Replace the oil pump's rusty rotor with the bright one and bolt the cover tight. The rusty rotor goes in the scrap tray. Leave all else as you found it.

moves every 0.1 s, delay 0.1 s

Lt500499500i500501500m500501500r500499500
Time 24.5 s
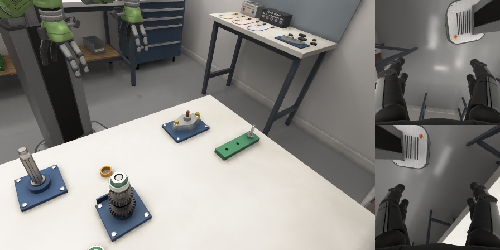C539 R410594429501600500590499456126t518426647i518574647m482574647r482426647e345560461 L455594494500600495433504574126t518574647i518426647m482426647r482574647e400559544

R500500499500499499500t500506500i500494500m500494500r500506500 L501500500500503499500t500494500i500506500m500506500r500494500
R502499497499497499500t500512500i500489500m500489500r500511500 L504499499499508498500t500488500i500512500m500512500r500488500e503503498
R504499494498496498500t500511500i500489500m500489500r500511500e502499499 L508499497499516497500t500489500i500512500m500512500r500488500e506508495
R505499492498495498500t500509499i500490499m500490499r500510499e500498500 L513499494499525495500t500491500i500511500m500511500r500489500e508508493
R506499490498493497500t500506500i500489500m500489500r500511500e501497500 L517498492499534493500t500494500i500511500m500511500r500489500e509505493
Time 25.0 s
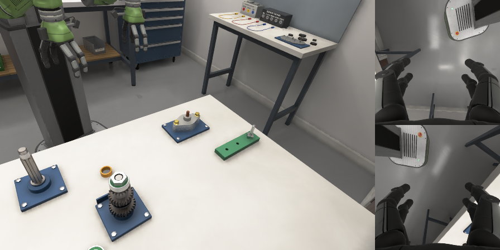C539 R411594427503600499592497460108t518438647i518562647m482562647r482438647e346560461 L457594493502600494447507584107t518562647i518439647m482439647r482561647e401560543

R508499488497491496500t500505500i500489500m500489500r500511500 L521497490499542491500t500495500i500511500m500511500r500489500
R510499485495489495500t500505500i500488500m500488500r500512500 L523497489500548489500t500495500i500511500m500511500r500489500
R512498482494488495500t500507500i500489500m500489500r500511500 L523497488501551488500t500493500i500511500m500511500r500489500
R513497480494486495500t500508500i500489500m500489500r500511500 L521497487502552487500t500492500i500511500m500511500r500489500
R514497479493485494500t500508500i500488500m500488500r500512500 L520497488503552485500t500491500i500512500m500512500r500488500
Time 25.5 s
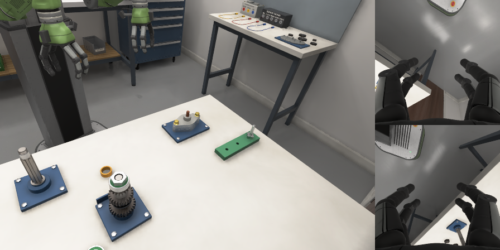C539 R417593419511599493597488479081t518448647i518545647m482545647r482455647e348561460 L469593486512599488528509596081t518552647i518455647m482455647r482545647e406561539

R515498478492484494500t500509500i500488500m500488500r500512500 L518498489504551484500t500491500i500512500m500512500r500488500
R516498477491484494500t500509500i500488500m500488500r500512500 L517498490506551484500t500491500i500512500m500512500r500488500
R516497476490483494500t500509500i500488500m500488500r500512500 L515498491507551483500t500492500i500512500m500512500r500488500
R516497476490483494500t500511500i500488500m500488500r500512500 L515499493508550483500t500489500i500513500m500513500r500487500
R516497477489483495500t500512500i500487500m500487500r500513500 L515500494510550482500t500488500i500512500m500512500r500488500
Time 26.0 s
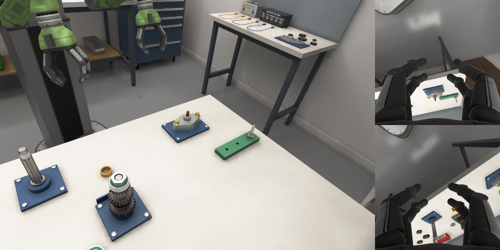C539 R426592406524596483597477511050t518462647i518528647m482528647r482472647e353565456 L479592480524595480593483533049t518538647i518473647m482473647r482527647e408561538

R516497477488484495500t500512500i500494500m500494500r500506500 L515500495511549481500t500488500i500506500m500506500r500494500
R516497478488484495500t500512500i500495500m500495500r500505500 L515501497512548480500t500487500i500505500m500505500r500495500
R515496478488484496500t500506499i500498499m500498499r500502499 L515502499513548479500t500498499i500504499m500504499r500496499
R515496478488485496500t500509497i500483494m500483494r500517494 L517503500515548479500t500490497i500517494m500517494r500483494
R515497479488486496500t500503500i500499500m500499500r500501500 L518504501516547478500t500496500i500501500m500501500r500499500
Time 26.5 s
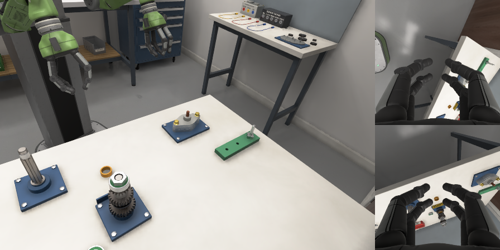C539 R436591392539588473585477547019t518479646i518515645m482515645r482485645e357569452 L489593478537589472564454438019t518522646i518486646m482486646r482514646e407562538

R514498480488487497500t500503501i500502501m500502501r500498501 L519504501517546478500
R512498482488488498500t500499500i500503501m500503501r500497501 L521503502518545477500t500498500i500499500m500499500r500501500
R511498485489489498500t500512496i500483493m500483493r500517493 L522502503519543476500t500499500i500496501m500496501r500504501
R509498487491491498500t500501501i500502501m500502501r500498501 L523502503519542476500
R507498489492493498500t500499502i500506502m500506502r500494502 L521501503518537479500
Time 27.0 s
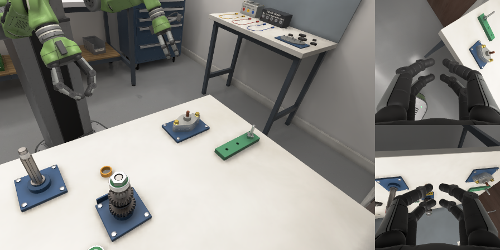C539 R442590383548581466573485567003t518487644i518507643m482507643r482493643e359571450 L500595478547582467487469406015t518517646i518486646m482486646r482514646e407564539

R506498491493494499500 L518501502516530482500
R504498494495495499500 L514501502512522486500
R503499495496496499500 L509500501508515490500
R502499497 L505499501505508494500
R500499499 L501499501
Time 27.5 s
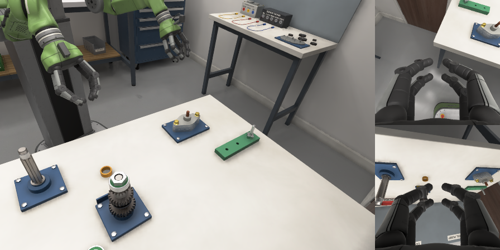C539 R445589378553577463566491574017t518483647i518516646m482516646r482484646e360572449 L508595478552577463443499418018t518517646i518483647m482483647r482517647e410565538

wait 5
R499499501 L499499501
hold
hold
hold
hold
L499499500
hold
hold
L499499501
hold
hold
hold
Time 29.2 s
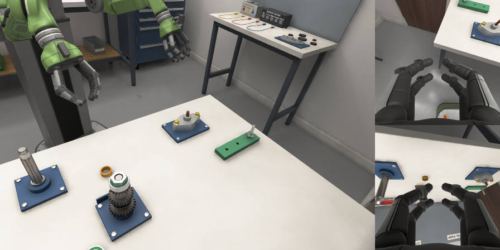C539 R445589378553577463566490574017t518483647i518517646m482517646r482483646e360572449 L508595479552577463442500418018t518517646i518483647m482483647r482517647e410565538

B503503497
B511509492
B521517485
B529525479
B537531473
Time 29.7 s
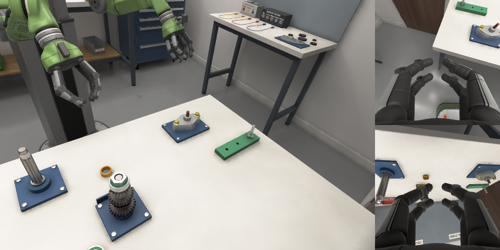C539 R447589376552576461568490572017t518483647i518517646m482517646r482483646e364572449 L513594475552576461440501420018t518517646i518483647m482483647r482517647e416565537

R505501501 B544536468
B549540464
B551542462
B552542462
B551541462
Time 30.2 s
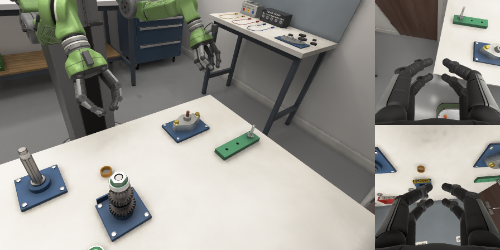C539 R463589367546577455577491563017t518483647i518517646m482517646r482483646e386572450 L541595457546577455430500428018t518517646i518483647m482483647r482517647e448565531

B549539464
B544536467
B538532471
B531526477
B523519483
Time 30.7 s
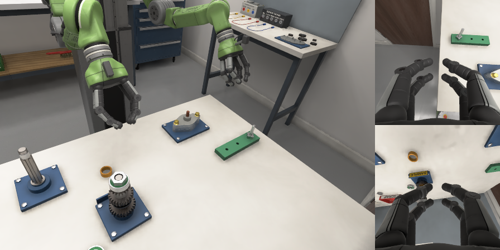C539 R476589357540577450584491553017t518483647i518517646m482517646r482483646e410572449 L563595436540577450422500437018t518517646i518483647m482483647r482517647e482565521

B514512490
hold
hold
hold
hold
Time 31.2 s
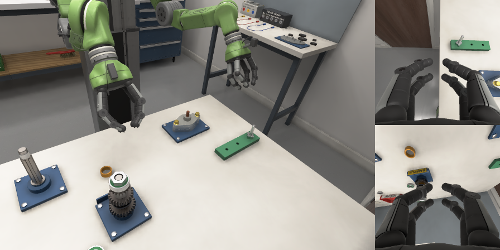C539 R477589355539576449585490551017t518483647i518517646m482517646r482483646e416572448 L567595432539577449421500439018t518517646i518483647m482483647r482517647e490565518

hold
hold
hold
hold
hold
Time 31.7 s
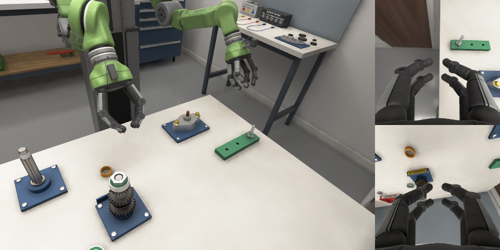C539 R478589354539577449585491551017t518483647i518517646m482517646r482483646e416572447 L568595431539577449421500439018t518517646i518483647m482483647r482517647e491565517

hold
R505500507502500501500
R514501513504500503500
R525503523508500506500
R534504532511500509500
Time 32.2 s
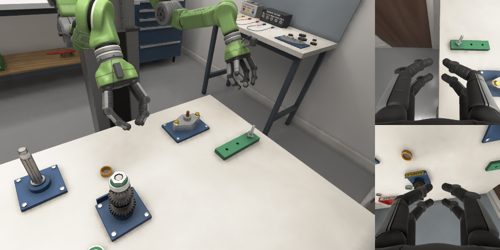C539 R481590358537580452586491551017t518483647i518517646m482517646r482483646e418571447 L567595431539577449421500439018t518517646i518483647m482483647r482517647e491565517

R539504538512500510500
R541504541513500510500
R542505541513499510500
R542505541514499510500
R541506540514500510500
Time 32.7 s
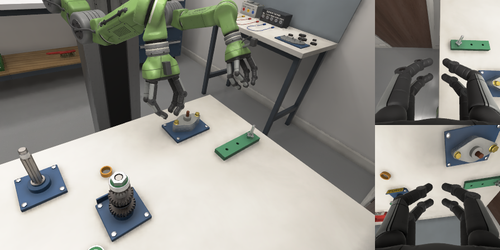C539 R502593378521594472587495550017t518483647i518517646m482517646r482483646e432564442 L567595432539577449421500439018t518517646i518483647m482483647r482517647e491565517

R541506540514500510500
R540506539513499510500
R537507537512499509500
R528511530510500507500
R519514521507500504500e522491497
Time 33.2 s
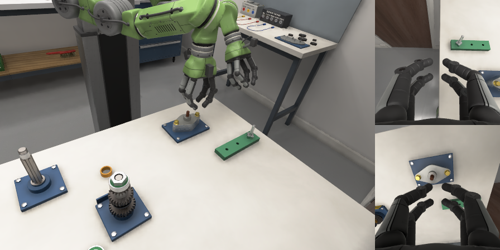C539 R523597399503600495587500549017t518483647i518517646m482517646r482483646e453552438 L567595432539577449421500439018t518517646i518483647m482483647r482517647e490565518

R509516510504500501500e510498499
R502514503
R498510500
R498504500
R498502500500500500500
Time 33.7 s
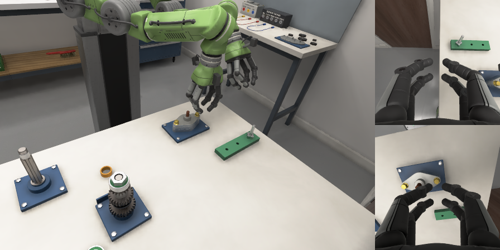C539 R527604403500600500587500549017t518483647i518517646m482517646r482483646e459551437 L567595432539577449421500439018t518517646i518483647m482483647r482517647e490565518

hold
R499500500
hold
hold
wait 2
R499501500
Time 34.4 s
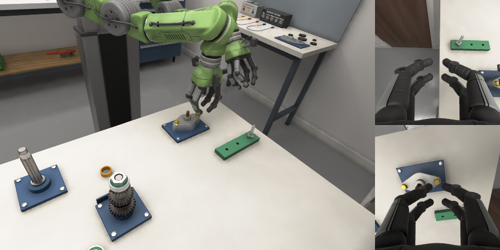C539 R527605403500600500587500549017t518483647i518517646m482517646r482483646e458551437 L567595432539577449421500439018t518517646i518483647m482483647r482517647e490565518

R499503500
R498507500
R498510500500501500500
R498511500
R499509499
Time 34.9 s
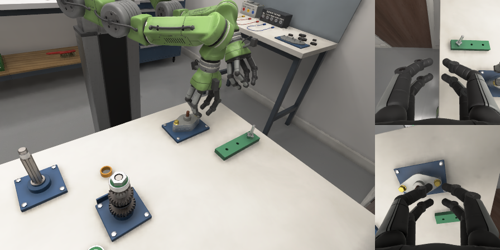C539 R527609403500600500588500548017t518483647i518517646m482517646r482483646e458553437 L567595432539577449421500439018t518517646i518483647m482483647r482517647e490565518

R498508500
R498507501
R499505501
R499503500t500504500i500498500m500498500r500502500
Rt500506500i500496500m500496500r500504500
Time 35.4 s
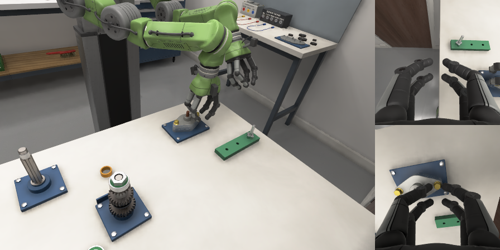C539 R527612403500600500588500548017t518483647i518517646m482517646r482483646e458555437 L567595432539577449421500439018t518517646i518483647m482483647r482517647e490565518

R498501500t500506500i500495500m500495500r500505500
Ri500495500m500495500r500505500
R499500501500499500500t500500499i500501500m500495500r500505500
Rm500495500r500505500
R499500501500498500500i500500499m500495500r500505500
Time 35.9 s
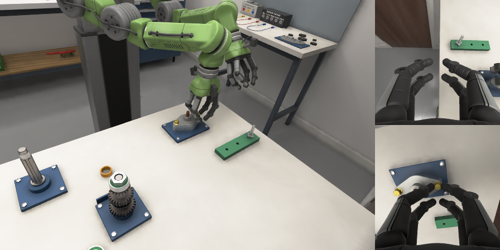C539 R527613403500600500587500549011t518487647i518515647m482510647r482490647e458555437 L567595432539577449421500439018t518517646i518483647m482483647r482517647e490565518

Rm500495500r500505500
Rt500503499i500495498m500496498r500504498
Rt500509497i500488496m500490495r500510495
Rt500513494i500481492m500483490r500517490
Rt500513494i500481492m500483491r500517491
R499499500500498500500t500514494i500481492m500483491r500517491
R500499501500495500500t500513494
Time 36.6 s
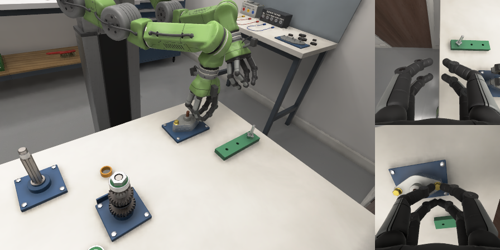C539 R527613403500600500587500550008t518489646i518512646m482505645r482495645e458555437 L567595432539577449421500439018t518517646i518483647m482483647r482517647e490565518

R500499501500489500500
R501499502500483499500
R502499503500475499500
R502499504500467500500
R502499506500455500500
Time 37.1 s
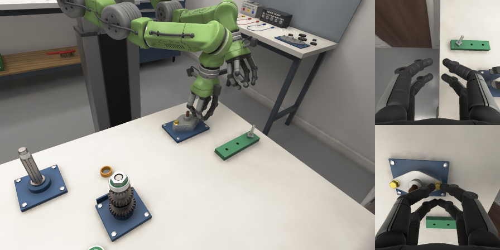C539 R528613403500600500571500570007t519489646i518512646m482505645r482495645e458554437 L567595432539577449421500439018t518517646i518483647m482483647r482517647e490565518

R502499508500446500500
R500499510500441500500
R498499510500440500500
R496499509500440499500
R495499509500440499500
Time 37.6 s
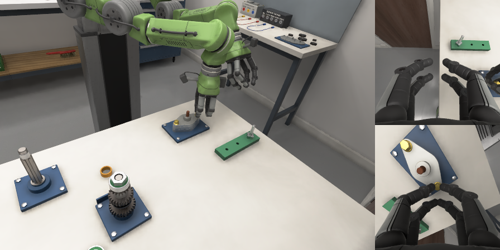C539 R529613407500600500484500599007t518489646i518512646m482505645r482495645e459551439 L567595432539577449421500439018t518517646i518483647m482483647r482517647e490565518

R493499508500440500500
R491499506500439500500
R490499504500440500500
R489499502500440500500
R489499500500440500500e493499501
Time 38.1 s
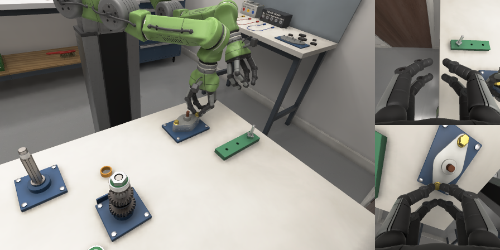C539 R526613411500600500402500519007t518489646i518512646m482505645r482495645e454549442 L567595432539577449421500439018t518517646i518483647m482483647r482517647e490565518

R489499498500440500500e494501500
R490499496500440500500e495503500
R491500495500441500500
R493500494500449500500
R495500495500459500500t500510496i500486494m500487494r500513494e499501498 Le501499499
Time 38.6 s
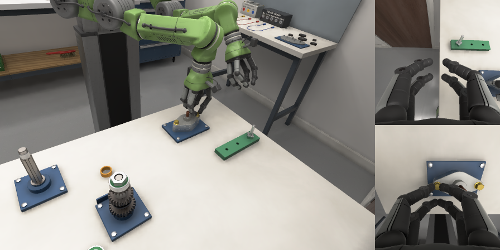C539 R522613410500600500430500429007t519489646i518512646m482505645r482495645e452549442 L567595432539577449421500439018t518517646i518483647m482483647r482517647e490565518

R497500497500474500500t500504498i500495498m500495498r500505498e499503498
R498499498500488500500t500499500i500501500m500501500r500499500
R498499500500496500500t500499500i500501500m500501500r500499500
R498499501500501500500t500499500i500502500m500502500r500498500
R499497502500513500500t500498500i500502500m500502500r500498500
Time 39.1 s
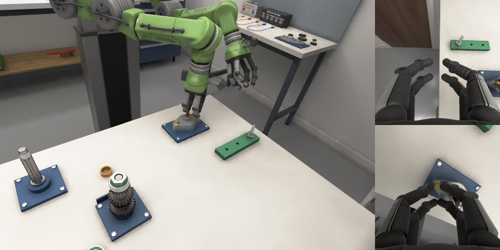C539 R521613408500600500465500406011t519486647i518513646m482507646r482493646e451549441 L567595432539577449421500439018t518517646i518483647m482483647r482517647e490564518

R501496504500526500500t500495500i500505500m500506500r500494500
R503496505500542500500t500495500i500504500m500509500r500491500
R505496506500554500500t500498500i500502500
R507497505500560500500m500505501r500495501
R507499504500562500500i500503501
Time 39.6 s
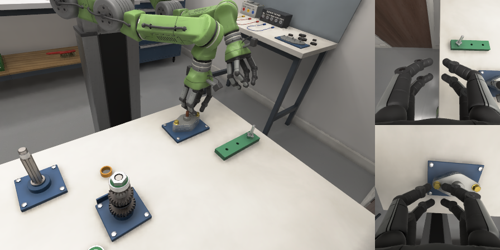C539 R523611410500600500414500449017t519481647i518515646m482516646r482484646e453552442 L567595432539577449421500439018t518517646i518483647m482483647r482517647e490564518

R507499502500561500500i500503501
R508499500500561500500m500501500r500499500
R507499498500562500500
R507499496499561500500
R506499494499561500500
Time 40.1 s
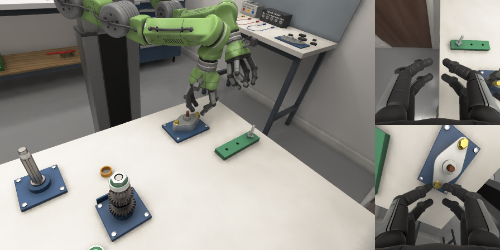C539 R527611410500600501411499546020t519482647i518518647m482518647r482482647e457555441 L567595432539577449421500439018t518517646i518483647m482483647r482517647e490564518

R504499493500561499500
R502499492500562499500
R500499491500561500500
R498499491500561500500
R496500492500561500500e500503496
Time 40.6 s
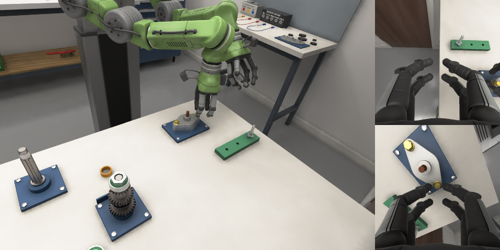C539 R529611406500600500513500599020t519482647i518518647m482518647r482482647e460558438 L567595432539577449421500439018t518517646i518483647m482483647r482517647e490564518

R494500492500561500500
R493501493500560500500
R492502495500557500500
R492504497500550500500t500503500i500497500m500497500r500503500
R493503499500535500500t500505500i500495500m500495500r500505500
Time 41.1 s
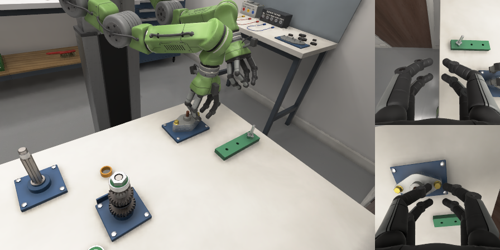C539 R527612402500600500590500544020t519482647i518518647m482518647r482482647e459561437 L567595432539577449421500439018t518517646i518483647m482483647r482517647e490564518

R496502500500520500500t500505500i500495500m500495500r500505500
R498500500500509500500t500505500i500495500m500495500r500505500
Rt500505500i500495500m500495500r500505500
Rt500500499i500499500m500495500r500505500
Rt500499499i500500499m500495500r500505500
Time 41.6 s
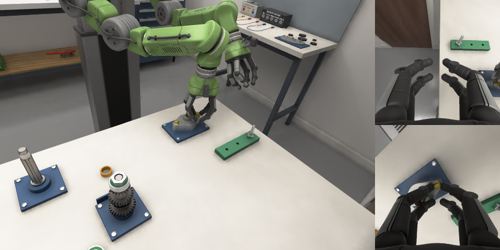C539 R525613402500600500600500509010t519487647i518513647m482511647r482489647e458563437 L567595432539577449421500439018t518517646i518483647m482483647r482517647e490564518

Rm500495500r500505500
R499499501499497500500t500504499i500494498m500496498r500504498
R500499501499492500500t500510497i500486495m500490495r500510495
R502499501500479500500t500514494i500479491m500484490r500516490
R504499502500464500500t500514493i500479490m500483490r500517490
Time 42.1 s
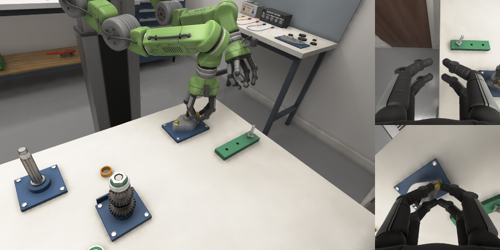C539 R526613402500600500598500518008t519488646i518512646m482506646r482494646e458563437 L567595432539577449421500439018t518517646i518483647m482483647r482517647e490564518

R505499504500451500500t500514494i500479490m500483491r500517491
R505499506500443500500
R504499508500440500500r500516492
R503499509501439500500
R501499509501438500500
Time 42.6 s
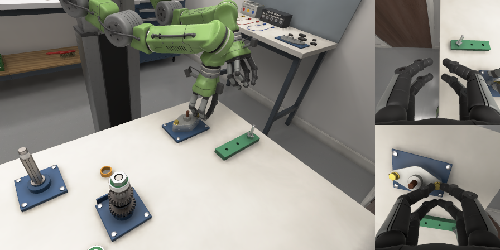C539 R529613404500600499553501585007t519489646i518512646m482505645r482495645e460560438 L567595432539577449421500439018t518517646i518483647m482483647r482517647e490564518

R499499510500439499500
R496499509500439499500
R494499509500439500500
R493500507500439500500
R491500506500439500500
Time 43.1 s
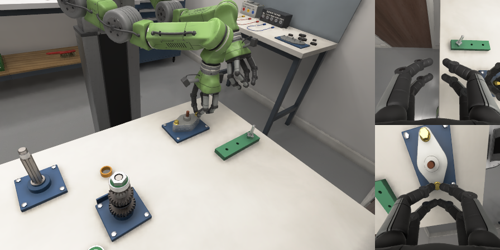C539 R529613409500600500446500584007t519488646i518512646m482505645r482495645e458558440 L567595432539577449421500439018t518517646i518483647m482483647r482517647e490564518

R490499504500439500500
R489499502500439500500
R489500500500438500500
R490500498500439500500
R490499496500439500500
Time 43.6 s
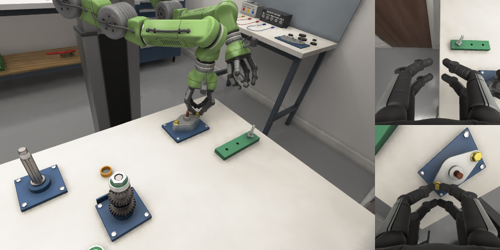C539 R524613411500600500403500477007t519488646i518512646m482505645r482495645e453555442 L567595432539577449421500439018t518517646i518483647m482483647r482517647e490564518

R491499495500440500500
R493500494500447500500
R495500495500457500500t499511495i500485493m500488494r500512494
R497500497500474500500t500504498i500495498m500496498r500504498
R498499498500488500500t500499500i500501500m500501500r500499500
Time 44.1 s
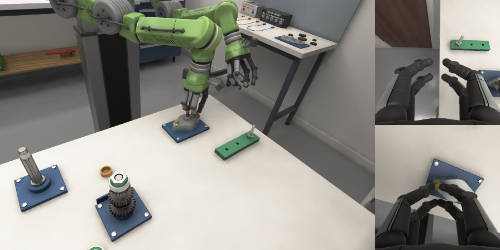C539 R521613409500600500455500411007t519488647i518512646m482505645r482495645e451553442 L567595432539577449421500439018t518517646i518483647m482483647r482517647e490564518

Rt500499500i500501500m500501500r500499500e501490499 Le501501499
R499499500500501500500t500498500i500501500m500501500r500498500
R500498502500512500500t500498500i500502500m500502500r500498500
R500496504500526500500t500495500i500505500m500507500r500493500
R503495506500542500500m500509501r500492501
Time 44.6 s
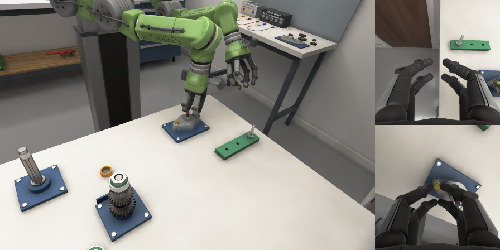C539 R521612408500600500459500409013t519485647i518514647m482508645r482492645e451550441 L567595432539577449421500439018t518517646i518483647m482483647r482517647e490564518

R505496507500554500500t500499500i500503500r500493501
R507497506500560500500m500505501r500495501
R506499504500562500500
R507499502500562500500
R508499500500561500500
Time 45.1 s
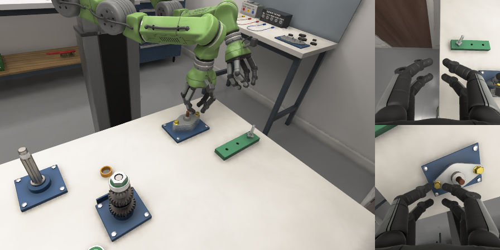C539 R524611411500600500402500481019t519482647i518517646m482517646r482483646e454553442 L567595432539577449421500439018t518517646i518483647m482483647r482517647e490564518

R508499497500561500500
R507499496500562500500
R506499494499561500500
R504499493499561500500
R502499492500561499500
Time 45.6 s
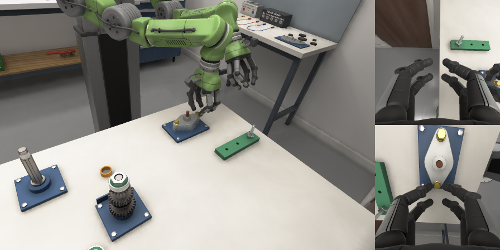C539 R529611409500600500440500580019t519483647i518518646m482517647r482483647e458556440 L567595432539577449421500439018t518517646i518483647m482483647r482517647e490564518

R500499491500562499500
R498499491500561500500
R496500491500561500500
R494501492500561500500
R492501494500561500500
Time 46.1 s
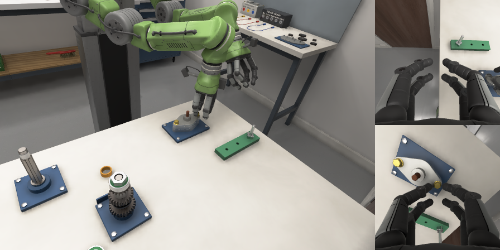C539 R529611404500600500545500589019t519483647i518518646m482517647r482483647e460559437 L567595432539577449421500439018t518517646i518483647m482483647r482517647e490564518

R492502495500557500500
R492503497500550500500t500503500i500498500m500497500r500503500
R494503499500535500500t500506500i500495500m500495500r500505500
R496501500500520500500r500505500
R497500500500509500500t500506500i500495500m500495500r500505500
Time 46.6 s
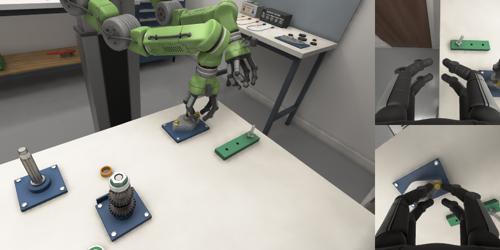C539 R526612402500600500599500517014t519485647i518516647m482515647r482485647e458563437 L567595432539577449421500439018t518517646i518483647m482483647r482517647e490564518

Rt500501500i500495500m500495500r500505500
Ri500499500m500495500r500505500
Ri500500499m500495500r500505500
R499500500500499500500m500495500r500505500
R499500500500497500500t500506498i500492498m500496498r500504498
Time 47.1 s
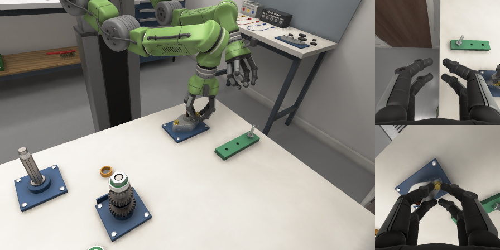C539 R525613402500600500600500509011t519487647i518514647m482508647r482492647e458564437 L567595432539577449421500439018t518517646i518483647m482483647r482517647e490564518

R500499501500493500500t500511496i500485495m500489494r500511494
R502499501500479500500t500515493i500478491m500483490r500517490
R504499502500464499500i500478490m500483491r500517491
R506499504500451499500t499515493i500478490m500483491r500517491
R506499506500443500500
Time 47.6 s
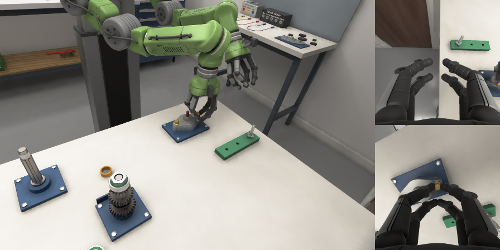C539 R527613402500600500589500546007t519489647i518512647m482505645r482495645e459562437 L567595432539577449421500439018t518517646i518483647m482483647r482517647e490564518

R505499508500440500500
R503499509500439500500t500515493
R501499510500439499500
R499499510500438499500
R496499510500438500500
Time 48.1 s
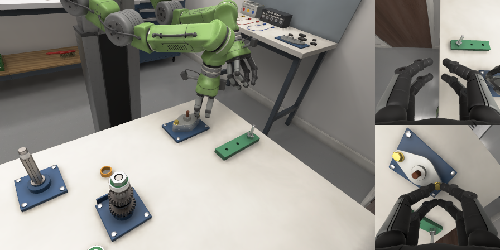C539 R529613406500600500511500599007t518489647i518512647m482505645r482495645e460560438 L567595432539577449421500439018t518517646i518483647m482483647r482517647e490564518

R495499509500439500500
R493499508500439500500
R491499507500439500500
R490499505500439500500
R489499503500439500500
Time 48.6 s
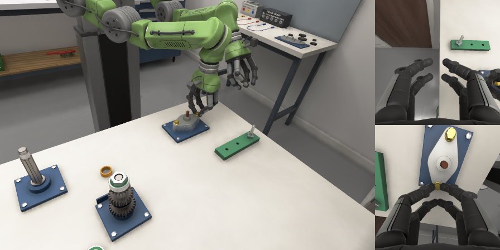C539 R527613410500600500415500553007t519489647i518512647m482505645r482495645e457558441 L567595432539577449421500439018t518517646i518483647m482483647r482517647e490564518

R489499500500439500500
R489499498500439500500
R490499496500438500500
R491499495500440500500
R493499494500448500500
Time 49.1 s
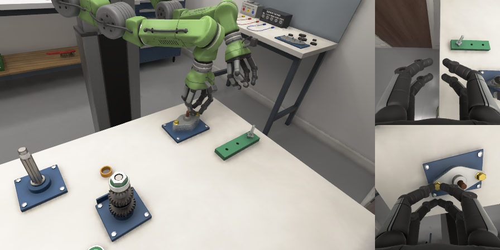C539 R523613410500600500416500447007t519489647i518512647m482505645r482495645e453556442 L567595432539577449421500439018t518517646i518483647m482483647r482517647e490564518

R495499494500458500500t500512495i500484493m500487494r500513494
R496499496500474500500t500504498i500494498m500495498r500505498
R497499498500488500500t500499500i500501500m500501500r500499500
R498499500500496500500t500499500m500501500r500499500
R499499501500501500500t500499500i500502500m500502500r500498500
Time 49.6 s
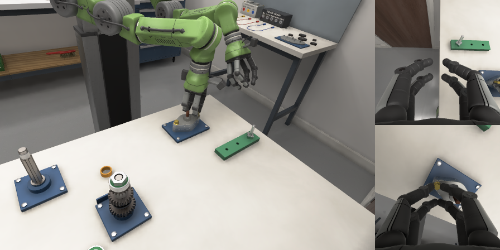C539 R521612408500600500464500407009t519487647i518513647m482506646r482494646e451553441 L567595432539577449421500439018t518517646i518483647m482483647r482517647e490564518

R500497502500513500500t500499500i500502500m500502500r500498500
R501496504500526500500t500495499i500506500m500507500r500493500
R503495505500542500500t500495499i500505500m500509500r500491500
R505496506500554500500t500497499i500502499
R507497506500560500500m500505501
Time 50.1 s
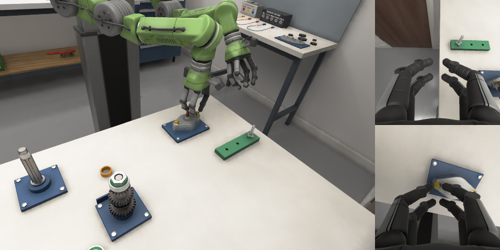C539 R521611409499600500434500425019t519482647i518518647m482513646r482487646e452554442 L567595432539577449421500439018t518517646i518483647m482483647r482517647e490564518

R506500505500561500500t500501500i500502500
R507499502499561500500r500499501
R508499499500561500500
R508499497500562499500
R507500496500562500500
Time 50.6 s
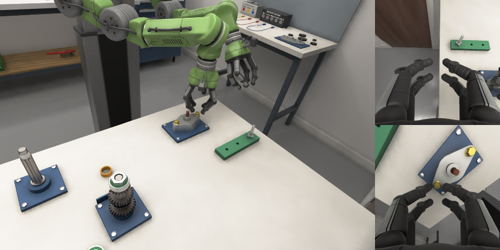C539 R526611411500600500403499525019t519482646i518518646m482517647r482482647e456557441 L567595432539577449421500439018t518517646i518483647m482483647r482517647e490564518

R505500494500561500500
R504499493500561500500
R502499492500562500500
R500499491499562500500
R498499491499561500500
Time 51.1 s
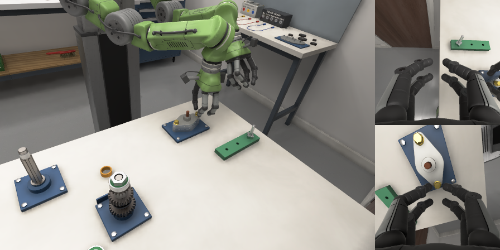C539 R529611407500600500492500600019t519482646i518518646m482517647r482482647e460560438 L567595432539577449421500439018t518517646i518483647m482483647r482517647e490564518

R496499492500561500500
R494500493500561499500
R493501493500560499500
R491503495500557500500
R492503497500550500500t500502500i500498501m500497500r500504500
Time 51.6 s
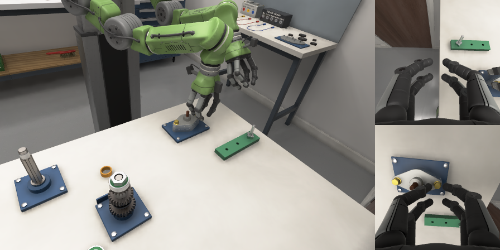C539 R527611403500600500585500552019t519482646i518518646m482517647r482482647e459564437 L567595432539577449421500439018t518517646i518483647m482483647r482517647e490564518

R494503499500535500500t500505500i500496501m500495500r500506500
R496501500500520500500i500495500m500495500r500506500
R497500500500509500500t500505500i500494500m500494500r500506500
Rt500505500i500494500m500494500r500506500
Rt499500500i500499500m500494500r500506500
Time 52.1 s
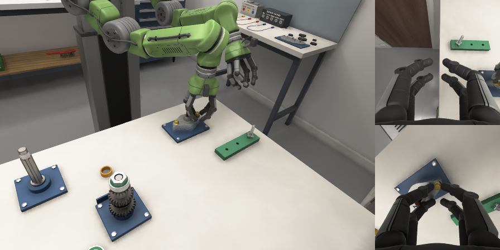C539 R525613402500600500600500509011t519487647i518514647m482512647r482489647e458565437 L567595432539577449421500439018t518517646i518483647m482483647r482517647e490564518

Rm500494500r500506500
R499500500500499500500t500505498i500492497m500495498r500505498
R499500500500497500500t500511496i500484494m500489494r500511494
R500499500500493500500t500516493i500478490m500482489r500518489
R502499501500479500500i500478489r500518489
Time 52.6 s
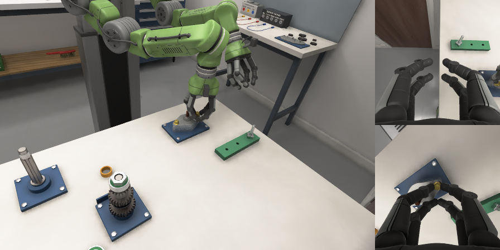C539 R525613402500600500599500512008t518488647i518512647m482506646r482495646e458565436 L567595432539577449421500439018t518517646i518483647m482483647r482517647e490564518

R504499502500464500500
R505499504500451500500i500478490r500517491
R505499506500443500500
R504499508500440500500
R503499509500439499500
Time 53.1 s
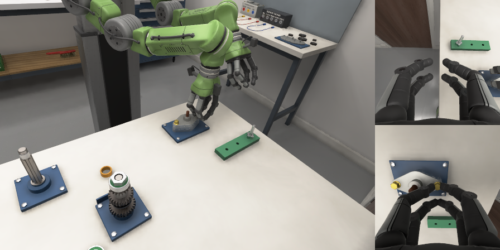C539 R528613403500600500570500572007t518489646i518512647m482506645r482495646e460563437 L567595432539577449421500439018t518517646i518483647m482483647r482517647e490564518

R501499509500438499500
R499499510500438500500
R496499509500439500500
R495499509500439500500
R493499508500439500500
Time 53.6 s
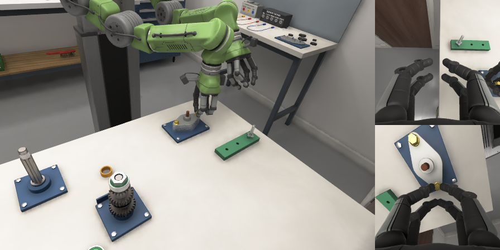C539 R529613408500600500466500594007t518489647i518512647m482506645r482495646e459561439 L567595432539577449421500439018t518517646i518483647m482483647r482517647e490564518

R491499506500439500500
R490499504500439500500
R489499502500439500500
R489499500500438500500
R489499498500438500500
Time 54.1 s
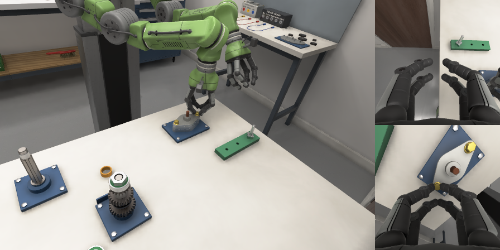C539 R525612411500600500400500500007t518488647i518512647m482506645r482495646e454559442 L567595432539577449421500439018t518517646i518483647m482483647r482517647e490564518

R490499496500439500500i499479490
R491499495500440500500i499479490
R493499494500447500500i499479490
R495499495500458500500t500511495i499484493m500487494r500513493
R497499496500474500500t500504499i500494498m500495498r500505498
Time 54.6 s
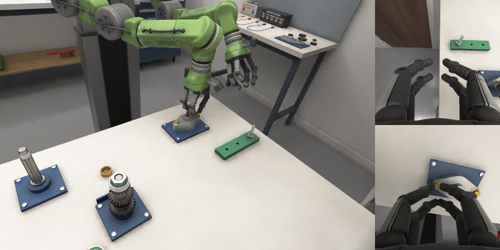C539 R521612409500600500449500414007t518488647i518512647m482506645r482495646e452556441 L567595432539577449421500439018t518517646i518483647m482483647r482517647e490564518

R498499498500488500500t500499500i500501500m500501500r500499500
Rt500499500m500501500r500499500
R499499501500502500500t500499500i500502500m500502500r500499500
R499497502500513500500t500498500i500502500m500502500r500498500
R500496504500526500500t500495500i500505500m500507500r500493500
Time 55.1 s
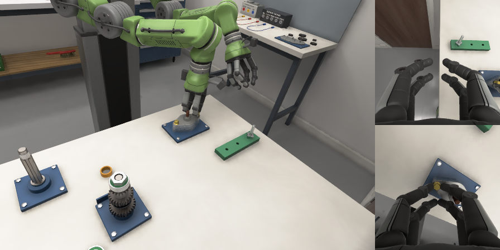C539 R521612408499600500464500407012t518486647i518514647m482508646r482493646e452556441 L567595432539577449421500439018t518517646i518483647m482483647r482517647e490564518

R503496506500542500500t500495499m500508500r500491500
R505496506500554500500t500498499i500503499m500507500r500492500
R507497506500559500500m500505501
R507499504500561500500t500501500r500497501
R507499502499562500500
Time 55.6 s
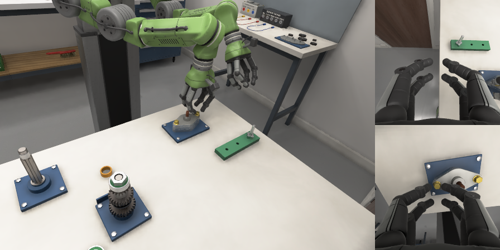C539 R523611410499600501409500459019t518481646i518516646m482516646r482484646e454558442 L567595432539577449421500439018t518517646i518483647m482483647r482517647e490564518

R507499500500562500500
R508499497500561499500
R507499495500561499500
R505499494500561500500
R504499493500562500500
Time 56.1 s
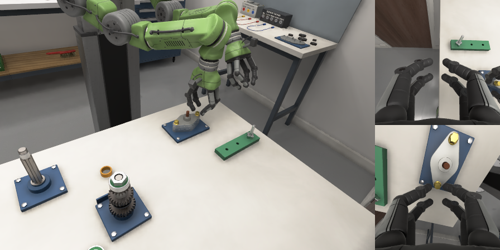C539 R528611410500600500423500564020t518482647i518518646m482518647r482482647e458560440 L567595432539577449421500439018t518517646i518483647m482483647r482517647e490564518

R503499492500562500500
R500499492500561500500
R498499491500561500500
R496500492500561500500
R494500492500561500500
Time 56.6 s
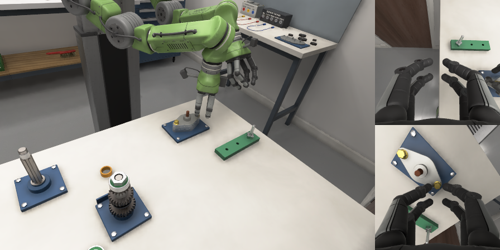C539 R529611405500600500525500597020t518482647i518518646m482518647r482482647e460562438 L567595432539577449421500439018t518517646i518483647m482483647r482517647e490564518

R492501493500560500500
R492502495500557500500
R492503497500550500500t500503500i500498500m500497500r500504500
R494503499500535500500t500505500i500496500m500495500r500506500
R496502500500520500500t500505500i500496500m500495500r500506500
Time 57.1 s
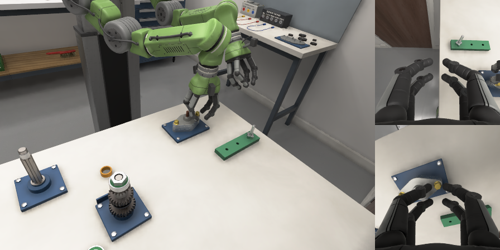C539 R526612402500600500596500527019t518483647i518518646m482517647r482483647e459565436 L567595432539577449421500439018t518517646i518483647m482483647r482517647e490564518

R498500500500509500500t500505500i500496500m500494500r500506500
Rt500505500i500496500m500494500r500506500
Rt500499500i500495501m500494500r500506500
Ri500501500m500494500r500506500
Rt500505498i500496498m500496498r500504498
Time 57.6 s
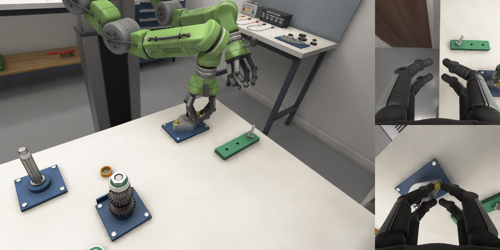C539 R525612402500600500600500509010t518487647i518514647m482509647r482492647e458566436 L567595432539577449421500439018t518517646i518483647m482483647r482517647e490564518

R499500501500497500500t500511496i500488494m500490494r500511494
R499499501500492500500t500516494i500481492m500483491r500517490
R502499501500479500500t500515494i500480491m500482491r500518490
R504499502500465500500m500483491
R506499504500451499500
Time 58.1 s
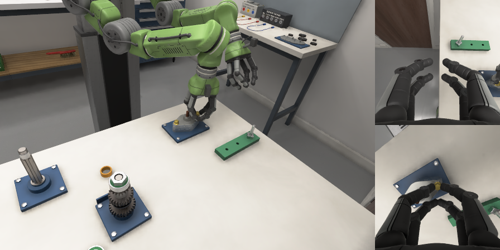C539 R526613402500600500597500524007t518489647i518513646m482506646r482495646e459565436 L567595432539577449421500439018t518517646i518483647m482483647r482517647e490564518

R506499506500443499500
R505499508500439500500
R503499509500439500500
R501499510500439500500
R499499510500439499500
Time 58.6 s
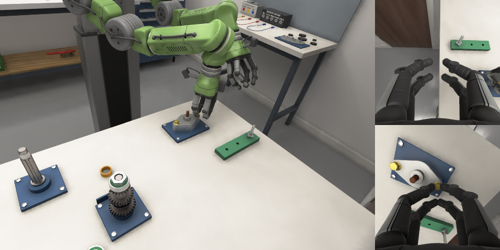C539 R529612405500600500532500595007t518489647i518513646m482506645r482495646e460563437 L567595432539577449421500439018t518517646i518483647m482483647r482517647e490564518

R496499510500438499500
R494499509500438500500
R493499508500439500500
R491499506500439500500
R489499504500439500500
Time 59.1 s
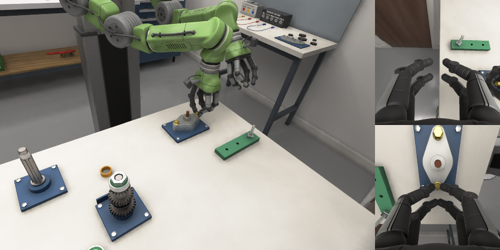C539 R528612410500600500429500570007t518489647i518512646m482506645r482495646e458562440 L567595432539577449421500439018t518517646i518483647m482483647r482517647e490564518

R489499502500439500500
R489499500500439500500
R489499498500439500500
R490499496500438500500
R491499494500440500500
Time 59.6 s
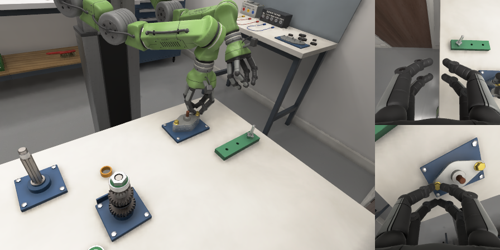C539 R524612411500600500406500467007t518489647i518512646m482506645r482495646e454560442 L567595432539577449421500439018t518517646i518483647m482483647r482517647e490564518

R493499494500448500500
R495499494500458500500t500511495i500485494m500487494r500513493
R497499496500473500500t500504498i500495498m500495498r500505498
R498499498500488500500t500499500i500501500m500501500r500499500e499491499 Le501501499
Rt500499500i500501500m500501500r500499500
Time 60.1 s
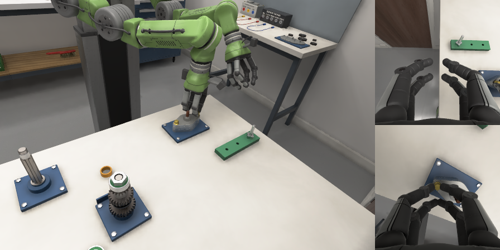C539 R521612408500600500464500407009t518488647i518513646m482506646r482494646e452556441 L567595432539577449421500439018t518517646i518483647m482483647r482517647e491565517

R499499500499502500500t500499500i500502500m500502500r500498500
R499498502500512500500t500499500i500502500m500502500r500498500
R500496504500525500500t500495499i500506500m500507500r500493500
R503495505500542500500t500495499i500505500m500508500r500491500
R505496506500554500500t500497499i500502500m500507500r500492500
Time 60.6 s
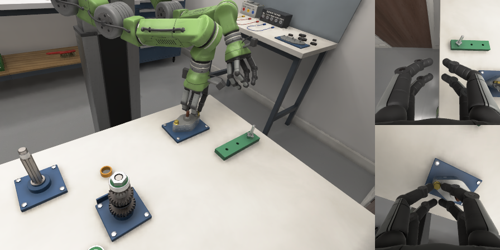C539 R521611409499600500448500414015t518485647i518516647m482510646r482491646e452556441 L567595432539577449421500439018t518517646i518483647m482483647r482517647e491565517

R507497506500560500500
R506500505500561500500t500501500m500503500
R507499502499562499500
R507499500500562500500r500499500
R508499497500561500500
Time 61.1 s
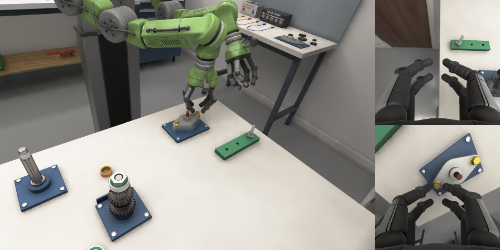C539 R525611411500600500400500503019t518482646i518517646m482517646r482483646e455559442 L567595432539577449421500439018t518517646i518483647m482483647r482517647e491565518

R508499495500561500500
R506499494500562500500
R504499493500561500500
R501499492500561500500
R500499492500561500500
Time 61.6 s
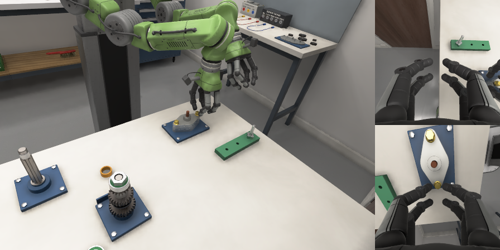C539 R529610408500600500459499591019t518482646i518518646m482518646r482482646e460560439 L567595432539577449421500439018t518517646i518483647m482483647r482517647e490565518

R498499492499561499500
R496500491499561500500
R494501492500562500500
R493501493500561500500
R492502495500557500500
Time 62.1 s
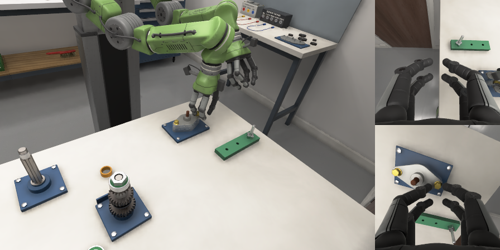C539 R528611404500600500564500577019t518482646i518518646m482518646r482482646e460562437 L567595432539577449421500439018t518517646i518483647m482483647r482517647e490565518

R492503497500550500500t500502500i500497500m500499500r500502500
R493502499500535500500t500505500i500495500m500496500r500504500
R495501500500520500500
R497501500500509500500t500505500i500495500r500504500
Rt500505500i500499500m500496500r500504500
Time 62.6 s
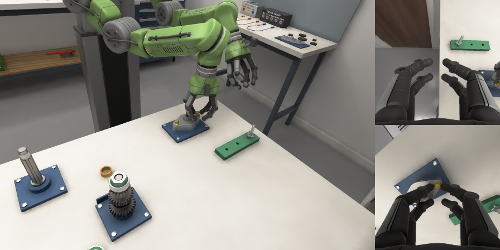C539 R525612402500600500600500510011t518487646i518514647m482515646r482486646e458565436 L567595432539577449421500439018t518517646i518483647m482483647r482517647e490565518

Rt500499500r500504500
R499499501t500499500m500496501r500504501
R499499501500499500500i500500499m500496500r500504500
R500499501500497500500m500496501r500505500
R500499501500493499500m500495500r500505500
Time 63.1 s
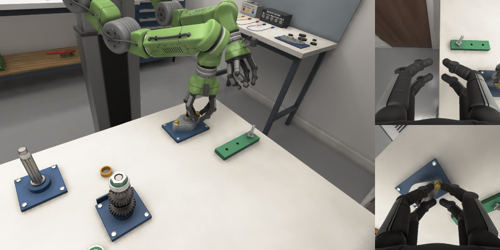C539 R525612402500600500600500509012t518486647i518514647m482510647r482491647e458565436 L567595432539577449421500439018t518517646i518483647m482483647r482517647e490565518

R502499501500479499500m500495500r500504500
R504499502500464500500t500506498i500494498m500494497r500506497
R505499504500451500500t500512496i500485495m500486493r500514493
R506499506500443500500t500515493i500479491m500481489r500519489
R505499508500440500500
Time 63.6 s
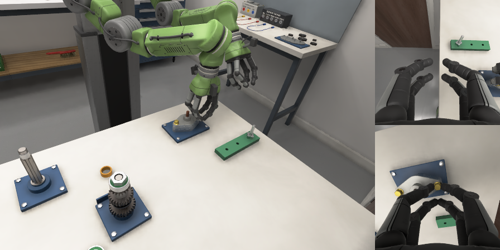C539 R527612403500600500584500555009t518488647i518514646m482506646r482495646e459564437 L567595432539577449421500439018t518517646i518483647m482483647r482517647e490565518

R503499509500439499500t500514494i500480491r500519490
R501499509500438499500
R499499510500438500500
R497499510500439500500
R495499509500439500500
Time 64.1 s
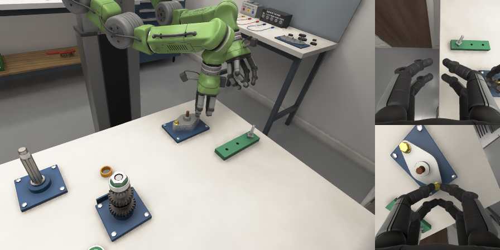C539 R529612407500600500488500599008t518488647i518512646m482506646r482495646e460562439 L567595432539577449421500439018t518517646i518483647m482483647r482517647e490565518

R493499508500439500500
R491499506500439500500
R490499504500439500500
R489499503500438500500
R489499500500438500500
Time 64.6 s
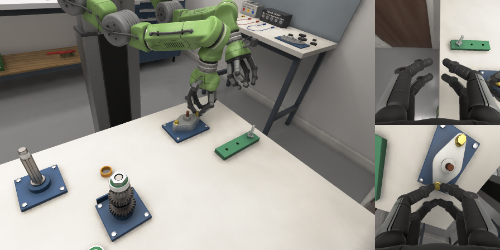C539 R526612411500600500406500533008t518488647i518512646m482506646r482495646e456561441 L567595432539577449421500439018t518517646i518483647m482483647r482517647e490565518

R489499498500439500500
R490499496500439500500
R491499495500440500500
R493499494500447500500
R495499495500458500500t500511495i500485494m500486493r500514493
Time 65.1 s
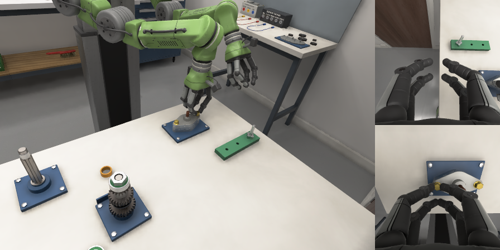C539 R522612410500600500429500430008t518488647i518512646m482506646r482495646e452559442 L567595432539577449421500439018t518517646i518483647m482483647r482517647e491565518

R497499496500474500500t500504498i500495498m500495498r500505498
R498499498500488500500t500499500i500501500m500501500r500499500
Rt500499500i500501500m500501500r500499500
R499499501500501500500t500499500i500502500m500501500r500498500
R499497502500512500500t500498500i500502500m500502500r500498500
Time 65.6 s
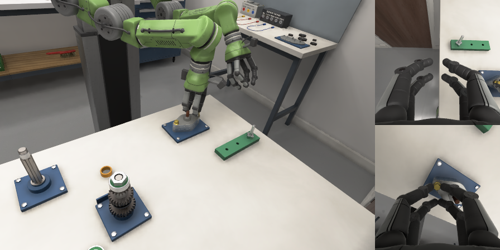C539 R521612408500600500465500406011t518486647i518514646m482508646r482494646e452557441 L567595432539577449421500439018t518517646i518483647m482483647r482517647e491565518

R501496504500526500500t500495500i500506500m500507500r500493500
R503496506500542500500t500495499i500505500m500509500r500490500e503500501 Le501501499
R505496506500554500500t500498499i500502500
R506497506500560500500
R506499504500562500500t500501500
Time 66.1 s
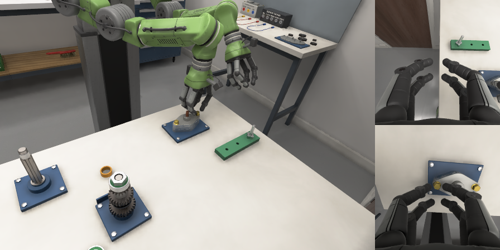C539 R523610410500600500420500440020t518481646i518517646m482516646r482485646e453558442 L567595432539577449421500439018t518517646i518483647m482483647r482517647e491565517

R508499502500562500500m500501500
R508499499500561500500
R507500498500561500500
R507500496500562500500
R506499494499561500500
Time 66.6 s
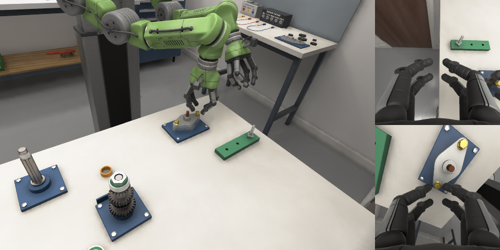C539 R527610410500600501411499546019t518482646i518518646m482517646r482483646e457560441 L567595432539577449421500439018t518517646i518483647m482483647r482517647e491565517

R504499493499561500500
R502499492500561499500
R500499491500561499500
R498499491500562500500
R496499492500562500500
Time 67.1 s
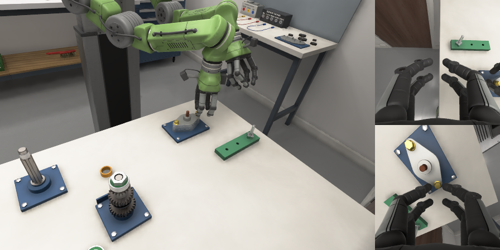C539 R529610406500600500502500600019t518482646i518518646m482518646r482483646e460561438 L567595432539577449421500439018t518517646i518483647m482483647r482517647e491565518

R494500492500561500500
R493501493500560500500
R492503495500557500500
R491503497500550500500t500502500i500498500m500498500r500502500
R493502499500535500500t500505500i500496500m500495500r500505500
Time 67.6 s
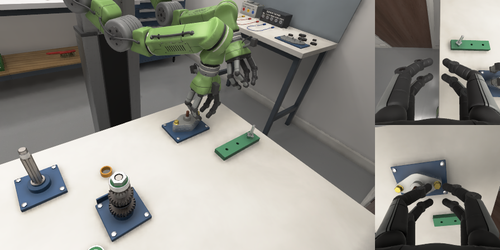C539 R527611402500600500590500544019t518482646i518518646m482518646r482483646e459564436 L567595432539577449421500439018t518517646i518483647m482483647r482517647e491565518

R496501500500520500500i500496500
R498501500500509500500t500505500i500496500m500495500r500505500
Rt500505500i500496500m500495500r500505500
Rt500499500i500498500m500495500r500505500
Rt500499500i500501500m500495500r500505500
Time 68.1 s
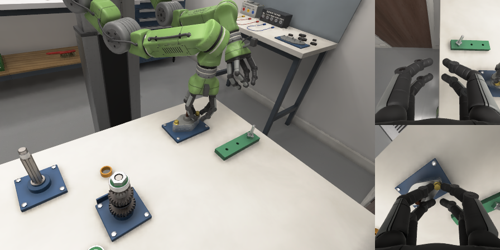C539 R525612402500600500600500509010t518487647i518514647m482512647r482489647e458566436 L567595432539577449421500439018t518517646i518483647m482483647r482517647e491565518

R499499501500499500500m500495500r500505500
R499499501500497500500t500502499i500498499m500499499r500501499
R500499501500493500500t500508497i500489496m500492496r500508496
R502499501500479500500t500513495i500482493m500485492r500515492
R504499502500464499500t500515494i500479491m500482491r500518491
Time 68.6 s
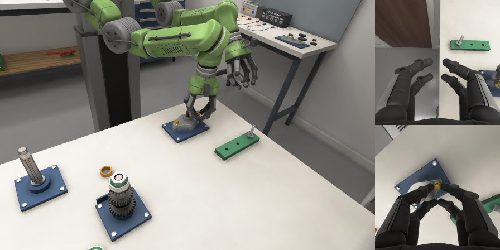C539 R526612402500600500599500514010t518487646i518513646m482507646r482493646e458565436 L567595432539577449421500439018t518517646i518483647m482483647r482517647e491565517

R505499504500451499500
R505499506500443500500m500483491r500517491
R505499508500439500500t500513494
R503499509500439500500
R500499509500439499500
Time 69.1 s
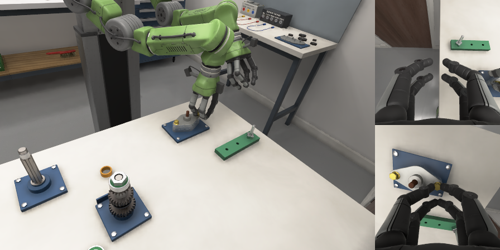C539 R529612404500600500552500585007t519488646i518512646m482505645r482495645e460563437 L567595432539577449421500439018t518517646i518483647m482483647r482517647e491565518

R499499509500439499500
R497499509500439500500
R495499509500439500500
R493499508500439500500
R491499506500438500500
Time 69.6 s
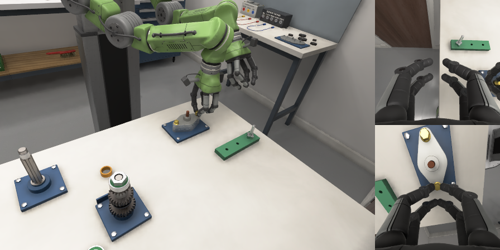C539 R529612409500600500437500578007t519488646i518512646m482505645r482495645e458562440 L567595432539577449421500439018t518517646i518483647m482483647r482517647e491565517

R490499504500438500500
R489499503500439500500
R489499500500439500500
R489499498500439500500
R490499496500439500500
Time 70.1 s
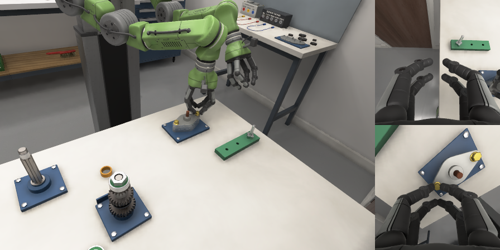C539 R524612411500600500401500489007t519488646i518512646m482505645r482495645e455561442 L567595432539577449421500439018t518517646i518483647m482483647r482517647e491565518

R491499495500440500500
R493499494500447500500
R495499494500458500500t500510496i500485494m500487494r500513494
R497499496500474500500t500503499i500495498m500495498r500505498
R498499498500488500500t500499500i500501500m500501500r500499500
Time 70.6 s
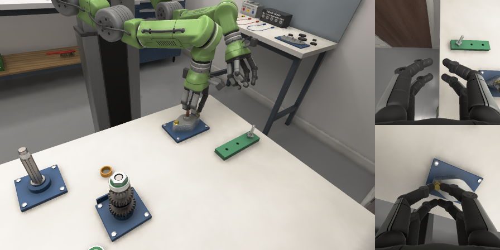C539 R521612409500600500455500411008t519488647i518512646m482505645r482495645e452558441 L567595432539577449421500439018t518517646i518483647m482483647r482517647e491565517

R499499500500496500500t500499500m500501500r500499500
R499499501500501500500t500499500i500502500m500502500r500498500
R500497502500512500500t500498500i500502500m500502500r500498500
R501496504500526500500t500495500i500505500m500507500r500493500
R503495506500542500500t500496499i500504500m500508500r500491500
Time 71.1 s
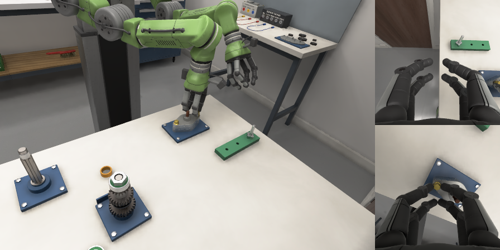C539 R521612408499600500459500409013t519485647i518514647m482508646r482492646e452558441 L567595432539577449421500439018t518517646i518483647m482483647r482517647e491565517

R504496507500554500500t500499500i500502500m500508501
R506497506500560500500r500495501
R507499504500562500500t500501500
R508500502500562500500i500501500
R508500499499561500500
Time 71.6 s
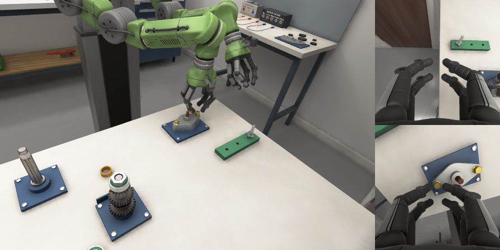C539 R525610411500600501400500492018t519483647i518517647m482517647r482483647e456560441 L567595432539577449421500439018t518517646i518483647m482483647r482517647e491565517

R507499497499561500500
R507499496500562499500
R506499494500561499500
R504499493500561500500
R502499492500561500500
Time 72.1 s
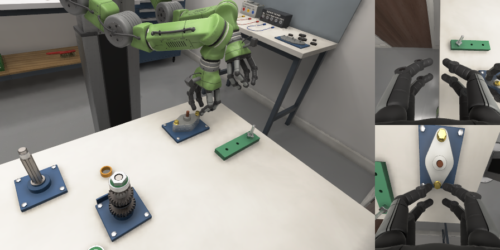C539 R529610409500600500440500580019t519483647i518518646m482517647r482483647e459562440 L567595432539577449421500439018t518517646i518483647m482483647r482517647e491565517

R500499491500561500500
R498499491500562500500
R496499492500561500500
R494500492500561500500
R492501493499561500500
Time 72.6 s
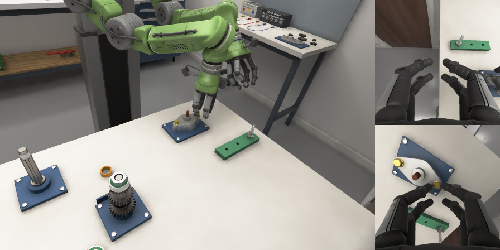C539 R529610404500600500555500584019t519483647i518518646m482517647r482483647e460563437 L567595432539577449421500439018t518517646i518483647m482483647r482517647e491565518

R492502495499557500500
R492503498500550500500t500503500i500497500m500497500r500503500
R494503499500535500500t500505500i500495500m500495500r500505500
R496502499500520500500t500505500m500495500r500505500
R498500499500509499500t500505500i500495500m500494500r500506500
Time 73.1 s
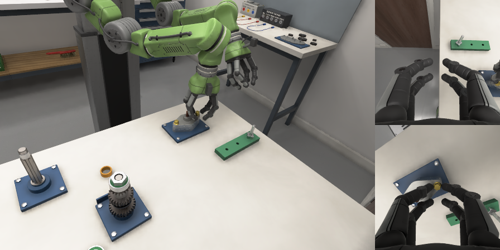C539 R526612402500600500599500514012t519486647i518515647m482514647r482486647e458566436 L567595432539577449421500439018t518517646i518483647m482483647r482517647e491565518

R498499500t500501500i500495500m500494500r500506500
R498499501500500500500i500499500m500494500r500506500
Rm500494500r500506500
R499500500t500505498i500494497m500496498r500504498
Rt500510496i500486494m500490494r500510494
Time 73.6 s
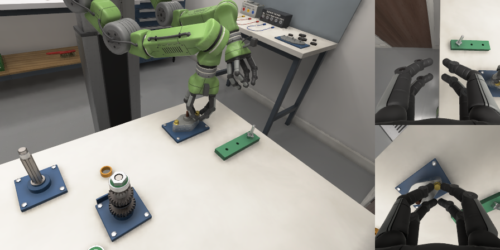C539 R525612402500600500600500509011t519487647i518514647m482507647r482493647e458566436 L567595432539577449421500439018t518517646i518483647m482483647r482517647e491565517

Rt500515494i500479491m500483490r500517490
R499499501500497500500t500515493i500478490m500482490r500517490
R500499501500493500500m500483491r500517491
R502499501500480500500
R504499502500466500500
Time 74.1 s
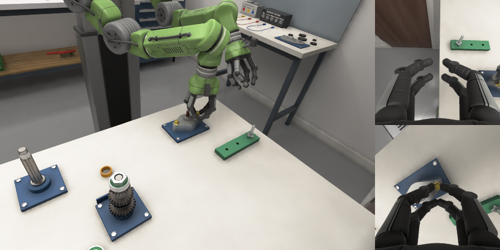C539 R526612402500600500599500517007t519489646i518512646m482505645r482495645e458566436 L567595432539577449421500439018t518517646i518483647m482483647r482517647e491565518

R505499504500454500500
R505499506500447499500
R504499507500443499500
R503499508500442500500
R501499509500442500500
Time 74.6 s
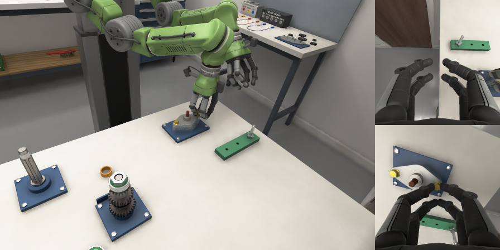C539 R529612404500600500548500588007t519489646i518512646m482505645r482495645e460564437 L567595432539577449421500439018t518517646i518483647m482483647r482517647e491565518

R499499509500442500500
R497499509500443500500
R496499509500442500500
R494499508500442500500
R492499507500442500500
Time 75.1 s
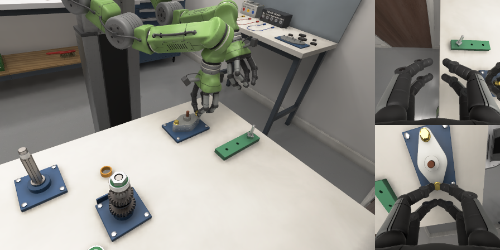C539 R529612409500600500447500585007t519489646i518512646m482505645r482495645e459562439 L567595432539577449421500439018t518517646i518483647m482483647r482517647e490565518

R491499505500443500500
R491499503500443500500
R490499501500442500500
R490498500500442500500
R490498498500442500500
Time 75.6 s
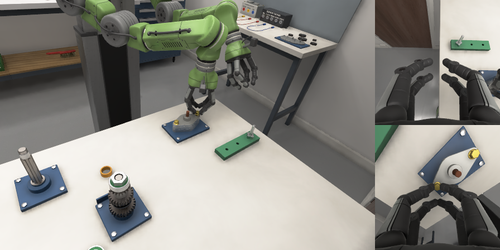C539 R525612411500600500400500496007t519488646i518512646m482505645r482495645e456562441 L567595432539577449421500439018t518517646i518483647m482483647r482517647e491565517

R491499497500443500500
R492499496500447500500
R494498495500453500500
R495498495500463500500
R496498497500473500500
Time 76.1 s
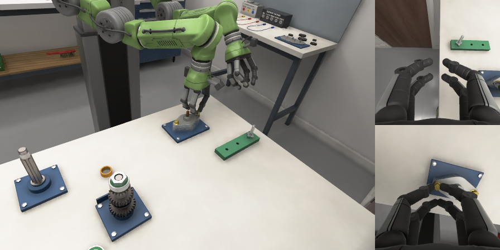C539 R521611409500600500445500417007t519488646i518512646m482505645r482495645e452560442 L567595432539577449421500439018t518517646i518483647m482483647r482517647e491565517

R498499498500483500500
R499499499500491500500
R499498500500496500500
hold
hold
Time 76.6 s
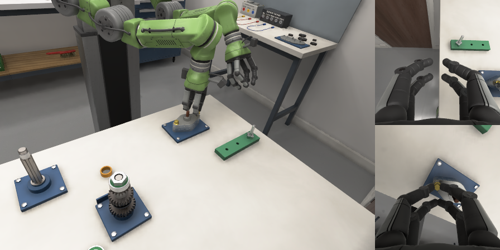C539 R521611408500600500465500406007t519488646i518512646m482505645r482495645e452558441 L567595432539577449421500439018t518517646i518483647m482483647r482517647e491565517

hold
R499500500
R499501500t500511496i500484494m500487494r500512494
R499501500t500504498i500495498m500496498r500504498
Rt500499500i500501500m500501500r500499500
R499500501500501500500t500499500m500501500r500499500
R499499501500502500500t500498500i500501500m500502500r500499500
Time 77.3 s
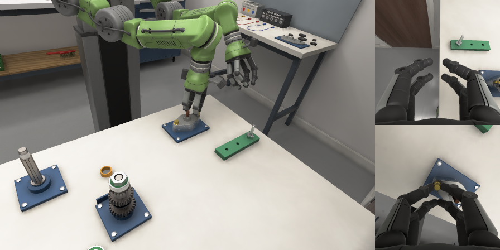C539 R521612408499600500465500406010t519487647i518513647m482506646r482493645e452558441 L567595432539577449421500439018t518517646i518483647m482483647r482517647e491565517

R499494501500504499500t500498500i500502500m500502500r500498500
R499489501500506499500t500495499i500505499m500507500r500493500
R498482501500510500500t500496500m500508501r500491501
R497477499499513500500t500498500i500502500m500508501
R490477492497513497500
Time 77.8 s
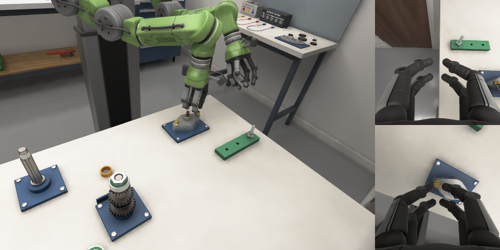C539 R521608408500600500456500410019t519482646i518517646m482513646r482487646e452557441 L567595432539577449421500439018t518517646i518483647m482483647r482517647e491565517

R481482483495512495500r500498500 L498499500
R470488473492511493500 L492499496502500501500
R463492466489509491500r500499500 L483499492504501502500
R460495462488507489500 L472500485508502504500
R460496461488507489500 L462500479510502506500e508495483
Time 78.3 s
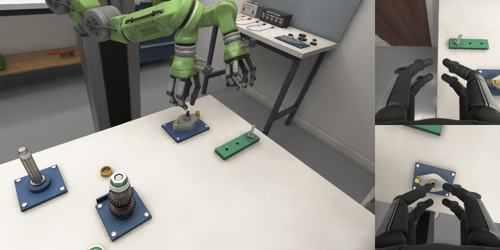C539 R510599397510599487438496422019t519482647i518518647m482517647r482483646e440561443 L564595430537579451420500440018t518517646i518483647m482483647r482517647e491564517

R460496460488508489500e463515510 L456500474512502508500e505499488
R460496460489508488500 L454501473513503508500e509493471
R461495460489507488500e481507506 L454501472513503509500e509490466
R461498461489507488500 L454501473513503509500
R463496462489506487500 L454500473512503509500
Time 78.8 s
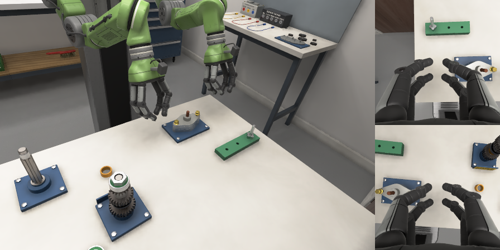C539 R489597376527590466427496432019t519482647i518518647m482517647r482483646e422570448 L542597418525591468417503444018t518517646i518483647m482483647r482517647e494561505

R465497466490506488500 L454501473512503509500
R474497474492504491500 L454501473512503509500
R483498483494503494500 L455502473512503510500
R492498491 L459503475511503509500
R497499498 L465506479509503508500
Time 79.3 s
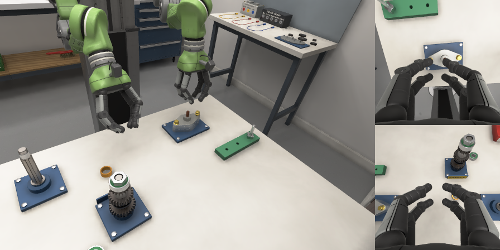C539 R474595359539577450421500439019t519482647i518518647m482517647r482483646e413575453 L517598404509599490414502448018t518517646i518483647m482483647r482517647e495552484

L476510486506502506500
L486514493
L494515499500500502500
L499512501
L501507502
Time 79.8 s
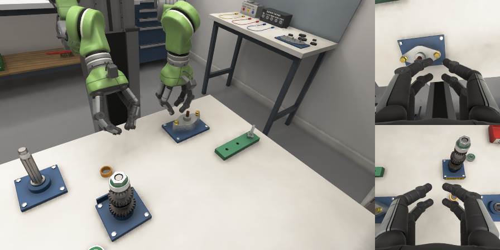C539 R473595358539577449420500439019t519482647i518518647m482517647r482483646e413575453 L505604397500600500413500451018t518517646i518483647m482483647r482517647e493549473

L500503501
L500501501
R500500501
hold
hold
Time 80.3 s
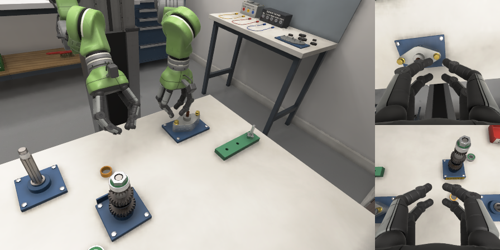C539 R473595358539577449420500439019t519482647i518518647m482517647r482483646e413575453 L505606397500600500413500451018t518517646i518483647m482483647r482517647e494551473

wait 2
L501500501
R501499501
L501499502
L500499502
hold
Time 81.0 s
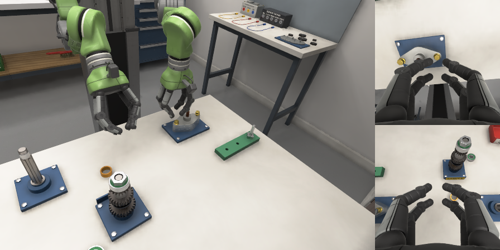C539 R474595358539577449421500439019t519482647i518518647m482517647r482483646e413575453 L505606397500600500413500451018t518517646i518483647m482483647r482517647e494551473

hold
L500502501500501499500
L501505501
L501508502
L501510502500501500500
L501510502
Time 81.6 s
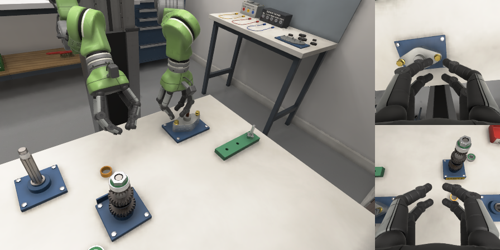C539 R474595358539577449420500439019t519482647i518518647m482517647r482483646e413575453 L505609397501600500412501452018t518517646i518483647m482483647r482517647e494552474

L500508502
L500507502
L500505502t500498500i500503500m500503500r500497500
Lt500496500i500505500m500505500r500495500
R500499502 L500501502t500496500m500505500r500495500
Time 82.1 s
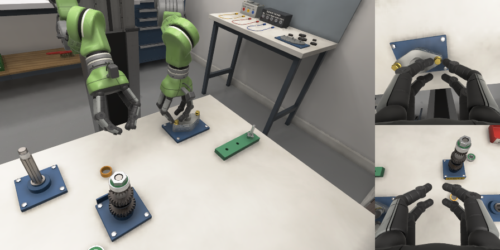C539 R474595358539577449420500439019t519482647i518518647m482517647r482483646e413575453 L505613397501600500412501453014t518516646i518486646m482484647r482516647e494554474

L500500502500499501500t500496500i500499500m500506500r500495500
Lt500501500i500499500m500506500r500495500
L500500501500498500500t500501500m500506500r500494500
Lm500506500r500494500
Lt500497499i500504499m500504498r500497498
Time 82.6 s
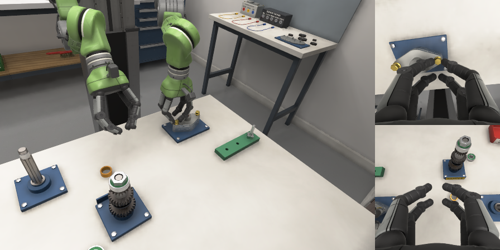C539 R474595359539577449420500439019t519482647i518518647m482517647r482483646e413575453 L505613397500600500413500451012t518515647i518487647m482492647r482509647e494554474

L500500502t500492497i500511496m500510495r500490495
Lt500487495i500518492m500516491r500484491
Li500516493r500485492
L499500501500499500500t500494498i500507497m500506497r500493497
L499500501500497500500t500495498
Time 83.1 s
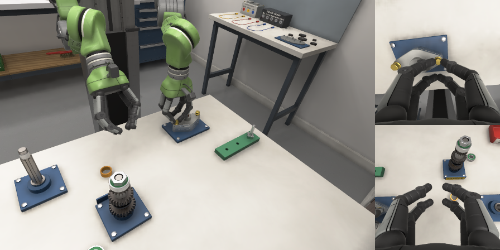C539 R474595359539577449420500439019t519482647i518518647m482517647r482483646e413575453 L505613397500600500413501451008t519513646i518489646m482495646r482506646e494554474

L499500501500494500500i500509496m500508496
L499500501500489500500t500493497i500512495m500510495r500490495
L498500500499483500500t500491496i500513494m500512494r500488494
L497500500499475500500t500490496i500515494m500514493r500487493
L496500499500467501500t500489495i500517492m500515492r500485492
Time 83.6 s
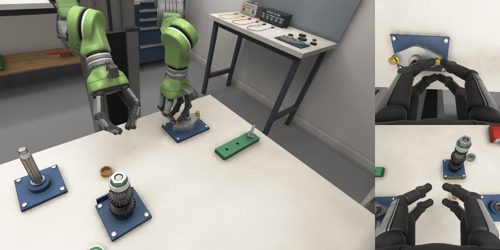C539 R474595359539577449420500439019t519482647i518518647m482517647r482483646e413575453 L505613397501600500425501434007t518512646i518489646m482495646r482506646e493554473

L496500496500455501500t500488495i500519491m500517491r500483491
L497500494500445500500i500518491
L498500493500440500500
L500500492499440500500
L502500493499440500500
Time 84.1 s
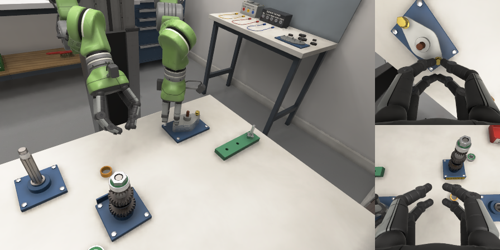C539 R474595359539577449420500439019t519482647i518518647m482517647r482483646e413575453 L503613393500600501505501400006t518512646i518490645m482495645r482506645e493557470

L504501493500440500500t500492497i500510496m500511495r500490495
L506501494500439501500t500496499i500503500m500506498r500495498
L508502496500440501500
L509503498500440500500
L510503499500440500500i500503499
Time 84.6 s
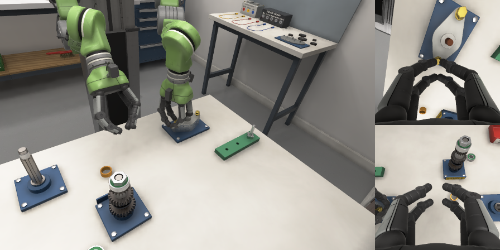C539 R474595359539577449420500439019t519482647i518518647m482517647r482483646e413575453 L506612389500600500591500459003t518511646i518491645m482494646r482506646e495558465

L510503502500440500500
L510503504500439500500
L509503506500440500500
L508503507500441500500
L506503508500448500500
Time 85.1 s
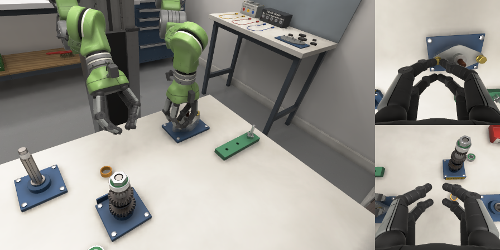C539 R474595359539577449420500439019t519482647i518518647m482517647r482483646e413575453 L510612390499600500578500562003t518511646i518491645m482494646r482506646e497561464

L505503508500458499500i500503500m500505498r500495498
L503503506500474499500t500499500i500501500m500502499r500498499
L501503504500489500500t500501500i500499500m500499500r500501500
L501503503500497500500t500502500m500499500r500501500
L501502502500501500500t500503500i500498500m500498500r500502500
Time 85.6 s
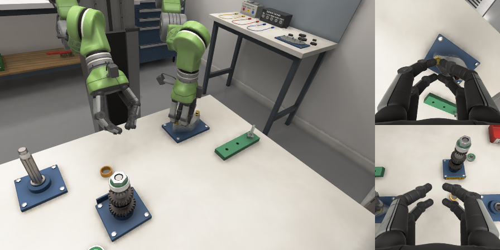C539 R473595359539577449420500439019t519482647i518518647m482517647r482483646e413575453 L512612392499600500536500593005t518511646i518490644m482493646r482508646e497564466

L500500500500513499500t500503501i500497501m500497500r500502500
L499498498500526499500t500506500i500493501m500493500r500507500
Re500501499 L496497496499543500500t500505500i500491502m500491500r500508500e499489497
L494496495499555500500t501502500i500491502
L492496497499560500500i500497501r500504500
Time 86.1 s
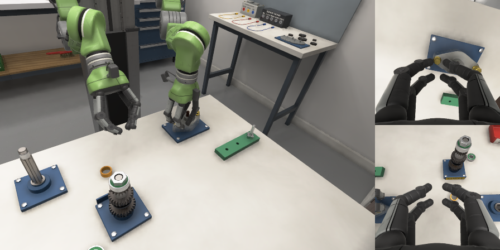C539 R474595359539577449421500439019t519482647i518518647m482517647r482483646e413576453 L511612390499600500573500568019t518518646i518483646m482486646r482514646e497562465

L491498498500561500500t500500501i500501501
L491499500500561500500i500502500m500499500
L491499502500561500500
L492500504499561500500r500501501
L492499506499561500500
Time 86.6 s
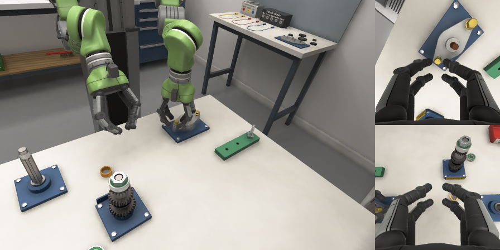C539 R474595359539577449420500439019t519482647i518518647m482517647r482483646e413576453 L506611389500600501593500464020t518518647i518482646m482483646r482517646e495558465

L493499508500562500500
L495499509500561500500
L497499510500561500500
L499500510500561500500
L501500510500562500500
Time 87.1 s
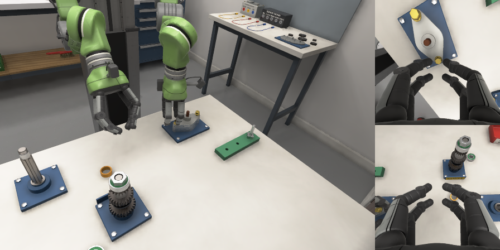C539 R474595359539577449421500439019t519482647i518518647m482517647r482483646e413576453 L503611393500600500508500400020t518518647i518482646m482483646r482518647e493557469

L502499510500561500500
L504500509500561500500
L506501508500561500500
L508503507500557500500
L509504505500550500500t500497500i500500501m500502501r500496500
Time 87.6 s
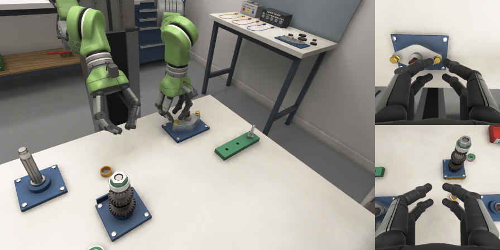C539 R473595359539577449420500439019t519482647i518518647m482517647r482483646e413576453 L505611397501600500414501448017t518518647i518484646m482483646r482518647e493554473

L506503503500535501500t500494500i500503501m500504501r500494500
L503501502500520500500m500505500
L501500501500509500500t500494500i500505500m500506500r500494500
Lt500499500i500506500m500506500r500494500
Li500501500m500506500r500494500
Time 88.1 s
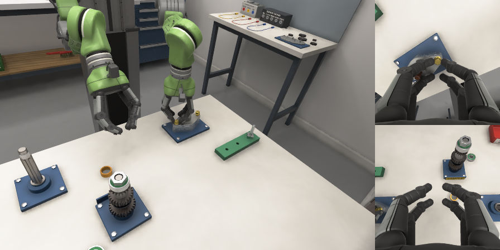C539 R474595359539577449420500439019t519482647i518518647m482517647r482483646e413576453 L507613398500600500400500492010t518513648i518487647m482489647r482510647e494553474

Lt500501499m500506499r500494499e500494501
Lt500494498i500506498m500504498r500496498
Lt500489496i500514495m500510495r500490495
Lt500484494i500520491m500516491r500483491
L500499502499497500500t500484493i500522489m500518490r500482490
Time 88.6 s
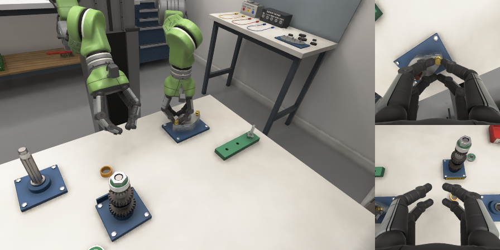C539 R474595359539577449420500439019t519482647i518518647m482517647r482483646e413576453 L507613398500600500400500491008t518512647i518488647m482494646r482506646e494552474

L499499501499492500500m500517491
L497499501500479500500
L495499500500465500500
L494499498500451500500
L493499496500443500500
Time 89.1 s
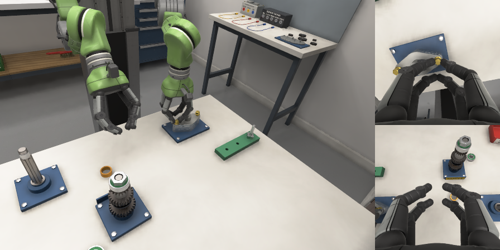C539 R474595359539577449420500439019t519482647i518518647m482517647r482483646e413576453 L506613397500600500411500455007t518512647i518489647m482494645r482505645e494554474

L494499494500439500500
L496499493500438500500
L498499493500439500500
L500499492500438500500
L503499493500438500500
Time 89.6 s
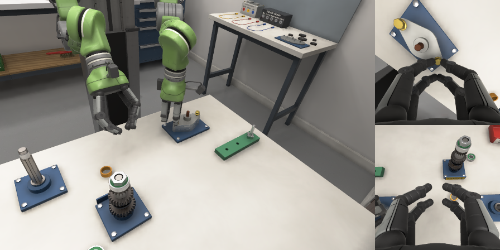C539 R474595359539577449420500439019t519482647i518518647m482517647r482483646e413576453 L503613393500600501500501400007t518512647i518489647m482494645r482505645e493557470

L505499493500439500500
L506499494500439499500
L508499496500438499500
L509499498500438500500
L509499500500438500500
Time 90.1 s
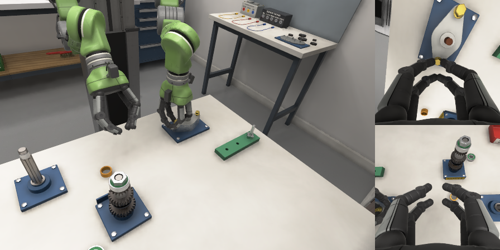C539 R474595359539577449420500439019t519482647i518518647m482517647r482483646e413576453 L506613389500600501590500457007t518512647i518488647m482494645r482505645e494558465

L510499502500439500500
L509499504500439500500
L509499506500439500500
L508499508500440500500
L506499508500447500500
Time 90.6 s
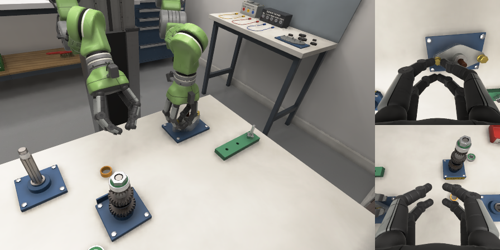C539 R474595359539577449421500439019t519482647i518518647m482517647r482483646e413576453 L510613390499600500579500562007t518512647i518488647m482494645r482505645e497561465

L503499507500458500500t501489495i500517493m500513494r500487494
L502499506500474500500t500496499i500506498m500505498r500496498
L501499504500488500500t500501500i500499500m500499500r500501500
L500499502500496500500t500502500m500499500r500501500
L499498501500501500500t500502500i500499500m500498500r500501500
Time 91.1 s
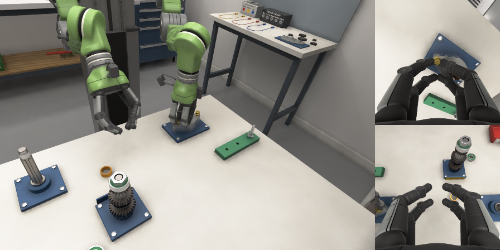C539 R474595359539577449421500439019t519482647i518518647m482517647r482483646e413576453 L512613392500600500536500593010t518513647i518486648m482493646r482507646e497564467

L499497500500513500500t500502500i500499500m500498500r500502500
L498496498500526500500t500505500i500495500m500493500r500507500
L496496496500542500500i500495499m500492500r500509500
L494496495500554500500t501502499i500497499r500508500
L492497496499560500500i500500499m500495501
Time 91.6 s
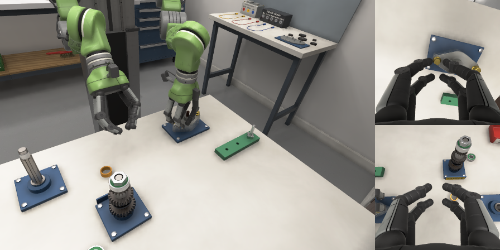C539 R474595359539577449420500439019t519482647i518518647m482517647r482483646e413576453 L511612390500600500574500568020t518518647i518482647m482486646r482514646e497562465

L491498498499561500500i500501500r500503501
L491499500500561500500
L491499502500561500500
L491499504500562500500
L492499506500562500500
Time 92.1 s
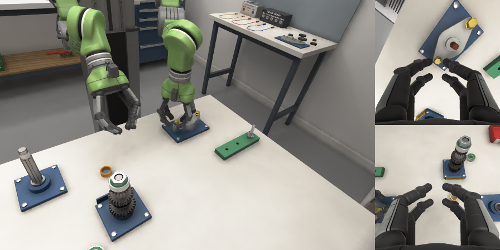C539 R474595359539577449420500439019t519482647i518518647m482517647r482483646e413576453 L506611389500600501593500464019t519517646i518482647m482482647r482518647e495559465

L493500508500561500500
L495499509500561500500
L497499510500561500500
L499499510500561500500
L500500510500561501500
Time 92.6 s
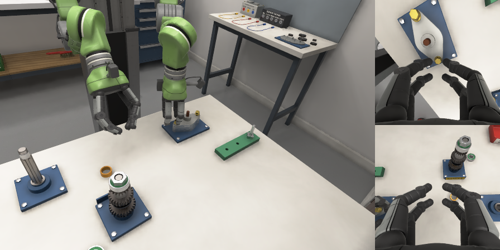C539 R474595359539577449421500439019t519482647i518518647m482517647r482483646e413576453 L503611394501600500497500400019t519517646i518482647m482482647r482518647e493557470

L502500510500561501500
L505500510500561500500
L507501509500561500500
L507503506500557500500
L508504504500550500500t500498500i500501500m500503500r500497500
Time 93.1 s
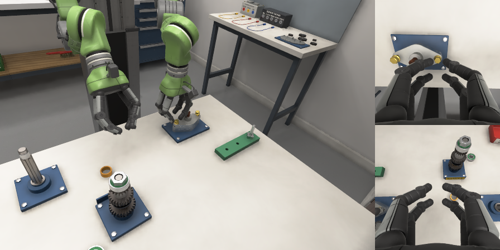C539 R473595359539577449420500439019t519482647i518518647m482517647r482483646e413576453 L505611397500600500414500448017t519517646i518485646m482482647r482518647e493555473

L506503503500535500500t500496500i500504500m500505500r500494500
L503501502499520500500m500505500
L501499501499508500500t500496500i500504500m500505500r500494500
L500499502500502500500t500501500i500505500m500505500r500494500
Lt500501500i500499500m500505500r500494500
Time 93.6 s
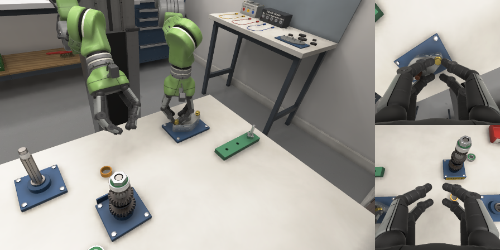C539 R474595359539577449421500439019t519482647i518518647m482517647r482483646e413576453 L507613398500600500400500491011t519514647i518487647m482488647r482511647e494554474

Li500499500m500506500r500494500
Lm500506499
L499500501500498500500t500495499i500509497m500506497r500493497
L499499501500493500500t500490496i500517493m500513493r500486492
L497499500500479500500t500486494i500523490m500519489r500480488
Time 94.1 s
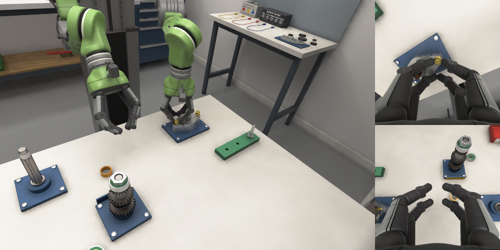C539 R474595359539577449420500439019t519482647i518518647m482517647r482483646e413576453 L507613398500600500401500489010t519513646i518488647m482493646r482506647e494554474

L494499499500464500500
L493499497499451500500
L493499495499443500500r500482490
L494499494500440500500
L496499492500439500500
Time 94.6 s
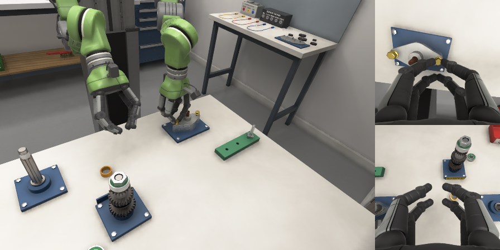C539 R474595359539577449420500439019t519482647i518518647m482517647r482483646e413576453 L504613396500600500447500415007t519513646i518489646m482494646r482505646e493557472

L498499492500439500500
L500499492500439500500
L502499492500438500500
L505499492500438500500
L507499494500439499500
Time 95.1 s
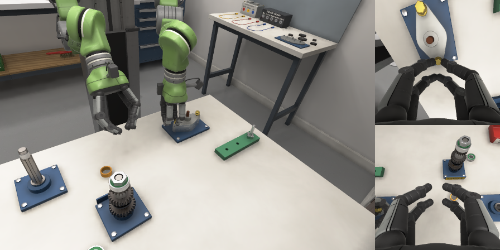C539 R474595359539577449420500439019t519482647i518518647m482517647r482483646e413576453 L503613391500600501544501410007t518513646i518489646m482494646r482505646e493559468

L508499496500439499500
L509499498499438500500
L510499500499438500500
L510499502500439500500
L510499504500439500500
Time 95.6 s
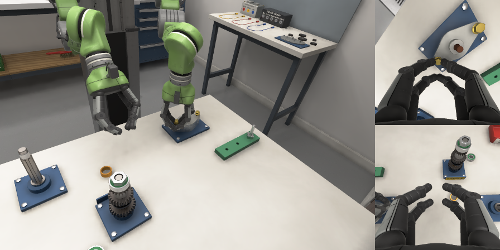C539 R474595358539577449420500439019t519482647i518518647m482517647r482483646e413576453 L507613389500600500600500500007t518513646i518489647m482494646r482505646e495561465

L509499506500439500500
L508499508500440500500
L506499509500447500500
L504499508500458500500t500490496i500516493m500514493r500486493
L502499506501474500500t500497499i500506498m500505498r500495498
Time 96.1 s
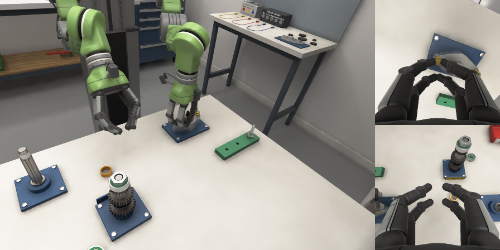C539 R474595358539577449421500439019t519482647i518518647m482517647r482483646e413576453 L511613391500600499551501586007t518513646i518489647m482494646r482505646e497564466

L500499505501488500500t500501500i500499500m500499500r500501500
L500499503500496500500t500501500m500499500r500501500
L500499502500501500500t500502500i500499500m500498500r500501500
L499498500500513500500t500503500i500499500m500498500r500502500
L498496498500526500500t500505500i500496499m500494500r500506500
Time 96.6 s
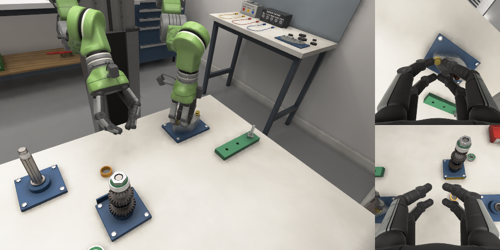C539 R474595359539577449421500439019t519482647i518518647m482517647r482483646e413576453 L512612391500600500542500591014t518515646i518486648m482491646r482507647e497564466

L496495497500542500500t500503500i500495499m500492500r500510500
L494495495500555500500t500501500i500497499m500493500r500509500
L492498496500560500500t500499500
L491498498500561501500m500497500
L491499500500562500500
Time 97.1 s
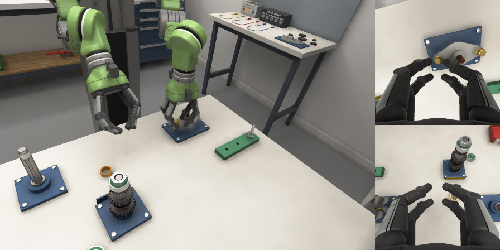C539 R474595359539577449420500439019t519482647i518518647m482517647r482483646e413576453 L509611389500600500595500530020t518518646i518482646m482484646r482517646e496561464

L491499502500561500500
L491499504500561500500
L492500506500561500500
Re501501499 L493499508500562500500e497494507
L495499509500561500500
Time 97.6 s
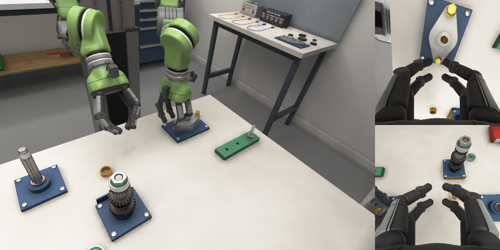C539 R474595359539577449420500439019t519482647i518518647m482517647r482483646e413576453 L504611391500600501560500420019t518517646i518482646m482482646r482517647e494558467

L497499510500561501500
L498501511500561501500
L501499510500561500500
L503499510500561500500
L505500509500562500500
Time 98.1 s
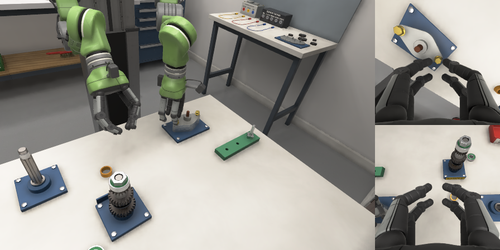C539 R474595359539577449421500439019t519482647i518518647m482517647r482483646e413576453 L503611395500600500464501407019t518517646i518482646m482482646r482517647e493557470

L506502508500561500500
L507503507500557500500
L508503505500550500500t500498500i500501501m500502500r500497500
L506503503500535501500t500496500i500503500m500504500r500495500
L503501502500520501500t500496500i500504500
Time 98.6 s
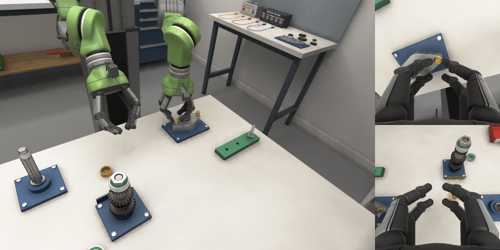C539 R474595359539577449421500439019t519482647i518518647m482517647r482483646e413576453 L507612398501600500402501480017t518516646i518483647m482483646r482516647e494555474

L501500501499508500500t500496500i500505500m500504500r500495500
L500499501t500496500i500504500m500504500r500495500
Lt500501500i500502500m500504500r500495500
L500499502500500500500t500501500i500499500m500504501r500495500
Lm500504501r500495500
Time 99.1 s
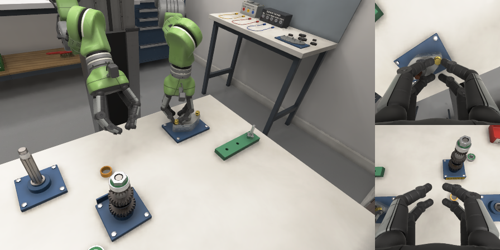C539 R474595359539577449421500439019t519482647i518518647m482517647r482483646e413576453 L507613398500600500400500491011t518514647i518486647m482489646r482509647e494555474

L500500501m500505500r500496500
Lt500499500i500502500r500499500
L499499501500497500500t500494498i500510497m500508496r500492496
L499499501500493500500t500488495i500517493m500515492r500485492
L497499500500479500500t500485493i500521490m500519489r500480489
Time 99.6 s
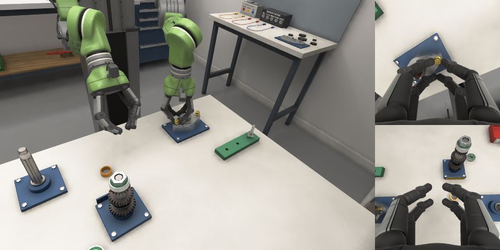C539 R474595359539577449420500439019t519482647i518518647m482517647r482483646e413576453 L507613398500600500401500488009t518513647i518487647m482493646r482505646e494555474

L495499499500464500500t500486494
L493498498500451500500
L493498496500443500500m500518491
L494499494500440500500
L496499493500439500500
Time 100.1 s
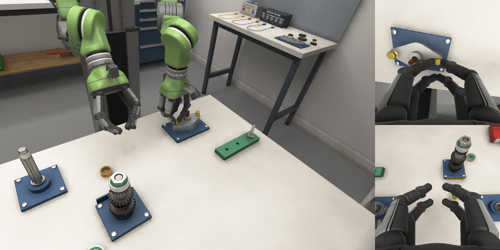C539 R474595359539577449420500439019t519482647i518518647m482517647r482483646e413576453 L504613396500600500438500422007t518512646i518488646m482494646r482504646e493557473

L498499492500438499500
L500499492500438499500
L502499493499439500500
L504498493499439500500
L506498494500438500500
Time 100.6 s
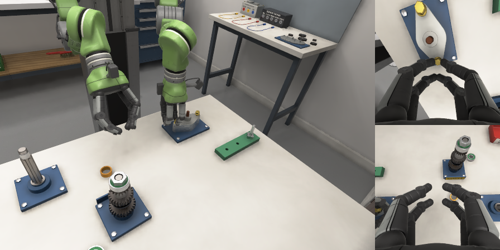C539 R474595358539577449420500439019t519482647i518518647m482517647r482483646e413576453 L503613391500600500543500410007t518512646i518488646m482494646r482504646e493559468

L508499496500438500500
L509499498500439500500
L509499500500439500500
L509499502500439500500
L509498504500438500500
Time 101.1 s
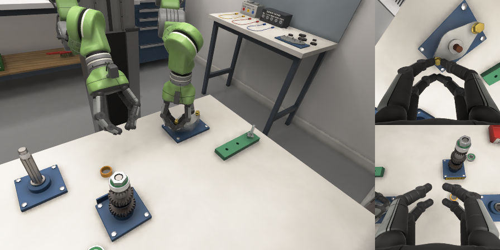C539 R474595358539577449420500439019t519482647i518518647m482517647r482483646e413576453 L508613389500600500600500500007t518512646i518488646m482494646r482504646e495560465

L508499506500438500500
L507499508500440500500
L505499508500448500500
L503499508500458500500t500490496i500515494m500514494r500486493
L502499506500474500500t500497499i500505498m500505498r500495498
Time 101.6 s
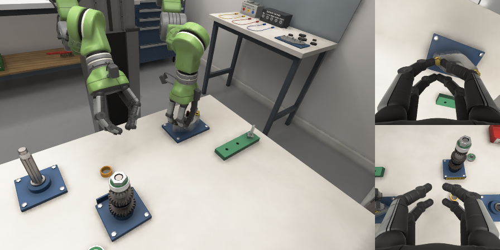C539 R474595359539577449421500439019t519482647i518518647m482517647r482483646e413576453 L512613391500600500552500586007t518512646i518488646m482494646r482504646e497563466

L500499504500488500500t500501500i500500499m500499500r500501500
L500499502500496500500t500502500i500499500r500501500
L499498501500501500500t500502500i500499500m500499500r500502500
L499497500500513500500t500502500i500499500m500498500r500502500
L498496498500526500500t500505500i500495500m500493500r500507500
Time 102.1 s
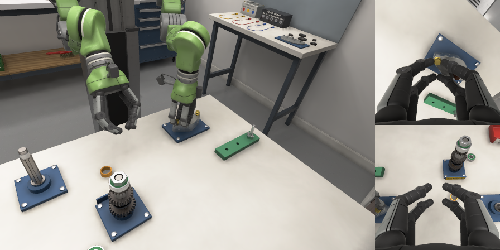C539 R474595359539577449420500439019t519482647i518518647m482517647r482483646e413576453 L512612392500600500538500592013t518514647i518486647m482492646r482507646e497564467

L496496496500542500500m500492500r500510500
L494496495500554500500t500502500i500497500m500493500
L492497496500560500500i500500499
L492498498500561500500i500501500m500498500r500503500
L491499500500561500500
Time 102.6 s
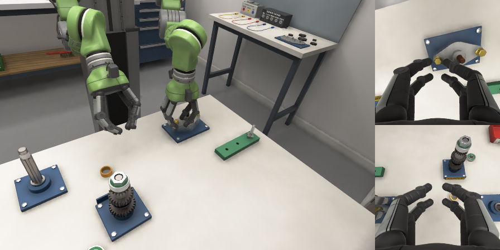C539 R474595359539577449420500439019t519482647i518518647m482517647r482483646e413576453 L509611389500600500595500530020t518518647i518482646m482483646r482517646e496561465

L490499502500562500500
L491499504500562500500
L492499506500561500500
L494499508500561500500t501500500
L495499509500561500500
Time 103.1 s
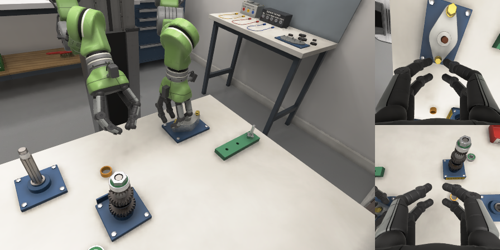C539 R474595359539577449420500439019t519482647i518518647m482517647r482483646e413576453 L504611391500600501560500420020t518518647i518482647m482483646r482518646e494559466

L497499510500561500500
L498500511500561500500
L501499510500561501500
L503499510500561500500
L505500509500562500500
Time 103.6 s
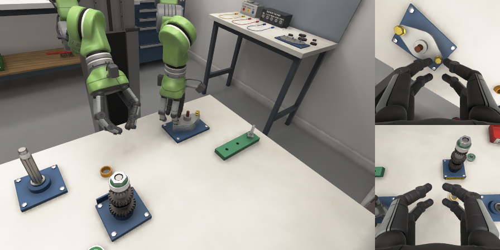C539 R474595359539577449421500439019t519482647i518518647m482517647r482483646e413576453 L504610395500600500465500406020t519518647i518482647m482483646r482518646e493558470

L506502509500561500500
L507503506500557500500
L507504505500550500500t500497500i500502500m500502500r500498500
L506502503500535500500t500495500i500505500m500504500r500496500
L503501502500520500500t500495500m500504500r500496500
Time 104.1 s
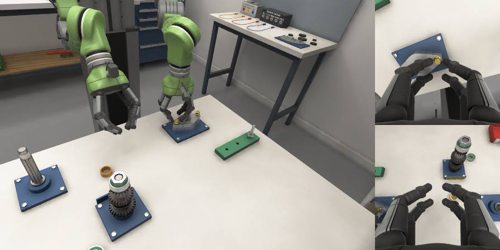C539 R474595359539577449421500439019t519482647i518518647m482517647r482483646e413576453 L507612398500600500402500479016t519516647i518484647m482483646r482517646e494556474

L501500501500509500500t500495500i500505500m500505500r500496500
Lt499500500i500501500m500505500r500496500
Lm500505500r500496500
Lm500505500r500495500
Lm500505500r500495500
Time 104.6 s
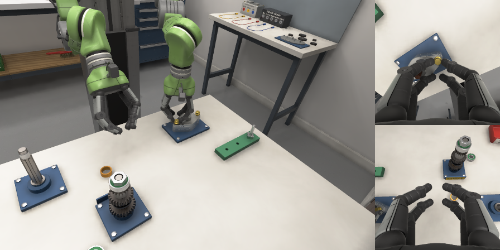C539 R474595359539577449421500439019t519482647i518518647m482517647r482483646e413576453 L507612398501600500400501491012t518514647i518487647m482490647r482511646e494555474

L499499501500497500500m500505500r500495500
L498499501500492500500r500495500
L497499501500479500500t501494498i500509497m500506497r500494497
L495499500500465500500t501489496i500516493m500513493r500487493
L493499497499452500500t500485494i500522490m500519489r500482490
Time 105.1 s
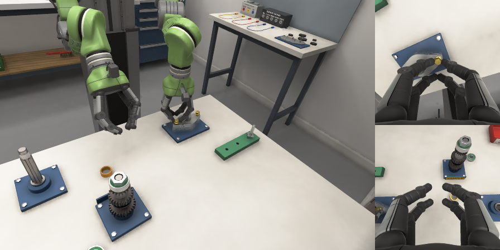C539 R474595359539577449420500439019t519482647i518518647m482517647r482483646e413576453 L506612398500600500405500470010t518513647i518488647m482494647r482507647e494556474

L493499495499443500500i500520490
L494499494500439500500i500521490m500518490r500482490
L496499493500438500500
L498499492500438500500
L500499492500439500500
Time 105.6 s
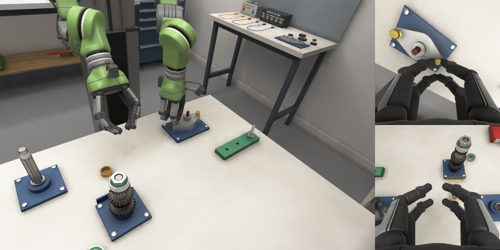C539 R474595359539577449420500439019t519482647i518518647m482517647r482483646e413576453 L503612394500600500478500402008t518512647i518488647m482495646r482506646e493559471

L502499492500439500500
L504499493500439500500
L506499494500438500500
L507499496500438499500
L509499498500439499500
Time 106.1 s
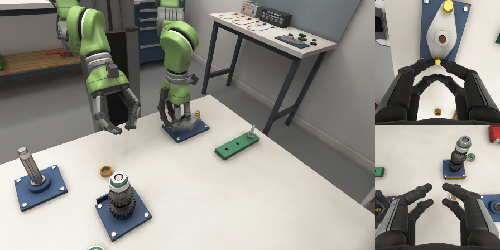C539 R474595359539577449420500439019t519482647i518518647m482517647r482483646e413576453 L505612390500600501578501438007t518512647i518488647m482495646r482506646e494560466

L509499500499439500500
L509499502499439500500
L509499504500438500500
L509499506500438500500
L507499507500440500500
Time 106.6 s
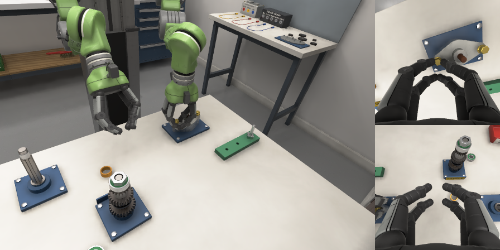C539 R474595359539577449420500439019t519482647i518518647m482517647r482483646e413576453 L509612389500600500590500543007t518512647i518488647m482495646r482506646e496562465

L505499508500448500500
L503499508500458500500t501489495i500516493m500514493r500486493
L502499506500474500500t500496499i500506498m500505498r500495498
L500499504500488500500t500501500i500499500m500499500r500501500
Lt500502500m500499500r500501500
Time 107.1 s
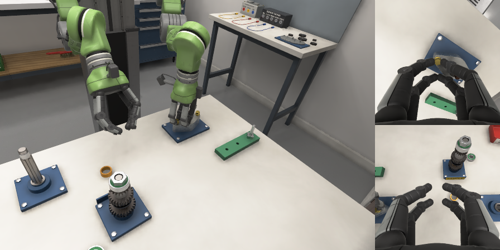C539 R474595359539577449421500439019t519482647i518518647m482517647r482483646e413576453 L512612392500600500537500593009t518512647i518487647m482495646r482507646e497564466

L499499501500501500500t500502500i500499500m500498500r500502500
L499497499500512500500t500502500i500499500m500498500r500502500
L499495498500526500500t500505500i500495499m500493500r500507500
L497495496500543500500m500491500r500508500
L494496495500554500500t500502499i500498499m500492500r500507500
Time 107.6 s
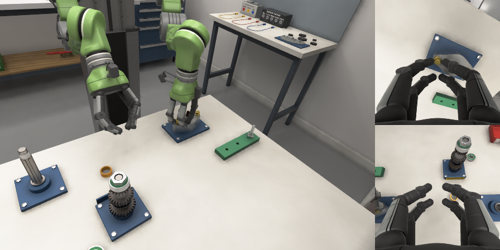C539 R474595359539577449420500439019t519482647i518518647m482517647r482483646e413576453 L511611391500600500558500581017t518517647i518484647m482490646r482512646e497563466

L492497496500560500500t501500500m500495500
L491499498500561500500m500497500
L491499500500561500500r500501500
L491499502500561500500
L491500505500562501500
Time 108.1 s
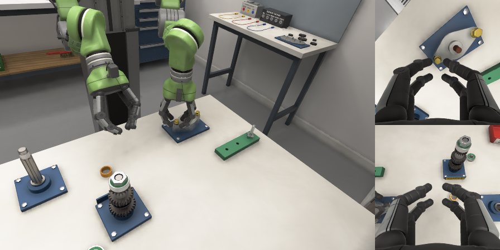C539 R474595359539577449420500439019t519482647i518518647m482517647r482483646e413576453 L507610389500600500599500486020t519518647i518482646m482483646r482517646e495560464

L492499506500562501500
L493499508500561500500
L495499509500561500500
L497499510500561500500
L498499510499561500500
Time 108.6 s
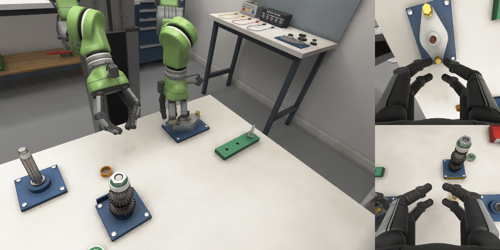C539 R474595359539577449421500439019t519482647i518518647m482517647r482483646e413576453 L503610393500600501519501402020t519518647i518482646m482482646r482517646e493559468

L500500510499561500500
L503500510500561500500
L505500509500561500500
L506501508500561500500
L507503507500557500500
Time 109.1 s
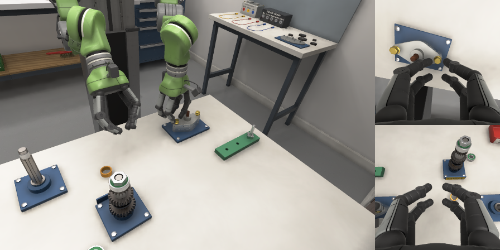C539 R474595359539577449421500439019t519482647i518518647m482517647r482483646e413576453 L505611397500600500420500440018t519518647i518484646m482482646r482517646e493557473

L508503505500550500500t500497500i500501501m500502501r500498501
L505502503500535500500t500495500i500503501m500504501r500496501
L503501502500520500500t500495500m500505500r500496500
L501501502500509500500t500495500i500505500m500506500r500494500
Li500506500m500506500r500494500
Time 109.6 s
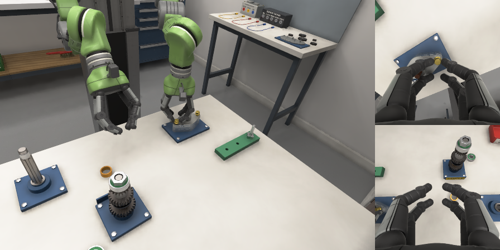C539 R474595359539577449421500439019t519482647i518518647m482517647r482483646e413576453 L507612398500600500400500490012t519514647i518486647m482486647r482514647e494556474

Lt500500499i500501500m500506500r500495500
Lm500506499r500494499
Lt500497499i500504498m500502499r500498499
L500499501500497500500t500491497i500512495m500508496r500492496
L499499501500492500500t500487495i500519492m500514492r500486492
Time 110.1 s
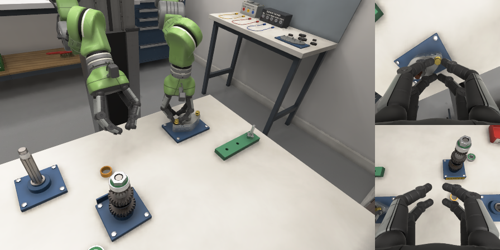C539 R474595359539577449421500439019t519482647i518518647m482517647r482483646e413576453 L507612398500600500400500491010t519513647i518487647m482493646r482507646e494556474

L497499500500479500500t500484494i500522490m500518491r500482491
L495499499500465500500t500485493
L493499497500451500500
L493499496500443500500
L494499494500440500500
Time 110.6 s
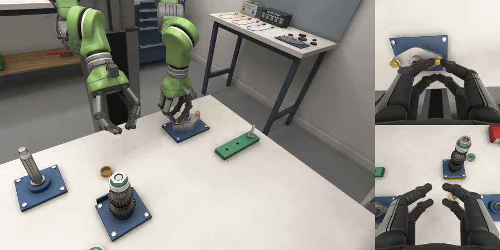C539 R474595359539577449420500439019t519482647i518518647m482517647r482483646e413576453 L504612397500600500430500429007t519511646i518488647m482495645r482505645e493558472

L496499493500439499500
L498499493500438499500
L500499492499438500500
L502499493499439500500
L504499494500439500500
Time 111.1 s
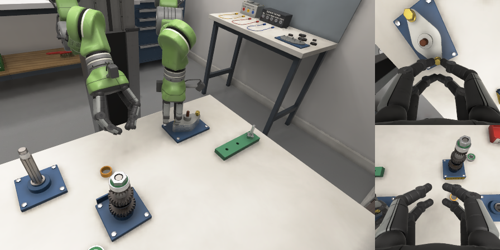C539 R473595358539577449420500439019t519482647i518518647m482517647r482483646e413576453 L503612392500600500523500403007t519512646i518488647m482495645r482505645e493560469

L506499494500439500500
L507499496500438500500
L508499498500438500500
L509499500500438500500
L509499502500439500500
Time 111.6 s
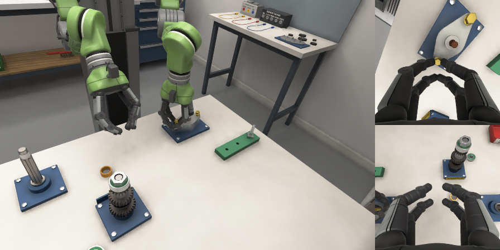C539 R474595358539577449420500439019t519482647i518518647m482517647r482483646e413576453 L507612389500600500597500478007t519512646i518488647m482495645r482505645e495561465

L509499504500439500500
L508499506500438500500
L507499508500440500500
L505499508500448500500
L503499507500458500500t500489495i500516493m500513494r500488494
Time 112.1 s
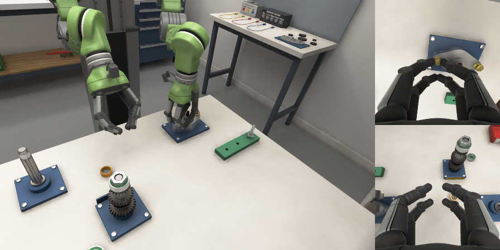C539 R474595359539577449421500439019t519482647i518518647m482517647r482483646e413576453 L511612391500600500558500581007t518512646i518488647m482495645r482505645e497564466

L501499505500473500500t500496499i500506498m500504498r500496498
L500499504500488500500t500501500i500499500m500499500r500501500
L500499502500496500500t500501500i500499500m500499500r500501500
L499499501500501500500t500502500i500499500m500498500r500501500
L499497499500513500500t500502500i500498500m500498500r500502500
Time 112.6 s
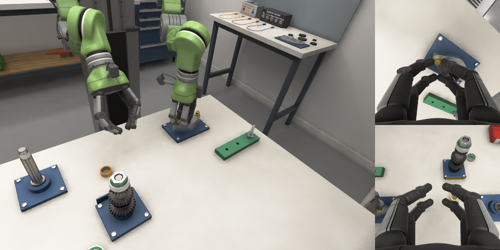C539 R474595359539577449420500439019t519482647i518518647m482517647r482483646e413576453 L512612392500600500535500594012t518514647i518486647m482493646r482507646e497565466

L498496498500526500500t500505499i500495499m500493500r500507500
L496495496500542500500i500496499m500492500r500509500
L494496496500554500500t500502500i500498500m500492501r500508501
L492497496500560500500
L491499498500561500500
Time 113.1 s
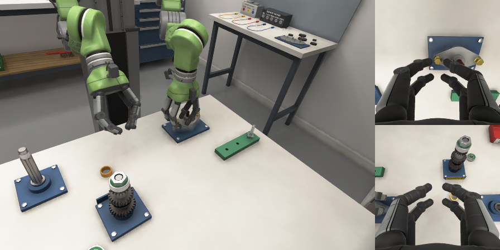C539 R474595359539577449420500439019t519482647i518518647m482517647r482483646e413576453 L510611390500600500586500550020t518518646i518482647m482484646r482516646e497562464

L491499500500562500500
L491499502499562500500r500501500
L491499504499561500500
L492499506500561500500
L494499508500561500500
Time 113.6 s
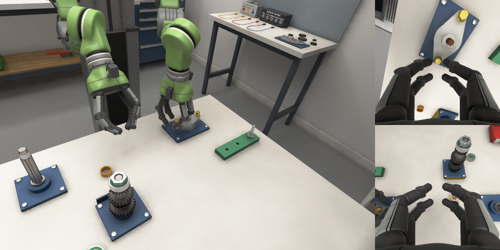C539 R474595359539577449420500439019t519482647i518518647m482517647r482483646e413576453 L505610390500600500583500444020t518518647i518482647m482483647r482518646e494560465

L495499509500561500500
L496500510500561500500
L498499510500561500500
L501499511500562500500
L503499510500562500500
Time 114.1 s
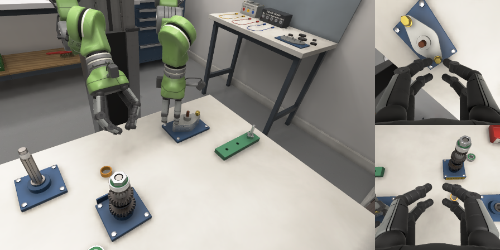C539 R474595359539577449421500439019t519482647i518518647m482517647r482483646e413576453 L503610394500600500486500401020t518518647i518482647m482483647r482518646e493559469

L505501509500561500500
L506502508500560500500
L507503507500557500500
Re501501499 L507503505500550500500t500497500i500503500m500503500r500497500e503491503
L506502503500535500500t500495500i500505500m500505500r500495500
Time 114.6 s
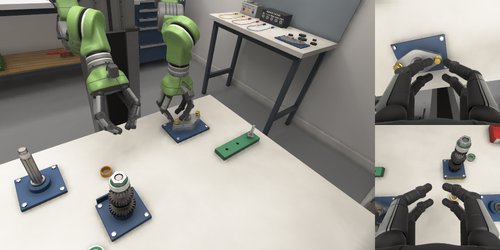C539 R474595359539577449420500439019t519482647i518518647m482517647r482483646e413576453 L506612398500600500406500465019t518518647i518483647m482483647r482518646e494557473

L503501502500520500500t500495500i500506500m500505500
L501501502500509500500t500495500i500506500m500505500r500495500
Lt500499500i500501500m500505500r500495500
Lm500505500r500495500
Lm500506500r500495500
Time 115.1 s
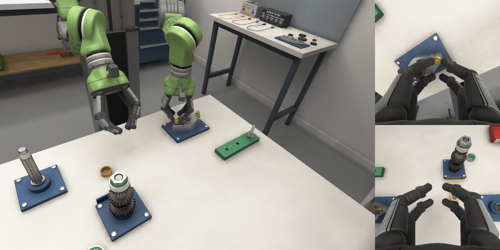C539 R474595359539577449420500439019t519482647i518518647m482517647r482483646e413576453 L507612398500600500400500492011t518513647i518486648m482490647r482511647e494555474

L500500501500499500500i500501499m500505500r500495500
L499499501500497500500t500497499i500506498m500503499r500497499
L499499501500493500500t500492497i500513495m500509495r500491495
L497499500500479500500t500487494i500520491m500516490r500484491
L494499499500464500500t500485493i500522490m500518490r500482490
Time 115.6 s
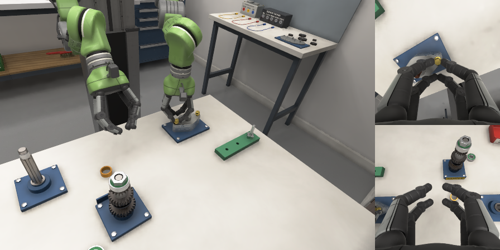C539 R474595359539577449420500439019t519482647i518518647m482517647r482483646e413576452 L507612398500600500401500483009t518512647i518488647m482495646r482506646e494556474

L493499497500451500500
L493499496500443500500
L494499494500440499500
L495499493500439500500
L498499492499439500500
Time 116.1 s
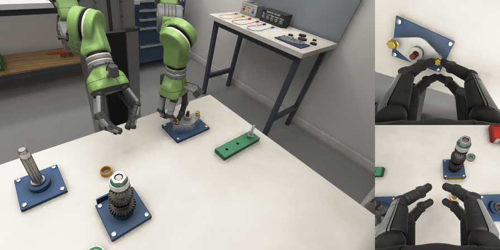C539 R474595359539577449420500439019t519482647i518518647m482517647r482483646e413576453 L503612395500600501457501410007t518512646i518488647m482495645r482506645e493558471

L500499492499439500500
L502499492500438500500
L504499493500438500500
L506499494500439500500
L507499496500439500500
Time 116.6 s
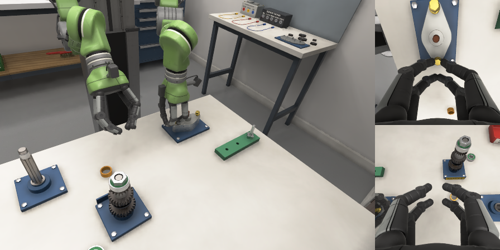C539 R474595359539577449420500439019t519482647i518518647m482517647r482483646e413576452 L504612390500600500562500422007t518512646i518488647m482495645r482506645e494560467

L508499498500439500500
L509499499500438500500
L509499502500438500500
L509499504500439500500
L508499506500439500500
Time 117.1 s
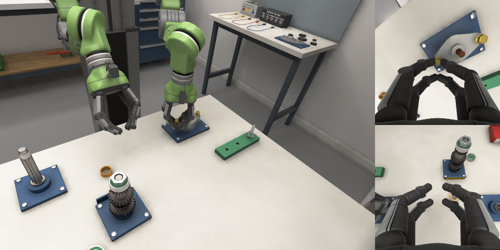C539 R474595359539577449420500439019t519482647i518518647m482517647r482483646e413576453 L509612389499600500598500522007t518512646i518488647m482495645r482506645e496561464

L507499507500440500500
L505499508500447500500
L503499507500458500500t500489496i500516494m500513494r500487494
L501499505500474500500t500496499i500506498m500505498r500495498
L500499503500488500500t500501500i500499500m500499500r500501500
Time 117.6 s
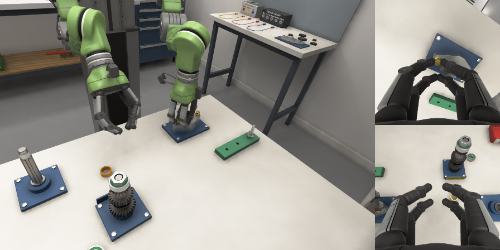C539 R474595359539577449421500439019t519482647i518518647m482517647r482483646e413576453 L512612391500600500541500591008t518512647i518488647m482495646r482506645e497564466

L500499502t500501500m500499500r500501500
L499498501500501500500t500502499i500499499m500498499r500502499
L499497500500512500500t500502499i500498499m500498499r500502499
L498496498500526500500t500505500i500495500m500493500r500507500
L496495496500542500500i500496500m500491501r500508501
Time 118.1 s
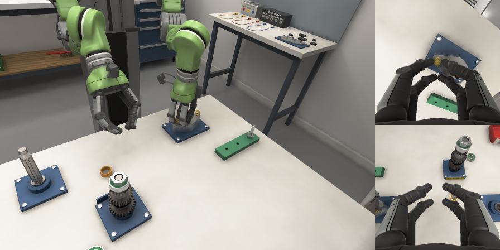C539 R474595359539577449420500439019t519482647i518518647m482517647r482483646e413576453 L511611391500600500552500585015t518516646i518484647m482491645r482510645e497563466

L494495495500554500500t501502500m500492501r500507501
L492497496500560500500
L491499498500562500500r500502501
L491499500499561500500m500499500
L491499502499561500500r500501500
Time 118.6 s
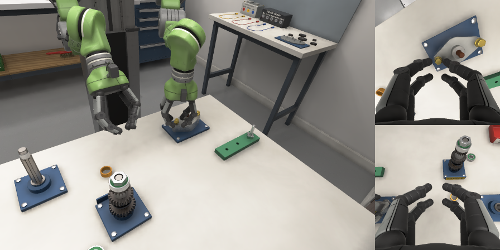C539 R474595359539577449420500439019t519482647i518518647m482517647r482483646e413576453 L507610389500600500600500497020t519518646i518482647m482483646r482517647e495560464

L491499504500561500500m500499500
L492499506500562500500
L494499508500561500500
L495500509500562500500
L497500510500562500500
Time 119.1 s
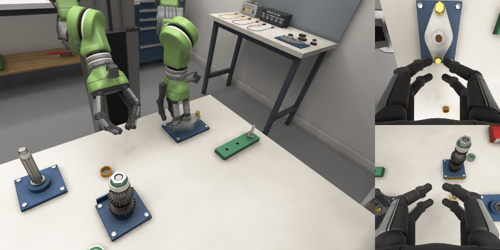C539 R474595359539577449421500439019t519482647i518518647m482517647r482483646e413576453 L504610391500600500551500414020t519518646i518482647m482482646r482517646e494559466

L499499511500561500500
L501499511500561500500
L502500510500561500500
L504501509500561500500
L506501508500560500500
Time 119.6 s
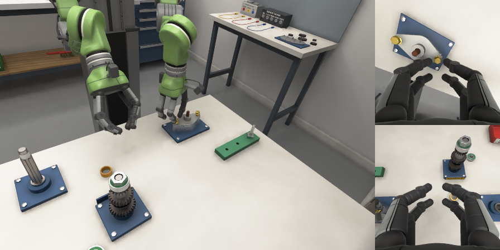C539 R474595359539577449421500439019t519482647i518518647m482517647r482483646e413576452 L504610396500600500445500417020t519518646i518482647m482482646r482517646e493558471

L507502506500557500500
L508503505500551500500t500498500i500502500m500502500r500498500
L505503503500535500500t500496500i500505500m500504500r500496500
L503502502500520500500m500504500
L501500502500509500500t500496500i500505500m500504500r500496500
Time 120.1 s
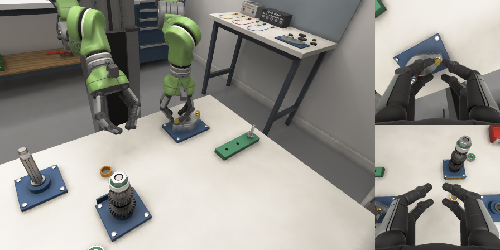C539 R474595359539577449421500439019t519482647i518518647m482517647r482483646e413576452 L507612398501600500401501487014t519515646i518485647m482484646r482515646e494556474

Lt500496500i500505500m500505500r500496500
Lt500496500i500500499r500496500
Lt500501500i500500499m500505500r500496500
L500500501500499500500m500505500r500496500
L500500501500497500500m500505500r500496500
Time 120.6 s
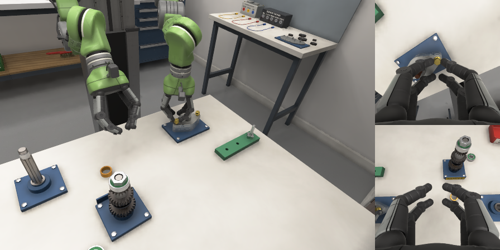C539 R474595359539577449420500439019t519482647i518518647m482517647r482483646e413576453 L507612398501600500400501491012t519513647i518485647m482491647r482510646e494556474

L499499501500493500500m500505500r500496500
L497499500500481500500t500497499i500504499m500503499r500497499
L495499499500467500500t500492497i500511496m500510495r500490495
L493499498500454500500t500487495i500518493m500516491r500483491
L493499496499446500500t500486494i500519491m500518490r500482490
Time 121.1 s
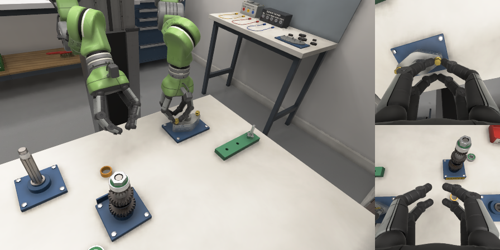C539 R474595359539577449420500439019t519482647i518518647m482517647r482483646e413576453 L506612397500600501410501457009t519513646i518487646m482495646r482506646e494557473

L494499495499443500500i500519491m500518490
L495498494500442500500r500482491
L497498493500442500500
L499499493500442500500
L501499493500442500500
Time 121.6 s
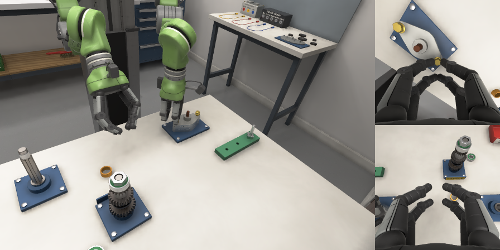C539 R474595359539577449420500439019t519482647i518518647m482517647r482483646e413576453 L503612394500600501492501400008t519512646i518488646m482495646r482506645e493559470

L502499493500442500500
L504499494500442500500
L506498495500442500500
L507499497500442499500
L508499498500442499500
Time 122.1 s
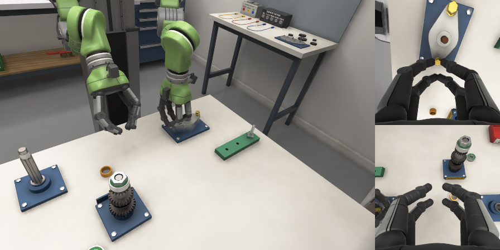C539 R474595359539577449420500439019t519482647i518518647m482517647r482483646e413576453 L505612389499600501583501444008t519512646i518488646m482495646r482506646e494560465

L508498500499442500500
L508498502499443500500
L508498504500443500500
L508498505500443500500
L506498506500446500500
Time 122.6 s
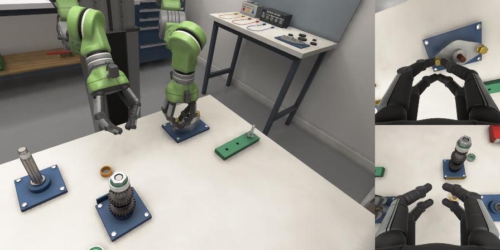C539 R474595359539577449420500439019t519482647i518518647m482517647r482483646e413576453 L510612389500600500585500553008t519512646i518488646m482495646r482506646e497562465

L505498507500452500500
L503499506500463500500
L502499505500473500500
L501499503500484500500
L501499502500491500500
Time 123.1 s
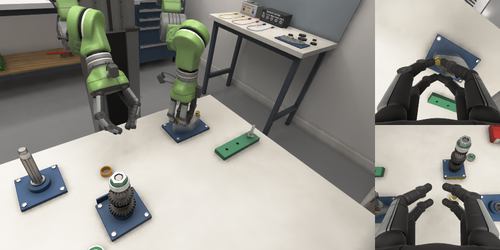C539 R474595359539577449420500439019t519482647i518518647m482517647r482483646e413576453 L511611392500600500540500591008t519512646i518488646m482495646r482506646e497564466

hold
hold
hold
Lt500493497i500510496m500509496r500491496
L500498502t499500500i500501500m500501500r500499500
Lt500501500i500499500m500499500r500501500
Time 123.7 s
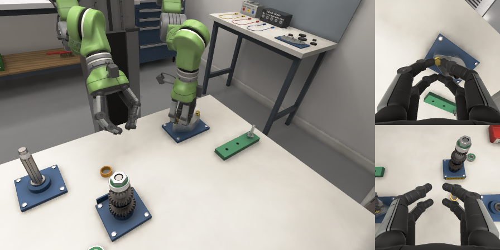C539 R474595359539577449420500439019t519482647i518518647m482517647r482483646e413576453 L512611392500600500536500593008t519512646i518488646m482495646r482506646e497564466

Lt500501500i500499500m500499500r500501500
Lt500502499i500498499m500498499r500502499
Lt500502499i500498499m500498499r500502499
Lt500505500i500495500m500491500r500508500
Lt500503501i500496501m500491501r500508501
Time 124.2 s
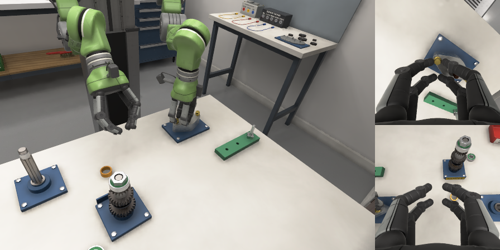C539 R474595359539577449420500439019t519482647i518518647m482517647r482483646e413576453 L512611392500600500536500593015t519516646i518485646m482492645r482509645e497564466

Lt500501501i500499501m500492501r500507501
hold
L499498500500506500500i500501500
L499497499500517500500
L497496497500531500500r500501500
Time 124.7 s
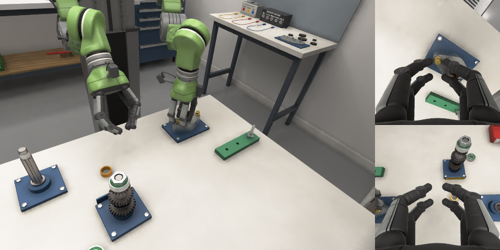C539 R474595359539577449420500439019t519482647i518518647m482517647r482483646e413576453 L511611391500600500546500589019t519517647i518483647m482483647r482517646e497563466

L495496496500546500500
L494497496500554500500
L493499497500556500500
L492499498500557500500
L491499500500558500500
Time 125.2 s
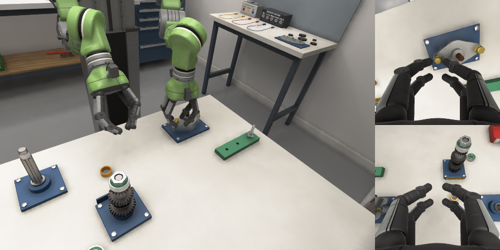C539 R474595359539577449420500439019t519482647i518518647m482517647r482483646e413576453 L508610389500600501599500516019t519517647i518483646m482483647r482518646e496560464

L491499503500558500500
L492499504500557500500
L493500506500557501500
L493500507500557501500
L494501508500557500500
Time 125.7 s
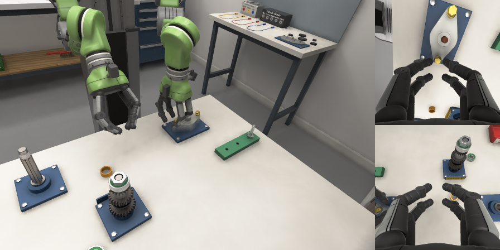C539 R474595359539577449420500439019t519482647i518518647m482517647r482483646e413576453 L504610390500600501570501429019t519517647i518483646m482483647r482518646e494559465

L496501509499557500500
L498502510499555500500
L500503509500551500500
L501504507500540500500t500495500i500505500m500505500r500495500
L501502505500526500500
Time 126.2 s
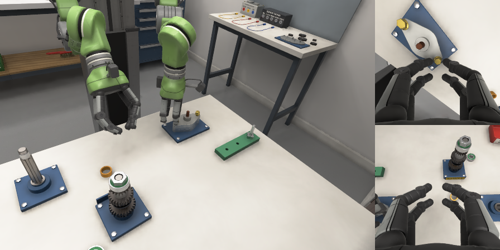C539 R474595359539577449421500439019t519482647i518518647m482517647r482483646e413576452 L503611394500600500481500402018t519517647i518483646m482483647r482518646e493559470

L501501504500513500500t500494500i500505500m500505500
Lt500494500i500505500m500505500r500495500
Lt500500499i500500499m500505500r500495500
L500500501500500500500t500500499m500505500r500495500
Li500500499m500505500r500495500
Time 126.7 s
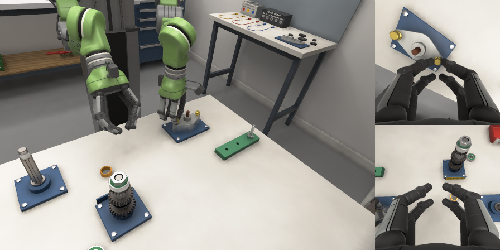C539 R474595359539577449420500439019t519482647i518518647m482517647r482483646e413576452 L503612395500600500464500407011t519513647i518486647m482490647r482510647e493559471

L500499501500499500500m500505500r500495500
L499499501500496500500t500497499i500504499m500504498r500497498
Re501501499 L499499499500486500500t500492497i500511496m500511494r500490495e500495498
L499499497500472500500t500487494i500518492m500517490r500483490
L500499495500458500500t500486493i500519491m500518490r500482490
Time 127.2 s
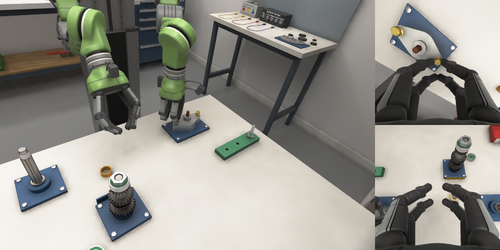C539 R474595359539577449420500439019t519482647i518518647m482517647r482483646e413576452 L503612394500600500478500402009t519512646i518487646m482495646r482507646e493559471

L501499493500447500500t500486494i500518492r500482491
L503499493500441500500
L504499494500440500500
L506499495500439500500
L507499496500439500500
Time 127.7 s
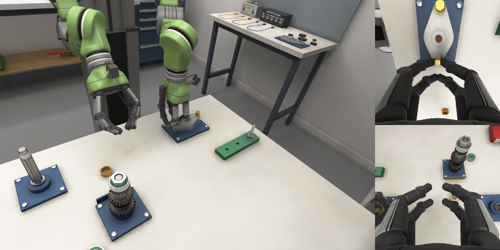C539 R474595359539577449420500439019t519482647i518518647m482517647r482483646e413576452 L504612390500600501570501428007t519512646i518488646m482495645r482506645e494559466

L508499499500440500500
L509499501500440499500
L509498502500439499500
L508498504499439500500
L507498506499442500500
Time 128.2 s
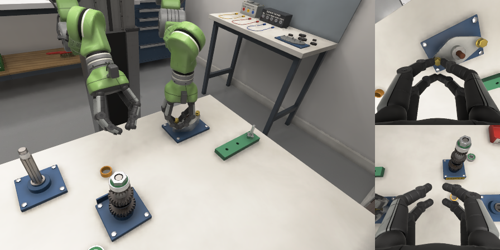C539 R474595359539577449420500439019t519482647i518518647m482517647r482483646e413576452 L509612389500600500595500530007t519512646i518488646m482495645r482506645e496560464

L506498507500447500500
L504498507500455500500
L503498505500466500500
L502499504500477500500
L501499502500486500500
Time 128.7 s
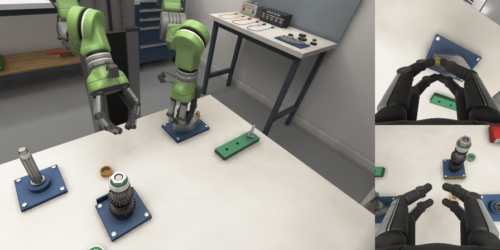C539 R474595359539577449420500439019t519482647i518518647m482517647r482483646e413576452 L511611391500600500544500590007t519511646i518488646m482495645r482506645e497563466

L500499502500494500500
L500498502500498500500
hold
L500499501
hold
L500500501t500479489i500529485m500528483r500472483
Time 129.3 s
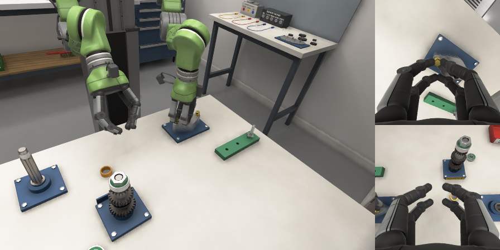C539 R474595359539577449420500439019t519482647i518518647m482517647r482483646e413576452 L512611392500600500536500593007t519511646i518488646m482495645r482506645e497563466

Lt500470481i500540472m500539470r500461470
L500501502t500484492i500523489m500522487r500478488
Lt500501500i500500501m500499500r500501500
L500500501t500502500i500499500
L500499501500501500500t500502500i500498500m500498500r500502500
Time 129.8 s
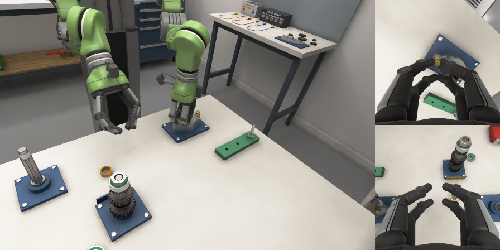C539 R474595359539577449420500439019t519482647i518518647m482517647r482483646e413576452 L512612392500600500536500593009t519512646i518487647m482494646r482507646e497564466

L500497501500503500500t500502500i500498499m500498500r500502500
L500493501500505500500t500502500i500497500m500498500r500503500
L499487500500509500500t500505500i500495500m500491500r500508500
L499481500500514500500t500503500i500496500m500491500r500508500
L499480500500521500500t500503500i500496500m500491500r500508500
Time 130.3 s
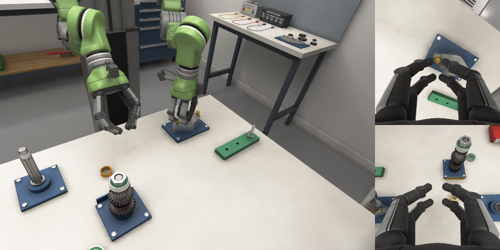C539 R474595359539577449420500439019t519482647i518518647m482517647r482483646e413576452 L511608391500600500545500589018t519517646i518482646m482488646r482512646e497562466

L499484501500529500500t500507500i500492500m500489501r500511501
L499490503500536500500t500513500i500487501m500485501r500515501
L500495505500542500500t500516500i500483500m500482500r500518500
L501498507500545500500t500514500i500486500m500485500r500515500
L502499509500546500500t500508500i500492500
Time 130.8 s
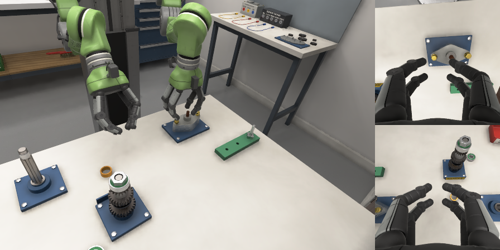C539 R474595359539577449420500439019t519482647i518518647m482517647r482483646e413576452 L511602392500600500589500546049t519533646i518467647m482469647r482532646e497559465

L503499510500546500500
L504499511500547500500
L505500511500546500500
L506500511500546500500
L507501510500544500500
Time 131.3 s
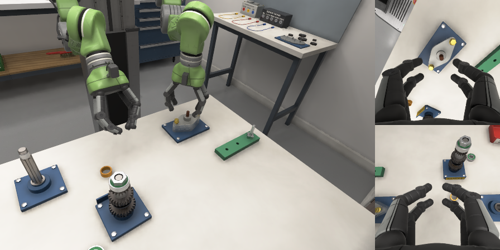C539 R474595359539577449421500439019t519482647i518518647m482517647r482483646e413576452 L513602397500600500593500464060t519538646i518462647m482462646r482538646e497558470

L507502509500540500500
L505507507500530500500
L503512505500518500500
L502517503500509500500
L501518502
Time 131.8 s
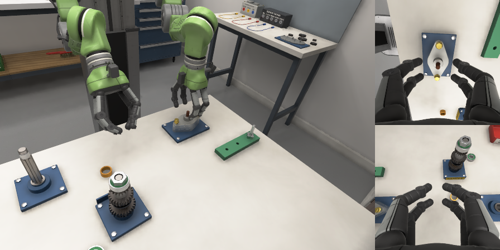C539 R474595359539577449420500439019t519482647i518518647m482517647r482483646e413576452 L516606400500600500561500421060t519538646i518462647m482462646r482538646e498558473

L500517501
L500514501
L499511501
L500509502
L500506502500501500500t500495500i500505500m500505500r500495500
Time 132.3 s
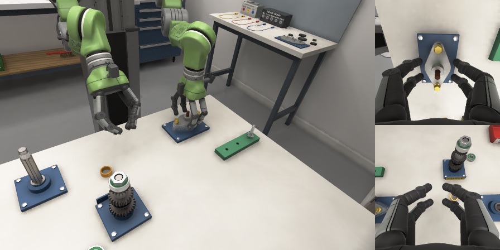C539 R474595359539577449420500439019t519482647i518518647m482517647r482483646e413576452 L516615400500600500560500420060t519538646i518462647m482462646r482538646e498562474

L500504501500502500500
Lt500495500i500505500m500505500r500495500
Lt500495500i500505500m500505500r500495500
L500499501500499500500t500495500i500505500m500505500r500495500
L500500502500498500500t500495500i500505500m500505500r500495500
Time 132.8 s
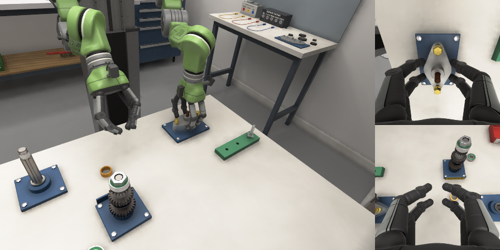C539 R474595359539577449420500439019t519482647i518518647m482517647r482483646e413576452 L516616400500600500559500419047t519531647i518468647m482468647r482532646e498562474

Lt500499500i500501500m500501500r500499500
Lt500487496i500519495m500519495r500481495
Lt500474490i500537485m500536485r500464485
Lt500465485i500547476m500547476r500453476
Lm500545477
L499498501r500455477
Lt499468486
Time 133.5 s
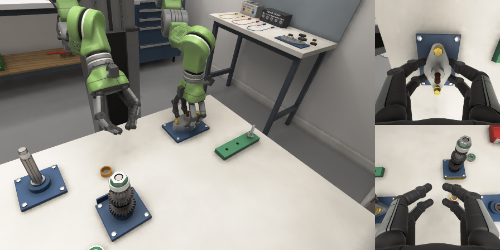C539 R474595359539577449420500439019t519482647i518518647m482517647r482483646e413576452 L516616400500600500560501420041t519528646i518471646m482472646r482529646e498563474

L500497501
L500496501
L500496501
L500496501
L500496502
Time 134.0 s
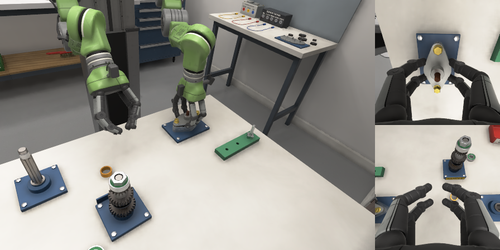C539 R474595359539577449420500439019t519482647i518518647m482517647r482483646e413576452 L516615400500600500560501420041t519528646i518471646m482472646r482528646e498562474

hold
L500497501
hold
L500497501
hold
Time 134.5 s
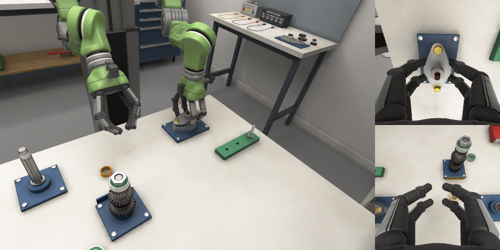C539 R474595359539577449420500439019t519482647i518518647m482517647r482483646e413576452 L516614400500600500560501420041t519528646i518471646m482472646r482528646e498562474

L499497501
hold
L500497501
hold
L500496502
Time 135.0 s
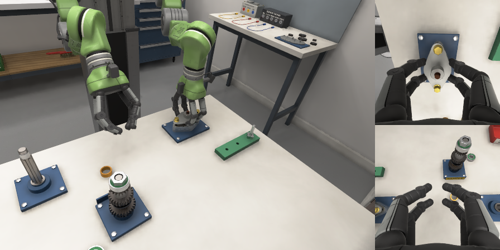C539 R474595359539577449420500439019t519482647i518518647m482517647r482483646e413576452 L516613400500600500560501420041t519528646i518471646m482472646r482528646e498561474

L500494502
L500490501
L500486501
L499483501
L500482501
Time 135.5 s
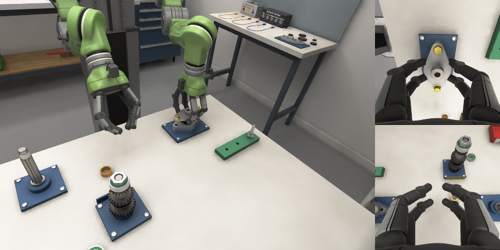C539 R474595359539577449420500439019t519482647i518518647m482517647r482483646e413576452 L516610400500600500560501420041t519528646i518471646m482472646r482528646e498560474

L500484501
L500488501
L499493502
L500495501
hold
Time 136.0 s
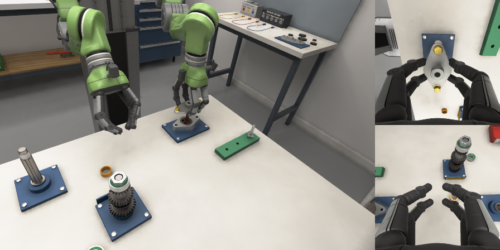C539 R474595359539577449420500439019t519482647i518518647m482517647r482483646e413576452 L516603400500600500560501420041t519528646i518471646m482472646r482528646e498557473

hold
hold
Rt500499500i500501500m500502500r500498500e502507496 L501498505
L503498508
L506499513i501546476m501545477r501455477
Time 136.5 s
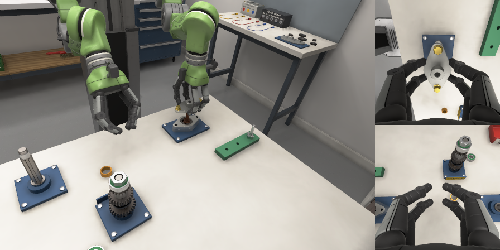C539 R474595359539577449420500439020t519482647i518518647m482518647r482482646e414577452 L517603401500600500560501420041t519528646i518471646m482472646r482528646e498557473

Ri500501500 L510498518i501546476m501545477r501455477
L513498525i501546476m501545477r501455477
R501499502 L516497529i501546476m501545477r501455477
R504499507500499500500 L517498532i501546476m501545477r501455477
R510500513501498501500 L517498533i501546476m501545477r501455477
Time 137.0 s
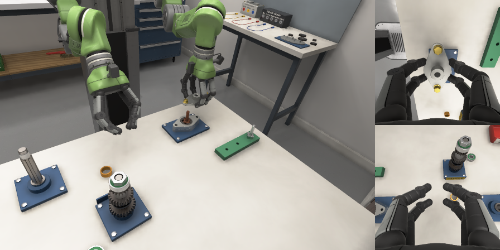C539 R474595359539577449421500439022t519481647i518519647m482519647r482481646e414578452 L523602412500600500560500420041t519528646i518471646m482472646r482528646e499560481

R518500522501496502500 L517498533i501546476m501545477r501455477
R525501530501494502500 L518498532i501546476m501545477r502455477
R529501535502493502500 L517498532i502546476m502545477r502455477
R531501537502492502500 L517497532i502546476m502545477r502455477
R531501537502492502500e503500501 L517498532i502546476m502545477r502455477e498495520
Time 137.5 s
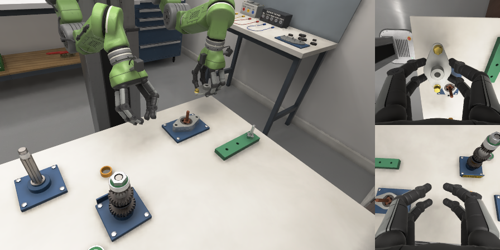C539 R486596372541579454427499432022t519481647i518519647m482519647r482481646e414578454 L533601429499600500560500420041t519528646i518471646m482472646r482528646e500561494

R531501538502492501500 L516498530i502546476m502545477r502455477
R531501537502492501500 L513498525i502546476m502545477r502455477
R531502537502492501500 L510499520i502546476m502545477r502455477
R531502536502492501500 L507499515i502546476m502545477r502455477
R529503534502492501500 L505499510i502546476m502545477r502455477
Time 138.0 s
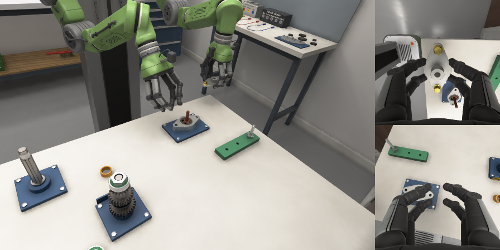C539 R503597392544582463437499422022t519481647i518519647m482519647r482481646e417578455 L540601442499600500560500420041t519528646i518471646m482472646r482528646e499560503

R522506526502493501500 L502498505i502546476m502545477r502455477
R514509519 Li502546476m502545477r502455477
R507509510501498500500 Li502546476m502545477r502455477
R502508504 Li502546476m502545477r502455477
R499506501 Li502546476m502545477r502455477
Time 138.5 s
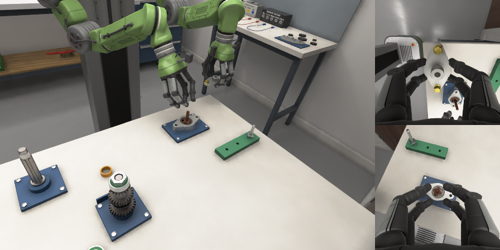C539 R513601402545583468443500418022t519481647i518519647m482519647r482481646e421578455 L542601444499600500560501420041t519528646i518471646m482472646r482528646e499559504

R499503500 Li502546476m502545477r502455477
R499501500 Li502546476m502545477r502455477
Li502546476m502545477r502455477
Lt498468486i502546476m502545477r502455477
Li502546476m502545477r502455477
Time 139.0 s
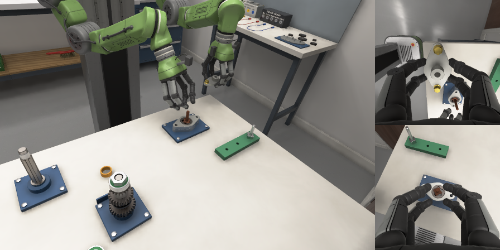C539 R513602402546583469444500417022t519481647i518519647m482519647r482481646e420578455 L541600444499600500560501420041t519528646i518471646m482472646r482528646e499559504

Li502546476m502545477r502455477
Li502546476m502545477r502455477
Li502546476m502545477r502455477
Li502546476m502545477r502455477
L499499500i502546476m502545477r502455477
R498500500 Li502546476m502545477r502455477
L498500500i502546476m502545477r502455477
Li502546476m502545477r502455477
R499499501 L499499501i502546476m502545477r502455477
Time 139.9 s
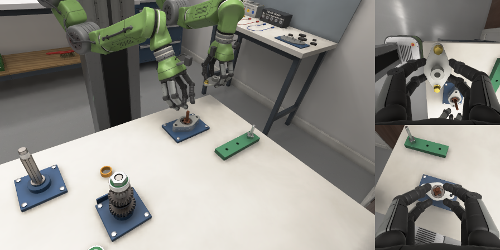C539 R512603402546583469444500417022t519481647i518519647m482519647r482481646e420578456 L541601443500600500560501420041t518528646i518471646m482472646r482528646e499559504

Li502546476m502545477r502456477
R499501501t500502499i500497499m500497499r500502499e502507500 Li502546476m502545477r502456477
R499504501500500499500t500508497i500489496m500489496r500510496e500508500 Li502546476m502545477r502455477
R499509501t500503499i500496499m500496499r500503499e497505501 Li502546476m502545477r502456478
R499512501t500507498i500490497m500490497r500510497 Li502546476m502545477r502456478
R498516501t500497502i500505502m500505502r500496503 Li502546476m502545477r502456478
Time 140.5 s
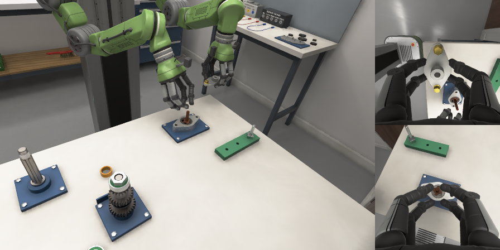C539 R512605402546583469444500417010t519486645i518513645m482513645r482486644e419581456 L541601443499600500560501420041t518528646i518471646m482472646r482528646e499560504

R499514501t500496502 Li502546476m502545477r502456478
R499511501 Li502546476m502545477r502456478
R499508501 Li502546476m502545477r502456478
R499505501t500505500i500496501m500496501r500505500 Li502546476m502545477r502456478
R500502501501502499500i500496500m500496500 Li502546476m502545477r502456478
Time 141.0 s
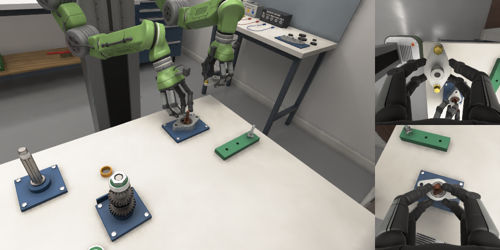C539 R512611403546583469444500417018t519483647i518517646m482517646r482483647e418582457 L541601443499600500560501420041t518528646i518471646m482472646r482528646e499560504

Rt500505500i500495500m500495500r500506500 Li502546476m502545477r502456478
Rt500505500i500494500m500494500r500506500 Li502546476m502545477r502456478
Rt500505500r500506500 Li502546476m502545477r502456478
R499499500499499500500t500500499i500500499m500495500r500506500 Li502546476m502545477r502456478
Ri500500499m500494500 Li502546476m502545477r502456478
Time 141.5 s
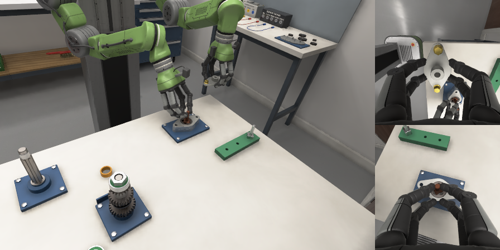C539 R513612403546583469442502418007t519489647i518512648m482510647r482491647e418582457 L541601443499600500560501420041t518528646i518471646m482472646r482528646e499560504

R499500500499498501500t500506497i500491496m500494497r500506497 Li502546476m502545477r502456478
Rt500514495i500482493m500486492r500514492 Li502546476m502545477r502456478
Rt500519492i500474488m500478487r500522486 Li502546476m502545477r502456478
Rt500519491i500474487m500478487r500523486 Li502546476m502545477r502456478
Ri500473486r500522487 Li502546476m502545477r502456478
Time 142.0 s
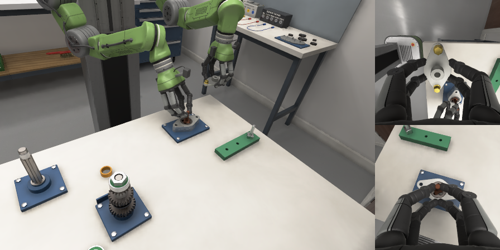C539 R512612402546583469444500417004t519491646i518511647m482506646r482496646e418582457 L541601443499600500560501420041t518528646i518471646m482472646r482528646e499560504

Li502546476m502545477r502456478
R499498501 Li502546476m502545477r502456478
R499496501 Li502546476m502545477r502456478
R499493501 Li502546476m502545477r502456478
R499489500 Li502546476m502545477r502456478
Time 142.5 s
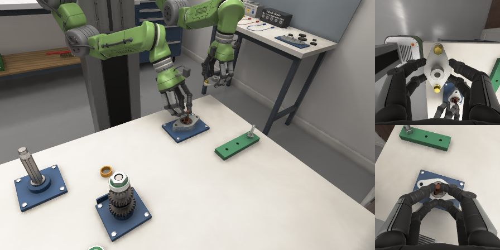C539 R512612403546583469444500417004t519491646i518511647m482506645r482496645e418582457 L541601443499600500560501420041t518528646i518471646m482472646r482528646e499560504

R499484500 Li502546476m502545477r502456478
R499479500 Li502546476m502545477r502456478
R497473498500501500500 Li502546476m502545477r502456478
R495463493500502500500 Li502546476m502545477r502456478
R492454489501503500500 L499499500500498499500i502546476m502545477r502456478
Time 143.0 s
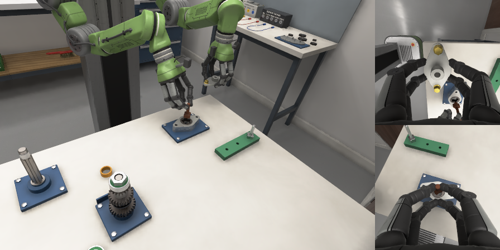C539 R512603402546583468444500417004t519491646i518511647m482506645r482496645e420580456 L541601443499600500560501420041t518528646i518471646m482472646r482528646e499560504

R490447485501503501500 L499499500500496499500i502546476m502545477r502456478
R487448480501504501500 L499499501500492500500i502546476m502545477r502456478
R483455474501506501500e511488490 L499499501500487500500i502546476m502545477r502456478e500498500
R478468467501508501500 L499499501500484500500i502546476m502545477r502456478
R474481460501509502500 L499499500500483500500i502546476m502545477r502456478
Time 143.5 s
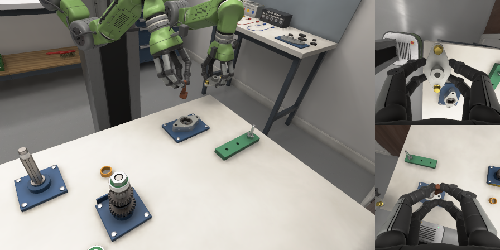C539 R506578393544584466438501422004t519491646i518511647m482506645r482496645e427571449 L541601443500600501569500428041t518528646i518471646m482472646r482528646e499560504

R471491454501511502500 L499499500500482500500i502546476m502545477r502456478
R469497451501512502500 L499499500500481500500i502546476m502545477r502456478
R468499449501512501500 L499499501500481500500i502546476m502545477r502456478
R468499450500512501500 L499499501500482500500i502546476m502545477r502456478
R468498450500512501500 L499499501500482500500i502546476m502545477r502456478
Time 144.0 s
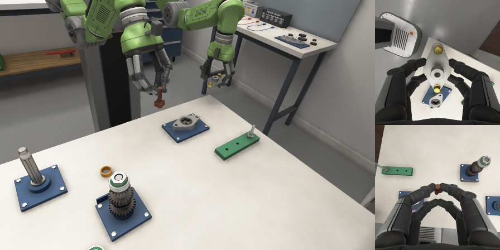C539 R491573368534586462424501435004t519491646i518511647m482506645r482496645e429566438 L541601443500600500589501455041t518528646i518471646m482472646r482528646e499561503

R468499450500512501500 L499498501500481500500i502546476m502545477r502456478
R468499450499512501500 L499499501500481500500i502546476m502545477r502456478
R468499450499512500500 L500499501500482500500i502546476m502545477r502456478
R469499450499512500500 L500499501500483500500i502546476m502545477r502456478
R469499450499511500500 L499499501500483500500i502546476m502545477r502456478
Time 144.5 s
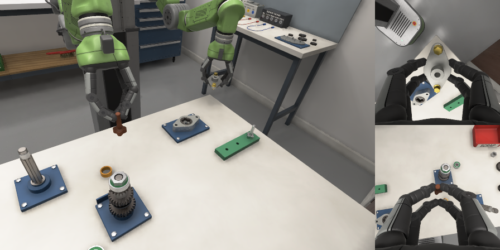C539 R473573341524586456412501453004t519491646i518511647m482506645r482496645e428562425 L541601443500600500599501487041t518528646i518471646m482472646r482528646e500563503

R469499450498511500500 L499499501500486500500i502546476m502545477r502456478
R469499449497512500500 L499499501500490500500i502546476m502545477r502456478
R471499452497512500500 L500499501500494500500i502546476m502545477r502456478
R473498455498511500500 Li502546476m502545477r502456478
R477499461498509500500 Li502546476m502545477r502456478
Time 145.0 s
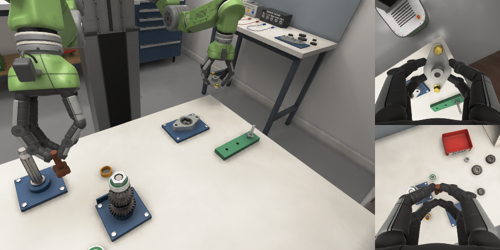C539 R456573314514586451404500472004t519491646i518511647m482506645r482496645e425556410 L541601443499600500600500510041t518528646i518471646m482472646r482528646e500564503

R480499468497507500500 Li502546476m502545477r502456478e496482505
R486499477497506499500 Li502546476m502545477r502456478
R492498485498504499500 Li502546476m502545477r502456478
R495498493499502500500 Li502546476m502545477r502456478
Li502546476m502545477r502456478
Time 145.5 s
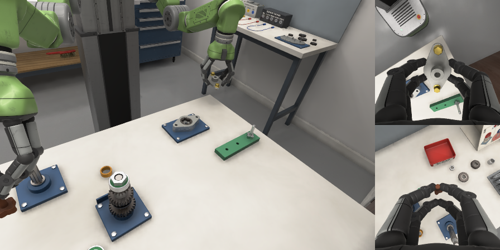C539 R446573298509585447401500484004t519491646i518511647m482506645r482496645e423550400 L541601443499600500600501510041t518528646i518471646m482472646r482528646e500564503

R500499501 Li502546476m502545477r502456478
Li502546476m502545477r502456478
Li502546476m502545477r502456478
Li502546476m502545477r502456478
R501498502 Li502546476m502545477r502456478
L500499502i502546476m502545477r502456478
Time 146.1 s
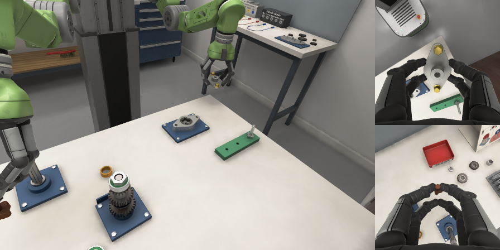C539 R446573297508584447401500485004t519491646i518511647m482506645r482496645e423549400 L541601443499600500600501510041t518528646i518471646m482472646r482528646e500564503

R501498502 Li502546476m502545477r502456478
Li502546476m502545477r502456478
R500498502 Li502546476m502545477r502456478
Li502546476m502545477r502456478
Li502546476m502545477r502456478
Li502546476m502545477r502456478 B505497500
Li502546476m502545477r502456478 B515491500
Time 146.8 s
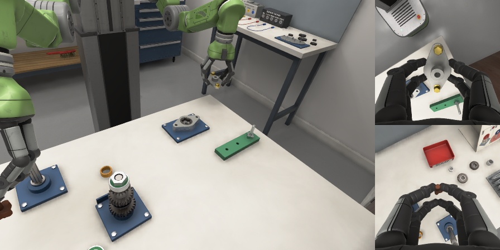C539 R446573297508584447401500485004t519491646i518511647m482506645r482496645e423549400 L541601443499600500600501510041t518528646i518471646m482472646r482528646e500564503

Li502546476m502545477r502456478 B526484500
Li502546476m502545477r502456478 B535479500
Li502546476m502545477r502456478 B542474500
Li502546476m502545477r502456478 B547471499
Li502546476m502545477r502456478 B550469499
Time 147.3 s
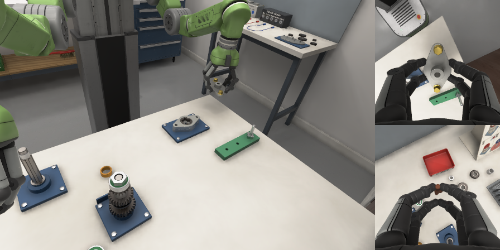C539 R448573278508584447401500485004t519491646i518511647m482506645r482496645e426549377 L543601424499600500600501510041t518528646i518471646m482472646r482528646e502564480

Li502546476m502545477r502456478 B550469500
Li502546476m502545477r502456478 B548471500
Li502546476m502545477r502456478 B543474500
Li502546476m502545477r502456478 B537478500
Li502546476m502545477r502456478 B529482500
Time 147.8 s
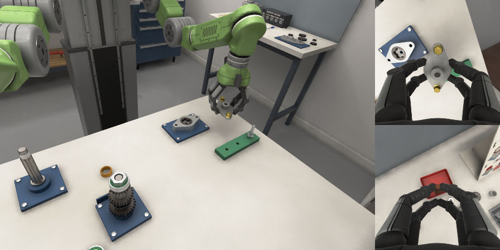C539 R450574250508585447401500485004t519491646i518511647m482506645r482496645e428550354 L546601396500600500600500510041t518528646i518471646m482472646r482528646e504564457

L500499504i502546476m502545477r502456478 B519488500
Li502546476m502545477r502456478
Li502546476m502545477r502456478
Li502546476m502545477r502456478
Li502546476m502545477r502456478
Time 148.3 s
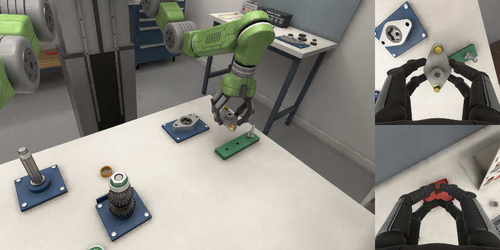C539 R451574240508585447401500485004t519491646i518511647m482506645r482496645e429550344 L547601386499600501600501510041t518528646i518471646m482472646r482528646e505564447

Li502546476m502545477r502456478
Li502546476m502545477r502456478
Li502546476m502545477r502456478
Li502546476m502545477r502456478
Li502546476m502545477r502456478
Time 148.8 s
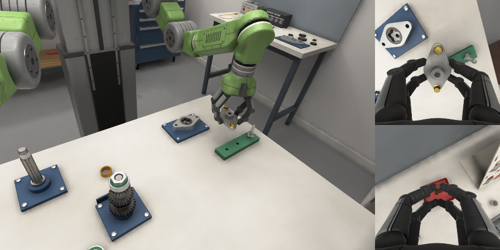C539 R451574240508585447401500485004t519491646i518511647m482506645r482496645e429549344 L547601386499600501600501510041t518528646i518471646m482472646r482528646e505564446

Li502546476m502545477r502456478
Li502546476m502545477r502456478
Li502546476m502545477r502456478
Li502546476m502545477r502456478
R500501501 Li502546476m502545477r502456478
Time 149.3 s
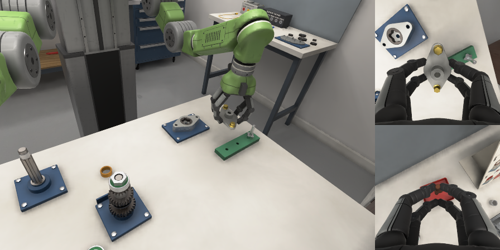C539 R451573241508584447401500485004t519491646i518511647m482506645r482496645e429549344 L547601387499600500600501510041t518528646i518471646m482472646r482528646e505565446

R500504502 Li502546476m502545477r502456478
R500510502 Li502546476m502545477r502456478
R500517502 Li502546476m502545477r502456478
R499523502 Li502546476m502545477r502456478
R499525501 Li502546476m502545477r502456478
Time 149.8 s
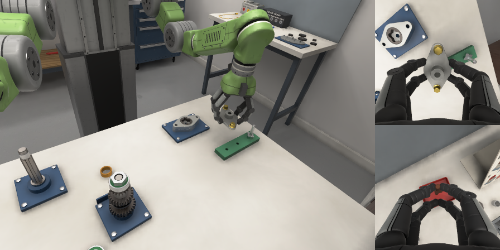C539 R451578241508584447401500485004t519491646i518511647m482506645r482496645e429552345 L547601387499600500600501510041t518528646i518471646m482472646r482528646e505564446

R500526501 Li502546476m502545477r502456478
R500526502 Li502546476m502545477r502456478
R500526502 Li502546476m502545477r502456478
R500526502 Li502546476m502545477r502456478
R500527502 Li502546476m502545477r502456478
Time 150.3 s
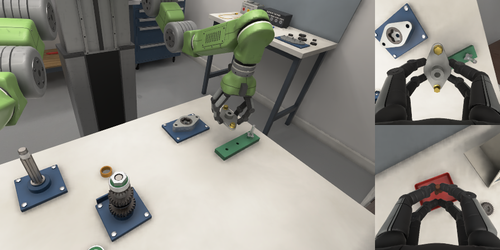C539 R451592241508585447401500485004t519491646i518511647m482506645r482496645e428557347 L547601387499600500600501510041t518528646i518471646m482472646r482528646e505565446

R500526502 Li502546476m502545477r502456478
R499525502 Li502546476m502545477r502456478
R500524501 Li502546476m502545477r502456478
R500522501499500500500 Li502546476m502545477r502456478
R500518502 Li502546476m502545477r502456478
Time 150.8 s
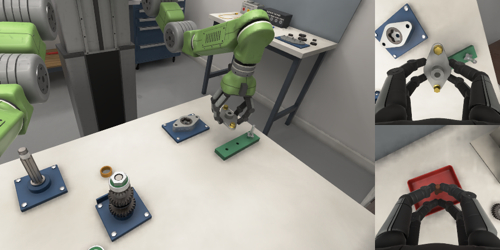C539 R451608241508584447401500485004t519491646i518511647m482506645r482496645e427562349 L547601387499600500600501510041t518528646i518471646m482472646r482528646e505565446

R499514502 Li502546476m502545477r502456478
R499509502 Li502546476m502545477r502456478
R500504501 Li502546476m502545477r502456478
R500502502 Li502546476m502545477r502456478
R500500501 Li502546476m502545477r502456478
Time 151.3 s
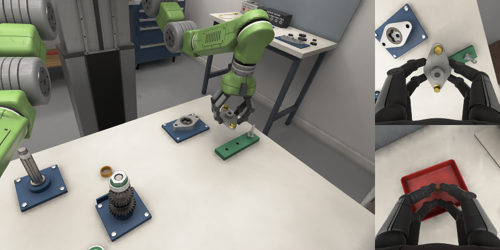C539 R451614241508584447401500485004t519491646i518511647m482506645r482496645e427563350 L547601387499600500600501510041t518528646i518471646m482472646r482528646e505565446

Li502546476m502545477r502456478
Li502546476m502545477r502456478
R500499502 Li502546476m502545477r502456478
Li502546476m502545477r502456478
Rt500510496i500484493m500488494r500512494 Li502546476m502545477r502456478
R500498501t500501500i500498500m500499500r500501500 Li502546476m502545477r502456478
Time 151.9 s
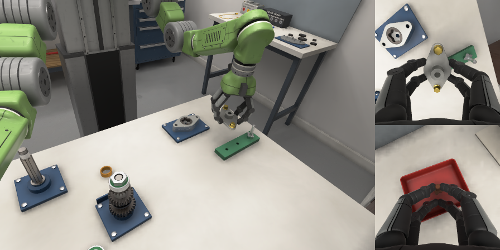C539 R451614241508584447401500485004t519491646i518511647m482506645r482496645e427563350 L547601387499600500600501510041t518528646i518471646m482472646r482528646e505565446

Rt500499500i500501500m500501500r500499500 Li502546476m502545477r502456478
R500497502t500499500i500501500m500501500r500499500 Li502546476m502545477r502456478
R499495502t500498499i500502499m500501499r500499499 Li502546476m502545477r502456478
R499491501t500498499i500502499m500502499r500498499 Li502546476m502545477r502456478
R501486502t500492499i500507499m500509500r500490500 Li502546476m502545477r502456478
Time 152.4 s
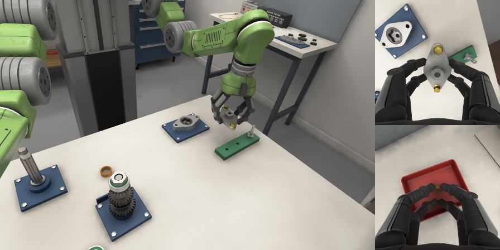C539 R451613241508584447401500485009t519488647i518513647m482508646r482493646e427563350 L547601387499600500600501510041t518528646i518471646m482472646r482528646e505565446

R504479505t500493500i500506500m500509501r500489501 Li502546476m502545477r502456478
R511474511501498500500i500504500m500508501r500490501 Li502546476m502545477r502456478
R521475519501495501500 Li502546476m502545477r502456478
R532481528502493501500 Li502546476m502545477r502456478
R541487536502491501500 Li502546476m502545477r502456478
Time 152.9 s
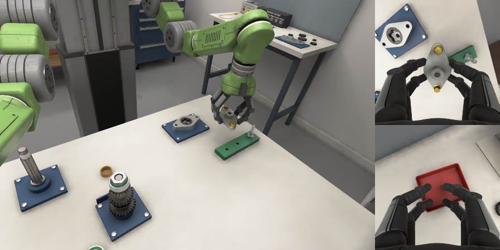C539 R460602248511585448402500479022t519481646i518519647m482518646r482481646e430563353 L547601387499600500600501510041t518528646i518471646m482472646r482528646e505564446

R545493540502489501500 Li502546476m502545477r502456478
R547497541502489501500 Li502546476m502545477r502456478
R547499541502489500500 Li502546476m502545477r502456478
R547499541502489500500 Li502546476m502545477r502456478
R546499540502489500500 Li502546476m502545477r502456478
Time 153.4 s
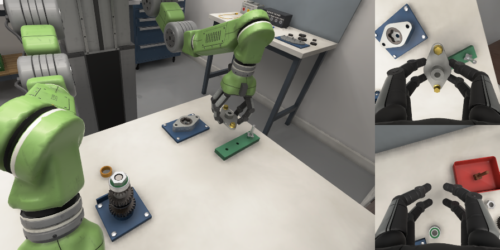C539 R485600269519587454408499460022t519481646i518519647m482518646r482481646e437566363 L547601387499600500600501510041t518528646i518471646m482472646r482528646e505564446

R546499540502489500500 Li502546476m502545477r502456478
R546500541501489500500 Li502546476m502545477r502456478
R547499540501489500500 Li502546476m502545477r502456478
R547499540501489499500 Li502546476m502545477r502456478
R546499540501489499500 Li502546476m502545477r502456478
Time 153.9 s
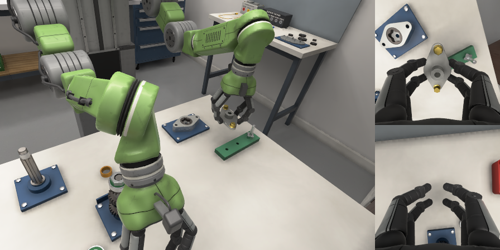C539 R508600287526587459417499445022t519481646i518519647m482518646r482481646e443567369 L547601387499600500600501510041t518528646i518471646m482472646r482528646e505564446

R546500540500489499500 Li502546476m502545477r502456478
R546499540500489499500 Li502546476m502545477r502456478
R547499540500488499500 Li502546476m502545477r502456478
R546499539500488498500 Li502546476m502545477r502456478
R546499540500489498500 Li502546476m502545477r502456478
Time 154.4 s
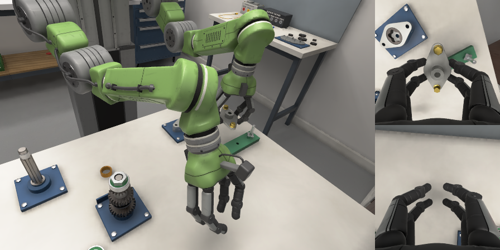C539 R536600310536587466431500427022t519481646i518519647m482518646r482481646e454565376 L547601387499600500600501510041t518528646i518471646m482472646r482528646e505564446

R546500540499489498500 Li502546476m502545477r502456478
R546499539499489498500 Li502546476m502545477r502456478
R545500538499489498500 Li502546476m502545477r502456478
R543499536499490498500 Li502546476m502545477r502456478
R538499533499491498500 Li502546476m502545477r502456478
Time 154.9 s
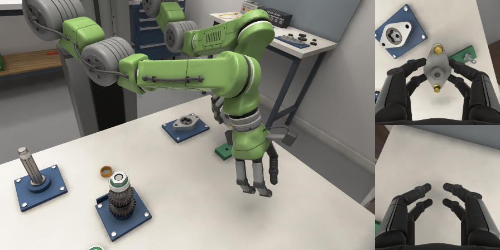C539 R562601330544586472446500416022t519481646i518519647m482518646r482481646e466560381 L547601387499600500600501510041t518528646i518471646m482472646r482528646e505565446

R531499527499493498500 Li502546476m502545477r502456478
R520499518499495498500 Li502546476m502545477r502456478
R510499510 Li501546476m502545477r502456478
R503499504500498499500 Li501546476m502545477r502456478
Li501546476m502545477r502456478
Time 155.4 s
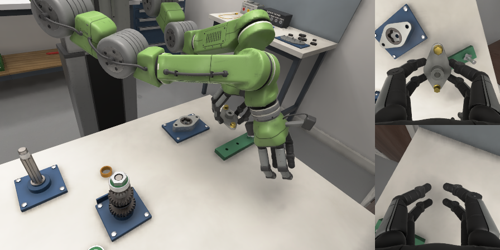C539 R572600339547584475454500411022t519481646i518519647m482518646r482481646e471557383 L547601387499600500600501510041t518528646i518471646m482472646r482528646e505565446

Li501546476m502545477r502456478
Li501546476m501545477r502456478
Li501546476m501545477r502456478
Li501546475m501545477r502456478
R497499499 Li501546475m501545477r502456478
Li501546476m501545477r501456478
R497499499 Li501546476m501545477r501456478
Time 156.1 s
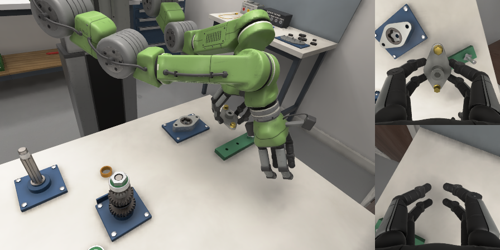C539 R572601339548584475454500411022t519481646i518519647m482518646r482481646e471557383 L547601387499600500600501510041t518528646i518471646m482472646r482528646e505565446

Li501546476m501545477r501456478
Li501546476m501545477r501456478
Li501546476m501545477r501456478
Li501546476m501545477r501456478 B497502500
Li501546476m501545477r501456478 B488507500
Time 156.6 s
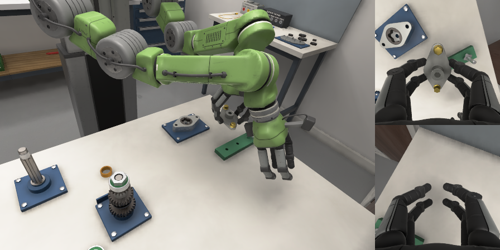C539 R572601338548584475454500411022t519481646i518519647m482518646r482481646e471558383 L547601387499600500600501510041t518528646i518471646m482472646r482528646e505565446

Li501546476m501545477r501456478 B476515500
Li501546476m501545477r501456478 B465522500
Li501546476m501545477r501456478 B456527501
Li501546476m501545477r501456478 B449530501
Li501546476m501545477r501456478 B446532501
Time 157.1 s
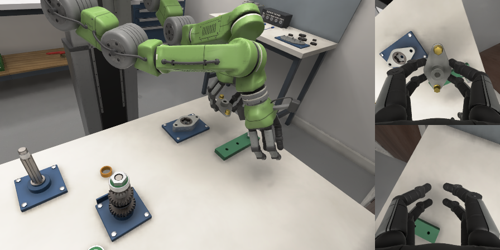C539 R570600358548584475454500411022t519481646i518519647m482518646r482481646e469558399 L545601406499600500600501510041t518528646i518471646m482472646r482528646e503564463

Li501546476m501545477r501456478 B447532500
Li501546476m501545477r501456478 B451530500
Li501546476m501545477r501456478 B457526500
Li501546476m501545477r501456478 B466521501
Li501546476m501545477r501456478 B476515501
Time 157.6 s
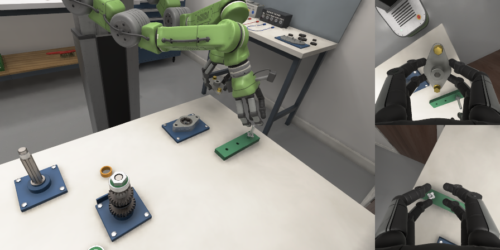C539 R567600388548584475454500411022t519481646i518519647m482518646r482481646e466557430 L542601437499600500600501510041t518528646i518471646m482472646r482528646e501565493

Li501546476m501545477r501456478 B488508500
Li501546476m501545477r501456478
Li501546476m501545477r501456478
Li501546476m501545477r501456478
Li501546476m501545477r501456478
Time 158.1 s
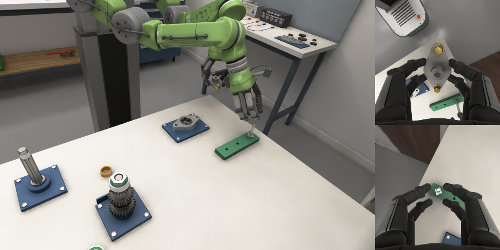C539 R567601392548584476454500411022t519481646i518519647m482518646r482481646e466557437 L542601441499600501600501510041t518528646i518471646m482472646r482528646e500565501

Li501546476m501545477r501456478
Li501546476m501545477r501456478
Li501546476m501545477r501456478
Li501546476m501545477r501456478
Li501546476m501545477r501456478
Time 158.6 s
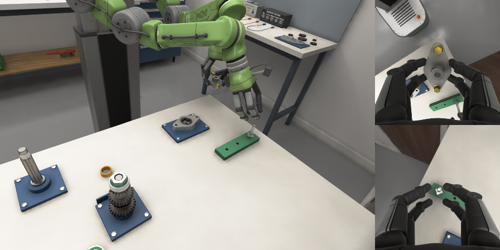C539 R567600394548584475454500411022t519481646i518519647m482518646r482481646e465558438 L542601443499600500600501510041t518528646i518471646m482472646r482528646e500565501

Li501546476m501545477r501456478
R498500500 Li501546476m501545477r501456478
R498502501t500505499i500492498m500493498r500507498 Li501546476m501545477r501456478
R498506501t500502500i500498500m500499500r500502500 Li501546476m501545477r501456478
R498513500500501500500t500506498i500492497m500492497r500508497 Li501546476m501545477r501456478
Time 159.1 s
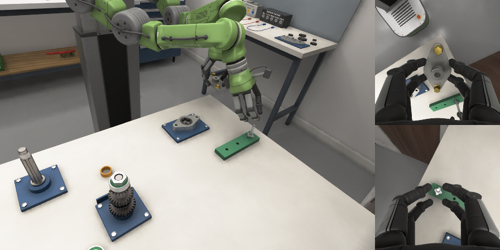C539 R567602393548584475454500411017t519483646i518516646m482516646r482484646e465558438 L542601442499600500600501510041t518528646i518471646m482472646r482528646e500564501

R498517499500502500500t500499501i500502501m500502501r500498501 Li501546476m501545477r501456478
R499517499 Lt500468487i501546476m501545477r501456478
R498516500 Li501546476m501545477r501456478
R498513500 Li501546476m501545477r501456478
R498511500 Li501546476m501545477r501456478
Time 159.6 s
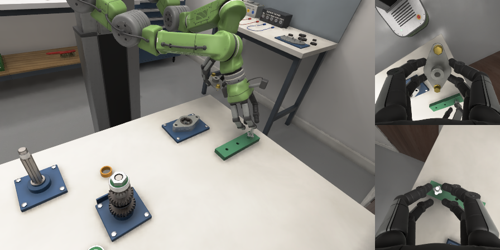C539 R567610393547585474453500412017t519483647i518517647m482517646r482483646e465559438 L542601442499600500600501510040t519528646i518471646m482472646r482528646e500565501

R498506500 Li501546476m501545477r501455478
R498504501501501499500t500505500i500496500m500497500r500504500 Li501546476m501545477r501455478
R499502501502503499500t500506500i500495500m500496500r500505500 Li501546476m501545477r501455478
Rt500506500i500495500m500496500 Li501546476m501545477r501456478
Rt500506500i500495500m500495500r500505500 Li501546476m502545477r502456478
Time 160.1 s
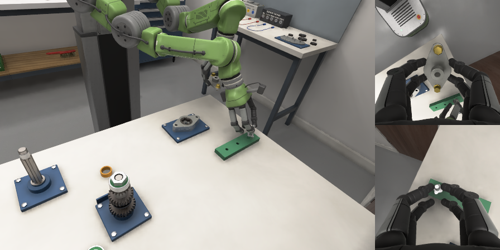C539 R566614393547585475450502413010t519488647i518513647m482514646r482486647e465560438 L542601442499600500600501510040t519528646i518471646m482472646r482528646e500565501

Rt500503500i500495500m500495500r500505500 Li502546476m502545477r502455478
R498499500499499500500t500500499i500500499m500495500r500505500 Li502546476m502545477r502455478
Ri500500499m500495500r500505500 Li502546476m502545477r502455478
R498499500499499500500m500495500r500505500 Li502546476m502545477r502456478
Rt500503499i500496499m500498499r500502499 Li502546476m502545477r502456478
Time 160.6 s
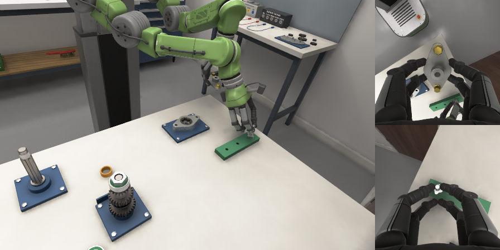C539 R566614393547584474451501413008t519488647i518513647m482508647r482493647e465560438 L542601442499600500600501510040t519528646i518471646m482472646r482528646e500565501

R499499500500499500500t500510496i500486495m500490494r500511494 Li502546476m502545477r502455478
Rt500513494i500482492m500485491r500515491 Li502546476m502545477r502455478
Rt500510496i500486494m500488494r500512494 Li502546476m502545477r502455478
Rt500510496i500486494 Li502546476m502545477r502456478
Ri500485494r500512494 Li502546476m502545477r502456478
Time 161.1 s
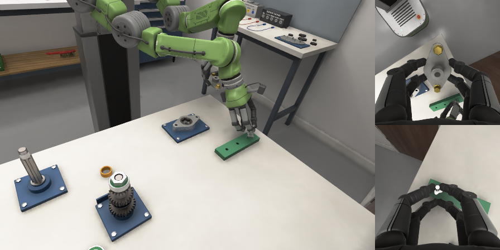C539 R566614393547584475452500412004t519490646i518511646m482506645r482495645e465560438 L542601442499600500600501510040t519528646i518471646m482472646r482528646e500565501

Ri500485493m500487494 Li502546476m502545477r502455478
R498498501t500511495i500484493r500513493 Li502546476m502545477r502455478
Li502546476m502545477r502455478
R499498501m500486493r500514493 Li502546476m502545477r502456478
Rt500512495i500483492 Li502546476m502545477r502456478
Rm500485493r500515493 Li502546476m502545477r502455478
Rt500513494i500482491m500484492r500515492 Li502546476m502545477r502455478
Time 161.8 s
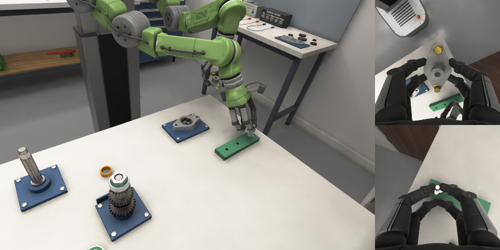C539 R567614393547584475452500412004t519491646i518511646m482506645r482495645e465560438 L542601442499600500600501510040t519528646i518471646m482472646r482528646e500565501

R498497501i500481491r500516492 Li502546476m502545477r502455478
R498495501 Li502546476m502545477r502456478
R498490500m500483491r500517491 Li502546476m502545477r502456478
R496484500t500514493i500480490 Li502546476m502545477r502455478
R489476502i500479490m500482491r500518490 Li502546476m502545477r502455478
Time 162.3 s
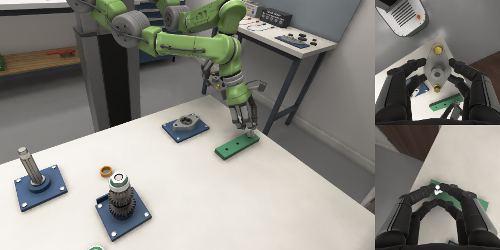C539 R566611393547584475452500412004t519491646i518511646m482506645r482495645e465560438 L542601442499600500600501510040t519528646i518471646m482472646r482528646e500565501

R479471504500501500500t500516492i500477488m500480489r500520488 Li502546476m502545477r502455478
R467471505500502500500i500476488m500479489r500521488 Li502546476m502545477r502456478
R456475507500502500500m500479488 Li502546476m502545477r502456478
R448484509500502500500 Li502546476m502545477r502455478
R445493509500503501500 Li502546476m502545477r502455478
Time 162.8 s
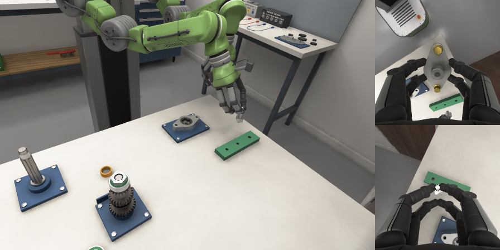C539 R551598396547584473450501413003t519491646i518510646m482506645r482495645e455565441 L542601442499600500600501510040t519528646i518471646m482472646r482528646e500564501

R443499509500503501500 Li502546476m502545477r502455478
R445501509500503501500 Li502546476m502545477r503456478
R451504508500503501500 Li502546476m503545477r503456478
R459507507 Li503546476m503545477r503455478
R467511505500502501500 Li503546476m503545477r503455478
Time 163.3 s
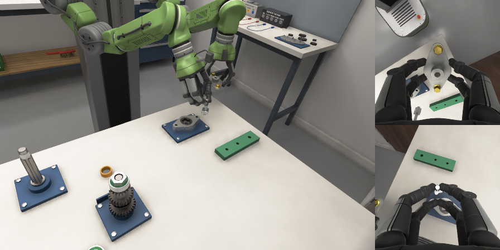C539 R524598400546584471446500416003t519491646i518510646m482506645r482495645e433575449 L541601442499600500600501510040t519528646i518471646m482472646r482528646e500564501

R473515504 Li503546476m503545477r503456478
R480514504 Li503546476m503545477r503456478
R485511503 Li503546476m503545477r503456478
R490507502500501500500 Li503546476m503545477r503455478
R495504501 Li503546476m503545477r503455478
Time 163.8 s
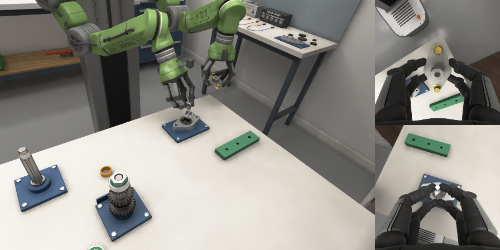C539 R513604402545584470445500417003t519491646i518510646m482506645r482495645e421579454 L542601442499600500600501510040t519528646i518471646m482472646r482528646e500565501

R498501501 Li503546476m503545477r503456478
R499500501 Lt498468487i503546476m503545477r503456478
R499500501 Li503546476m503545477r503456478
Li503546476m503545477r503456478
Li503546476m503545477r503456478
Li503546476m503545477r503456478
Li503546476m503545477r503456478
Li503546476m503545477r503456478
Li503546476m503545477r503456478
Li503546476m503545477r503456478
Li503546476m503545477r503456478
R500500501 Li503546476m503545477r503456478
Li503546476m503545477r503456478
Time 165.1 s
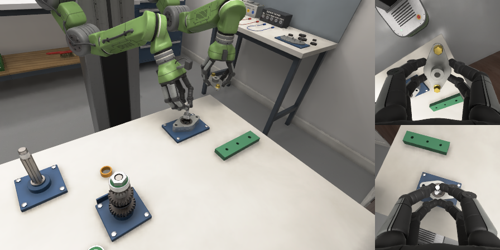C539 R512605402545584470444500417003t519491646i518510646m482506645r482495645e420580454 L542601442499600500600501510041t518528646i518471646m482472646r482528646e500565501

Li503546476m503545477r503456478
Li503546476m503545477r503456478
R499499500500499500500 Li503546476m503545477r503456478
R499500500501498500500 Li503546476m503545477r503456478
R500502500501497501500 Li503546476m503545477r503456478
R500504500500496501500 Li503546476m503545477r503456478
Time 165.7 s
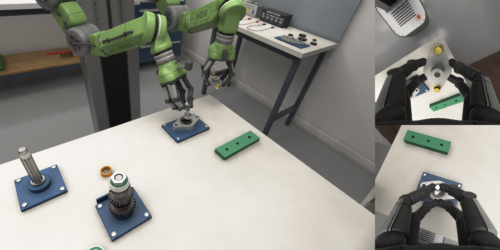C539 R513606402545585472446501416003t519491646i518510646m482506645r482495645e420580454 L542601442499600500600501510041t518528646i518471646m482472646r482528646e500565501

R500504500 Li503546476m503545477r503456478
R499504500500499500500 Li503546476m503545477r503456478
R499503501 Li503546476m503545477r503456478
R499502501 Li503546476m503545477r503456478
Li503546476m503545477r503456478
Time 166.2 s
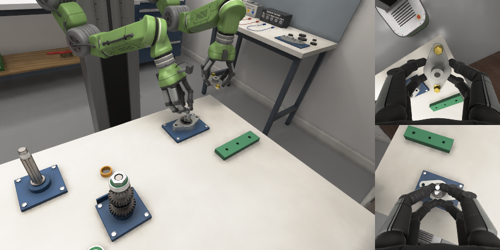C539 R513608402545585473448500414003t519491646i518510646m482506645r482495645e420580454 L542601442499600500600501510041t518528646i518471646m482472646r482528646e500565501

Li503546476m503545477r503456478
Li503546476m503545477r503456478
Li503546476m503545477r503456478
Li503546476m503545477r503456478
Li503546476m503545477r503456478
Li503546476m503545477r503456478
R499500501 Li503546476m503545477r503456478
R500500501500501500500 Li503546476m503545477r503456478
R500501501 Li503546476m503545477r503456478
R499501500500501500500 Li503546476m503545477r503456478
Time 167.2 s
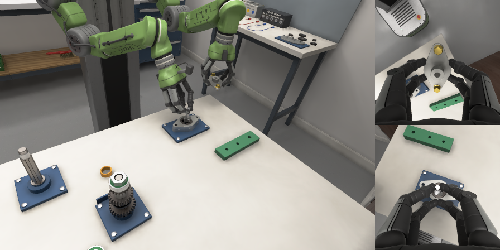C539 R513609402545585473448500415003t519491646i518510646m482506645r482495645e420580454 L542601442499600500600501510041t518528646i518471646m482472646r482528646e500565501

R499502500 Li503546476m503545477r503456478
R499502501 Li503546476m503545477r503456478
R499502501 Li503546476m503545477r503456478
R499502501 Li503546476m503545477r503456478
R499502501 Li503546476m503545477r503456478
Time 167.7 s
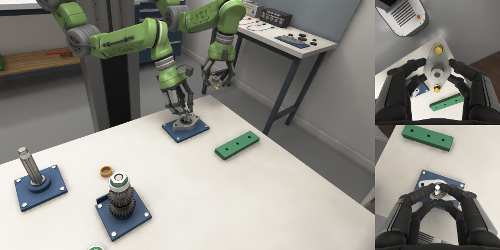C539 R513610402544585473447500415003t519491646i518510646m482506645r482495645e420580454 L542601442499600500600501510041t518528646i518471646m482472646r482528646e500565501

Li503546476m503545477r503456478
Li503546476m503545477r503456478
Li503546476m503545477r503456478
Li503546476m503545477r503456478
Li503546476m503545477r503456478
Li503546476m503545477r503456478
R499500500 Li503546476m503545477r503456478
R499501500 Li503546476m503545477r503456478
R499502501 Li503546476m503545477r503456478
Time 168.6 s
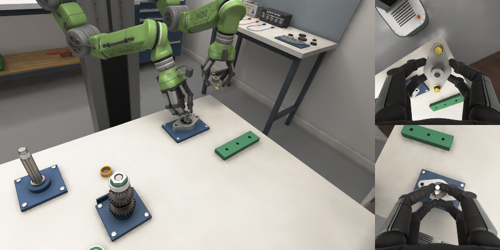C539 R513611402544585473447500415003t519491646i518510646m482506645r482495645e420580454 L542601442499600500600501510041t518528646i518471646m482472646r482528646e500565501

R499503501 Li503546476m503545477r503456478
R499503501 Li503546476m503545477r503456478
Li503546476m503545477r503456478
Li503546476m503545477r503456478
Li503546476m503545477r503456478
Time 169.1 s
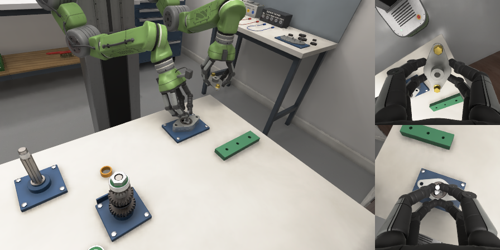C539 R513612402545585473447500415003t519491646i518510646m482506645r482495645e420581454 L541601442499600500600501510041t518528646i518471646m482472646r482528646e500565501

Lt499468486i503546476m503545477r503456478
Li503546476m503545477r503456478
Rt500511495i500484493m500486493r500514493 Li503546476m503545477r503456478
Rt500503499i500496499m500497499r500503499 L499499502i503546476m503545477r503456478
Rt500499500i500501500m500501500r500499500 L500499502i503546476m503545477r503456478
R500499501t500498500i500501500m500501500r500499500 Li503546476m503545477r503456478
R500497500t500500499i500499499m500499499r500501499 Li503546476m503545477r503456478
R500493500t500500499i500499500m500500499r500500499 Li503546476m503545477r503456478
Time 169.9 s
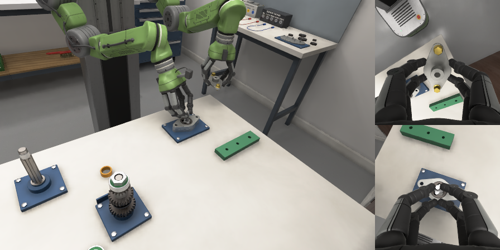C539 R513612402544585473447500415008t519489646i518513647m482507646r482493646e420581454 L542601442499600500600501510041t518528646i518471646m482472646r482528646e500565501

R498488498500501500500t500496500i500504500m500505500r500495500 Li503546476m503545477r503456479
R492482493499502499500t500492501i500507500m500508501r500491501 Li503546476m503545477r503456479
R484480485499504499500t500494501i500506500m500508501r500491501 Li503546476m503545477r503456478
R474483472498507499500i500502500m500506501 Li503546476m503545477r503456478
R466486463498509498500r500497500 Li503546476m503545477r503456478
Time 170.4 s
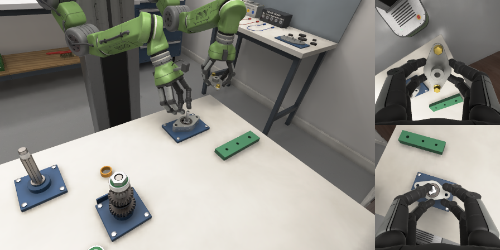C539 R507604396544584469442500418020t519482647i518518647m482516646r482484646e419579454 L542601443499600500600501510041t518528646i518471646m482472646r482528646e500565501

R462488457497510497500r500498500 Li503546476m503545477r503456479
R460490455497511497500 Li503546476m503545477r503456479
R460490455496511497500 Li503546476m503545477r503456478
R460490456496511497500 L499499501i503546476m503545477r503456478
R461490457496510497500 Li503546476m503545477r503456478
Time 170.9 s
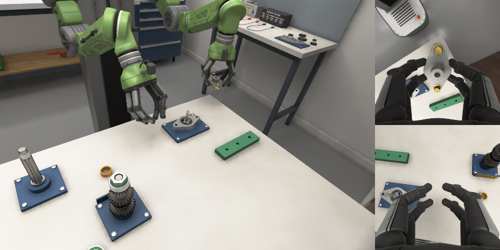C539 R488599374542580458429500429019t519482647i518518647m482517646r482483646e415580453 L542601442499600500600501510041t518528646i518471646m482472646r482528646e500565501

R466491461497509497500 L499499500500501500500i503546476m503545477r503456479
R474494471498507498500 L497499496500503500500i503546476m503545477r503456479
R484496482498505499500 L494499491500506500500i503546476m503545477r503456478e500496495
R493498492e500499499 L490499485500511500500i503546476m503545477r503456478e499492494
Re500503498 L487500479499515500500i502546476m503545477r503456478e499492491
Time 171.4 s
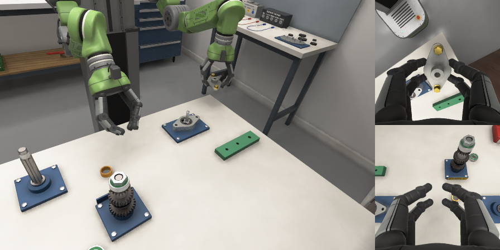C539 R475596358540577450421500438019t519482647i518518647m482517646r482483646e414579450 L540601440499600501600501503041t518528646i518471646m482472646r482528646e500564500

R499499501 L484500474499518500500i502546476m503545477r503456479e500493486
L481500470500521499500i502546476m503545477r503456479e500495482
L481499468499522499500i502546476m503545477r503456478e500495479
L481500469499522500500i502546476m503545477r503456478e500496479
L481500469499522500500i502546476m502545477r503456479e500495478
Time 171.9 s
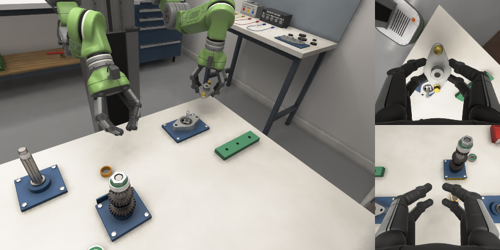C539 R474596358539577449421500439019t519482647i518518647m482517646r482483646e414580450 L531601424500600500595500468041t518528646i518471646m482472646r482528646e500560493

L481500469499522500500i502546476m502545477r503456479e499495478
L481500469499522500500i502546476m502545477r503456479e499493477
L481500470499521500500i502546476m502545477r503456478
L482500472499520500500i502546476m502545477r503456478
L485501476499518500500i502546476m502545477r503456479
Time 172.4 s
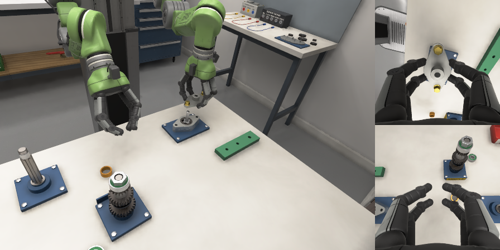C539 R474596358539577449421500439019t519482647i518518647m482517646r482483646e414580450 L521602408500600501575500434041t518528646i518471646m482472646r482528646e499557481

L489501482499513500500i502546476m502545477r503456479
L492502488499509500500i502546476m502545477r502456479
L496502494499505500500i502546476m502545477r502456478
R500499502 L499501499i502546476m502545477r502456478
Li502546476m502545477r502456479
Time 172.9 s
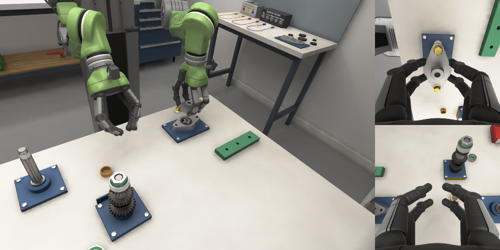C539 R474596358539577449421500439019t519482647i518518647m482517646r482483646e414580450 L516603400500600500561500421041t518528646i518471646m482472646r482528646e498555474

L500500502i502546476m502545477r502456479
Li502546476m502545477r502456479
Li502546476m502545477r502456478
Li502546476m502545477r502456478
Li502546476m502545477r502456479
Li502546476m502545477r502456479
Li502546476m502545477r502456479
Li502546476m502545477r502456479
R500499502 Li502546476m502545477r502456478
Li502546476m502545477r502456478
Li502546476m502545477r502456479
R500499501 Li502546476m502545477r502456479
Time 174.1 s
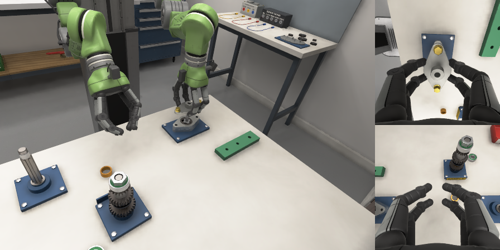C539 R474596358539577449421500439019t519482647i518518647m482517646r482483646e414580450 L516604400500600500561500421041t518528646i518471646m482472646r482528646e498555474

Li502546476m502545477r502456479
Li502546476m502545477r502456479
L500500501500501500500i502546476m502545477r502456478
L500501501i502546476m502545477r502456478
L499502502500501500500i502546476m502545477r502456479
L499502502i502546476m502545477r502456479
Li502546476m502545477r502456479
L500500501i502546476m502545477r502456479
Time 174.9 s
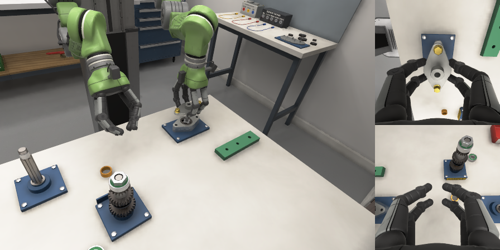C539 R474596358539577449421500439019t519482647i518518647m482517646r482483646e414580450 L516605400500600500560500420041t518528646i518471646m482472646r482528646e498556474

L500500501i502546476m502545477r502456479
Li502546476m502545477r502456478
Li502546476m502545477r502456478
Li502546476m502545477r502456479
Li502546476m502545477r502456479
Li502546476m502545477r502456479
Li502546476m502545477r502456479
L500500502i502546476m502545477r502456479
L500501502i502546476m502545477r502456479
L500502502i502546476m502545477r502456479
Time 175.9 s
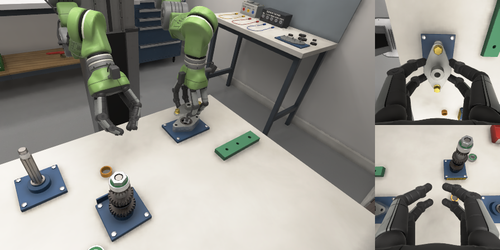C539 R474596358539577449421500439019t519482647i518518647m482517646r482483646e414580450 L516605400500600500560500420041t518528646i518471646m482472646r482528646e498556474

L500502501i502546476m502545477r502456478
L500503501i502546476m502545477r502456478
L500502501i502546476m502545477r502456479
L499501501i502546476m502545477r502456479
L499500501i502546476m502545477r502456479
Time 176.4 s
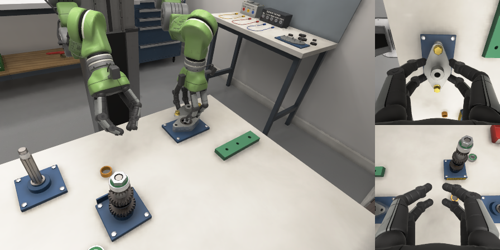C539 R474596358539577449421500439019t519482647i518518647m482517646r482483646e414580450 L516607400500600500560500420041t518528646i518471646m482472646r482528646e498557474

Li502546476m502545477r502456478
L500499502i502546476m502545477r502456478
Li502546476m502545477r502456479
Li502546476m502545477r502456479
L500500501i502546476m502545477r502456479
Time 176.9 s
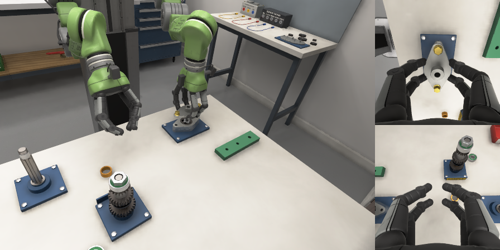C539 R474596358539577449421500439019t519482647i518518647m482517646r482483646e414580450 L516608400500600500560500420041t518528646i518471646m482472646r482528646e498557474

L500502501i502546476m502545477r502456478
L500505501i502546476m502545477r502456478
L500508501i502546476m502545477r502456479
L500510502i502546476m502545477r502456479
L499510502i502546476m502545477r502456479
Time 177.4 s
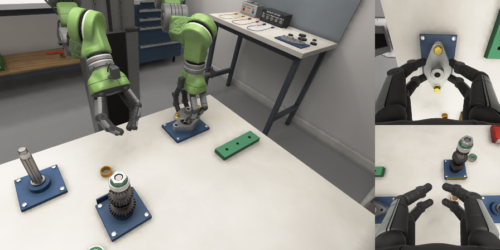C539 R474596358539577449421500439019t519482647i518518647m482517646r482483646e414580450 L516610400500600500560500420041t518528646i518471646m482472646r482528646e498558475

L499509501i502546476m502545477r502456478
L500507501i502546476m502545477r502456478
L500505501i502546476m502545477r502456479
L500504502i502546476m502545477r502456479
L500503502i502546476m502545477r502456479
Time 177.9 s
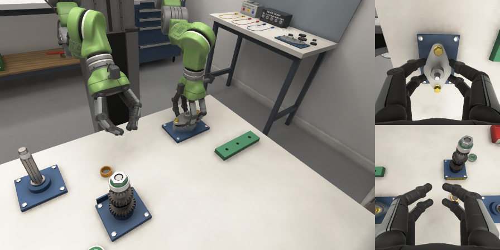C539 R474596358539577449421500439019t519482647i518518647m482517646r482483646e414580450 L516615400500600500560500420041t518528646i518471646m482472646r482528646e498560475

L500504502i502545476m502545477r502456478
Li502545476m502545477r502456478
L499502502i502545476m502545477r502456478
Li502545476m502545477r502456478
Li502545476m502545477r502456478
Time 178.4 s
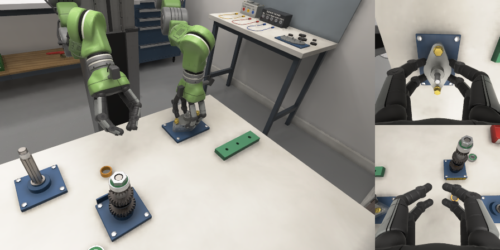C539 R474596358539577449421500439019t519482647i518518647m482517646r482483646e414580450 L516616400500600500560500420041t518528646i518472646m482472646r482528646e498561475

Li502545476m502545477r502456478
Li502545476m502545477r502456478
Lt500469488i502544478m502543479r502457480
Lt500485496i501523493m501523493r501478494
L500500502t499500500i500500501m500500501r500499500
L500499502t499501500i500499500m500499500r500501500
Lt500501500i500499500m500499500
L500497501t500501500i500499500m500499500r500501500
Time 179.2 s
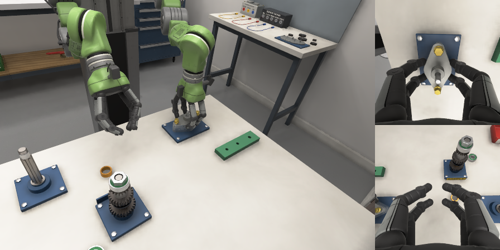C539 R474596358539577449421500439019t519482647i518518647m482517646r482483646e414580450 L516616400500600500560500420045t518531646i518470647m482470646r482531646e498561475

L500493501t500502500i500497500m500497500r500502500
L500487501t500504500i500494500m500494500r500504500
L500482501t500501500i500499500m500499500r500501500
L500478501500499500500t500493500i500508500m500507500r500494500
L500477500500497500500t500488500i500512500m500512500r500488500
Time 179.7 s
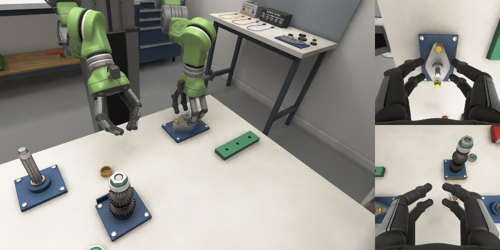C539 R474596358539577449421500439019t519482647i518518647m482517646r482483646e414580450 L516611400500600500560500420052t518534646i518466647m482466646r482534646e498559475

L498480499500491500500t500488500i500512500m500512500r500488500
L495484497500483500500t500489500i500511500m500511500r500488500
L493490494500473500500t500493498i500512497m500511497r500489497
L492495492500464500500t500480492i500529487m500529487r500472488
L492498491500459500500t500499501i500501501m500501501r500499501
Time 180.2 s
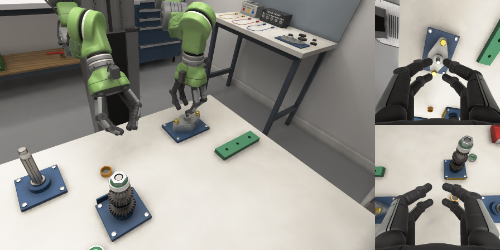C539 R474596358539577449421500439019t519482647i518518647m482517646r482483646e414580450 L514603398500600500582500443015t518516645i518485645m482485645r482516645e497556472

L493498490500457500500t500493498i500509497m500509497r500491497
L494498490500457500500t500508504i500488506m500489505r500510505
L496499491500457500500i500491503
L497499492500457500500
L498499493499458500500
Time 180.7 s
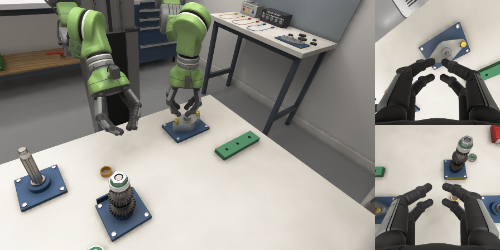C539 R474596358539577449421500439019t519482647i518518647m482517646r482483646e414580450 L511602392500600501598500517014t518516646i518486646m482485646r482515646e497557467

L499501495499464500500
L499505497499472500500
L499508499500483500500
L500508500500492500500
L500506501
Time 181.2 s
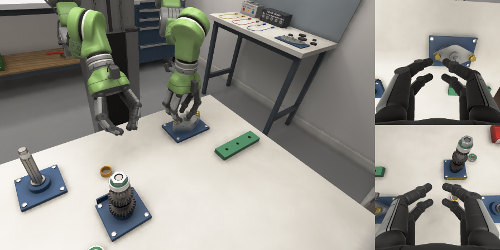C539 R474596358539577449421500439019t519482647i518518647m482517646r482483646e414580450 L510605390500600501577499564018t518517647i518483646m482483646r482517647e497559464

L500503501
L500501502
hold
L500500501
L500500501
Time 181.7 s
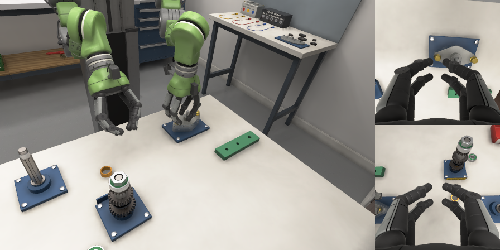C539 R474596358539577449421500439019t519482647i518518647m482517646r482483646e414580450 L510607390500600500577500564018t518517647i518483646m482483646r482517647e497560464

hold
hold
L501499502500499500500
L501500503500494500500
L502501503499489500500
L503502504499480500500
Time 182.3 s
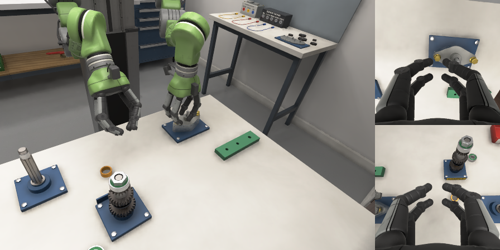C539 R474596358539577449421500439019t519482647i518518647m482517646r482483646e414580450 L511607390500600500575499566018t518517647i518483646m482483646r482517647e497560464

L503504505500473500500
L502505505500473500500
L501506504500477500500
L500506503500485500500
L500506502500493500500
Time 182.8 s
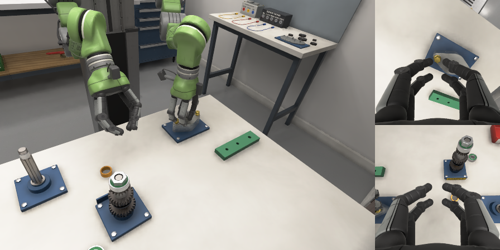C539 R474596358539577449421500439019t519482647i518518647m482517646r482483646e414580450 L512609391500600500542500591018t518517647i518483646m482483646r482517647e497563466

L500505502
L500503501t500496500i500502500m500502500r500497500
L500501501t500494500i500505500m500505500r500495500
L500500501t500494500r500495500
L500500502i500505500m500505500r500495500
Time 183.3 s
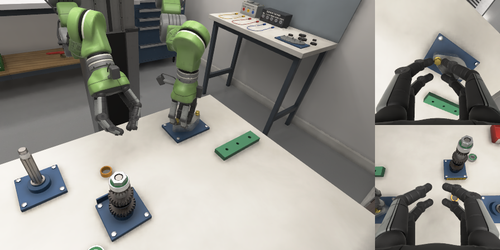C539 R474596358539577449421500439019t519482647i518518647m482517646r482483646e414580450 L512612392500600500536500593013t518514647i518485647m482485647r482515647e497564466

Lt500500499i500500499m500505500r500495500
Lm500505500r500495500
Lm500505500r500494500
Lm500505500r500495500
L500499501499502500500t500496499i500504499m500504498r500495498
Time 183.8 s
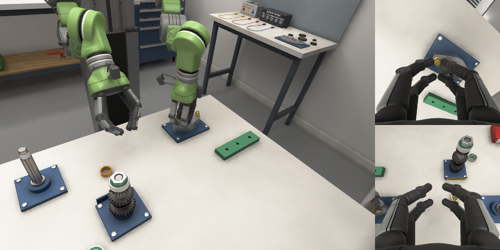C539 R474596358539577449421500439019t519482647i518518647m482517646r482483646e414580450 L512612392500600500536500593012t518513647i518486646m482492647r482507647e497565466

L499499500499507500500t500491497i500512496m500511494r500489494
L498499498500521500500t500486494i500519492m500518490r500482489
L497499497500536500500m500518490
L495499496500549500500t500486494i500519492r500482490
L493499496500556500500t500487494
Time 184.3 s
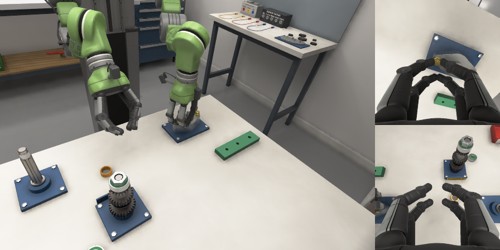C539 R474596358539577449421500439019t519482647i518518647m482517646r482483646e414580450 L511612391500600500561500579008t518511646i518487646m482494646r482505646e497564465

L491499497500560500500
L491499499500562500500
Re501501499 L490499502500562500500e496491501
L491499504500561500500
L491499506500561500500
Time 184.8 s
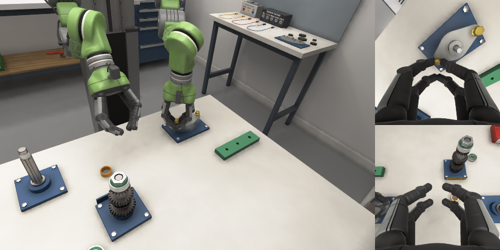C539 R474595358539577449421500439019t519482647i518518647m482517646r482483646e414580450 L506612389500600500596500472007t519511646i518488646m482494645r482505646e495559465

L493499508500561501500
L494499509500561501500
L496499510500561500500
L498499511500561500500
L500499511500562500500
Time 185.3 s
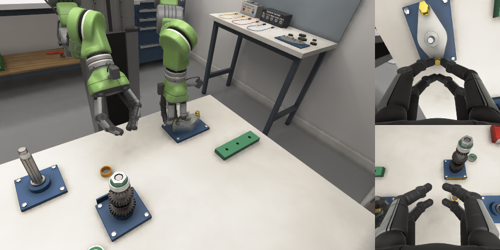C539 R474596358539577449421500439019t519482647i518518647m482517646r482483646e414580450 L503612392500600500528500404007t519511646i518488646m482494645r482505646e493558468

L503499511500562500500
L505499510500561500500
L506499509500561500500
L508499507500560500500
L508499505500553500500
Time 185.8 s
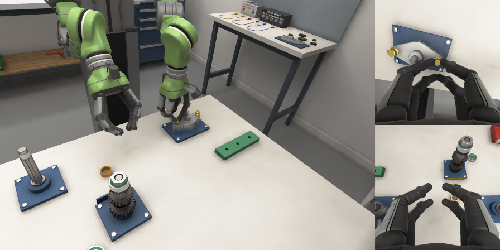C539 R474596358539577449421500439019t519482647i518518647m482517646r482483646e414580450 L505612397500600500426500433007t519512646i518488646m482494645r482505646e493556473

L507499504499542500500t500490495i500514494m500514493r500487493
L504499503499526500500t500496499i500505498m500505498r500495498
L502499501500512500500t500501500i500499500m500499500r500501500
L501499501t500501500r500501500
L500498501500498500500t500501500i500498500m500498500r500501500
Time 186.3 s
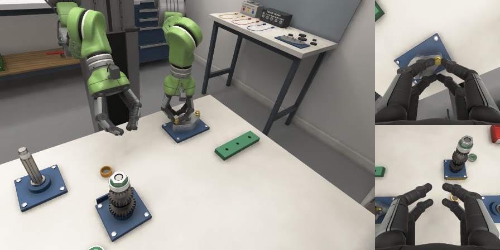C539 R474596358539577449421500439019t519482647i518518647m482517646r482483646e414580450 L507612398500600500400500491009t519513647i518487646m482493646r482506646e494554474

L498497501500487500500t500502500i500498500m500498500r500502500
Re500501499 L496496500500474500500t500505499i500495500m500493500r500506500e499498499
L494496499500458500500m500492500r500510500
L492496497500446500500t500502499i500498500m500493500
L493497495500440500500t500499500
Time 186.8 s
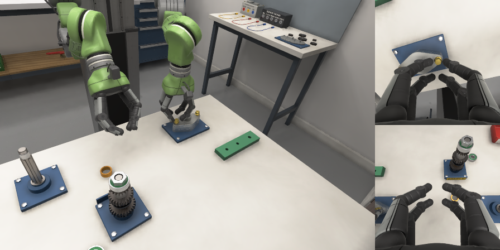C539 R474596358539577449421500439019t519482647i518518647m482517646r482483646e414581450 L506611397500600500415500447019t519519646i518483646m482486646r482514646e494554473

L494499495500439500500t500499501i500498501m500498501
L496499493500438500500
L498499492500439500500
L501499492500439500500m500499500
L503500493500439500500
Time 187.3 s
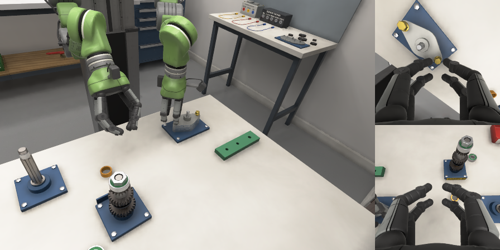C539 R474596358539577449421500439019t519482647i518518647m482517646r482483646e414581450 L503610393500600500498500400019t519518647i518482647m482483647r482517646e493557469

L504500494500438500500
L506499494500438500500
L508499496500439499500
L509499498500439499500
L509499500499439500500
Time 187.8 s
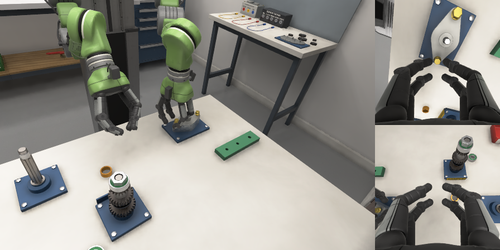C539 R474596358539577449421500439019t519482647i518518647m482517646r482483646e414581450 L506611389500600501589500455019t519518647i518482647m482482647r482517646e495559465

L509499501499439500500
L508500504500439500500
L508501506500439500500
L507502507500443500500
L505503507500450500500t500496500i500503500m500503500r500498501
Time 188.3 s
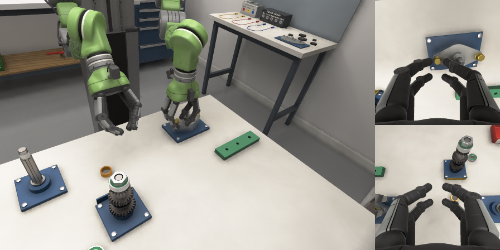C539 R474596358539577449421500439019t519482647i518518647m482517646r482483646e414581450 L510611390500600500580500560019t519518647i518482647m482482647r482517646e497562465

L503502505500465500500t500494500i500505500m500505500r500496501
L501502504500480500500t500494500i500505500m500505500r500495500
L500500502500491500500t500494500i500505500m500505500r500494500
L500500502t500499500i500505500m500505500r500494500
Lt500500499i500501500m500505500r500494500
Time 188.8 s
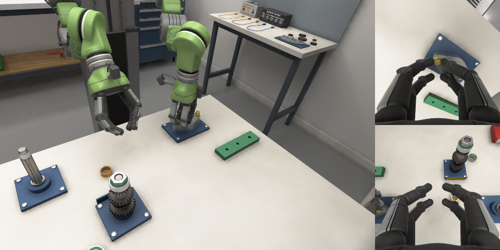C539 R474596358539577449421500439019t519482647i518518647m482517646r482483646e414581450 L512612392500600500535500593010t519513647i518486647m482487647r482513647e497564466

Lm500505500r500494500
L500500501500501500500i500500499m500505500r500495500
L500499501500503500500t500496499i500506498m500503499r500496498
L499499500500507500500t500491497i500514495m500510495r500490494
L498499499500521500500t500486494i500520491m500517490r500483490
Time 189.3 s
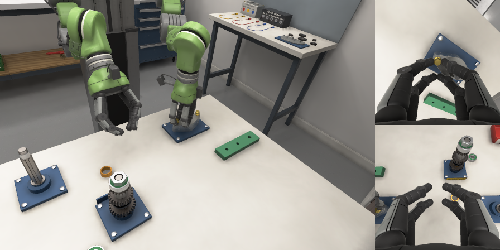C539 R474596358539577449421500439019t519482647i518518647m482517646r482483646e414581450 L512612392500600500537500593010t519513647i518486647m482492647r482506647e497564466

L497499497499536500500t500485493i500522490m500518490r500482490
L495499496499549500500
L493499496500557500500
L491499498500560500500
L490499499500561500500
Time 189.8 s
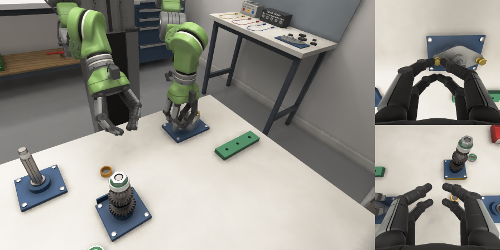C539 R474596358539577449421500439019t519482647i518518647m482517646r482483646e414581450 L510612389500600500588500548007t519511646i518488647m482494646r482505646e496562465

L491499502500562500500
L491499504500562500500
L492499506500561500500
L493499508500561500500
L495499509500561500500
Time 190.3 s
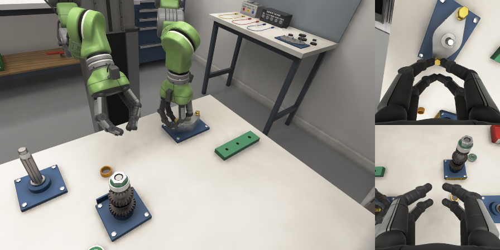C539 R474596358539577449421500439019t519482647i518518647m482517646r482483646e414581450 L505612390500600500582500442007t519512646i518488647m482494646r482505646e494560465

L496499510500561500500
L498499511500561500500
L500499511500561500500
L503499511500561500500
L505499510500562500500
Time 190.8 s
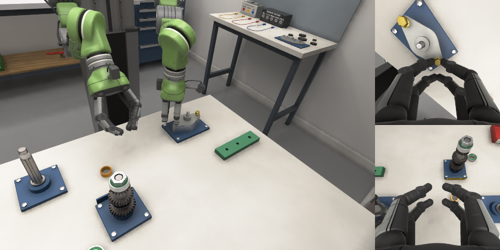C539 R474596358539577449421500439019t519482647i518518647m482517646r482483646e414581450 L503612394500600500484500401007t519512647i518488647m482494646r482505646e493559470

L507499508500561500500
L508499507500560500500
L507499505500553500500
L506499503500542500500t500489495i500516493m500513493r500486493
L504499502500526500500t500496499i500506498m500505498r500495498
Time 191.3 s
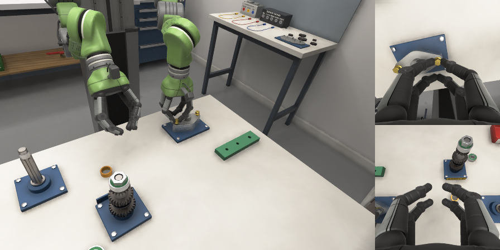C539 R474596358539577449421500439019t519482647i518518647m482517646r482483646e414581450 L506612398500600500406500467007t519512647i518488647m482494646r482505646e494556474

L502499502500512500500t500501500i500499500m500499500r500501500
L501499501500504500500t500501500m500499500
L500498501500499500500t500501500i500498500m500499500r500502500
L498497501500487500500t500502500i500498500m500498500r500502500
L496496500500474500500t500505500i500495500m500493500r500507500
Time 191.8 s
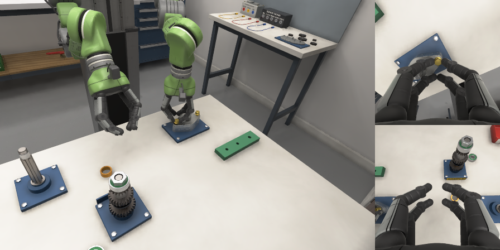C539 R474596358539577449421500439019t519482647i518518647m482517646r482483646e414581450 L507612398500600500400500490012t519514647i518486647m482492646r482507646e494555474

L494496498500458500500t500505499m500492500r500509500
L492496497500446500500t500502499i500497499m500493500r500508500
L493497495500440500500r500506501
L494499495500439500500m500497500
L497499493499439500500
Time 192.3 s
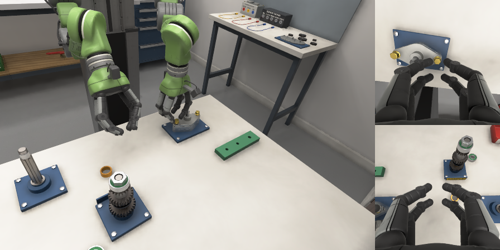C539 R474596358539577449421500439019t519482647i518518647m482517646r482483646e414581450 L504611396500600501436500423019t519519646i518483646m482484646r482516646e493557472

L498499493500439500500
L500499492500438500500
L502499492500438500500
L505499493500439500500
L506499495500439500500
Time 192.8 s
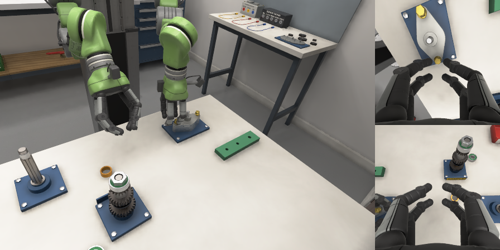C539 R474596358539577449421500439019t519482647i518518647m482517646r482483646e414581450 L504611391500600500552500414020t519518646i518482646m482482646r482518647e494560466

L508499496500439500500
L509499498500439499500
L509499500500439499500
L509500502500439500500
L509500504499439500500
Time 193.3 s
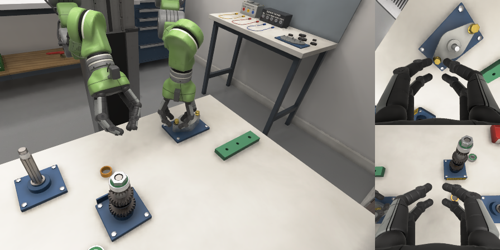C539 R474596358539577449421500439019t519482647i518518647m482517646r482483646e414581450 L508611389500600501600500498020t519518646i518482646m482482646r482518647e495561464

L508501505499439500500
L506503507500443500500
L505503507500450500500t500498501i500502501m500502501r500496500
L503502506500465500500t500496501i500504501m500504501r500494500
L501501504500480500500t499495500i500504500m500504500
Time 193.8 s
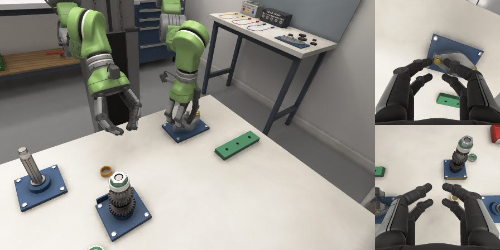C539 R474596358539577449421500439019t519482647i518518647m482517646r482483646e414581450 L511612391500600500552500585020t519518646i518482646m482482646r482517647e497565465

L500501502500491500500t499494500i500506500m500506500r500494500
Lt500494500i500506500m500506500r500494500
L500499501t500499500i500506500m500505500r500494500
Lt500500499i500500499m500506499r500494499
Lm500506500
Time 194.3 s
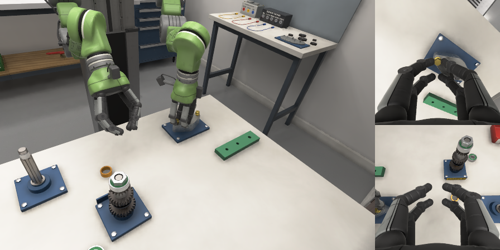C539 R474596358539577449421500439019t519482647i518518647m482517646r482483646e414581450 L512612392500600500535500594010t518513648i518487648m482490647r482507647e497566466

L500499501500503500500t500495499i500506498m500503499r500497499
L500499501500508500500t500490496i500514495m500509495r500490495
L498499499500521500500t500485494i500521491m500516491r500483491
L497499497500535500500t500485493i500524489m500518490r500481489
L495499496500549500500
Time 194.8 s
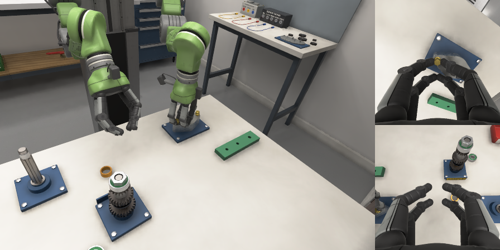C539 R474596358539577449421500439019t519482647i518518647m482517646r482483646e414581450 L512612391500600500549500587008t518512647i518488647m482494646r482505646e497565466

L493499496500557500500
L491499498500560500500
L491499500500561500500
L491499502500561500500
L491499504500561500500
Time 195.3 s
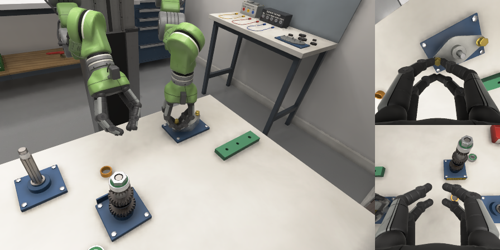C539 R474596358539577449421500439019t519482647i518518647m482517646r482483646e414581450 L508612389500600500600500506007t518512647i518488647m482494645r482504646e495562464

L492499506500561501500
L493499507500561501500
L495499509499562500500
L496499510499562500500
L498499510500561500500
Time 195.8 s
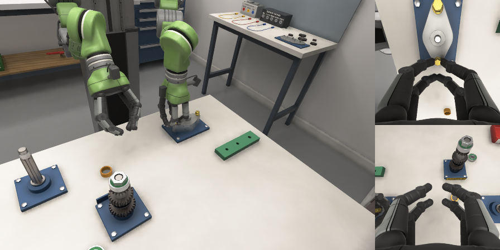C539 R474596358539577449421500439019t519482647i518518647m482517646r482483646e414581450 L504613391500600500549500413007t518512647i518488647m482494645r482504646e494561467

L500499511500561500500
L503499510500562500500
L504499510500561500500
L506499509500561500500
L507499507500560500500
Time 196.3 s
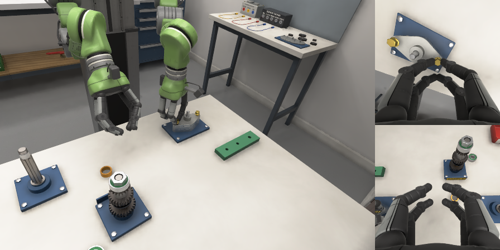C539 R474596358539577449421500439019t519482647i518518647m482517646r482483646e414581450 L504613396500600500434500425007t518512647i518489647m482494645r482504646e493559472

L507499505500553500500
L506499503500542500500t500488495i500517493m500513494r500486493
L504499502500526500500t500496498i500506498m500505498r500495498
L502499502499512500500t500501500i500499500m500499500r500501500
L501499501499504500500t500501500m500499500r500501500
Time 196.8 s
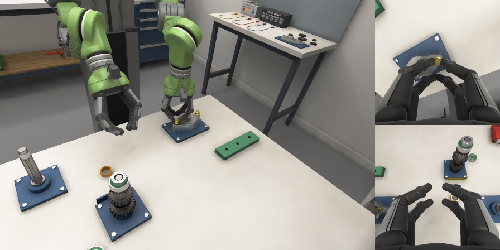C539 R474596358539577449421500439019t519482647i518518647m482517646r482483646e414581450 L507613398500600501401500489009t518513647i518488647m482493646r482505646e494557474

L500498501500499500500t500501500i500498500m500498500r500502500
L498497501500487500500t500502500i500498500m500498500r500502500
L496496500500474500500t500505500i500495500m500493500r500507500
L494496499500458500500t500505499i500496499m500492500r500510500
L492496497500446500500t500502499
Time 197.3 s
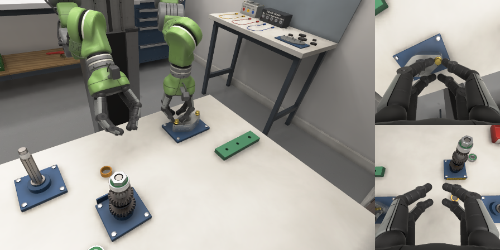C539 R474596358539577449421500439019t519482647i518518647m482517646r482483646e414581450 L507612398500600500404500473015t519516647i518485647m482490646r482509646e494558473

L493497495500440500500
L494499494500439500500t500499500
L497499493500439500500
L498499492500438500500m500499500
L500499492500438500500r500501500
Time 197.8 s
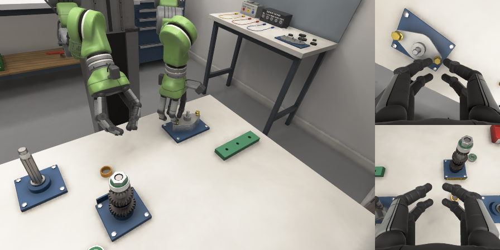C539 R474596358539577449421500439019t519482647i518518647m482517646r482483646e414581450 L503611394500600500476500403020t519518646i518482646m482483646r482517646e493560470

L502499493500439500500
L505499493500439500500
L506499494500438500500
L508499496500438500500
L509499498500439499500
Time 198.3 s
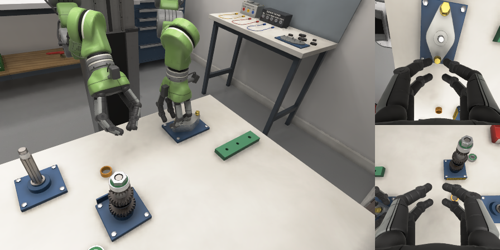C539 R474596358539577449421500439019t519482647i518518647m482517646r482483646e414581450 L505611390500600501577501436020t519518647i518482646m482482646r482518646e494561465

L509499500500439499500
L509500502499439500500
L509501504499439500500
L508502506500440500500
L506502507500443500500
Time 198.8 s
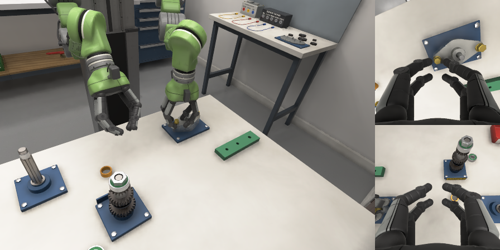C539 R474596358539577449421500439019t519482647i518518647m482517646r482483646e414581450 L510611389500600500591500541020t519518647i518482646m482482646r482518646e496563464

L505502507500449500500t500497500i500502500m500502500r500498500
L503502506500465500500t500495500i500505500m500504500r500496500
L501501504500480500500t500495500
Lt500495500i500505500m500504500r500496500
L500500501500498500500t500495500i500505500m500504500r500496500
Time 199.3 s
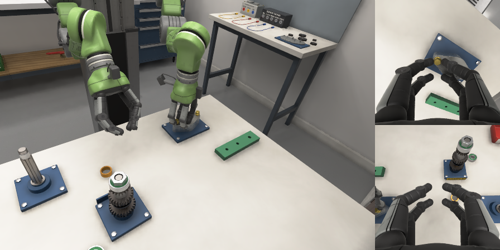C539 R474596358539577449421500439019t519482647i518518647m482517646r482483646e414581450 L512612392500600500538500593012t519514647i518486647m482485646r482515646e497566466

Lt500501500i500500499m500504501r500496501
Lt500501499i500499499m500504500r500496500
Li500499500m500505500r500495500
L500499501500502500500m500505500r500494500
L500499501500507500500m500505500
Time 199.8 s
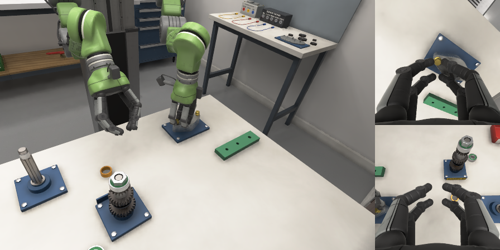C539 R474596358539577449421500439019t519482647i518518647m482517646r482483646e414581450 L512613392500600500536500593012t519514647i518486646m482491646r482509647e497566466

L498499499500521500500t500497499i500505498m500504498r500496498
L496499497500536500500t500491497i500513495m500511494r500489494
L495499495499549500500t500486495i500520491m500518490r500482490
L493499496499557500500t500487494i500520491m500518490r500481490
L492499498500560500500t500487494
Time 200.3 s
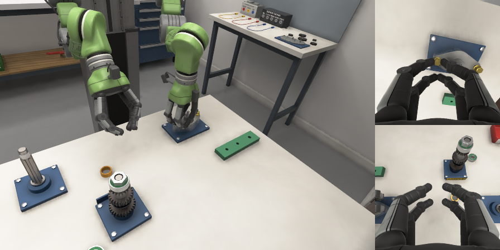C539 R474596358539577449421500439019t519482647i518518647m482517646r482483646e414581450 L511613390500600500575500566008t519512646i518487646m482494646r482506646e497565465

L491499499500561500500
L490499501500561500500
L491499503500562500500
L491498506500562500500
L492499507500561500500
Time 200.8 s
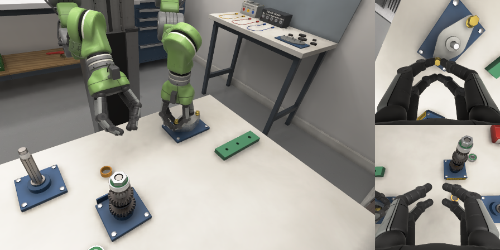C539 R474596358539577449421500439019t519482647i518518647m482517646r482483646e414581450 L506613389500600500592500462008t519511646i518487646m482495645r482505646e495563465

L494499509500561500500
L496498510500561500500
L498499511500562500500
L500499511500561500500
L503499510500561500500
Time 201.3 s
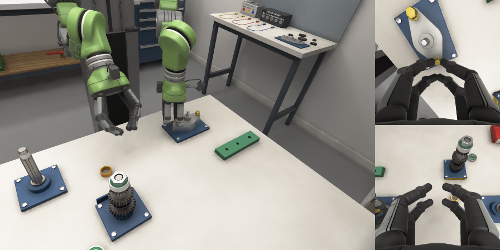C539 R474596358539577449421500439019t519482647i518518647m482517646r482483646e414581450 L503613393500600500506500400008t519512646i518488646m482495645r482505646e493562469

L504499510500561500500
L506498509500561500500
L508499507500560500500
L508499505500553500500
L506498504500542500500t500490496i500514494m500513493r500486493
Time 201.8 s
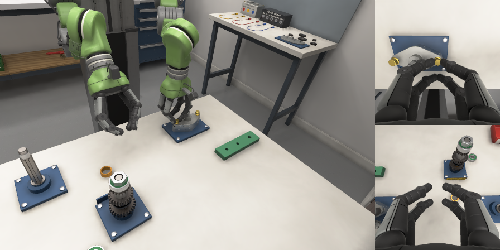C539 R474596358539577449421500439019t519482647i518518647m482517646r482483646e414581450 L506613397500600500409500459008t519512646i518488646m482495645r482505646e494560473

L504498502500526500500t500497499i500505498m500505498r500495498
L502499501500512500500t500501500i500499500m500499500r500501500
L501498501t500501500i500499500m500499500
L500498502500499500500t500501500i500498500m500498500r500502500
L498497501500488500500t500502500i500498500m500498500r500502500
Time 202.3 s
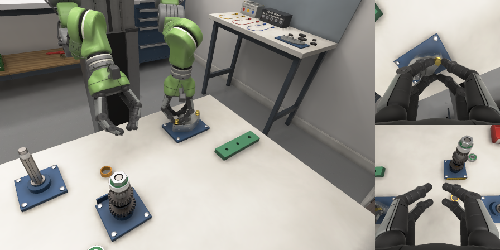C539 R474596358539577449421500439019t519482647i518518647m482517646r482483646e414581450 L507612398500600500400500491012t519514647i518486647m482493646r482507646e494558473

L496497500500474500500t500505500i500496500m500494500r500506500
L494496499500458500500m500491500r500509500
L493496497500446500500t500502500i500498500
L493497495500440500500m500495501
L494499495500438500500t500499500
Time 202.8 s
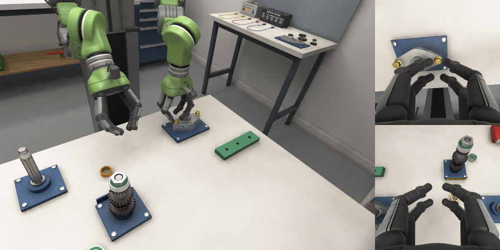C539 R474596358539577449421500439019t519482647i518518647m482517646r482483646e414581450 L505611396500600500421500439018t519519647i518484646m482485646r482515646e494560472

L496499493500439500500r500502501
L498500492500439500500r500501500
L501499492500439499500r500501500
L502499493500438500500
L504499493500438500500
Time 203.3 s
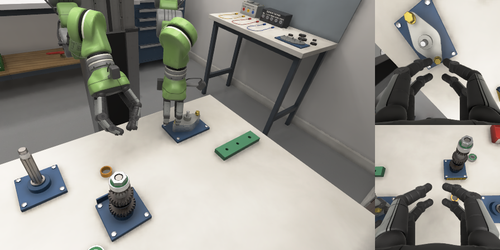C539 R474596358539577449421500439019t519482647i518518647m482517646r482483646e414581450 L504611392500600500531500405019t519518647i518483646m482483647r482518646e494562467

L506499494500439500500
L508499496500439500500
L509499498499439500500
L509500500500439499500
L509499502500438500500
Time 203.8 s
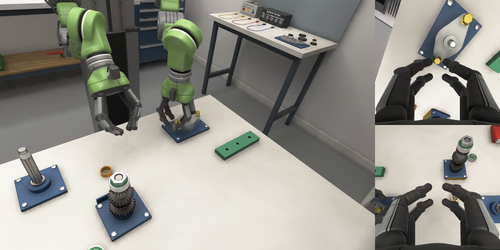C539 R474596358539577449421500439019t519482647i518518647m482517646r482483646e414581450 L507611389500600500597500475019t519518647i518482646m482483647r482518646e495563464

L509500504500439500500
L508501506500440500500
L507503507500443500500
L505503507500450500500t500497500i500502500m500503500r500498500
L503502506500465500500t500495500i500505500m500506500r500495500
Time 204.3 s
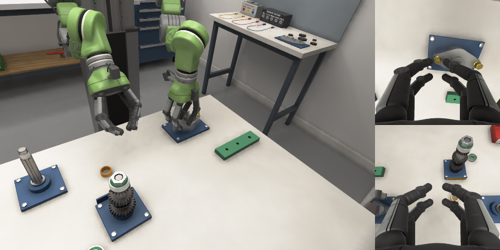C539 R474596358539577449421500439019t519482647i518518647m482517646r482483646e414581450 L511612390500600500566500575019t519518647i518482646m482483647r482518646e497565465

L501501504500480500500t500495500
L500501503500491500500t500495500i500505500m500506500r500495500
L500500502t499500500i500505500m500506500r500495500
Li500499500m500506500r500495500
Lt500500499i500500499m500506499r500495500
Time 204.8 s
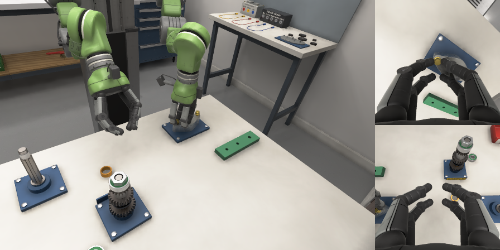C539 R474596358539577449421500439019t519482647i518518647m482517646r482483646e414581450 L512613392500600500535500594010t519513647i518486647m482490647r482512647e497567466

Lr500495500
L500499501500503500500i500501500m500501500r500497500
L499499500500507500500t500494498i500509497m500508496r500493496
L498499498500521500500t500489496i500516493m500515492r500486492
L497499497499536500500t500486494i500521491m500520489r500482490
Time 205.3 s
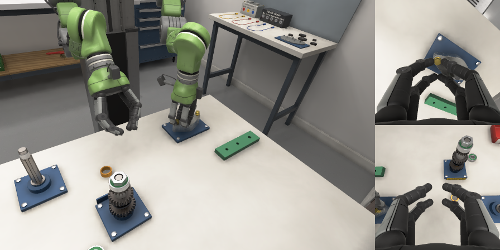C539 R474596358539577449421500439019t519482647i518518647m482517646r482483646e414581450 L512613391500600500543500590010t518513646i518487646m482495646r482507646e497566465

L495499496499549500500i500520491
L493499496500557500500
L491499497500560500500
L491499499500561500500
L491499502499561500500
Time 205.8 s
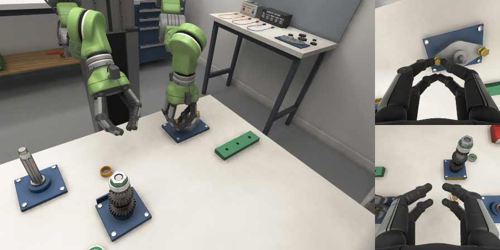C539 R474596358539577449421500439019t519482647i518518647m482517646r482483646e414581450 L508613389500600500599500517008t518512646i518488646m482496646r482506646e496564464

L491499504499561500500
L492499506500562500500
L493499507500562500500
L494499509500561500500
L496499510500561500500
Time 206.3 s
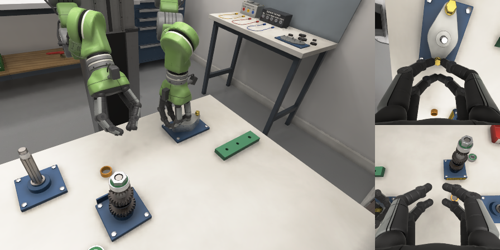C539 R474596358539577449421500439019t519482647i518518647m482517646r482483646e414581450 L504613391500600500558500419008t518512646i518488646m482496646r482506646e494563467

L498499511500562500500
L500499511500561500500
L503499510500561500500
L504499510500561500500
L506499509500561500500
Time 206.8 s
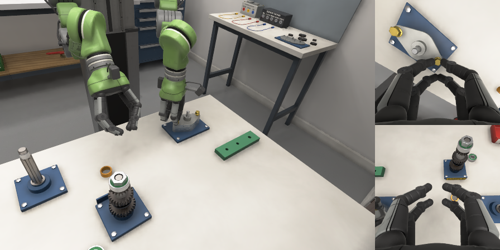C539 R474596358539577449421500439019t519482647i518518647m482517646r482483646e414581450 L504613395500600500452500412008t518512646i518488646m482496646r482506646e493562471

L507499507500560500500
L508499505500553500500
L507499504500543500500t500490496i501515494m500514493r500487494
L504499502500527500500t500497499i500505498m500505498r500495498
L502499502500512500500t500501500i500499500m500499500r500501500
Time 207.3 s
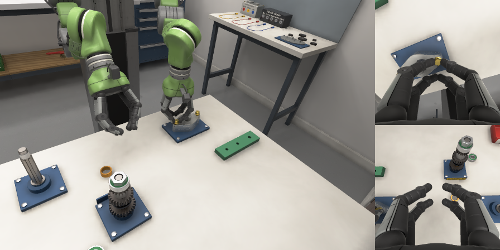C539 R474596358539577449421500439019t519482647i518518647m482517646r482483646e414581450 L507613398500600500402500480008t519512646i518488646m482496646r482506646e494560473

Li500499500m500499500r500501500
L500498501500498500500t500501500i500498500m500498500r500502500
L498497501500488500500t500502500i500498500m500498500r500502500
L496496500500474500500t500505500i500495500m500494500r500506500
L494496499499458500500i500497500m500490500r500508500
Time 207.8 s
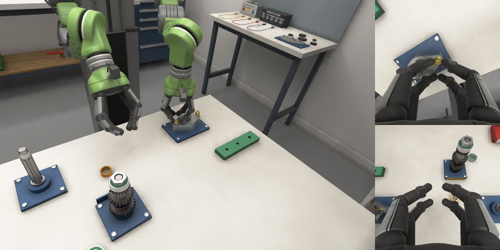C539 R474596358539577449421500439019t519482647i518518647m482517646r482483646e414581450 L507612398500600501401500484013t519515647i518486647m482493646r482509646e494560473

L492496497499446500500t500502500
L493497495500441500500t500499500
L494499494501438500500i500497501
L497499493500438500500
L498499493499439500500i500499500m500499500
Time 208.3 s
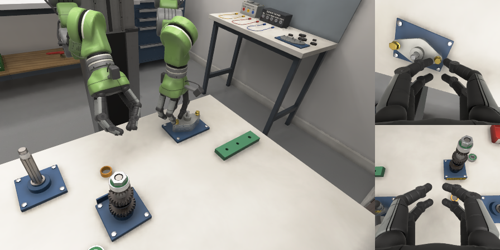C539 R474596358539577449421500439019t519482647i518518647m482517646r482483646e414581450 L504611395500600501455501411019t519518647i518483647m482483646r482517646e493562470

L500499492499439500500r500501501
L502499492500439500500
L505499493500438500500
L506499494500438500500
L508499496500438500500
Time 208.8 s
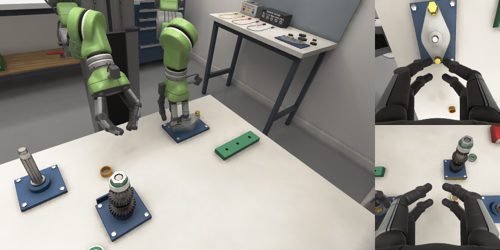C539 R474596358539577449421500439019t519482647i518518647m482517646r482483646e414581450 L504611391500600500561500420019t519518647i518482647m482483646r482518647e494563466

L509499498500439500500
L509500500500439500500
L509499502500439500500
L509500504500439500500
L508501506500440500500
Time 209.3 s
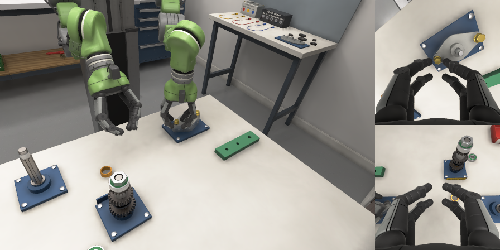C539 R474596358539577449421500439019t519482647i518518647m482517646r482483646e414581450 L509611389500600500595500531019t519518647i518482647m482482646r482518647e496564464

L506503507500443500500
L505503507500449499500t500497500i500503500m500502500r500496499
L503502506500465499500t500495500i500505500m500504500r500494499
L501501504500480500500t500495500i500505500r500494500
L500500502500491500500t500495500i500505500m500504500r500495500
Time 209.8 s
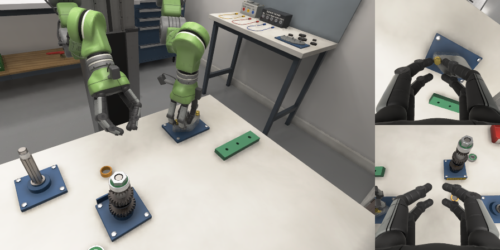C539 R474596358539577449421500439019t519482647i518518647m482517646r482483646e414581450 L512613392500600500540500592013t519514647i518485647m482485646r482514646e497567466

Lt500499500i500501500m500504500r500495500
Lm500504501r500495500
Li500500499m500504500r500495500
L500500501499501500500m500505500r500495500
L500500501499503500500m500506500
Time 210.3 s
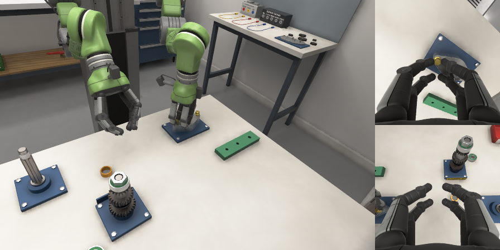C539 R474596358539577449421500439019t519482647i518518647m482517646r482483646e414581450 L512613392500600500535499594011t519513647i518486647m482490647r482508647e497567465

L500499501500507500500t500498499m500503500r500499500
L499499499500521500500t500493497i500508497m500507496r500492496
L497499496500536500500t500488495i500516494m500514492r500485492
L494499495500549500500t500486494i500521491m500518490r500480489
L493499496500556500500
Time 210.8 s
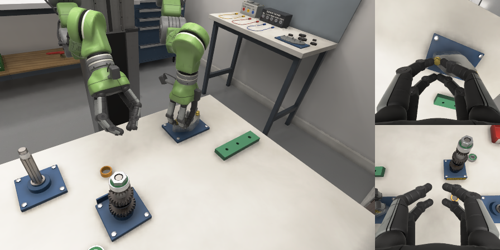C539 R474596358539577449421500439019t519482647i518518647m482517646r482483646e414581450 L511613391500600500561500579009t519512646i518487646m482494646r482505646e497566465

L491499498500560500500t500486494
L491499499500562500500
L491499501500561500500
L491499504500561500500
L491499506500561501500
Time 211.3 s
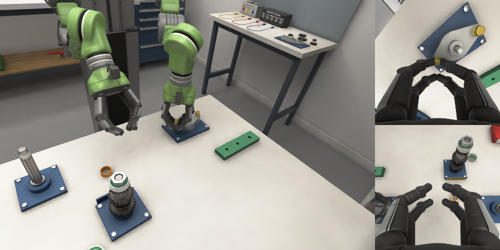C539 R474596358539577449421500439019t519482647i518518647m482517646r482483646e414581450 L507613389500600500599500483008t519511646i518487646m482494646r482504646e495564464

L492499507500562501500
L494499509500561500500
L496499510500561500500
L498499511500561500500
L500499511500561500500
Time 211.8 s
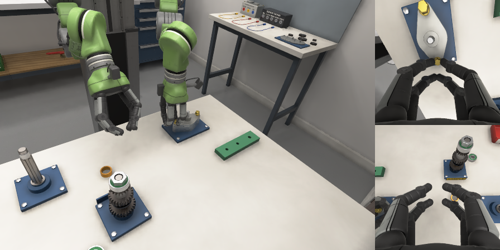C539 R474596358539577449421500439019t519482647i518518647m482517646r482483646e414581450 L503613392500600500517500401008t519511647i518488646m482494646r482504646e493564468

L502499511500561500500
L505499510500561500500
L506499509500561500500
L507499507500559500500
L508499505500553500500
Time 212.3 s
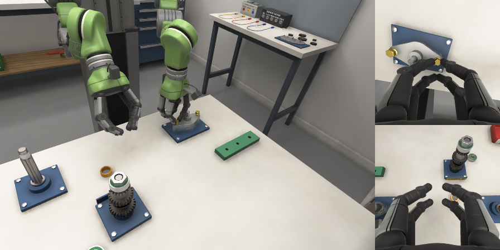C539 R474596358539577449421500439019t519482647i518518647m482517646r482483646e414581450 L504613397500600500426500433007t519511647i518488646m482494646r482504646e493562472

L507499504500543500500t500490496i500515494m500513494r500486493
L505499502500526500500t500496499i500505498m500505498r500495498
L502499501500512500500t500501500i500499500m500499500r500501500
Li500498500m500499500r500501500
L500498502500498500500t500501500i500498500m500498500r500502500
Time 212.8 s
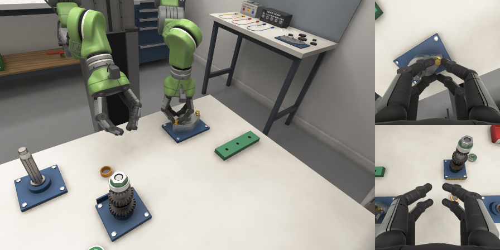C539 R474596358539577449421500439019t519482647i518518647m482517646r482483646e414581450 L507613398500600500400500491010t519513647i518487646m482493646r482505646e494560473

L498497501500487500500t500502500i500498500m500498500r500502500
L496496500500474500500t500505499i500495500m500493500r500507500
L494496499500458500500t500505499i500496500m500492500r500510500
L493496497499446500500t500502499i500498500r500509500
L493497495500440500500m500496500
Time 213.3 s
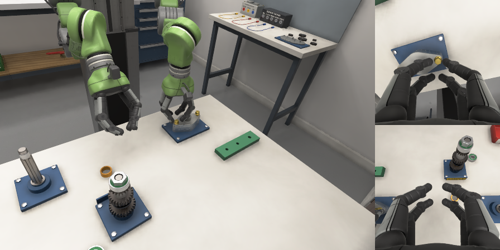C539 R474596358539577449421500439019t519482647i518518647m482517646r482483646e414581450 L506611397500600500415500448019t519519646i518483646m482485646r482514646e494561472

L494500495500438500500t500499500
L496499494500439500500i500498501
L498499493500439500500
L501499492500439500500
L503500492500439500500
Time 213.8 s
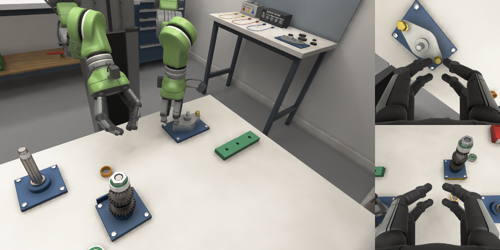C539 R474595358539577449421500439019t519482647i518518647m482517646r482483646e414581450 L503611393500600501498501400020t519518646i518482647m482483646r482517646e493563468

L504499493499439500500
L506499494499439500500
L507499496500438500500
L509499498500438500500
L509499500500439500500
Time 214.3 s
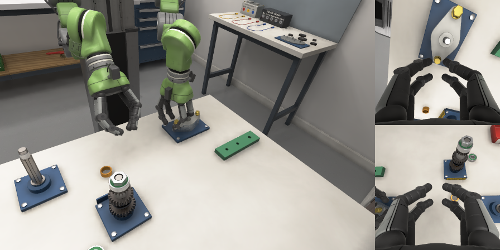C539 R474596358539577449421500439019t519482647i518518647m482517646r482483646e414581450 L506611389500600500589500455020t519518646i518482647m482483646r482517646e495563464

L509499502500439500500
L509500504500439500500
L508502506500439500500
L507502507500443500500
L505502507500450500500t500498500i500503500m500502500r500498500
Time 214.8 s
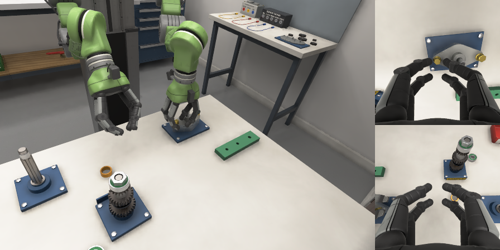C539 R474596358539577449421500439019t519482647i518518647m482517646r482483646e414581450 L510612390500600500580500560020t519518646i518482647m482483646r482517646e497565464

L503502506500465500500t500496500i500506500m500504500r500495500
L501501504500480500500t500496500m500504500
L500501502500491500500t500496500i500506499m500504500r500495500
Lt500496500i500501499m500504500r500495500
Lt500501500m500504500r500495500
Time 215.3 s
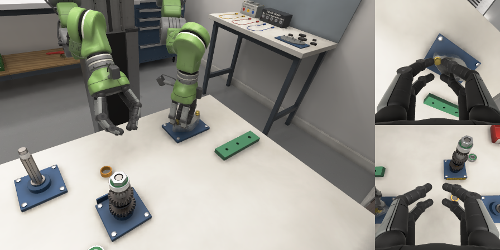C539 R474596358539577449421500439019t519482647i518518647m482517646r482483646e414581450 L512613392500600500535500594011t519513647i518487647m482487646r482512646e497567466

Lm500504500r500495500
Lm500505500r500495500
L500499501500503500500m500505500r500496500
L500499500500508500500m500505500r500497500
L499499499500521500500t500495499i500506498m500506497r500494497
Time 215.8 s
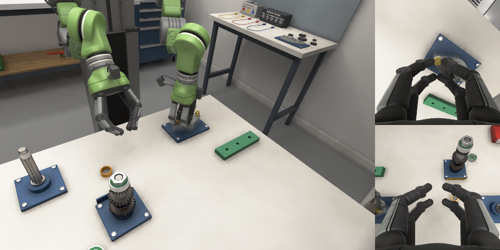C539 R474596358539577449421500439019t519482647i518518647m482517646r482483646e414581450 L512613392500600500537500593012t519515646i518486646m482492647r482506647e497567466

L497499497500536500500t500490496i500514494m500513493r500486492
L494499496500549500500t500489495i500517493m500515491r500483491
L492499496499557500500i500517493m500515492
L491498498499560500500t500489495i500518492m500517491r500483491
L491498500500561500500i500518492r500482490
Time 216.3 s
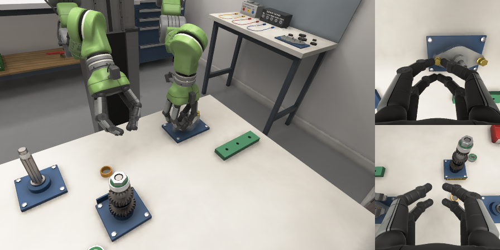C539 R474596358539577449421500439019t519482647i518518647m482517646r482483646e414581450 L510613389500600500588500548008t519512646i518488646m482494646r482505646e496565464

L491499502500561500500t500488495
L491499504500562500500
L492498506500562500500
L493498507500561500500
L495499509500561500500
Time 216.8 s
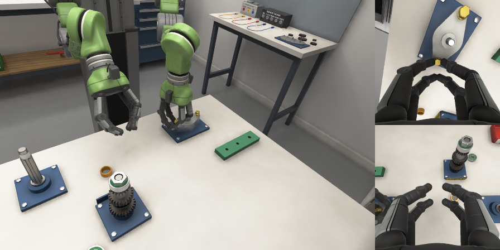C539 R474596358539577449421500439019t519482647i518518647m482517646r482483646e414581450 L505613390500600500582500442008t519512646i518488646m482494646r482505646e494564465

L496499510500561500500
L498499510500561500500
L500498511500562500500
L503498511500562500500
L505499509500561500500
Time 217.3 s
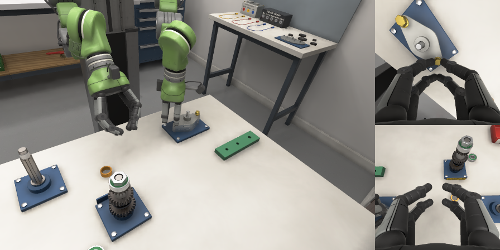C539 R474596358539577449421500439019t519482647i518518647m482517646r482483646e414581450 L503613394500600500484500401008t519512646i518488646m482494646r482505646e493564470

L506499508500561500500
L507498507500560500500
L508499505500553500500
L507500503500543501500t499491496i500514493m500513493r500486493
L504499502500527500500t500497499i500505498m500505498r500495498
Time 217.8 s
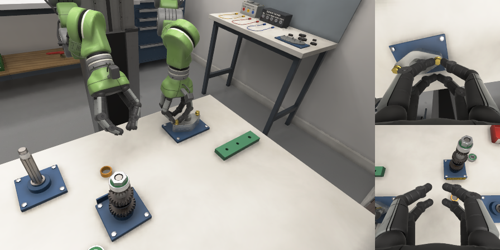C539 R474596358539577449421500439019t519482647i518518647m482517646r482483646e414581450 L506613398500600501406500466008t519512646i518488646m482494646r482505646e494562473

L502499502499512500500t501500500i500499500m500499500r500501500
L500498501t501501500i500498500m500499500
L500498501500499500500t500501500i500498500m500498500r500502500
L498497501500488500500t500502500i500498500m500498500r500502500
L496496500500474500500t499505500i500496500m500494500r500506500
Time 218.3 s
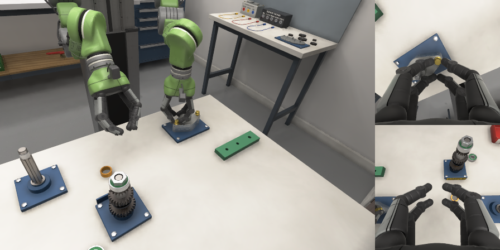C539 R474596358539577449421500439019t519482647i518518647m482517646r482483646e414581450 L507613398500600500400500490012t519514646i518486646m482492646r482507646e494561473

L494496499500458500500i500497500m500492500r500510500
L493496497500447500500t499502500
L493497495500441500500t500499500m500495500
L494500495500440500500t500499500i500497501
L496500494500440500500
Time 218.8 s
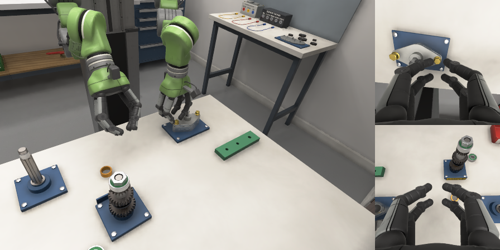C539 R474596358539577449421500439019t519482647i518518647m482517646r482483646e414581450 L504611396500600500435500424018t518518646i518484646m482484646r482516646e493562471

L498499493500440500500
L501499492500439500500
L502499492500439500500
L504499493500440500500
L506499495499440500500
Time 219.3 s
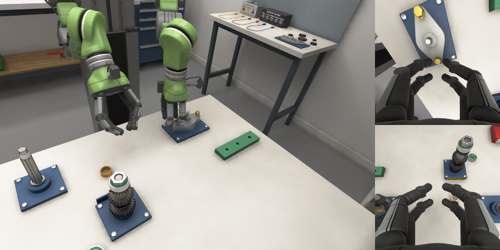C539 R474596358539577449421500439019t519482647i518518647m482517646r482483646e414581450 L504611391500600501549501413019t518518646i518482647m482482646r482517646e494563465

L507499496499440500500
L508499498500440500500
L509499500500440500500
L509499501500439500500
L509500503500439500500
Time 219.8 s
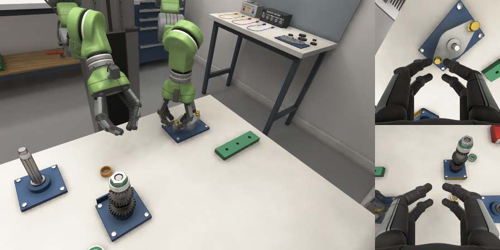C539 R474596358539577449421500439019t519482647i518518647m482517646r482483646e414581450 L508611389500600500600500504019t518518646i518482647m482482646r482517646e496564464

L508502505500441500500
L507503506500445500500
L505502507500450500500t500497500i500503500m500502500r500498500
L503502506500465500500t500495500i500505500m500504500r500496500
L501502504500481500500i500505500
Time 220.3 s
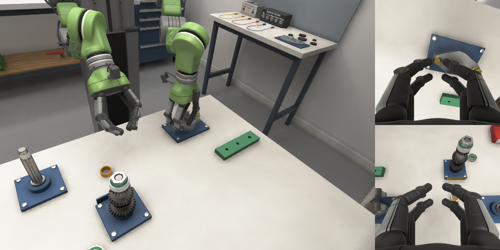C539 R474596358539577449421500439019t519482647i518518647m482517646r482483646e414581450 L511612391500600500558500582019t518517646i518482647m482483646r482517646e497566465

L501500502500492500500t500495500i500505500m500504500r500496500
Lt500499500i500500499m500504501r500496501
Lt500501500r500496501
Li500500499m500504500r500495500
Lm500506500r500494500
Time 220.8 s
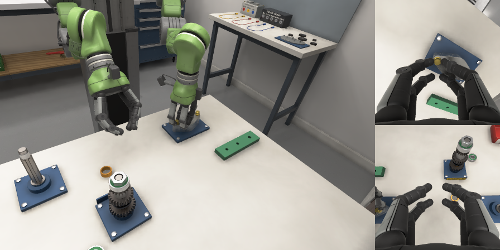C539 R474596358539577449421500439019t519482647i518518647m482517646r482483646e414581450 L512613391500600500542500591013t518514647i518485646m482489647r482511647e497567465

L499499501500505500500t500499500i500499501m500506500r500494500
L499499500500511500500m500505500
L498499498500522500500t500493498i500508497m500507496r500492496
L497499497499533500500t500488495i500516493m500515492r500485491
L494499496499545500500t500485493i500521491m500520489r500480488
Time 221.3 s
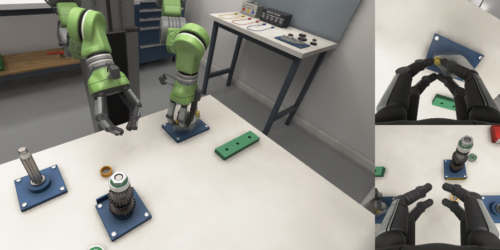C539 R474596358539577449421500439019t519482647i518518647m482517646r482483646e414581450 L511613391500600500557500582012t519513647i518485647m482493647r482506647e497566465

L492499496500555500500
L491499498500560500500m500519490
L491499500500561500500
L491499502500561500500
L491499504500562500500
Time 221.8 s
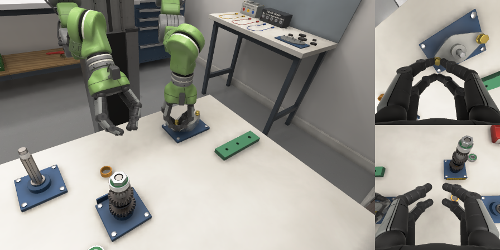C539 R474596358539577449421500439019t519482647i518518647m482517646r482483646e414581450 L508613389500600500600500499008t519512646i518487646m482494646r482505646e495564464

L492499506500562500500
L493499508500561500500
L495499509500561501500
L496499510500561501500
L499499511500561500500
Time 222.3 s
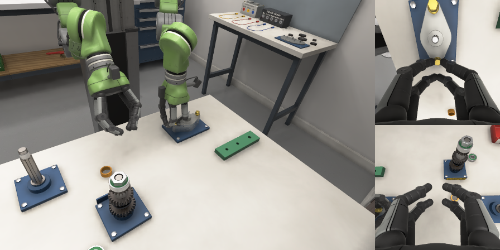C539 R474596358539577449421500439019t519482647i518518647m482517646r482483646e414581450 L504613391500600500543500410008t519512646i518487646m482494646r482505646e494564467

L501499511500561500500
L503499511500561500500
L504499510500560500500
L504499509500552500500
L504499507500540500500t499489496i500513495m500514493r500486493
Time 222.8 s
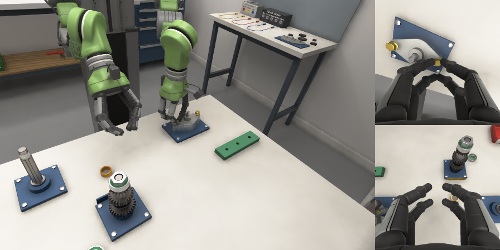C539 R474596358539577449421500439019t519482647i518518647m482517646r482483646e414581450 L504613396500600500438500421008t519512646i518488646m482494646r482505646e493563471

L504500504500526500500t500497499i500505498m500505498r500495498
L503501502500515501500t500502500i500500499m500499500r500501500
L502500502500507501500t500502500i500499500m500499500r500501500
L501500502500501500500t500502500i500498500m500498500r500501500
L499499501500494500500t500502500i500497500m500498500r500502500
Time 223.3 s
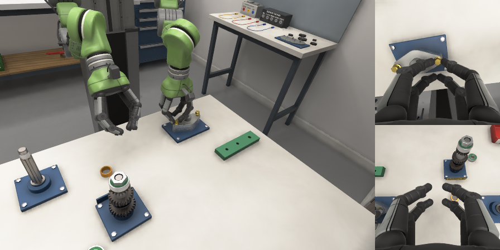C539 R474596358539577449421500439019t519482647i518518647m482517646r482483646e414581450 L506613397500600500410500456011t519514646i518487646m482492647r482507647e494562473

L498499500500487500500t500505500i500494500m500494500r500506500
L497498500500477500500i500492500m500492500r500510500
L496498499500467500500t499502500i500491501m500493500
L496498499500461500500t499499500i500490502m500495500
L498498498499459500500i500489502
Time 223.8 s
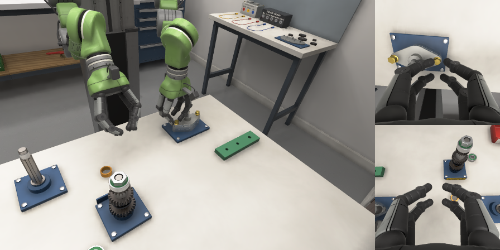C539 R474596358539577449421500439019t519482647i518518647m482517646r482483646e414581450 L504612396500600501428501431017t519519647i518485645m482485647r482515647e493562471

L498497497499460500500
L498497496500463500500i500502500
L499497496500472500500i500506500
L499498498499482500500
L499499500499491500500i500504500
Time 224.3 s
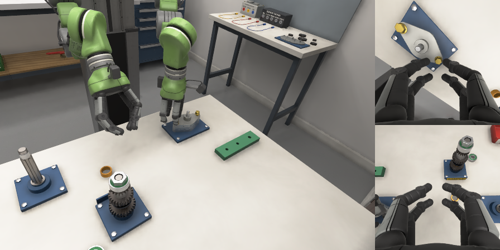C539 R474596358539577449421500439019t519482647i518518647m482517646r482483646e414581450 L503612394500600501486501401023t518517647i518479647m482482647r482517647e493563469

hold
hold
L501499501
L501499501500499500500
L500500500500494500500
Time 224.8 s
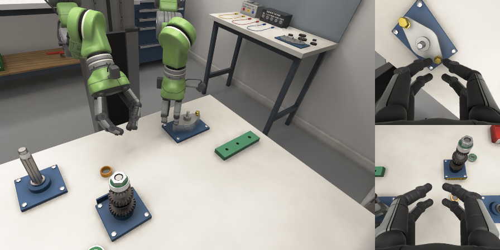C539 R474596358539577449421500439019t519482647i518518647m482517646r482483646e414581450 L503611394500600500494500400019t518517647i518482647m482482647r482517647e493564469

L500501499500488500500
L500502499500484500500
L500502499500483500500
L500501499500488500500
L500501500500495500500t500497500i500503500m500503500r500497500
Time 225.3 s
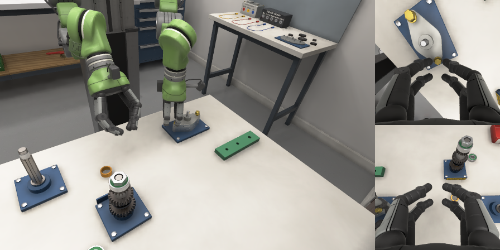C539 R474596358539577449421500439019t519482647i518518647m482517646r482483646e414581450 L503612393500600500518500402019t518517647i518482647m482482647r482517647e493564468

L500501501t500495500i500505500m500505500r500495500
Lt500495500i500505500r500495500
L500500502t500495500i500505500m500505500r500495500
L500500502500501500500t501500500i500501500m500505500r500495500
L500500502500502500500m500505500r500495500
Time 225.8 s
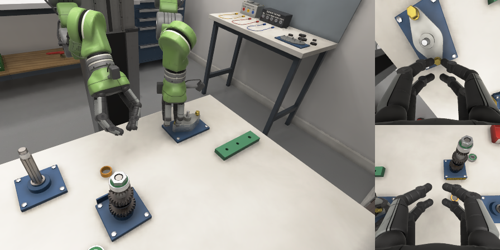C539 R474596358539577449421500439019t519482647i518518647m482517646r482483646e414581450 L503613392500600500520500402010t518513647i518486647m482487647r482512647e493564468

Lt500500499m500505500r500495500
L500500502499502500500m500505500r500495500
Lt499496499i500506498m500504498r500496498
L500500502500503500500t500491497i500513495m500510494r500489494
L500500502500505500500t500486494i500520491m500517490r500483490
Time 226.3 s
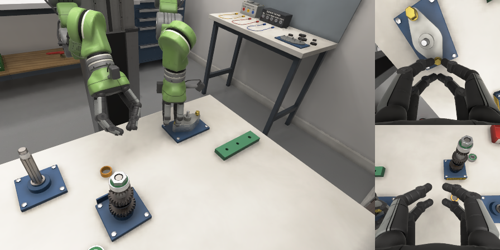C539 R474596358539577449421500439019t519482647i518518647m482517646r482483646e414581450 L503613393500600500516500401010t518513647i518487647m482493647r482506647e493564468

L500499502500508500500t500486493i500520490m500518490r500483490
L500499503500511500500t500486494i500520491m500517491r500483491
L500499504500516501500
L500499504500521500500
L500499505500522500500
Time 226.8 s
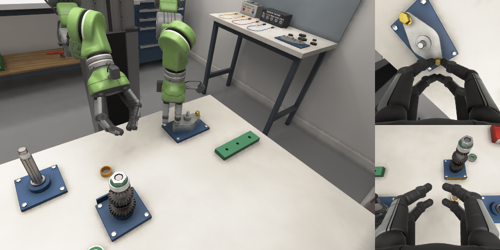C539 R474596358539577449421500439019t519482647i518518647m482517646r482483646e414581450 L503613393500600500499500400007t519512646i518488646m482494645r482505645e493564469

L501499505500522500500
L501499504500519500500
L501499503500515500500t499490496i500515494m500513494r500487494
L500499502500509500500t500497499i500505498m500505498r500496498
L500499502500505500500t500501500i500500499m500499500r500501500
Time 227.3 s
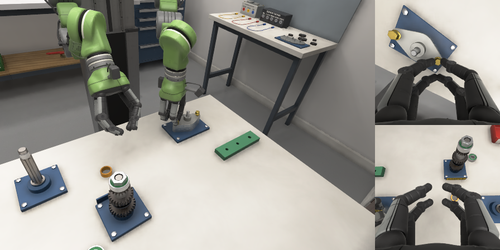C539 R474596358539577449421500439019t519482647i518518647m482517646r482483646e414581450 L503613395500600500463500407008t519512647i518488647m482494645r482505645e493564470

Lt500501500i500499500m500499500r500501500
Lt500502500i500499500m500498500r500501500
L500498501t500502500i500498500m500498500r500502500
L500497501t500505500i500496500m500493500r500506500
L500497501t499503499i500496499m500492500r500509500
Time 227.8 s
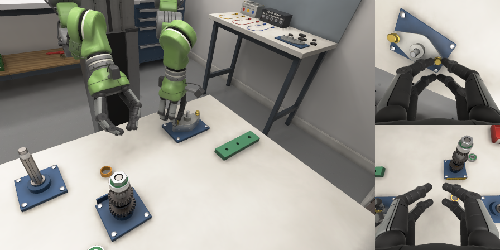C539 R474596358539577449421500439019t519482647i518518647m482517646r482483646e414581450 L503613395500600501460501408013t520515647i518485647m482491646r482507646e493564470

L500496502t499501500i500498500m500493501
L500496502r500505501
L500497501
Lm500499500r500502501
Lr500501500
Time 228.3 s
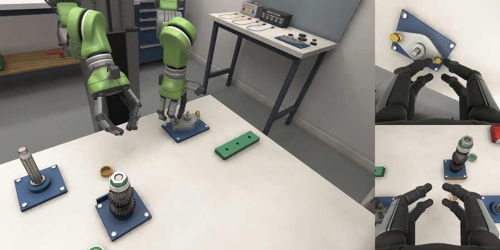C539 R474596358539577449421500439019t519482647i518518647m482517646r482483646e414581450 L503612395500600501460501408019t519517647i518482647m482484647r482516647e493563470

hold
hold
L500499500499493500500
L500500499499486500500
L499502498500480500500
L499503498500478500500
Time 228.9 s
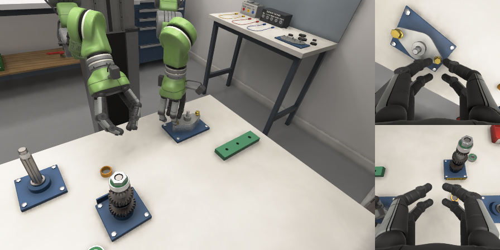C539 R474596358539577449421500439019t519482647i518518647m482517646r482483646e414581450 L503612394500600500477500403019t519517647i518482647m482483646r482517647e493563469

L499502499500484500500
L500501500500493500500t500497500i500503500m500502500r500497500
L500501502t500494500i500505500m500505500r500495500
L500501502i500505500
Lt500494500i500505500m500505500r500495500
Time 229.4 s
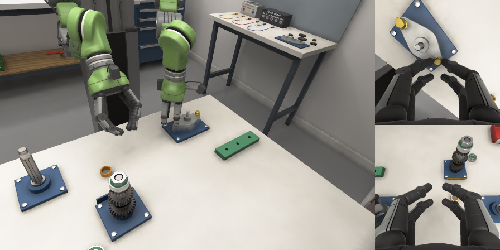C539 R474596358539577449421500439019t519482647i518518647m482517646r482483646e414581450 L503613394500600500492500400012t519514647i518486647m482486646r482514647e493564469

L500500502500501500500t500500499i500501500m500505500r500495500
L500500502500502500500t500500499m500505500r500495500
L500500502500502500500m500505500r500495500
L500500502500502500500m500505500r500495500
L500500502500502500500t500497499i500505498m500503498r500496498
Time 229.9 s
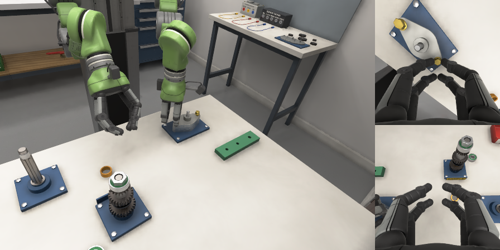C539 R474596358539577449421500439019t519482647i518518647m482517646r482483646e414581450 L503613394500600500489500401011t519514647i518487647m482492647r482507647e493564469

L500500502500503500500t500491497i500513495m500510495r500490495
L500499502500504500500t500486494i500519491m500516490r500483490
L500499502499508500500t500486494i500520491m500518491r500483491
L500499503499512500500t500486494r500483491
L501499504500516500500
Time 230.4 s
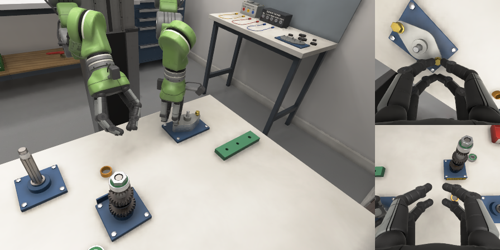C539 R474596358539577449421500439019t519482647i518518647m482517646r482483646e414581450 L503613394500600500479500402007t519512646i518488646m482494645r482505645e493564470

L501499504500520500500
L501499504500522500500m500517491
L502499504500522500500
L502499504500519500500
L501499503500515500500t499489496i500515494m500513494r500487494
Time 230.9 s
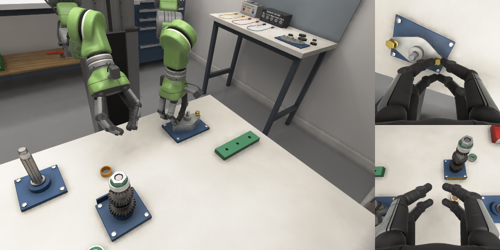C539 R474596358539577449421500439019t519482647i518518647m482517646r482483646e414581450 L504613396500600500446500416008t520512646i518488646m482495645r482505645e493564471

L501499502500509500500t499496498i500505498m500505498r500495498
L501499502500505500500t499500500i500499500m500499500r500501500
Lt500501500m500499500r500501500
L499499502500501500500t500502500i500499500m500498500r500502500
L499498501i500498500m500498500
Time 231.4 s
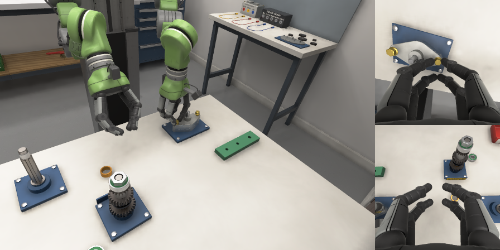C539 R474596358539577449421500439019t519482647i518518647m482517646r482483646e414581450 L504613396500600500436500423012t520514647i518486647m482493646r482507646e493563472

L500497501t500505500i500495500m500493500r500506500
L501496501t499504499i500495499m500492500r500509500
L500496501t499502500m500493501
L500497501
Li500497501m500497501
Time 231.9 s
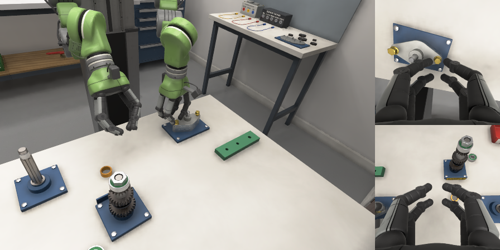C539 R474596358539577449421500439019t519482647i518518647m482517646r482483646e414581450 L504612396500600500436501423020t519518647i518482646m482485646r482516646e493563471

L501498502i500497501
Lm500499500
hold
hold
Rt500501500r500501500e501506497 L500495501
L501489501r500501501
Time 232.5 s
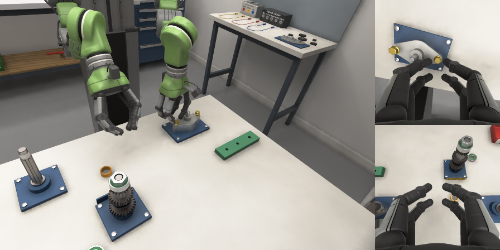C539 R474596358539577449421500439019t519482647i518518647m482517646r482483646e414581450 L504611396500600500436501423020t519518647i518481646m482483647r482517646e493563471

L502482502i500498501
L505476504499501499500i500501500
L514478511496502497500i500503500
R501499503 L524482517493503495500
R505499508501500501500 L536489524491504493500
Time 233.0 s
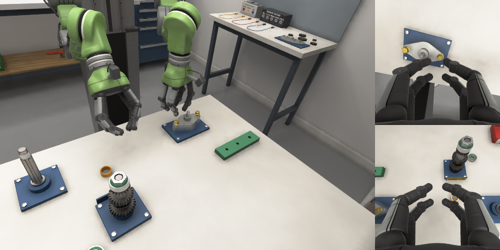C539 R474596358539577449421500439018t519483647i518518647m482517646r482483646e414582450 L509602398503600496434499425021t519518647i518481647m482483647r482518647e494562476

R512499514504500503500 L545493528489504491500
R521500524507500506500 L549496530489505489500
R529500532509500508500 L549496530489505489500
R534501537511499509500 L549496530489505489500
R536501539512499509500 L549496530488504488500
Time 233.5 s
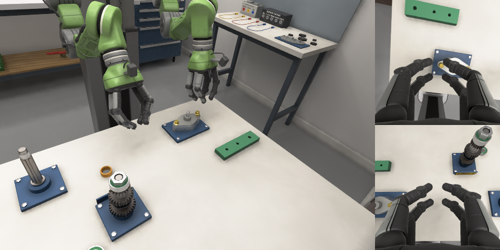C539 R482596367533584457421500439018t519483647i518518647m482517646r482483646e418580447 L530598410517596477428496430020t519518647i518482647m482483647r482518647e497569491

R536501540512499509500 L548496529489504488500
R536500540512500510500 L548496529489504488500
R536500539512500510500 L547497527490504488500
R536501538512499509500 L543497525491504488500
R536501538513499509500 L532497520493503491500
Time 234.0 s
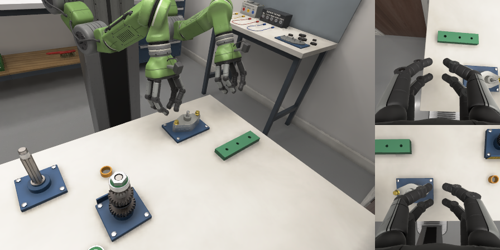C539 R504597390516596478422499438018t519483647i518518647m482517646r482483646e437570442 L560596426534582455422498438020t519518647i518482647m482483647r482518647e495578510

R535502538512499509500 L520497513495501494500
R533503535511500508500 L509499506497500496500
R528506530510500507500 L502500502
R518510520507500504500
R509515511504499502500 L499499500500500500500
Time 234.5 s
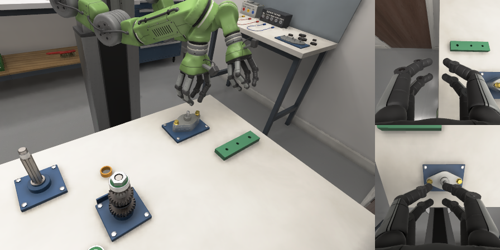C539 R520599407502600496422499437018t519483647i518518647m482517646r482483646e452561440 L568595430539576449420500440020t519518647i518482647m482483647r482518647e494579512

R502515505
R499511501 L498498500
R498507500
R498504500
hold
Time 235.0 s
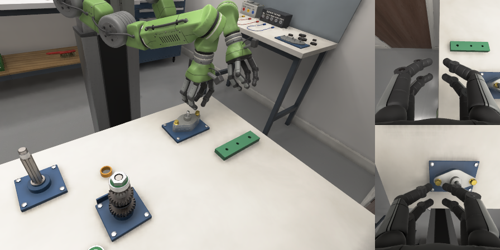C539 R523606410500600500423500437018t519483647i518518647m482517646r482483646e454562440 L568595430539576449420500440020t519518647i518482647m482483647r482518647e494579512

R499500500
hold
hold
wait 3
R498500500 L498499500
hold
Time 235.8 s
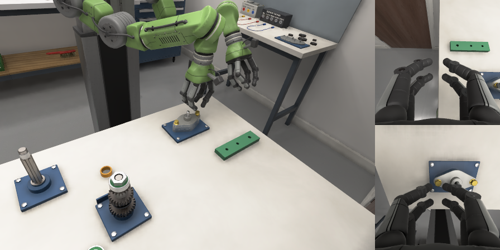C539 R523606410500600500423500437018t519483647i518518647m482517646r482483646e454563440 L568595430539576449420500440020t519518647i518482647m482483647r482518647e494579512

L498499500
R498499500
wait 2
R498501500500497500500
R497503499500494500500
R497506499500492500500
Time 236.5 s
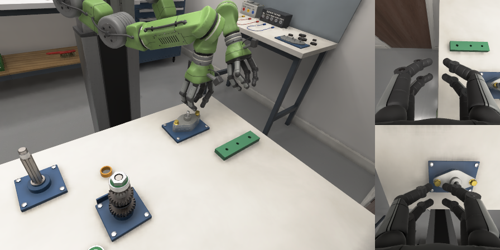C539 R522607410500600500424500435018t519483647i518518647m482517646r482483646e454563440 L567595430539576449420500440020t519518647i518482647m482483647r482518647e494579512

R497507499500491500500
R498508499500493500500
R498507500500496499500
R498505501
R498504500500500500500t500503500i500498500m500498500r500502500
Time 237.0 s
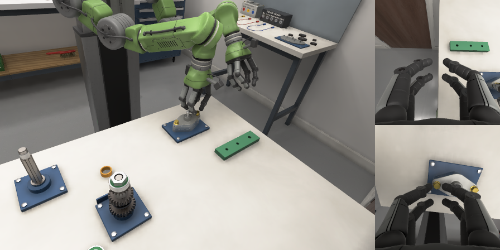C539 R522611409500600500433500426017t519483647i518516646m482517646r482483646e452565441 L568595430539576449420500440020t519518647i518482647m482483647r482518647e494579512

Rt500506499i500496500m500495500r500504500
R498501500r500504500
R498500501t500501500i500496500m500495500r500504500
Ri500501500m500495500r500504500
Rm500495500r500504500
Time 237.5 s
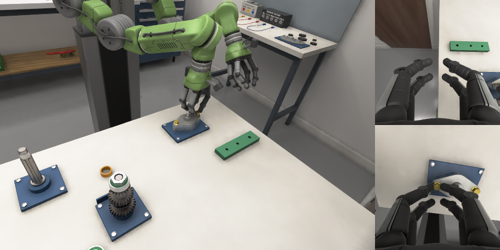C539 R522612409500600500432500426010t519486647i518513646m482512647r482487646e452565441 L568595430539576449420500440020t519518647i518482647m482483647r482518647e494579512

R499500500m500495500r500504500
Rm500495500r500504500
R499499500500502500500r500504500
R499499501500507500500t500502499i500499500m500499499r500501500
R500500502500519500500t500507497i500492497m500492495r500508496
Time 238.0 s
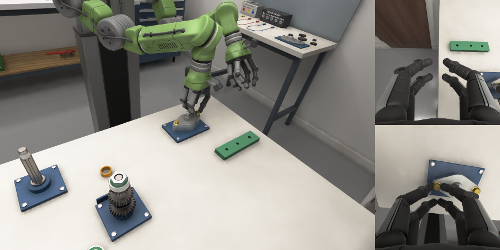C539 R522612410500600500431500428011t519486647i518513646m482506647r482492647e453565440 L568595430539576449420500440020t519518647i518482647m482483647r482518647e494579512

R502500503500533500500t500512495i500485494m500485492r500515492
R504500504500545499500t500514494i500482492m500481490r500518490
R505499503500553499500
R506499501500555500500t500512495i500484493m500484492r500515492
R507499500500556500500t500514494i500483492m500482491r500517491
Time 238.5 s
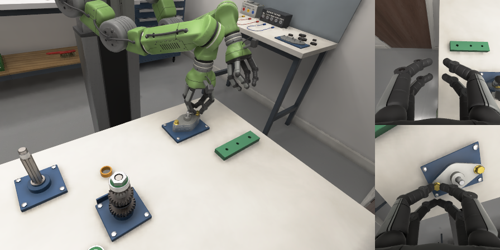C539 R524612411500600500402500481007t519487646i518511646m482504645r482494645e454566441 L568595430539576449420500440020t519518647i518482647m482483647r482518647e494579512

R507499498500556500500
R506499497500556499500
R505499495500556499500t500513494
R504499494500556500500
R503499492500556500500
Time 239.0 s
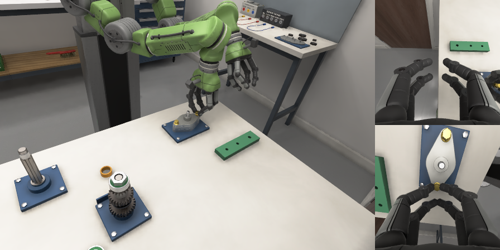C539 R528612410500600500432500574007t518488646i518511646m482504646r482494646e458566439 L568595430539576449420500440020t519518647i518482647m482483647r482518647e494579512

R501499492500556500500
R499499491500556500500
R498499491500556500500
R496499492499556500500
R494499493499556500500
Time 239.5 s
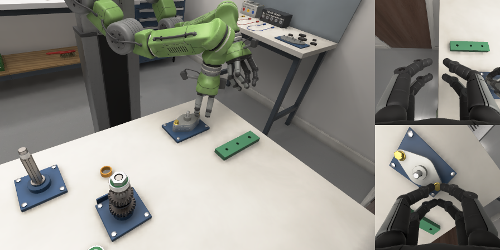C539 R529612405500600500528500596007t518488646i518512646m482504646r482494646e461566436 L568595430539576449420500440020t519518647i518482647m482483647r482518647e494579512

R493499494500555500500
R492499495500554500500
R492499496500548500500
R492499497500539500500t500509496i500486494m500487493r500513494
R494499499500524500500t500503499i500495498m500495498r500505498
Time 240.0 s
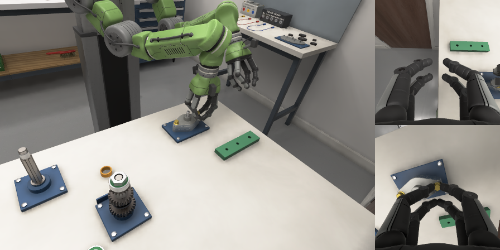C539 R526612402499600500595501531007t518488646i518512646m482504646r482494646e459568435 L568595430539576449420500440020t519518647i518482647m482483647r482518647e494579512

R497499499500511500500t500499500i500501500m500501500r500499500
Rt500498500m500501500r500499500
R499498500500498500500t500498500i500501500m500502500r500499500
R500497501500487500500t500498500i500502500m500502500r500498500
R502496502500474500500t500496500i500504500m500506500r500494500
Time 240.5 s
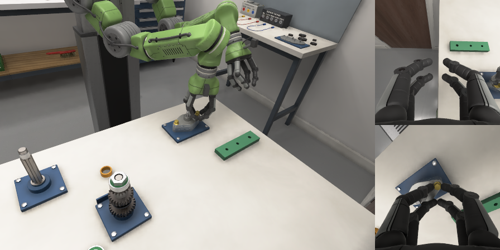C539 R525612402499600500599501512013t518486646i518515646m482507646r482492646e459568435 L567595430539576449420500440020t519518647i518482647m482483647r482518647e494579512

R505496504500458499500t500497500i500505500m500510500r500492500
R506496505500446499500i500503500r500493500
R505497507500440500500i500501500
R504498508500439500500i500499500
R502499509500439500500
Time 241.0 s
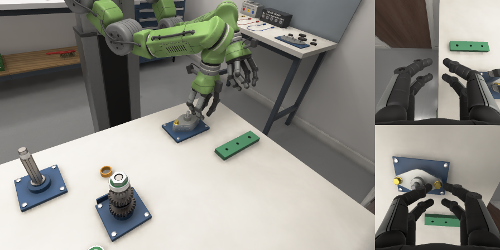C539 R528610404500600500564500577020t518483646i518519647m482516646r482484646e460566436 L567595430539576449420500440020t519518647i518482647m482483647r482518647e494579512

R500499509500439500500
R498499510500438500500r500499500
R497499509500438499500
R494500508500438499500
R492499507500439500500
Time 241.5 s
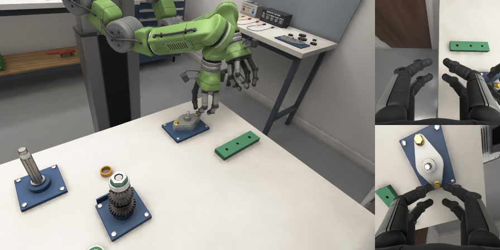C539 R529610409500600500448500586019t518483646i518518646m482517646r482482646e459565439 L568595430539576449420500440020t519518647i518482647m482483647r482518647e494579512

R491499506500439500500
R491499504500439500500
R490500502500438500500
R489500500500439500500
R489500497500439500500
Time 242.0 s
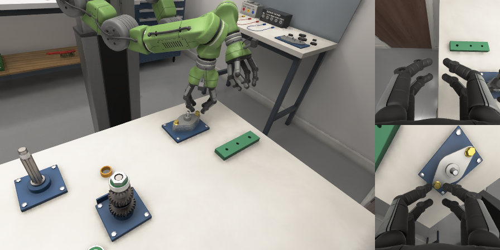C539 R525610411500600500400500502019t518483646i518518646m482517646r482482646e455565440 L568595430539576449420500440020t519518647i518482647m482483647r482518647e494579512

R491501495500440500500
R492502494500443500500e494499498
R493504493500449500500t500502500i500500501m500498500r500502500
R496504495500464500500t500504500i500497500m500496500r500504500
R498502498500480500500t500504500i500496500
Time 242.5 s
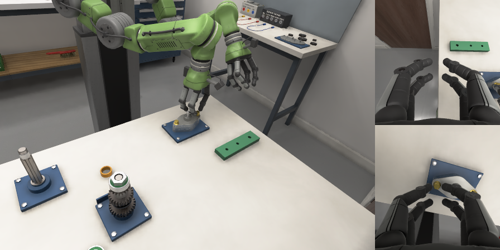C539 R521611409500600500448500415017t518483646i518517646m482517646r482482646e452564440 L568595430539576449420500440020t519518647i518482647m482483647r482518647e494580512

R498499499500492499500t500504500i500495500m500496500r500504500
R498499500t500499500i500496500m500496500r500504500
R499499501500500500500i500495500m500496500r500504500
Ri500500499m500496501r500504501
Ri500500499m500496500r500504500
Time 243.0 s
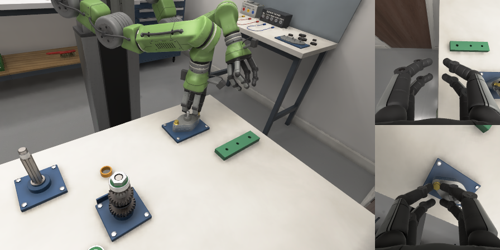C539 R521612408500600500464500407011t518485647i518512647m482511646r482488646e451563440 L567595430539576449420500440020t519518647i518482647m482483647r482518647e494579512

Rm500495500r500505500
R499499501500502500500m500497500r500503500
R499499501500506500500t500505498i500492497m500493497r500507497
R500499503500520500500t500510496i500485494m500487493r500513493
R502499505500535500500t500513495i500480491m500482490r500518490
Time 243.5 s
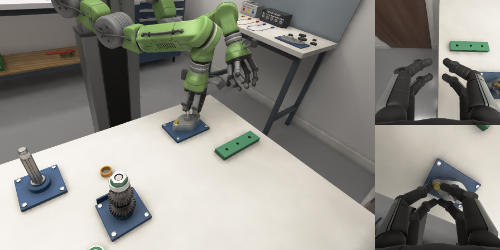C539 R521612408500600500461500408011t518485646i518512646m482506647r482493647e452563440 L568595430539576449420500440020t519518647i518482647m482483647r482518647e494579512

R504499506500548500500t500512495
R506499506500556500500t500512495m500483491r500517491
R507499505500560500500
R508499503499561499500i500481491
R508499500499561499500
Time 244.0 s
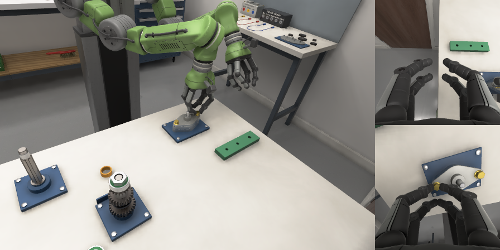C539 R523612411500600500405500470007t518487646i518511646m482505645r482494645e454565441 L567595430539576449420500439020t519518647i518482647m482483647r482518647e494579512

R508499498500561500500
R508499496500561500500
R507499494500562500500
R505499492500562499500
R503499491499561499500
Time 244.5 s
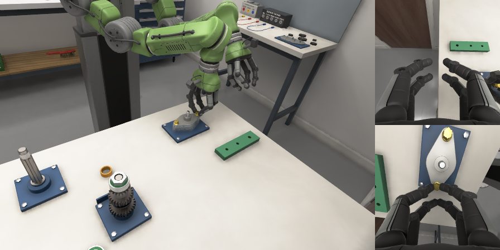C539 R528612410500600500432500573007t518487646i518511646m482505645r482494645e459566439 L568595430539576449420500439020t519518647i518482647m482483647r482518647e494579512

R500499490499561500500
R498499490500561500500
R496499490500561500500
R494499491500561500500
R492499492500561500500
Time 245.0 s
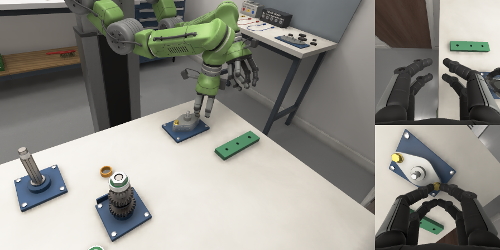C539 R529612405500600500535500594007t518487646i518511646m482505645r482494645e460566437 L568595430539576449420500439020t519518647i518482647m482483647r482518647e494579512

R490499493500561500500
R490499496500554500500
R491499498500544500500t500509496i500484493m500486493r500514493
R493499499500528500500t500503499i500494498m500495498r500505498
R495499500500513500500t500499500i500501500m500501500r500499500
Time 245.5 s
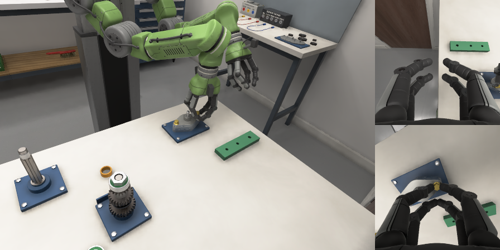C539 R526612402500600500598500521008t518487646i518511646m482505646r482494646e459568436 L568595430539576449420500440020t519518647i518482647m482483647r482518647e494579512

Rt500499500m500501500r500499500
R498499500500499500500t500498500i500501500m500502500r500499500
R500498500500489500500t500497500i500501500m500502500r500498500
R502496501500476500500t500496500i500503499m500504500r500496500
R505495503500459500500t500498500m500503500
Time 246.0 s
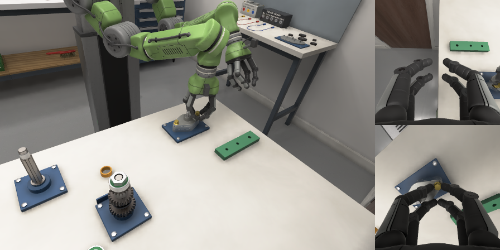C539 R525612402500600500599500515014t518485646i518515647m482508646r482492646e458568435 L567595430539576449420500440020t519518647i518482647m482483647r482518647e494579512

R506495505500446500500t500501500
R506497507500440500500t500501500m500507500r500494500
R504499508500439500500r500494500
R502499509500439500500t500499501
R500499509500439500500m500503501
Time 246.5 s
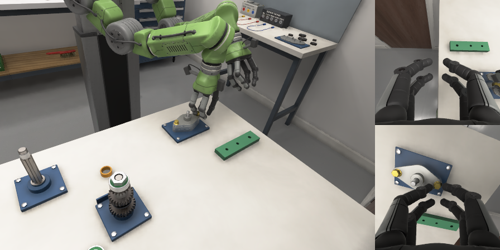C539 R529611405500600500537500593017t518484646i518517646m482515646r482484646e461565437 L568595430539576449420500440020t519518647i518482647m482483647r482518647e494579512

R498499510500439500500
R496499510500439500500
R494499508500439500500i500501501
R493500507500439500500
R492499506500438500500
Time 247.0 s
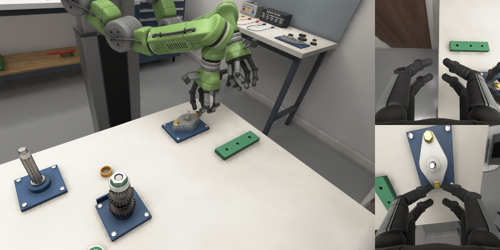C539 R528610409500600500433500574019t518483647i518518647m482518647r482483646e458565439 L568595430539576449420500440020t519518647i518482647m482483647r482518647e494579512

R490499504500439500500
R489499502500439500500
R489500500500438500500
R490500498500438500500
R491502496500439500500
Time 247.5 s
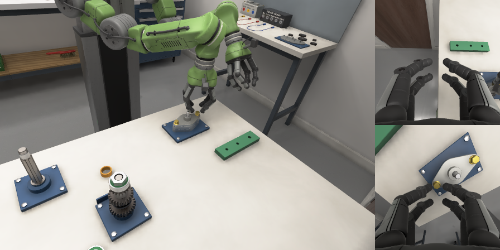C539 R524610411500600500402500482019t518483647i518518647m482518647r482483646e454564441 L568595430539576449420500440020t519518647i518482647m482483647r482518647e494579512

R492503495500443500500e495499498
R493504493500449500500t500503500i500499500m500497500r500501501e497500497
R495503494501463500500t500506500i500495500m500494500r500504501
R497501497500479500500i500495500
R498500499500491500500i500495500m500494500r500506500
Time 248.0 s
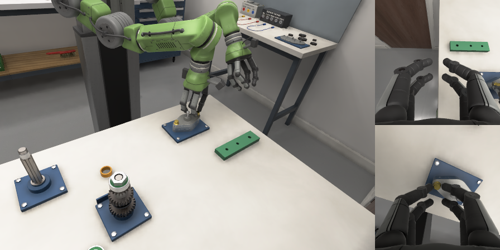C539 R521612408500600500457500410013t518486647i518515647m482515647r482484647e452563440 L568595430539576449420500440020t519518647i518482647m482483647r482518647e494579512

R499500500500497500500t500500499i500499500m500494500r500506500
Rm500494499r500506499
Ri500500499m500494499r500506499
Rt500502500i500496499m500497499r500503499
R499499501500502500500t500508498i500489496m500491496r500509496
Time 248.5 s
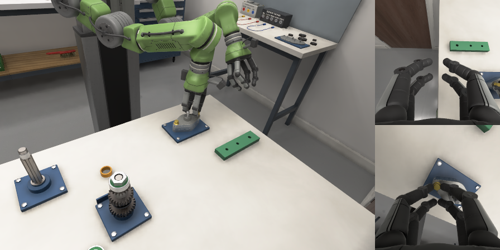C539 R521612408500600500465500407011t518486647i518513647m482507646r482492647e452563440 L567595430539576449420500440020t519518647i518482647m482483647r482518647e494579512

R499499502500507500500t500513495i500482492m500485492r500515492
R500499503500520500500t500514493i500479490m500482490r500518490
R501499505500534500500t500514493i500479490m500482490
R504499506500547500500r500518491
R506499506500556500500
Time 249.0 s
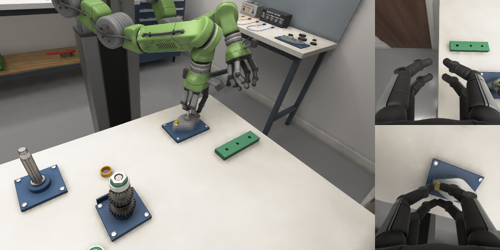C539 R521612409500600501440500420007t518488646i518511646m482505645r482494645e452564440 L568595430539576449420500440020t519518647i518482647m482483647r482518647e494579512

R507499505499561500500m500483491
R507499503499562499500
R508499500500562499500
R508499498500561499500
R507498496500561500500
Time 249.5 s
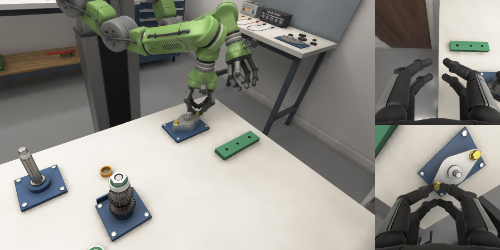C539 R526613411500600500403500525007t518488646i518511646m482505645r482494645e457566440 L568595430539576449420500439020t519518647i518482647m482483647r482518647e494579512

R506498494500562500500
R505499493500562500500
R503499492500561500500
R500498491500561500500
R498498490499561500500
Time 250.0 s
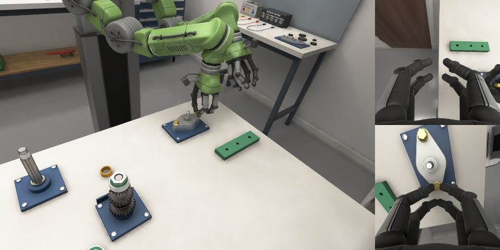C539 R529613408500600500481500598007t518488646i518511646m482505645r482494645e460565437 L568595430539576449420500440020t519518647i518482647m482483647r482518647e494579512

R496499491499561500500
R494499492500561500500
R492499493500562500500
R491498494500561500500 L498499500
R491498496500553500500
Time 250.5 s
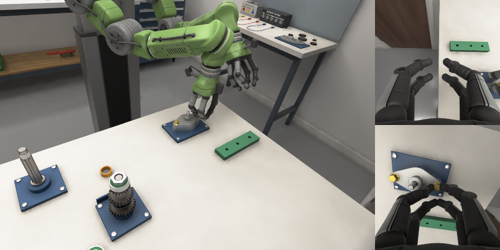C539 R528613403500600500580500560007t518488646i518511646m482505645r482494645e459567436 L568595430539576449420500440020t519518647i518482647m482483647r482518647e494579512

R492499498500543500500t501511495i499483492m500486493r500514493
R494499499500528500500t500504499i500493498m500494498r500506498
R496498500500514500500t500499500i500501500m500501500r500499500
Ri500501500m500501500r500499500
R498498500500499500500t500498499i500501499m500502499r500498499
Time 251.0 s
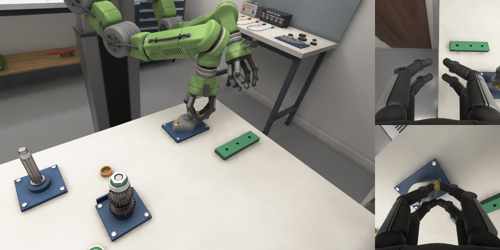C539 R525612402500600500600500509009t518487647i518513647m482506646r482493646e458568435 L567595430539576449420500440020t519518647i518482647m482483647r482518647e494579512

R500497501500488500500t500498499i500501499m500502499
R502496501500476500500t500495500i500504499m500506500r500494500
R505496503500460500500t500497501i500504500m500509501r500492501
R506496505500446500500i500503500m500508501r500492501
R505497507500440500500t501500500m500506501r500495501
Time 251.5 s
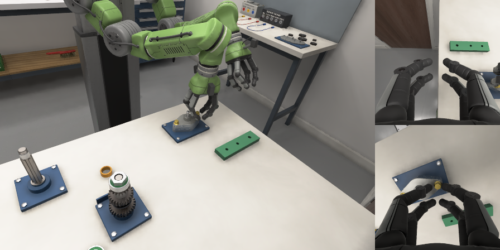C539 R527611402500600500591500541018t518482646i518517646m482512646r482488646e459567435 L567595430539576449420500440020t519518647i518482647m482483647r482518647e494579512

R504498508500439500500
R502499508500439500500
R501499509500439500500
R498500510500439499500
R496499509500439499500
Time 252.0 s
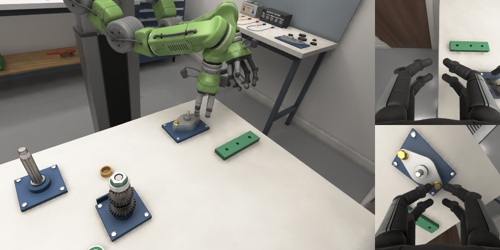C539 R529611407500600500493500600019t519482646i518518646m482517646r482483646e460565438 L568595430539576449420500440020t519518647i518482647m482483647r482518647e494579512

R494499508500438500500
R493499507500439500500
R491500506500439500500
R490500504500439500500
R490499502500439500500
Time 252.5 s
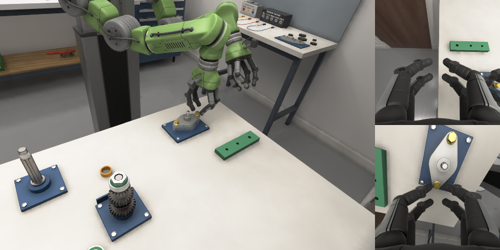C539 R527611410500600500412500547019t519482646i518518646m482517647r482483647e457565440 L568595430539576449420500440020t519518647i518482647m482483647r482518647e494579512

R489499500500438500500
R490500498500439500500
R491501497500439500500
R492503495500443500500
R493504493500449500500t500501500i500500501m500498500r500502500
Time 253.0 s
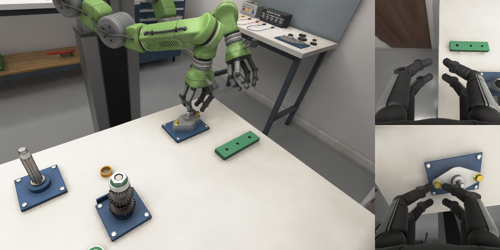C539 R522611411500600500419500442017t519482646i518515646m482517647r482483647e453563441 L567595430539576449420500440020t519518647i518482647m482483647r482518647e494579512

R495503494500463500500t500504500i500497501m500495500r500505500
R497501497500478500500
R498500499500490500500t500504500i500495500m500495500r500505500
R499499500t500499500i500494500m500495500r500505500
Ri500494500m500495500r500505500
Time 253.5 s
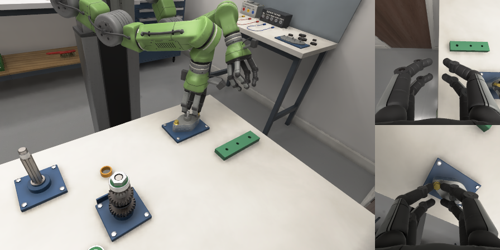C539 R521612408500600500465500406011t519486646i518513647m482513647r482488647e451562440 L567595430539576449420500440020t519518647i518482647m482483647r482518647e494579512

Ri500499499m500495500r500505500
Ri500500499m500495500r500505500
R499500502500503500500t500502500i500494498m500497499r500503499
R500499502500507500500t500507498i500486495m500491495r500509495
R501499504500519500500t500512495i500479491m500484491r500516491
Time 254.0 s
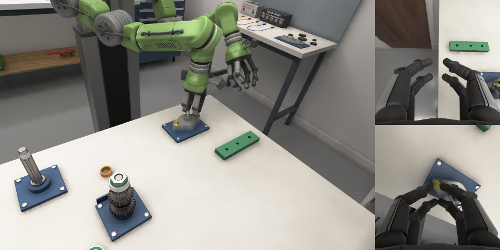C539 R521612408500600500463500407011t519485646i518512647m482507647r482493647e451562440 L567595430539576449420500440020t519518647i518482647m482483647r482518647e494579512

R502499506500534499500t500513494i500477489m500482490r500518490
R504499507500548499500
R506499507500556500500
R508499505500560500500
R509499503500561499500
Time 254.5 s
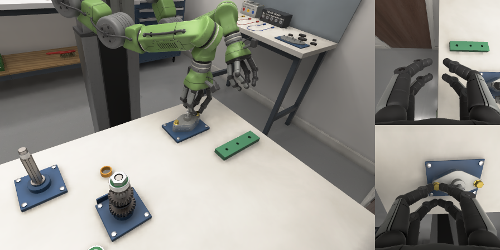C539 R522613410500600500413500450007t519487646i518510647m482505645r482495645e453564441 L567595430539576449420500440020t519518647i518482647m482483647r482518647e494579512

R509499501500561499500
R509499498500561500500
R508499496500561500500
R507499494500562500500
R505499492499562499500
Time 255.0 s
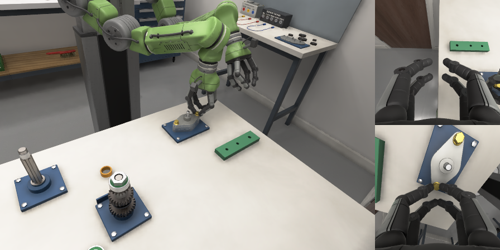C539 R527613411500600500417500556007t519487646i518510647m482505645r482495645e458565440 L567595430539576449420500439020t519518647i518482647m482483647r482518647e494579512

R503499491499561499500
R501499490500561500500
R499499490500561500500
R496499490500561500500
R494499490499561500500
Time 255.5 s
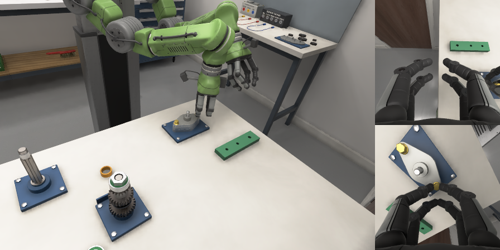C539 R529613406500600500525500597007t519487646i518510647m482505645r482495645e460565437 L568595430539576449420500439020t519518647i518482647m482483647r482518647e494579512

R492499492499561500500
R490499493500561500500
R490499495500554500500
R491499497500544500500t500510496i500481491m500486493r500514493
R493499499500527500500t500504499i500493498m500495498r500505498
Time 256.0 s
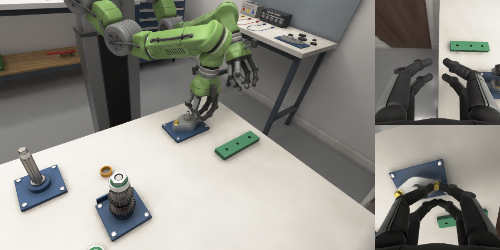C539 R527613402500600500594500534007t519487646i518510647m482505645r482495645e459567436 L568595430539576449420500440020t519518647i518482647m482483647r482518647e494579512

R495499500500512500500t500499500i500501500m500501500r500499500
R496499500500504500500t500499500m500501500r500499500
R498499500500500500500t500498500i500501500m500502500r500498500
R500497501500489500500t500497500i500501499m500502500r500498500
R502496502500475500500t500496500i500503499m500504500r500496500
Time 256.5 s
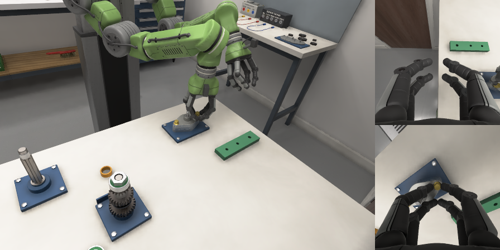C539 R525612402500600500600500509012t518485646i518514648m482508646r482493646e458568436 L567595430539576449420500440020t519518647i518482647m482483647r482518647e494579512

R504496503500459500500t500498500
R506496505500446501500t500501500i500503500m500504500r500496500
R506496506500440500500t500501500i500503500m500506500r500494500
R504498508500439500500i500502500r500494501
R502500509500439500500m500504501
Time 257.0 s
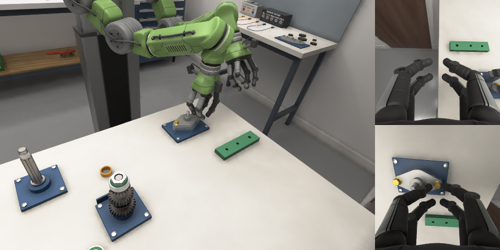C539 R528611404500600500565500576018t518483646i518517647m482513646r482487646e460565436 L567595430539576449420500440020t519518647i518482647m482483647r482518647e494579512

R501499509500439500500m500503501
R498499509500439500500t500499500
R496499510500439500500r500499500
R494499509500438500500
R493499507500439500500
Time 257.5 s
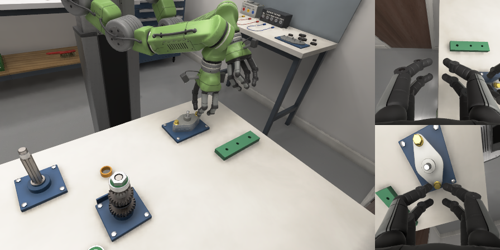C539 R529611408500600500461500592020t518482646i518518647m482517647r482483647e459564438 L568595430539576449420500440020t519518647i518482647m482483647r482518647e494579512

R491500506500439500500
R490500504501439500500
R490499502501438500500e493501501
R490499500500439500500
R490500498500439500500
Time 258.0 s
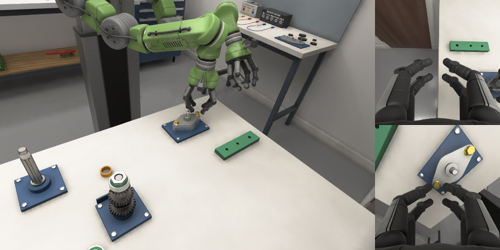C539 R525611411500600500400500493020t518482646i518518647m482518647r482483647e454564441 L567595430539576449420500440020t519518647i518482647m482483647r482518647e494580512

R490501496500439500500
R492503495500443500500
R493504493500449500500t500501500i500499500m500498500r500503500
R495503494500463500500t500504500i500496500m500495500r500505500
R497501496500479499500m500495500r500505500
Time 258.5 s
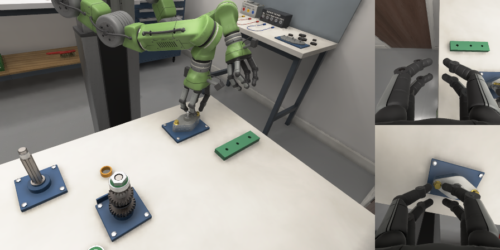C539 R521612409500600500447500416018t518482646i518517647m482517647r482483647e452562441 L568595430539576449420500440020t519518647i518482647m482483647r482518647e494579512

R498501499500491500500t500504500i500495500m500495500r500505500
R499499501500497500500t500499500i500495500m500495500r500505500
Ri500501500m500495500r500505500
Rm500495500r500506500
Ri500500499m500494500r500506500
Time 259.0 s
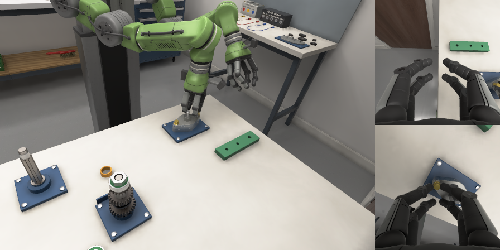C539 R521612408500600500465500407012t518485646i518513647m482510647r482490647e451562440 L567595430539576449420500440020t519518647i518482647m482483647r482518647e494579512

R499499501500502500500t500502499i500493498m500496498r500504498
R500499501500506500500t500508497i500486495m500490494r500510494
R501499503500520500500t500512495i500479491m500483490r500517490
R502499505500535499500t500512495i500479490m500482490r500517490
R504499507500548499500m500483491r500517491
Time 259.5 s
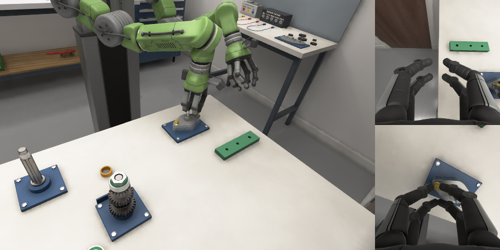C539 R521613409500600500446500416008t518487645i518511646m482506645r482495645e452563441 L567595430539576449420500440020t519518647i518482647m482483647r482518647e494579512

R506499507500555500500
R507499505500560500500
R508500503500561500500
R509499501500562500500
R508499498500562500500
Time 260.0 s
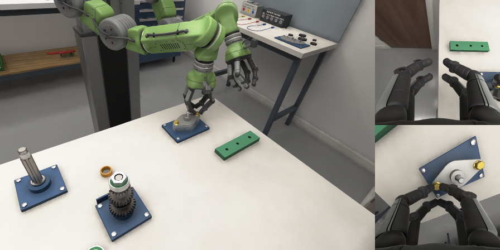C539 R524613411500600500400500492007t518487645i518511646m482506645r482495645e455565441 L567595430539576449420500439020t519518647i518482647m482483647r482518647e494579512

R507499496500561499500
R507499494499561499500
R505499493499562500500
R503499492500562500500
R501499491500561500500
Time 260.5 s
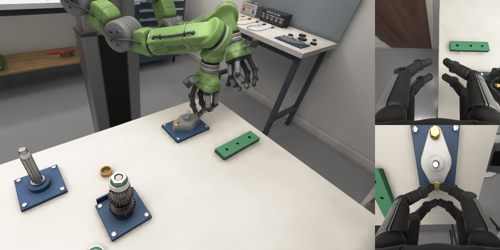C539 R529613409500600499449500586007t518487645i518511646m482506645r482495645e459565439 L568595430539576449420500439020t519518647i518482647m482483647r482518647e494579512

R499499490500561500500
R496499490500561500500
R494499491500561500500
R492499493500561500500
R491499494500561500500
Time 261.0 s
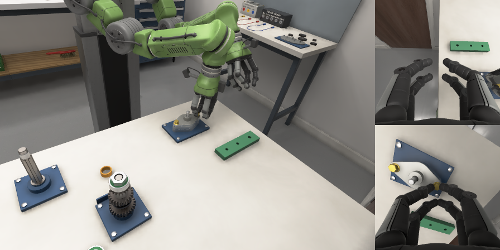C539 R529613404499600500555500584007t518487645i518511646m482506645r482495645e460566436 L568595430539576449420500439020t519518647i518482647m482483647r482518647e494579512

R491499496500554500500
R491499498500544500500t500509496i500483492m500486493r500513493
R493499500500528500500t500503499i500493498m500495498r500505498
R496499500500513500500t500499500i500501500m500501500r500499500
Rr500499500
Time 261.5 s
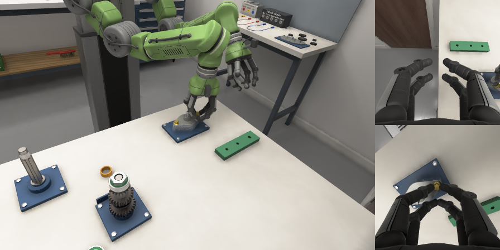C539 R526613402500600500599500510009t518487645i518512647m482506646r482494646e458568436 L568595430539576449420500440020t519518647i518482647m482483647r482518647e494579512

R498499501500499500500t500498500i500501500m500502500r500499500
R500497501500489500500t500498500i500501500m500502500r500498500
R502496501500476500500t500497500i500503499m500503500r500497500
R505495503500459500500t500499500
R506496505500446500500i500503499m500505500r500495500
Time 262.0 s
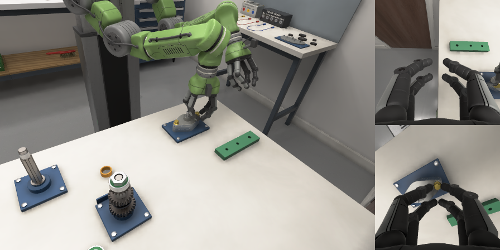C539 R526612402500600500597500525014t518484646i518515647m482509646r482492646e459567435 L567595430539576449420500440020t519518647i518482647m482483647r482518647e494579512

R506497507500440500500i500502500m500507500r500493500
R504499508500439500500t500499501m500506501r500493501
R502499509500439500500m500504501
R500499509500439499500
R498499509500439499500m500501500
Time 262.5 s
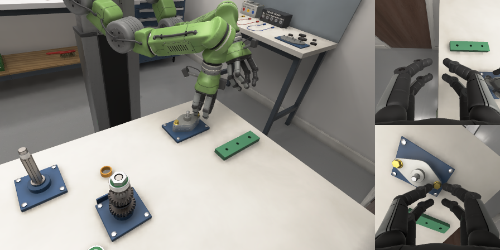C539 R529611406499600500526500597018t518483646i518517646m482516646r482484646e461564437 L568595430539576449420500440020t519518647i518482647m482483647r482518647e494579512

R496500509500439500500m500501500r500499500
R495499509500439500500
R493499508500439500500
R491499506500438500500
R490499504500438500500
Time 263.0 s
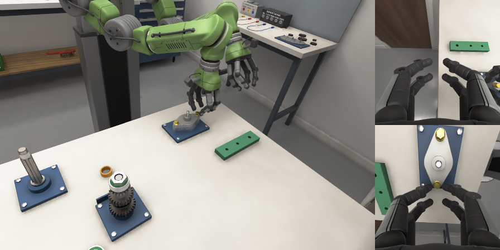C539 R527611410500600500418500557019t518482646i518517646m482518647r482482647e457564440 L568595430539576449420500440020t519518647i518482647m482483647r482518647e494579512

R490499502500439500500
R489500500500439500500
R490500497500438500500
R491501496500439500500
R492502495500443500500
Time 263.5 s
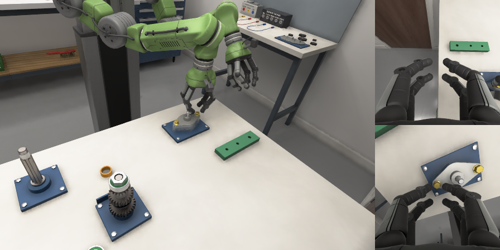C539 R523611411500600500408500460018t518482646i518517646m482518647r482482647e453563441 L567595430539576449420500440020t519518647i518482647m482483647r482518647e494579512

R493504493500449500500t500502500i500500501m500498500r500502500
R495503495500464500500t500505500i500496501m500495500r500505500
R497502497500479500500r500505500
R498500499500490500500t500505500i500494500m500495500r500505500
R499499500t501500500i500494499m500495500r500505500
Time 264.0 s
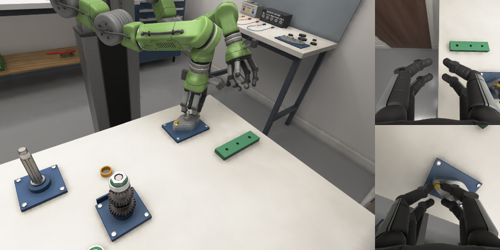C539 R521613408500600500463500407011t518486647i518513647m482514647r482487647e451561440 L567595430539576449420500440020t519518647i518482647m482483647r482518647e494579512

Ri500498499m500495500r500505500
Rt500499500m500495500r500505500
Ri500499499m500495500r500505500
R499499501500502500500t500503499i500495498m500497499r500503499
R500499502500507500500t500508497i500488495m500491495r500509495
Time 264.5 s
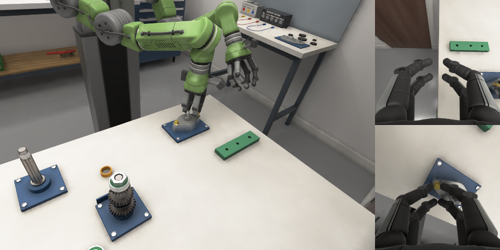C539 R521613408500600500464500407011t519485647i518513647m482508647r482493647e451561440 L567595430539576449420500440020t519518647i518482647m482483647r482518647e494579512

R501499504500520500500t500513494i500481491m500484491r500516491
R502499505500534499500t500514494i500478490m500482490r500518490
R504499506500547499500i500478490
R506499506500556500500
R507499505500561500500
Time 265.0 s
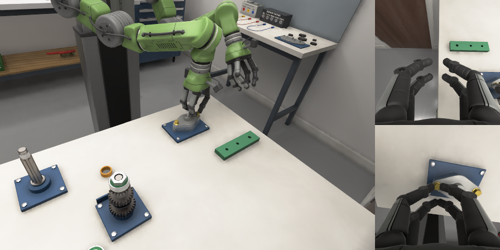C539 R522613410500600500426500432007t518488646i518511647m482505645r482495645e452563441 L567595430539576449420500440020t519518647i518482647m482483647r482518647e494579512

R508499503500561499500
R508499501500562499500
R508499499500562500500
R507499496500561500500
R506499495500561500500
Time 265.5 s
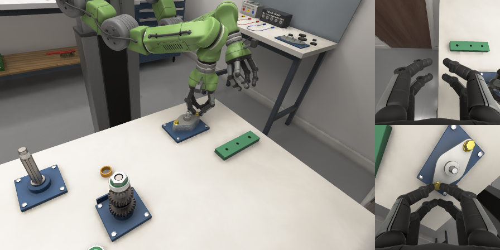C539 R527613411500600500407500536007t518488646i518511647m482505645r482495645e456565440 L568595430539576449420500439020t519518647i518482647m482483647r482518647e494579512

R505499493500561500500
R503499492500562500500
R501499491500562500500
R499499491499561500500
R496499491499561500500
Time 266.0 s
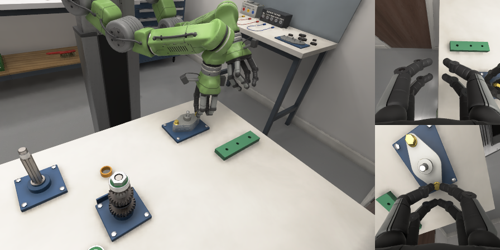C539 R530613407500600500492500600007t518488646i518511647m482505645r482495645e460565438 L568595430539576449420500440020t519518647i518482647m482483647r482518647e494579512

R494499492500562500500
R493499493500562500500
R491499494500560500500
R491499496500553500500
R492499498500544500500t500510495i500483492m500487493r500514493
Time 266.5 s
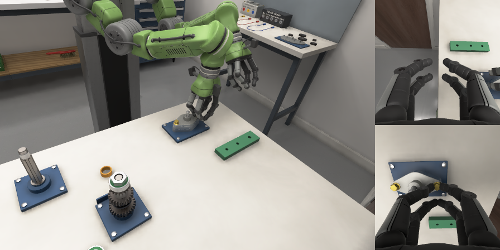C539 R527613403500600500586500552007t518488646i518511647m482505645r482495645e459566436 L568595430539576449420500440020t519518647i518482647m482483647r482518647e494579512

R494499500500528500500t500504499i500493498m500495498r500505498
R496499500500513500500t500499500i500501500m500501500r500499500
Rt500499500i500501500m500501500
R498498501500499500500t500498500i500501500m500501500r500498500
R500497501500489500500t500498500i500501500m500502500r500498500
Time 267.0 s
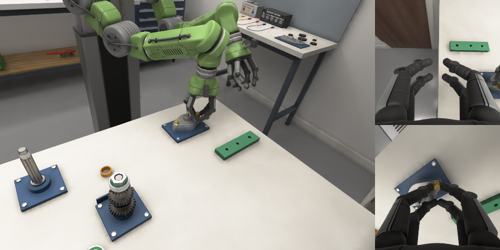C539 R525613402500600500600500509012t518486647i518514648m482507646r482493646e458568436 L567595430539576449420500440020t519518647i518482647m482483647r482518647e494579512

R503496501500476500500t500495500i500505499m500506500r500494500
R505495503500459500500t500497500m500509501r500492501
R506495505500446500500t500499500r500492501
R505497507500440500500i500501500
R504499508500439499500m500503500r500497500
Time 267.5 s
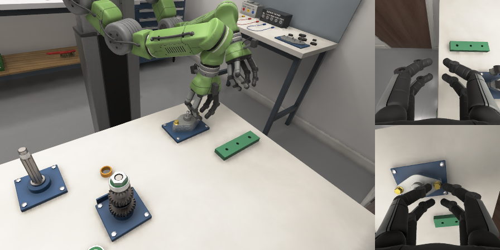C539 R528611403499600500580501560020t518482647i518518647m482515646r482485646e460565436 L568595430539576449420500440020t519518647i518482647m482483647r482518647e494579512

R502499508500439499500
R501499509500439500500
R498499510500439500500
R497499509500439500500
R494499508500439500500
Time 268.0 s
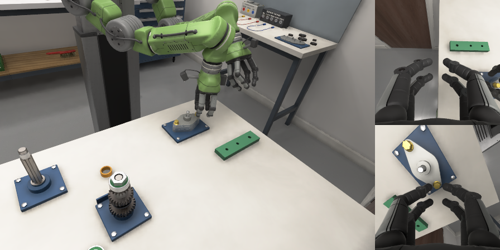C539 R529611408500600500482500598019t518483647i518518647m482518646r482483647e460564438 L568595430539576449420500440020t519518647i518482647m482483647r482518647e494579512

R493499507500439500500
R491499506500439499500
R490500504500439500500
R489500502500439500500
R490499500500438500500
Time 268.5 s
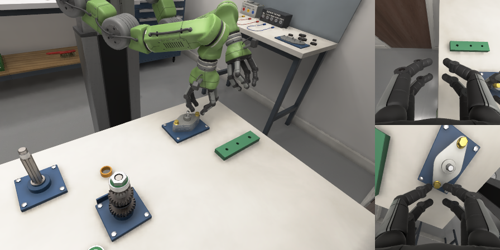C539 R526611411500600500404500527019t518483647i518518647m482518646r482483647e456563440 L568595430539576449420500440020t519518647i518482647m482483647r482518647e494579512

R490500498500438500500
R491501496500439500500
R492503495500443500500
R493504493500449500500t500503500i500499500m500498500r500502500
R495503495500464500500t500506500i500496500m500495500r500505500
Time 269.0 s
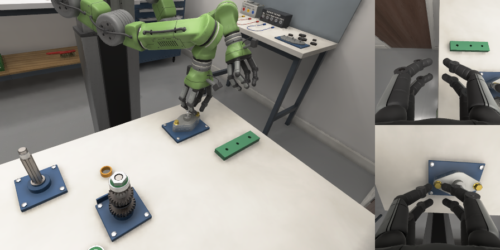C539 R521612410500600500440500420018t518483647i518517646m482518646r482483647e452561441 L568595430539576449420500440020t519518647i518482647m482483647r482518647e494579512

R497501497500479500500
R498500499500490500500t500506500i500496500m500495500r500505500
Rt500500499i500501500m500495500r500505500
Rt500500499m500495500r500505500
Rm500495500r500505500
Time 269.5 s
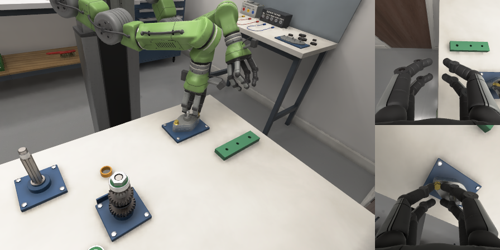C539 R521613408500600500465500406010t518487647i518514647m482512647r482489647e451560440 L567595430539576449420500440020t519518647i518482647m482483647r482518647e494579512

Rm500495500r500505500
R499499501500503500500m500497500r500502500
R499499501500507500500t500506498i500492498m500494497r500506497
R500499503500519500500t500511496i500485494m500487493r500513493
R502499505500534499500t500514493i500481491m500482489r500518489
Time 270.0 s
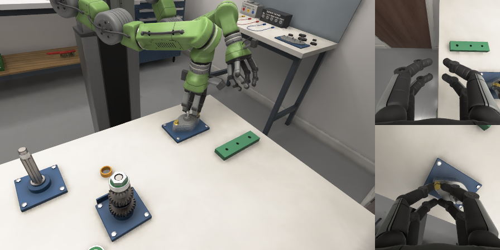C539 R521613408500600500460500408011t518487647i518514646m482507647r482493647e451560441 L568595430539576449420500440020t519518647i518482647m482483647r482518647e494579512

R504499506500548499500t500514494m500483491
R506499506500556500500i500482492m500483491r500518491
R507500504500560500500
R507501503500562500500
R507500501500562500500i500481492
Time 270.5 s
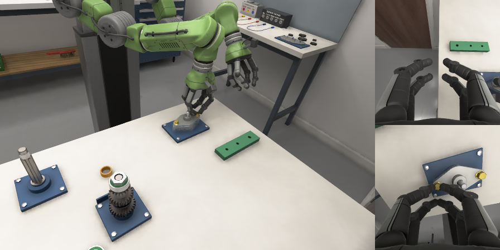C539 R524613411500600500402500481007t518489646i518512646m482505645r482495645e455563441 L567595430539576449420500440020t519518647i518482647m482483647r482518647e494579512

R507500499500561500500
R507501497500561499500
R506500495500562499500
R504500494500562500500
R503501492501562500500
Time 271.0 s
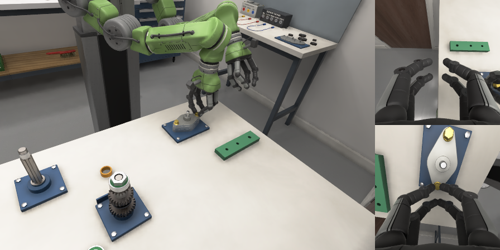C539 R528613410500600499431501573007t518489646i518512646m482505645r482495646e458564439 L568595430539576449420500440020t519518647i518482647m482483647r482518647e494579512

R501501492500561499500
R499500491500561499500
R496500491500562500500
R495501492500562500500
R493501493500561500500
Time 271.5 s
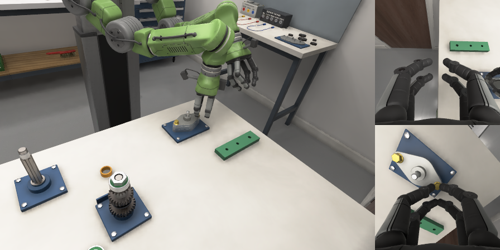C539 R529613405500600500535500594007t518489646i518511646m482505645r482495646e460565437 L567595430539576449420500440020t519518647i518482647m482483647r482518647e494579512

R491500494500560500500
R491500496500554500500
R492501498500545500500t501511495i500486494m500486493r500514493
R494501500500528500500t500504499i500494498m500495498r500506498
R497500500500513500500t500499500i500501500m500501500r500499500
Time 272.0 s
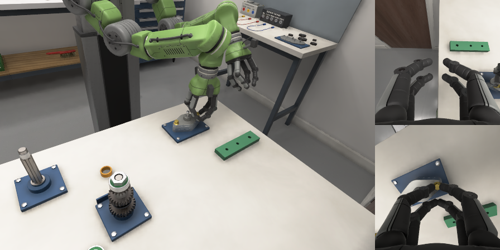C539 R526613402499600500598501521007t518488646i518511646m482505645r482495646e459567435 L568595430539576449420500440020t519518647i518482647m482483647r482518647e494579512

Rt500499500i500501500m500501500r500499500
R499499501500499499500t500498500i500501500m500501500r500498500
R500498501500489499500t500498500i500502500m500502500r500498500
R502496501499476500500t500495500i500505500m500506500r500494500
R505495503499460500500i500505500m500508500r500491500
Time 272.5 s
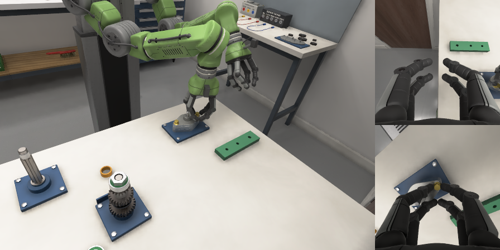C539 R526613402500600501599500515012t518486647i518514646m482508646r482492646e458567435 L568595430539576449420500440020t519518647i518482647m482483647r482518647e494579512

R506495505500447500500t500498499i500503500m500508500
R506497506500441500500t501500500m500505501
R504498507500440500500i500499500m500503501r500497501
R502499508500440500500
R500499510500440500500r500499500
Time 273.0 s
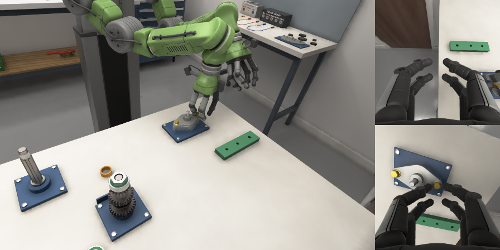C539 R529611405499600500538501592020t519482647i518518646m482517647r482483647e460564437 L568595430539576449420500440020t519518647i518482647m482483647r482518647e494579512

R498500510500440500500
R497499509500440499500
R495499508500440500500
R493499507500439500500
R491500506500440500500
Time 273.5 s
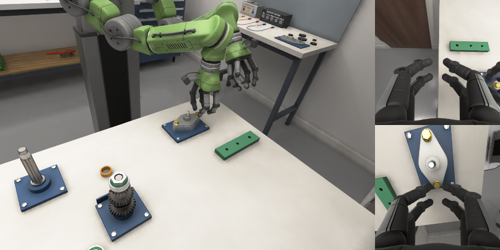C539 R528611410500600499435500576019t519482647i518517646m482517647r482482646e458563440 L568595430539576449420500440020t519518647i518482647m482483647r482518647e494579512

R490500505500440500500
R490499503500439500500
R490499500500439500500
R490500498500440500500
R491502497500441500500
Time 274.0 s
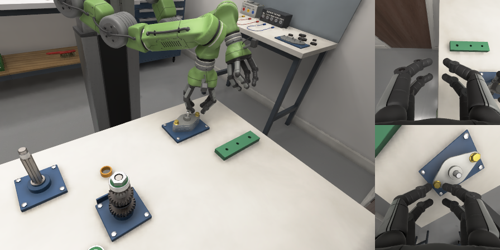C539 R524611411500600500401500487019t519482647i518517646m482517647r482482646e454563441 L568595430539576449420500440020t519518647i518482647m482483647r482518647e494579512

R492503495500444500500
R493504493500449500500t500503500i500500501m500497500r500502500
R494503495500464500500t500505500i500497501m500495500r500504500
R497501497500479500500t500505500m500495500r500504500
R498500499500491500500t500505500i500495500m500494500r500504500
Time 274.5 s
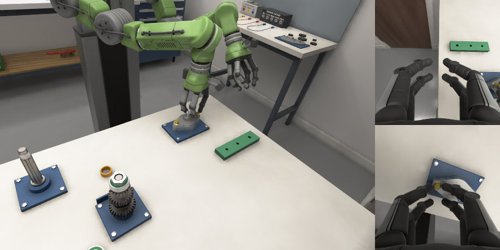C539 R521613409500600500451500413014t519485647i518515647m482515647r482484646e451561441 L568595430539576449420500440020t519518647i518482647m482483647r482518647e494579512

R499499500500497500500t500501500i500497500m500494500r500504500
Ri500499499m500494499r500504500
Rm500494500r500505500
R499500501500501500500i500499499r500505500
R499500501500505500500r500505500
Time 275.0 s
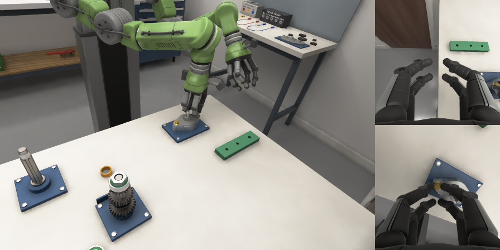C539 R521613408500600500458500409011t519486647i518514647m482507647r482490646e451560440 L567595430539576449420500440020t519518647i518482647m482483647r482518647e494579512

R499499502500510500500t500502500r500503500
R501499503500519500500t500507498i500492497m500492496r500507497
R502499504500530500500t500512495i500484494m500484492r500514493
R504499505500543500500t500515493i500479490m500479488r500519489
R505499505500553500500
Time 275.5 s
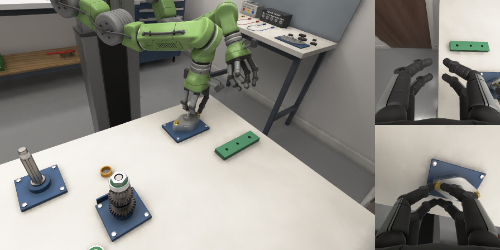C539 R522613410500600500435500424009t519488647i518513647m482505647r482493647e452561441 L567595430539576449420500440020t519518647i518482647m482483647r482518647e494579512

R506500504500557500500t500515493i500480490m500480489r500519490
R507500503499559499500
R507499501499559499500
R507499499500559499500
R507499497500559500500
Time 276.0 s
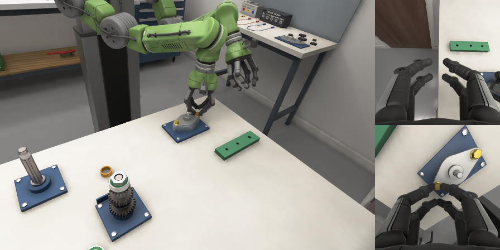C539 R526613411500600500401500515007t519488647i518512646m482504646r482494646e455564441 L568595430539576449420500440020t519518647i518482647m482483647r482518647e494579512

R506499495500559500500
R504499494500559500500
R503499493500559499500
R501499492500559500500
R499499492500558500500
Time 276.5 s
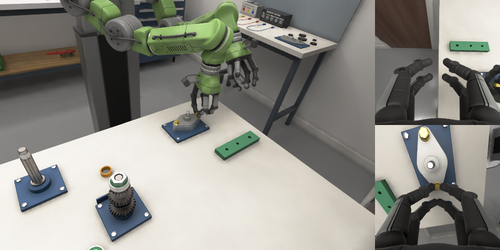C539 R529613408500600500467500594007t519488647i518512646m482504646r482494646e459564438 L568595430539576449420500440020t519518647i518482647m482483647r482518647e494579512

R497499492500558500500
R495499493500559500500
R494499493500559500500
R493499494500557500500
R493499496500550500500
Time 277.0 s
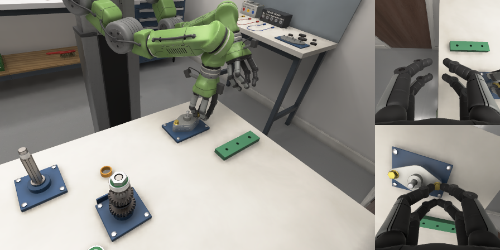C539 R528613404499600500566500575008t518488647i518512646m482504646r482494646e460565436 L568595430539576449420500440020t519518647i518482647m482483647r482518647e494579512

R494499497499541500500t500512495i500483493m500484492r500515493
R496499497499527500500t500504499i500494498m500494498r500506498
R498499497500515500500t499498500i500501500m500501500r500499500
R499498497500507499500t500498500i500502500
Rt500498500i500502500m500501500r500499500
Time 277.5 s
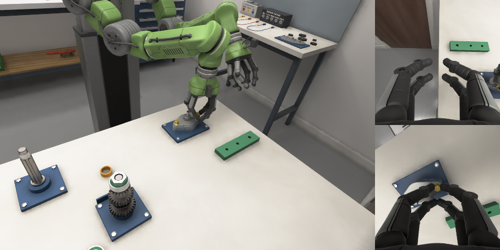C539 R526613403499600500598501521009t518487647i518513647m482505647r482493647e459567436 L568595430539576449420500440020t519518647i518482647m482483647r482518647e494579512

R499498501499495500500t500498500i500502500m500502500r500498500
R500498502500487500500t500495500i500505500m500506500r500494500
R502498502500477500500i500504500m500511500r500492500
R503497502500469500500t500499500i500502500
R504497503500463500500
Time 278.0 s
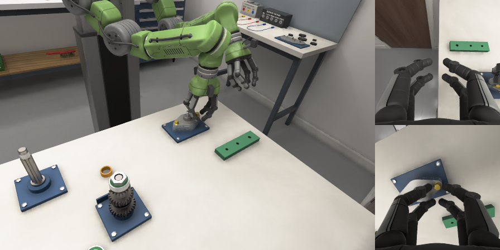C539 R527613402500600500593500536020t518482647i518518647m482511647r482487647e459566436 L567595430539576449420500440020t519518647i518482647m482483647r482518647e494579512

R504497504500461500500r500498500
R503497505500461500500
R501498505500463500500
R500498505500471499500
R500498504500481499500
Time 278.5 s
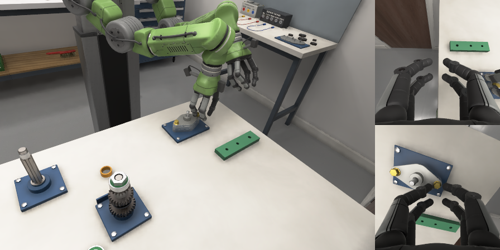C539 R529612404499600500549500587019t518483647i518518647m482517647r482483647e460564436 L568595430539576449420500440020t519518647i518482647m482483647r482518647e494579512

R499499502500490500500
hold
R499499500
hold
hold
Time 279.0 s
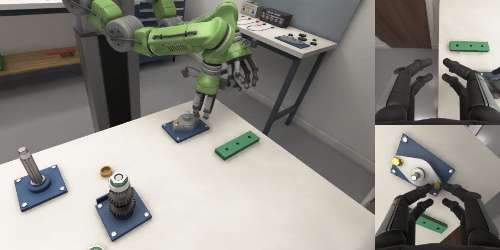C539 R529611405500600500532500595019t518483647i518518647m482517647r482483647e460564437 L568595430539576449420500440020t519518647i518482647m482483647r482518647e494579512

R498501500
R498502500
R498503500
R499503500t500503500i500498500m500497500r500502500
Rt500506500i500495500m500494500r500505500
Rt500506500
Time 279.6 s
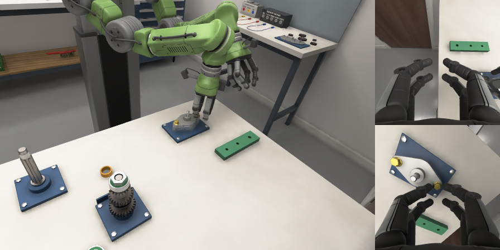C539 R529613405500600500532500595018t518483647i518518647m482517647r482483647e460564437 L567595430539576449420500440020t519518647i518482647m482483647r482518647e494579512

R498500500500501500500t500506500i500495500m500494500r500505500
Rt500501499i500495500m500494499r500505500
R499500501500502500500i500499500m500494500r500505500
R499500501m500494500r500505500
R499499500500502499500i500500499r500505500
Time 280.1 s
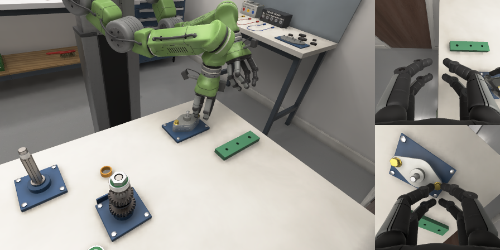C539 R529613405499600500534500594011t518487647i518514647m482508647r482490647e460564437 L567595430539576449420500440020t519518647i518482647m482483647r482518647e494579512

Rt500506498i500491497m500494497r500506497
R498499500500503500500t500511496i500484494m500488493r500513493
R498499500500504500500t500515493i500478490m500482489r500518489
R498499499500507500500
R498499499500511500500t500515493m500482490r500517491
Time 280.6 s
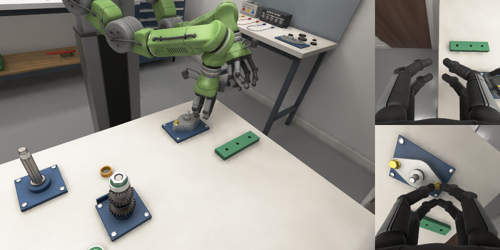C539 R529613405500600500539500592008t518488647i518512647m482505646r482494646e460565437 L568595430539576449420500440020t519518647i518482647m482483647r482518647e494579512

R497499498500516500500
R497499498500520500500
R497499498500522500500
R497499498500522500500
R496499498500522500500
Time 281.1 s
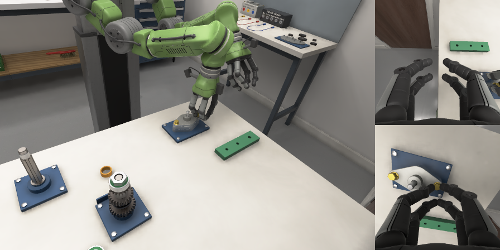C539 R528613404500600500564500577007t517488646i518512647m482505646r482494645e460565436 L567595430539576449420500440020t519518647i518482647m482483647r482518647e494579512

R496499498500522500500
R497499498500519500500
R497499499499515500500t501512495i500483493m500486493r500514493
R497499499499510500500t501505499i500493498m500494498r500506498
R498499500500506500500t500499500i500501500m500501500r500499500
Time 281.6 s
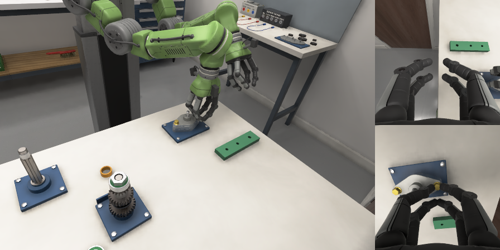C539 R527613403499600500588501548008t517488647i518512647m482505646r482494645e459566436 L568595430539576449420500440020t519518647i518482647m482483647r482518647e494579512

Rr500499500
R499499500t500499499i500501499m500501499r500499499
R498498500t500498499i500501499m500502499r500498499
R498497501t500495500i500504500m500506500r500494500
R499496501t501495500i500505500m500510501r500492501
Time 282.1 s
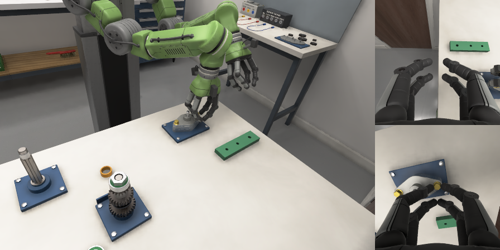C539 R527613402499600500589501545013t517486646i518515647m482507646r482492645e459566436 L568595430539576449420500440020t519518647i518482647m482483647r482518647e494579512

R499496500t501498500i500503500r500493501
R499496500i500501500
Rt501501500i500499500
R499498501m500501500r500499500
hold
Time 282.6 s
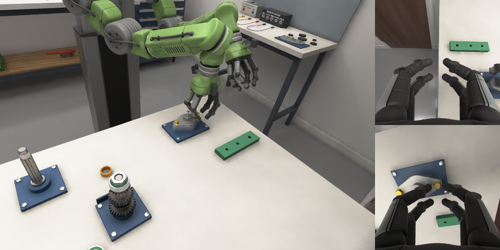C539 R527612402499600500589501545020t518482646i518518647m482517647r482484646e459566436 L568595430539576449420500440020t519518647i518482647m482483647r482518647e494579512

hold
R498499500
R498499500500499500500
R500500501500493500500
R501501502500485500500
R501501502500478499500
R501502503500474499500
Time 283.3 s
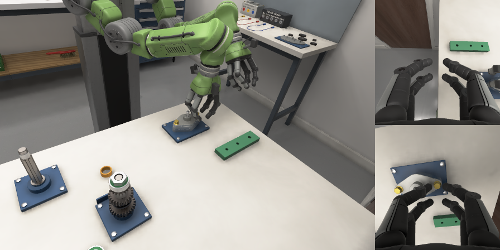C539 R528612403499600500582501558019t518482646i518518647m482517647r482483646e460565436 L568595430539576449420500440020t519518647i518482647m482483647r482518647e494579512

R501502502500480500500
R500502502500490500500t500502500i500497500m500498500r500501500
Rt500505500i500495500m500495500r500504500
Ri500495500
R499500500t500505500i500495500m500495500r500504500
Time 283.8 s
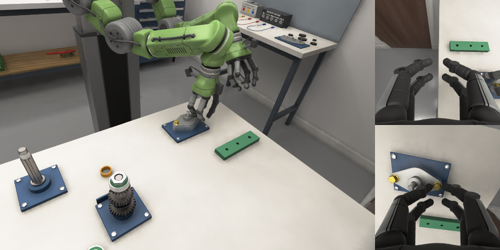C539 R528613404500600500566500576015t518484646i518516647m482515647r482484646e460565436 L568595430539576449420500440020t519518647i518482647m482483647r482518647e494579512

R498500500500501500500t500499500i500494500m500495500r500504500
R498499500500502500500t500499500i500499500m500495500r500504501
Rm500495500r500504500
R499500499500502500500i500500499m500495500r500505500
R498500499500502500500m500496500r500506500
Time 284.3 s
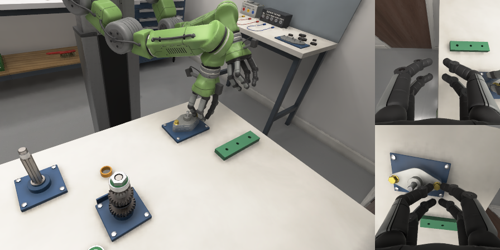C539 R528613404500600500567500574011t518485647i518513648m482508647r482490647e460565436 L568595430539576449420500440020t519518647i518482647m482483647r482518647e494579512

R498499500500503500500t500505498i500491497m500494497r500506497
R498499500500504500500t500510496i500484493m500488493r500512493
R498499499500507500500t500514494i500477489m500481489r500518489
R497499499500511500500i500479490
R496499498500516500500r500517491
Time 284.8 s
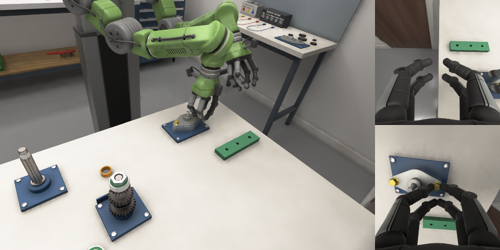C539 R528613403499600500572500569008t518488646i518512647m482505646r482494645e460565436 L568595430539576449420500440020t519518647i518482647m482483647r482518647e494579512

R496499498500520500500
R496499498500522500500i500479490
R496499498500522499500
R496499499500519499500
R496499499500515500500t501510496i500483493m500486493r500514494
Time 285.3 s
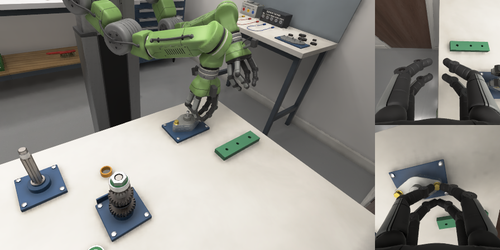C539 R527613402500600500593500537008t517487646i518512647m482505646r482494645e459567436 L568595430539576449420500440020t519518647i518482647m482483647r482518647e494579512

R497499500500510500500t501504499i500493498m500494498r500505498
R498500500500506500500t500499500i500500499m500501500r500499500
R498500500i500501500m500501500
R498499500t500499499i500501499m500502499r500499499
R498498501t500498499i500501499m500502499r500498499
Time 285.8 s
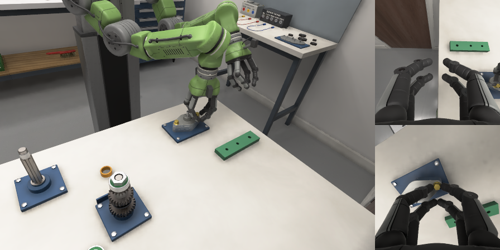C539 R526613402500600501597500524013t517485647i518514647m482506646r482492646e459567435 L567595430539576449420500440020t519518647i518482647m482483647r482518647e494579512

R499497501t500496500i500503499m500505500r500495500
R499496500t501496501i500503500m500509501r500492501
R499496500t501499500m500509501
R498496501t501501500i500501500r500495501
hold
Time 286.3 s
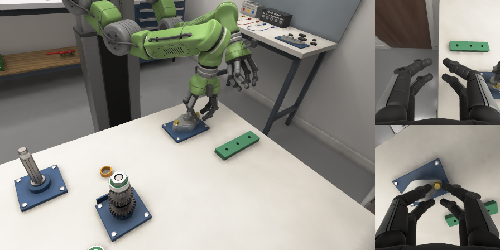C539 R526612402500600500597500524020t518482646i518517647m482514646r482485646e459567435 L568595430539576449420500440020t519518647i518482647m482483647r482518647e494579512

R499498500
hold
hold
hold
R499494501500499500500
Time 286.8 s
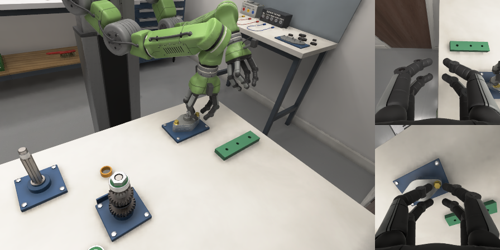C539 R526611402500600500597500524018t518483646i518518646m482517646r482483647e459566435 L568595430539576449420500440020t519518647i518482647m482483647r482518647e494579512

R499488501499498500500
R498480500499494500500
R497476498499489499500
R494477494498481498500
R490483490496473498500
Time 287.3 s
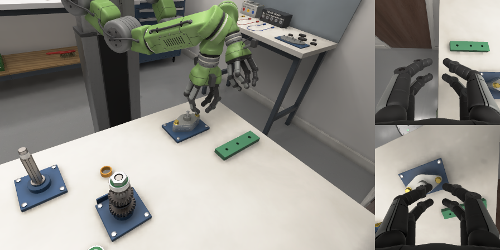C539 R526603401501600499593499536018t518483646i518518646m482517646r482483647e459564435 L568595430539576449420500440020t519518647i518482647m482483647r482518647e494579512

R485489486493465498500
R483493484491460498500
R481495485491457499500
R481495485490457500500t500497500i500503500m500503500r500496500
R480495485489458501500t500491500i500508500m500509500r500491500
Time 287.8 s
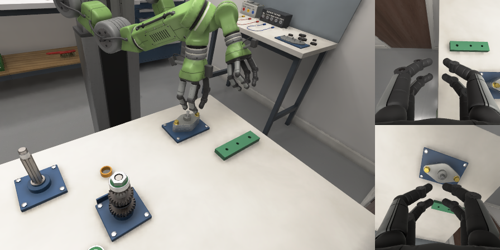C539 R518598394509599488549506587018t518483646i518518646m482517646r482483647e452566436 L567595430539576449420500440020t519518647i518482647m482483647r482518647e494579512

R479496486488458502500t500486500i500514500m500514500r500486500
R478497486487459502500t500483500i500517500m500517500r500483500
R478497486486459503500t500487500i500513500m500513500r500487500
R477497485485459505500t500493500i500508500m500508500r500492500
R476498485484459506500
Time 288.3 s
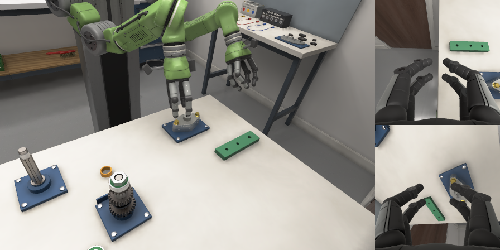C539 R508596386519595476476528593056t518463646i518536647m482535647r482464647e440570439 L567595430539576449420500440020t519518647i518482647m482483647r482518647e494579512

R474499485484460507500
R474499484483461508500
R474499483482462509500
R473500482482462510500
R472500482481462510500
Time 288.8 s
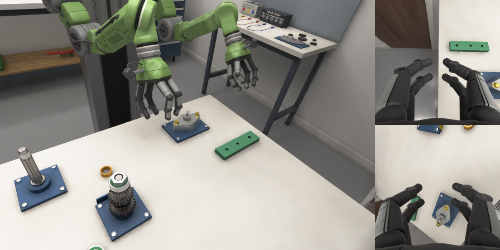C539 R494596376527589464419541542059t518462646i518538647m482537647r482462647e427575444 L567595430539576449420500440020t519518647i518482647m482483647r482518647e494579512

R472500481480463511500
R473500479479464513500
R473499478479465513500
R474499478479467513500
R476500479480470513500
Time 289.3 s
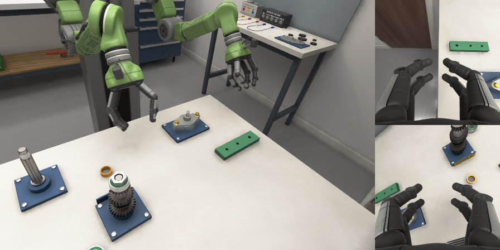C539 R480595365536581454408523469059t518462646i518538647m482537647r482462647e417577449 L567595430539576449420500440020t519518647i518482647m482483647r482518647e494579512

R481499484484477511500
R488498490489485507500
R494499495494493504500
hold
hold
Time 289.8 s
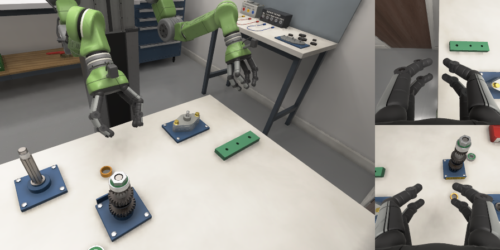C539 R473595359539577449420500440059t518462646i518538647m482538647r482462647e413578451 L567595430539576449420500440020t519518647i518482647m482483647r482518647e494579512

hold
hold
hold
R500499502
hold
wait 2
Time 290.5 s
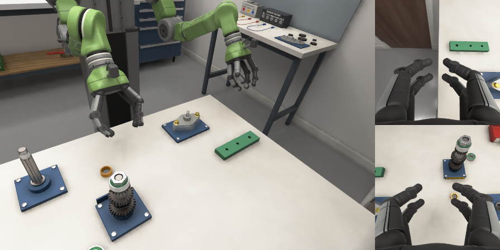C539 R474595359539577449420500440059t518462646i518538647m482538647r482462647e413578451 L567595430539576449420500440020t519518647i518482647m482483647r482518647e494579512

hold
hold
hold
hold
hold
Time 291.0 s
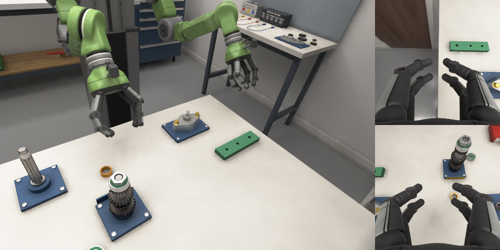C539 R474595359539577449420500440059t518462646i518538647m482538647r482462647e413578451 L567595430539576449420500440020t519518647i518482647m482483647r482518647e494579512

hold
hold
hold
hold
hold
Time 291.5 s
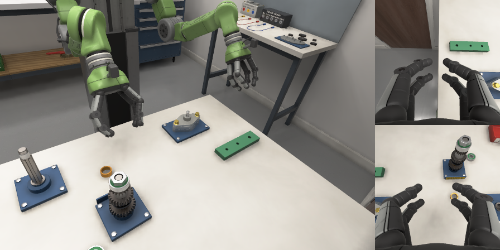C539 R474595359539577449420500440059t518462646i518538647m482538647r482462647e413578451 L567595430539576449420500440020t519518647i518482647m482483647r482518647e494579512

done
